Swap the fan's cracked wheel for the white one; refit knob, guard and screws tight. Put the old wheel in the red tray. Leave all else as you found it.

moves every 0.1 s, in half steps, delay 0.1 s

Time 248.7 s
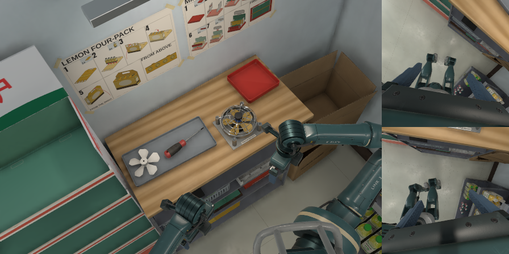C560 R550774362501600499561500579110e623734361 L483775314499600499561501579110e444734251

hold
B502499498
B506495492
B511489483
B517484474
B522479466
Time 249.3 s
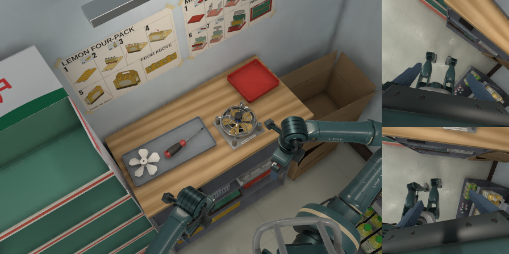C560 R553774366501600500563500577110e625734362 L484775321499600500564501577110e444734257

B527475460
B531471454
B534467448
B536464444
B539462440
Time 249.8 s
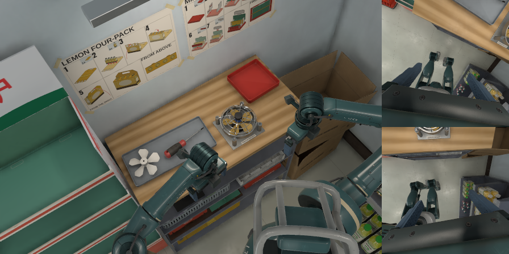C560 R568774386500600499575500566110e638734370 L493775353499600499576501565110e442734294

B540461438
B540460437
B539461439
B538462440
B537464443
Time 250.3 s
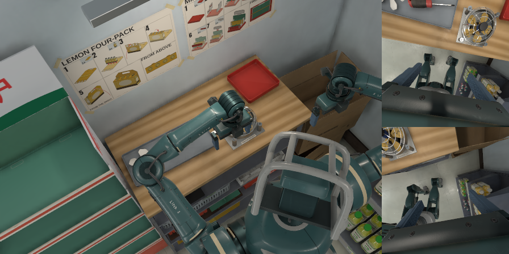C560 R595774409500600499589500546110e659734377 L515775394499600500589501546110e451734348

B534467447
B531470451
B527474458
B523478466
B518483473
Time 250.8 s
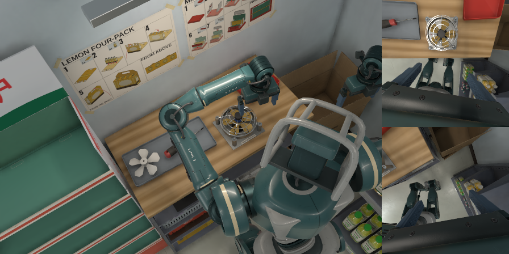C560 R619774422500600499596500530110e677734378 L537775422499600500596501529110e468734390

B513488480
B507494489
hold
hold
hold
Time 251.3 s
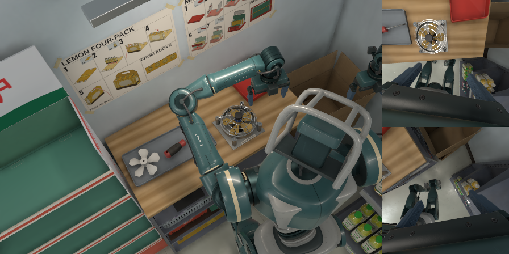C560 R626774425500600499597500525110e683734378 L544775428499600500597501524110e475734403

hold
hold
L456518493500470500460
L410534488500438500460
L390542486500426500460
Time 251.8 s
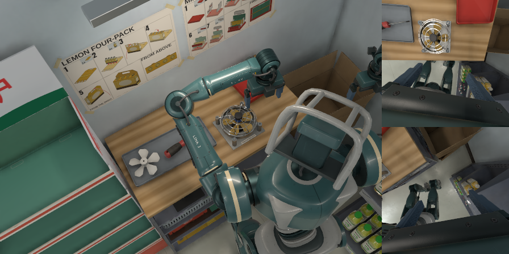C560 R626774425500600499597500525110e683734378 L538778427499600500592501538102e471735401

L393542485500426500460e412516438
L397540483500426500461
L396540485500426500500
L394542487498428499500
L396540485498428499500
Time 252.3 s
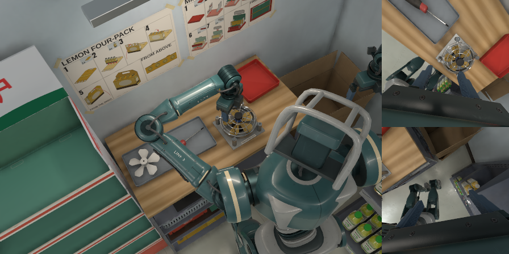C560 R626774425500600499597500525110e683734378 L512788424499600500552500586062e448741385

L396540485500426500500e445530422
L396540485499426502500e454530423
L393540485499426502500e459534422
L394542487500428500500
L394542487500428500500
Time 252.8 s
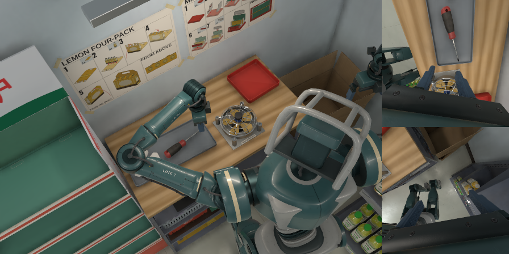C560 R626774425500600499597500525110e683734378 L480800420500600500479500598050e433750364

L399544487499430502500
L425552491499448502500
L455564495500468500500
L480568498500486500500
L496564499
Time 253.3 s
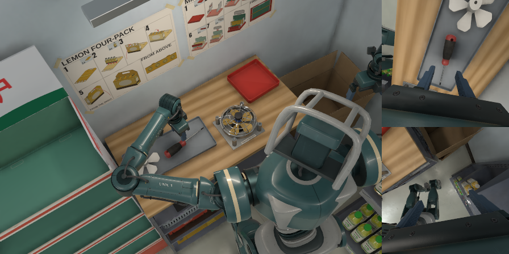C560 R626774425500600499597500525110e683734378 L460814418501600500436501577050e428760350

L500540500
hold
L501500498
hold
hold
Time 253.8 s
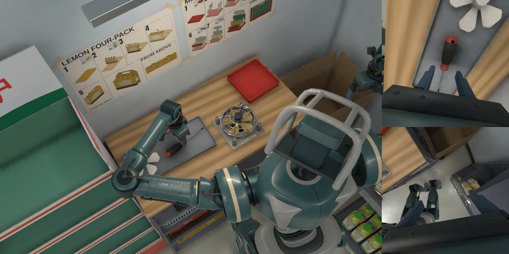C560 R626774425500600499597500525110e683734378 L460821418500600500436500577050e427763349

R500500500502502501500
R500500503502508504500
R500502507501514508500
R499502512501520513500
R500504514502528518500
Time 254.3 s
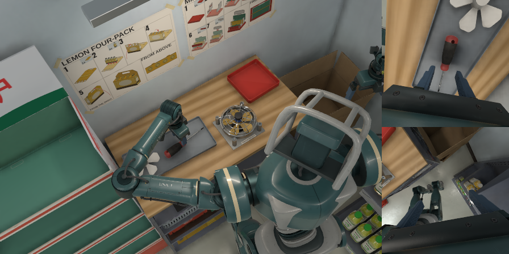C560 R626774426496600500598504518110e684736378 L460821418500600500436500577050e427763349

R497504518501534523500e521550505
R492504521500540527500e521560512
R486506527498544530500e518562515
R479506529494546533500e514564522
R473504532490546535500e510570531
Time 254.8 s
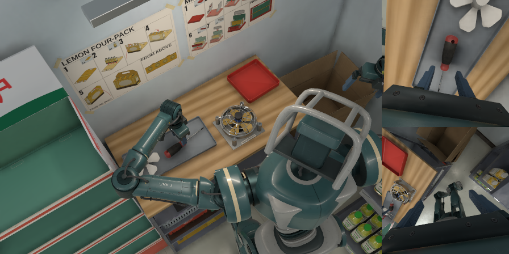C560 R624775431473596506594528482110e689749380 L460821418500600500436500577050e427762349

R465502536486548537500e504574542 Le502494501
R453498538481548538500e497572552
R440496536476544537500e487566564
R429490535471542534500e476558572 Le501498498
R418484533468538531500e468544580
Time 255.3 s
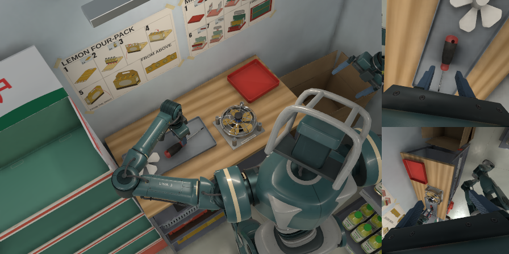C560 R611775441445583508564548440110e689768392 L460821418500600500436500577050e428762349

R407478527466534527500e456530586
R399474522465530522500e450520587
R394468511466528517500e443500584
R390466503465526512500e437488583 L500500500
R390464493467524506500e434472576
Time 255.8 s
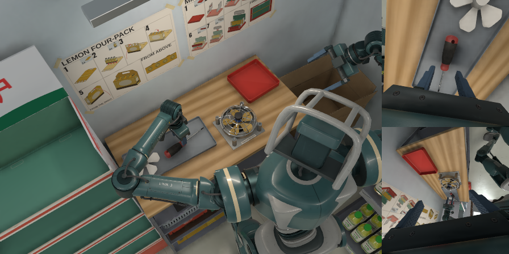C560 R585768447431572501533533412110e677775415 L460821418500600500436500577050e427762349

R391468484470524501500e430460568 Le500500500
R397470476475524497500e431452556
R405476472477522494500e431444546
R413480470480522493500e433442536
R422486472484524491500e440442526
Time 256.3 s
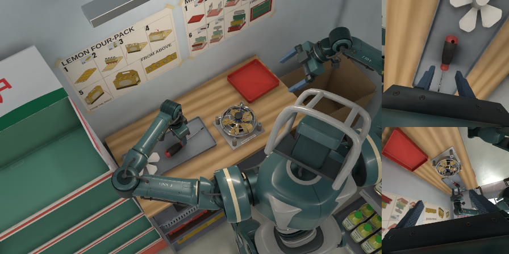C560 R557761441433574497514509401110e658763433 L460821418500600500436500577050e427762350

R434490473490522490500e444442517
R442492474491520491500e449444510
R452496478493518493500e458452504
R461500482496516492500e464460502
R470500486499514494500e471466499
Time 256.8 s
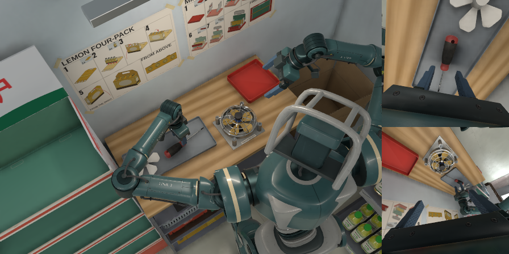C560 R541759435440580502495499400110e643748438 L460821418500600500436500577050e427762350

R481500489500510497500e482476497
R490500493498506499500e490486497
hold
R497500500
hold
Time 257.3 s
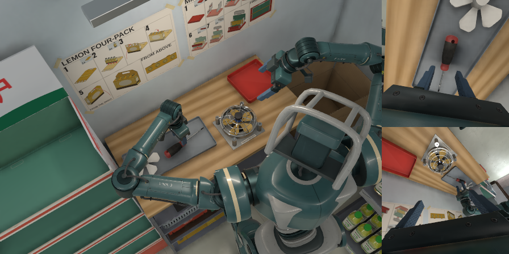C560 R537759433442582506488498401110e638743438 L460821418500600500436500577050e427762350

hold
L499522502
L499544502502498501500
L499552502
L499546502
L497538500
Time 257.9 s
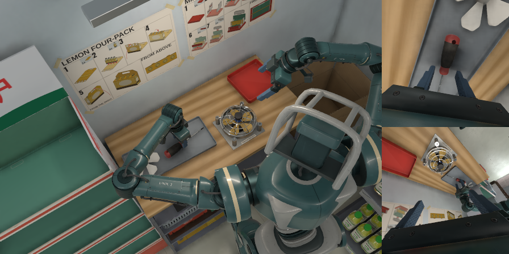C560 R537759433442581505488499401110e638743438 L460829418500600500435500576050e427764350

L498532499
L500518500500500500500
hold
hold
L500500500500500500460
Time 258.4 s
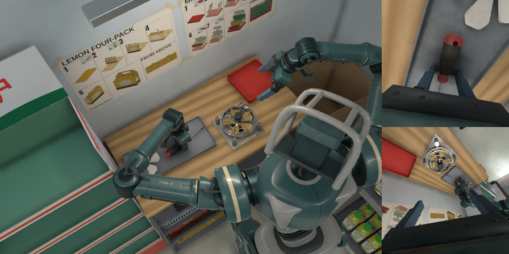C560 R537759433442581505488499401110e638743438 L460835418500600500435500576050e427766351

L500500500500500500460
L500500500500500500460
L500500500500500500460
hold
hold
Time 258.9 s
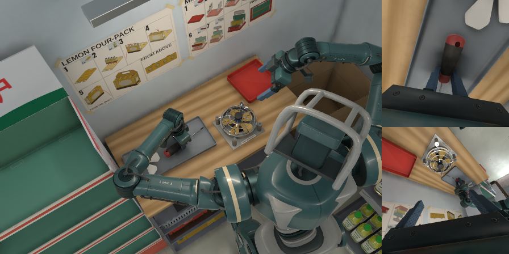C560 R537759433442581505488499401110e638743438 L460835418500600500435500576027e427766351

hold
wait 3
R472506488500518493460 L500452500e500482493
R450512477502532487460 L502404501e501470491
R459510478503524490460 L503384500498498499500
R486504492500510497460 L510390500498490496500
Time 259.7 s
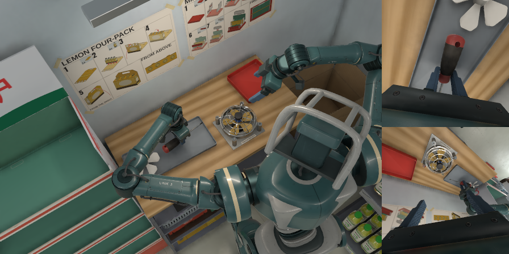C560 R530760430449585514475501403094e631737437 L460822418500600500435500576027e427762350

R502500504499502502465 L533404509495468487500
L551418514489446478500
L562444517482434473500e510472534
R498500499 L563466518480432473500e512476535
L565476519475430473500
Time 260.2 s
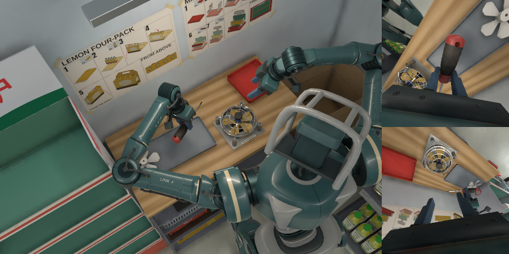C560 R530761430449585515473500404055e629736437 L471801421517598494411518542027e429756355

L565478519472432473500
L566480517468434475500
L566480517466434476500
L566478517460434477500
L565476519456438479500e514488532
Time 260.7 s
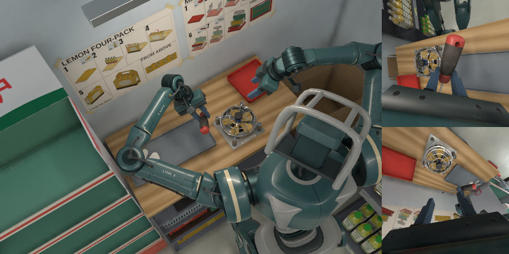C560 R530761430449585515473500404054e628736437 L489795426545588487412541475027e432753363

L565478519453440479500e515486530
L565476519451442480500
L563476518445444481500
L562476519444450482500
L562476519441452483500
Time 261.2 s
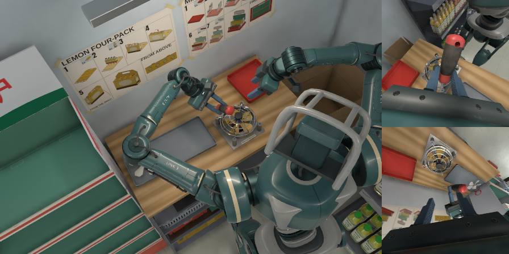C560 R530761430449585515473500404054e628736437 L507789430568571480448526418027e436750372

L559478517443456484500
L536486511464474489500
L512494504486490495500
hold
hold
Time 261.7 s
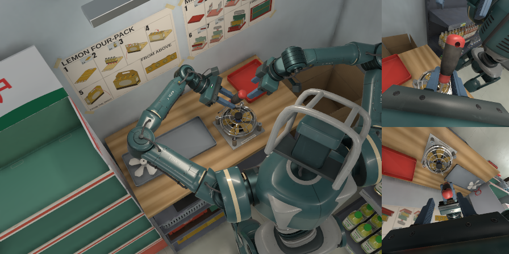C560 R530761430449585515473500404054e628736437 L517785433579557478473500404027e439750378

L500500500
hold
R490510500
R474526502
R466540503498500499500
R468542504
R474540506
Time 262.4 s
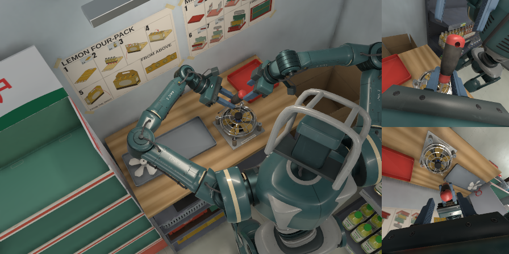C560 R525765430449585514473500404054e625737438 L517786433579557478473500404027e439750378

R475540507
R475540507
R475540507
R482530505
R492516501
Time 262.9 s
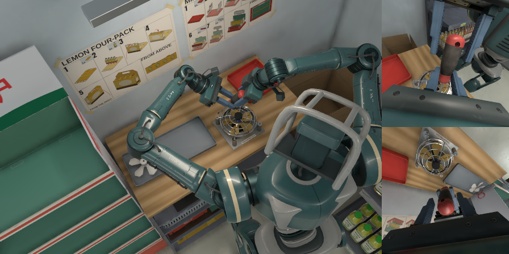C560 R518776432449585514473500404054e619741441 L517786433579557478473500404027e439750378

hold
hold
R500500500500500500460
R500500500500500500460
R500500500500500500460
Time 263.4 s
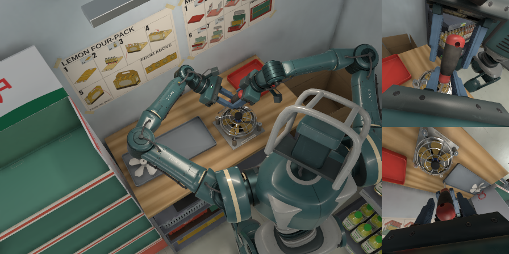C560 R517778432449585514473500404049e618742441 L517786433579557478473500404027e439750378

R500498500500500500460
R500498500500500500464
hold
hold
R500500500
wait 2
L500500500500500500523
hold
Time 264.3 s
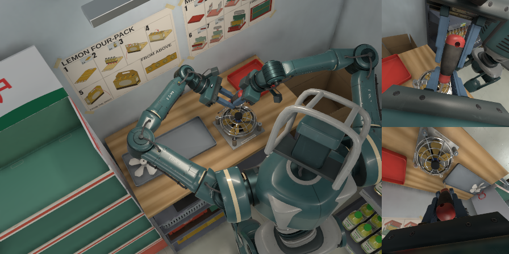C560 R517778432449585514473500404033e618742441 L517785433579557478473500404027e439750378

hold
hold
hold
hold
L479488505
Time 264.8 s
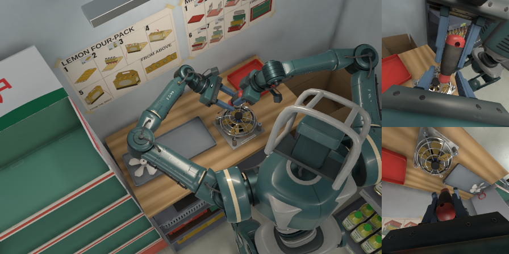C560 R517778432449585514473500404033e618742441 L517785433579557478473500404050e439750378

L446464514
L423468512502492501500e488490472
L417508500502478504500
R498486496494514498500 L419546487499466504500
R498460489479536495500 L426568480499460502500
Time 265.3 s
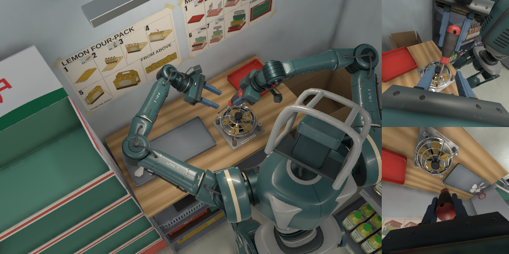C560 R517778432450585514472499404033e618742441 L500783435580559487484500401050e436750371

R497454480463560493500 L428576476500458500500
R496472475455578490500e461452475 L430578475501458498500
R495490472455590488500 L447558482500468497500
R495498472458596487500 L474528492500484497500
R497502473460598487500 L496508499500496500500
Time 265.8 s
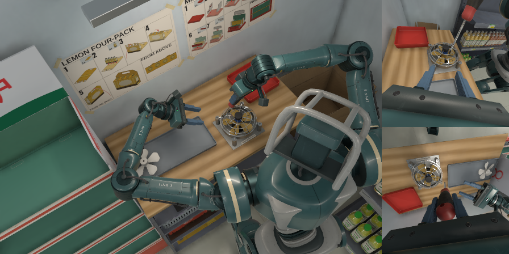C560 R516771426466593510419476446033e609732436 L484800429581557514517500401050e427761348

R497502473466600486500
R495502472470598484500
R494502471475600483500
R495508472478602482500
R495518472484602481500
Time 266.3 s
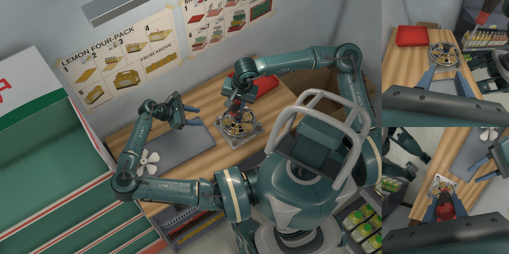C560 R515772419488599504409488539033e597723428 L484801430581557515518500402050e427762347

R496536478490584483500
R496560488495550489500
R501558496496522495500
R503532500
R500506500
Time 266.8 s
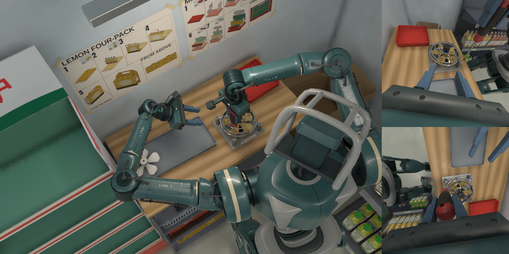C560 R515783415501600500441501580033e589722424 L484801430581557515518500402050e427762347

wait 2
L500500500
R500500500
R501504506
R503510510
R501512508
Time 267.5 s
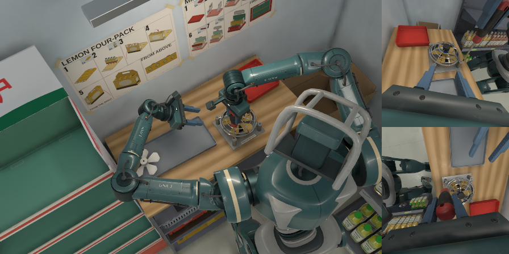C560 R514784415501600500440501580033e589723424 L484801430581557515518500402050e427762347

R500512503
R500508500
R500506500
R500506500
R499508502
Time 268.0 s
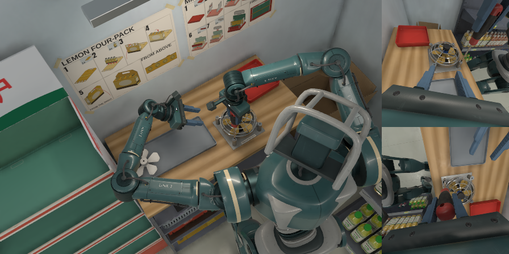C560 R515787416501600499440501580033e589724425 L484801430581557515518500402050e427762347

R499510502
R499512502
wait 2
R498510499502452501500
R497508498502404501500
R497508498500382500500
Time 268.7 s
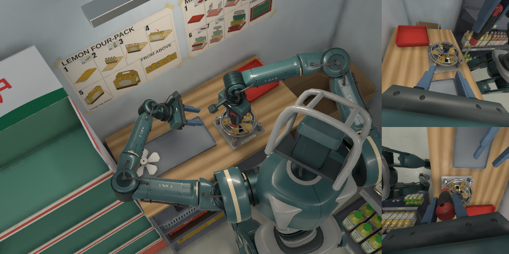C560 R515787416501600500423500564033e589725426 L484801429581557515518500402050e427762347

R497508498500382500500
R498508496500380500500
R496508495498382499500
R497508493500380497500
R500506493498380499500
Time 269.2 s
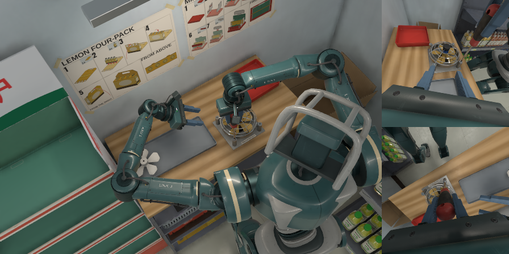C560 R514787415500600501407501463033e588733431 L484801430581557515518500402050e427762347

R502506494498380499500
R503506495498382499500
R505506493498380496500
R505506493498382496500
R506506495498382496500
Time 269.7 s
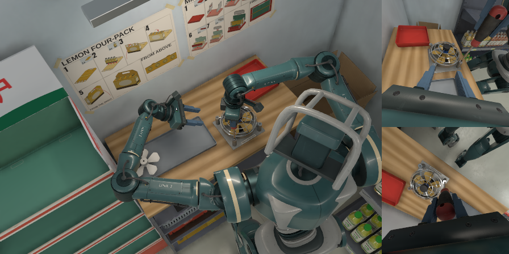C560 R514787414499600502491502400033e586740434 L484801430581557515518500402050e427762347

R508506496498382496500
R508506499498380496500
R508506499498380496500e503514507
R509506501498382496500e506498502
R508506503499382494500e502502501
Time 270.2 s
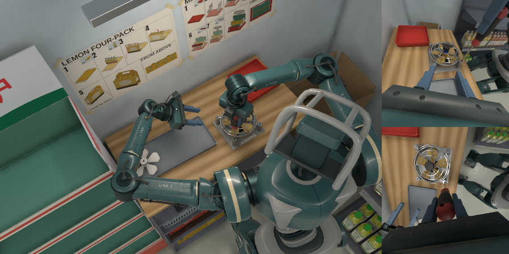C560 R515786414498600501584503446033e587746437 L484801430581557515518500402050e427762347

R506506502499380494500e499506502
R505506503501382496500e502500501
R505506503501382496500
R504506505501390496500e499506502
R502506504501428496500
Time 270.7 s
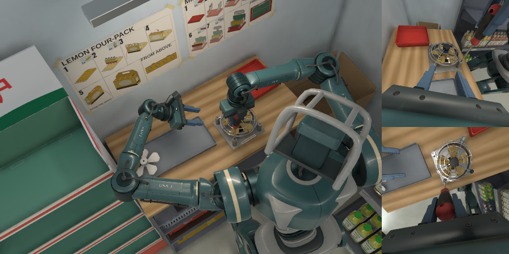C560 R516786414498600500587502549033e588746437 L484801429581557515518500402050e427762347

R503506502501472496500
hold
hold
R502498501
R503492500501508496500
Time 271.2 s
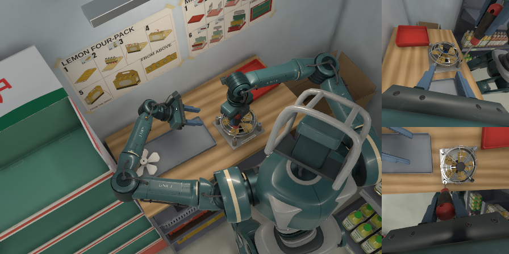C560 R516786415498600499575502567033e588746437 L484801430581557515518500402050e427762347

R504490498500548497500
R502494497500592500500
R498498496500612500500e505468489
R496500495499616502500
R496500495499616502500
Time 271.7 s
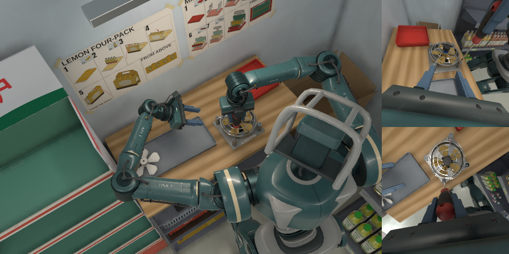C560 R516785414500600500600500505033e588742435 L484801430581557515518500402050e427762347

R498498496499616502500
R497498498500616500500
R494500498500618500500
R494500498499618502500
R494498501500616503500e502466480
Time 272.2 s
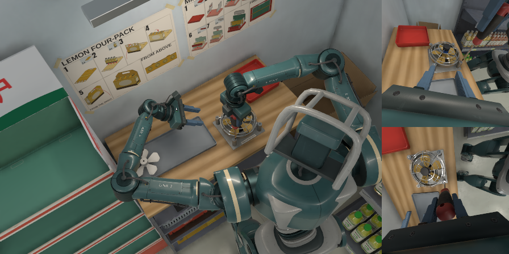C560 R515785413500600500551500414033e588734432 L484801430581557515518500402050e427762347

R495498504502616501500
R495500504500616500500
R497500505499616502500
R498498503500618503500
R499498504500616500500e501464471
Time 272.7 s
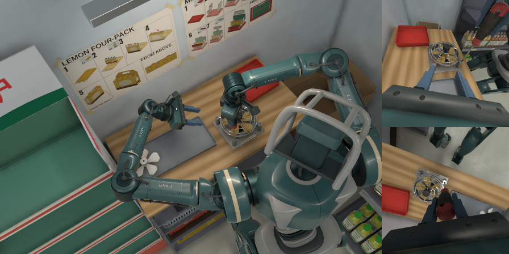C560 R514785414500600500447500415033e588726427 L484801430581557515518500402050e427762347

R499500504500616500500
R499500504499618502500
R502498504499616502500
R504498505500618500500
R502498504500616500500
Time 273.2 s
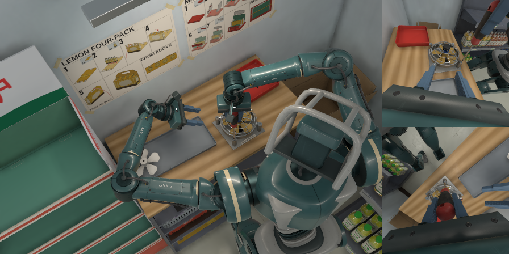C560 R514785415500600500400500508033e588718419 L484801430581557515518500402050e427762347

R503500502499616502500
R504504501499608502500e497470459
R503508502500568500500
R502510501500518500500
R498508499501456498500
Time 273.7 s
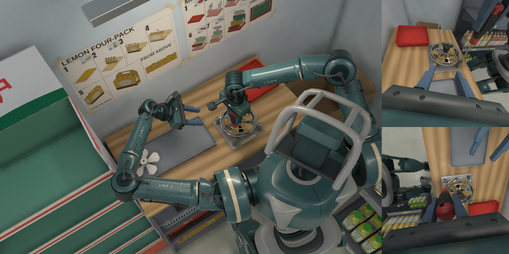C560 R515786416500600500439500579033e587711410 L484801430581557515518500402050e427762347

R496504499500408500500
R494504498500384500500
R495504497500380500500
R496504495500380500500
R496504495498382499500
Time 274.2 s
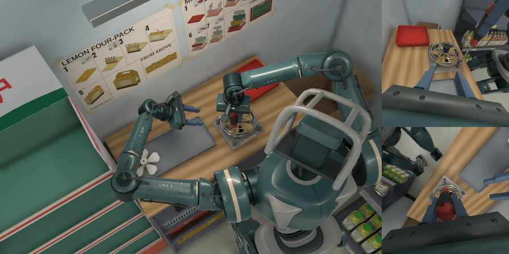C560 R514787415501600501400501505033e588716417 L484801430581557515518500402050e427762347

R498504496498380499500
R499504494497382500500
R502504494497380500500e504532530
R502504494498380499500
R502504494497380498500
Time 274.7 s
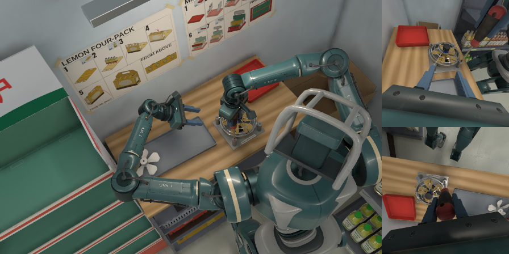C560 R514787414500600502450502414033e588725425 L484801430581557515518500402050e427762347

R503504495497380498500
R505504496497378498500
R507504497497382498500
R507504497497380498500e502530518
R507504500498380496500
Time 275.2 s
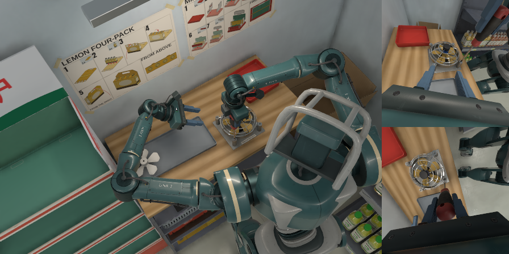C560 R515786414499600502543502410033e588733431 L484801430581557515518500402050e427762347

R507504500498382496500
R506504502498380496500
R505504503498380496500
R505504503498380496500
R504504505500380497500
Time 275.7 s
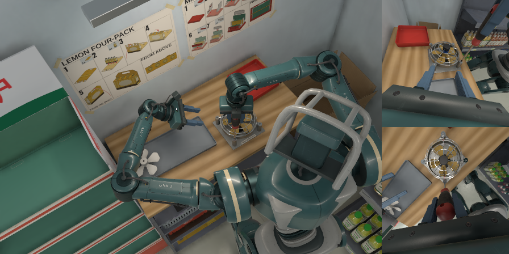C560 R516786414499600500600501508033e588741435 L484801430581557515518500402050e427762347

R502504504501388496500
R502504504500428497500
hold
hold
hold
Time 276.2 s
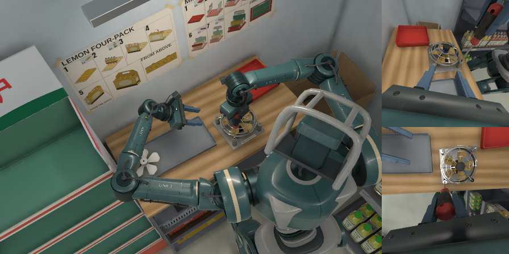C560 R516786415499600499575501566033e587746437 L484801430581557515518500402050e427762347

R502498501
R500490500500506497500
R501490498500546497500e499478492
R501494496500592500500
R501498496502614501500
R499500494499618502500 L500500500
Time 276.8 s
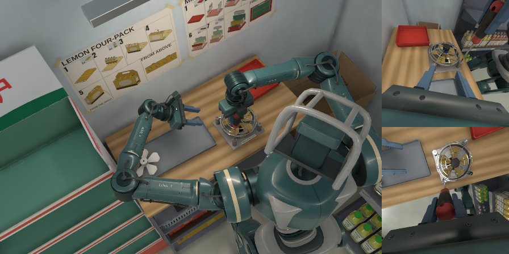C560 R516785414500600500593500537033e587743436 L484801430581557515518500402050e427762347

R496500495499618502500
R497500498500616500500
R495498497502616501500e502466484
R494498498500616503500
R496498499499618502500
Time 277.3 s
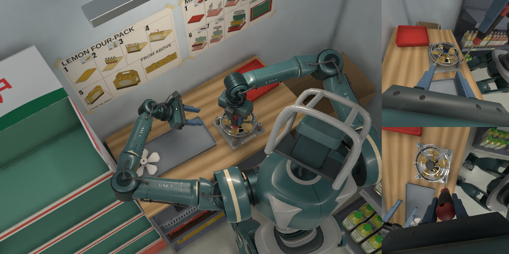C560 R515785413500600500576500435033e588736433 L484801430581557515518500402050e427762347

R496500502499618502500
R495500504499616502500e502466477
R496498502500616500500
R498498503500616500500
R497498505502618501500
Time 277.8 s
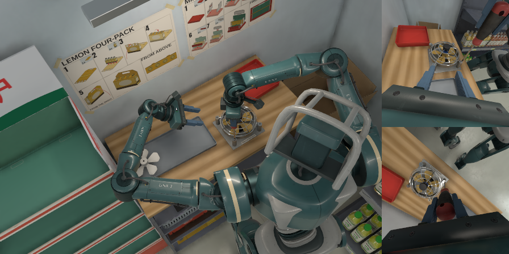C560 R514785414500600500478500403033e588727427 L484801430581557515518500402050e427762347

R498500506500618503500
R499500504499618502500
R502498504499618502500
R502498504500618500500e498466464
R504500505500616500500
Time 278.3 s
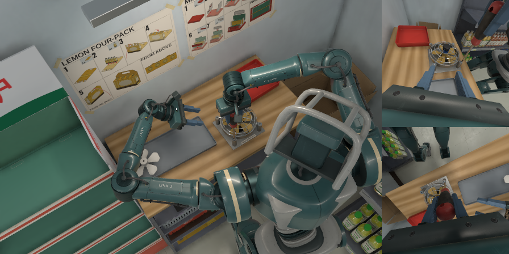C560 R514785415500600500403500475033e588719421 L484801430581557515518500402050e427762347

R504500505499616502500
R505500503499616502500
R504502501500610500500
R503508500500568500500
R500512500500516500500
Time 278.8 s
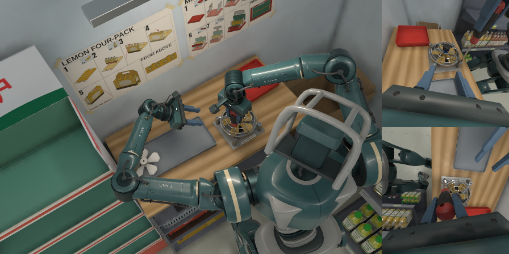C560 R515786416501600500432500573033e588711411 L484801430581557515518500402050e427762347

R499508502500456500500
R496504499500408500500
R494504498500386500500e502526536
R495504497500382500500
R495504497500380500500
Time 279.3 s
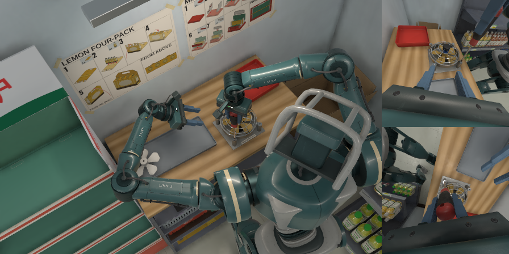C560 R514787416501600500407501537033e588715415 L484801430581557515518500402050e427762347

R496504495498382499500
R498504496498380499500
R499504494497380500500
R502504494497380500500
R502504494498380499500
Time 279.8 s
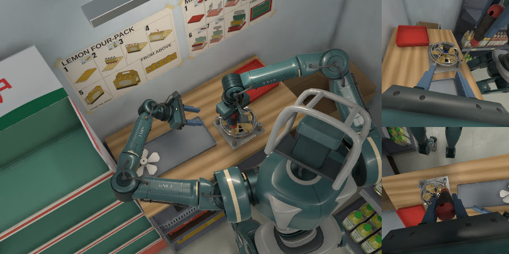C560 R514786415501600502425502434033e588723424 L484801429581557515518500402050e427762347

R502504494498380499500
R503504495497380498500e501532523
R505504496497382498500
R505504496497382498500
R506506499497382498500
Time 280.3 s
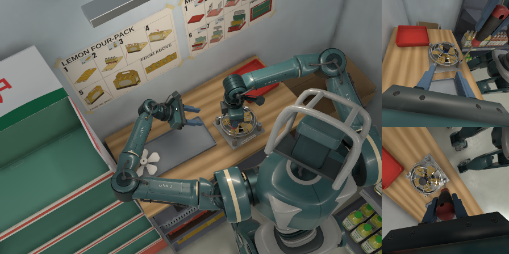C560 R514786414500600502524502403033e588731430 L484801430581557515518500402050e427762347

R507506500497380498500
R507506500497382498500
R506506502498382496500
R503506502498380496500e496524509
R504506505498380496500
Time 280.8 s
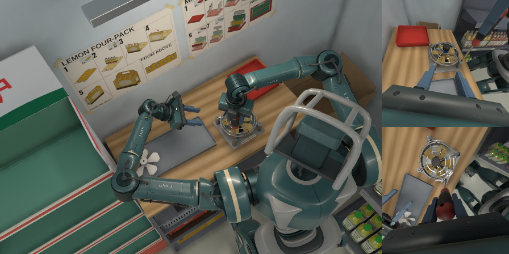C560 R516786414498600501597502476033e588740435 L484801430581557515518500402050e427762347

R502506504500380497500
R502506504500390497500
R500506503500428497500
hold
R502506501
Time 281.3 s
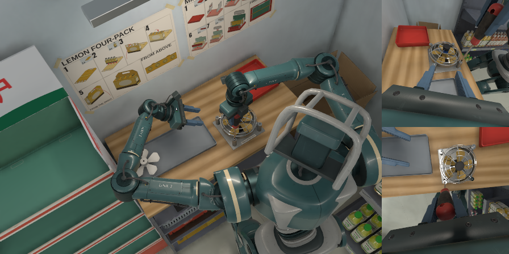C560 R516786415499600500576501565033e587745436 L484801429581557515518500402050e427762347

hold
R502504501
R502498501
R500492500501506498500
R501490498501546498500
R501494496500592500500
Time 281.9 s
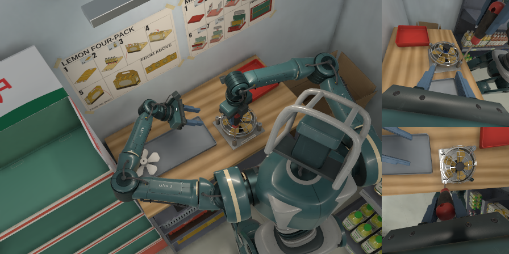C560 R516785415500600500579500562033e587745436 L484801430581557515518500402050e427762347

R499498494499614502500
R499500494499618502500
R498498496499618502500
R497498498499616502500e505468486
R496498499502616501500
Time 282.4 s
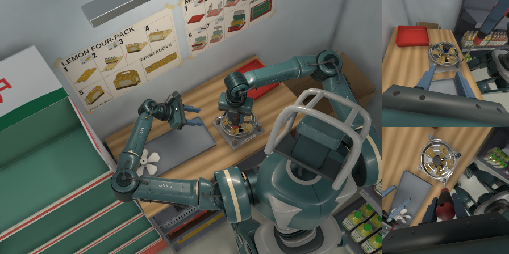C560 R516785413499600500593500462033e588739434 L484801430581557515518500402050e427762347

R496500499500616500500
R496500499499618502500
R494500501499618502500
R494498501502616501500e501466478
R496498502502618501500
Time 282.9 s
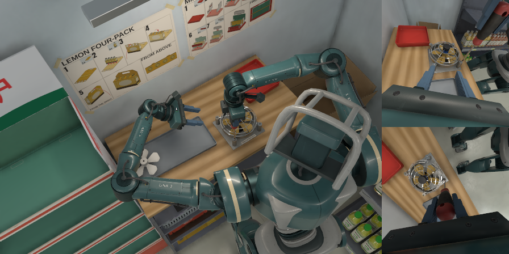C560 R514785414500600500510500401033e588731430 L484801430581557515518500402050e427762347

R498500503499618502500
R499500504499614502500e501468474
R498498506500616500500
R499498504500618500500
R501498506499618502500
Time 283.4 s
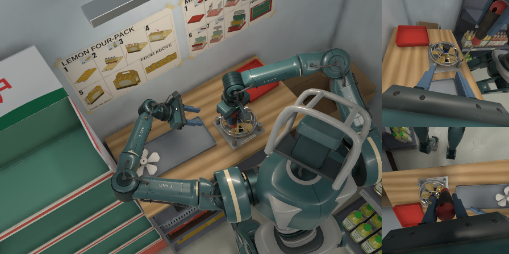C560 R514785415500600500416501446033e588722423 L484801430581557515518500402050e427762347

R503500507499616502500
R502500504500618500500
R503498502500616500500e497464459
R506500502500618500500
R506502502500608500500
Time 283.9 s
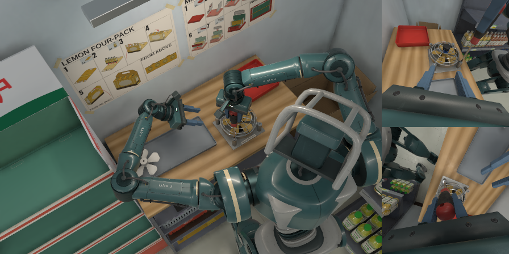C560 R514785416501600500413501550033e588714415 L484801430581557515518500402050e427762347

R502508501500566500500
R500512500500518500500
R498508499500456500500
R496504499500408500500
R496504499500386500500
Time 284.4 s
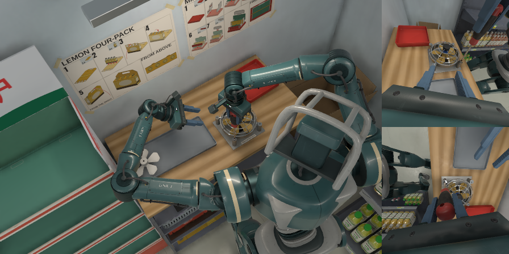C560 R515786416501600500423501564033e587711411 L484801429581557515518500402050e427762347

R495504497500382500500
R495504497500382500500
R496504495498382499500
R498504496498380499500
R499504494497380500500e504532530
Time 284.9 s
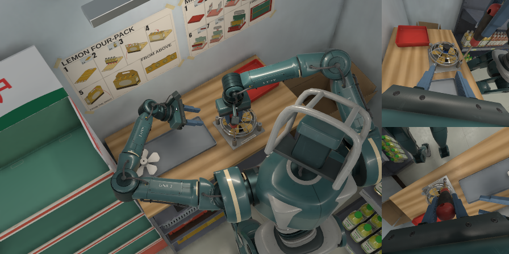C560 R514786415501600502407502462033e587720421 L484801430581557515518500402050e427762347

R501504496497382500500
R502504494498380499500
R502504494498378499500
R503504495497380498500
R505504496497380498500
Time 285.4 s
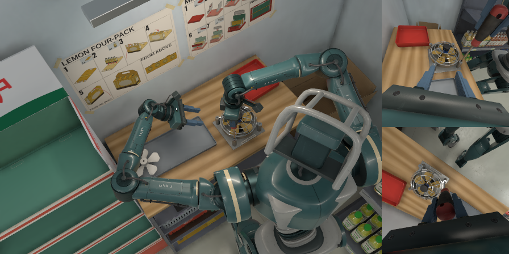C560 R514786414500600502490502400033e588728427 L484801430581557515518500402050e427762347

R505504496497380498500e501534523
R506504499497380498500
R506504499497380498500
R506504502497382498500
R506504502498380496500
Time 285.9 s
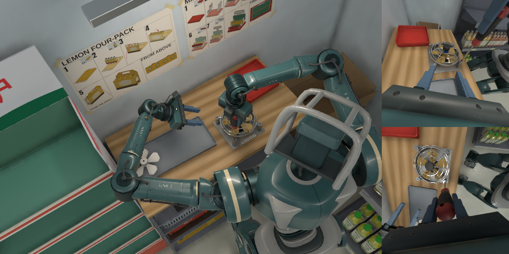C560 R515786414499600501584502445033e588736433 L484801430581557515518500402050e427762347

R505504503498378496500e496530512
R505504503500382497500
R502504504500382497500
R501504506500388497500
R499504504500428497500
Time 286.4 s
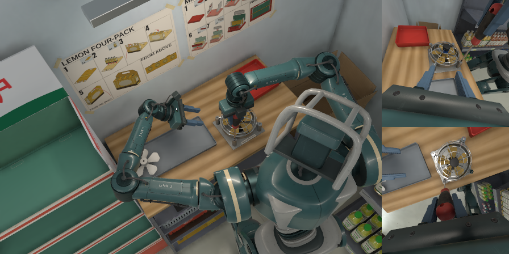C560 R516786414499600500587501549033e588743436 L484801429581557515518500402050e427762347

hold
R502506501501494498500
hold
R502504501
R500498503
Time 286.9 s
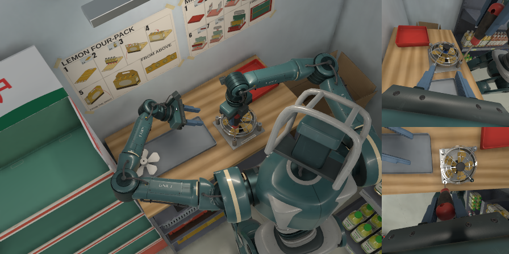C560 R516786415499600500575501566033e587745436 L484801429581557515518500402050e427762347

R502490501498506499500
R501490498500548500500
R501494496500592500500e506472492
R499498494500612500500
R498498496499618502500
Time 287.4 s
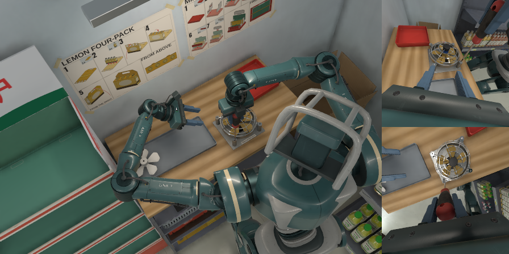C560 R516785414500600500596500527033e587743435 L484801430581557515518500402050e427762347

R497500498500618503500
R497500498500616503500
R497500498499618502500
R497498498499618502500e501466481
R496498499500616500500
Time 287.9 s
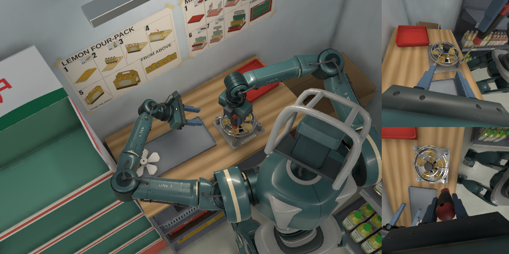C560 R515785413499600500568500427033e588736433 L484801430581557515518500402050e427762347

R494498501500616500500
R494500501499616502500
R496500502499618502500
R498500503500618500500e500466476
R498498506502616501500
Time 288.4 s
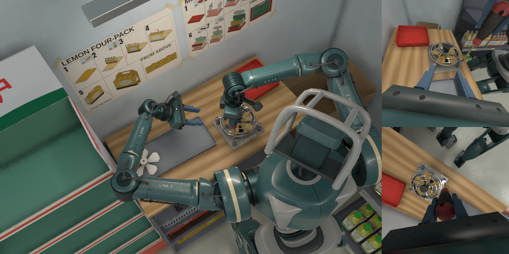C560 R514785414500600500466500406033e588727427 L484801430581557515518500402050e427762347

R498498506500616503500
R499500504499618502500
R502500504500616500500
R502498504500618500500e499464463
R502498504499618502500
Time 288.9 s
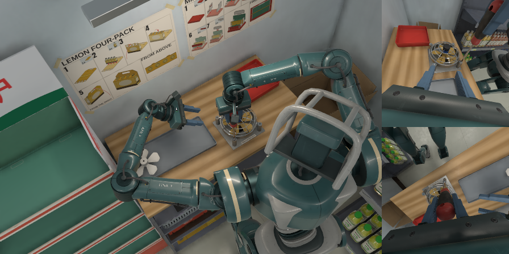C560 R514785415501600500401501486033e588719420 L484801430581557515518500402050e427762347

R504498505499618502500
R505502503500614500500
R506504502500608500500
R503506500500570500500
R500510500500518500500
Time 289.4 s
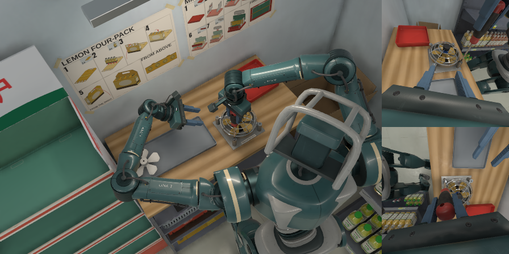C560 R515785416501600500437500577033e587711411 L484801429581557515518500402050e427762347

R498508499500456500500
R496504499500408500500
R496504499500386500500
R494504498500380500500
R495504497500382500500e503530534
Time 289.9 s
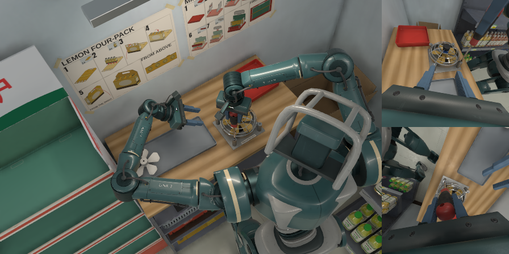C560 R514786416501600501404501526033e587714415 L484801430581557515518500402050e427762347

R496504495500380500500
R498504496497380500500
R499504494497382500500
R499504494497380500500
R500504493498382499500
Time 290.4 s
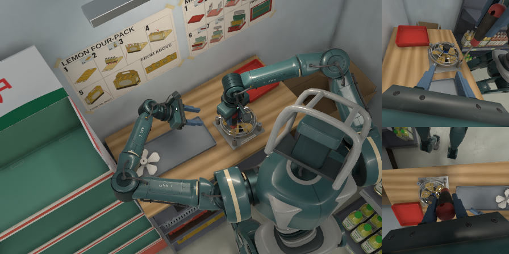C560 R514786415501600502425502434033e588723424 L484801430581557515518500402050e427762347

R502504494498382499500e503532524
R503504495496382499500
R505504496496380499500
R505504496497378498500
R504504498497378498500
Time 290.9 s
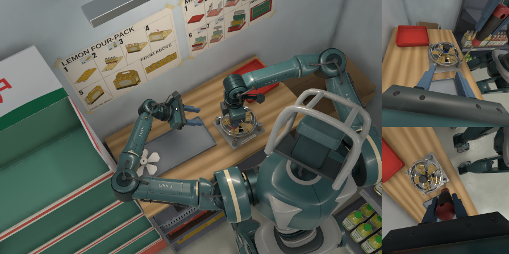C560 R514786414499600502533502406033e588731430 L484801430581557515518500402050e427762347

R506504499497380498500e499532519
R504504501497380498500
R506504502497380498500
R505504503498380496500
R503504502500378497500
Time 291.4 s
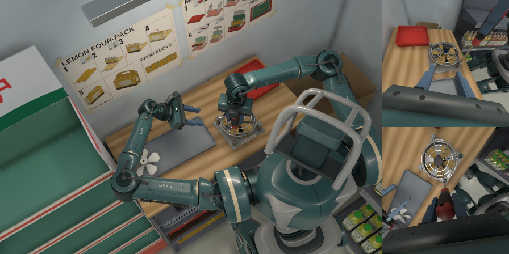C560 R515786414499600500599501486033e588739434 L484801430581557515518500402050e427762347

R502504504500380497500
R501504506500388497500
R501504506500430497500
hold
R502504501
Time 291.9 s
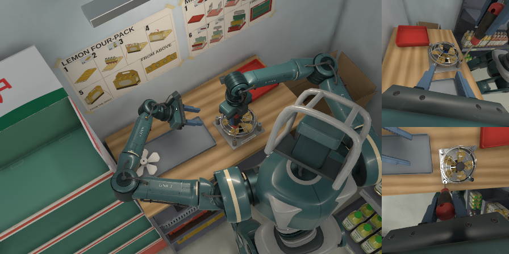C560 R516786415500600500575501566033e586746436 L484801430581557515518500402050e427762347

hold
hold
R502496501
R502490501500506500500e502488497
R501490498500548500500e505480493
R501496496500592500500e506476492
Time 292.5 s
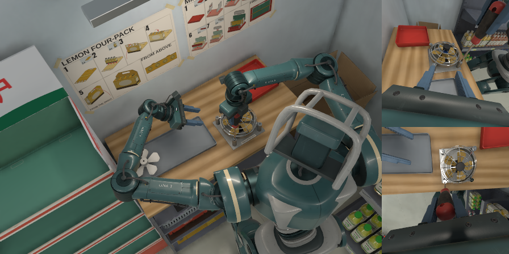C560 R516785415500600500576500565033e587745436 L484801430581557515518500402050e427762347

R498498496499612502500
R498498496499616502500
R498498496499618502500
R498500496500618500500
R497500498499616502500e503468485
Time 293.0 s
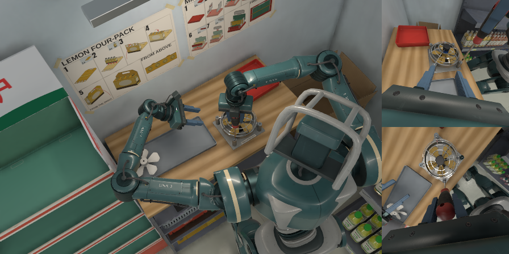C560 R515784414500600500596500473033e588738434 L484801430581557515518500402050e427762347

R494500498500616503500
R494498501502618501500
R494498501500616500500
R496500502499616502500
R498500503499616502500e502466477
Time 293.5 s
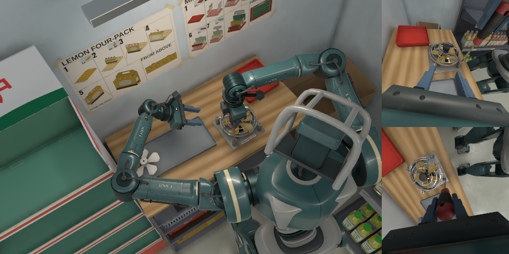C560 R514784413500600501521501402033e588730429 L484801430581557515518500402050e427762347

R498498503499618502500
R498498503500616500500
R499500504500616500500
R499500504500618500500
R502498504499616502500
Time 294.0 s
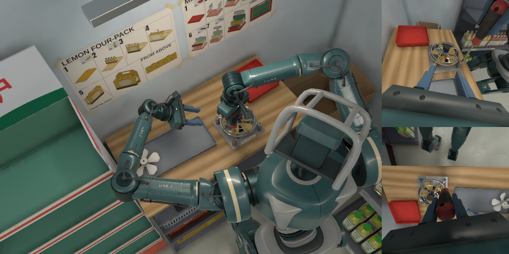C560 R514785415500600500422500437033e588722423 L484801430581557515518500402050e427762347

R502498504500616503500
R504500505500616500500e499464463
R505500503500616500500
R505500503500616500500
R506502502499608502500
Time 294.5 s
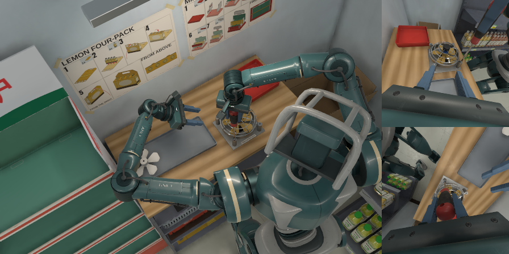C560 R514785416501600500408500540033e588713414 L484801430581557515518500402050e427762347

R503508502499568502500
R500512500500518500500
R497508498501456498500
R496504499501408498500
R496504499500386500500
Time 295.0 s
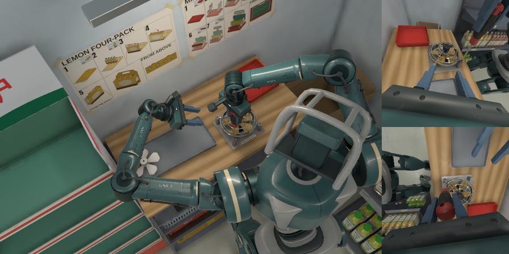C560 R515786416501600500429501571033e587711411 L484801429581557515518500402050e427762347

R496504499500382500500
R495504497500382500500
R495504497500378500500
R496504495498382499500e502532531
R499504494497382500500
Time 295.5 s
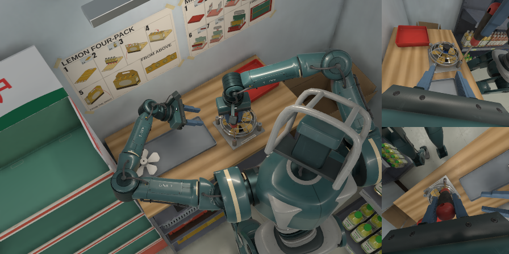C560 R514786415501600501404502472033e588719420 L484801429581557515518500402050e427762347

R499504494497380500500
R499504494497380500500
R502504494497378500500
R503504495497380500500e503532524
R503504495497382498500
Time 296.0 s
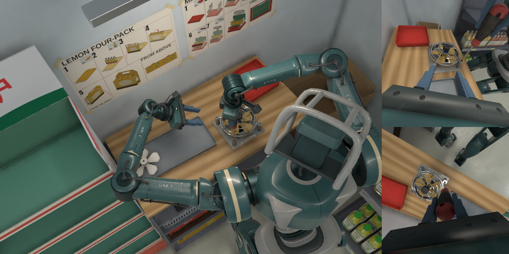C560 R514786414500600502481502402033e588728428 L484801430581557515518500402050e427762347

R503504495497380498500
R504504498497382498500
R506504499497380498500
R506504502497382498500
R506504502497380498500
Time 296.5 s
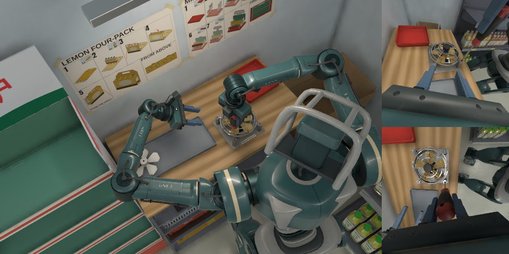C560 R515786413499600502578502437033e588736432 L484801430581557515518500402050e427762347

R505504503498380496500e498528513
R502504504498382496500
R501504506500380497500
R501504506500388497500
R502504504498428499500
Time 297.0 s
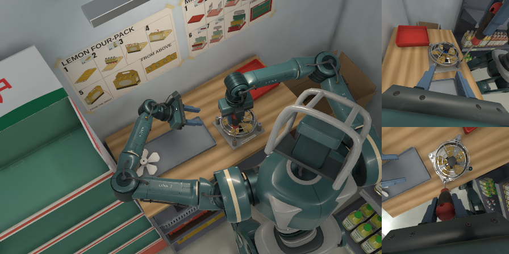C560 R515786414499600500592501540033e587743436 L484801429581557515518500402050e427761347

hold
hold
hold
R500498500
R500490500501506498500
R501490498500546500500
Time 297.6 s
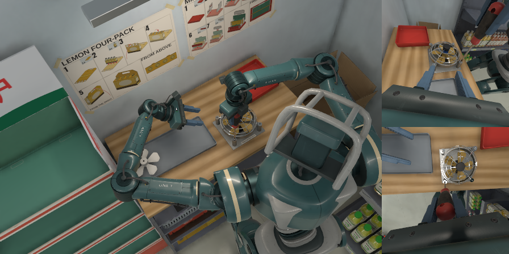C560 R516786415499600499575501566033e587745436 L484801430581557515518500402050e427762347

R501494496500592500500
R501498496499612502500e507470490
R498498496499618502500
R497498498500618503500
R495500497502616501500
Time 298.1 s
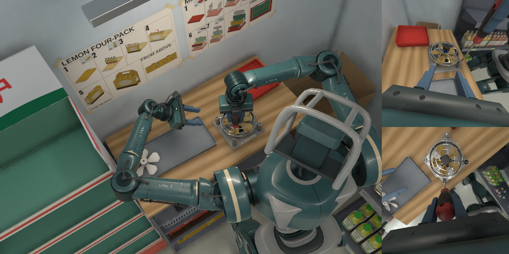C560 R516784414500600500600500505033e588739434 L484801430581557515518500402050e427762347

R497500498500616500500
R496500499499616502500
R496500499499618502500e504466481
R496498499499618502500
R496498502500618503500
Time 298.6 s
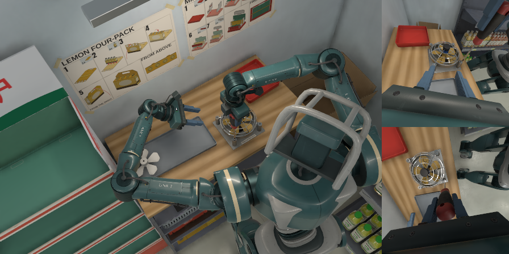C560 R514785413500600500541500409033e588732430 L484801430581557515518500402050e427762347

R498500503502618501500
R498500503500616500500
R498498503499616502500
R499498504499616502500e501466471
R501500506499616502500
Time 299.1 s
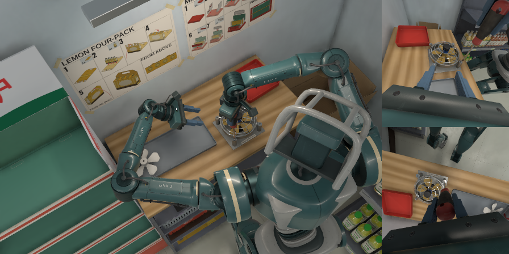C560 R514784414500600501438500421033e588724425 L484801430581557515518500402050e427762347

R501500506500616500500
R501498506500616500500
R502498504499616502500
R505500503499616502500
R506502502500618500500e497466456
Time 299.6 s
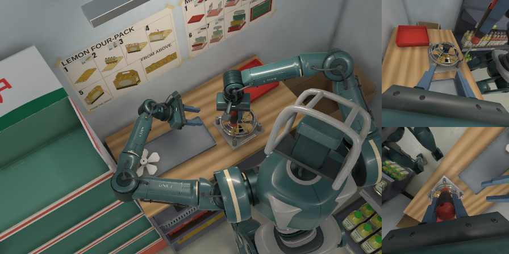C560 R514784416500600500402500518033e588715416 L484801430581557515518500402050e427762347

R504502501500608500500
R503506500500566500500
R502512501500524500500
R502508501500504500500
hold
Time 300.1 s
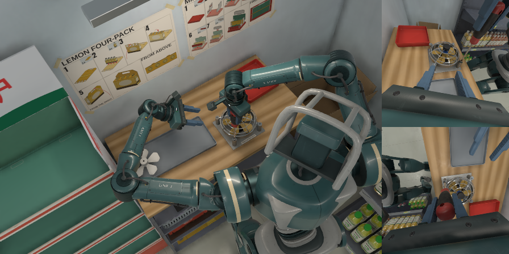C560 R515786416501600500440501580033e587710409 L484801429581557515518500402050e427762347

hold
R497504500500452500500
R494504501501404498500
R494504498500384500500
R496504499500384500500
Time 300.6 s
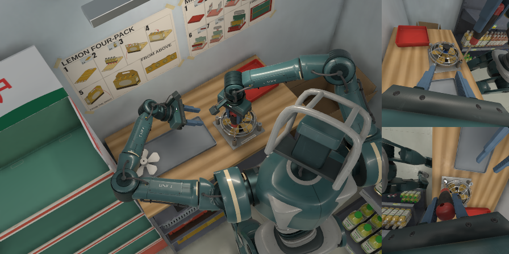C560 R515786416501600500417501556033e587712412 L484801429581557515518500402050e427762347

R495504497500384500500
R495504497500382500500
R496504495497384500500
R498504496497382500500e504530530
R499504494497384500500
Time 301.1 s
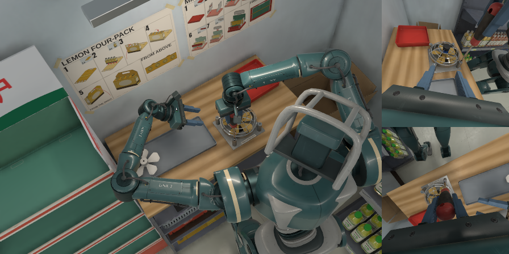C560 R514786415501600501410502456033e588721422 L484801429581557515518500402050e427762347

R500504493497384500500
R502504494497384500500
R502504494497382500500
R503504495497382498500
R502504497497384498500
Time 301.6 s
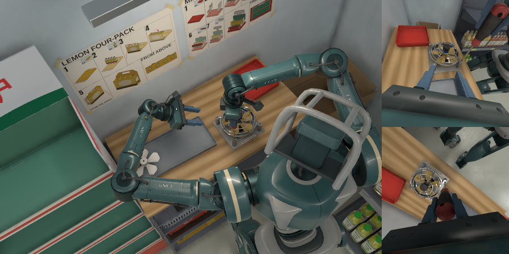C560 R514786414500600502495502400033e588728428 L484801430581557515518500402050e427762347

R504504498497384498500
R506504499497382498500e503530520
R504504501497382498500
R506504502497382498500
R505504503497384498500
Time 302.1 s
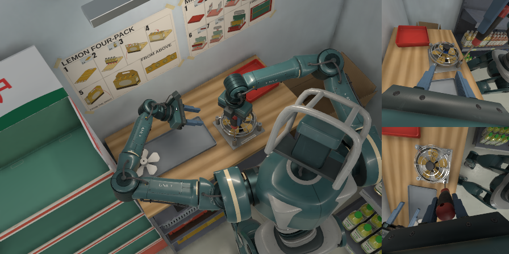C560 R515786414499600501585501447033e588736433 L484801430581557515518500402050e427761347

R505504503497384498500
R502504504500384497500
R499504504500384497500
R498504506500384497500
R498504506500384497500e497506500
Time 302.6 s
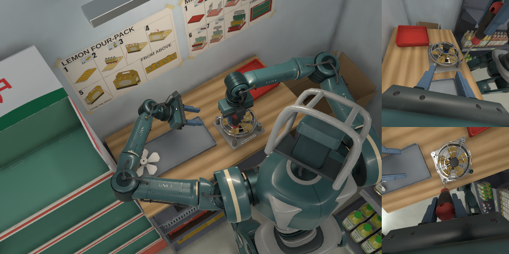C560 R515786415499600500587501549033e587744436 L484801429581557515518500402050e427762347

R498504506500382500500e501494498
R498504506500392500500
R497504505500430500500
R498504503502474501500
R499504502502494501500
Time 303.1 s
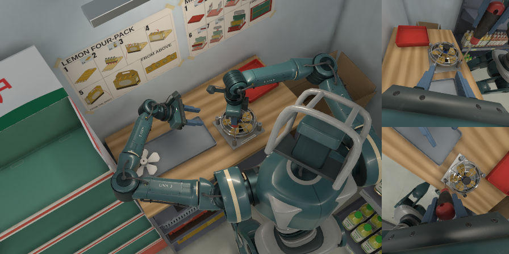C560 R515785416501600499514501599033e586745436 L484801429581557515518500402050e427762347

hold
hold
R499502502502494501500
R500502500502488501500
R500500500502486501500
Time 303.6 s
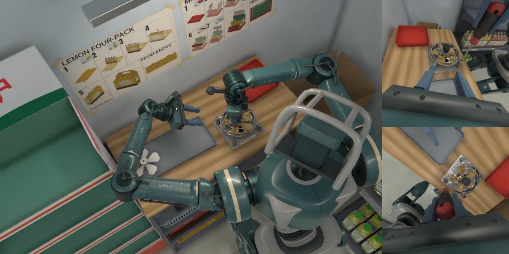C560 R515785416501600499510501599033e586746436 L484801429581557515518500402050e427762347

R499498502500488500500
R499496502500488500500
R499494502500486500500
R500492500502486501500
R499486502502492501500
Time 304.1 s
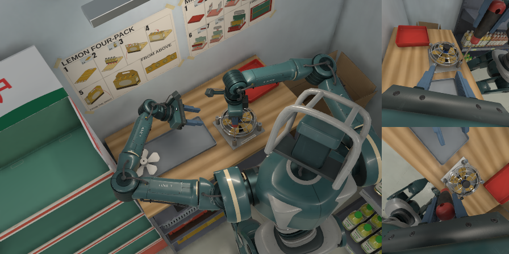C560 R515785416501600499498501600033e585746436 L484801430581557515518500402050e427762347

R500454503502508501500
R503426507500528500500e502450480
R505436513500560500500e513434475
R505464521500586500500e518448481
R504484525500598500500e515468489
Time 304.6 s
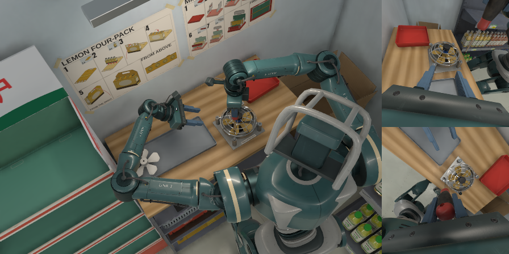C560 R515773417500600500518500598033e587737433 L484801429581557515518500402050e427762347

R507494525500600500500e515478493
R507498525500602500500e515480493
R505498523500602500500
R505498523502602501500
R506500526502602501500
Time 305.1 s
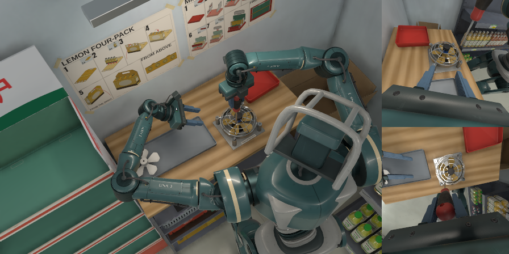C560 R517771424501600499589499545033e590730430 L484801430581557515518500402050e427762347

R507500525500602500500
R505500523500602500500e510480490
R505498523500602500500e509478487
R505498523502600501500e508480489
R505498523502602501500e507482490
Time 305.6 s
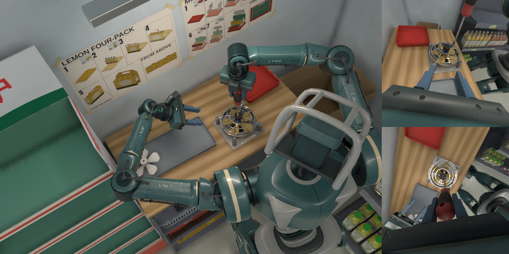C560 R519771430501600499588498453033e593725428 L484801430581557515518500402050e427762347

R505500523500602500500e505482489
R505500523499600502500e504484488
R505500523502602501500e505484486
R507498525502602501500
R505498523500600500500
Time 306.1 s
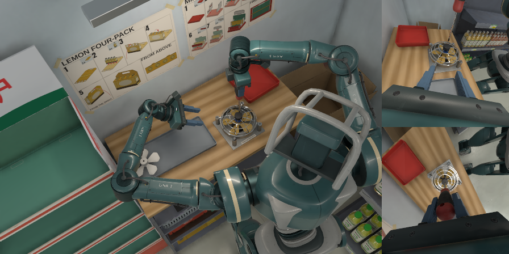C560 R520771437501600499513499401033e594721425 L484801430581557515518500402050e427762347

R505498523500600500500
R505500523500600500500
R504498525502602501500
R505498523500602500500
R505500523499602502500
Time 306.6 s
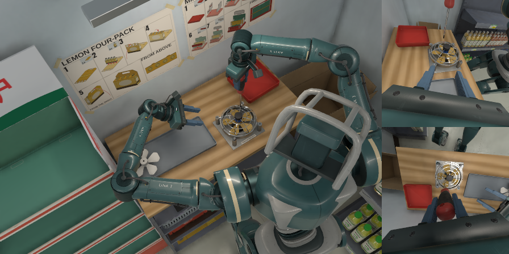C560 R522771444500600499428500431033e594718422 L484801430581557515518500402050e427762347

R505500523500600503500
R507500525500602500500
R505498523500600500500e487488481
R505498523500600500500
R505500523500600500500e492498494
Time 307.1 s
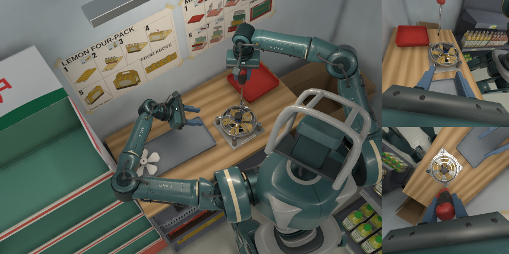C560 R523771450499600499402499519033e592715418 L484801430581557515518500402050e427762347

R507502525500602500500e499508509
R507508525500602500500e501514516
R504516525499600502500e502514514
R504530522499592502500e501516516
R504550515500562500500e503514517
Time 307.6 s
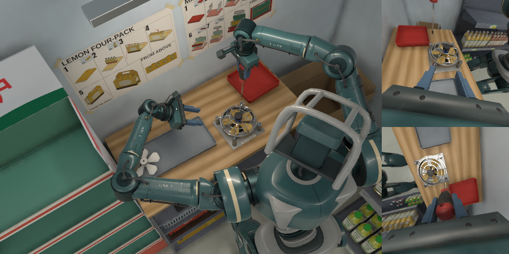C560 R525773457500600500458500591033e591717420 L484801430581557515518500402050e427762347

R503564507500528500500
R500544503500508500500
R500516500
hold
hold
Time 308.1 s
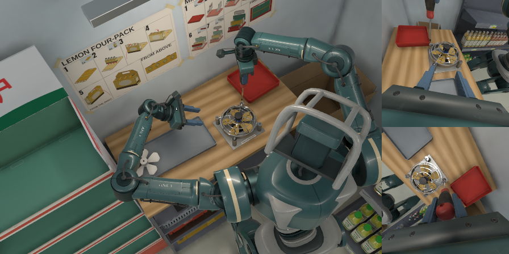C560 R525784459500600500486500599033e592720423 L484801430581557515518500402050e427762347

hold
hold
R500504497
R501508496
R501510496
R501510498
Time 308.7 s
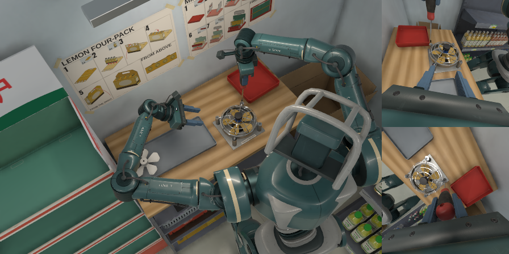C560 R525785458500600500486500599033e592719423 L484801430581557515518500402050e427762347

R500508500
R500506500
R500506500
R500506500
R500506500
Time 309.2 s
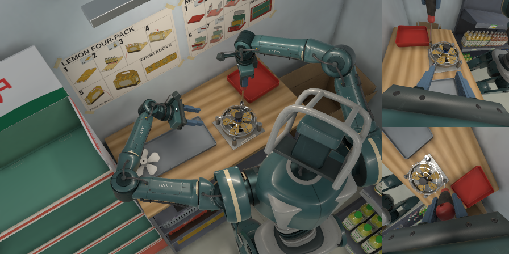C560 R525787458500600500486500599033e592720423 L484801430581557515518500402050e427762347

R500508500
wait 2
R499508502500452500500
R498508503500404500500
R498506503500384500500
R498506503500384500500
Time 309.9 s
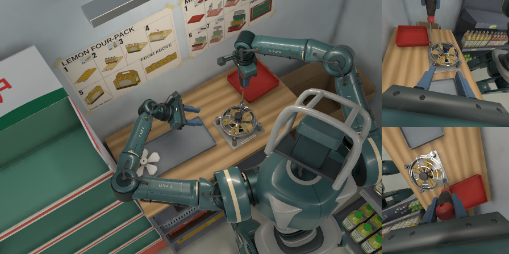C560 R525787458500600500453499588033e593722426 L484801429581557515518500402050e427762347

R496506502501382498500
R496506502501382498500
R496506502500380500500
R497506500500382500500e502520514
R496506499500380500500
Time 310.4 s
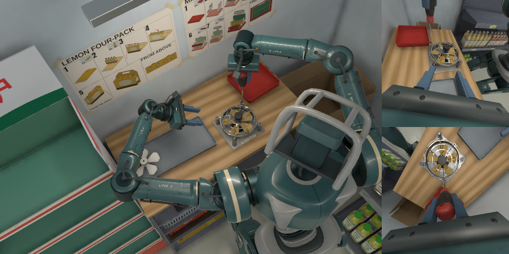C560 R524787458500600500400500500033e595729431 L484801429581557515518500402050e427762347

R497506498500382500500
R497506498500382500500
R500506497500382500500
R500506497500384500500
R500506497498382499500
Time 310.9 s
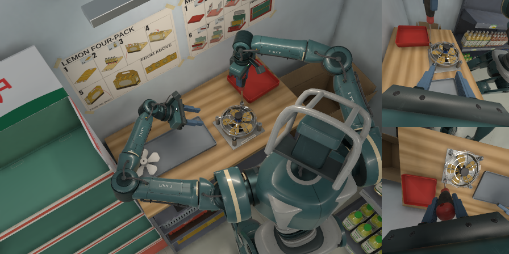C560 R524787458500600500454500411033e595734434 L484801429581557515518500402050e427762347

R500506497498380499500e501516508
R501506496498380499500
R502506497500382500500
R502506497498382499500
R503506500498380499500
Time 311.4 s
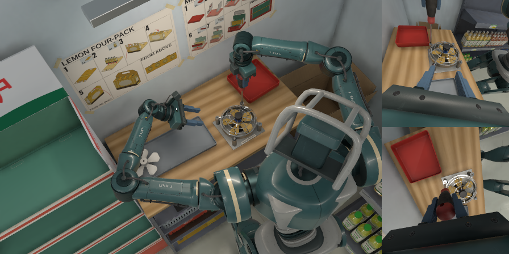C560 R524787457501600501557500418033e596738437 L484801429581557515518500402050e427762347

R504506498498380499500
R506506499498382499500e505510506
R504506501498392499500
R502506501498432499500
R500506500500474497500
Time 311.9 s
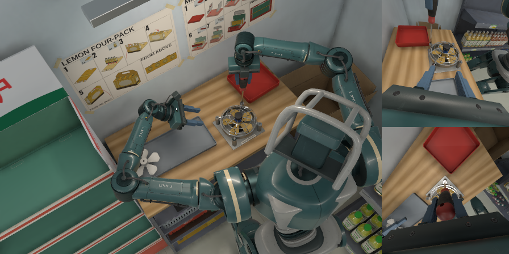C560 R525787457500600501599500511033e598741438 L484801429581557515518500402050e427762347

hold
R501506498500498500500
hold
R500506500498500499500
hold
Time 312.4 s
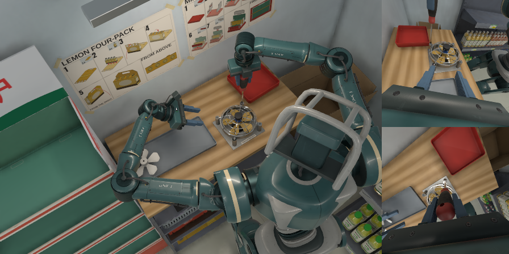C560 R525787457500600501597500523033e598742439 L484801429581557515518500402050e427762347

hold
R501498498
R501492498498508499500
R498490499498548499500
R498494499499592502500
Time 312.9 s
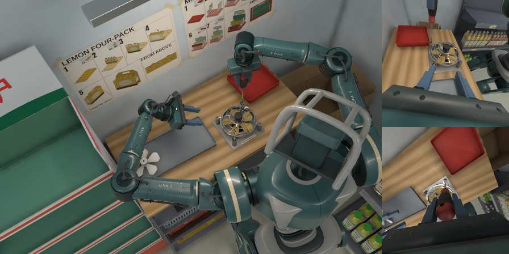C560 R525786457501600501598499521033e597741438 L484801430581557515518500402050e427762347

R497498500502614501500
R496500502500616500500
R494500501499618502500
R496500502500616503500e499482492
R498498503502618501500
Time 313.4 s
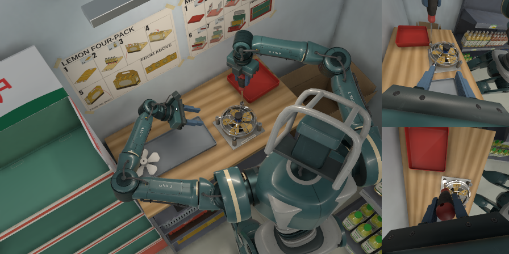C560 R524786457501600499572499430033e596739437 L484801430581557515518500402050e427762347

R499498502500618500500
R500500503499616502500
R499500504500616503500
R499500504500616500500e498478486
R500498503500618500500
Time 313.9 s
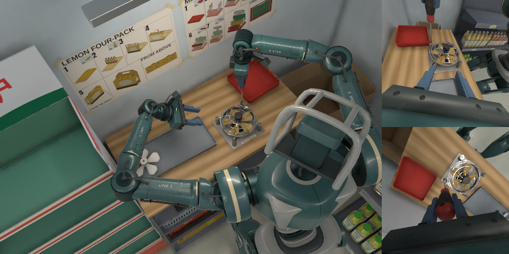C560 R524786458500600499472499404033e596734435 L484801430581557515518500402050e427762347

R502498504500618500500
R503500502499616502500
R503500502499616502500
R504498501500616500500
R503500500500618500500e497474480
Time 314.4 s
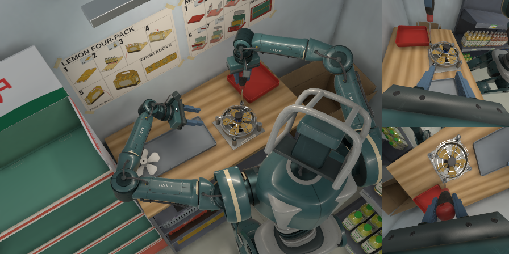C560 R524786458499600499402499481033e595729431 L484801430581557515518500402050e427762347

R504500498500618500500
R504498498500618500500
R503498500499616502500
R502500497499618502500
R502504497500608500500
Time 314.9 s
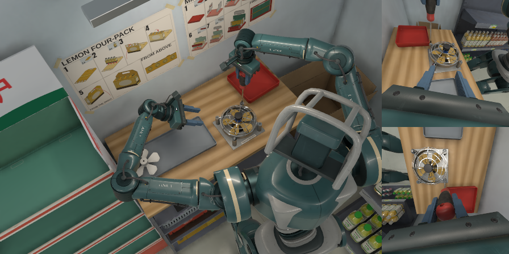C560 R525786458499600500438500578033e594723427 L484801430581557515518500402050e427761347

R501508498500568500500
R500510500500518500500
R499508502500456500500
R499506502500408500500e508516516
R498506503500386500500
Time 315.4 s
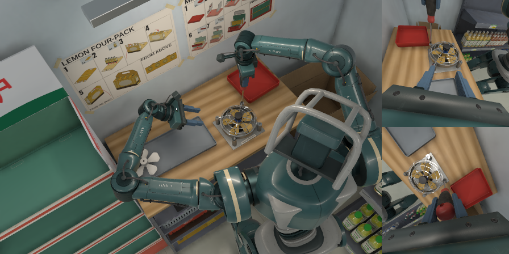C560 R525787458500600501472499596033e593721425 L484801429581557515518500402050e427761347

R498506503500382500500
R496506502500380500500
R496506502500380500500
R496506502500378500500
R497506500500382500500
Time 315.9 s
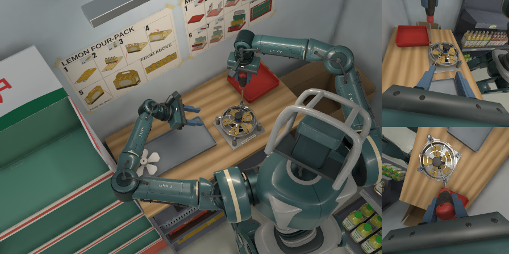C560 R525787458500600500402500521033e595727430 L484801429581557515518500402050e427762347

R496506499500380500500
R496506499500382500500e500518510
R497506498500382500500
R498506496500380500500
R500506497500382500500
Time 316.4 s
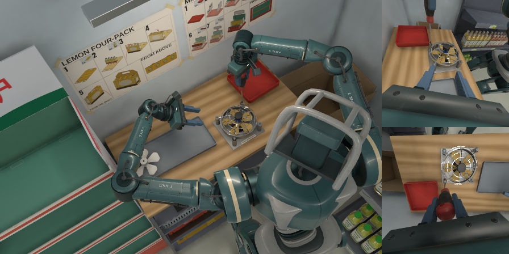C560 R524787458500600500436500423033e595732433 L484801429581557515518500402050e427762347

R500506497498382499500
R501506498498380499500
R501506498498380499500
R502506497498380499500e506514509
R504506498498380499500
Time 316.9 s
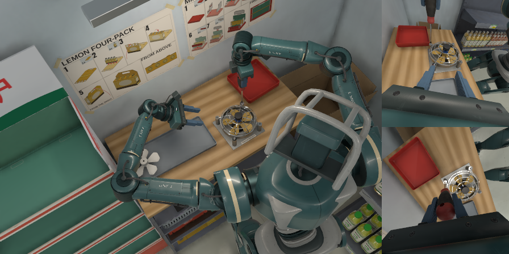C560 R524787457501600500538500408033e596738436 L484801429581557515518500402050e427762347

R504506498498380499500
R503506500498380499500
R504506501498382499500
R504506501498388499500
R504506501498428499500
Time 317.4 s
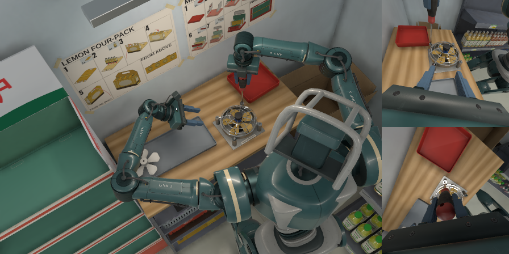C560 R525787457500600501600500491033e597741438 L484801429581557515518500402050e427762347

hold
R500506500498494499500
hold
hold
R500498500
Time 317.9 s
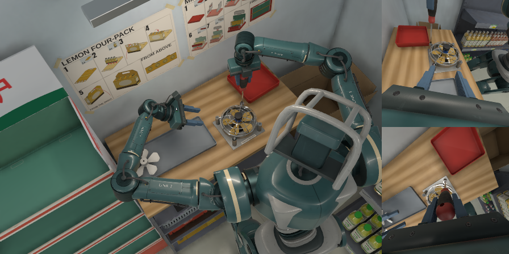C560 R525787457500600501597500522033e597743439 L484801429581557515518500402050e427761347

R500492500498506499500
R500490500500546500500
R498494499500592500500e497480490
R496498499500612500500
R496500499500616500500
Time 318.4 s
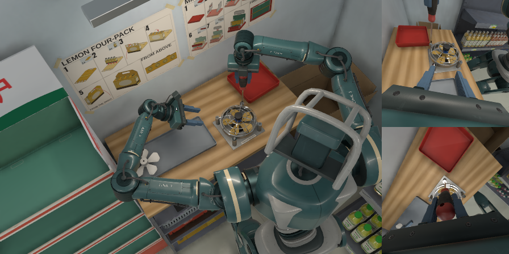C560 R525785457501600500597499477033e597740438 L484801430581557515518500402050e427762347

R496500502500616503500
R498498503500618503500
R499498504500616500500
R499500502500616500500e496480488
R499500502502616501500
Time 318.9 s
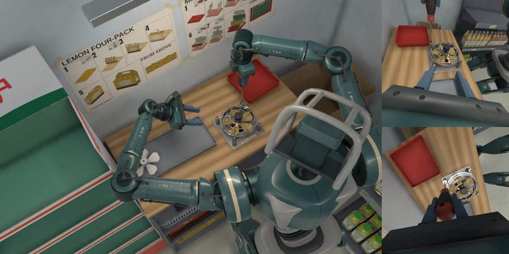C560 R524785457501600499525499403033e596737436 L484801430581557515518500402050e427762347

R500498503500616503500
R499500504499616502500
R502500504499618502500
R500500503500618500500
R503498502500620500500e499476484
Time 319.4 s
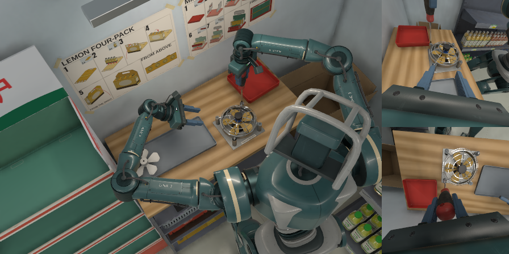C560 R524785458499600499426499432033e595733433 L484801430581557515518500402050e427762347

R503500502499618502500
R504498501499618502500
R503500500500616500500
R503500500500616500500
R502498497500616500500e493474478
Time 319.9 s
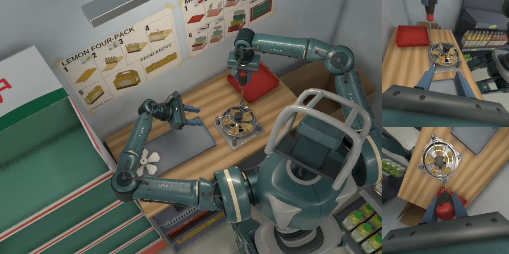C560 R525786458499600500406499535033e595727430 L484801430581557515518500402050e427762347

R504498498499618502500
R502500497499618502500
R502504497499610502500
R501508498500568500500
R500510500500516500500
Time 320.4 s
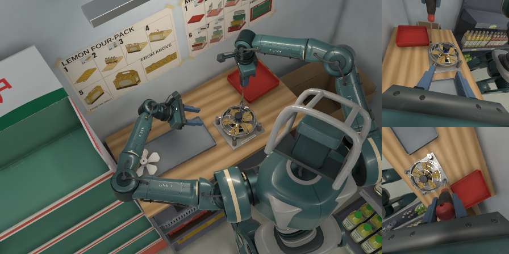C560 R525786458499600500481499598033e593721424 L484801430581557515518500402050e427762347

R499508502500456500500
R498506503501408498500e506516516
R498506503501386498500
R498506503500382500500
R498506503498380499500
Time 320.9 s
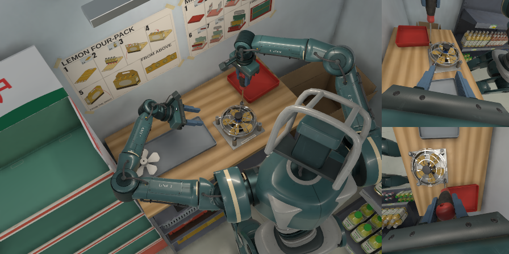C560 R525787458500600501427499569033e594723427 L484801429581557515518500402050e427762347

R498506503498382499500
R496506502500382500500
R497504500500382500500
R496506499500378500500e502520511
R496506499500380500500
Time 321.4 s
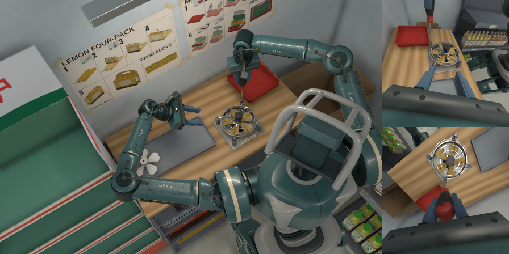C560 R524787458500600500405500468033e595730432 L484801429581557515518500402050e427762347

R497506498500380500500
R498506499500380500500
R500504497500380500500
R500504497500382500500
R501504498498380499500
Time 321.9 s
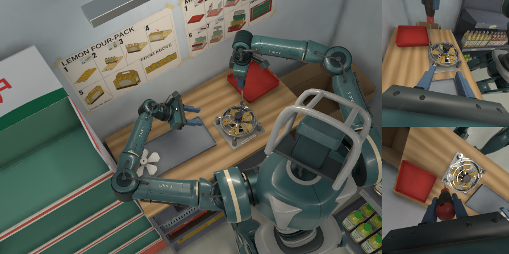C560 R524787457501600500485500401033e595735435 L484801429581557515518500402050e427762347

R501504498498380499500e504514508
R502504497500382500500
R502504497500382500500
R503504500498380499500
R504504501498380499500
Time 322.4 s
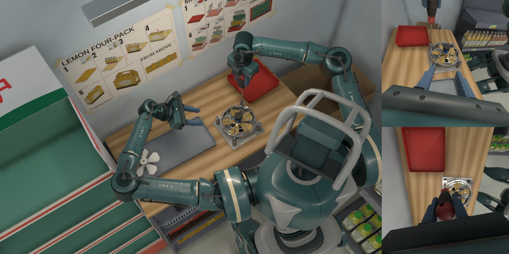C560 R524786457501600501581500441033e596739437 L484801429581557515518500402050e427762347

R504504501498380499500
R504504501498390499500
R502504501498430499500
R502504501
R500504500500494500500
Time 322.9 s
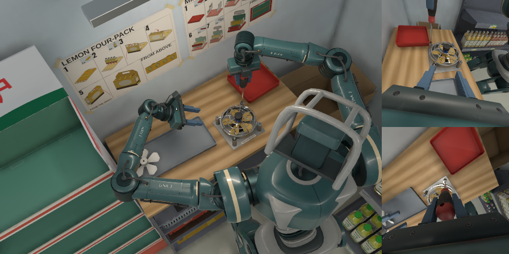C560 R525786457500600500598500522033e597743439 L484801429581557515518500402050e427762347

hold
hold
R500498500
R500490500498506499500
R500490500500546500500e496482492
R498494499500592500500
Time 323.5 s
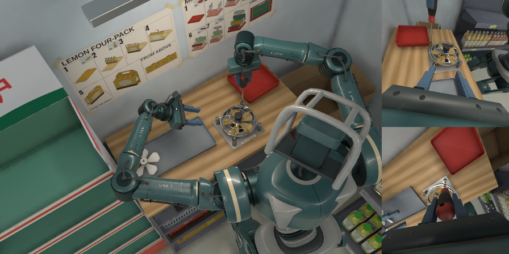C560 R525786457500600500598500520033e597742439 L484801430581557515518500402050e427762347

R496498499500614500500
R496500502499616502500
R498500503500616503500
R499498502502618501500
R497498500500616500500e495480489
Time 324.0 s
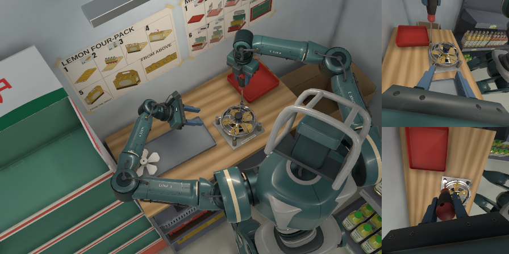C560 R524785457500600500572499430033e596739437 L484801430581557515518500402050e427762347

R496500502499616502500
R498500503500618503500
R500500503500618500500
R502500504500618500500
R502500504500616500500e499478487
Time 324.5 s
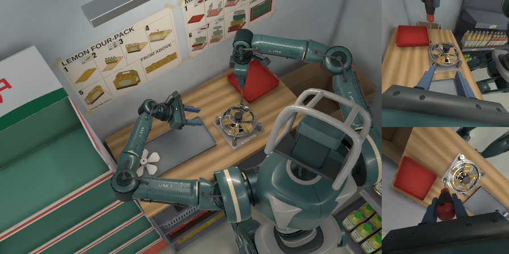C560 R524785458500600499471499404033e595734434 L484801430581557515518500402050e427762347

R502498504499616502500
R502498501500618503500
R503500502500616500500
R504500501500616500500
R503500500499616502500
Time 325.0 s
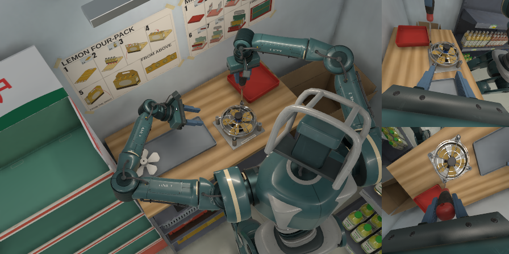C560 R524785458500600500402500481033e595729431 L484801430581557515518500402050e427762347

R504498498499616502500e495474479
R504498498500616500500
R502498497500618500500
R502502497499618502500
R501504498499608502500
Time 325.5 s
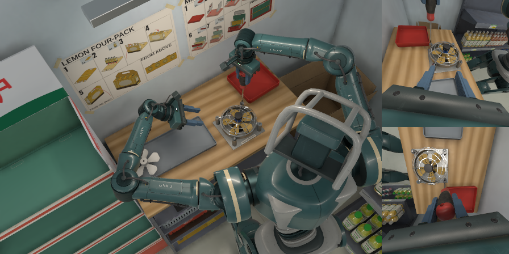C560 R525785458500600500438499579033e594723426 L484801429581557515518500402050e427762347

R501508498500568500500
R500510500500518500500
R499508502500456500500
R499506504500408500500
R498506503500386500500
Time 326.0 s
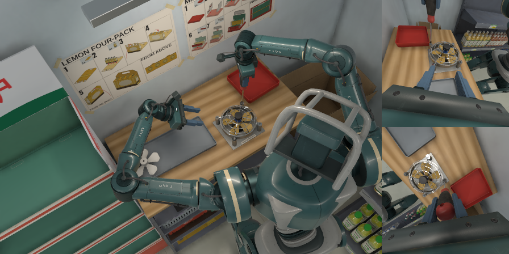C560 R525787458500600501472499596033e593721425 L484801429581557515518500402050e427762347

R498506503501382498500
R496506502501380498500e505522518
R498506503500380500500
R496506502500380500500
R496506502500382500500
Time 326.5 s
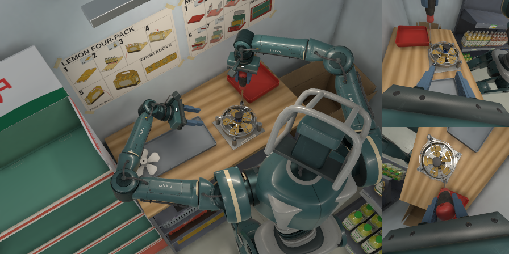C560 R525787458500600500402500521033e595727430 L484801429581557515518500402050e427762347

R496506499500380500500
R497506500500380500500
R498506499500382500500e502516511
R498506499500380500500
R500506497500380500500
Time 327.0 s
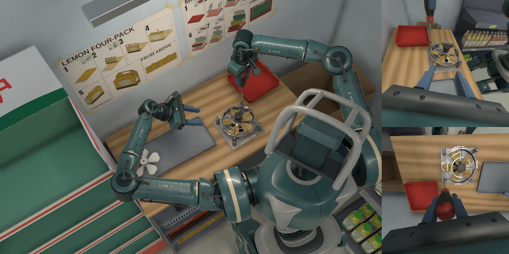C560 R524786458500600499436500423033e595733434 L484801429581557515518500402050e427762347

R500506497500380500500
R500506497498382499500
R501506498498382499500
R501506498498380499500
R504506498500378500500e506514509
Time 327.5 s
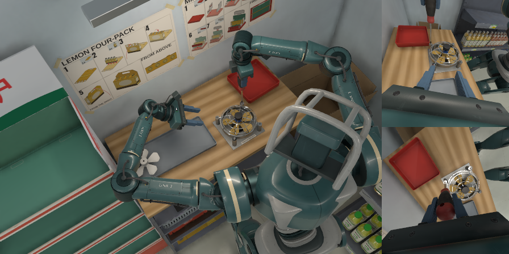C560 R524786457501600500538500407033e596738436 L484801429581557515518500402050e427762347

R504506498500380500500
R503506500498382499500
R504506501500380497500
R504506501498390499500
R503506502498428499500
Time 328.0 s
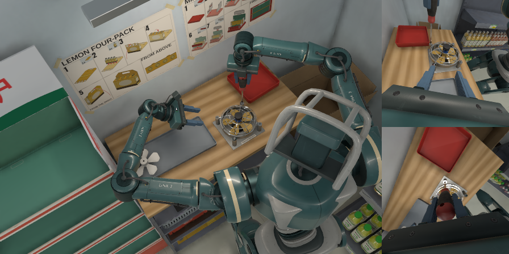C560 R524786457501600501600500491033e597741438 L484801429581557515518500402050e427762347

hold
hold
hold
R502498501
R500492500500506500500
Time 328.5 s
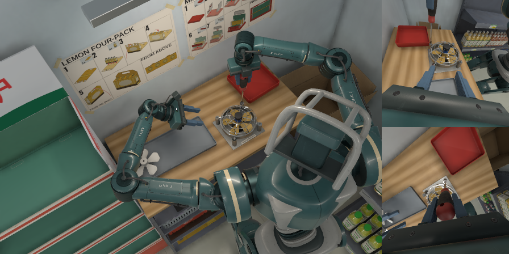C560 R525786457500600501598500522033e597743439 L484801429581557515518500402050e427762347

R500490500500546500500
R498494499500590500500e494480491
R496498499500612500500
R496500499499618502500
R497500500499618502500
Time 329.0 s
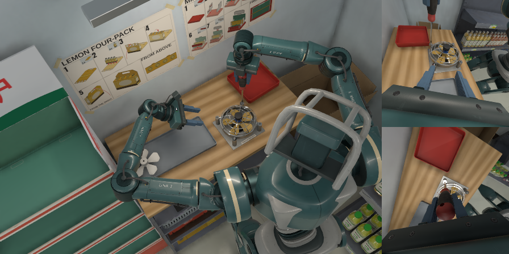C560 R524785457501600500590499457033e596739437 L484801430581557515518500402050e427762347

R498498503500616503500
R498498503502618501500
R498500503500616500500e495480489
R498500503499618502500
R500498503499616502500
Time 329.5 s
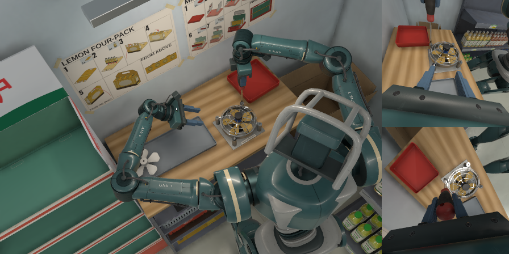C560 R524785458500600500504499400033e595736435 L484801430581557515518500402050e427762347

R502500504500618500500
R502500504500616500500
R500500503500616500500e498480486
R502498501499616502500
R503498502500618503500
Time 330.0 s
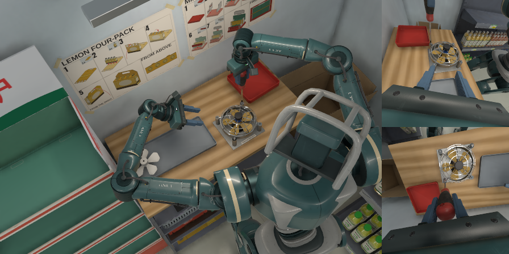C560 R524785458500600499413500450033e595731433 L484801430581557515518500402050e427762347

R504500501500618500500
R503500500500616500500
R503498500500618500500e495474479
R504500498499616502500
R504500498499618502500
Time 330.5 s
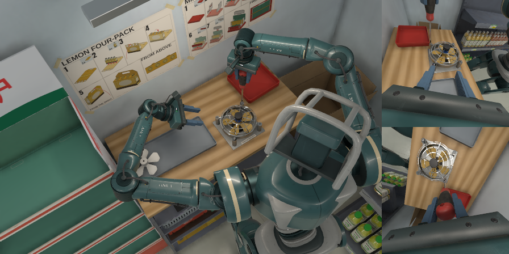C560 R525785458500600500416500554033e594726429 L484801430581557515518500402050e427762347

R502500497499618502500
R501502496500608500500
R502508497500566500500
R500510500500516500500
R500508503500456500500
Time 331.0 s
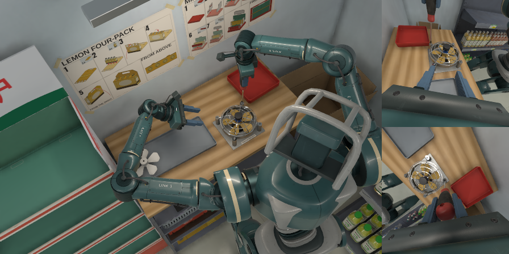C560 R525786458500600501484499599033e593721424 L484801429581557515518500402050e427762347

R498506503500408500500e506516516
R498506503500388500500
R497506505501382498500
R496506502501380498500
R496506502500378500500
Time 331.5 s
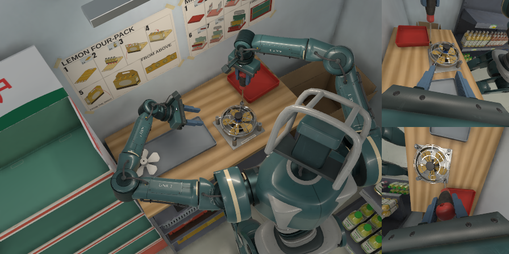C560 R525786458500600500415500552033e594725428 L484801429581557515518500402050e427761347

R496506502500380500500
R496506502500380500500
R497506500500382500500
R497506500500382500500
R498506499500382500500e500516510
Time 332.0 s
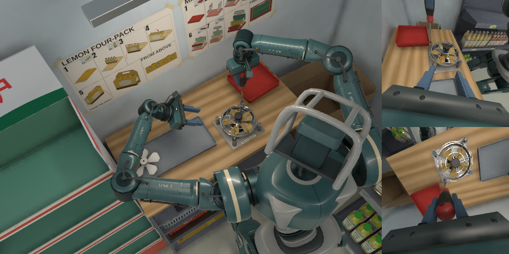C560 R524786458500600500414500448033e595731433 L484801429581557515518500402050e427762347

R497506498500380500500
R498506496500380500500
R500506497500380500500
R501506498498380499500
R501506498498380499500
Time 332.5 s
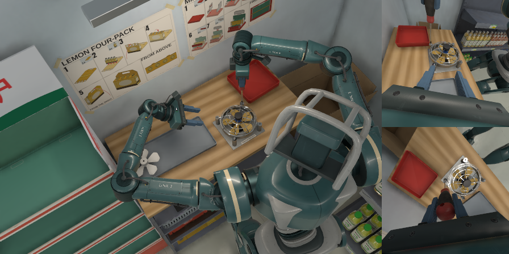C560 R524786457501600500507500400033e595735435 L484801429581557515518500402050e427762347

R501506498498382499500
R504506498500380500500e506514509
R504506498500380500500
R503506500498378499500
R503506502500380497500
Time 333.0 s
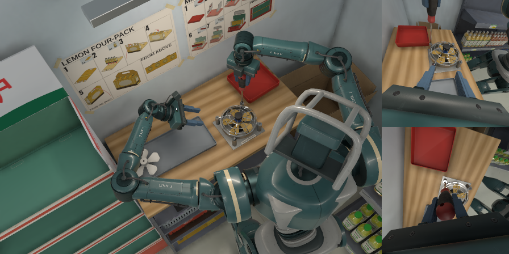C560 R524786457500600501591500459033e597739437 L484801429581557515518500402050e427762347

R504506501498388499500
R503506502498430499500
R502506501500470500500
hold
hold
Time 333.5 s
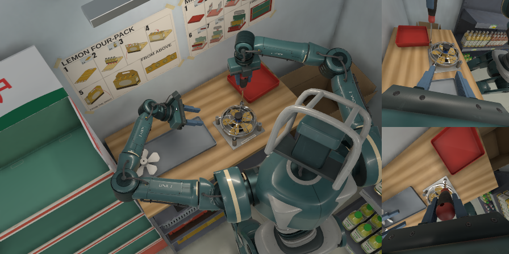C560 R525786457500600501597500523033e597743439 L484801429581557515518500402050e427762347

R500498500
R500492500498508499500
R498490499498548499500
R497494500500592500500e494480491
R497498500502612501500
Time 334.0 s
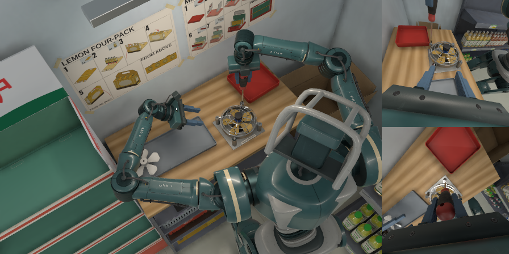C560 R525785457501600500600499499033e597742438 L484801430581557515518500402050e427762347

R497498500502618501500
R497500500499618502500
R496500502499616502500
R498500503499616502500
R498498503500616500500e496480488
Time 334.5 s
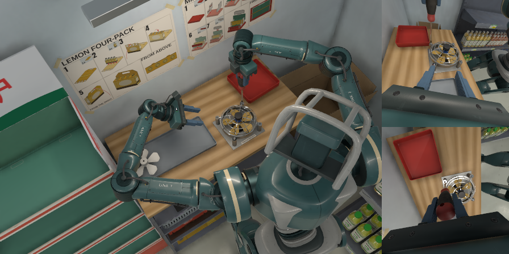C560 R524785457500600499545499411033e596738436 L484801430581557515518500402050e427762347

R498500503500616500500
R499500502502618501500
R502500504502616501500
R502498504499616502500
R502498504499618502500
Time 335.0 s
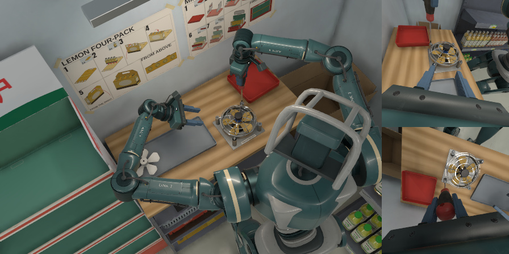C560 R524785458500600500442500419033e595733434 L484801430581557515518500402050e427762347

R503500502500616500500e499476484
R504500501500618500500
R503498500499618502500
R503498500499618502500
R503500500500618500500
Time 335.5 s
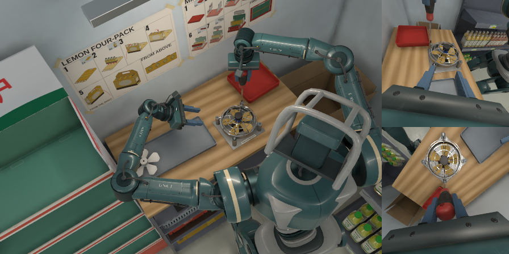C560 R525785458499600499401499514033e595728431 L484801430581557515518500402050e427762347

R504500498500616500500
R502500497500618500500e492474477
R502500497499618502500
R502502497499608502500
R501508498500568500500
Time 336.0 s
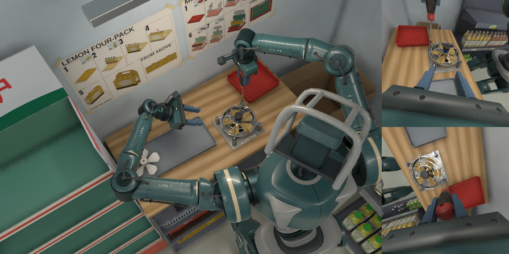C560 R525785458499600500466500594033e593722426 L484801430581557515518500402050e427762347

R500512500500518500500
R499508502500456500500
R499506504500408500500
R499506504501386498500
R498506503501382498500
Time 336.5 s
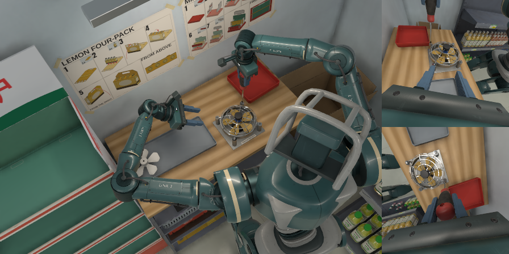C560 R525786458499600500445500583033e594723426 L484801429581557515518500402050e427762347

R496506502501378498500e505524518
R497506505500380500500
R496506502500380500500
R496506502500382500500
R496506499500378500500
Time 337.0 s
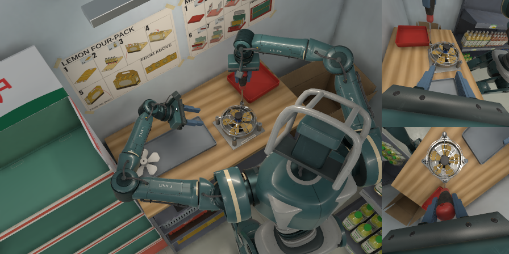C560 R524786458500600500401500489033e595729431 L484801429581557515518500402050e427762347

R497506500500380500500
R498506499500380500500e502516511
R498506499500382500500
R498506499500380500500
R500506497500380500500
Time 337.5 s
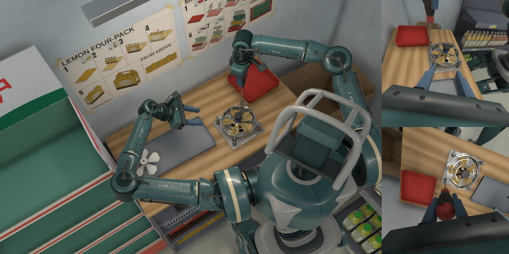C560 R524786458501600500464500407033e595734434 L484801429581557515518500402050e427762347

R500506497500380500500
R501506498498380499500
R501506498498380499500
R503506500498380499500e507514507
R504506498498378499500
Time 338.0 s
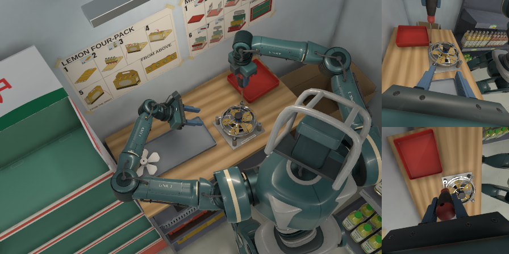C560 R524786457501600500566500425033e596739437 L484801429581557515518500402050e427762347

R503506500498380499500
R504506501498382499500
R504506501498390499500
R504506501498430499500
R502506501498472499500
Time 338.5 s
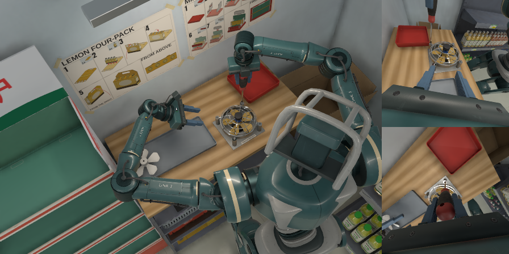C560 R525786457500600501598500517033e597742439 L484801429581557515518500402050e427762347

hold
hold
R500498500
R500490500500506500500
R500490500500546500500
R498494499500592500500e497482490
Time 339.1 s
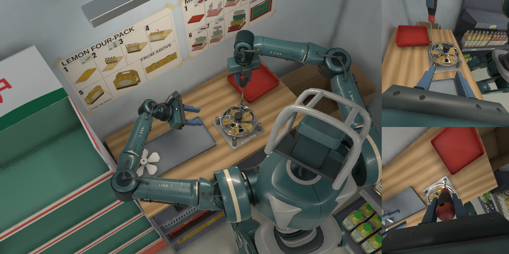C560 R525785457500600500598500521033e597742439 L484801430581557515518500402050e427762347

R496500499500614500500
R497500500499618502500
R497498500500618503500
R498498503502616501500
R496500502500618500500
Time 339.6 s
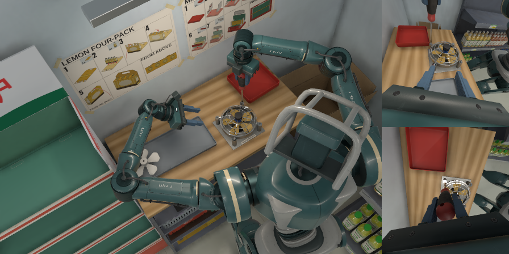C560 R524785457500600500572499431033e596738437 L484801430581557515518500402050e427762347

R498500503499616502500e497482490
R500500503499618502500
R500498503500618503500
R500500503500616500500
R500498503500618500500
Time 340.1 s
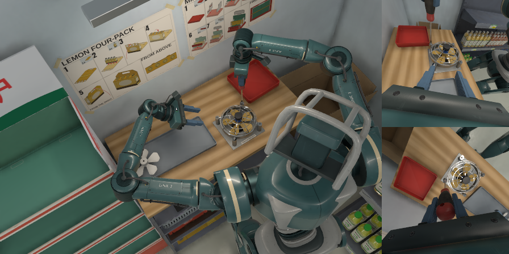C560 R524785458500600499472499404033e595734435 L484801430581557515518500402050e427762347

R502500504500618500500e499478487
R503500502499618502500
R503500502499618502500
R503500502500616500500
R503500500500616500500
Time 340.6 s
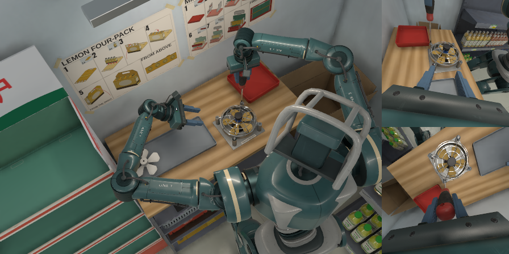C560 R524785459499600499402499482033e595729432 L484801430581557515518500402050e427762347

R504498498500616500500e498474479
R504498498500618500500
R502498497499618502500
R502500497499618502500
R502504497500608500500
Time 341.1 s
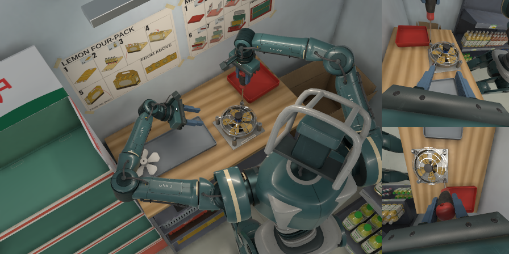C560 R525785458499600500438500578033e594723427 L484801430581557515518500402050e427762347

R501508498500566500500
R500510500500526500500
R500508500
hold
hold
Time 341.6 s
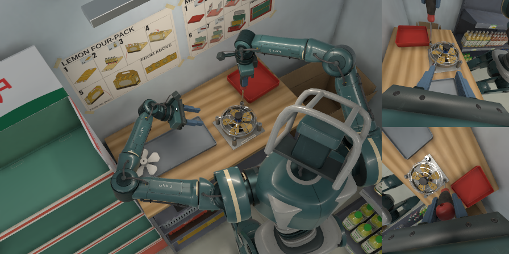C560 R525786458500600500486500599033e593721424 L484801429581557515518500402050e427762347

hold
R500506503500452500500
R499506504500406500500
R498506503501388498500e506520519
R498506503501384498500
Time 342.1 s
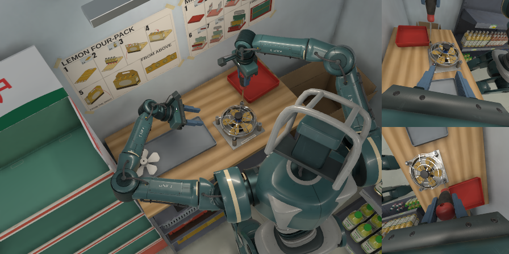C560 R525786458499600500446500584033e594723427 L484801429581557515518500402050e427762347

R496506502501382498500
R498506503500384500500
R496506502500384500500
R496506502500384500500
R494504501500382500500
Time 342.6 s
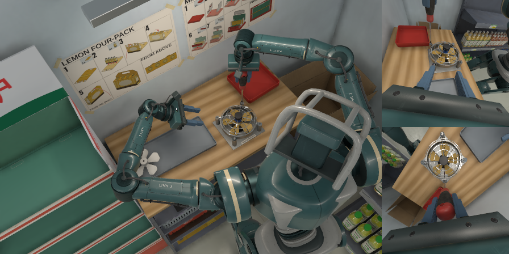C560 R524786458500600500400500494033e595729431 L484801429581557515518500402050e427762347

R497504500500386500500e502518511
R498504499500386500500
R498504499500384500500
R498504499500384500500
R498504499500384500500
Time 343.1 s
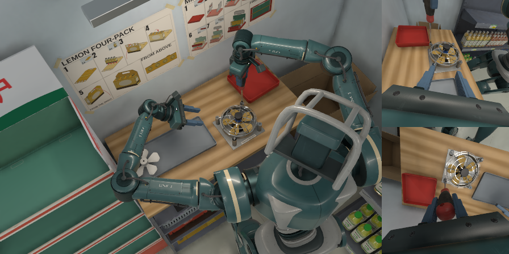C560 R524786458501600500456500410033e595734434 L484801429581557515518500402050e427762347

R500504497500386500500
R500504497500384500500e504512508
R501504498498386499500
R501504498498382499500
R503504500498384499500
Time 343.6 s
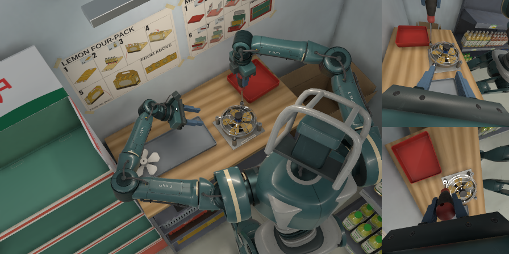C560 R524786457501600500556500417033e595737436 L484801429581557515518500402050e427762347

R504504498500382500500
R506504499498384499500
R504504501498384499500
R503504502500384497500e502510504
R503504502501386498500
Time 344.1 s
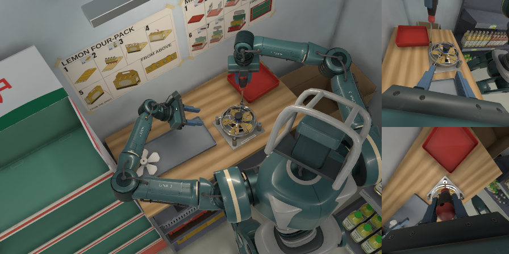C560 R525786457500600500600500509033e597742439 L484801430581557515518500402050e427762347

R503504502501386498500
R504504505500392497500
R502504504500430497500
R502504501500474500500
hold
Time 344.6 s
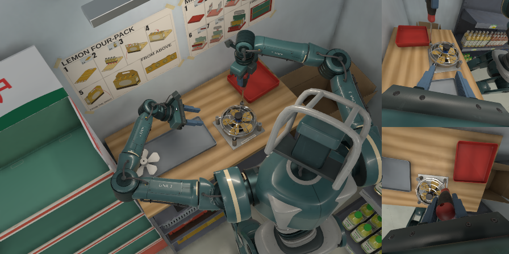C560 R525786457500600501562500579033e597744440 L484801429581557515518500402050e427762347

hold
R500502503500492497500
R500502503500486497500
R500500503500486500500
R502498501500486500500
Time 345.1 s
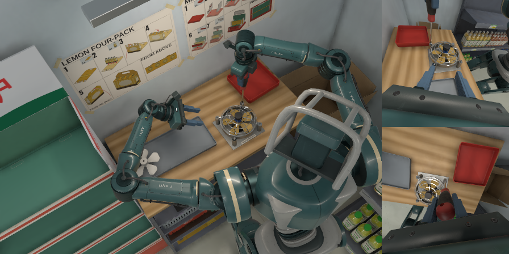C560 R525786457500600500556500583033e597745440 L484801429581557515518500402050e427762347

R502496501501484498500
R500494500501486498500
R502492501501486498500
R502486501501486498500
R501454498
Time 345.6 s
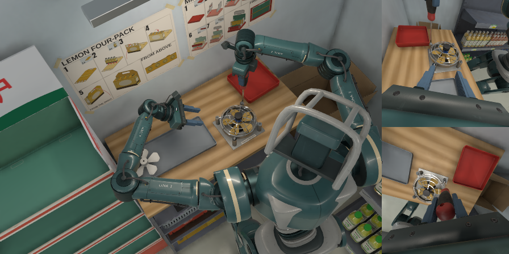C560 R525785458500600501546499589033e597745440 L484801430581557515518500402050e427762347

R508422499499500502500
R537424499499510502500
R570450501500520500500 L506502502501502506496
R593476504500524500500 L539508508502508528500
R600494504499526502500e599496509 L571516514505514552500
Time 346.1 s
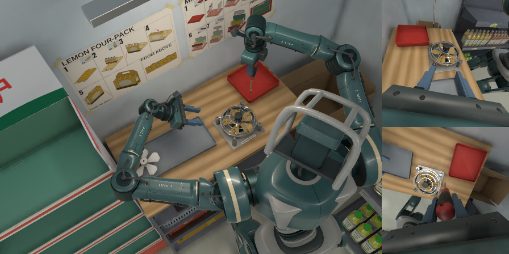C560 R536769458500600501551499586033e602738438 L485801430578561514517501401046e427761347

R603502507498528499500e599496502 L586518517505518565500e530424582
R601504505498528499500e599488489 L586516517504522567500e549408601
R601504505498528499500e598490483 L584514516501524564500e575400616
R603502504498528499500e594502481 L583514514498524565500
R600502504498528499500e587512481 L580512515494526564500
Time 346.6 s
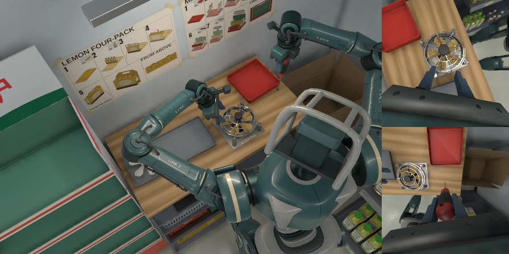C560 R563770459500600500571500570033e629736437 L507806434534594505493508401046e438742370

R600502504500528500500e585516477 L577510515493526559500
R601504505500528500500e583518473 L549506510496516537500
R595502504498526499500e575510467 L518502503
R556500500498516499500e545502475
hold
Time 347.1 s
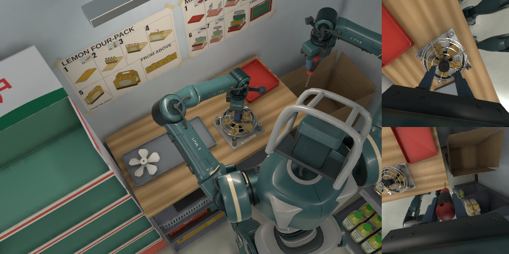C560 R589771460500600500587500550033e652740430 L520807436499600500477500403046e464727391

hold
hold
L500518503
L499534504
L499538504
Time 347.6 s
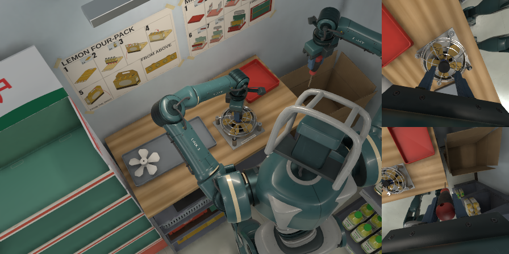C560 R590771460500600500587500550033e653740429 L520810436500600500477500403046e464728392

L499532502
L500518500
hold
hold
L500500500500500500460
L500500500500500500460
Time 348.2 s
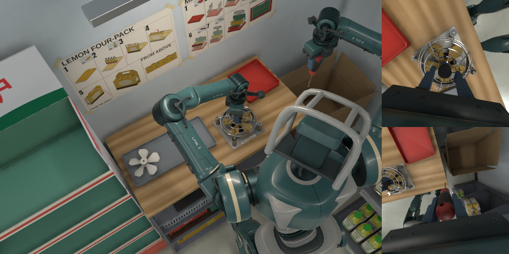C560 R590771460500600500587500550033e653740429 L520815437500600500477500403046e464731394

L500500500500500500460
L500500500500500500464
hold
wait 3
L500496497
L500494497
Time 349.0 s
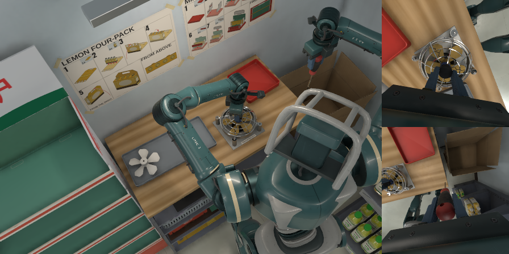C560 R590771460500600499587500550033e653740429 L520815437500600500477500403030e464731394

L500492497
L500492497
hold
L500496497
hold
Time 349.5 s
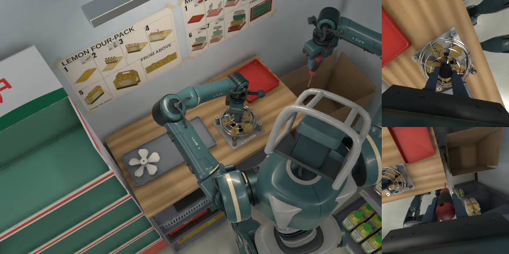C560 R590771460500600499587500550033e653740429 L520814437500600501478501403030e464730393

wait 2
L498496499
L498492499
L500490497
L500490500
hold
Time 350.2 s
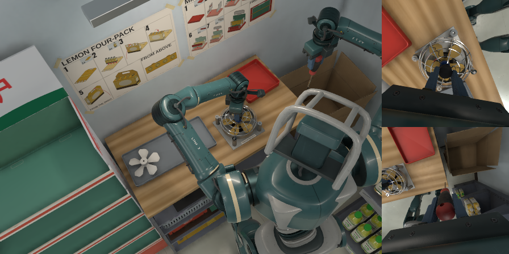C560 R589771460500600500587500550033e653740429 L520813437500600500477500403030e464730393

hold
hold
L499472502
L494448508
L479452534
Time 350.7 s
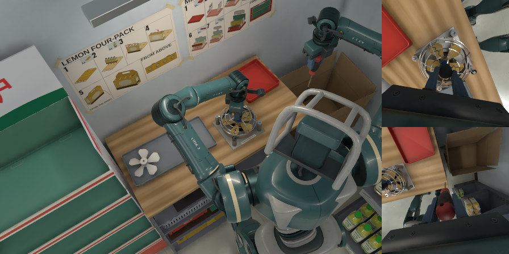C560 R589771460500600500587500550033e653740429 L520812437500600500477500403030e464729392

L461474563
L448492581
L444498586
L444500586
L443500587
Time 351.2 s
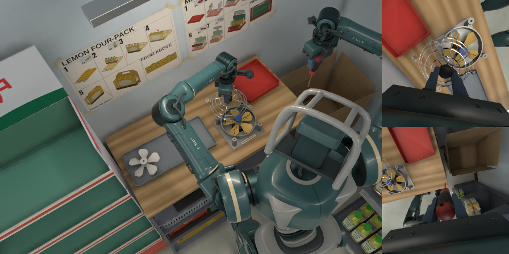C560 R589771460501600500587500550033e653740429 L509803454500600499477500403030e464732395

L444506586
L449512576
L467528550
L485544524
L496552509
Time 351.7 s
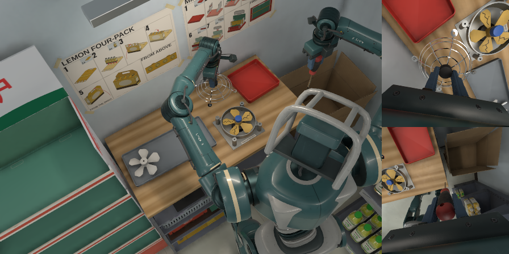C560 R589771460501600500587500550033e653740429 L497806473501600499477499403030e469742403

L499550502e501514508
L500550500
L501548498500500500500
L501550498
L500546500
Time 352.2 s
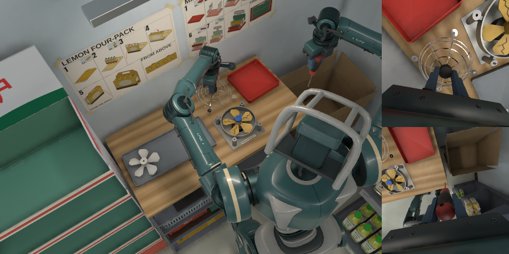C560 R590771460500600500587500550033e653740429 L496820474500600500477500403030e469747406

L500528500
hold
hold
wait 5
L498500499
L498504499
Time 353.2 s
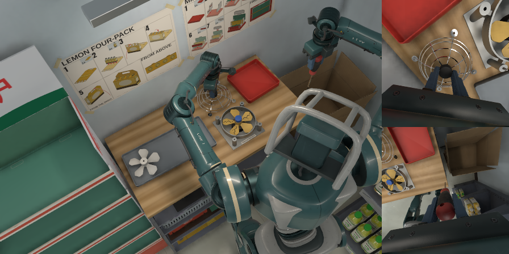C560 R589771460500600500587500550033e653740429 L496826474500600500477500403030e469750407

L500506500
L500506500
L500506500
L500508500
L500508500
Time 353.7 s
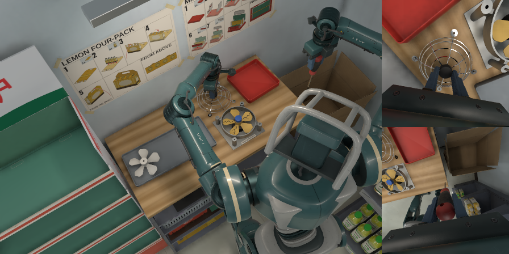C560 R590771460500600500587500550033e653740429 L496827474500600500477500403030e469751407

L500500500
hold
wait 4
L500500497500500500516
hold
hold
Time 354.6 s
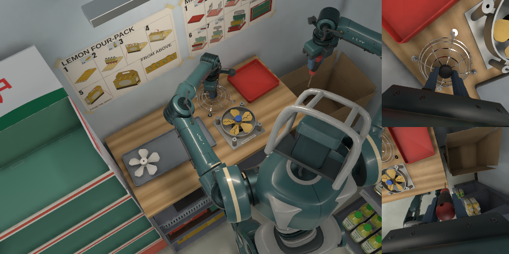C560 R590771460500600500587500550033e653740429 L496828474500600500477500403036e469751407

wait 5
L502500501
hold
hold
hold
L500464500
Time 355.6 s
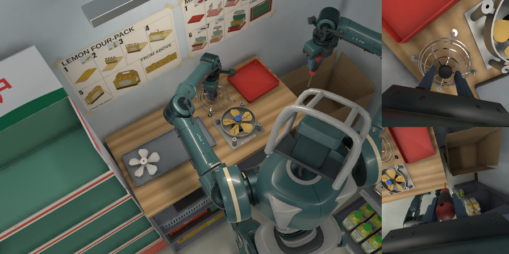C560 R590771460500600500587500550033e653740429 L496828474500600500477500403046e469751407

L501428498500504500496
L510424485500532500500
L520444468500562500500
L527470458502584501500
L532488451502598501500
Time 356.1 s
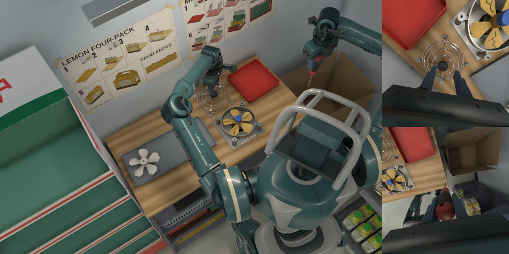C560 R590771460500600500587500550033e653740429 L498814471500600500456500410042e467744403

L534500448500602500500
L534502448500602500500
L534502448500604500500e483496486
L533500450500604500500
L533498450500602500500
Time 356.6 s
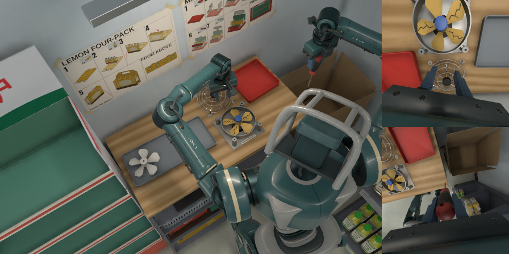C560 R589771460500600499587500550033e653740429 L507813457500600500401500483042e461743399

L534500448500602500500
L531502449500602500500
L531502449500602500500e492502494
L534500448500604500500
L532498454500594500500
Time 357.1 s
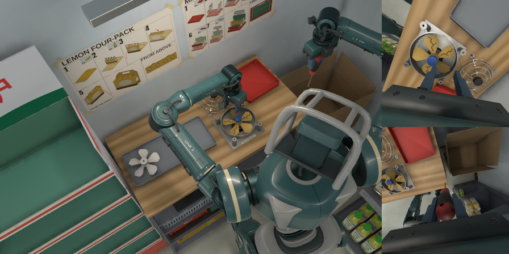C560 R589771460500600499587500550033e653740429 L515813444500600500429500571042e457744396

L519500469500560500500
L507500490500522500500
hold
hold
L502520501
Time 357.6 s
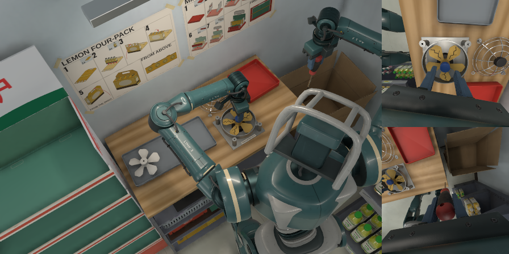C560 R589771460501600500587500550033e653739429 L520813437500600500468500595042e457745396

L500540503
L500544503
L502532501
L501518498
L500506500
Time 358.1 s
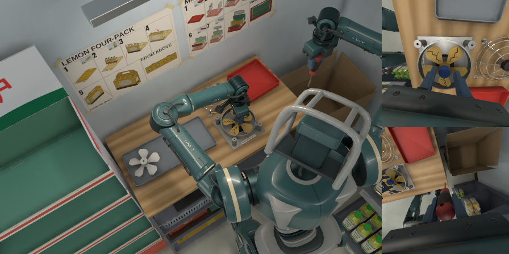C560 R589771460501600500587500550033e653739429 L520821438500600500468500595042e457749398

hold
L500500500498500499460
L500500500498500499460
L500500500500500500462
hold
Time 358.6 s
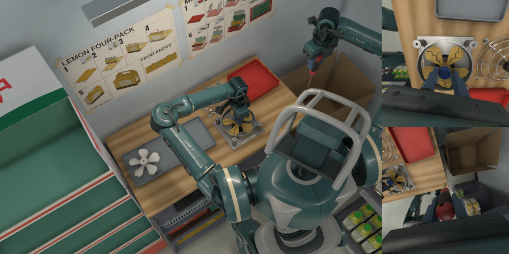C560 R590771460500600500587500550033e653739429 L520821437500600499468501595030e457749398

hold
hold
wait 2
L498500503502450501500e504486498
L498500503500400500500
L498500503500380500500
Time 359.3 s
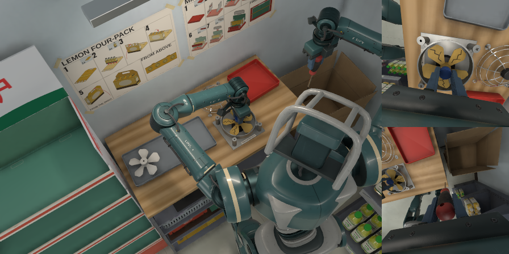C560 R590771460500600500587500550033e653740429 L520821437501600500446501584026e457748398

L498500503499380502500e508478499
L498500503499378502500
L498500503500376500500
L498500503500378500500e510478497
L498500503498380499500
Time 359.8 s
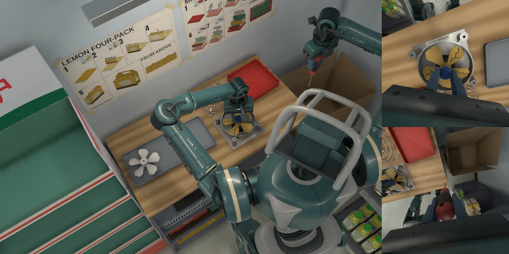C560 R590771460500600500587500550033e654739429 L520821437500600500401500489026e459743398

L498500503498380499500
L498500503500380500500e515472496
L498500503499380502500
L498500503497378500500
L496500502498378499500
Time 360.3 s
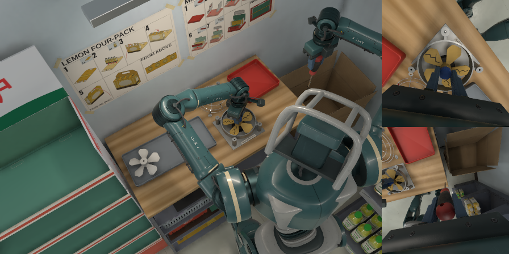C560 R590771460500600500587500550033e653740429 L520821437500600500455500411026e463737397

L496500502499386502500
L496500502499428502500
hold
hold
hold
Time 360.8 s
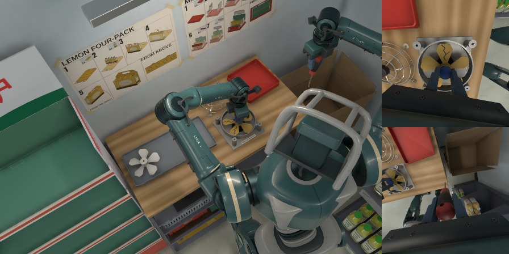C560 R589771460500600500587500550033e653739429 L520821437500600501529501404026e466732396

L500500500500500500500
hold
hold
hold
L500500500500500500510
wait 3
L498500499500516500500
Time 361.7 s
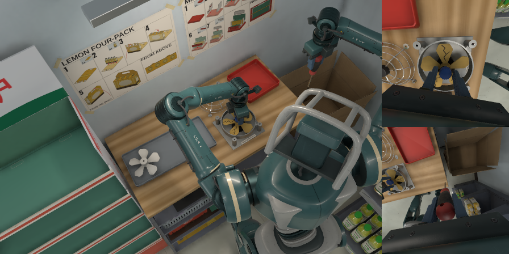C560 R589771460500600500587500550033e653739429 L520821437500600501529501404036e466732396

L497500500500560500500
L497500500500600500500
L498500503502614501500
L499500502502616501500
L500500500502616501500
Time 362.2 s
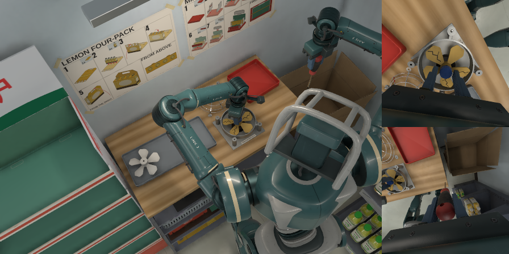C560 R589771460500600500587500550033e653739429 L520821438500600500458500409036e462737397

L500500500502620501500e489518502
L500500500500618500500
L500500500500616500500
L500500500501618498500
L498500499503618500500e493516500
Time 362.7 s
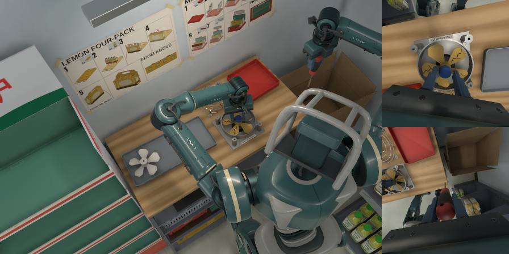C560 R590771460500600500587500550033e654739429 L520821438500600500400500496036e459743398

L498500499502620501500
L500500500502618501500
L500500500500618500500
L500500500500618500500e496514502
L500500500502618501500
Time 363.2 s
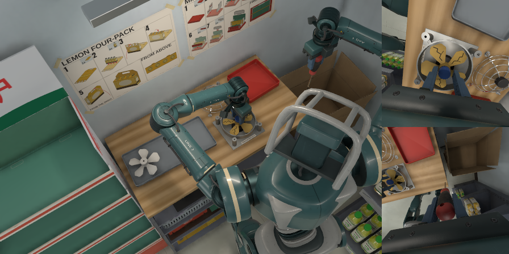C560 R589771460500600500587500550033e653740429 L520821437500600500451501587036e457748398

L500500500502618501500
L500502500500618500500e496514502
L499500502500618500500
L498500499500616500500
L500500500500618500500e496510499
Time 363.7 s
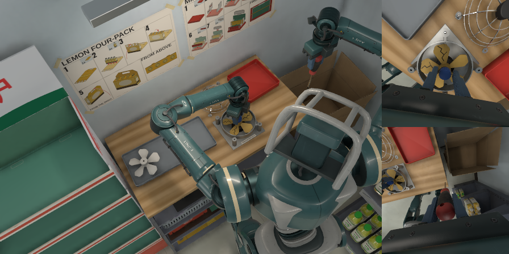C560 R589771460500600500587500550033e653739429 L520821438500600500555500584036e456752399

L500500500500616500500
L500500500502618501500
L500500500503618500500
L500500500500618500500e497506500
L500502500500618500500
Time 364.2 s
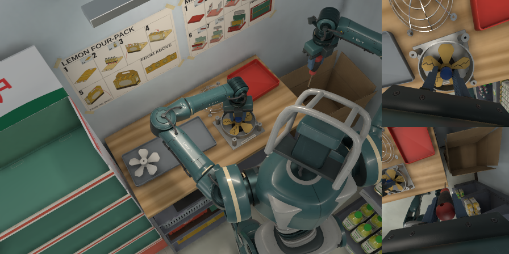C560 R589771460500600500587500550033e653740429 L520821438500600500600500491036e455756399

L500502500500600500464
L500500500500554500500
L500498500502516501500
hold
hold
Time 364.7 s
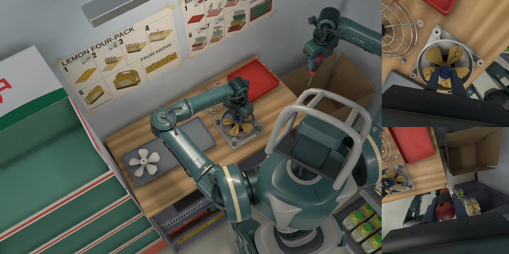C560 R590771460500600500587500550033e654739429 L520821437500600500578500438026e455757399

hold
L496500502500480503500
L496498502499436502500
L496498502499398502500e500488497
L496498502499382502500
L496498502500380500500e502482497
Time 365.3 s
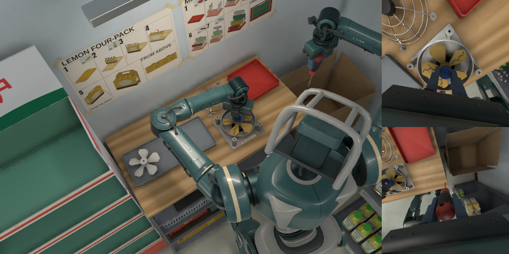C560 R590771460500600500587500550033e654739429 L520821437500600499597500474026e455756399

L496498502500378500500
L496498502499378502500
L496498502499380502500
L496498502499380502500e504482498
L496498502499380502500
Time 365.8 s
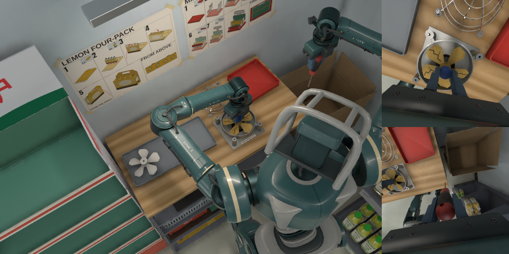C560 R590771460500600500587500550033e653740429 L520821437500600500568500573026e456753399

L496498502497378500500
L496498502498378499500
L496498502497380500500e504480498
L496498502497378500500
L496498502498378499500
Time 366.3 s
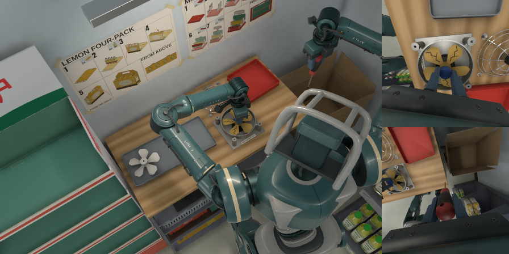C560 R590771460500600500587500550033e653739429 L520821437500600500467500594026e457749398

L496498502498378499500e505482496
L497498500498378499500
L497498500498378499500
L497498500498378499500e510478497
L497498500498378499500
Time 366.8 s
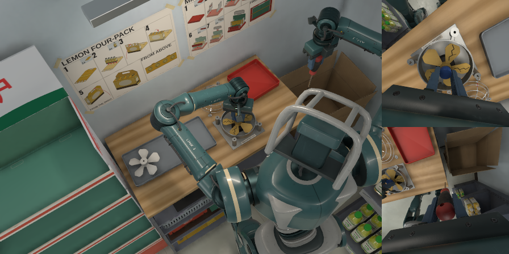C560 R590771460500600499587500550033e654739429 L520821437500600500401500514026e459745398

L499498502498380499500
L499498502498380499500
L499498502500378500500e513470495
L499498502500382500500
L499498502500382500500
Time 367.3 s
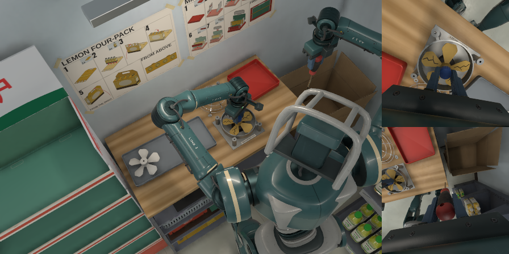C560 R589771460501600500587500550033e653739429 L520821437500600500435500424026e462739397

L499498502498382499500
L499498502498400499500
L499498502500446500500
L499498502500482500500
hold
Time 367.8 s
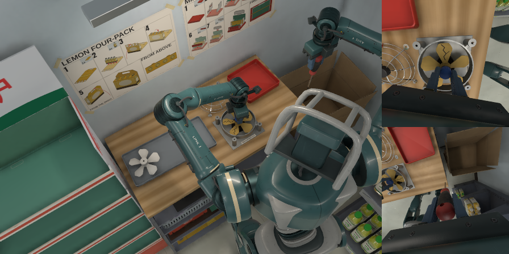C560 R590771460500600500587500550033e653739429 L520821437500600501528501404026e465733396

hold
L499498502500500500510
hold
hold
hold
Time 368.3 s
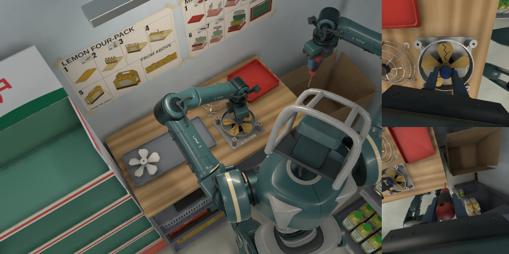C560 R589771460500600500587500550033e653739429 L520821438500600501530501405036e465733396

L500500500498520499500
L500500500500564500500
L500502500502600501500e489520505
L501502498502614501500
L500500500502616501500
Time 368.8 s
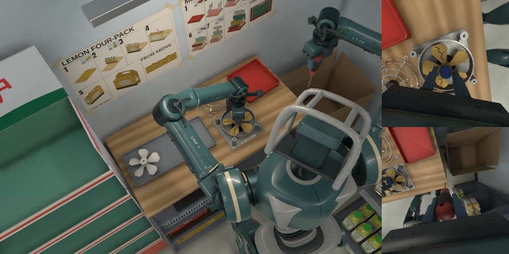C560 R589771460500600500587500550033e653739429 L520821438500600500488500401036e463736397

L498500499500620500500
L498500499500618500500e489520502
L500500500502618501500
L500500500502618501500
L500500500502616501500
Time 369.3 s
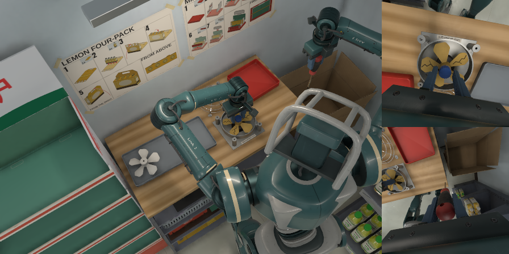C560 R589771460500600500587500550033e654739429 L520821437500600500406500465036e460742397

L499500502501616498500e492518501
L500500500500618500500
L500500500502616501500
L500500500502616501500
L500500500500616500500e493514500
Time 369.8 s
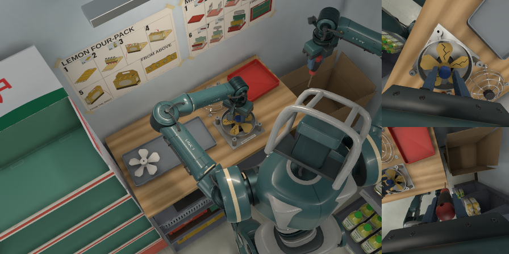C560 R590771460500600500587500550033e654739429 L520821438500600500425500567036e457747398

L500500500500618500500
L500500500500618500500
L500500500500618500500e497510500
L497500500500618500500
L500500500501618498500
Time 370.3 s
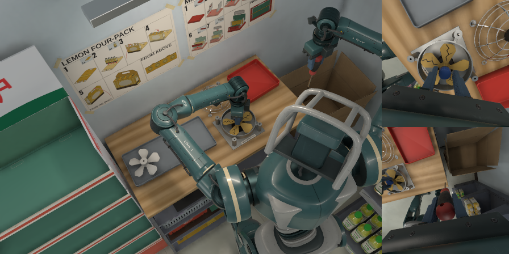C560 R590771460500600500587500550033e653740429 L520821438500600499525501597036e456751399

L500500500501618498500
L498502499502618501500e499508502
L500502500502618501500
L500500500502618501500
L500500500500618500500
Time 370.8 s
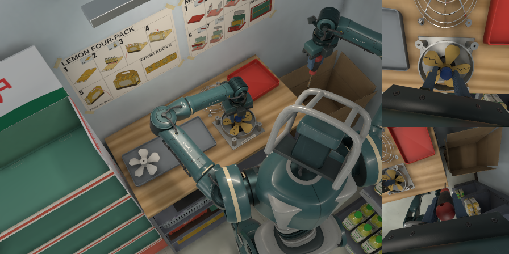C560 R589771460500600500587500550033e653739429 L520821438500600500597500523036e455755399

L500500500500618500500e497508500
L500500500502598501464
L500500500502556501500
L500500500500518500500
hold
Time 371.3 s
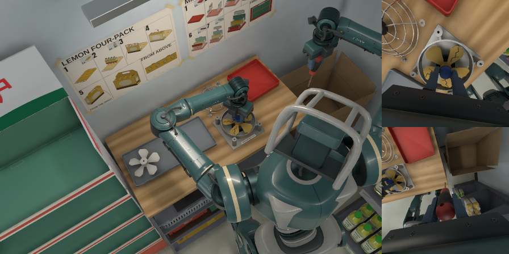C560 R590771460500600500587500550033e654739429 L520821437500600500579500438027e455757399

L496500502500480500500
L496500502499436502500
L496500502499396502500e501488498
L496500502500382500500
L496500502500382500500
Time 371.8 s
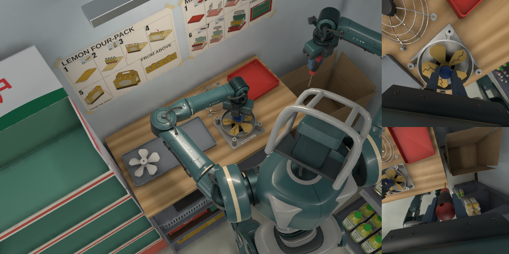C560 R590771460500600500587500550033e654739429 L520821437500600500597500474026e455756399

L496500502498380499500e502482497
L496500502498380499500
L496500502500378500500
L496500502500378500500
L496500502500380500500
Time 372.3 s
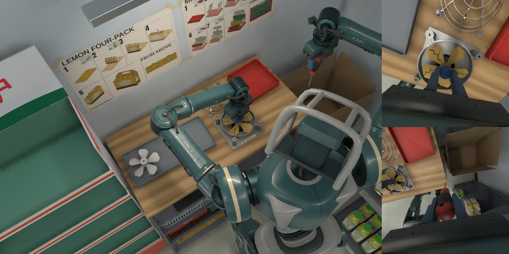C560 R590771460500600500587500550033e653740429 L520821437500600500568500573026e456753399

L496500502500378500500e502482497
L496500502498380499500
L496500502498378499500
L496500502497378500500
L496500502497378500500e507478497
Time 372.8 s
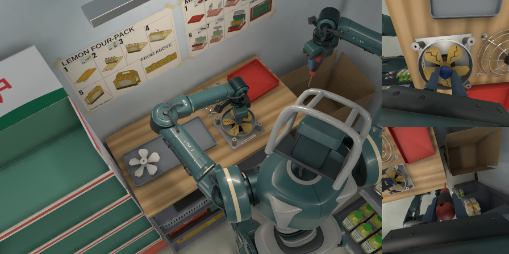C560 R590771460500600500587500550033e654739429 L520821437501600500467500594026e457749398

L496500502498380499500
L497500500498378499500
L497500500498378499500
L497500500498380499500e510478497
L497500500497378498500
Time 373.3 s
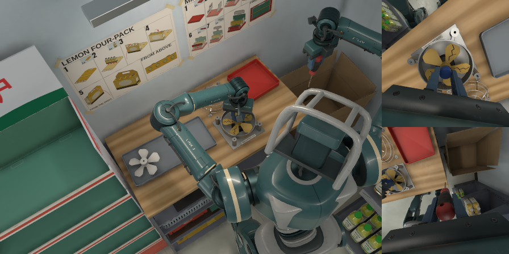C560 R590771460500600500587500550033e654739429 L520821437500600501401500514026e458745398

L499500502497380498500
L499500502498380499500
L499500502500380500500e512472496
L499500502500378500500
L499500502498380499500
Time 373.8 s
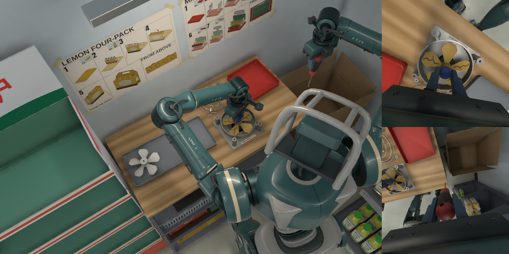C560 R589770460500600500587500550033e653739429 L520821437500600500443500418026e461739397

L499500502498380499500
L499500502500400500500
L499500502500444500500
hold
hold
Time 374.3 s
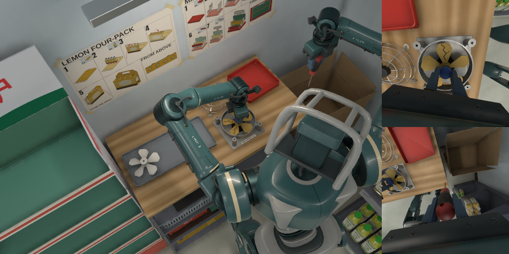C560 R590771460500600500587500550033e654739429 L520821437500600501528501404026e464734396

L499500502500500500510
hold
hold
hold
L500500500500502500500
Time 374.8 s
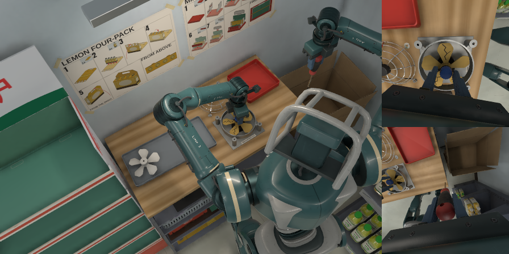C560 R589771460500600500587500550033e654739429 L520821438500600501529501404036e464734396

L500500500500538500500
L500500500500586500500e492514501
L500500500500612500500
L500500500502616501500
L500500500502616501500
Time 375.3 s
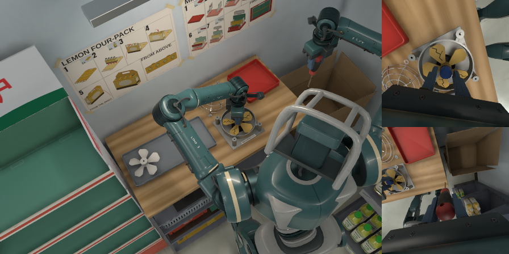C560 R590771460500600500587500550033e653740429 L520821438500600500477500403036e463736397

L500500500502618501500
L500500500500618500500
L498500499500618500500e490516500
L498500499502616501500
L500500500503618500500
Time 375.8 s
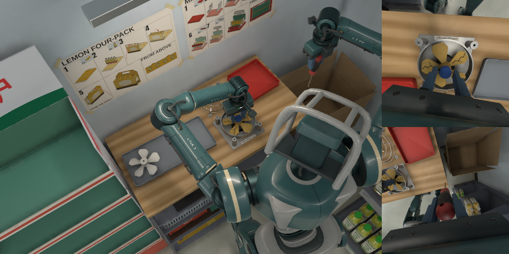C560 R589771460500600500587500550033e653739429 L520821438500600500403500474036e459743398

L500500500501616498500
L499500502500618500500
L499500502502616501500e496512502
L500502500502616501500
L501500498502618501500
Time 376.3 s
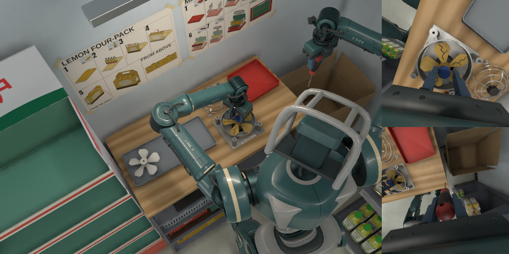C560 R589771460500600500587500550033e653739429 L520821438500600500433500574036e457748398

L500500500500618500500
L500500500500618500500e499510502
L498500499500616500500
L500500500500618500500
L500500500500616500500
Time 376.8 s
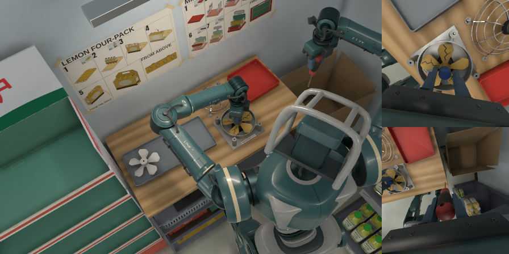C560 R590771460500600499587500550033e653740429 L520821437500600500535500594036e456752398

L499500502502618501500e497508500
L500500500501618498500
L500500500500620500500
L498502499502618501500
L500500500502618501500e497508500
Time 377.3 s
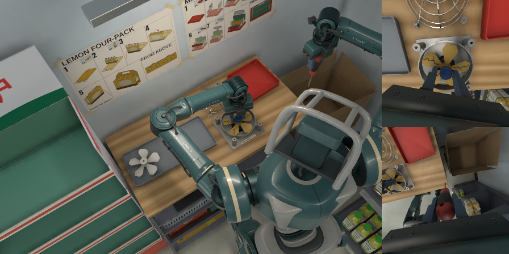C560 R589771460500600500587500550033e653739429 L520821438500600500599500513036e455755399

L500500500500614500464
L500500500500578500500
L500502500500532500500
hold
L495500504502496501500
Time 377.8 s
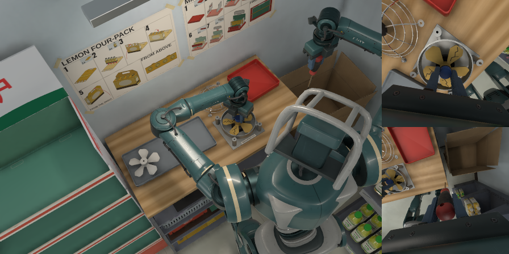C560 R590771460500600500587500550033e654739429 L520821437500600500578500438027e455758399

L495500504502460501500e501490498
L495500504499414502500
L495500504499386502500
L495500504500380500500e502484497
L495500504500378500500
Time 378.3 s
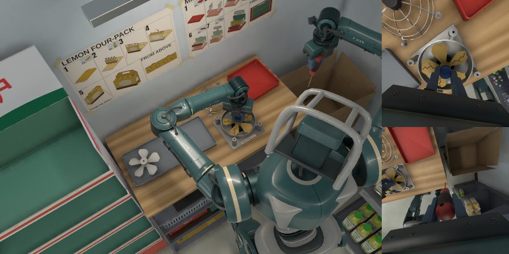C560 R590771460500600500587500550033e654739429 L520821437500600499599500483026e455756399

L495500504500380500500
L495500504500378500500
L495500504500378500500
L496500502500380500500e506482499
L496500502497380500500
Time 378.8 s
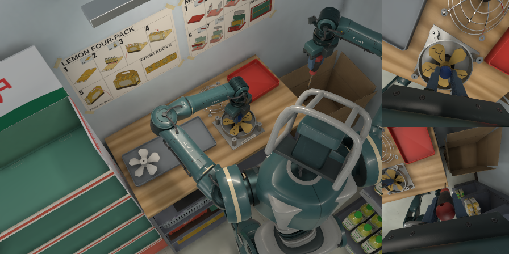C560 R590771460500600500587500550033e653740429 L520821437500600500559500580026e456753399

L496500502497380500500
L496500502499378502500
L496500502499380502500e502482497
L496500502497380500500
L496500502497380500500
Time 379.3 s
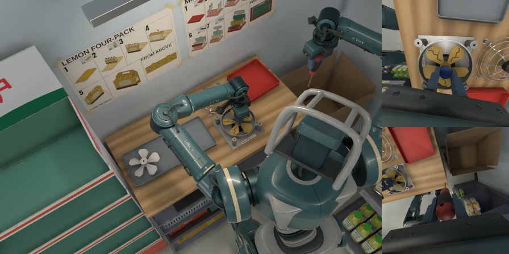C560 R590771460500600500587500550033e653739429 L520821437501600500456500590026e457749398

L496500502497380500500e507478497
L497500500498380499500
L497500500498380499500
L497500500498378499500
L497500500498378499500e508478496
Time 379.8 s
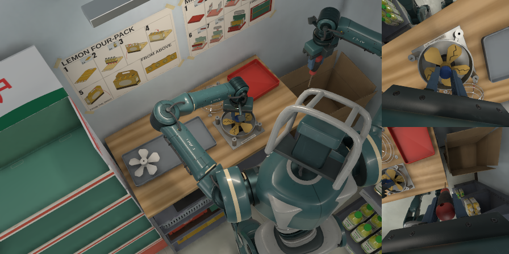C560 R590771460500600500587500550033e654739429 L520821437500600501400500503026e458744398

L499500502498378499500
L499500502498378499500
L499500502498378499500e512474496
L499500502498380499500
L499500502498382499500
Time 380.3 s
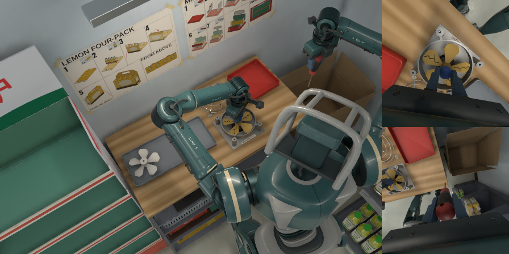C560 R589771460500600500587500550033e653739429 L520821437500600500452500412026e461738397

L499500502498386499500
L499500502500420500500
L499500502500468500500
L499500502500492500500
hold
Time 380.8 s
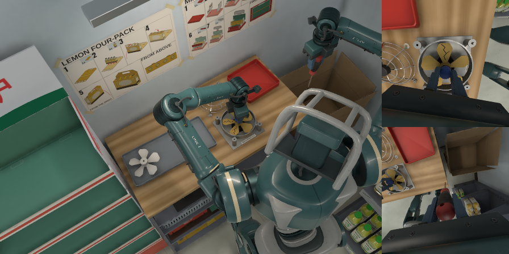C560 R590771460500600500587500550033e654739429 L520821437500600501529501404026e464734396

hold
L499500502500500500510
hold
hold
hold
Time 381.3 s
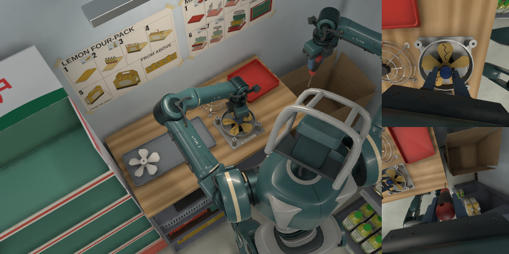C560 R589771460500600500587500550033e654739429 L520821438500600500530500405036e464734396

L500500500500504500500
L500500500500540500500
L500500500500586500500
L500500500500610500500e489520502
L500500500502614501500
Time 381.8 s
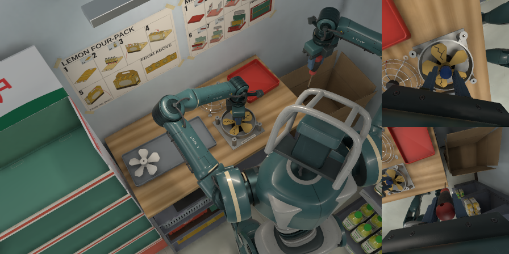C560 R589771460500600500587500550033e654739429 L520821438500600500489500401036e463736397

L500500500502618501500
L500500500502618501500
L500500500501618498500
L500500500501616498500e490516500
L498500499502616501500
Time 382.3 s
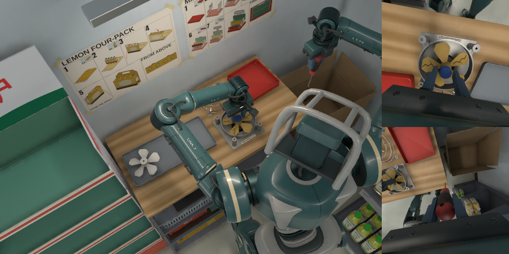C560 R589771460500600500587500550033e653740429 L520821438501600500407500464036e459743397

L500500500502618501500
L500502500502620501500
L499500502500618500500
L498500499500618500500e494514501
L500500500500616500500
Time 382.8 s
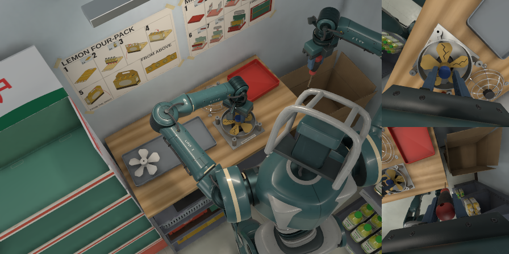C560 R589771460500600500587500550033e653740429 L520821438500600500425500567036e457748398

L500500500503618500500
L500500500503616500500
L500500500500618500500e499508502
L500500500500618500500
L500500500502618501500
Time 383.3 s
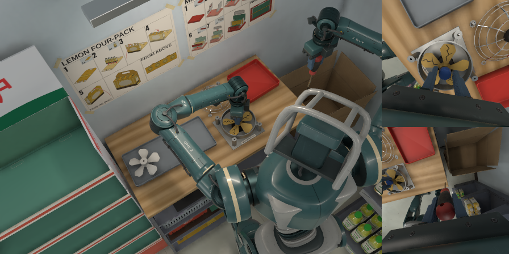C560 R589771460500600500587500550033e653740429 L520821438500600500525500597036e456751398

L498500499502616501500
L497500500500618500500e499510502
L500500500500618500500
L500500500502616501500
L500502500502618501500
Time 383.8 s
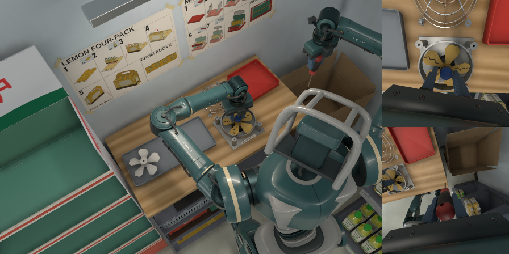C560 R590771460500600500587500550033e653740429 L520821438500600500597500523036e455754399

L500502500500616500500e499510502
L500500500500612500464
L500498500500580500500
L500500500500532500500
hold
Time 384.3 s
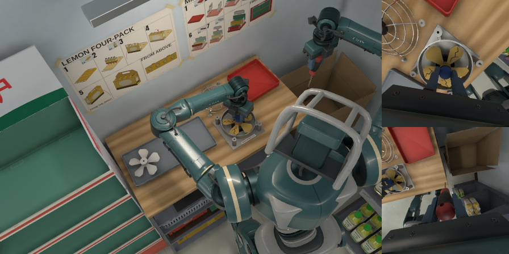C560 R590771460500600500587500550033e654739429 L520821437500600500579500438027e455758399

L495500504502496501500
L496500502500460503500
L496500502499412502500e501486498
L496500502499386502500
L496500502499382502500
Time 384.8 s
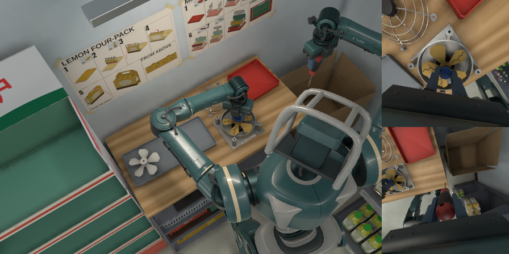C560 R590771460500600500587500550033e653739429 L520821437500600500596500473027e455757399

L496500502499378502500
L496500502499380502500e501486498
L496500502500380500500
L496500502499380502500e504482498
L496500502497380500500
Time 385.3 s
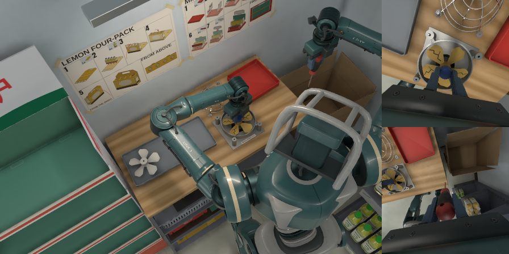C560 R590771460500600500587500550033e654739429 L520821437500600500568500573027e455754399

L496500502498378499500
L496500502499378502500
L496500502499380502500e506482499
L496500502497378500500
L496500502497380500500e507478497
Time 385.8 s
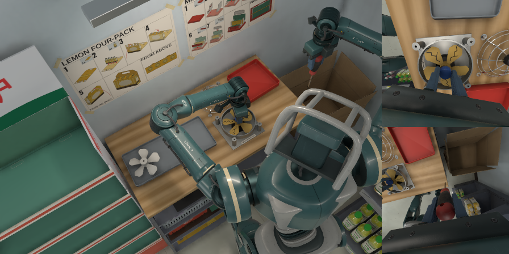C560 R590771460500600500587500550033e653739429 L520821437500600500467500594027e456750398

L498500503498378499500
L498500503498380499500
L499500502498380499500
L499500502498380499500
L499500502498378499500e510476497
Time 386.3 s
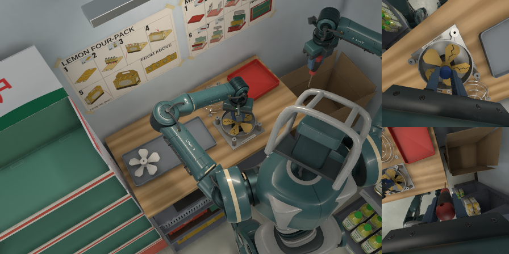C560 R590771460500600500587500550033e653740429 L520821437500600501401500514027e458746398

L499500502498378499500
L499500502498378499500
L499500502498380499500
L499500502498380499500e511474495
L499500502498380499500
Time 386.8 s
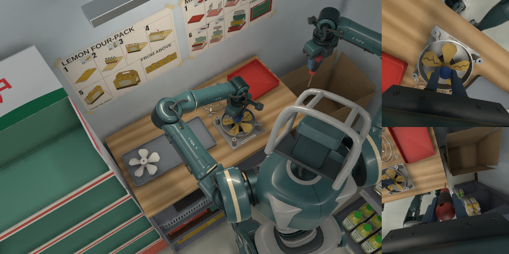C560 R590771460500600500587500550033e653740429 L520821437500600500443500418027e461740397

L499500502498382499500
L499498502500384500500
L499498502500420500500
L500496500500466500500
hold
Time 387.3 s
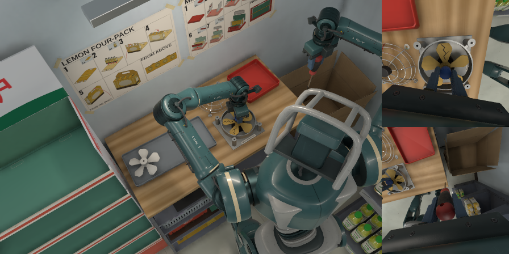C560 R590771460500600500587500550033e653739429 L520820437500600500529500404027e464734396

hold
hold
L500490500
L497478500
L485462497500504500500
L467454491500510500500
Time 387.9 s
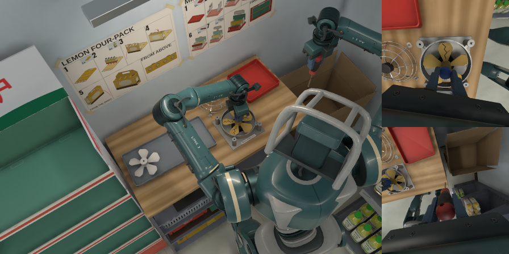C560 R590771460500600499587500550033e653739429 L520818438500600501529501404027e464733395

L435468481500522500500
L407490476500530500500
L392500473498534499500e426520431
L389502470500536500500
L390502472499536502500
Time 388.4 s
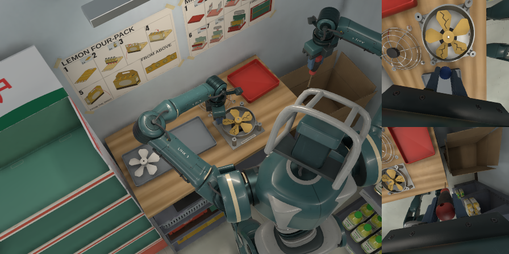C560 R589771460500600499587500550033e654739429 L501811433501600500509500400027e449734382

L392502473499534502500e438550425
L394504474500534503500e445554425
L401512474500532503500e458546431
L432534482499522502500e473540459
L469556492499510502500e485540490
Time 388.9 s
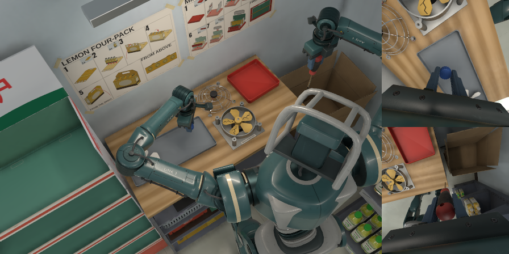C560 R589770460500600500587500550033e653739429 L470813425500600500475500403027e433746361

L490568500
L497568500
L500568500
L500564500
L502538501
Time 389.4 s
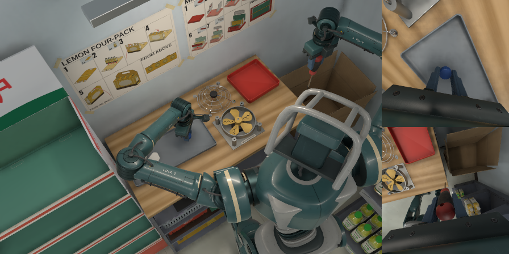C560 R589771460500600500587500550033e653740429 L468831425500600499472499404027e431754362

hold
hold
hold
hold
L500502500
L500506500
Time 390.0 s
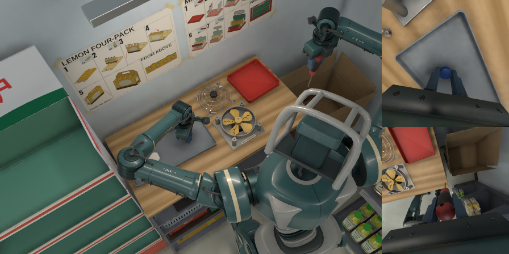C560 R589771460500600500587500550033e653740429 L468834425500600500472500404027e431756363

L500508500
L500508500
L500500500
hold
hold
hold
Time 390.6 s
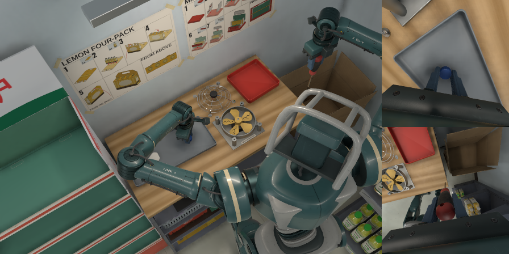C560 R590771460500600500587500550033e653740429 L468835425500600500473500404027e431756363

hold
hold
L500500500500500500515
hold
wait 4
L500466500
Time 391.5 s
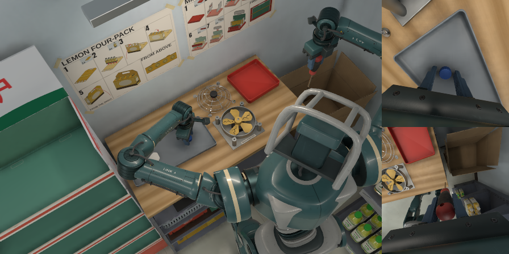C560 R589771460500600500587500550033e653740429 L468835425500600500473500404042e431756363

L500430500
L500414500
L504420501501504498503
L529436508503524500500
L558454514506550499500e516472529
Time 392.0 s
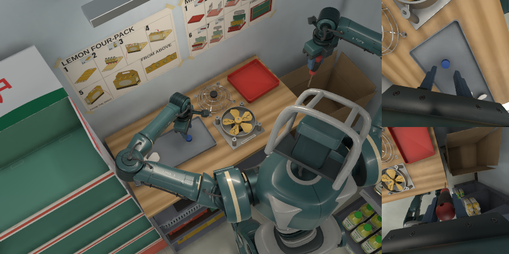C560 R590771460500600500587500550033e653740429 L468819425500600501472501404043e431752359

L583476522509570501500e520470541
L596492524512580501500
L602500525513586502500
L604502527514586505500
L602502525514584508500
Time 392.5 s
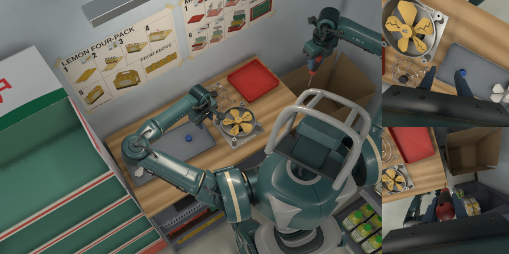C560 R589771460501600500587500550033e653740429 L490813430502600508420506440045e437746371

L602500525516586509500e546486567
L602500525516586509500e553484564
L593500524515578510500
L560500515510550507500
hold
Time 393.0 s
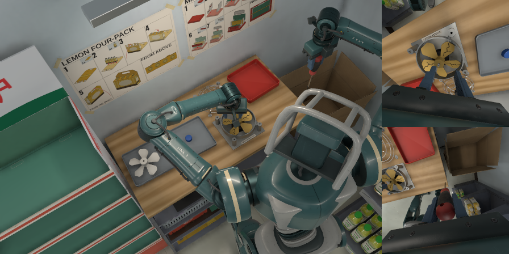C560 R590771460501600500587500550033e653740429 L517813437504598519401501515045e450743389

hold
L498500499
L500504500
L499518502
L497534500
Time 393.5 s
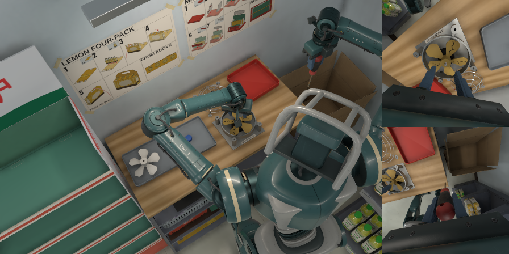C560 R590771460500600500587500550033e653740429 L520813437505598520403500523045e452743391

L497540498
L498538499
L500532500
L500526500
L500514500
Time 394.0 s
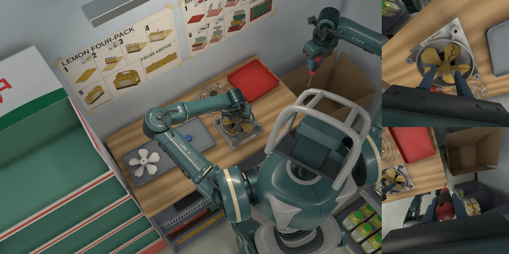C560 R590771460500600500587500550033e653740429 L519823437505598520403500523045e452748393

L500506500
hold
L500500500500498500460
L500498500500498500460
L500498500500500500460
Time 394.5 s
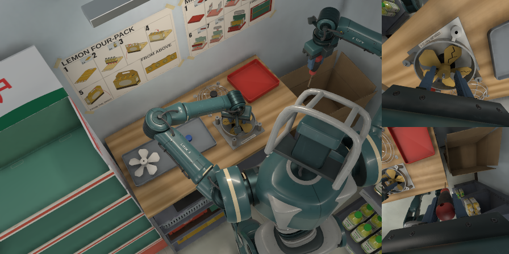C560 R589771460500600500587500550033e653740429 L519825437505598520402500522042e452749394

L498500499500500500466
hold
hold
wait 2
L496488502
L496474502
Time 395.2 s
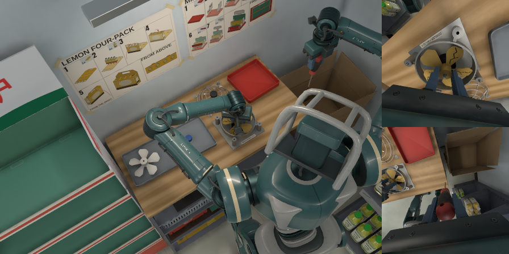C560 R590771460500600500587500550033e653740429 L520824437505598520402501522029e452749393

L496468502
L496468502
L496468502
L497466505502500501500e501478491
L502456518
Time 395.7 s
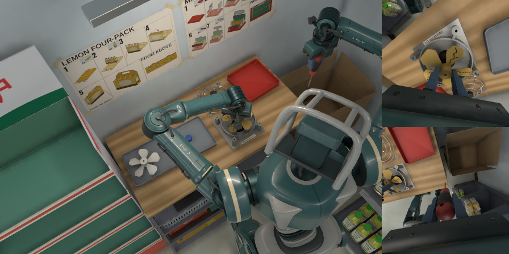C560 R590771460500600500587500550033e653740429 L520817437505598520402501522029e451746392

L508450540
L522468567
L530488590
L535498603
L535500603
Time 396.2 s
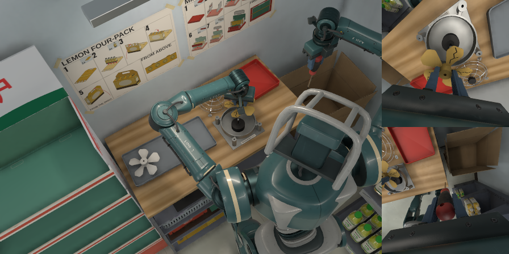C560 R589771460501600500587500550033e653739429 L524809451505598520402500522029e459743398

L533500602
L534500605
L534500605
L533504599
L527522583
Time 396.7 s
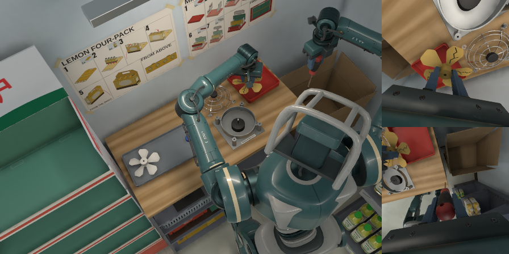C560 R589771460501600500587500550033e653739429 L534809478505598519402501522029e480749411

L519546563
L509568536
L502576514
L499550502
hold
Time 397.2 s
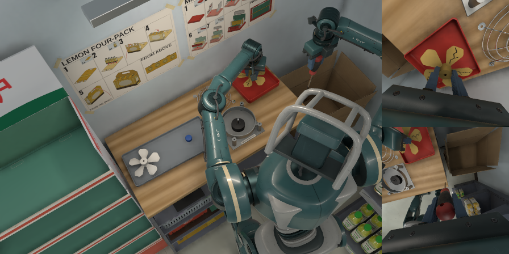C560 R590771460500600500587500550033e653740429 L539822492505598520402501522029e495761417

hold
L500500500
hold
L502504501
L503508502
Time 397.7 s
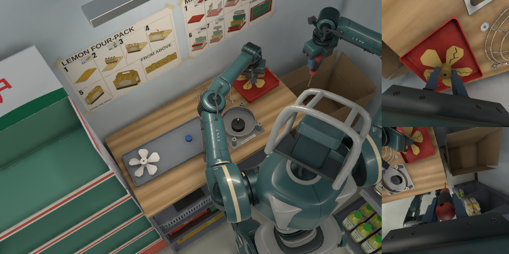C560 R589771460500600500587500550033e653740429 L539824492505598520402500522029e495762417

L503510502
L502510504
L502510504
L503512502
L504512501
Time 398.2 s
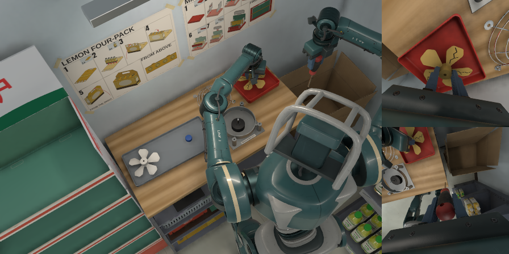C560 R589771460500600500587500550033e653740429 L539826493505598520402500522029e497764417

L502512501
L500510500
L500510500
L500512500
L500512500
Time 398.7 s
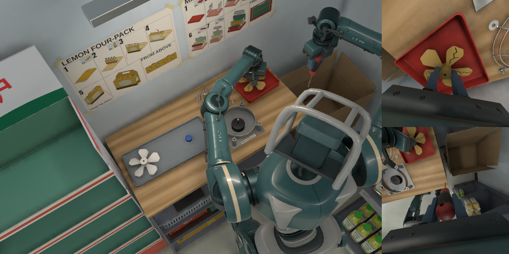C560 R589771460500600500587500550033e653740429 L540830493505598520402500522029e497766418

L500512500
L500510500
L500510500
L500500500
hold
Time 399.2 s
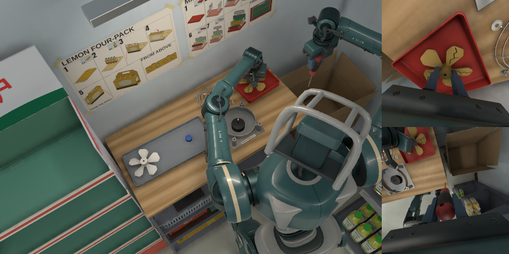C560 R590771460500600500587500550033e653739429 L540832493505598521402500522029e498767418

hold
hold
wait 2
L500500500500500500515
hold
hold
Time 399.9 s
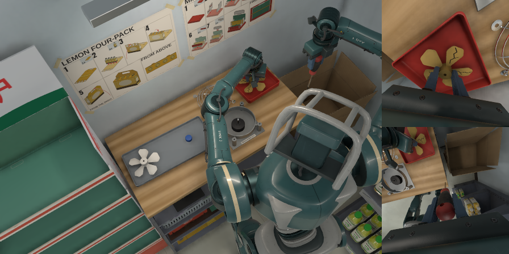C560 R590771460500600500587500550033e653740429 L540832493505598520402500522035e498767418

hold
hold
hold
L500462500
L500426500
L498410499
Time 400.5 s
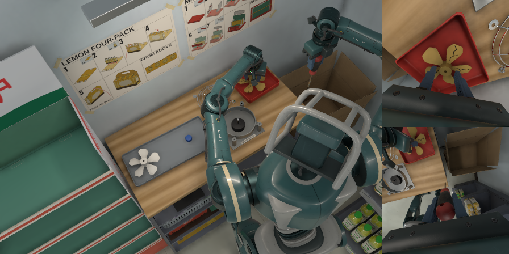C560 R589771460500600499587500550033e653740429 L540826493505598521402500522044e498765418

L493416493498498499503
L468436473497492498500
L441464448495486497500
L421484435495480497500
L416496428494478498500
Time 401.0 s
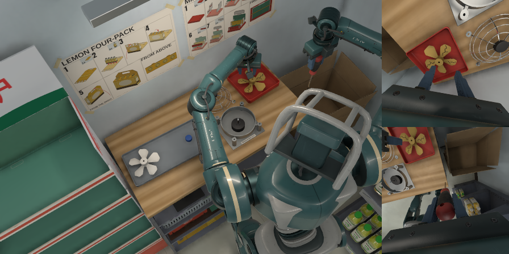C560 R590771460500600499587500550033e654740429 L531810486505598519401502515047e487754414

L415502426494478498500
L417504427492480497500
L414502427492480497500
L413504426492478497500e419490435
L414502427494478498500e426490431
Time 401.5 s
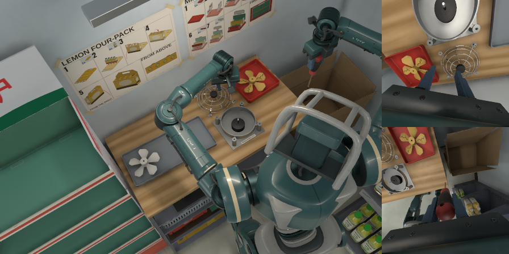C560 R590771460500600499587500550033e654740429 L508810466504599515400504495047e460749401

L417502427494478498500e430498429
L414502424494478498500e434504424
L413504426494478498500e439508420
L414504427494478498500e447508419
L416502428494478498500
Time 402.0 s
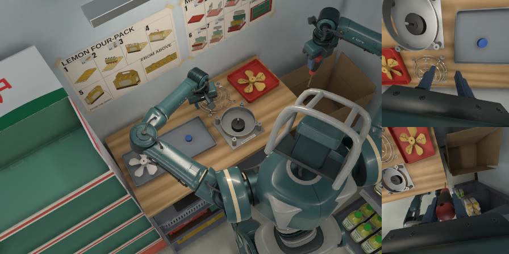C560 R589771460500600499587500550033e653740429 L484810447503599512404506474047e441749381

L416502428493480500500
L414502427493480500500
L416502428493478500500
L414500427494478498500
L416500428496478499500
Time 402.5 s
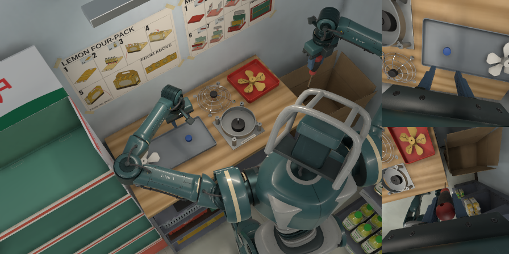C560 R589771460500600499587500550033e653740429 L461810428502600507411505455047e430754357

L416502428494478501500
L416502431494480501500
L415500430494480501500
L416500428494478501500
L418504430494478501500
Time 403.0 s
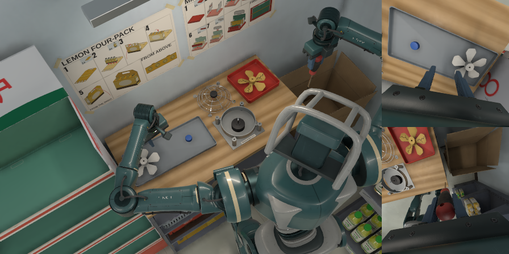C560 R590771460500600499587500550033e653740429 L438810409501600503421503438047e427764335

L425514437494480501500
L436528448494484501500
L463546469
L487556491499496502500
L498538499
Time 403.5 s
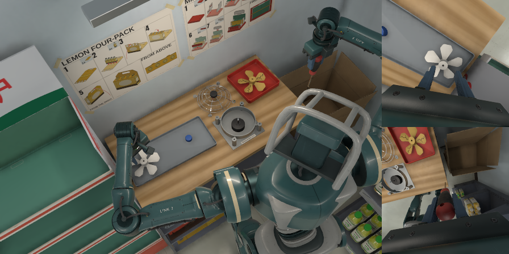C560 R589771460500600500587500550033e653740429 L423818396501600500431501428047e429772322

hold
hold
hold
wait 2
L499516509500502500500
L498532513
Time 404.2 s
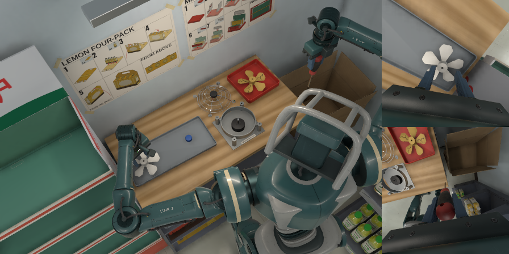C560 R589771460500600500587500550033e653740429 L423821396500600500431500427047e429772321

L497538510
L498534506
L498528503
L499524502
L500514500
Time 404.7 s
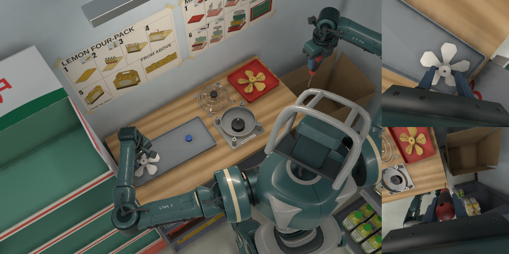C560 R589771460500600500587500550033e653740429 L422829399500600500431500428047e428771323

hold
L501500498
L501500498500500500460
L500500500500500500460
L500500500500500500460
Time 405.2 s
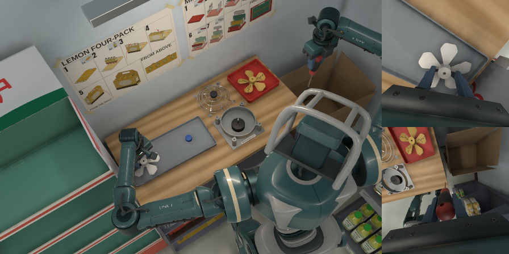C560 R589771460500600500587500550033e653740429 L422831399500600500430500428044e429772323

L500500500500500500465
hold
hold
hold
hold
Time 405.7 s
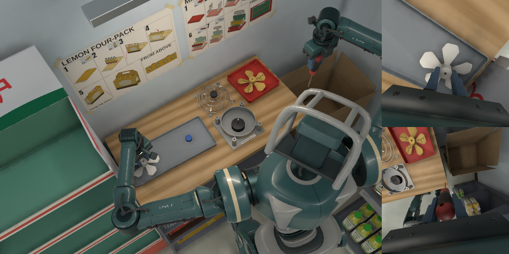C560 R590771460500600500587500550033e653740429 L422831399500600500431500428027e429772323

L500464500
L500426500
L500410500
L506416502
L531432515
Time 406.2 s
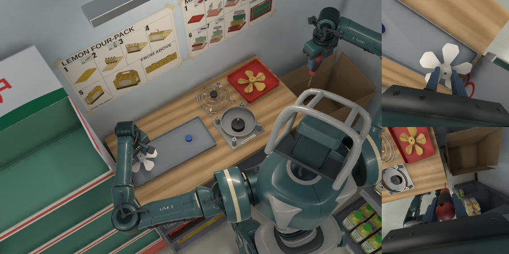C560 R590771460500600500587500550033e653740429 L422816399500600500431500428027e429771323

L562452527
L585474536
L599492540
L602500543
L600500542e499468563
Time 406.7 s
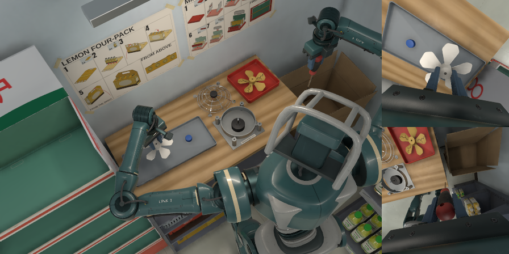C560 R590771460501600500587500550033e653740429 L442808407500600500431500428027e427766332

L603500541e502466570
L602498543e507462576
L602500543
L602500543
L602500543
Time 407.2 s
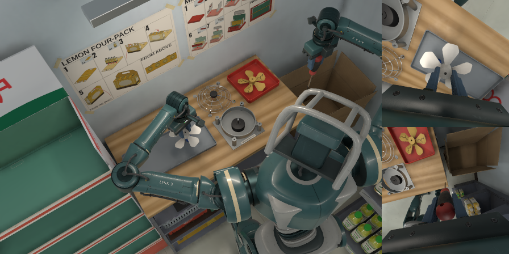C560 R590771460501600500587500550033e653740429 L470808418500600500431500428027e428757352

L602498543
L602498543
L599500543e552474593
L600500542e558472588
L600500542500500500500
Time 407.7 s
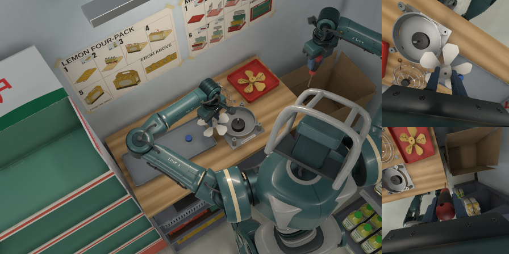C560 R589771460501600500587500550033e653739429 L498808429500600500431500428027e439750377

L598500542
L590506539
L559522524
L526534511
L505526503
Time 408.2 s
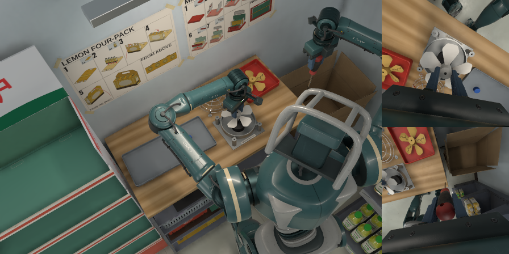C560 R590771460500600500587500550033e653740429 L520811437499600500431499428027e456747396

hold
hold
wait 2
L501502498
L501506498
L501510498
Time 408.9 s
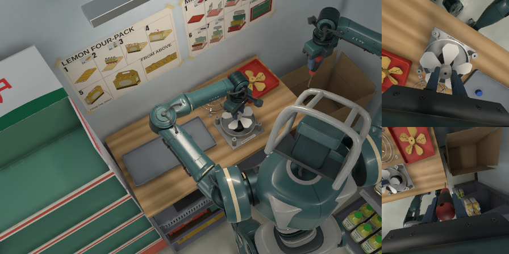C560 R589771460500600500587500550033e653740429 L520814437500600500431500428027e456749397

L500510500
L500510500
L500510500
L500510500
L500510500
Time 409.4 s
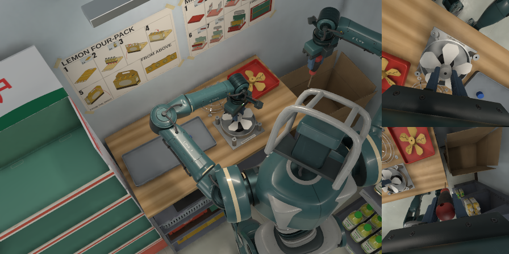C560 R590771460500600500587500550033e653740429 L520817437500600500431500428027e456750398

L500510500
L500510500
L500510500
L500512500
L500498500
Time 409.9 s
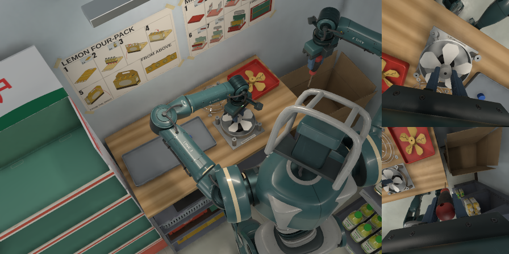C560 R590771460500600500587500550033e653740429 L520819437500600500431500428027e456751398

hold
hold
hold
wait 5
L500504500
L500508500
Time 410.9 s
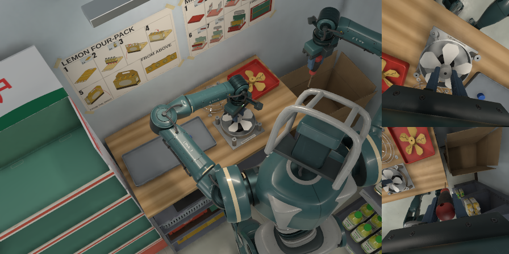C560 R589771460500600500587500550033e653740429 L520818437500600500431500428027e456751398

L500510500
L500510500
L500508500
L500508500
L500510500
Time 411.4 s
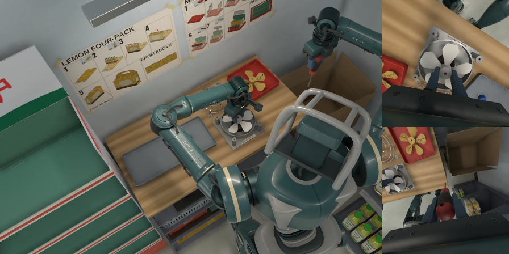C560 R589771460500600500587500550033e653740429 L520821437500600500430500428027e456752399

L498510499
L500508500
L500508500
L500510500
L500510500
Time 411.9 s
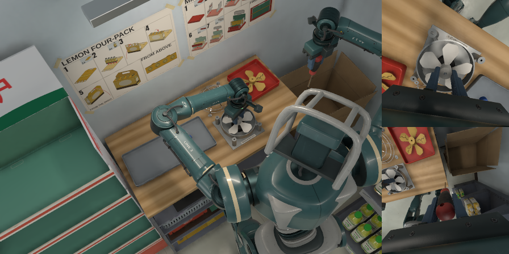C560 R589771460500600500587500550033e653740429 L520823437500600500430500428027e456754399

L500508500
L500506500
hold
hold
L500500500
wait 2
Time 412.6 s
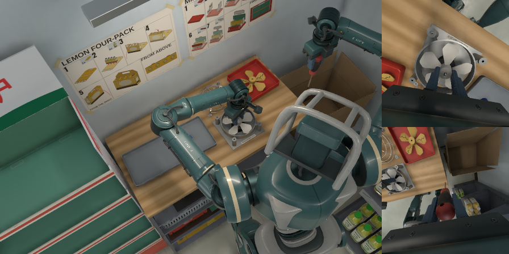C560 R589771460500600500587500550033e653740429 L520824437500600500430500428027e456754399

hold
L500500500500500500517
hold
hold
hold
L500494500
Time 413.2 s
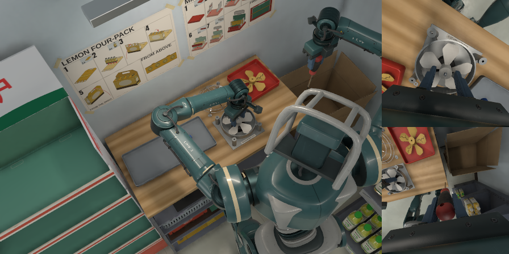C560 R590771460500600500587500550033e653740429 L520824437500600500430500428044e456754399

L496468499500498500500
L485442497500496500500
L453450487500486500500
L419474480500474500500
L401492474498468499500
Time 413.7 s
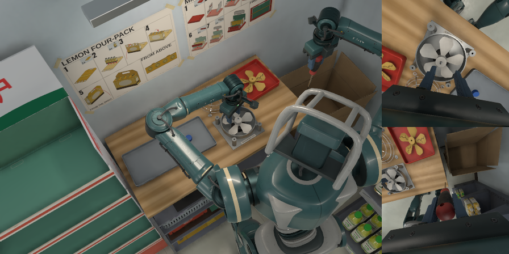C560 R590771460500600500587500550033e653740429 L513815436500600500436500423044e452751395

L398500475498466499500
L396502473500464500500
L398500475500466500500e453508421
L396500473499466502500
L401504474499468502500
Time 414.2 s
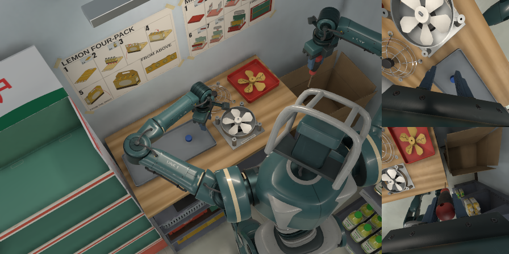C560 R589771460500600500587500550033e654740429 L485814429501600500464500407044e436753374

L415518479500472500500
L433534484500478500500
L464550492
L488556496499496502500
L500538500
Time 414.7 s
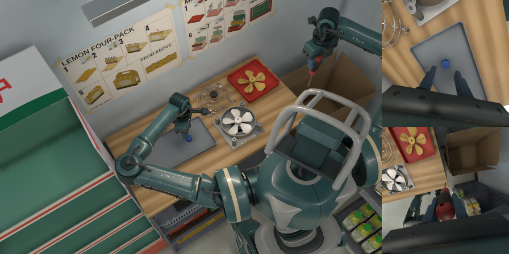C560 R589771460500600500587500550033e654739429 L468823425501600500482500402044e430759360

hold
L500500500
hold
L500502500
L498514499
L498528496
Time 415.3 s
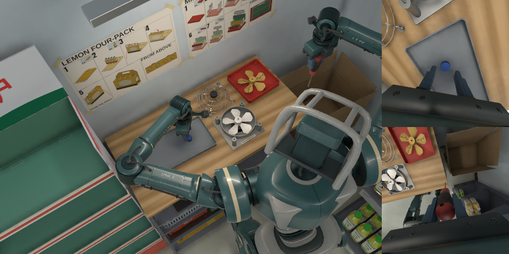C560 R589771460500600500587500550033e653739429 L468826425500600500483500402044e430761360

L498532496
L500528500502502501500
L500524500e500500503
L500522500500500500500
L500512500
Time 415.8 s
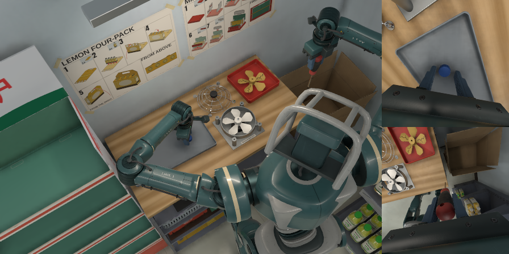C560 R589771460500600500587500550033e653739429 L468834424500600500482500402044e430763361

hold
hold
L500500500500500500460
L500500500500500500460
L500500500500500500460
hold
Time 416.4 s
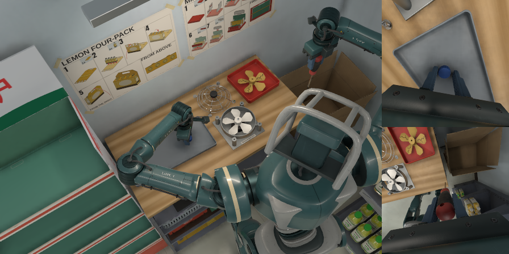C560 R589771460500600500587500550033e654739429 L468835424500600500482500402032e430763361

hold
hold
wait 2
L500466500
L500430500
L500414500
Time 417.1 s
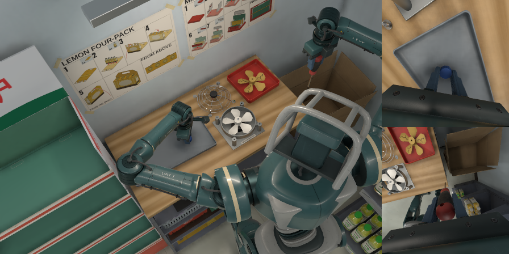C560 R589771460501600499587500550033e654739429 L468833425500600500482500402026e430762360

L504420501
L527434507500494500500
L554450514500486500500e516468536
L579474519498482499500e526466557
L595492525498478499500
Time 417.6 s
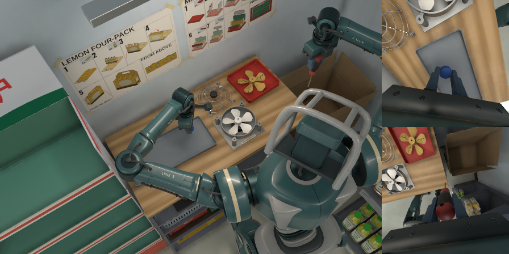C560 R589771460501600500587500550033e653740429 L473813426500600501487501401026e431755362

L599500526500476500500
L600500524500476500500
L600500524501476498500
L599500526501476498500
L599500526498476499500
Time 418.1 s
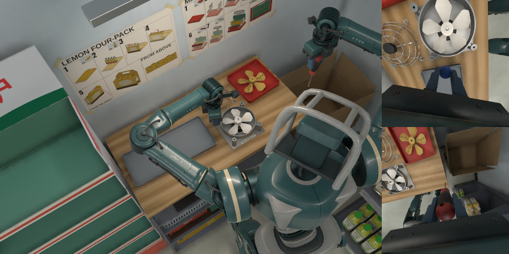C560 R590771460501600500587500550033e653740429 L500812432499600500509500400026e443749383

L591504523498478499500e563486564
L562518517501486498500e544494541
L531528508501492498500
L510522503
hold
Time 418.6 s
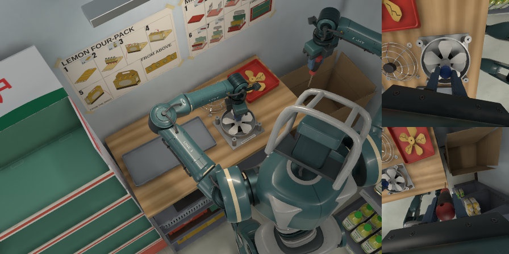C560 R590771460500600499587500550033e653740429 L519816437500600500525500403026e456747397

hold
hold
L499500502
L500502503
L500506503
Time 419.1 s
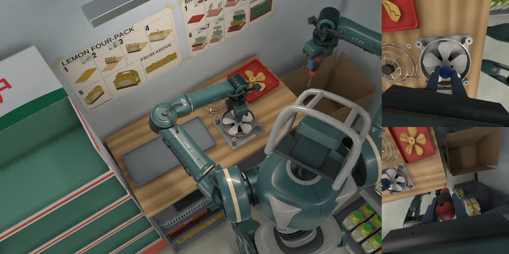C560 R589771460500600500587500550033e653740429 L520817437500600500525500403026e456748397

L500508500
L500508500
L500506500
L500506500
L500508500
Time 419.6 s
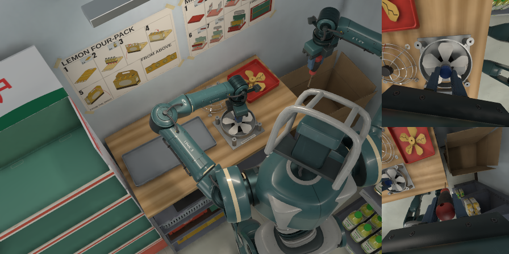C560 R589771460500600500587500550033e653740429 L520819437500600500525500403026e456749398

L500510500
L500508500
L500506500
hold
hold
L499504502500548500500
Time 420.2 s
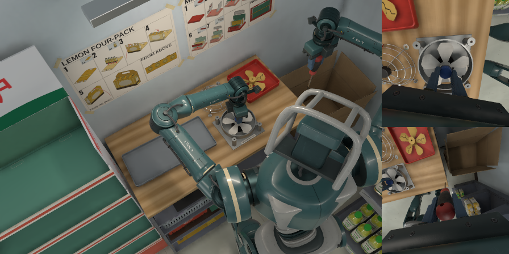C560 R590771460500600500587500550033e653740429 L520820437500600500525500403026e457750398

L499504502502598501500
L500504500502616501500
L500504500502618501500
L498504499503620500500e496510499
L498504499501618498500
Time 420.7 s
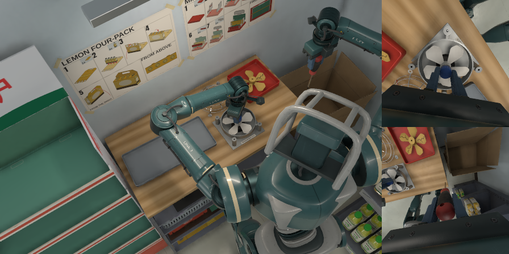C560 R589771460500600500587500550033e653740429 L520820437500600500449500414026e456753399

L498504499501616498500
L498504499503620500500
L497504498502620501500
L497504498500620500500e494510498
L495504497500618500500
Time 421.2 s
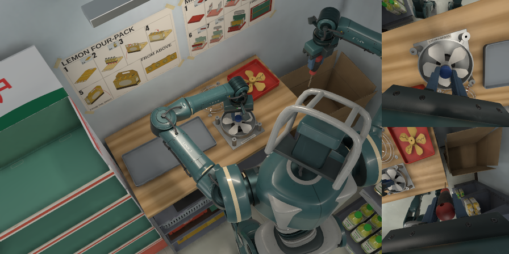C560 R590771460500600500587500550033e654740429 L520820438500600501400500506026e455756399

L495504497500620500500
L494504498500618500500
L494504498500618503500e500504500
L494504498500620503500
L493504500502618501500
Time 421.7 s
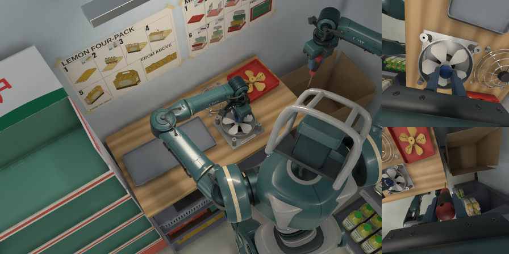C560 R590771460500600500587500550033e654740429 L521821437501600500459501591026e455758399

L493504500502618501500
L493504500503616502500
L492504501503618502500e498502499
L492504501502618501500
L493504503503618500500
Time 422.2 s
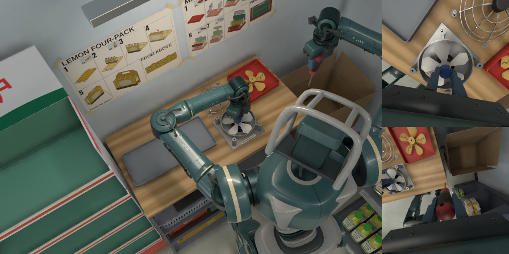C560 R590771460500600500587500550033e653740429 L521821437500600499562501579026e455760399

L493504503503618500500
L493504503503620500500
L493504503502618501500e498502499
L495504504502618501500
L496504502502610501500
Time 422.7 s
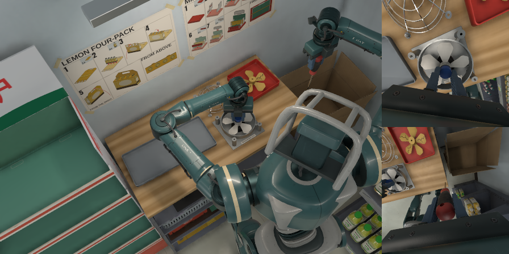C560 R590771460500600500587500550033e653740429 L520821437500600500598500481026e454762399

L496504502502570501500
L496504502500528500500
hold
hold
L500500500
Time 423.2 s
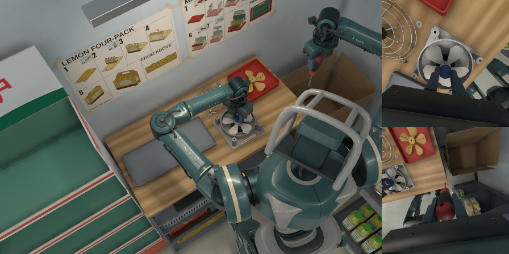C560 R590771460500600500587500550033e653740429 L520821437500600500575500434026e454763399

hold
hold
hold
L499500502500500500510
hold
hold
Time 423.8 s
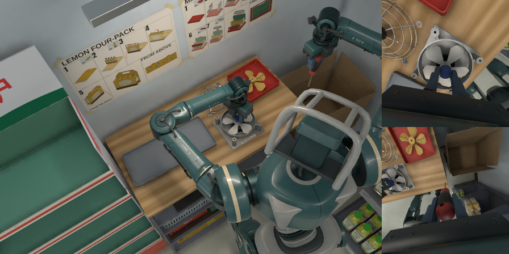C560 R590771460500600500587500550033e653740429 L520821437500600500575500434032e454763399

hold
L500500500500496500500
L500502500500460500500
L497502500500414500500
L497502500500388500500
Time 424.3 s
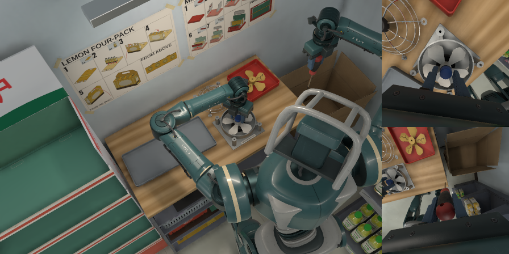C560 R589771460500600500587500550033e653740429 L520821437500600500587500451036e454763399

L500502500500386500500
L500500500500384500500e503488500
L500500500500382500500
L500498500498382499500
L500500500498382499500
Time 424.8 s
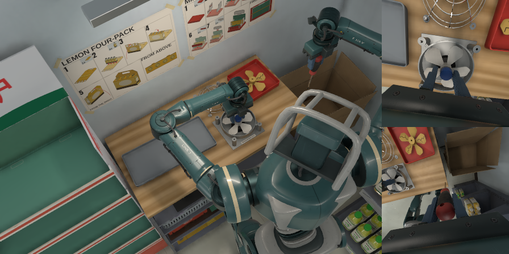C560 R590771460500600500587500550033e653740429 L520821437500600500585500553036e454761399

L500500500500382500500
L500500500500382500500
L500500500500382500500e500490500
L500500500500382500500
L501500498500382500500
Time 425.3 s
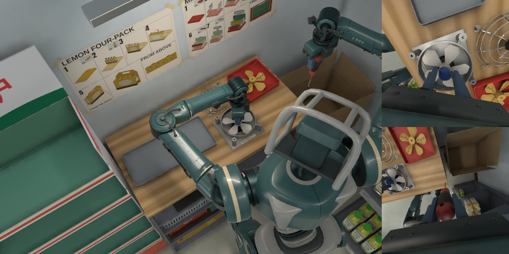C560 R589770460500600500587500550033e653740429 L520821437500600500492500600036e454760399

L501502498498382499500e501490498
L500500500498382499500
L500498500500384500500
L500498500500384500500
L500500500500384500500
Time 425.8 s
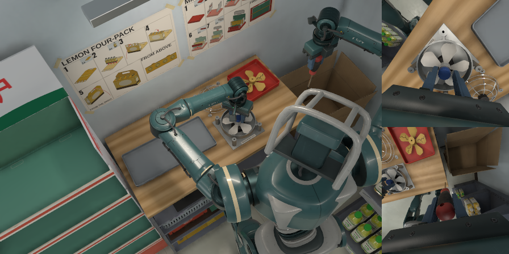C560 R590771460500600500587500550033e653740429 L520821437500600500407500538036e454757399

L500500500500382500500e501488498
L502500501498382499500
L502500501498384499500
L500500500497384500500e503486500
L500500500499382502500
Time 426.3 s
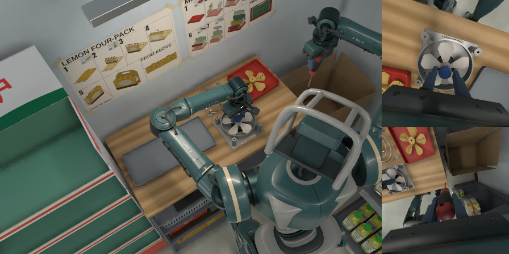C560 R590771460500600500587500550033e653740429 L520821437500600500417500444036e455755399

L500500500500382500500
L500500500500382500500
L498500499498386499464e504484498
L500500500498420499500
L500498500500466500500
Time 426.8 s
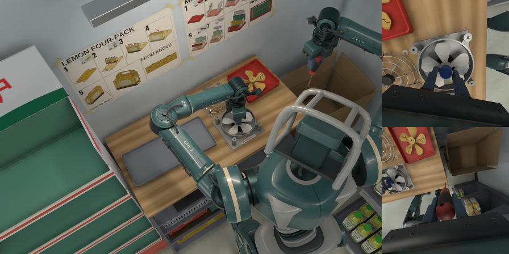C560 R589771460501600499587500550033e653740429 L520821437500600500518500402030e456751398

L499500502
L499500502500504500500
L499500502500540500500
L499500502502586501500
L500500500502612501500
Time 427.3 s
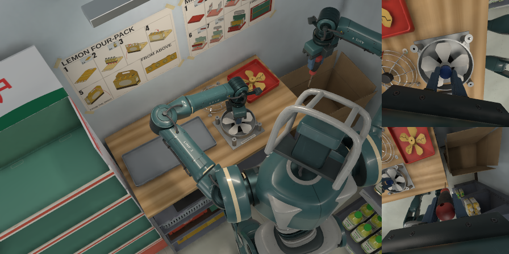C560 R590771460500600500587500550033e653740429 L520821437500600500505500400026e456751398

L500500500502618501500
L500500500503618500500
L498500499503616500500e498506499
L498500499503618500500
L500500497503618500500
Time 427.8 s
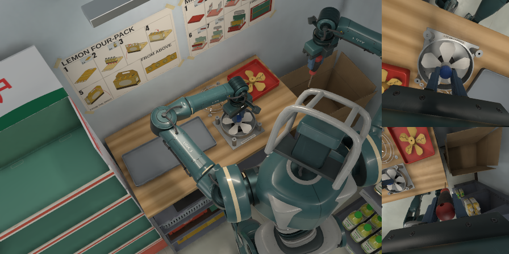C560 R590771460500600499587500550033e653740429 L520821438500600500414500449026e455755399

L498500496500618500500
L498500496500616500500
L495500497500618500500
L495500497500618500500e497504498
L495500497500618500500
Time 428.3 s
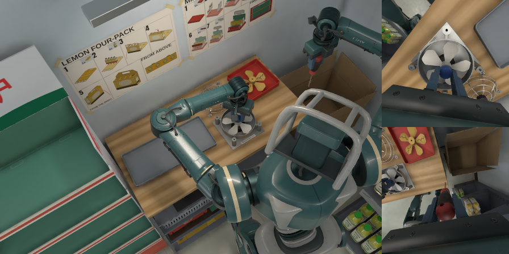C560 R590771460500600500587500550033e653740429 L520821438500600500415500553026e455758399

L494500498500620500500
L494500498502618501500
L493500500502618501500
L493500500502616501500e500502500
L494500501502616501500
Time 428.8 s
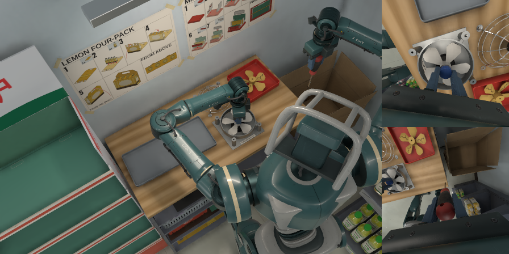C560 R590771460500600500587500550033e653740429 L521821437501600499508501600026e454761399

L494500501503618502500
L493500503503618502500
L495500504503618500500
L495500504503618500500e497502498
L497500505503618500500
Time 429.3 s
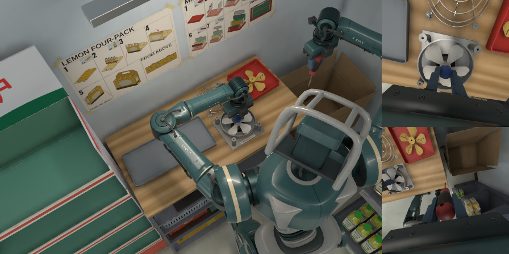C560 R590771460500600500587500550033e653740429 L520821437500600499592501539026e454762399

L497500505503618500500
L497500505503618500500
L499500504503614500500
L499500504503580500500
L499500504501532498500
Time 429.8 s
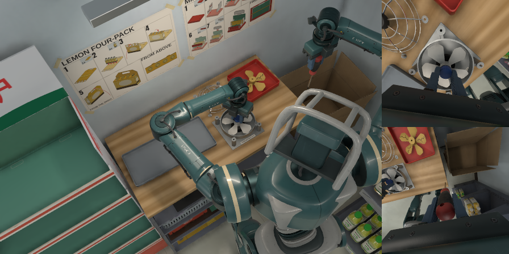C560 R589771460501600500587500550033e653740429 L520821437499600500579500439026e454764399

hold
hold
L500500500500500500500
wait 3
L500500500500500500510
hold
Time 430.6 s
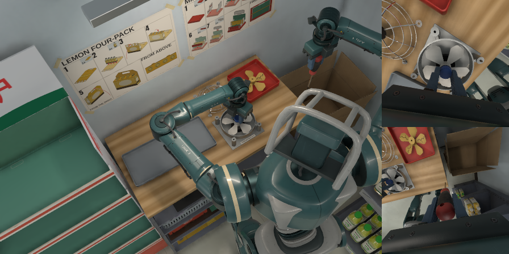C560 R590771460500600500587500550033e653740429 L520821437499600500575500434026e454764399

hold
L500500500
hold
L500500503501468498500
L500500503501420498500
L500500503500392500500
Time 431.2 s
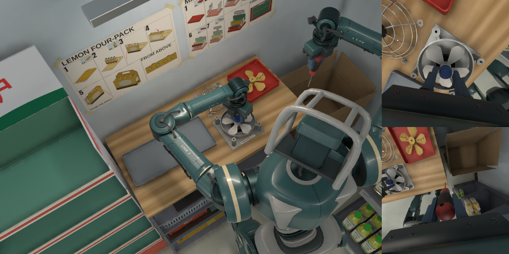C560 R590771460500600500587500550033e653740429 L520821437500600500580500441036e454764399

L500500500500386500500
L500500500498384499500e498494499
L500500500498382499500
L500500500500382500500
L500502500500382500500e501490498
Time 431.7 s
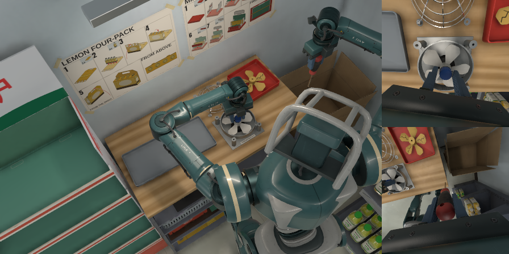C560 R589771460500600500587500550033e654739429 L520821437500600500592500540036e454763399

L500500500498382499500
L500498500498384499500
L500498500500382500500
L500502500500384500500
L500502500498382499500
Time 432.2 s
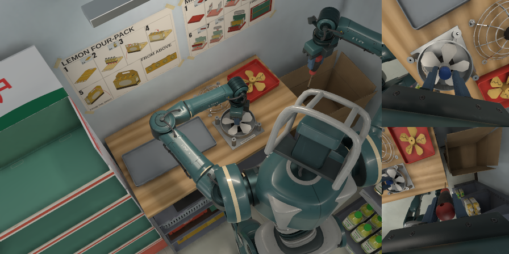C560 R589771460500600500587500550033e653740429 L520821437500600500507500600036e454761399

L500500500498382499500
L500498500500382500500e504484501
L500500500500382500500
L500500500500382500500
L500500500498382499500
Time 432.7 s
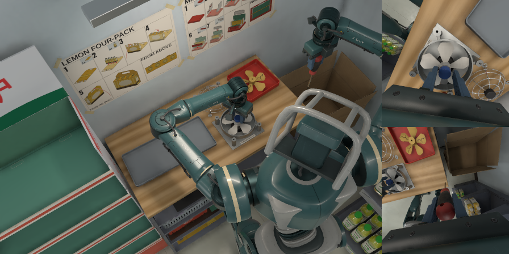C560 R589771460500600500587500550033e653740429 L520821438500600500415500552036e454759399

L500500500498382499500
L500500500500382500500
L500500500499382502500
L500500500498382499500e504486501
L500500500498382499500
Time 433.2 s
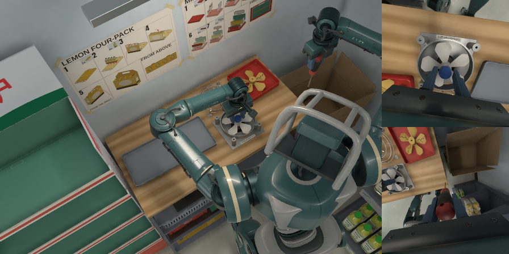C560 R589771460500600500587500550033e653740429 L520821437500600500415500448036e455758399

L500498500500384500500
L500500500500384500500
L500500500498382499464
L500500500498414499500
L500500500499460502500
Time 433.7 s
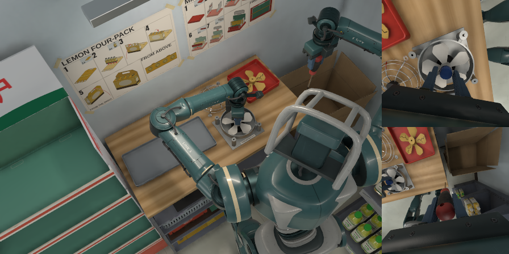C560 R590771460500600500587500550033e653740429 L520821438500600500507500400034e455755398

L500500503
L500500503500500500500
L500500503500530500500
L500500503502578501500e500500500
L500500503501610498500
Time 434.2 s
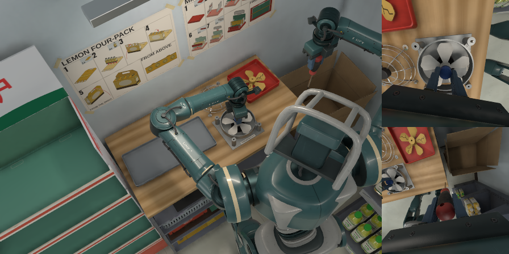C560 R589771460500600500587500550033e653740429 L520821437500600500517500401026e455755399

L500500503501618498500
L502500501503618500500
L502500501503618500500
L500500500503616500500e500502500
L500500500503618500500
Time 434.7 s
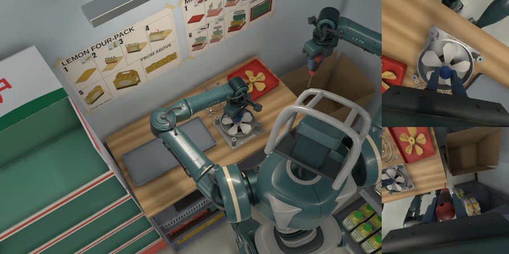C560 R589771460500600500587500550033e653740429 L520821437500600499423499436026e455758399

L500500500503618500500
L500500500501618498500
L498500499501620498500
L498500499501618498500
L498500499501618498500
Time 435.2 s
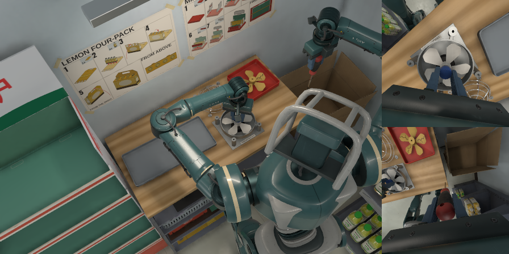C560 R590771460500600500587500550033e653740429 L520821437500600500408500539026e455760399

L497500500501618498500e497504498
L497500500500618500500
L497500500500616500500
L497500500500616500500
L496500502500618500500
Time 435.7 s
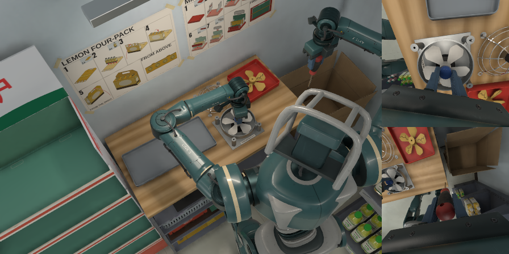C560 R590771460500600500587500550033e653740429 L520821437500600500492500600026e454762399

L496500502500618500500e498500499
L496500502502616501500
L496500502502618501500
L496500502501616498500
L498500503503618500500
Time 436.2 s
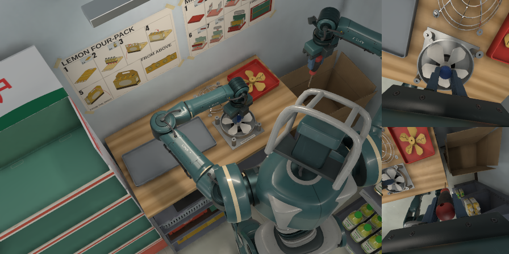C560 R590771460500600500587500550033e653740429 L520821437500600499585501553026e454763399

L498500503503618500500
L498500503503620500500e497502498
L498500503503618500500
L498500503501586498500
L499500502500540500500
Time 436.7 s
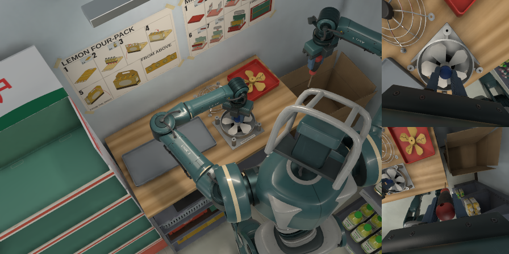C560 R590771460500600500587500550033e654739429 L520821437500600500586500448026e454765399

hold
hold
L499500502501500498510
hold
hold
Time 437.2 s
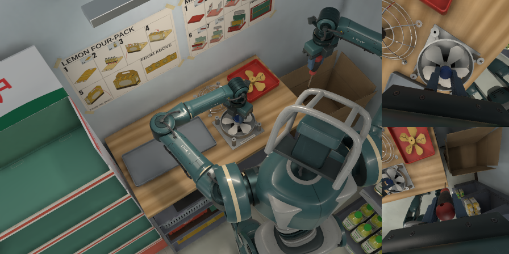C560 R590771460500600500587500550033e654739429 L520821437500600500575500434027e454765399

hold
L500500500500488500500
L500500500499446502500
L500500500499404502500e500492500
L500500500500386500500
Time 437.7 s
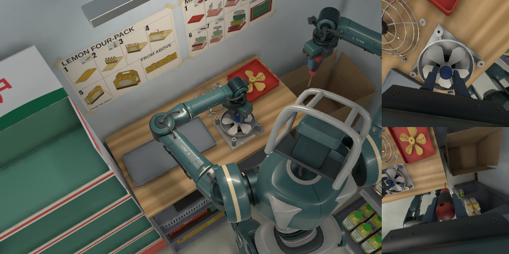C560 R589771460500600500587500550033e654739429 L520821437500600500585500447036e454765399

L500500500500384500500
L500500500500380500500
L502500501498382499500e498492499
L500500500498384499500
L500500500500384500500
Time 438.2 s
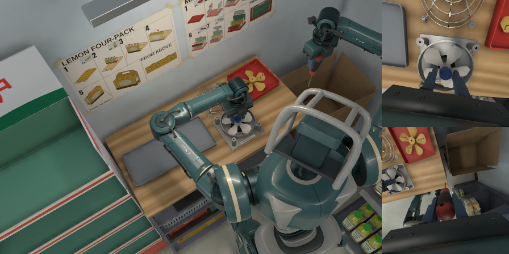C560 R589771460500600500587500550033e654739429 L520822437500600500586500551036e454763399

L500500500500382500500
L500500500500382500500e503488500
L500500500500382500500
L500498500500382500500
L500498500500382500500
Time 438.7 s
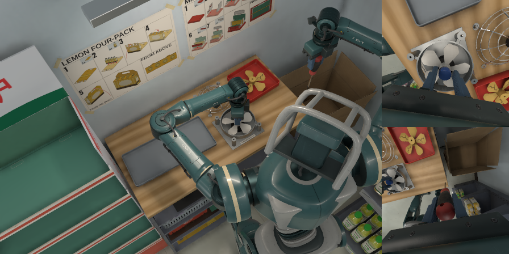C560 R590771460500600499587500550033e653740429 L520822437500600500496500600036e454761399

L500500500500382500500
L502500501498382499500
L500500500498380499500e503488500
L500500500500382500500
L500500500500382500500
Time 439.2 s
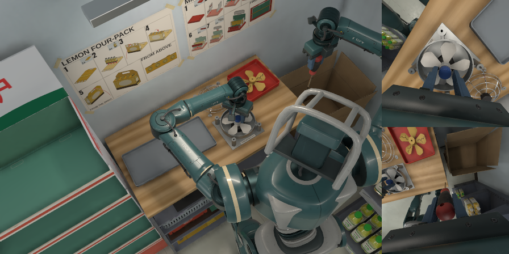C560 R589771460501600500587500550033e653740429 L520822438500600499409501542036e454760399

L500500500500384500500
L500500500500382500500
L500500500500384500500
L500500500498382499500
L500500500498382499500e503486500
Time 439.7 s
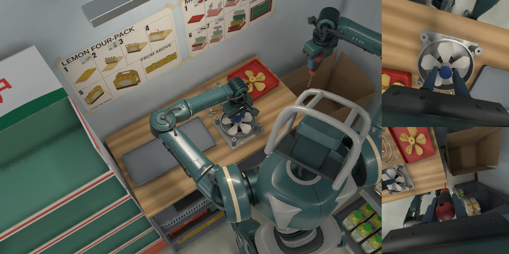C560 R589771460500600500587500550033e653740429 L520821438500600501421500439036e455758399

L500500500498382499500
L500500500500382500500
L500500500499396502464
L500500500498438499500
L500500500498476499500
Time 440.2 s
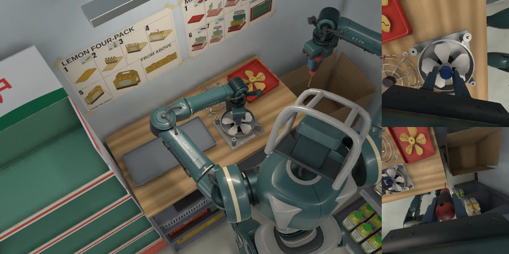C560 R589771460501600500587500550033e653740429 L520822438500600501515501401032e455755399

L500500503500496500500
L500500503500512500500
L500500503500554500500
L500500503502596501500
L500500503503616500500e500504500
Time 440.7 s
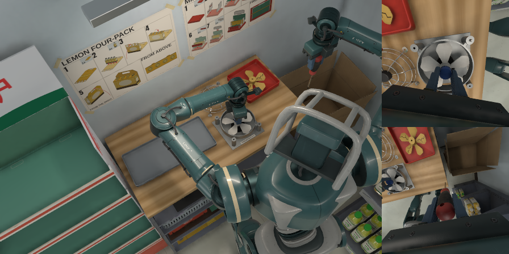C560 R589771460500600500587500550033e653740429 L520822437500600500510500400027e455756399

L499500502503620500500
L499500502503620500500
L499500502503618500500
L499500502503618500500
L499500502503616500500
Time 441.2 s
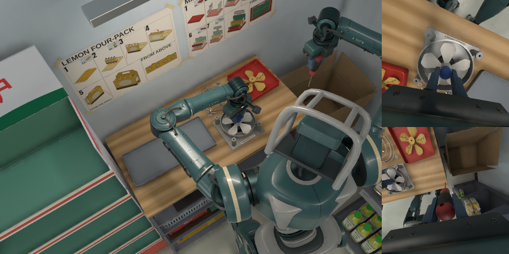C560 R590771460500600500587500550033e653740429 L520822437500600499416500446027e455758399

L499500502503616500500e500502500
L499500502501618498500
L497500500501620498500
L497500500501618498500
L497500500501618498500
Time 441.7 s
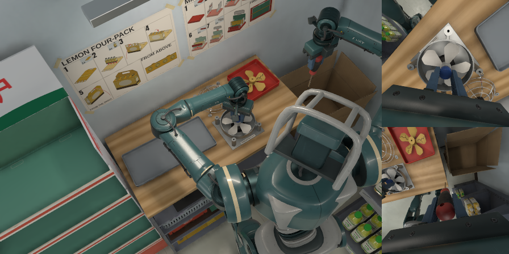C560 R590771460500600500587500550033e653740429 L520822437500600500413500549027e455760399

L497500500501618498500
L497500500501616498500e498502499
L497500500500616500500
L497500500502618501500
L496500502502618501500
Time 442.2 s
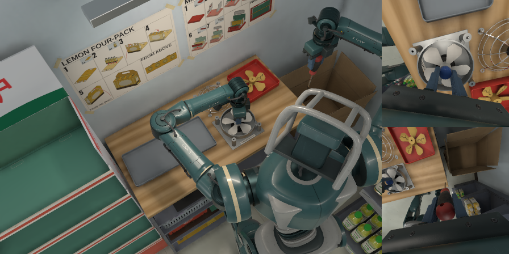C560 R590771460500600500587500550033e653739429 L520822437500600499503501600027e454762399

L496500502502618501500
L496500502503616500500e495504497
L496500502503618500500
L496500502503618500500
L498500503503618500500
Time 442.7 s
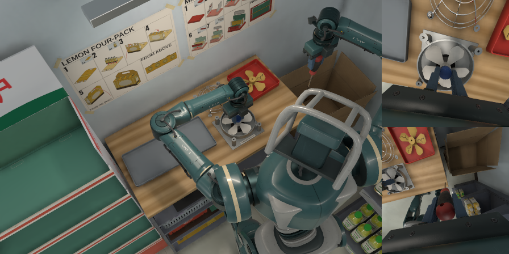C560 R590771460500600500587500550033e653739429 L520822437500600499590501543027e454764399

L498500503503618500500e497502498
L498500503501616498500
L499500502501604498500
L499500502501566498500
hold
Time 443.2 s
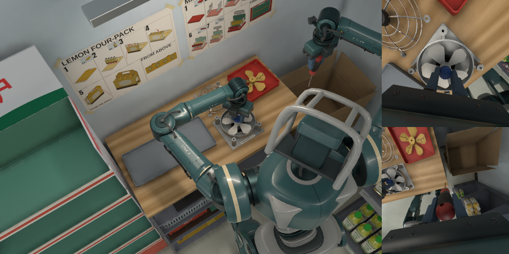C560 R590771460500600500587500550033e654739429 L520822437500600500582500442027e454765399

hold
L499500502500500500510
hold
hold
L500500500501498498500
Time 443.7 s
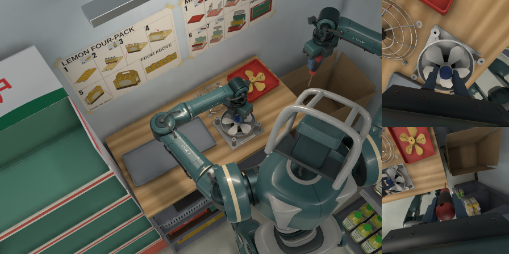C560 R589771460500600500587500550033e654739429 L520822437499600500575500434037e454765400

hold
L500500500500472500500
L500500500500428500500e500494500
L500500500500398500500
L500500500498392499500
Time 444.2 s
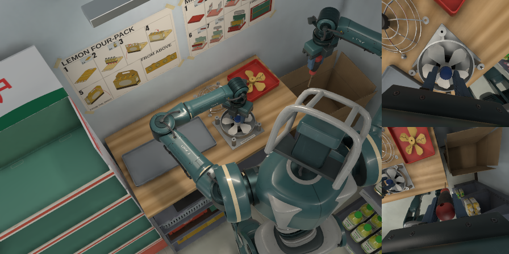C560 R589771460500600500587500550033e654739429 L520822437500600500589500455037e454765399

L500502500498392499500e501492498
L500500500500390500500
L500498500500390500500
L500498500498390499500
L500500500498390499500
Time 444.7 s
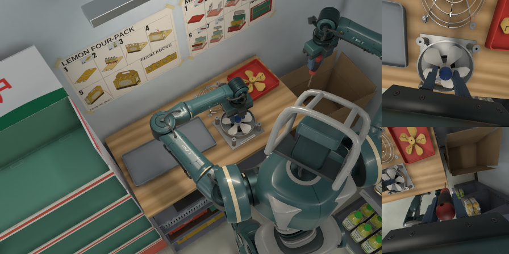C560 R590771460500600500587500550033e653740429 L520822437500600500586500551037e454763399

L500500500500392500500
L500500500500390500500
L501500498500390500500
L500500500500390500500e500490500
L500500500498392499500
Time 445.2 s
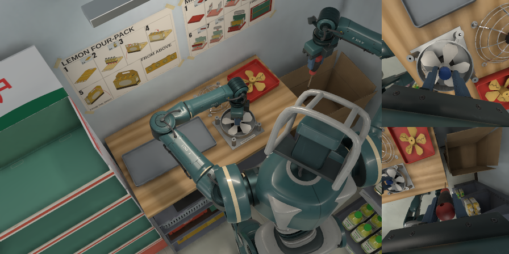C560 R589771460500600500587500550033e653740429 L520822437500600500501500600037e454762399

L500500500498390499500
L500502500500390500500
L500500500500390500500e503488500
L500500500500390500463
L500498500500418500500
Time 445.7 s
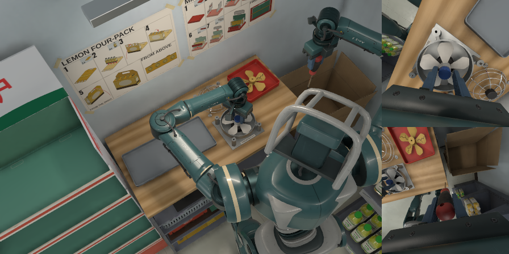C560 R590771460500600499587500550033e654740429 L520822437500600500416500554037e454760399

L502500501500464500500
L499500502500492500500
hold
L499500502500530500500
L499500502500576500500
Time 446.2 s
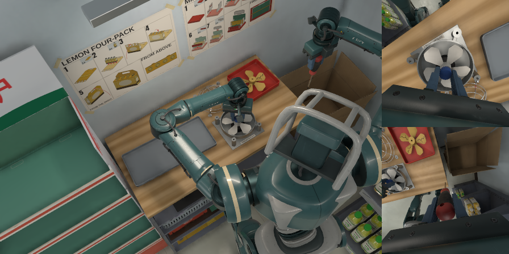C560 R590771460500600500587500550033e653740429 L520822437500600500402500519027e454759399

L499500502500606500500
L499500502502614501500
L499500502502614501500e500500500
L499500502502614501500
L499500502503614500500
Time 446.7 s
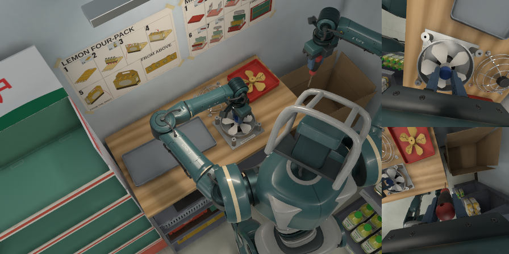C560 R590771460500600500587500550033e653740429 L520822437500600499444501583027e454761399

L499500502503616500500
L499500502503614500500
L499500502503612500500
L499500502503612500500e498500499
L499500502503616500500
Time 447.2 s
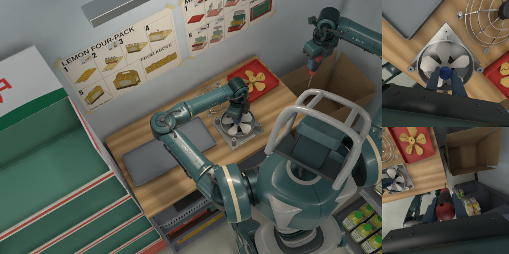C560 R590771460500600500587500550033e653740429 L520822437500600499554501584027e454763399

L499500502503616500500
L499500502503614500500
L499500502503586500500
L499500502501542498500
hold
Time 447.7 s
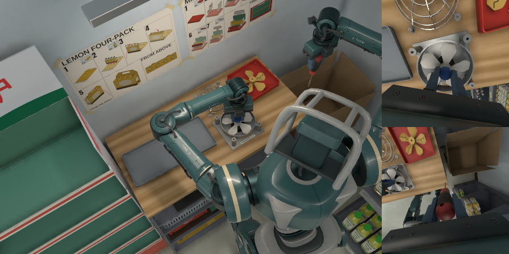C560 R590771460500600500587500550033e654739429 L520822438500600500600500504027e454764399

hold
L498500496500502500519
hold
hold
hold
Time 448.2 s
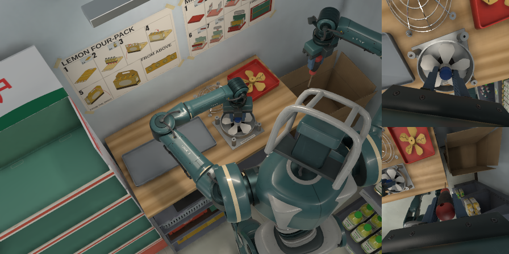C560 R589771460500600500587500550033e654739429 L520822437500600500600500498039e454765399

L502500501
L497478505500492500500
L493446510500480500500
L484442523500452500500e502464497
L475470539500422500500
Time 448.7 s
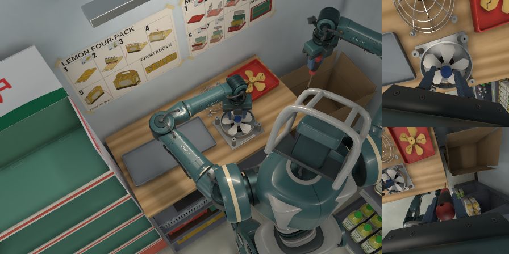C560 R589771460501600500587500550033e654739429 L519817439500600500600500505046e454762399

L468490549498404499500
L464500551498400499500
L464500551500398500500
L467500550500398500500
L467500550500400500500
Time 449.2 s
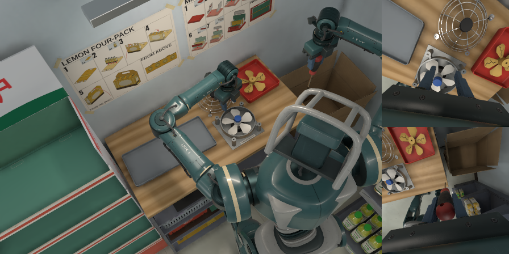C560 R589771460501600500587500550033e654739429 L511813451500600500563500578046e455759399

L467500550500400500500e513492509
L465500549500400500500e515490510
L465500549500400500500
L467502550500400500500
L467502550500400500500
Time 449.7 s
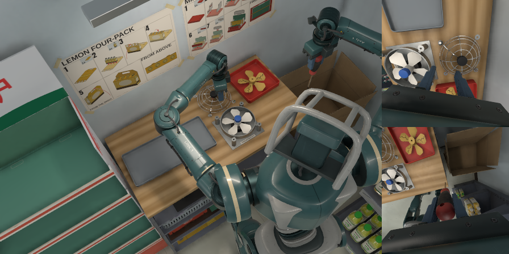C560 R590771460501600500587500550033e653739429 L502812464500600499474501596046e458758402

L470516542500414500500
L479538529502440501500
L488540516502468501500
L495518507500488500500
hold
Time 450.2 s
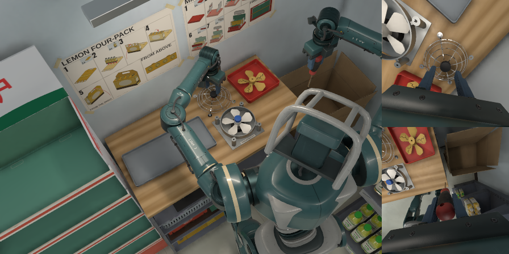C560 R589771460501600500587500550033e654739429 L496818474500600500420500560046e463761405

hold
L500502500502500501500
L502520501
L502538504
L502542504500498500500
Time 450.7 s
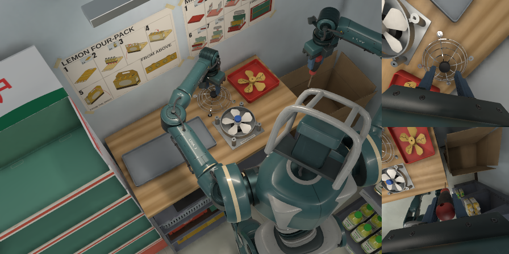C560 R590771460500600500587500550033e654739429 L496821474500600500419500559046e463762406

L502534501
L500520500
hold
hold
L500500500500500500460
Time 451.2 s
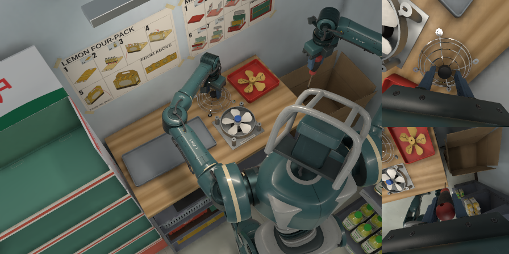C560 R589771460500600500587500550033e654739429 L496828475500600500419500558046e463766406

L500500500500500500460
L500500500500500500460
L500500500500500500467
hold
hold
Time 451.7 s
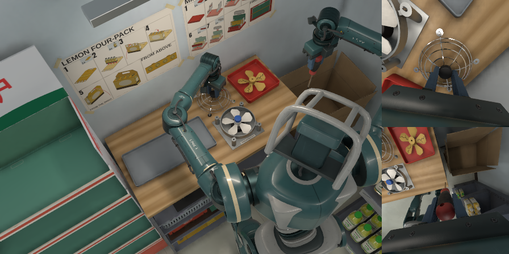C560 R589771460500600500587500550033e654739429 L496828475500600500419500558030e463766406

hold
hold
L500494500
L500488500
L500476500
L501464498
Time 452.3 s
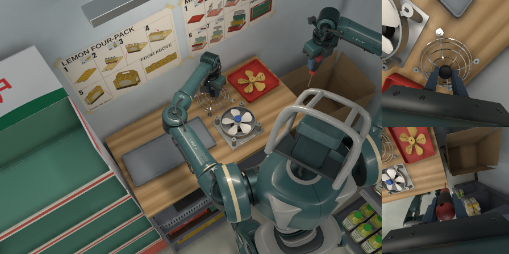C560 R589771460500600500587500550033e654739429 L496826475500600500419500558030e463765406

L500440500
L501418498
L506412492
L514420480
L532448451500502500500
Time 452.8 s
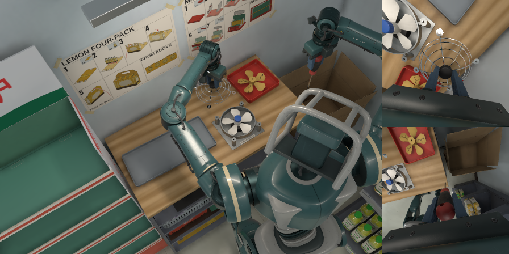C560 R590771460500600499587500550033e654739429 L497808473500600500419500558030e463757405

L550480423e468476470
L557496408
L562500405
L562500405
L560502408
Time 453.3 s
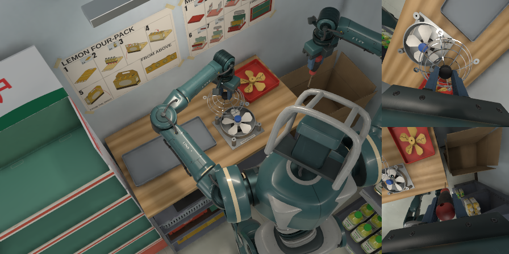C560 R589771460500600500587500550033e653740429 L510803452500600501419499559030e457751399

L551516424
L536530445
L519540469
L508542489
L501526498
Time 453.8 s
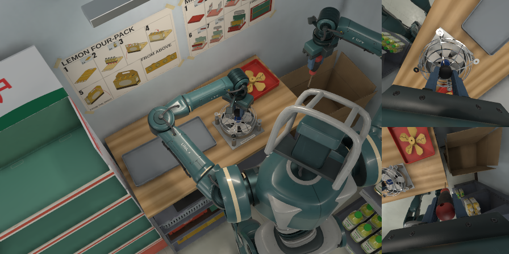C560 R589771460500600500587500550033e653740429 L520809437500600501419499559030e455752397

hold
hold
L499500502
L499502504
L499504504
L499506502
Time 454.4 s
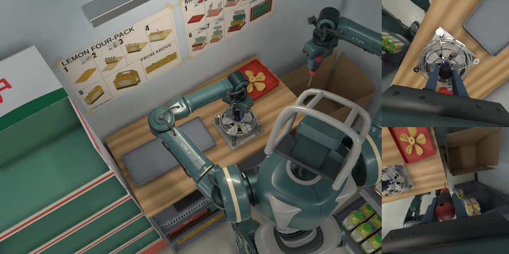C560 R589771460500600500587500550033e653740429 L520812437500600501419500559030e454754398

L500508500
L500508500
L500508500
L501508498
L500510500
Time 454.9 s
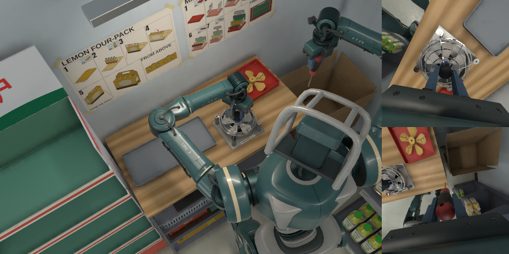C560 R589771460500600500587500550033e653740429 L520814437500600501419500559030e454755398

L500510500
L500508500
L500506500
L500500500
hold
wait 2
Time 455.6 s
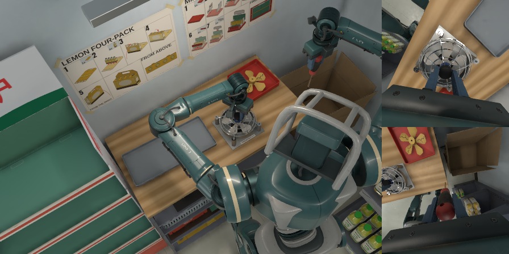C560 R590771460500600500587500550033e653740429 L520815437500600501419500559030e454756398

hold
hold
L500500500500500500516
hold
hold
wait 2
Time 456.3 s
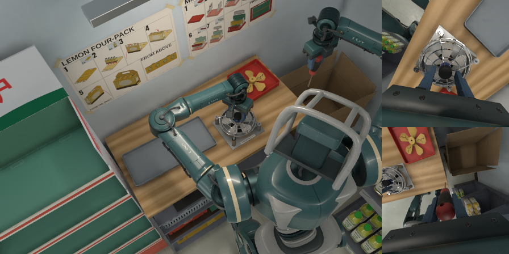C560 R589771460500600500587500550033e653740429 L520815437500600500419500559046e454756398

L494476498501488496500
L485438497501470488500
L470434494499446477500
L457464492496422468500
L451490490489408460500
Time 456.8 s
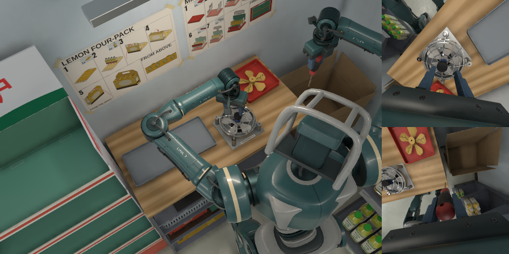C560 R590771460500600500587500550033e653740429 L515805436512599502406510532046e449753392

L449496489484404457500
R474498499500496500500 L449496489478406455500e446528413
R431498498500488500500 L448494490469410454500e455526414
R402498497500484500500 L447494492463414452500e464526419
R395498497500482500500 L445494491457416453500e473524424
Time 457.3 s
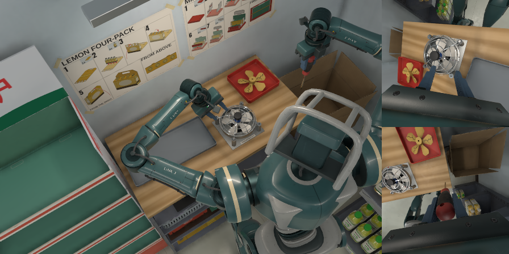C560 R580770460501600499584500555033e648738431 L502803434547588508428543446046e433761370

R397498496502482501500 L448492487451420451500
R397498496502484501500 L448490490445424449500
R396498498502484501500 L445492491439430447500
R396498498502482501500 L445492491435436447500
R399498497502482501500e404492498 L460494491452456461500
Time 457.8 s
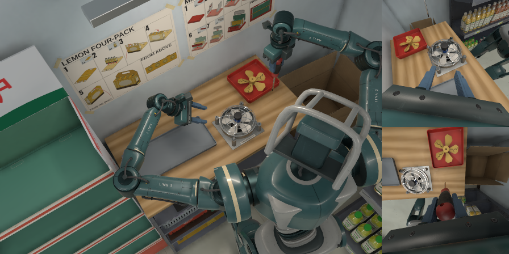C560 R552770459500600500574500567033e624735437 L487801432575564513503517402046e427767352

R399498497500482500500e399492490 L483496496477480484500
R406506497502484501500 L498500499
R416522497502486501500 L502500501
R440540499502490501500
R473560500
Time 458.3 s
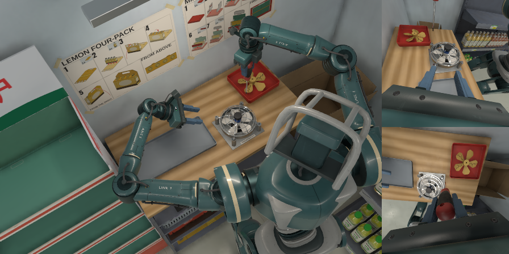C560 R527773458500600500563500577033e598735436 L483801431581557515518499402046e427769347

R494552501
R503526500
hold
hold
hold
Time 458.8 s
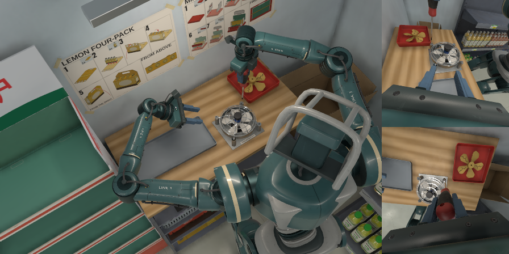C560 R525781458500600500563500578033e597739437 L483801431581557515518500402046e427769348

R497504498
R495510494
R496514495
R498514499
R500510500
R500506500
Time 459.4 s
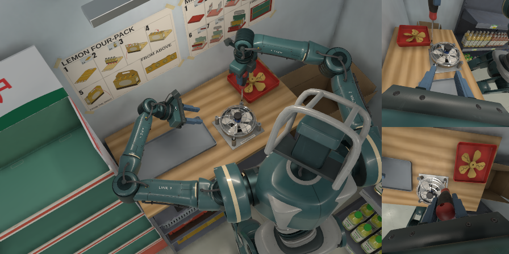C560 R524784457500600500563500578033e596740438 L483801431581557515518500402046e427769348

R500504500
R500504500
R500506500
R500506500
hold
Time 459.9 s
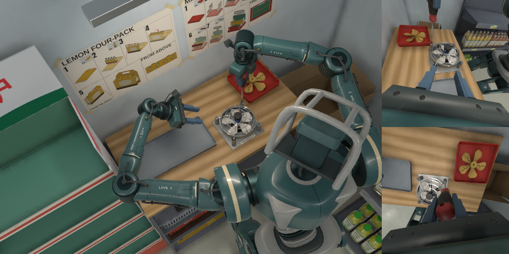C560 R524786457500600500563500578033e597741438 L483801431581557515518500402046e427769348

hold
R500504500500548500500
R498504499500596500500
R498504499500616500500e499482492
R498504499500618500500
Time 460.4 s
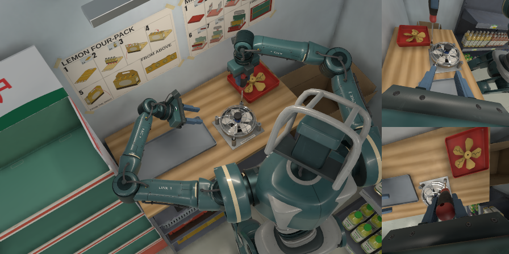C560 R524786457500600500590500543033e597740438 L483801431581557515518500402046e427769348

R498504499500618500500
R498504499500620500500
R497504500499618502500e495482489
R497504500499618502500
R497502500500618500500
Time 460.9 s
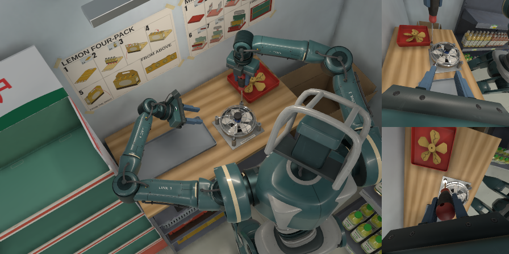C560 R524786457500600500580500440033e596736435 L483801431581557515518500402046e427769348

R497502500500618500500
R497502500499618502500
R499502502499618502500e493478485
R499502502499618502500
R499502502499618502500
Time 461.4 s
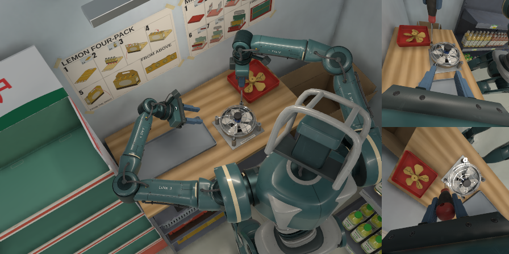C560 R523786458500600500483500401033e595731432 L483800431581557515518500402046e427769348

R499502502499618502500
R499502502499618502500
R499502502499618502500e491478481
R500502500499618502500
R500502500499616502500
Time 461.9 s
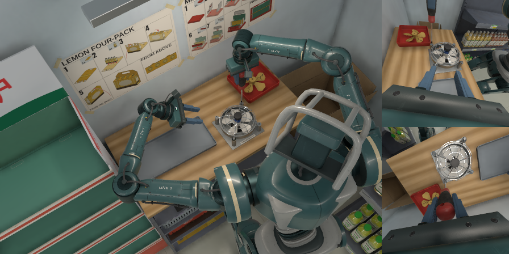C560 R524786458500600500405500470033e593726428 L483800431581557515518500402046e427769348

R500502500499616502500
R500502500500618503500
R501502498500610503500e498488489
R500502500500568503500
R499502502499524502500
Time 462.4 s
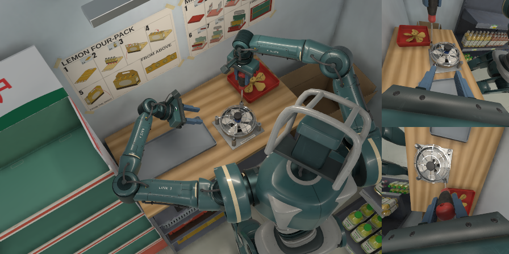C560 R524786458500600500425500566033e591721424 L483801431581557515518500402046e427769348

hold
hold
R500494500
R500488500499492502500
R499488502500452500500
R499494502501408498500
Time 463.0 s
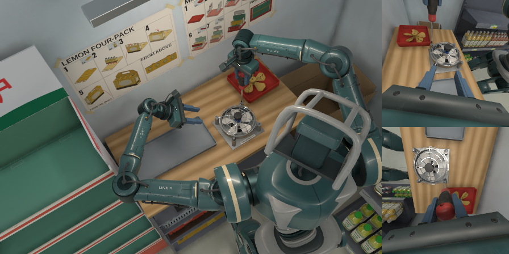C560 R524785458500600500427500568033e591721423 L483801431581557515518500402046e427769348

R497498500500386500500
R497500500500382500500
R497500500500384500500
R498500499501382498500
R498500499503384500500e506514512
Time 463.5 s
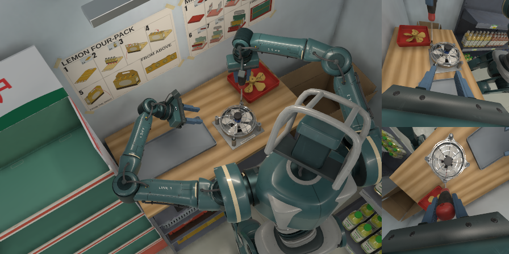C560 R524784458500600499403500477033e593727429 L483801431581557515518500402046e427769348

R500500497500384500500
R500500497500382500500
R500500497501384498500
R500500497501384498500
R500500497500384500500e503514510
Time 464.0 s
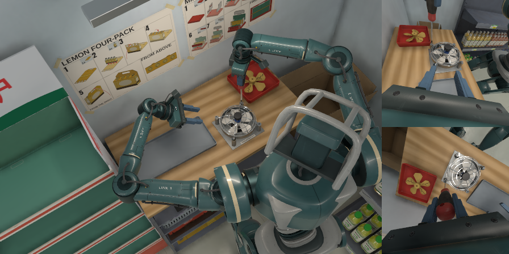C560 R523784458500600500476500403033e595731433 L483801431581557515518500402046e427769348

R501500498498382499500
R502498497501382498500
R504500498501382498500
R503500500501384498500
R503500500498384499500
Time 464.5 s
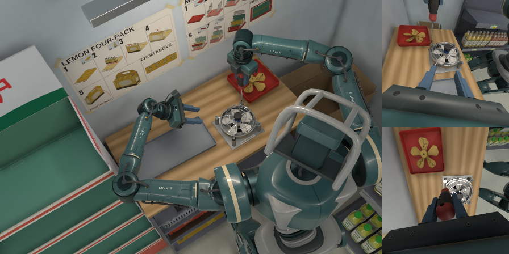C560 R524784457500600500575500434033e596736435 L483801431581557515518500402046e427769348

R503500500498382499500e503512507
R502500501501384498500
R502500501501384498500
R502502501500380500500
R503504502500390500500
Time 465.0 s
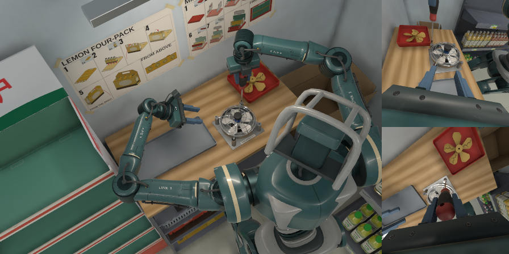C560 R524784457500600500594500535033e596740437 L483801431581557515518500402046e427769348

R502508501501432498500
R500512500501484498500
R498510499500544500500
R498504499500592500500e502486494
R498504499500612500500
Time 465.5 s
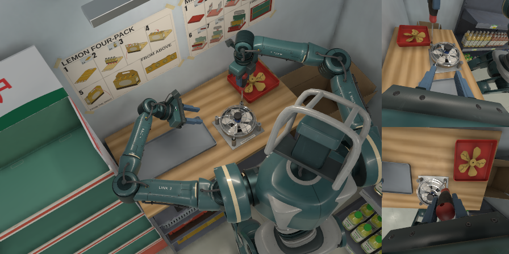C560 R524786457500600500574500568033e597743439 L483801431581557515518500402046e427769348

R498504499500618500500
R498504499500620500500
R498504499500620500500e497482490
R497504500499616502500
R497504500499618502500
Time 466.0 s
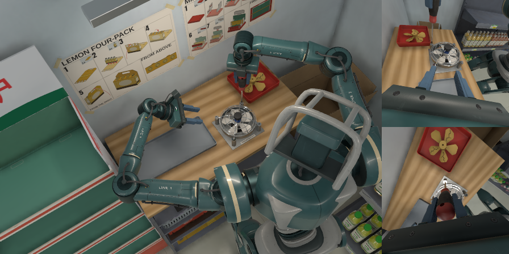C560 R524786457500600500595500468033e596738437 L483801431581557515518500402046e427769348

R497504500500618500500
R497504500500620500500e494482488
R499504502499620502500
R500504503499618502500
R500504503499618502500e495480487
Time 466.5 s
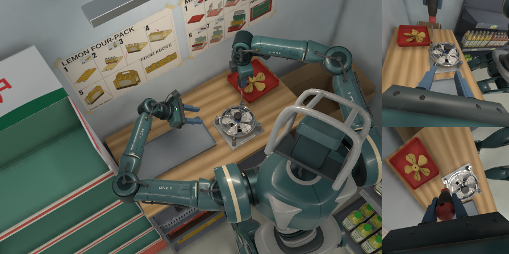C560 R523786457500600500516500401033e595734434 L483801431581557515518500402046e427769348

R499504502500620500500
R499504502500618500500
R500504503499618502500
R500504503499620502500
R502504501500618500500e493476483
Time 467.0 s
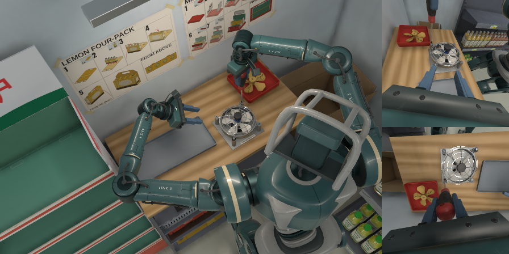C560 R524786458500600500419500441033e594729431 L483801431581557515518500402046e427769348

R500504500500618500500
R502504501500616500500
R503504500500618500500
R503504500500610500500
R501504498500570500500e493484483
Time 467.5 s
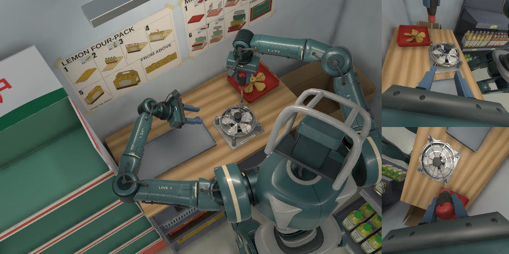C560 R524786458500600500410500543033e592724427 L483801431581557515518500402046e427768348

R500504500500526500500
hold
hold
R500496500
R500490500500492500500
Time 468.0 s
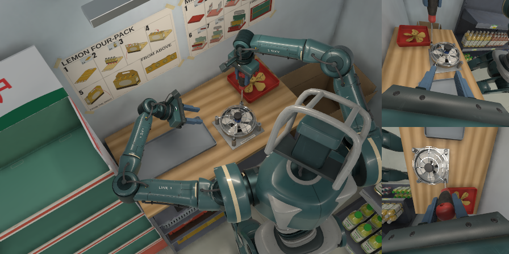C560 R525786458500600500428500569033e591721424 L483801431581557515518500402046e427768348

R499488502500452500500
R497494500501408498500
R497500500501388498500
R497500500500382500500
R497498500500384500500
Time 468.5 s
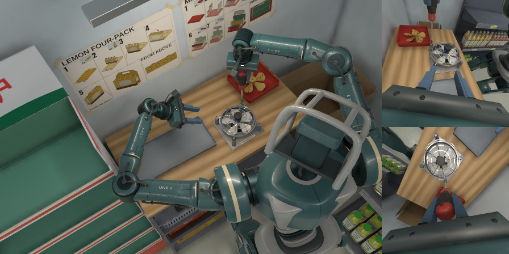C560 R524785458500600500400500509033e593724427 L483801431581557515518500402046e427768348

R498500499500384500500e504516512
R497500498500384500500
R498500496501384498500
R500500497501384498500
R500500497500382500500
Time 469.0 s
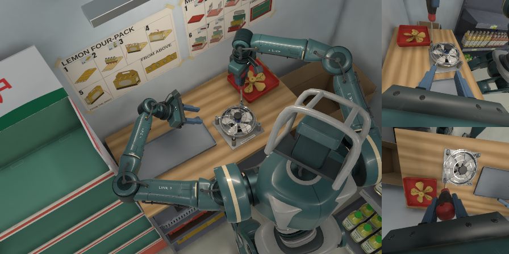C560 R523785458500600500446500416033e594730431 L483801431581557515518500402046e427769348

R500500497500382500500
R501500498501384498500
R501500498501382498500e501512508
R502500497500382497500
R502500497498382499500
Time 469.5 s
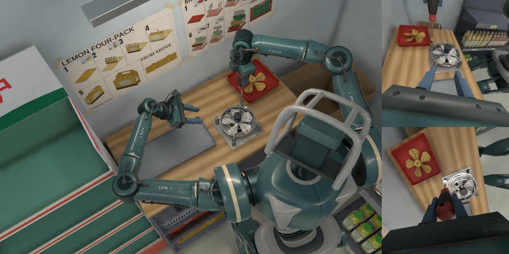C560 R524785457500600500550500413033e595735435 L483800431581557515518500402046e427769348

R501500498500384500500
R503500500500382500500
R503500500501382498500
R502500501501384498500e499510504
R502500501501382498500
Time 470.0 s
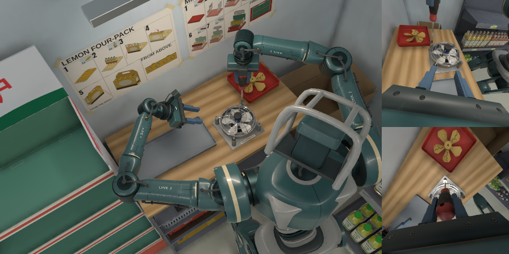C560 R524785457500600500600500504033e596739437 L483801431581557515518500402046e427769348

R503502502500384497500
R503504502498390499500
R500508500500432500500
R500510500500484500500
R498508499500544500500
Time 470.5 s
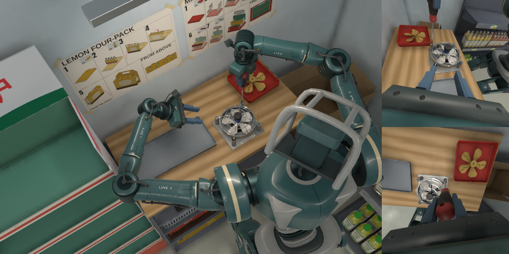C560 R524786457500600500564500577033e597743439 L483801431581557515518500402046e427769348

R500504497500592500500e499486494
R498504499500612500500
R498504499500618500500
R498504499500618500500
R498504499500618500500
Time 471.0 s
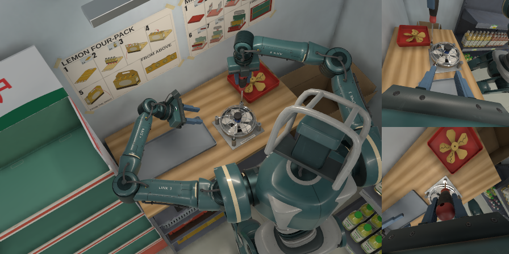C560 R524786457500600500600500501033e597740438 L483801431581557515518500402046e427769348

R497504500500618500500e497482490
R497504500499620502500
R497504500499618502500
R497504500499620502500
R499504502497618500500e494482488
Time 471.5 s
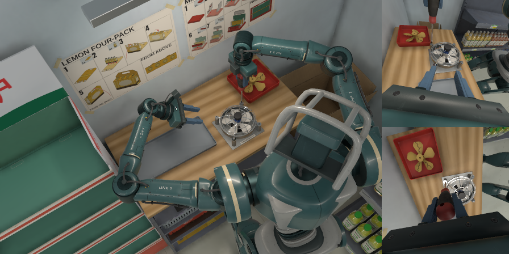C560 R524786457500600500546500411033e596736436 L483801431581557515518500402046e427769348

R499504502499616502500
R499504502500620500500
R499504502500618500500
R500504503499618502500
R500504503499616502500e494478484
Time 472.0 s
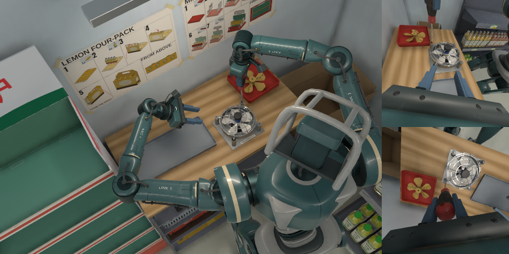C560 R524786458500600500443500418033e595732433 L483801431581557515518500402046e427769348

R500504503500618500500
R500504500500620500500
R502504501500620500500
R502504501499618502500
R503504500500616500500
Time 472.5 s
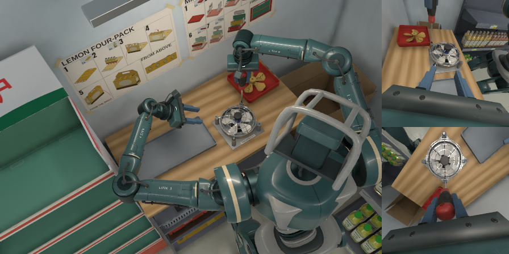C560 R524786458500600500401500512033e593726429 L483801431581557515518500402046e427769348

R501504498500612500500e490476476
R500504500500570500500
R500504500
R500504500500504500500
hold
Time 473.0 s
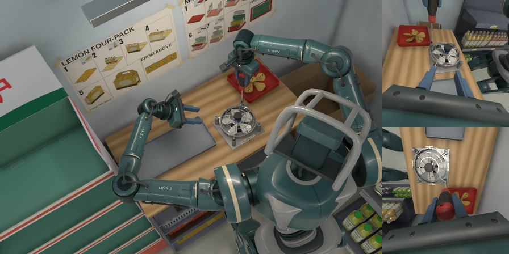C560 R525786458500600500428500569033e592722425 L483801431581557515518500402046e427769348

hold
R500496500
R500490500500492500500
R497490500501452498500
R497494500501408498500
R497498500500386500500
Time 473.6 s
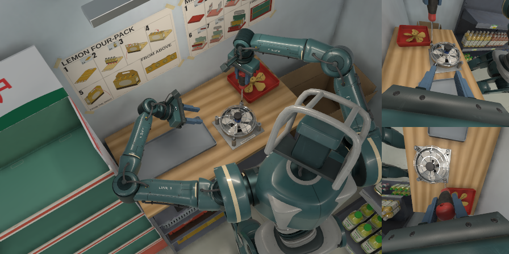C560 R525785458500600500424500565033e592723425 L483801431581557515518500402046e427769348

R497500500500384500500
R498500499500384500500
R498500499501384498500e504516512
R498500499501384498500
R497500498500382500500
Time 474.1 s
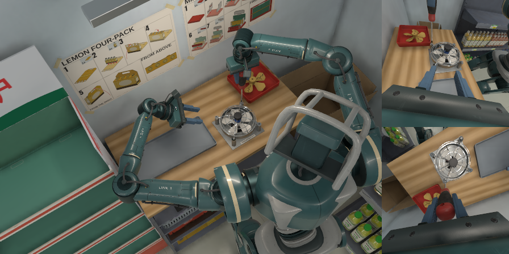C560 R524785458500600500410500456033e594728430 L483801431581557515518500402046e427769348

R498500499500384500500
R500500497500384500500
R501500496501384498500e503512510
R501500498501384498500
R501500498500382500500
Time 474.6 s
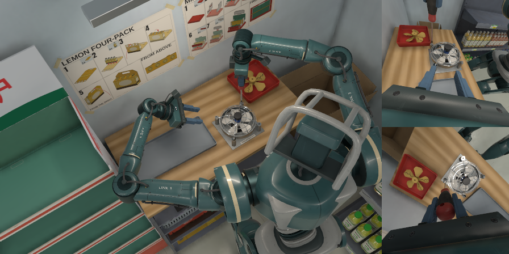C560 R523785457500600500497500400033e595733434 L483800431581557515518500402046e427769348

R502500497498384499500
R501500498501384498500
R501500498501382498500
R501500498500382500500e501510506
R503500500498382499500
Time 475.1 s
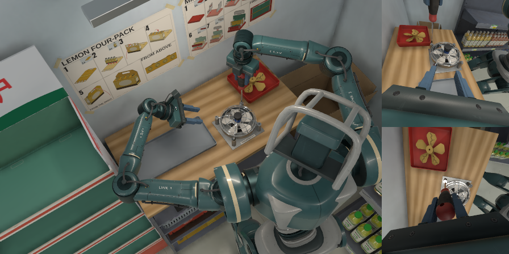C560 R524785457500600500587500451033e596738437 L483801431581557515518500402046e427769348

R504498501501382498500
R503500502501382498500
R502502501501382498500
R500504503500392500500
R502508501500432500500
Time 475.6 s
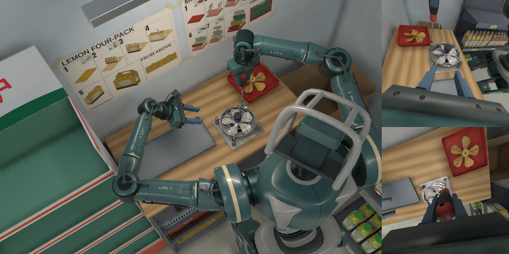C560 R524785457500600500583500555033e596742438 L483801431581557515518500402046e427769348

R500512500500482500500
R498508499500544500500
R498504499500592500500e499484494
R498504499500614500500
R497506498500618500500
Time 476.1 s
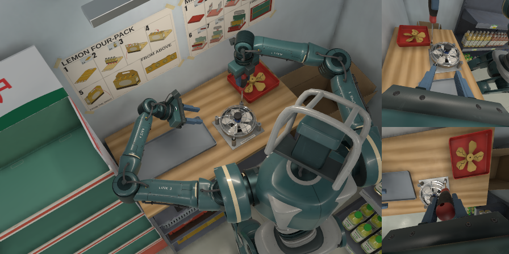C560 R524786457500600500585500552033e597742439 L483800431581557515518500402046e427769348

R497504498500620500500
R497504500500618500500
R497504500499620502500e497482490
R499504502499618502500
R497504500499620502500
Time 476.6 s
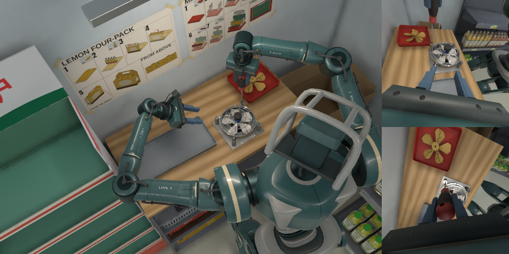C560 R524786457500600500586500449033e596738437 L483801431581557515518500402046e427769348

R497504500500618500500
R497504500500620500500
R499504502499620502500e496480488
R500504503499618502500
R500504503499618502500
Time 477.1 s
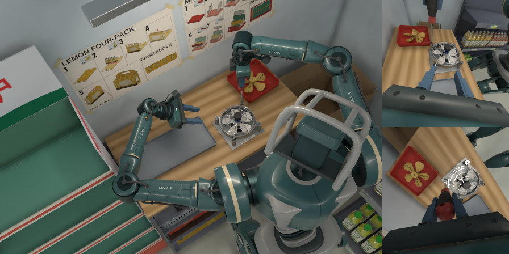C560 R523786457500600500493500400033e595734434 L483801431581557515518500402046e427769348

R499504502499616502500
R499504502499618502500
R500504500500618500500e494478484
R502504501500618500500
R502504501499620502500
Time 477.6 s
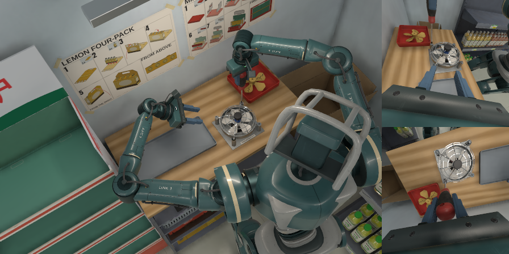C560 R524786458500600500409500459033e594729431 L483800431581557515518500402046e427769348

R502504501499618502500
R500504500500618500500e490476476
R501504498500610500500
R500504500500568500500
R500504500500526500500
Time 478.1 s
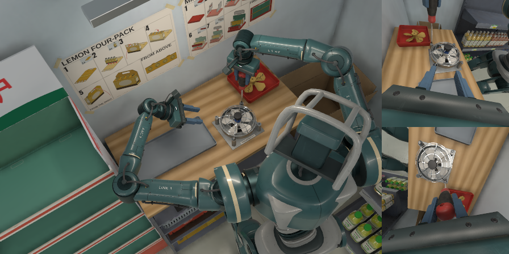C560 R524787458500600500421500561033e592723426 L483801431581557515518500402046e427769348

hold
hold
R500496500
R500490500500492500500
R499490502500450500500
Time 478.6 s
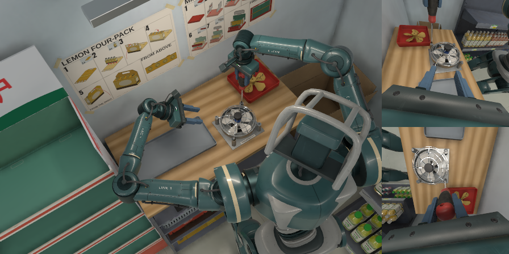C560 R524786458500600500428500569033e592723425 L483801431581557515518500402046e427769348

R499494502500406500500
R497500500500386500500
R497500500500386500500
R498500499501384498500
R498498499501382498500e504516512
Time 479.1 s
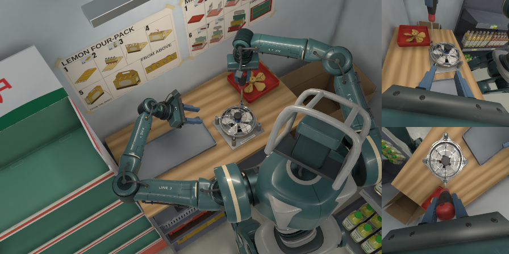C560 R524785458500600500401500487033e594727429 L483801431581557515518500402046e427769348

R498500499500384500500
R497500498500382500500
R500500497500384500500
R500500497501384498500
R500500497501382498500e501514508
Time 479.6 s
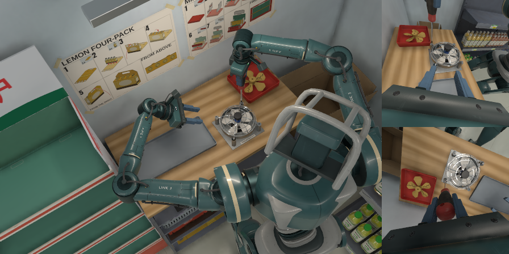C560 R523785458500600500465500406033e595732433 L483801431581557515518500402046e427769348

R500500497500382500500
R502500497498384499500
R502500497501382498500
R501500498501384498500
R501500498501382498500e501512506
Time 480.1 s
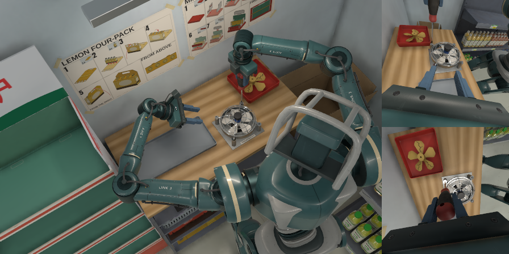C560 R524785457500600500567500426033e596737436 L483801431581557515518500402046e427769348

R503500500498382499500
R503498500498382499500
R503498502500382500500
R502500501501382498500
R502502501501382498500e499510504
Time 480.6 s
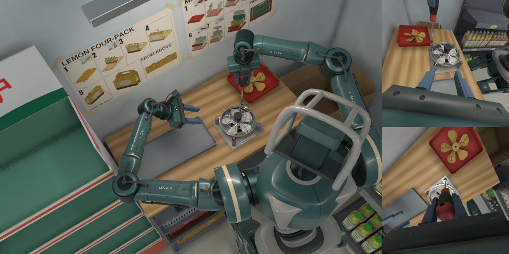C560 R524785457500600500597500526033e597741438 L483801431581557515518500402046e427769348

R502504501501392498500
R502508501500430500500
R500512500500482500500
R498508499500544500500
R498506499500592500500
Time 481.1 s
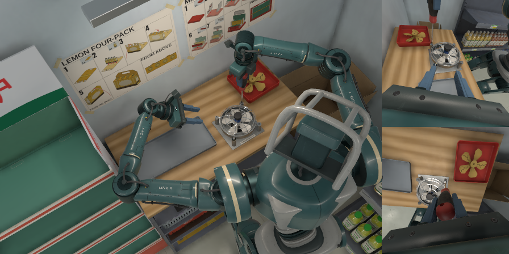C560 R525786457500600500568500574033e597744439 L483801431581557515518500402046e427769348

R498506499500614500500
R498506499500620500500e497482493
R498506499499620502500
R497506500499620502500
R497506500497620500500
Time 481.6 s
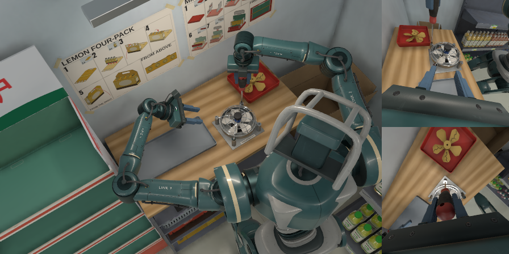C560 R524786457499600501598501479033e597740438 L483801431581557515518500402046e427768348

R497506500498618499500
R497506500500618500500e495482489
R497506500499620502500
R499506502499620502500
R499506502499620502500
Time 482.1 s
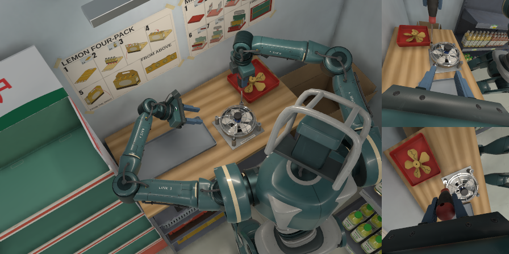C560 R524786457500600500526500404033e596736436 L483801431581557515518500402046e427769348

R499506502499618502500e495482489
R499506502500620500500
R499506502500620500500
R500506503499620502500
R500504503499620502500e496480485
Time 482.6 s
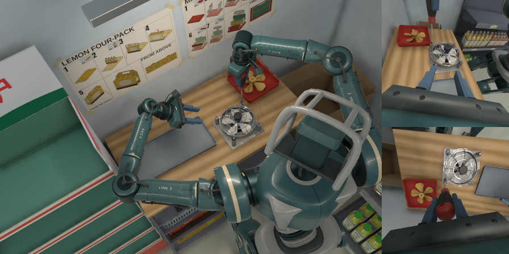C560 R524787458500600500427500432033e595731433 L483801431581557515518500402046e427769348

R500504503499620502500
R502504501500618500500
R502504501500620500500
R503504500500620500500e492476480
R503504500500612500500
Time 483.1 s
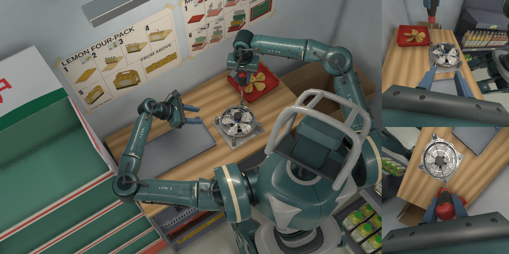C560 R524787458500600500406500534033e594726429 L483801431581557515518500402046e427769348

R500504500500568500500
R500504500500526500500
R500504500500506500500
hold
hold
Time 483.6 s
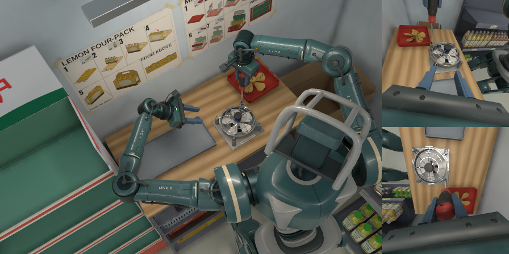C560 R525787458500600500428500569033e593723426 L483801431581557515518500402046e427769348

R499496502
R499490502500492500500
R499490502500452500500
R500494500501408498500
R498500499501388498500
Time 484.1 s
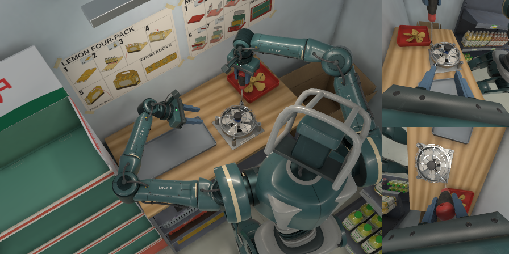C560 R524785458500600500413500549033e593724427 L483801431581557515518500402046e427769348

R496500499500384500500e505518513
R497500500500382500500
R498500499500382500500
R498500499501386498500
R497500498501384498500
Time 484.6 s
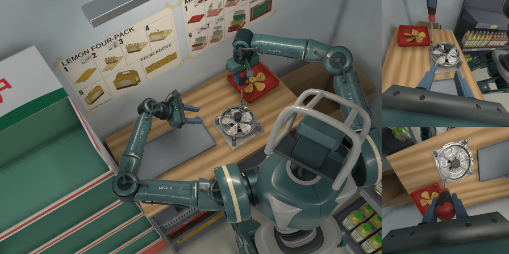C560 R524785458500600500415500447033e594729431 L483801431581557515518500402046e427769348

R498500496500382500500
R500500497500382500500e505514511
R501500498501384498500
R501498498501384498500
R502500497498384499500
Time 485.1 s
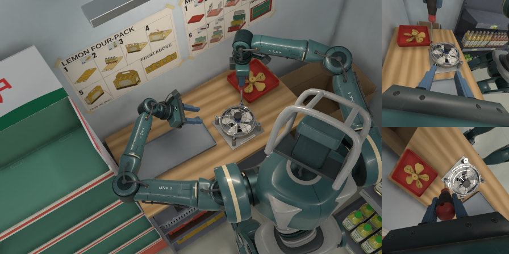C560 R523785457500600500508500400033e595734434 L483801431581557515518500402046e427769348

R502500497498384499500
R501500498501382498500e503512507
R501500498501382498500
R503500500500382500500
R502500501500384500500
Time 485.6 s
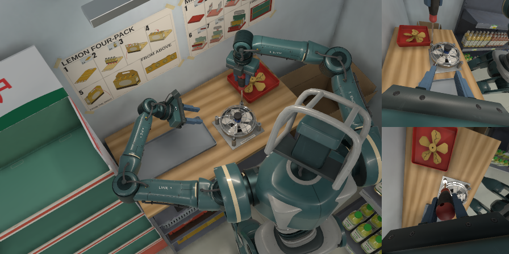C560 R524785457500600500587500452033e596738437 L483801431581557515518500402046e427769348

R502500501501382498500
R503500500500382497500
R502500501500382497500e500510503
R500504503500392500500
R502508501500432500500
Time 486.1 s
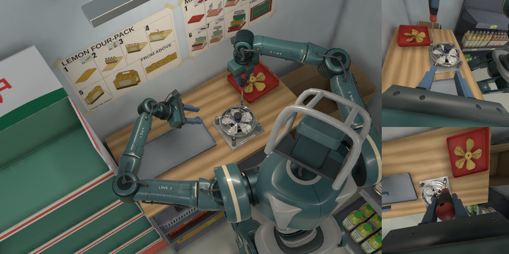C560 R524785457500600500577500563033e596742439 L483801431581557515518500402046e427769348

R500512500500482500500
R498508499500544500500
R500506497500592500500
R498506499500614500500
R498506499500618500500e499484492
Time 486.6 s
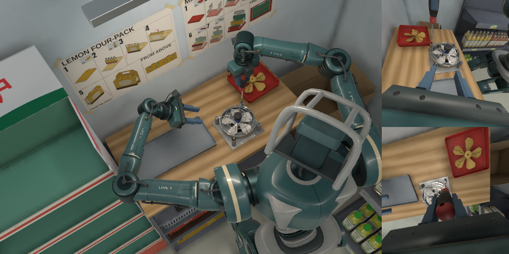C560 R524786457500600500590500543033e597743439 L483801431581557515518500402046e427768348

R498506499500620500500
R498506499499620502500
R497506500499620502500
R497506500497618500500
R497506500497620500500e497482490
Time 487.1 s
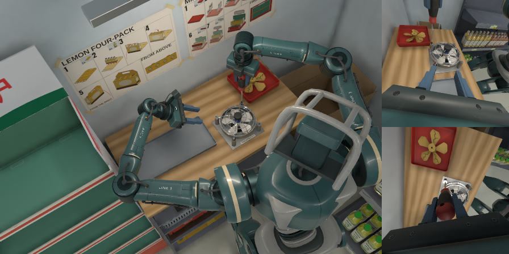C560 R524787457500600500580500440033e597739437 L483801431581557515518500402046e427769348

R497506500500620500500
R499506502500620500500
R499506502499618502500
R500506503499620502500
R499506502499620502500e494480488
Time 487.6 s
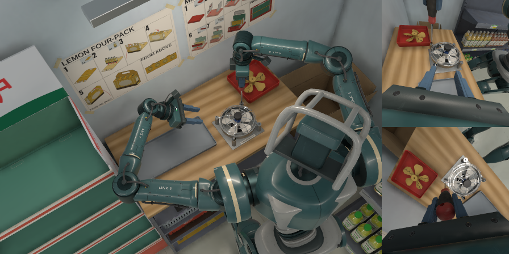C560 R524787457500600500483500401033e596735435 L483801431581557515518500402046e427769348

R499506502499618502500
R500506503500620500500
R500506503499620502500
R500506503499620502500
R502506501500618500500e493478483
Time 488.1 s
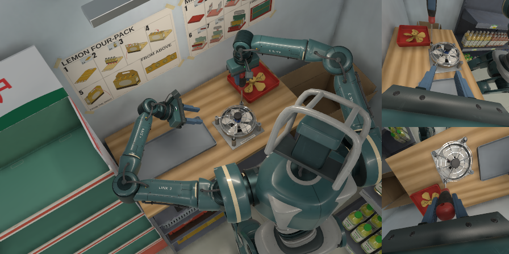C560 R524787458500600500405500469033e595730432 L483801431581557515518500402046e427769348

R502506501500620500500
R502506501500620500500
R503506500500614500500
R500506500500572500500
R500506500
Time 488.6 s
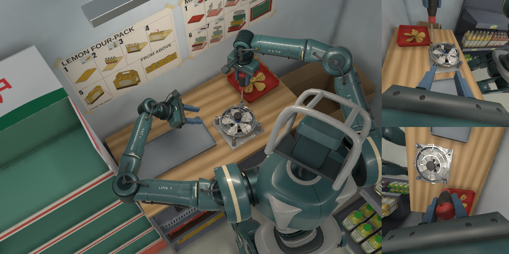C560 R525787458500600500424500565033e593725427 L483801431581557515518500402046e427769348

R500506500500506500500
hold
hold
R499498502
R499492502500492500500
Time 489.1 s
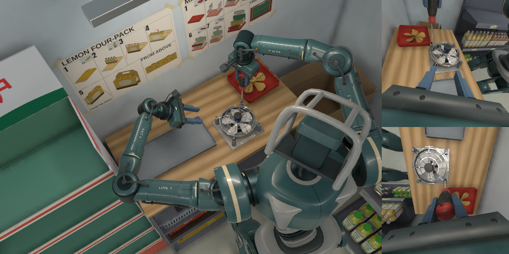C560 R525787458500600500428500569033e593724427 L483801431581557515518500402046e427769348

R499490502501452498500
R498494499501410498500e503510510
R497498500500388500500
R497500500500382500500
R498500499501382498500
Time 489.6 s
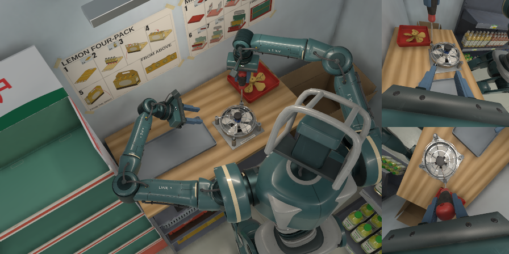C560 R524785458500600500400500509033e594726429 L483801431581557515518500402046e427769348

R498500499501384498500
R498500499500384500500
R498500499500382500500e503516510
R500500497500382500500
R498500496501382498500
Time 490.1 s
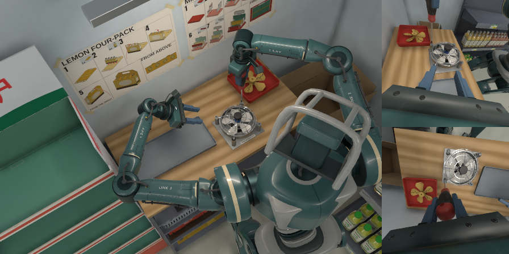C560 R524786458500600500446500416033e595732433 L483801431581557515518500402046e427769348

R500500497501384498500
R500500497500382500500
R502500497498384499500
R502500497500382497500e501510506
R501500498501382498500
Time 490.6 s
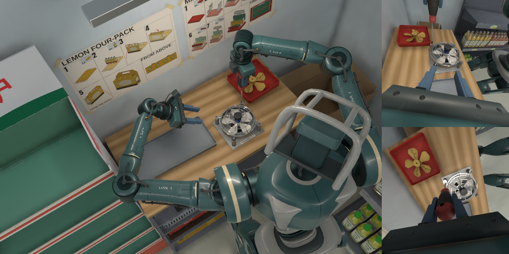C560 R524786457500600500550500413033e596737436 L483801431581557515518500402046e427769348

R501498498500384500500
R503500500500382500500
R503500502501382498500
R502500501501384498500
R502500501500382497500
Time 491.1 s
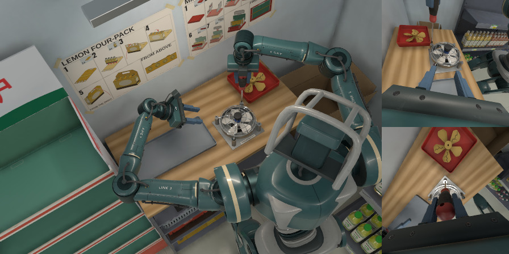C560 R524785457500600500600500504033e596741438 L483801431581557515518500402046e427769348

R502502501498382499500e502510504
R502502501500392500500
R502508501500432500500
R500514500500476500500
R500510500500496500500
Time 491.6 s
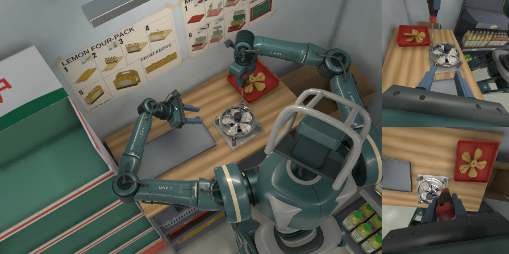C560 R524786457500600500563500577033e597744439 L483801431581557515518500402046e427768348

hold
hold
R498506499500548500500
R498506499500596500500
R498506499500618500500
R498506499500618500500
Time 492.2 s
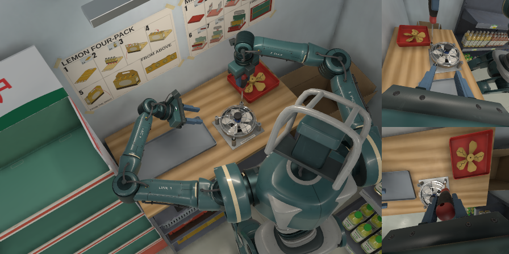C560 R524787457500600500585500553033e597743439 L483801431581557515518500402046e427769348

R498506499500618500500e497484493
R497506500500620500500
R497506500498620499500
R497506500500618500500
R499506502499618502500e499482492
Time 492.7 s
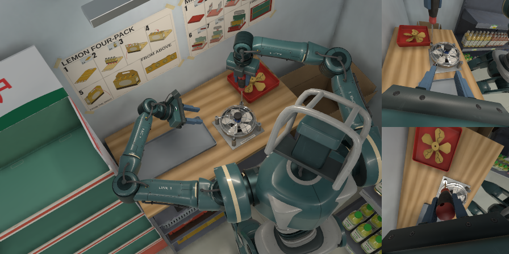C560 R524787457500600500586500449033e596740437 L483801431581557515518500402046e427768348

R499506502499618502500
R499506502499620502500
R499506502500620500500
R499506502500620500500
R499506502499620502500e494482488
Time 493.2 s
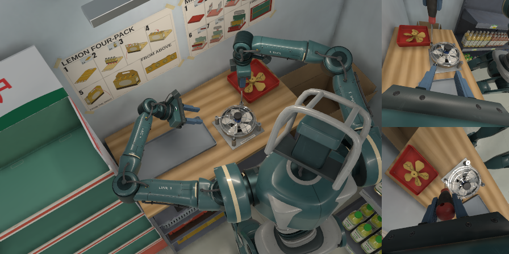C560 R524787457500600500496500400033e596735435 L483801431581557515518500402046e427769348

R500506503499620502500
R500506503499618502500
R500506503499618502500
R500506503500620500500
R502506501500620500500e493476483
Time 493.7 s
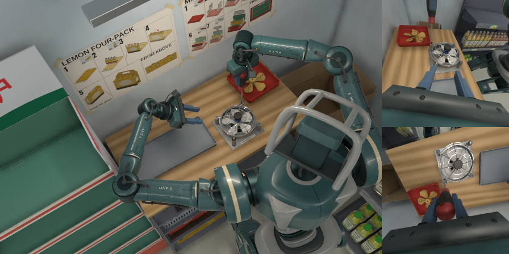C560 R524787458500600500410500457033e595731432 L483800431581557515518500402046e427769348

R502506501500620500500
R503506500500620500500
R503506500500620500500
R503506500500618500500
R501506498500612500500e489478478
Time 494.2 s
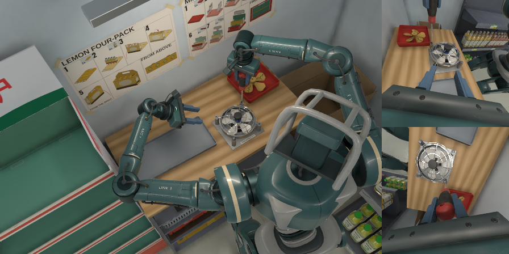C560 R525787458500600500420500560033e594725428 L483801431581557515518500402046e427769348

R500506500500572500500
R500506500500530500500
hold
hold
R500506500500492500500
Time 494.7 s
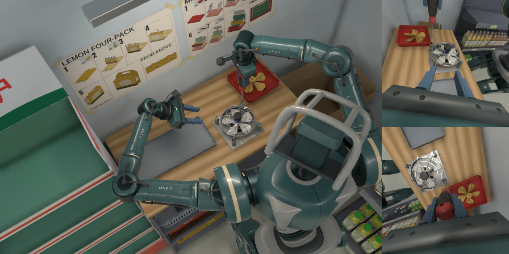C560 R525787458500600500461500592033e592722425 L483801431581557515518500402046e427769348

R500504500500482500500
R500502500500486500500
R499500502
R500498500
R500494500
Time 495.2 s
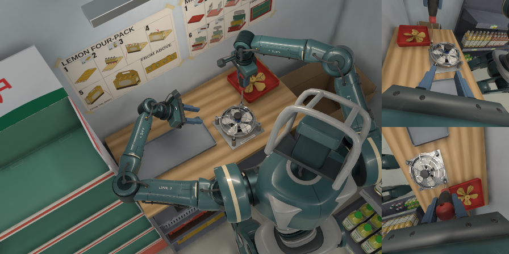C560 R525787458500600500453500588033e593722425 L483801431581557515518500402046e427769348

R500492500
R500492500500492500500
R499496502501452498500
R499498502501410498500
R497500500500390500500
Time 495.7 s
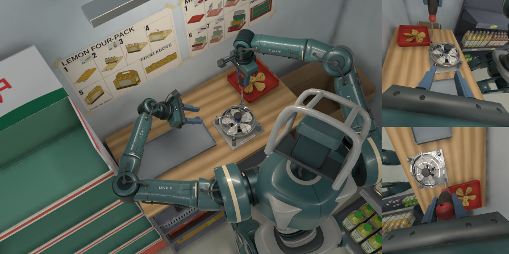C560 R525786458500600500441500580033e593723426 L483801431581557515518500402046e427769348

R497500500500388500500
R497500500501388498500e502518514
R497500500501386498500
R498500499501384498500
R498502499500386500500
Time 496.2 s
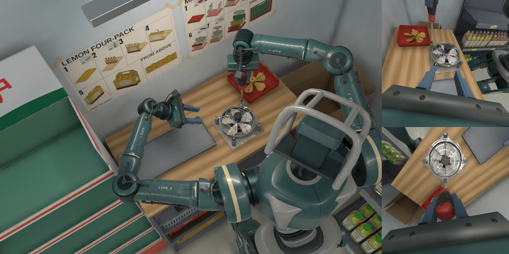C560 R524786458500600500401500489033e594728431 L483801431581557515518500402046e427769348

R497500498500384500500
R498500499501384498500e501514508
R500500497501386498500
R501500496501384498500
R500500497498386499500
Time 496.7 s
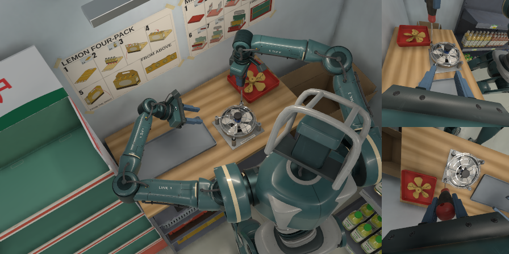C560 R523786458500600500462500407033e595733434 L483801431581557515518500402046e427769348

R500500497498386499500
R500500497500386500500
R502500497501384498500
R503500500501386498500e501510506
R503500500500386500500
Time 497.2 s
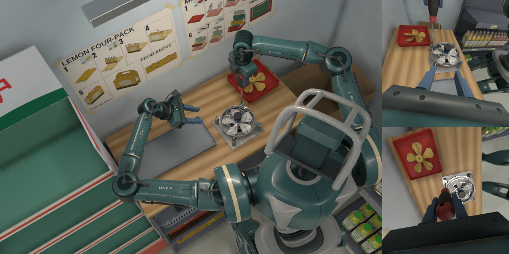C560 R524786457500600500562500422033e596738437 L483801431581557515518500402046e427769348

R503498500500386500500
R503500500501386498500
R502502501500384497500
R502504501500394497500
R500508500500432500500
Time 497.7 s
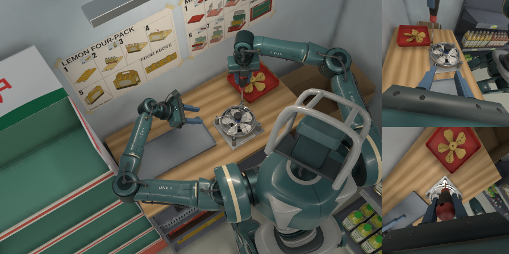C560 R524786457500600500599500517033e596742438 L483801431581557515518500402046e427769348

R500512500
R500508500500496500500
R500506500
hold
hold
R500506500498534499500e498492496
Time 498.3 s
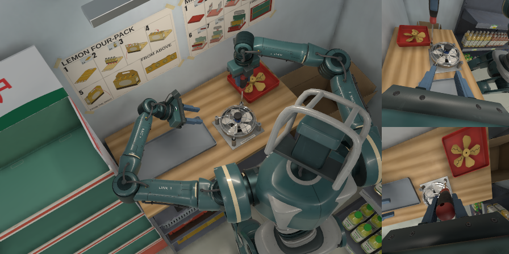C560 R524787457500600500589500546033e597744439 L483801431581557515518500402046e427769348

R498506499498568499500
R498506499500584500500
R498508499500586500500
R498508499497586500500
R500508500497580500500
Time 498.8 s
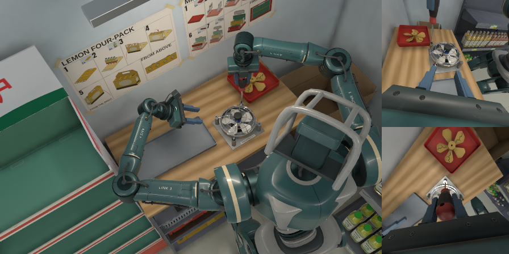C560 R524787457500600501600500495033e597741438 L483801431581557515518500402046e427769348

R500508500498554499500
hold
hold
hold
R500506500498494499500
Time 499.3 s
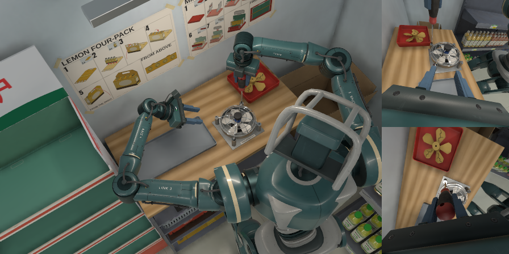C560 R524787457500600501592500460033e596740438 L483801431581557515518500402046e427769348

R500504500498482499500
R500502500498486499500
R500500500498494499500
R500496500
R500494500
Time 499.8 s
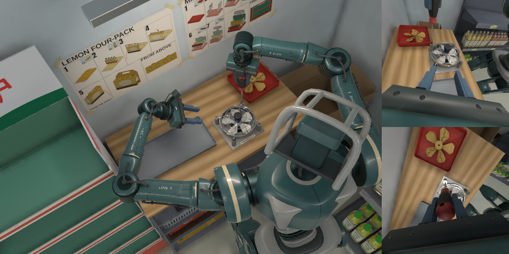C560 R524787457500600500595500468033e596741438 L483801431581557515518500402046e427769348

R500492500
R500486500
R500454497500498500500
R500422490500490500500
R494428464500462500500
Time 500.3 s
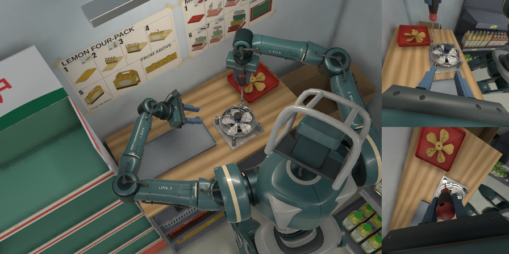C560 R524782457501600500595499469033e595739437 L483801431581557515518500402046e427769348

R487458439500432500500e495476487
R483482424501412498500
R483494420501406498500
R482500421498408499500
R482500421498406499500
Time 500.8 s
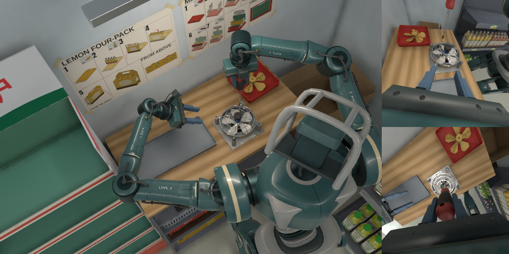C560 R521771441501600501595499530033e593734434 L483801431581557515518500402046e427769348

R482500421498406499500e483488486
R482504421498408499500e483482483
R483514424500414500500
R486530434500424500500
R492552463498454499500
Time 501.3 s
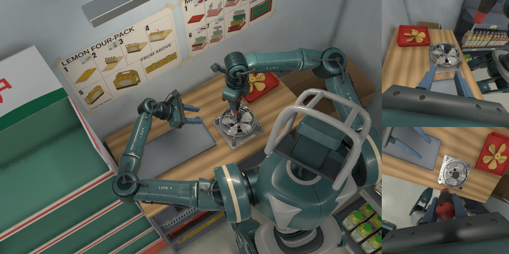C560 R516772420500600500540499592033e588733431 L483800431581557515518500402046e427768348

R498562486498482499500
R498540499
R500514500
hold
hold
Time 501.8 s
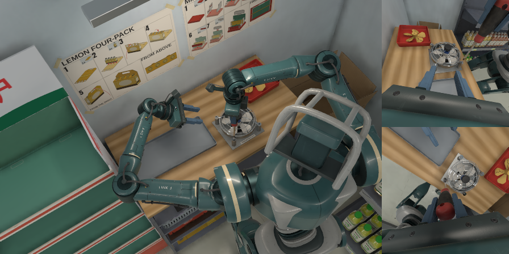C560 R515783415501600500519500598033e586739433 L483801431581557515518500402046e427768348

R499502502
R496504502
R497504500
R498504499
R500504500
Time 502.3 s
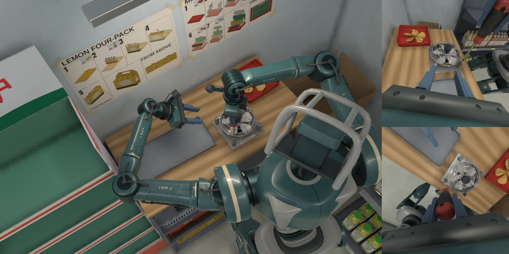C560 R514784415501600500520500598033e586739433 L483801431581557515518500402046e427768348

R500506500
R500506500
R500504500
R500504500
R500506500
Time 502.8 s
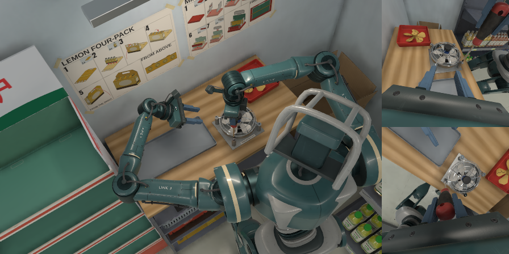C560 R514785415501600500520500598033e586740434 L483801431581557515518500402046e427768348

hold
R499502502
hold
hold
R500502500502548501500
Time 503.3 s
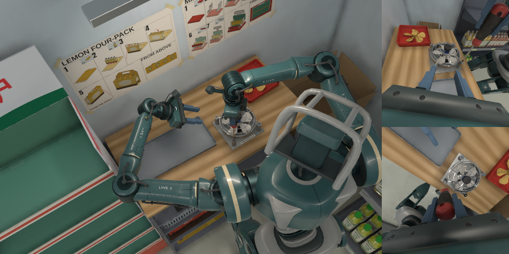C560 R514785415501600500520500598033e586740434 L483801431581557515518500402046e427768348

R501504498502596501500e511474491
R501504498502616501500
R500504500500616500500
R500502500500618500500
R500502500500618500500e507468483
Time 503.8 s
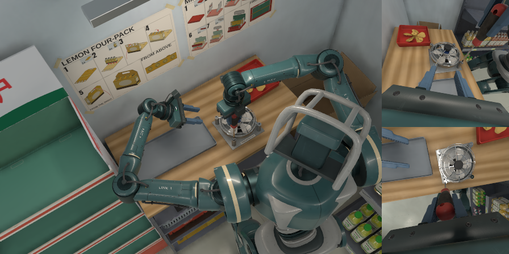C560 R514786415501600499589500546033e587735432 L483801431581557515518500402046e427769348

R500502500500616500500
R500502500500616500500
R500502500500616500500e503466478
R501502498500616500500
R501502498500616500500
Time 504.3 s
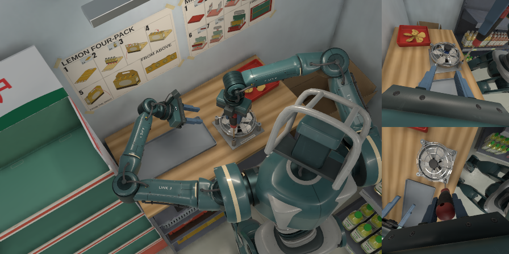C560 R514786415500600499582500443033e589726427 L483800431581557515518500402046e427769348

R500502500500616500500e499466470
R498502499499616502500
R498502499500616500500
R498502499499618502500e494468459
R498502499499618502500
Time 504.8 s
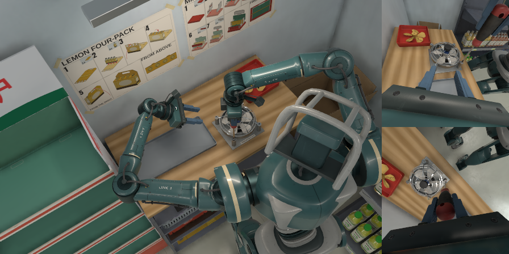C560 R514786415499600500487500401033e589717419 L483801431581557515518500402046e427768348

R498502499499616502500
R498502499499618502500e489470453
R498502499499616502500
R498502499499618502500e490482466
R498502499499618502500e496492485
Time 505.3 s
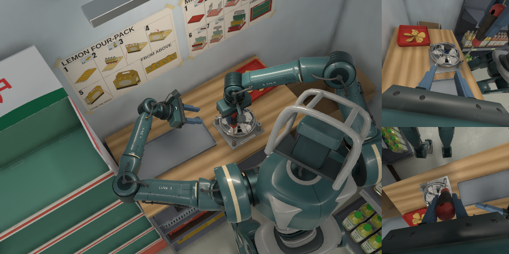C560 R514786415500600501406500465033e586709407 L483800431581557515518500402046e427769348

R498502499498610503500e500502503
R497502500499568502500
R497502500499524502500e503504510
hold
hold
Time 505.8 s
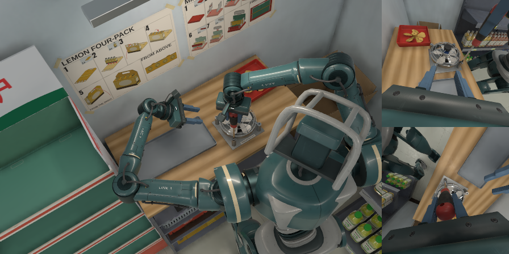C560 R514786415501600501404500529033e585709405 L483800431581557515518500402046e427769348

R498494499
R498486499499490502500
R498486499499450502500
R500494500500406500500
R500500500501386498500
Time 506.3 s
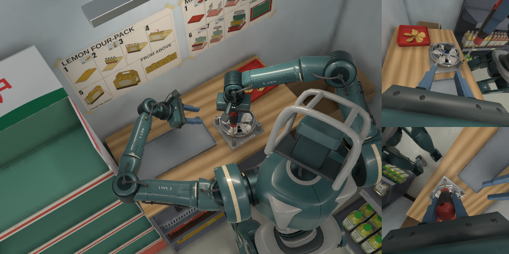C560 R514784415500600501400500504033e587709407 L483801431581557515518500402046e427769348

R499500502500384500500
R500500500500384500500e507528539
R500500500501384498500
R501500498501384498500
R500500500500384500500
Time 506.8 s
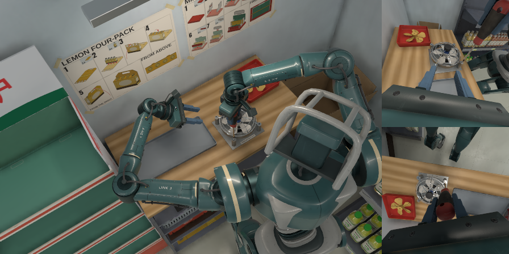C560 R514784415500600500450500413033e589717419 L483800431581557515518500402046e427769348

R502500501500384500500
R501500498501384498500e498530523
R501500498501382498500
R500500500501382498500
R502500501498384499500
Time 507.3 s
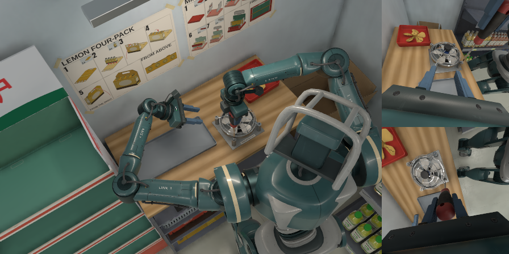C560 R514784414500600500553500415033e589726427 L483801431581557515518500402046e427769348

R502500501498382499500e496528517
R500500500500382500500
R500500500501384498500
R500502500501384498500
R500502500501384498500
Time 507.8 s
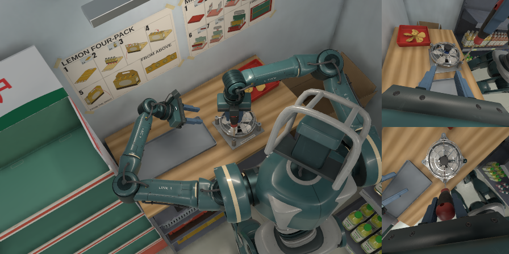C560 R514784415501600499600499508033e587735432 L483801431581557515518500402046e427769348

R500500500501382498500
R500500500500382500500e494520508
R500502500498382499500
R502504501501390498500
R499508502501430498500
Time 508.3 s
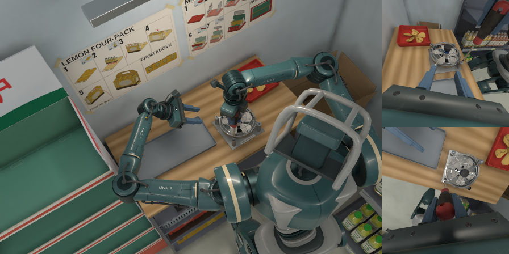C560 R514784415501600500539500592033e586742435 L483801431581557515518500402046e427768348

R500512500500482500500
R500508500500544500500
R502504501500594500500
R500504500500616500500e507476493
R500504500500618500500
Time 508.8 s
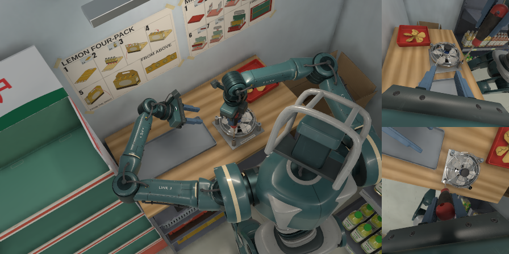C560 R514786415501600499552500586033e586743435 L483801431581557515518500402046e427768348

R500504500500620500500
R500504500500620500500
R500504500500620500500e508468486
R501504498500620500500
R503504500500620500500
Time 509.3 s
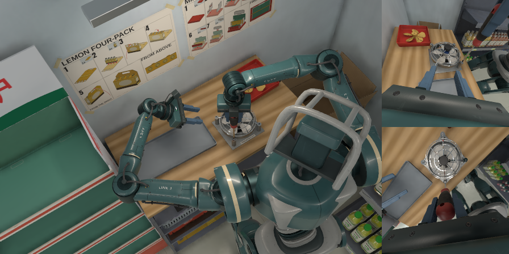C560 R514786415500600499599500484033e587736432 L483801431581557515518500402046e427769348

R500504500500620500500
R500504500498620499500
R500504500498618499500e502464477
R501504498500618500500
R501504498500620500500
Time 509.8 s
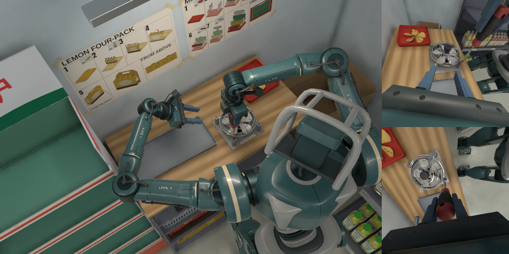C560 R514786415499600499541500409033e589728428 L483801431581557515518500402046e427769348

R500504500500618500500
R500504500498618499500
R500504500497620500500e497464463
R501504498499618502500
R500504497500620500500
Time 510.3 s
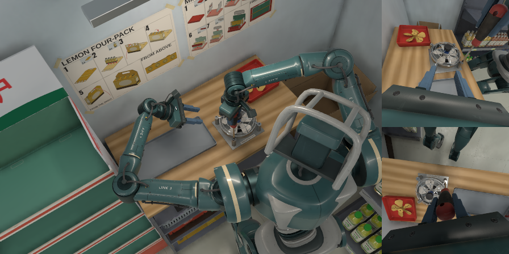C560 R514786415499600500438499421033e589719420 L483801431581557515518500402046e427769348

R498502499500618500500
R500502500497618500500
R500502500499610502500
R500502500499568502500
R498502499500526500500
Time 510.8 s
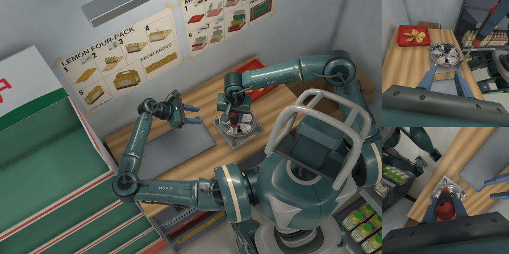C560 R514786415500600501403500524033e587711410 L483801431581557515518500402046e427769348

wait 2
R500502500
hold
R500494500
R500488500499490502500
R500488500500450500500e507506515
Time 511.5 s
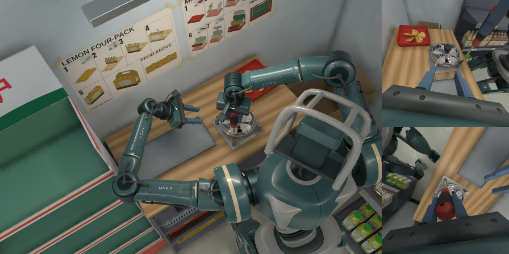C560 R514786415500600501404500529033e587710408 L483801431581557515518500402046e427769348

R500496500500408500500e508518530
R500500500501388498500
R500500500501384498500
R500500500500382500500
R500500500500382500500
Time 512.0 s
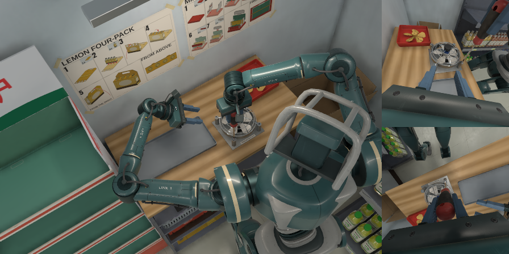C560 R514784415500600501412500453033e589715416 L483801431581557515518500402046e427769348

R500500500500384500500e501530533
R501500498501384498500
R501500498501384498500
R500500500501382498500
R500500500500384500500
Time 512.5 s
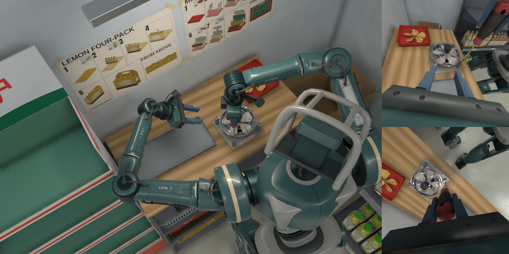C560 R514784415499600500502500400033e589724425 L483801431581557515518500402046e427769348

R500500500498384499500e496530519
R500500500500384497500
R500500500501384498500
R500502500500382500500
R502502501500380500500
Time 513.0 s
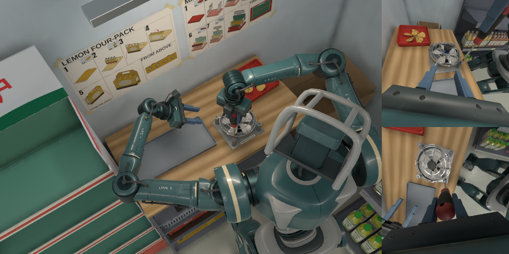C560 R514784415500600499589499454033e588733431 L483801431581557515518500402046e427769348

R500500500501384498500e496522509
R500500500501384498500
R500500500501384498500
R500500500500384500500
R500500500501382498500
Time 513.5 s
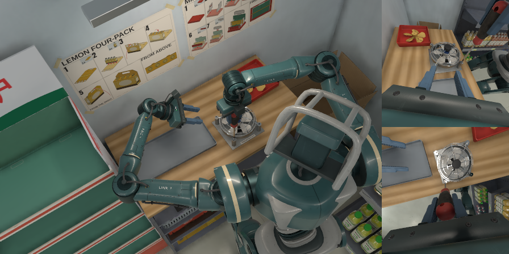C560 R514784415501600500581500558033e586740434 L483801431581557515518500402046e427769348

R500504500501390498500
R497508500498430499500
R500512500498482499500
R500508500500544500500e504488498
R500504500502592501500
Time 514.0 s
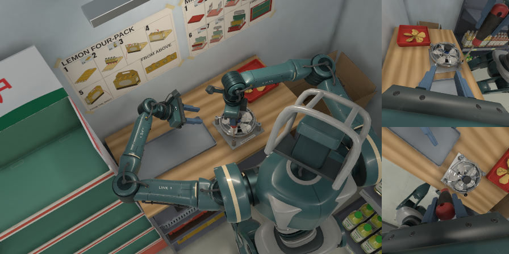C560 R514786415501600500522500598033e585746436 L483801431581557515518500402046e427769348

R500506500500614500500
R502506501500618500500
R502506501500618500500
R502506501500618500500
R500506500500620500500e509468487
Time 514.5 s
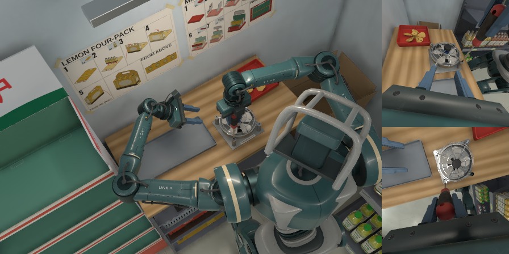C560 R514786415500600499593500538033e587740434 L483801431581557515518500402046e427768348

R500506500500620500500
R501504498500620500500
R500504500500620500500
R500504500500618500500
R500504500500620500500e502466480
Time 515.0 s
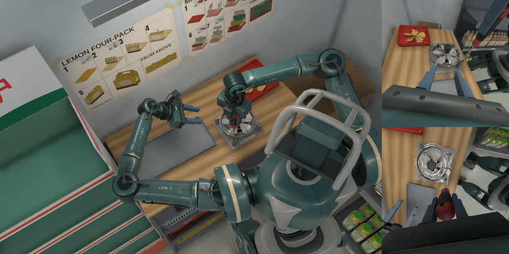C560 R514786415499600499576500435033e588732431 L483801431581557515518500402046e427769348

R500504500500620500500
R500504500500618500500
R500504500498618499500e501464471
R500504500499618502500
R501504498500618500500
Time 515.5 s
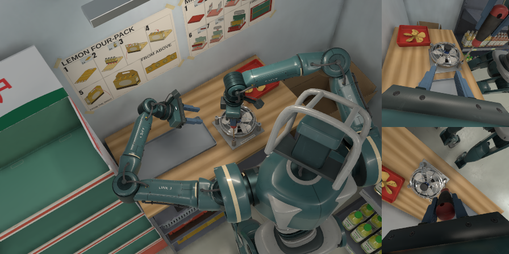C560 R514786415499600500477500403033e589723425 L483801431581557515518500402046e427769348

R501504498500620500500
R500504500499620502500
R500504500499618502500e493466458
R500504500499620502500
R500504500499612502500
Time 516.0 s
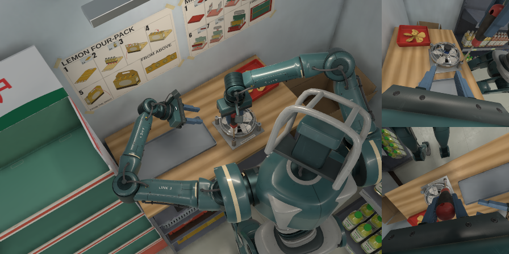C560 R514786415499600501403500475033e588714415 L483801431581557515518500402046e427769348

R500504500500572500500
R498504499500526500500
hold
R500504500
R500502500
R500496500
R500490500500492500500
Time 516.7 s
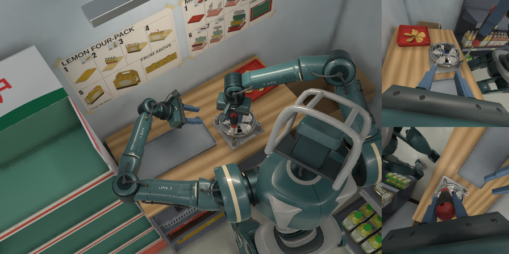C560 R514786415500600501404500528033e587711410 L483801431581557515518500402046e427769348

R500490500500452500500
R500494500500408500500
R500500500500386500500
R500500500501386498500e505530535
R500500497501382498500
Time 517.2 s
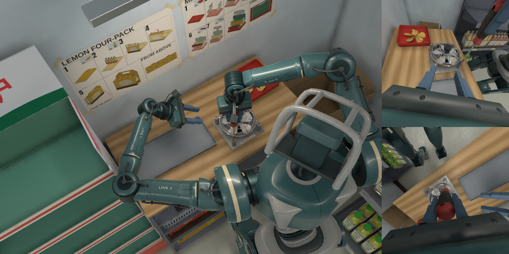C560 R514785415499600501404499473033e589715416 L483801431581557515518500402046e427769348

R498498499500382500500
R500500500500382500500
R500502500501382498500e498530528
R500502500501384498500
R501500498501384498500
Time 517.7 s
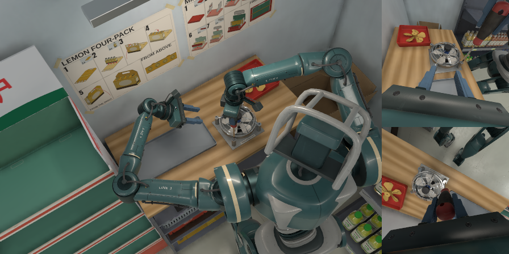C560 R514785415499600500480500402033e589724425 L483800431581557515518500402046e427769348

R502500501498382499500
R502500501498384499500
R500500500501384498500e495526514
R501500498501382498500
R500500497501384498500
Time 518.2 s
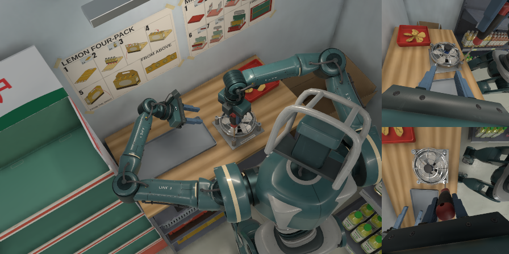C560 R514785415500600499578500437033e588732431 L483801431581557515518500402046e427769348

R500500500500382500500
R500500503500382500500
R500500503500382497500e493522507
R500500500500384497500
R498500499501382498500
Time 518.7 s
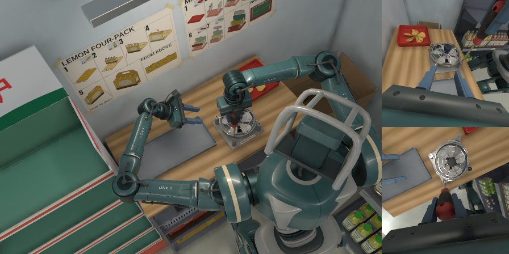C560 R515785415501600499592500540033e586740434 L483801431581557515518500402046e427769348

R498502499500384500500
R500504500500390500500
R500508500500430500500
R500510500500482500500
R500508500500544500500
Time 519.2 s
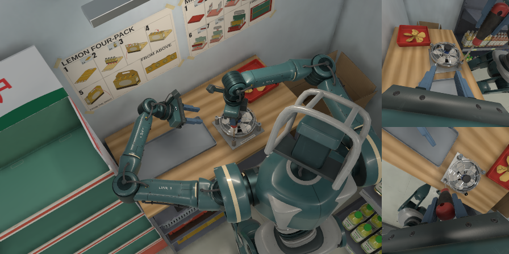C560 R514786415501600500522500598033e585746436 L483801431581557515518500402046e427769348

R500506500500592500500e508480496
R500506500500614500500
R502506501500618500500
R502506501500620500500
R502506501500620500500
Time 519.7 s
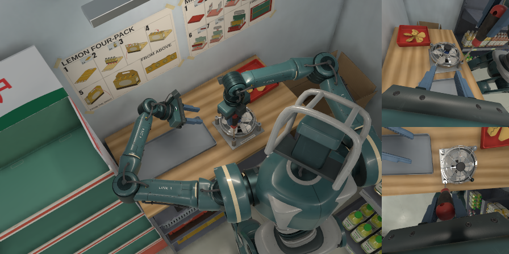C560 R514786415500600499583500556033e586742435 L483801431581557515518500402046e427769348

R500506500500620500500
R500506500501620498500e506470487
R500506500500620500500
R502506501500620500500
R502506501500620500500e505468482
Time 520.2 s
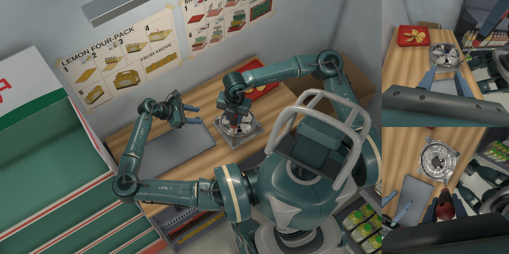C560 R514786415499600499588500453033e588735432 L483801431581557515518500402046e427769348

R500506500498620499500
R500506500498620499500
R501504498500620500500
R501504498500620500500e501462474
R500504500498620499500
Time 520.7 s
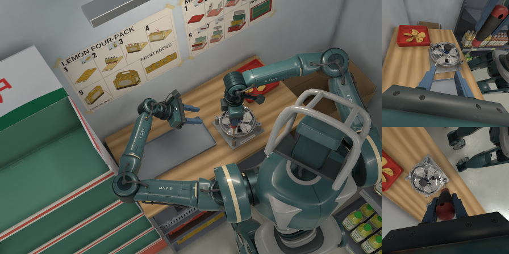C560 R514786415499600500499500400033e589727427 L483801431581557515518500402046e427769348

R500504500498620499500
R500504500498620499500e498464464
R501504498499618502500
R501504498500618500500
R500504500500620500500
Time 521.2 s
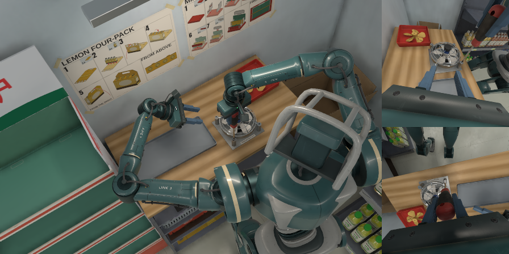C560 R514786415499600501411500455033e589717419 L483801431581557515518500402046e427769348

R500504500499610502500
R500504500499570502500
R500504500500528500500
hold
hold
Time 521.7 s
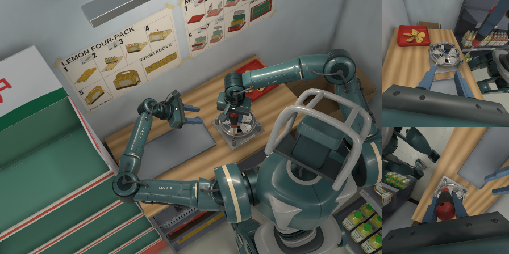C560 R514786415500600501404500528033e587712412 L483801431581557515518500402046e427769348

R500496500
R500490500500492500500
R500490500500452500500
R500496500500408500500e508520530
R500498500500388500500
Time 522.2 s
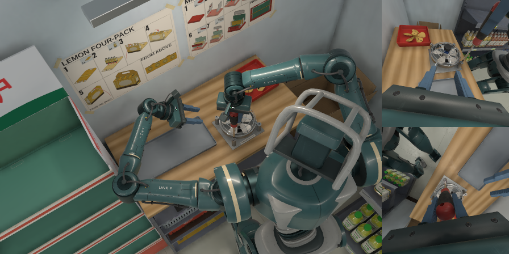C560 R514785415500600501401500514033e588713413 L483801431581557515518500402046e427769348

R498500499501384498500
R501500498501384498500
R501500498500382500500
R500500500500384500500e501532530
R500500500501382498500
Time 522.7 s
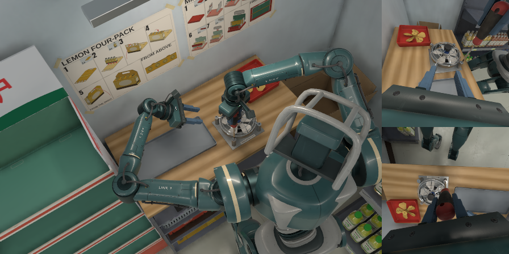C560 R514785415499600500440500420033e590721423 L483801431581557515518500402046e427769348

R500500500501384498500
R500500500500382497500
R500500500498382499500
R501500498500382500500e496528517
R500500500500382500500
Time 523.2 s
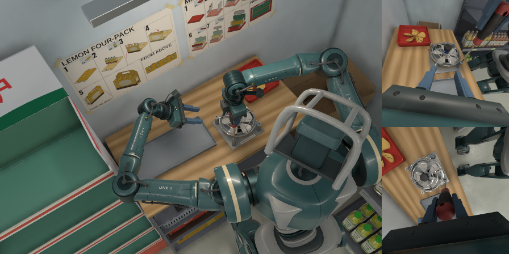C560 R514785415500600499543499410033e589731430 L483801431581557515518500402046e427769348

R500500500501384498500
R500500500501382498500
R500500500500382500500
R500500500500384500500e494522508
R500500500501384498500
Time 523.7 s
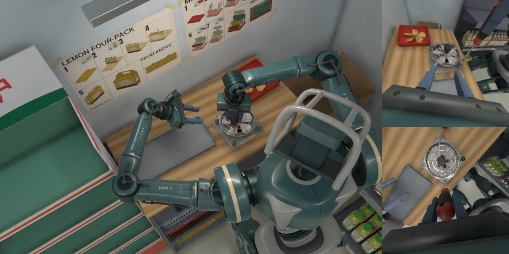C560 R514785415500600499600500498033e587739434 L483801431581557515518500402046e427769348

R500500500501382498500
R500500500500382497500
R499502502501384498500
R499504502500392500500
R500508500500430500500
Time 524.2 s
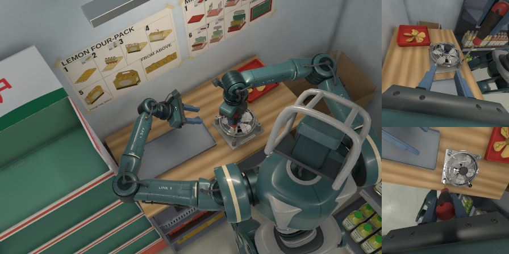C560 R514785415501600500549499587033e585745435 L483801431581557515518500402046e427769348

R500512500500482500500
R500508500500544500500
R500506500500592500500e508480496
R500506500500614500500
R500506500500620500500
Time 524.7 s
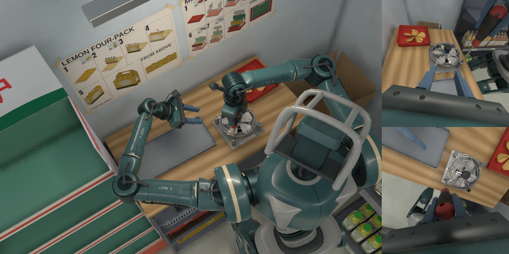C560 R514786415501600500542500591033e585745436 L483800431581557515518500402046e427769348

R502506501500620500500
R503506500500618500500
R501506498500620500500
R500506500501620498500e505472489
R500506500498620499500
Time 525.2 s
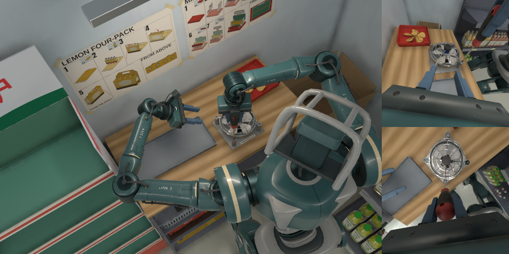C560 R514786415499600499600501494033e587739434 L483801431581557515518500402046e427769348

R502506501500618500500
R503506500500620500500e507466483
R502506501498622499500
R500506500498620499500
R501506498498618499500
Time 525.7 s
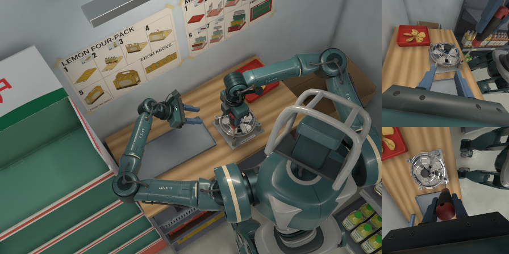C560 R514786415499600499541500409033e589731430 L483801431581557515518500402046e427769348

R501506498500620500500e501464474
R501506498498622499500
R500506500498620499500
R500506500498620499500
R500504500498618499500e495464465
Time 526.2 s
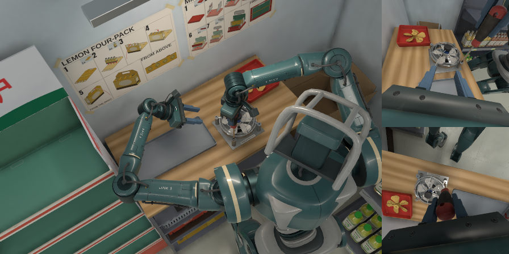C560 R514786415499600500437500422033e589722424 L483801431581557515518500402046e427769348

R501504498500620500500
R501504498500620500500
R502504501499612502500
R502504501499572502500
R500504500500526500500
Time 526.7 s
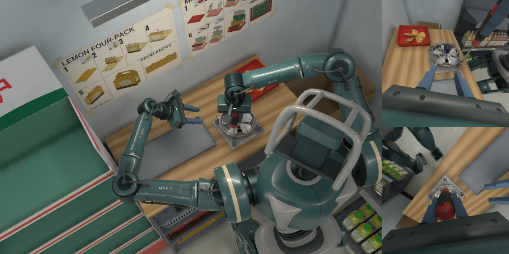C560 R515787415500600501401499517033e588714414 L483801431581557515518500402046e427769348

hold
hold
R500496500
R500490500500492500500
R500490500500452500500
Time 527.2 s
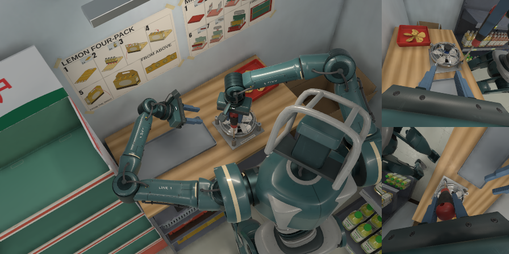C560 R515786415500600501404499528033e588713413 L483801431581557515518500402046e427769348

R500496500501408498500
R500500500501388498500e503528534
R500500500500384500500
R500498497498384499500
R498500499501384498500
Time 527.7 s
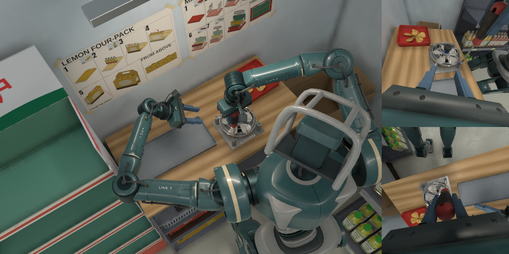C560 R514785415499600500418499443033e589719420 L483801431581557515518500402046e427769348

R500500500501384498500
R501500498500384500500e500530524
R500500500500382500500
R500500500501382498500
R500500500501382498500
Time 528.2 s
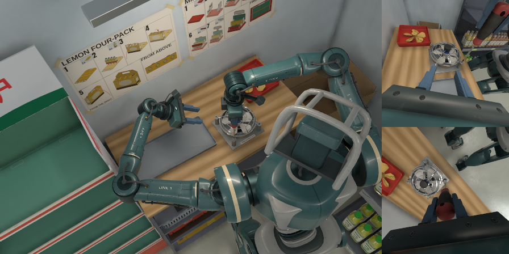C560 R514785415499600500512500401033e589728428 L483801431581557515518500402046e427769348

R501500498500382497500
R501500498498382499500e495528514
R500502500500384500500
R500500503500384500500
R500500500501384498500
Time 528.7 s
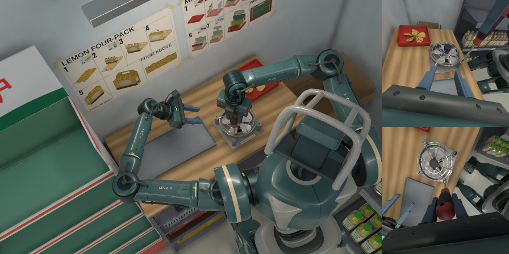C560 R515785415500600499594500466033e588736433 L483801431581557515518500402046e427769348

R500500500501384498500
R500500500501382498500
R500500500501382498500e494518505
R499500502501384498500e496508502
R498502499498382499500e498498499
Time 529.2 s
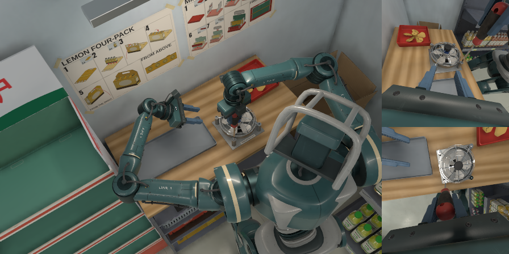C560 R515785415501600500574499567033e586743435 L483800431581557515518500402046e427769348

R498504499498392499500
R499508502500432500500
R500510500500484500500
R500508500500544500500
R500506500500592500500
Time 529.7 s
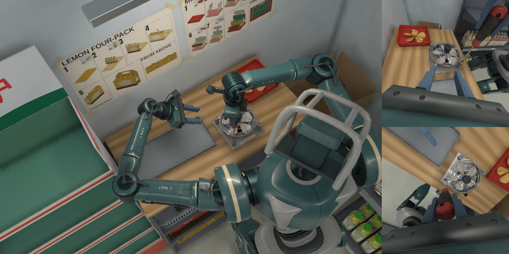C560 R514786415501600500526500597033e585745435 L483801431581557515518500402046e427769348

R502506501500614500500e512474494
R502506501500620500500
R501506498500620500500
R501506498500620500500
R502506501500620500500
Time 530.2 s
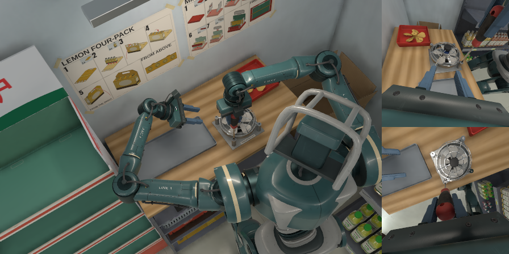C560 R514786415500600499596500527033e587739434 L483801431581557515518500402046e427769348

R502506501500620500500e505470486
R500506500500618500500
R501506498500618500500
R500506500498620499500
R502506501498622499500
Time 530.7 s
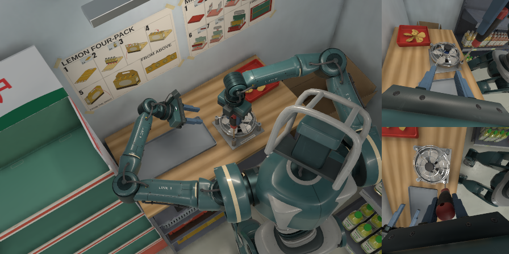C560 R514786415499600500569500427033e589731430 L483801431581557515518500402046e427769348

R500506500498620499500
R501506498500620500500
R501506498500620500500
R500506500498618499500
R500506500498620499500
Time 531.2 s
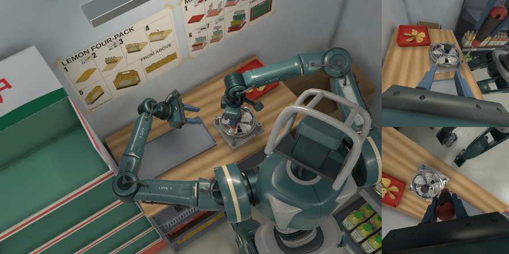C560 R514787415499600500467500406033e589724425 L483801431581557515518500402046e427769348

R501506498500620500500
R501506498500620500500e496464460
R502506501499620502500
R502504501497620500500
R500504500497612500500
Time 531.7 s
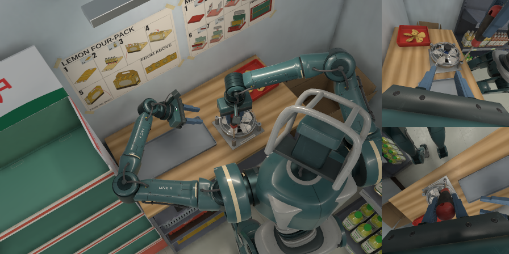C560 R515787415499600501401499486033e589715416 L483801431581557515518500402046e427769348

R500504500500572500500
hold
R500504500
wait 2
R500496500
R500490500500494500500
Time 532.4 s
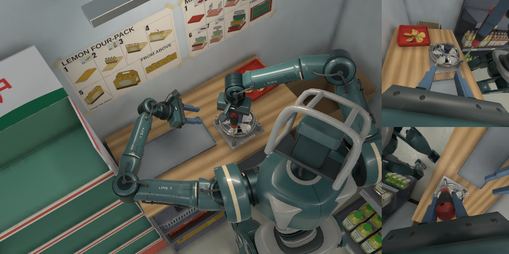C560 R515787415500600501404499528033e587711411 L483801431581557515518500402046e427769348

R500490500500454500500e505506511
R501496498501408498500
R500500500501386498500
R500500500501384498500
R498500499500384500500
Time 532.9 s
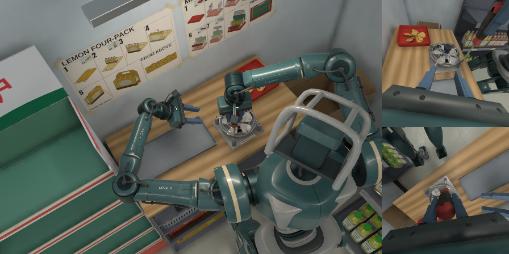C560 R515785415500600501404500472033e589715416 L483801431581557515518500402046e427769348

R498500499500384500500
R500500500501382498500e499532529
R500500500501382498500
R501500498500384497500
R501500498498384499500
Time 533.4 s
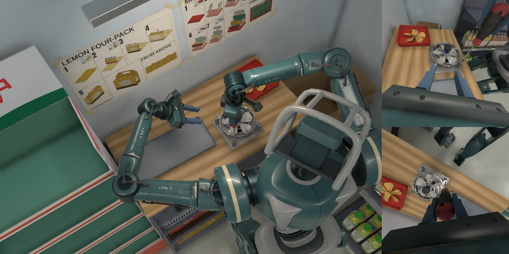C560 R514785415499600500480500402033e589724425 L483801431581557515518500402046e427769348

R500500500500384500500e498528520
R500500500500382500500
R501500498501382498500
R500500500501382498500
R500500500501382498500
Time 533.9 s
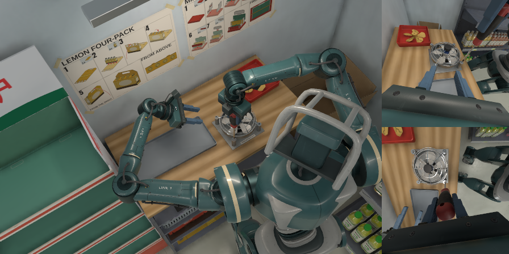C560 R514785415500600499577500437033e588733431 L483801431581557515518500402046e427769348

R500500500501384498500
R502500501501384498500e494522508
R502500501498382499500
R500500500498382499500
R499500502501382498500
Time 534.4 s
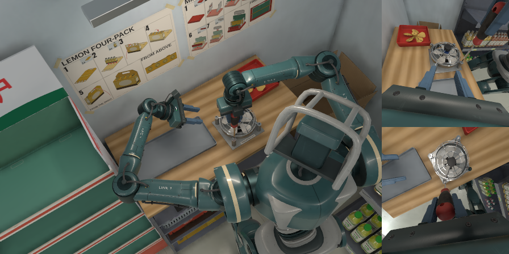C560 R515785415500600499592500540033e587740434 L483801431581557515518500402046e427769348

R497502500501382498500
R498504499501392498500
R500508500500432500500
R500512500500474500500e503504502
R500510500
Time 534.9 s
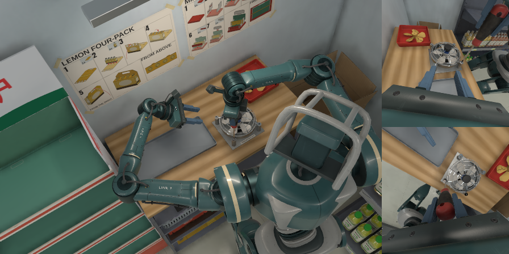C560 R514786415501600500522500598033e584747436 L483801431581557515518500402046e427769348

hold
hold
hold
R502506501500548500500
R502508501500596500500
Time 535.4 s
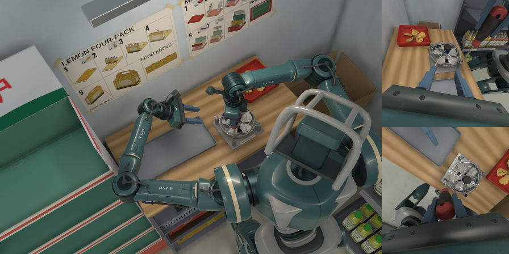C560 R514786415501600500523500597033e585746436 L483801431581557515518500402046e427769348

R500508500500618500500
R500508500500620500500
R500508500500618500500e507476493
R502508501500620500500e509472491
R503508500500620500500e509474491
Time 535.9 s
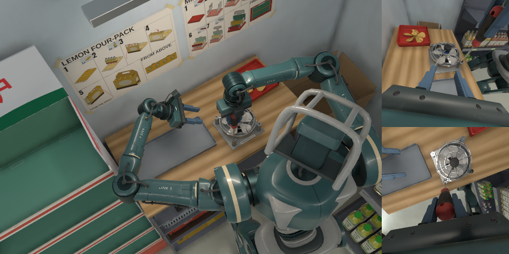C560 R514786415500600499596500527033e586741434 L483801431581557515518500402046e427769348

R501508498500620500500e507474490
R500508500498620499500e504472488
R500508500498620499500
R500508500498620499500
R501508498500620500500
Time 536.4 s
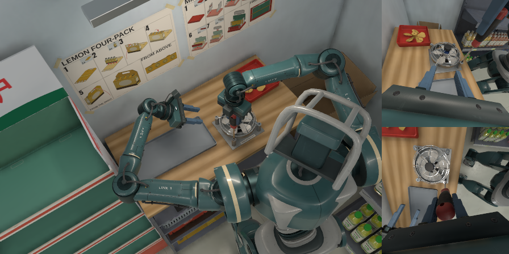C560 R514786415499600499568500427033e588734432 L483801431581557515518500402046e427769348

R501508498500618500500
R500508500498618499500e503468478
R500508500498618499500e501466474
R501508498498620499500e500466473
R501508498500618500500e498466472
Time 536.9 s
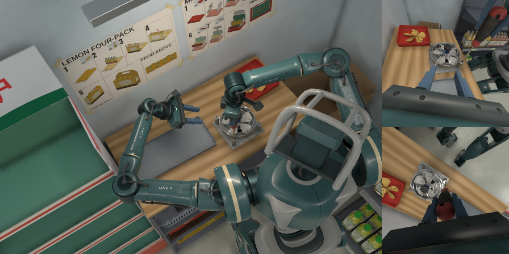C560 R514787415499600500468500405033e589725426 L483801431581557515518500402046e427769348

R500508500498620499500e498468469
R500508500497620500500e495468465
R500508500497622500500
R501508498500620500500
R501508498500618500500
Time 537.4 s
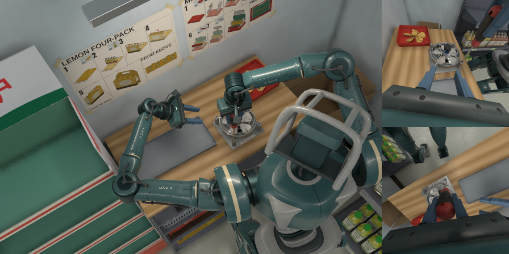C560 R514787415499600501404499472033e589716417 L483801431581557515518500402046e427769348

R500508500499590502500
R502508501497562500500
R502508501498548499500
R500508500500548500500
R500508500500548500500
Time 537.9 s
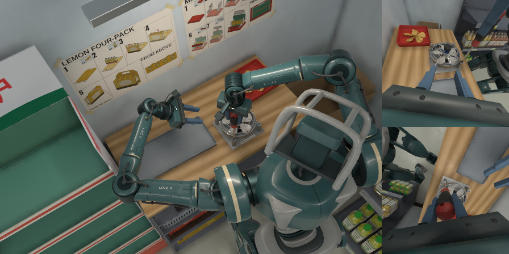C560 R515787415500600501410499544033e587711410 L483801431581557515518500402046e427769348

R500506500500544500500
R500500500500490500500
hold
hold
hold
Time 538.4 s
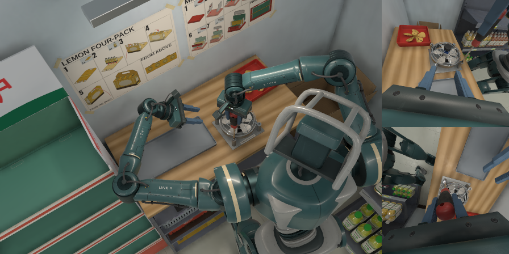C560 R515787415500600501413499550033e587711409 L483801431581557515518500402046e427769348

R500500500500500500500
R500500500500508500500
R500502500500532500500
R500504500500542500500
R500504500500528500500
hold
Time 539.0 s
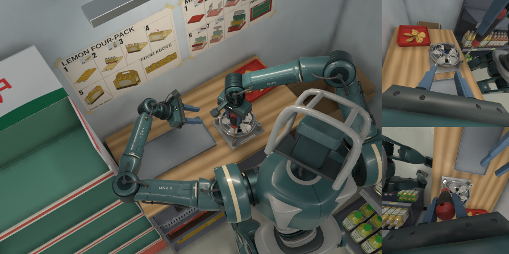C560 R515787415500600501422499563033e587709407 L483800431581557515518500402046e427769348

hold
R500502500500492500500 L500500500500500500504
R500502500500482500500
R500500500500484500500
R500498500
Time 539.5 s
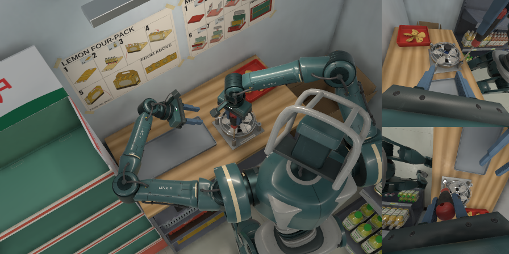C560 R515787415500600501421499561033e587710408 L483801431581557515518500402050e427769348

R500496500
R500494500
R500492500
R499486502500496500500
R499458504500484503500
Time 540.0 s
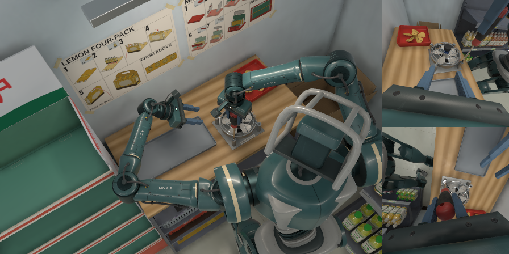C560 R515786415500600501419499558033e587710408 L483800431581557515518500402050e427769348

R501432508503468507500
R505444518508442516500
R506474526513418519500
R505498531518408520500
R504504532523406519500 L503496502500502500500
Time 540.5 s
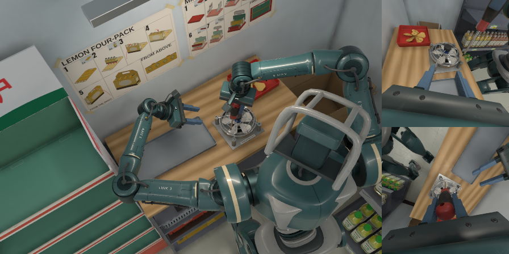C560 R515775419489599504403488520033e596709413 L483800431581557515518500402050e427769347

R505508531529406518500e556522542 L529470508500516503500
R506510529533408519500e554526538 L556442515499532504500
R505510531537410517500e554532538 L568428518499540504500
R505508531541412514500e551536539 L567428520500542500500
R505508531547412513500e552536534 L566426517500542497500
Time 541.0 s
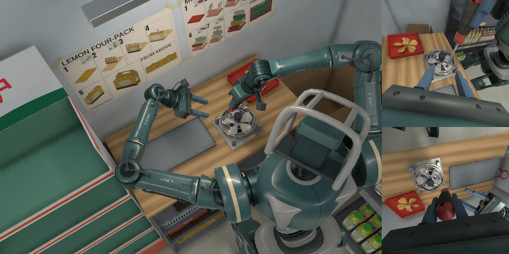C560 R517777427465593511426480435033e611716424 L493790433580559499499500400050e429765361

R505508528547420513500 L562430517499538494500
R503504517530452509500 L539458510500524497500
R501502506510482503500 L515484503
hold
hold
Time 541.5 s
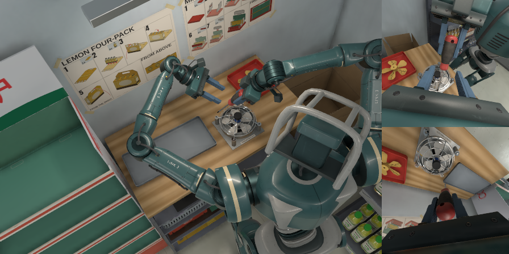C560 R518778432449585514473500404033e620723430 L505777437578558477472499404050e437759378

R502500501500500500500
hold
L510510497
L527524492
L539530490
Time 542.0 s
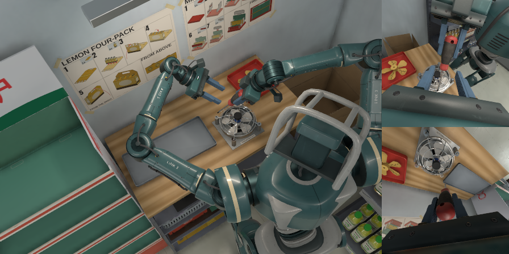C560 R517778432449585514473500404033e620724430 L506777436579557477473500404050e437760378

L539528490
L534526490
L531524490
L525516493
hold
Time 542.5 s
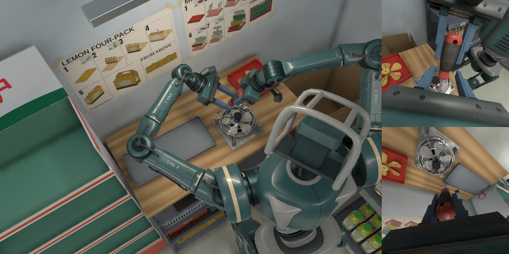C560 R517778432449585514473500404033e620724430 L515785433579557477473499404050e437762379

L503502500
hold
L500500500500500500460
L500500500500500500460
L500500500500500500460
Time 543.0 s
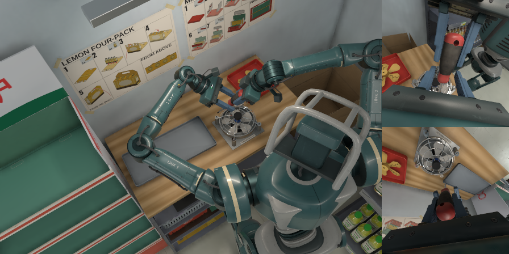C560 R517778432449585514473500404033e620724430 L517786433579557477473499404042e437763379

L500500500501500498463
hold
R500498503 L498500499498500499500
hold
hold
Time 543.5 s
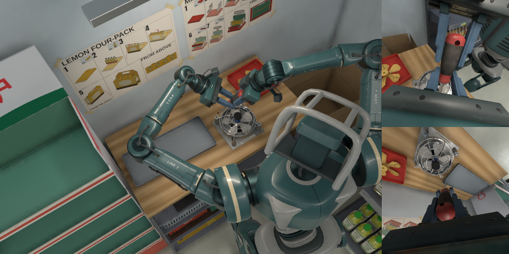C560 R517778432449585513474499403033e620724430 L517786433579557478473500404026e437763379

R502500501503502500527
hold
R500500500502500501500
hold
hold
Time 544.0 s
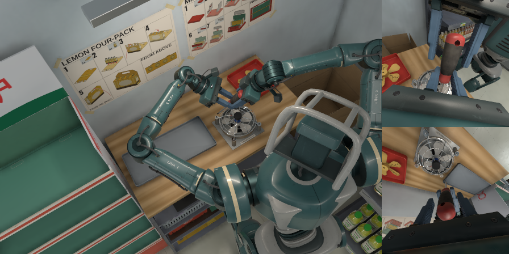C560 R517778432449585514473500404060e620723430 L517786433579557477473499404026e437763379

hold
R504492498
R525458493
R548422487
R559402483
R555408485
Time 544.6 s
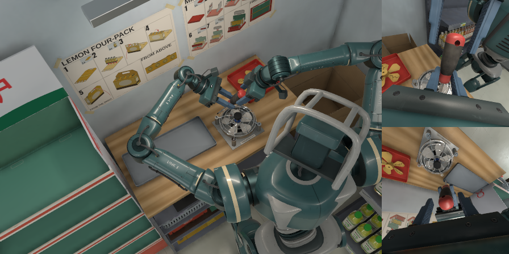C560 R521772431449585514473500404060e626722428 L517786433579557477473499404026e437763379

R533444491
R512482496 L496500499504502501500
R500498500 L474510492527518507500
L452518485550534513500
R498500499 L439522482557544516500
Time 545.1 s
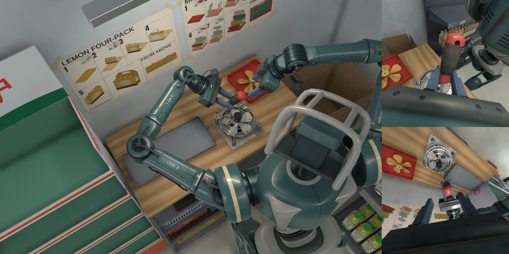C560 R530757429449585515473501404060e633720425 L515787432577560478468507406026e437763378

L438522481556550518500
L437522482555552519500e488492472
L437522482552554520500
L435522481548558522500
L437522482544558521500
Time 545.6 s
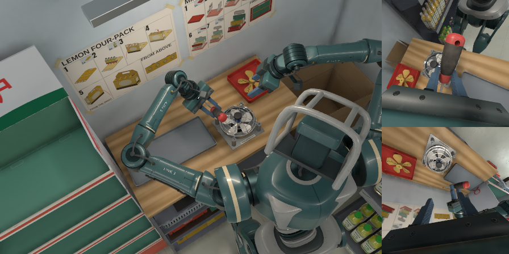C560 R530757429449585514473501404060e633720425 L498793428557580484428540444026e433762370

L437520482541562522500
L437520482538564522500
L437520482534566524500
L437520482530566524500
L435520481526568526500
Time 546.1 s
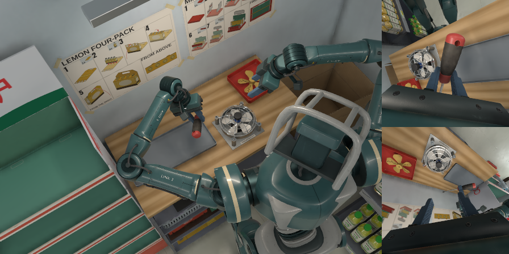C560 R530757429449585514473501404060e633720425 L481798423532594491406533508026e430764362

L437522482523568526500
L436536484519568528500
L438554483515566528500e493508461
L455578488508548520500
L476594495505526511500
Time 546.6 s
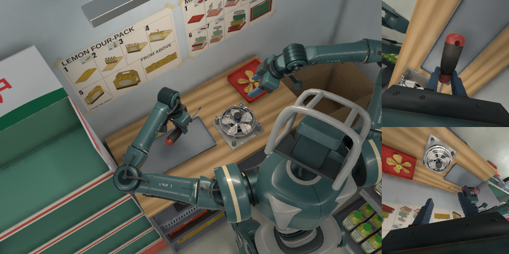C560 R530757429449585514473500404060e633720425 L463808419505600499427505568026e428766352

L490596497501512506500
L498584499
L500564500
L500548500
L500526500
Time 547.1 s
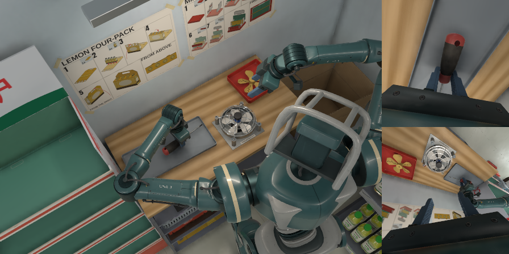C560 R530757429449585514473501404060e633720425 L460830418500600500436500577026e427772350

hold
hold
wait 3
L500502500
L500506500
L500508500
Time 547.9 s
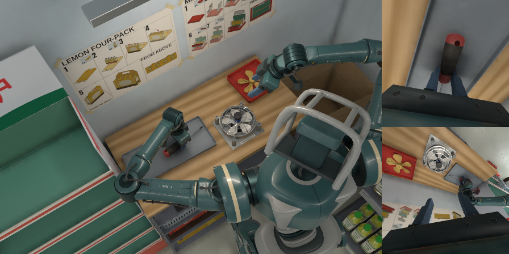C560 R530757429449585514473501404060e633720425 L460834418500600500436500577026e427773350

L500506500
L500506500
L500506500
L500506500
L500506500
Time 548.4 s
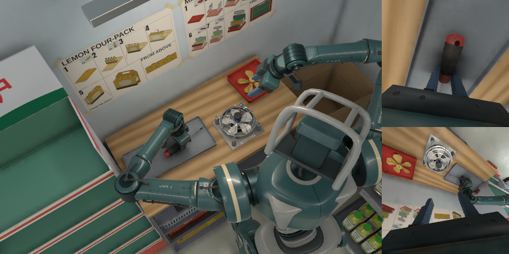C560 R530757429449585514473501404060e633720425 L460836418500600500436500577026e427773350

L500500500
hold
hold
hold
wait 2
L500500500500500500524
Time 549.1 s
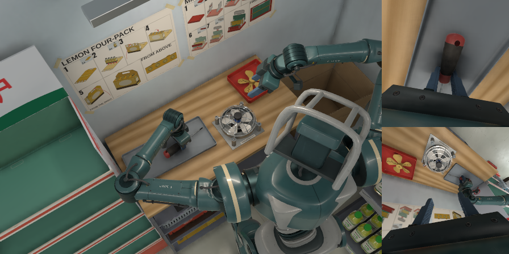C560 R530757429449585514473501404060e633720425 L460836418500600500436500577026e427773350

hold
hold
hold
hold
hold
L500472500
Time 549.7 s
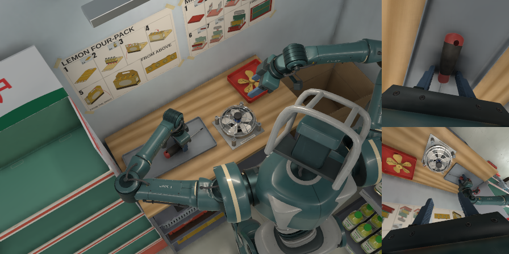C560 R530757429449585514473501404060e633720425 L460836418500600500436500577050e427773350

L500444500500500500520
L502422501
L500414500
L500406500
L500398500
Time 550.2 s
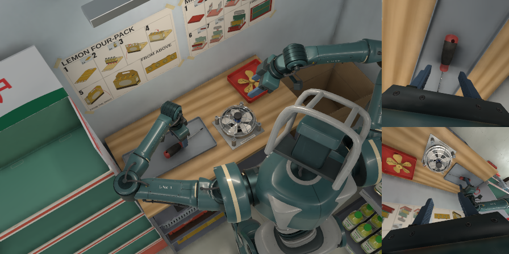C560 R530757429449585514473501404060e633720425 L460821418500600500436500577070e427770350

L500392500
L500400500
L501440498e503476510
L500480500
hold
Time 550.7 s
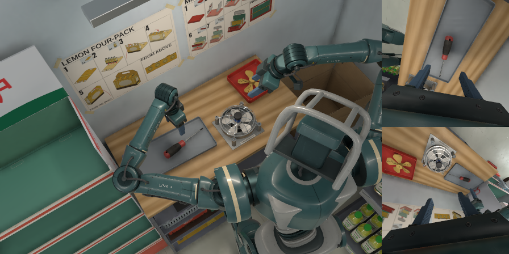C560 R530757429449585514473501404060e633720425 L460796418500600500436500577070e428764353

L500502500
hold
hold
hold
hold
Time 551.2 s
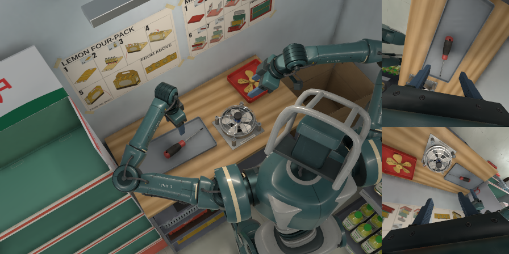C560 R530757429449585514473501404060e633720425 L460796418500600500436500576070e428763353

hold
hold
hold
hold
hold
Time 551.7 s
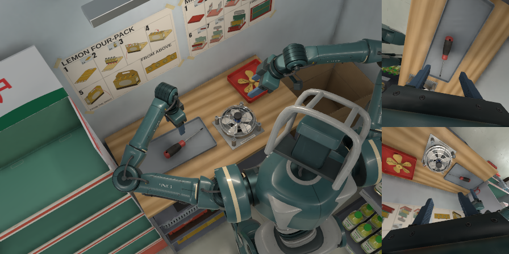C560 R530757429449585514473501404060e633720425 L460796418500600500436500577070e428763353

done
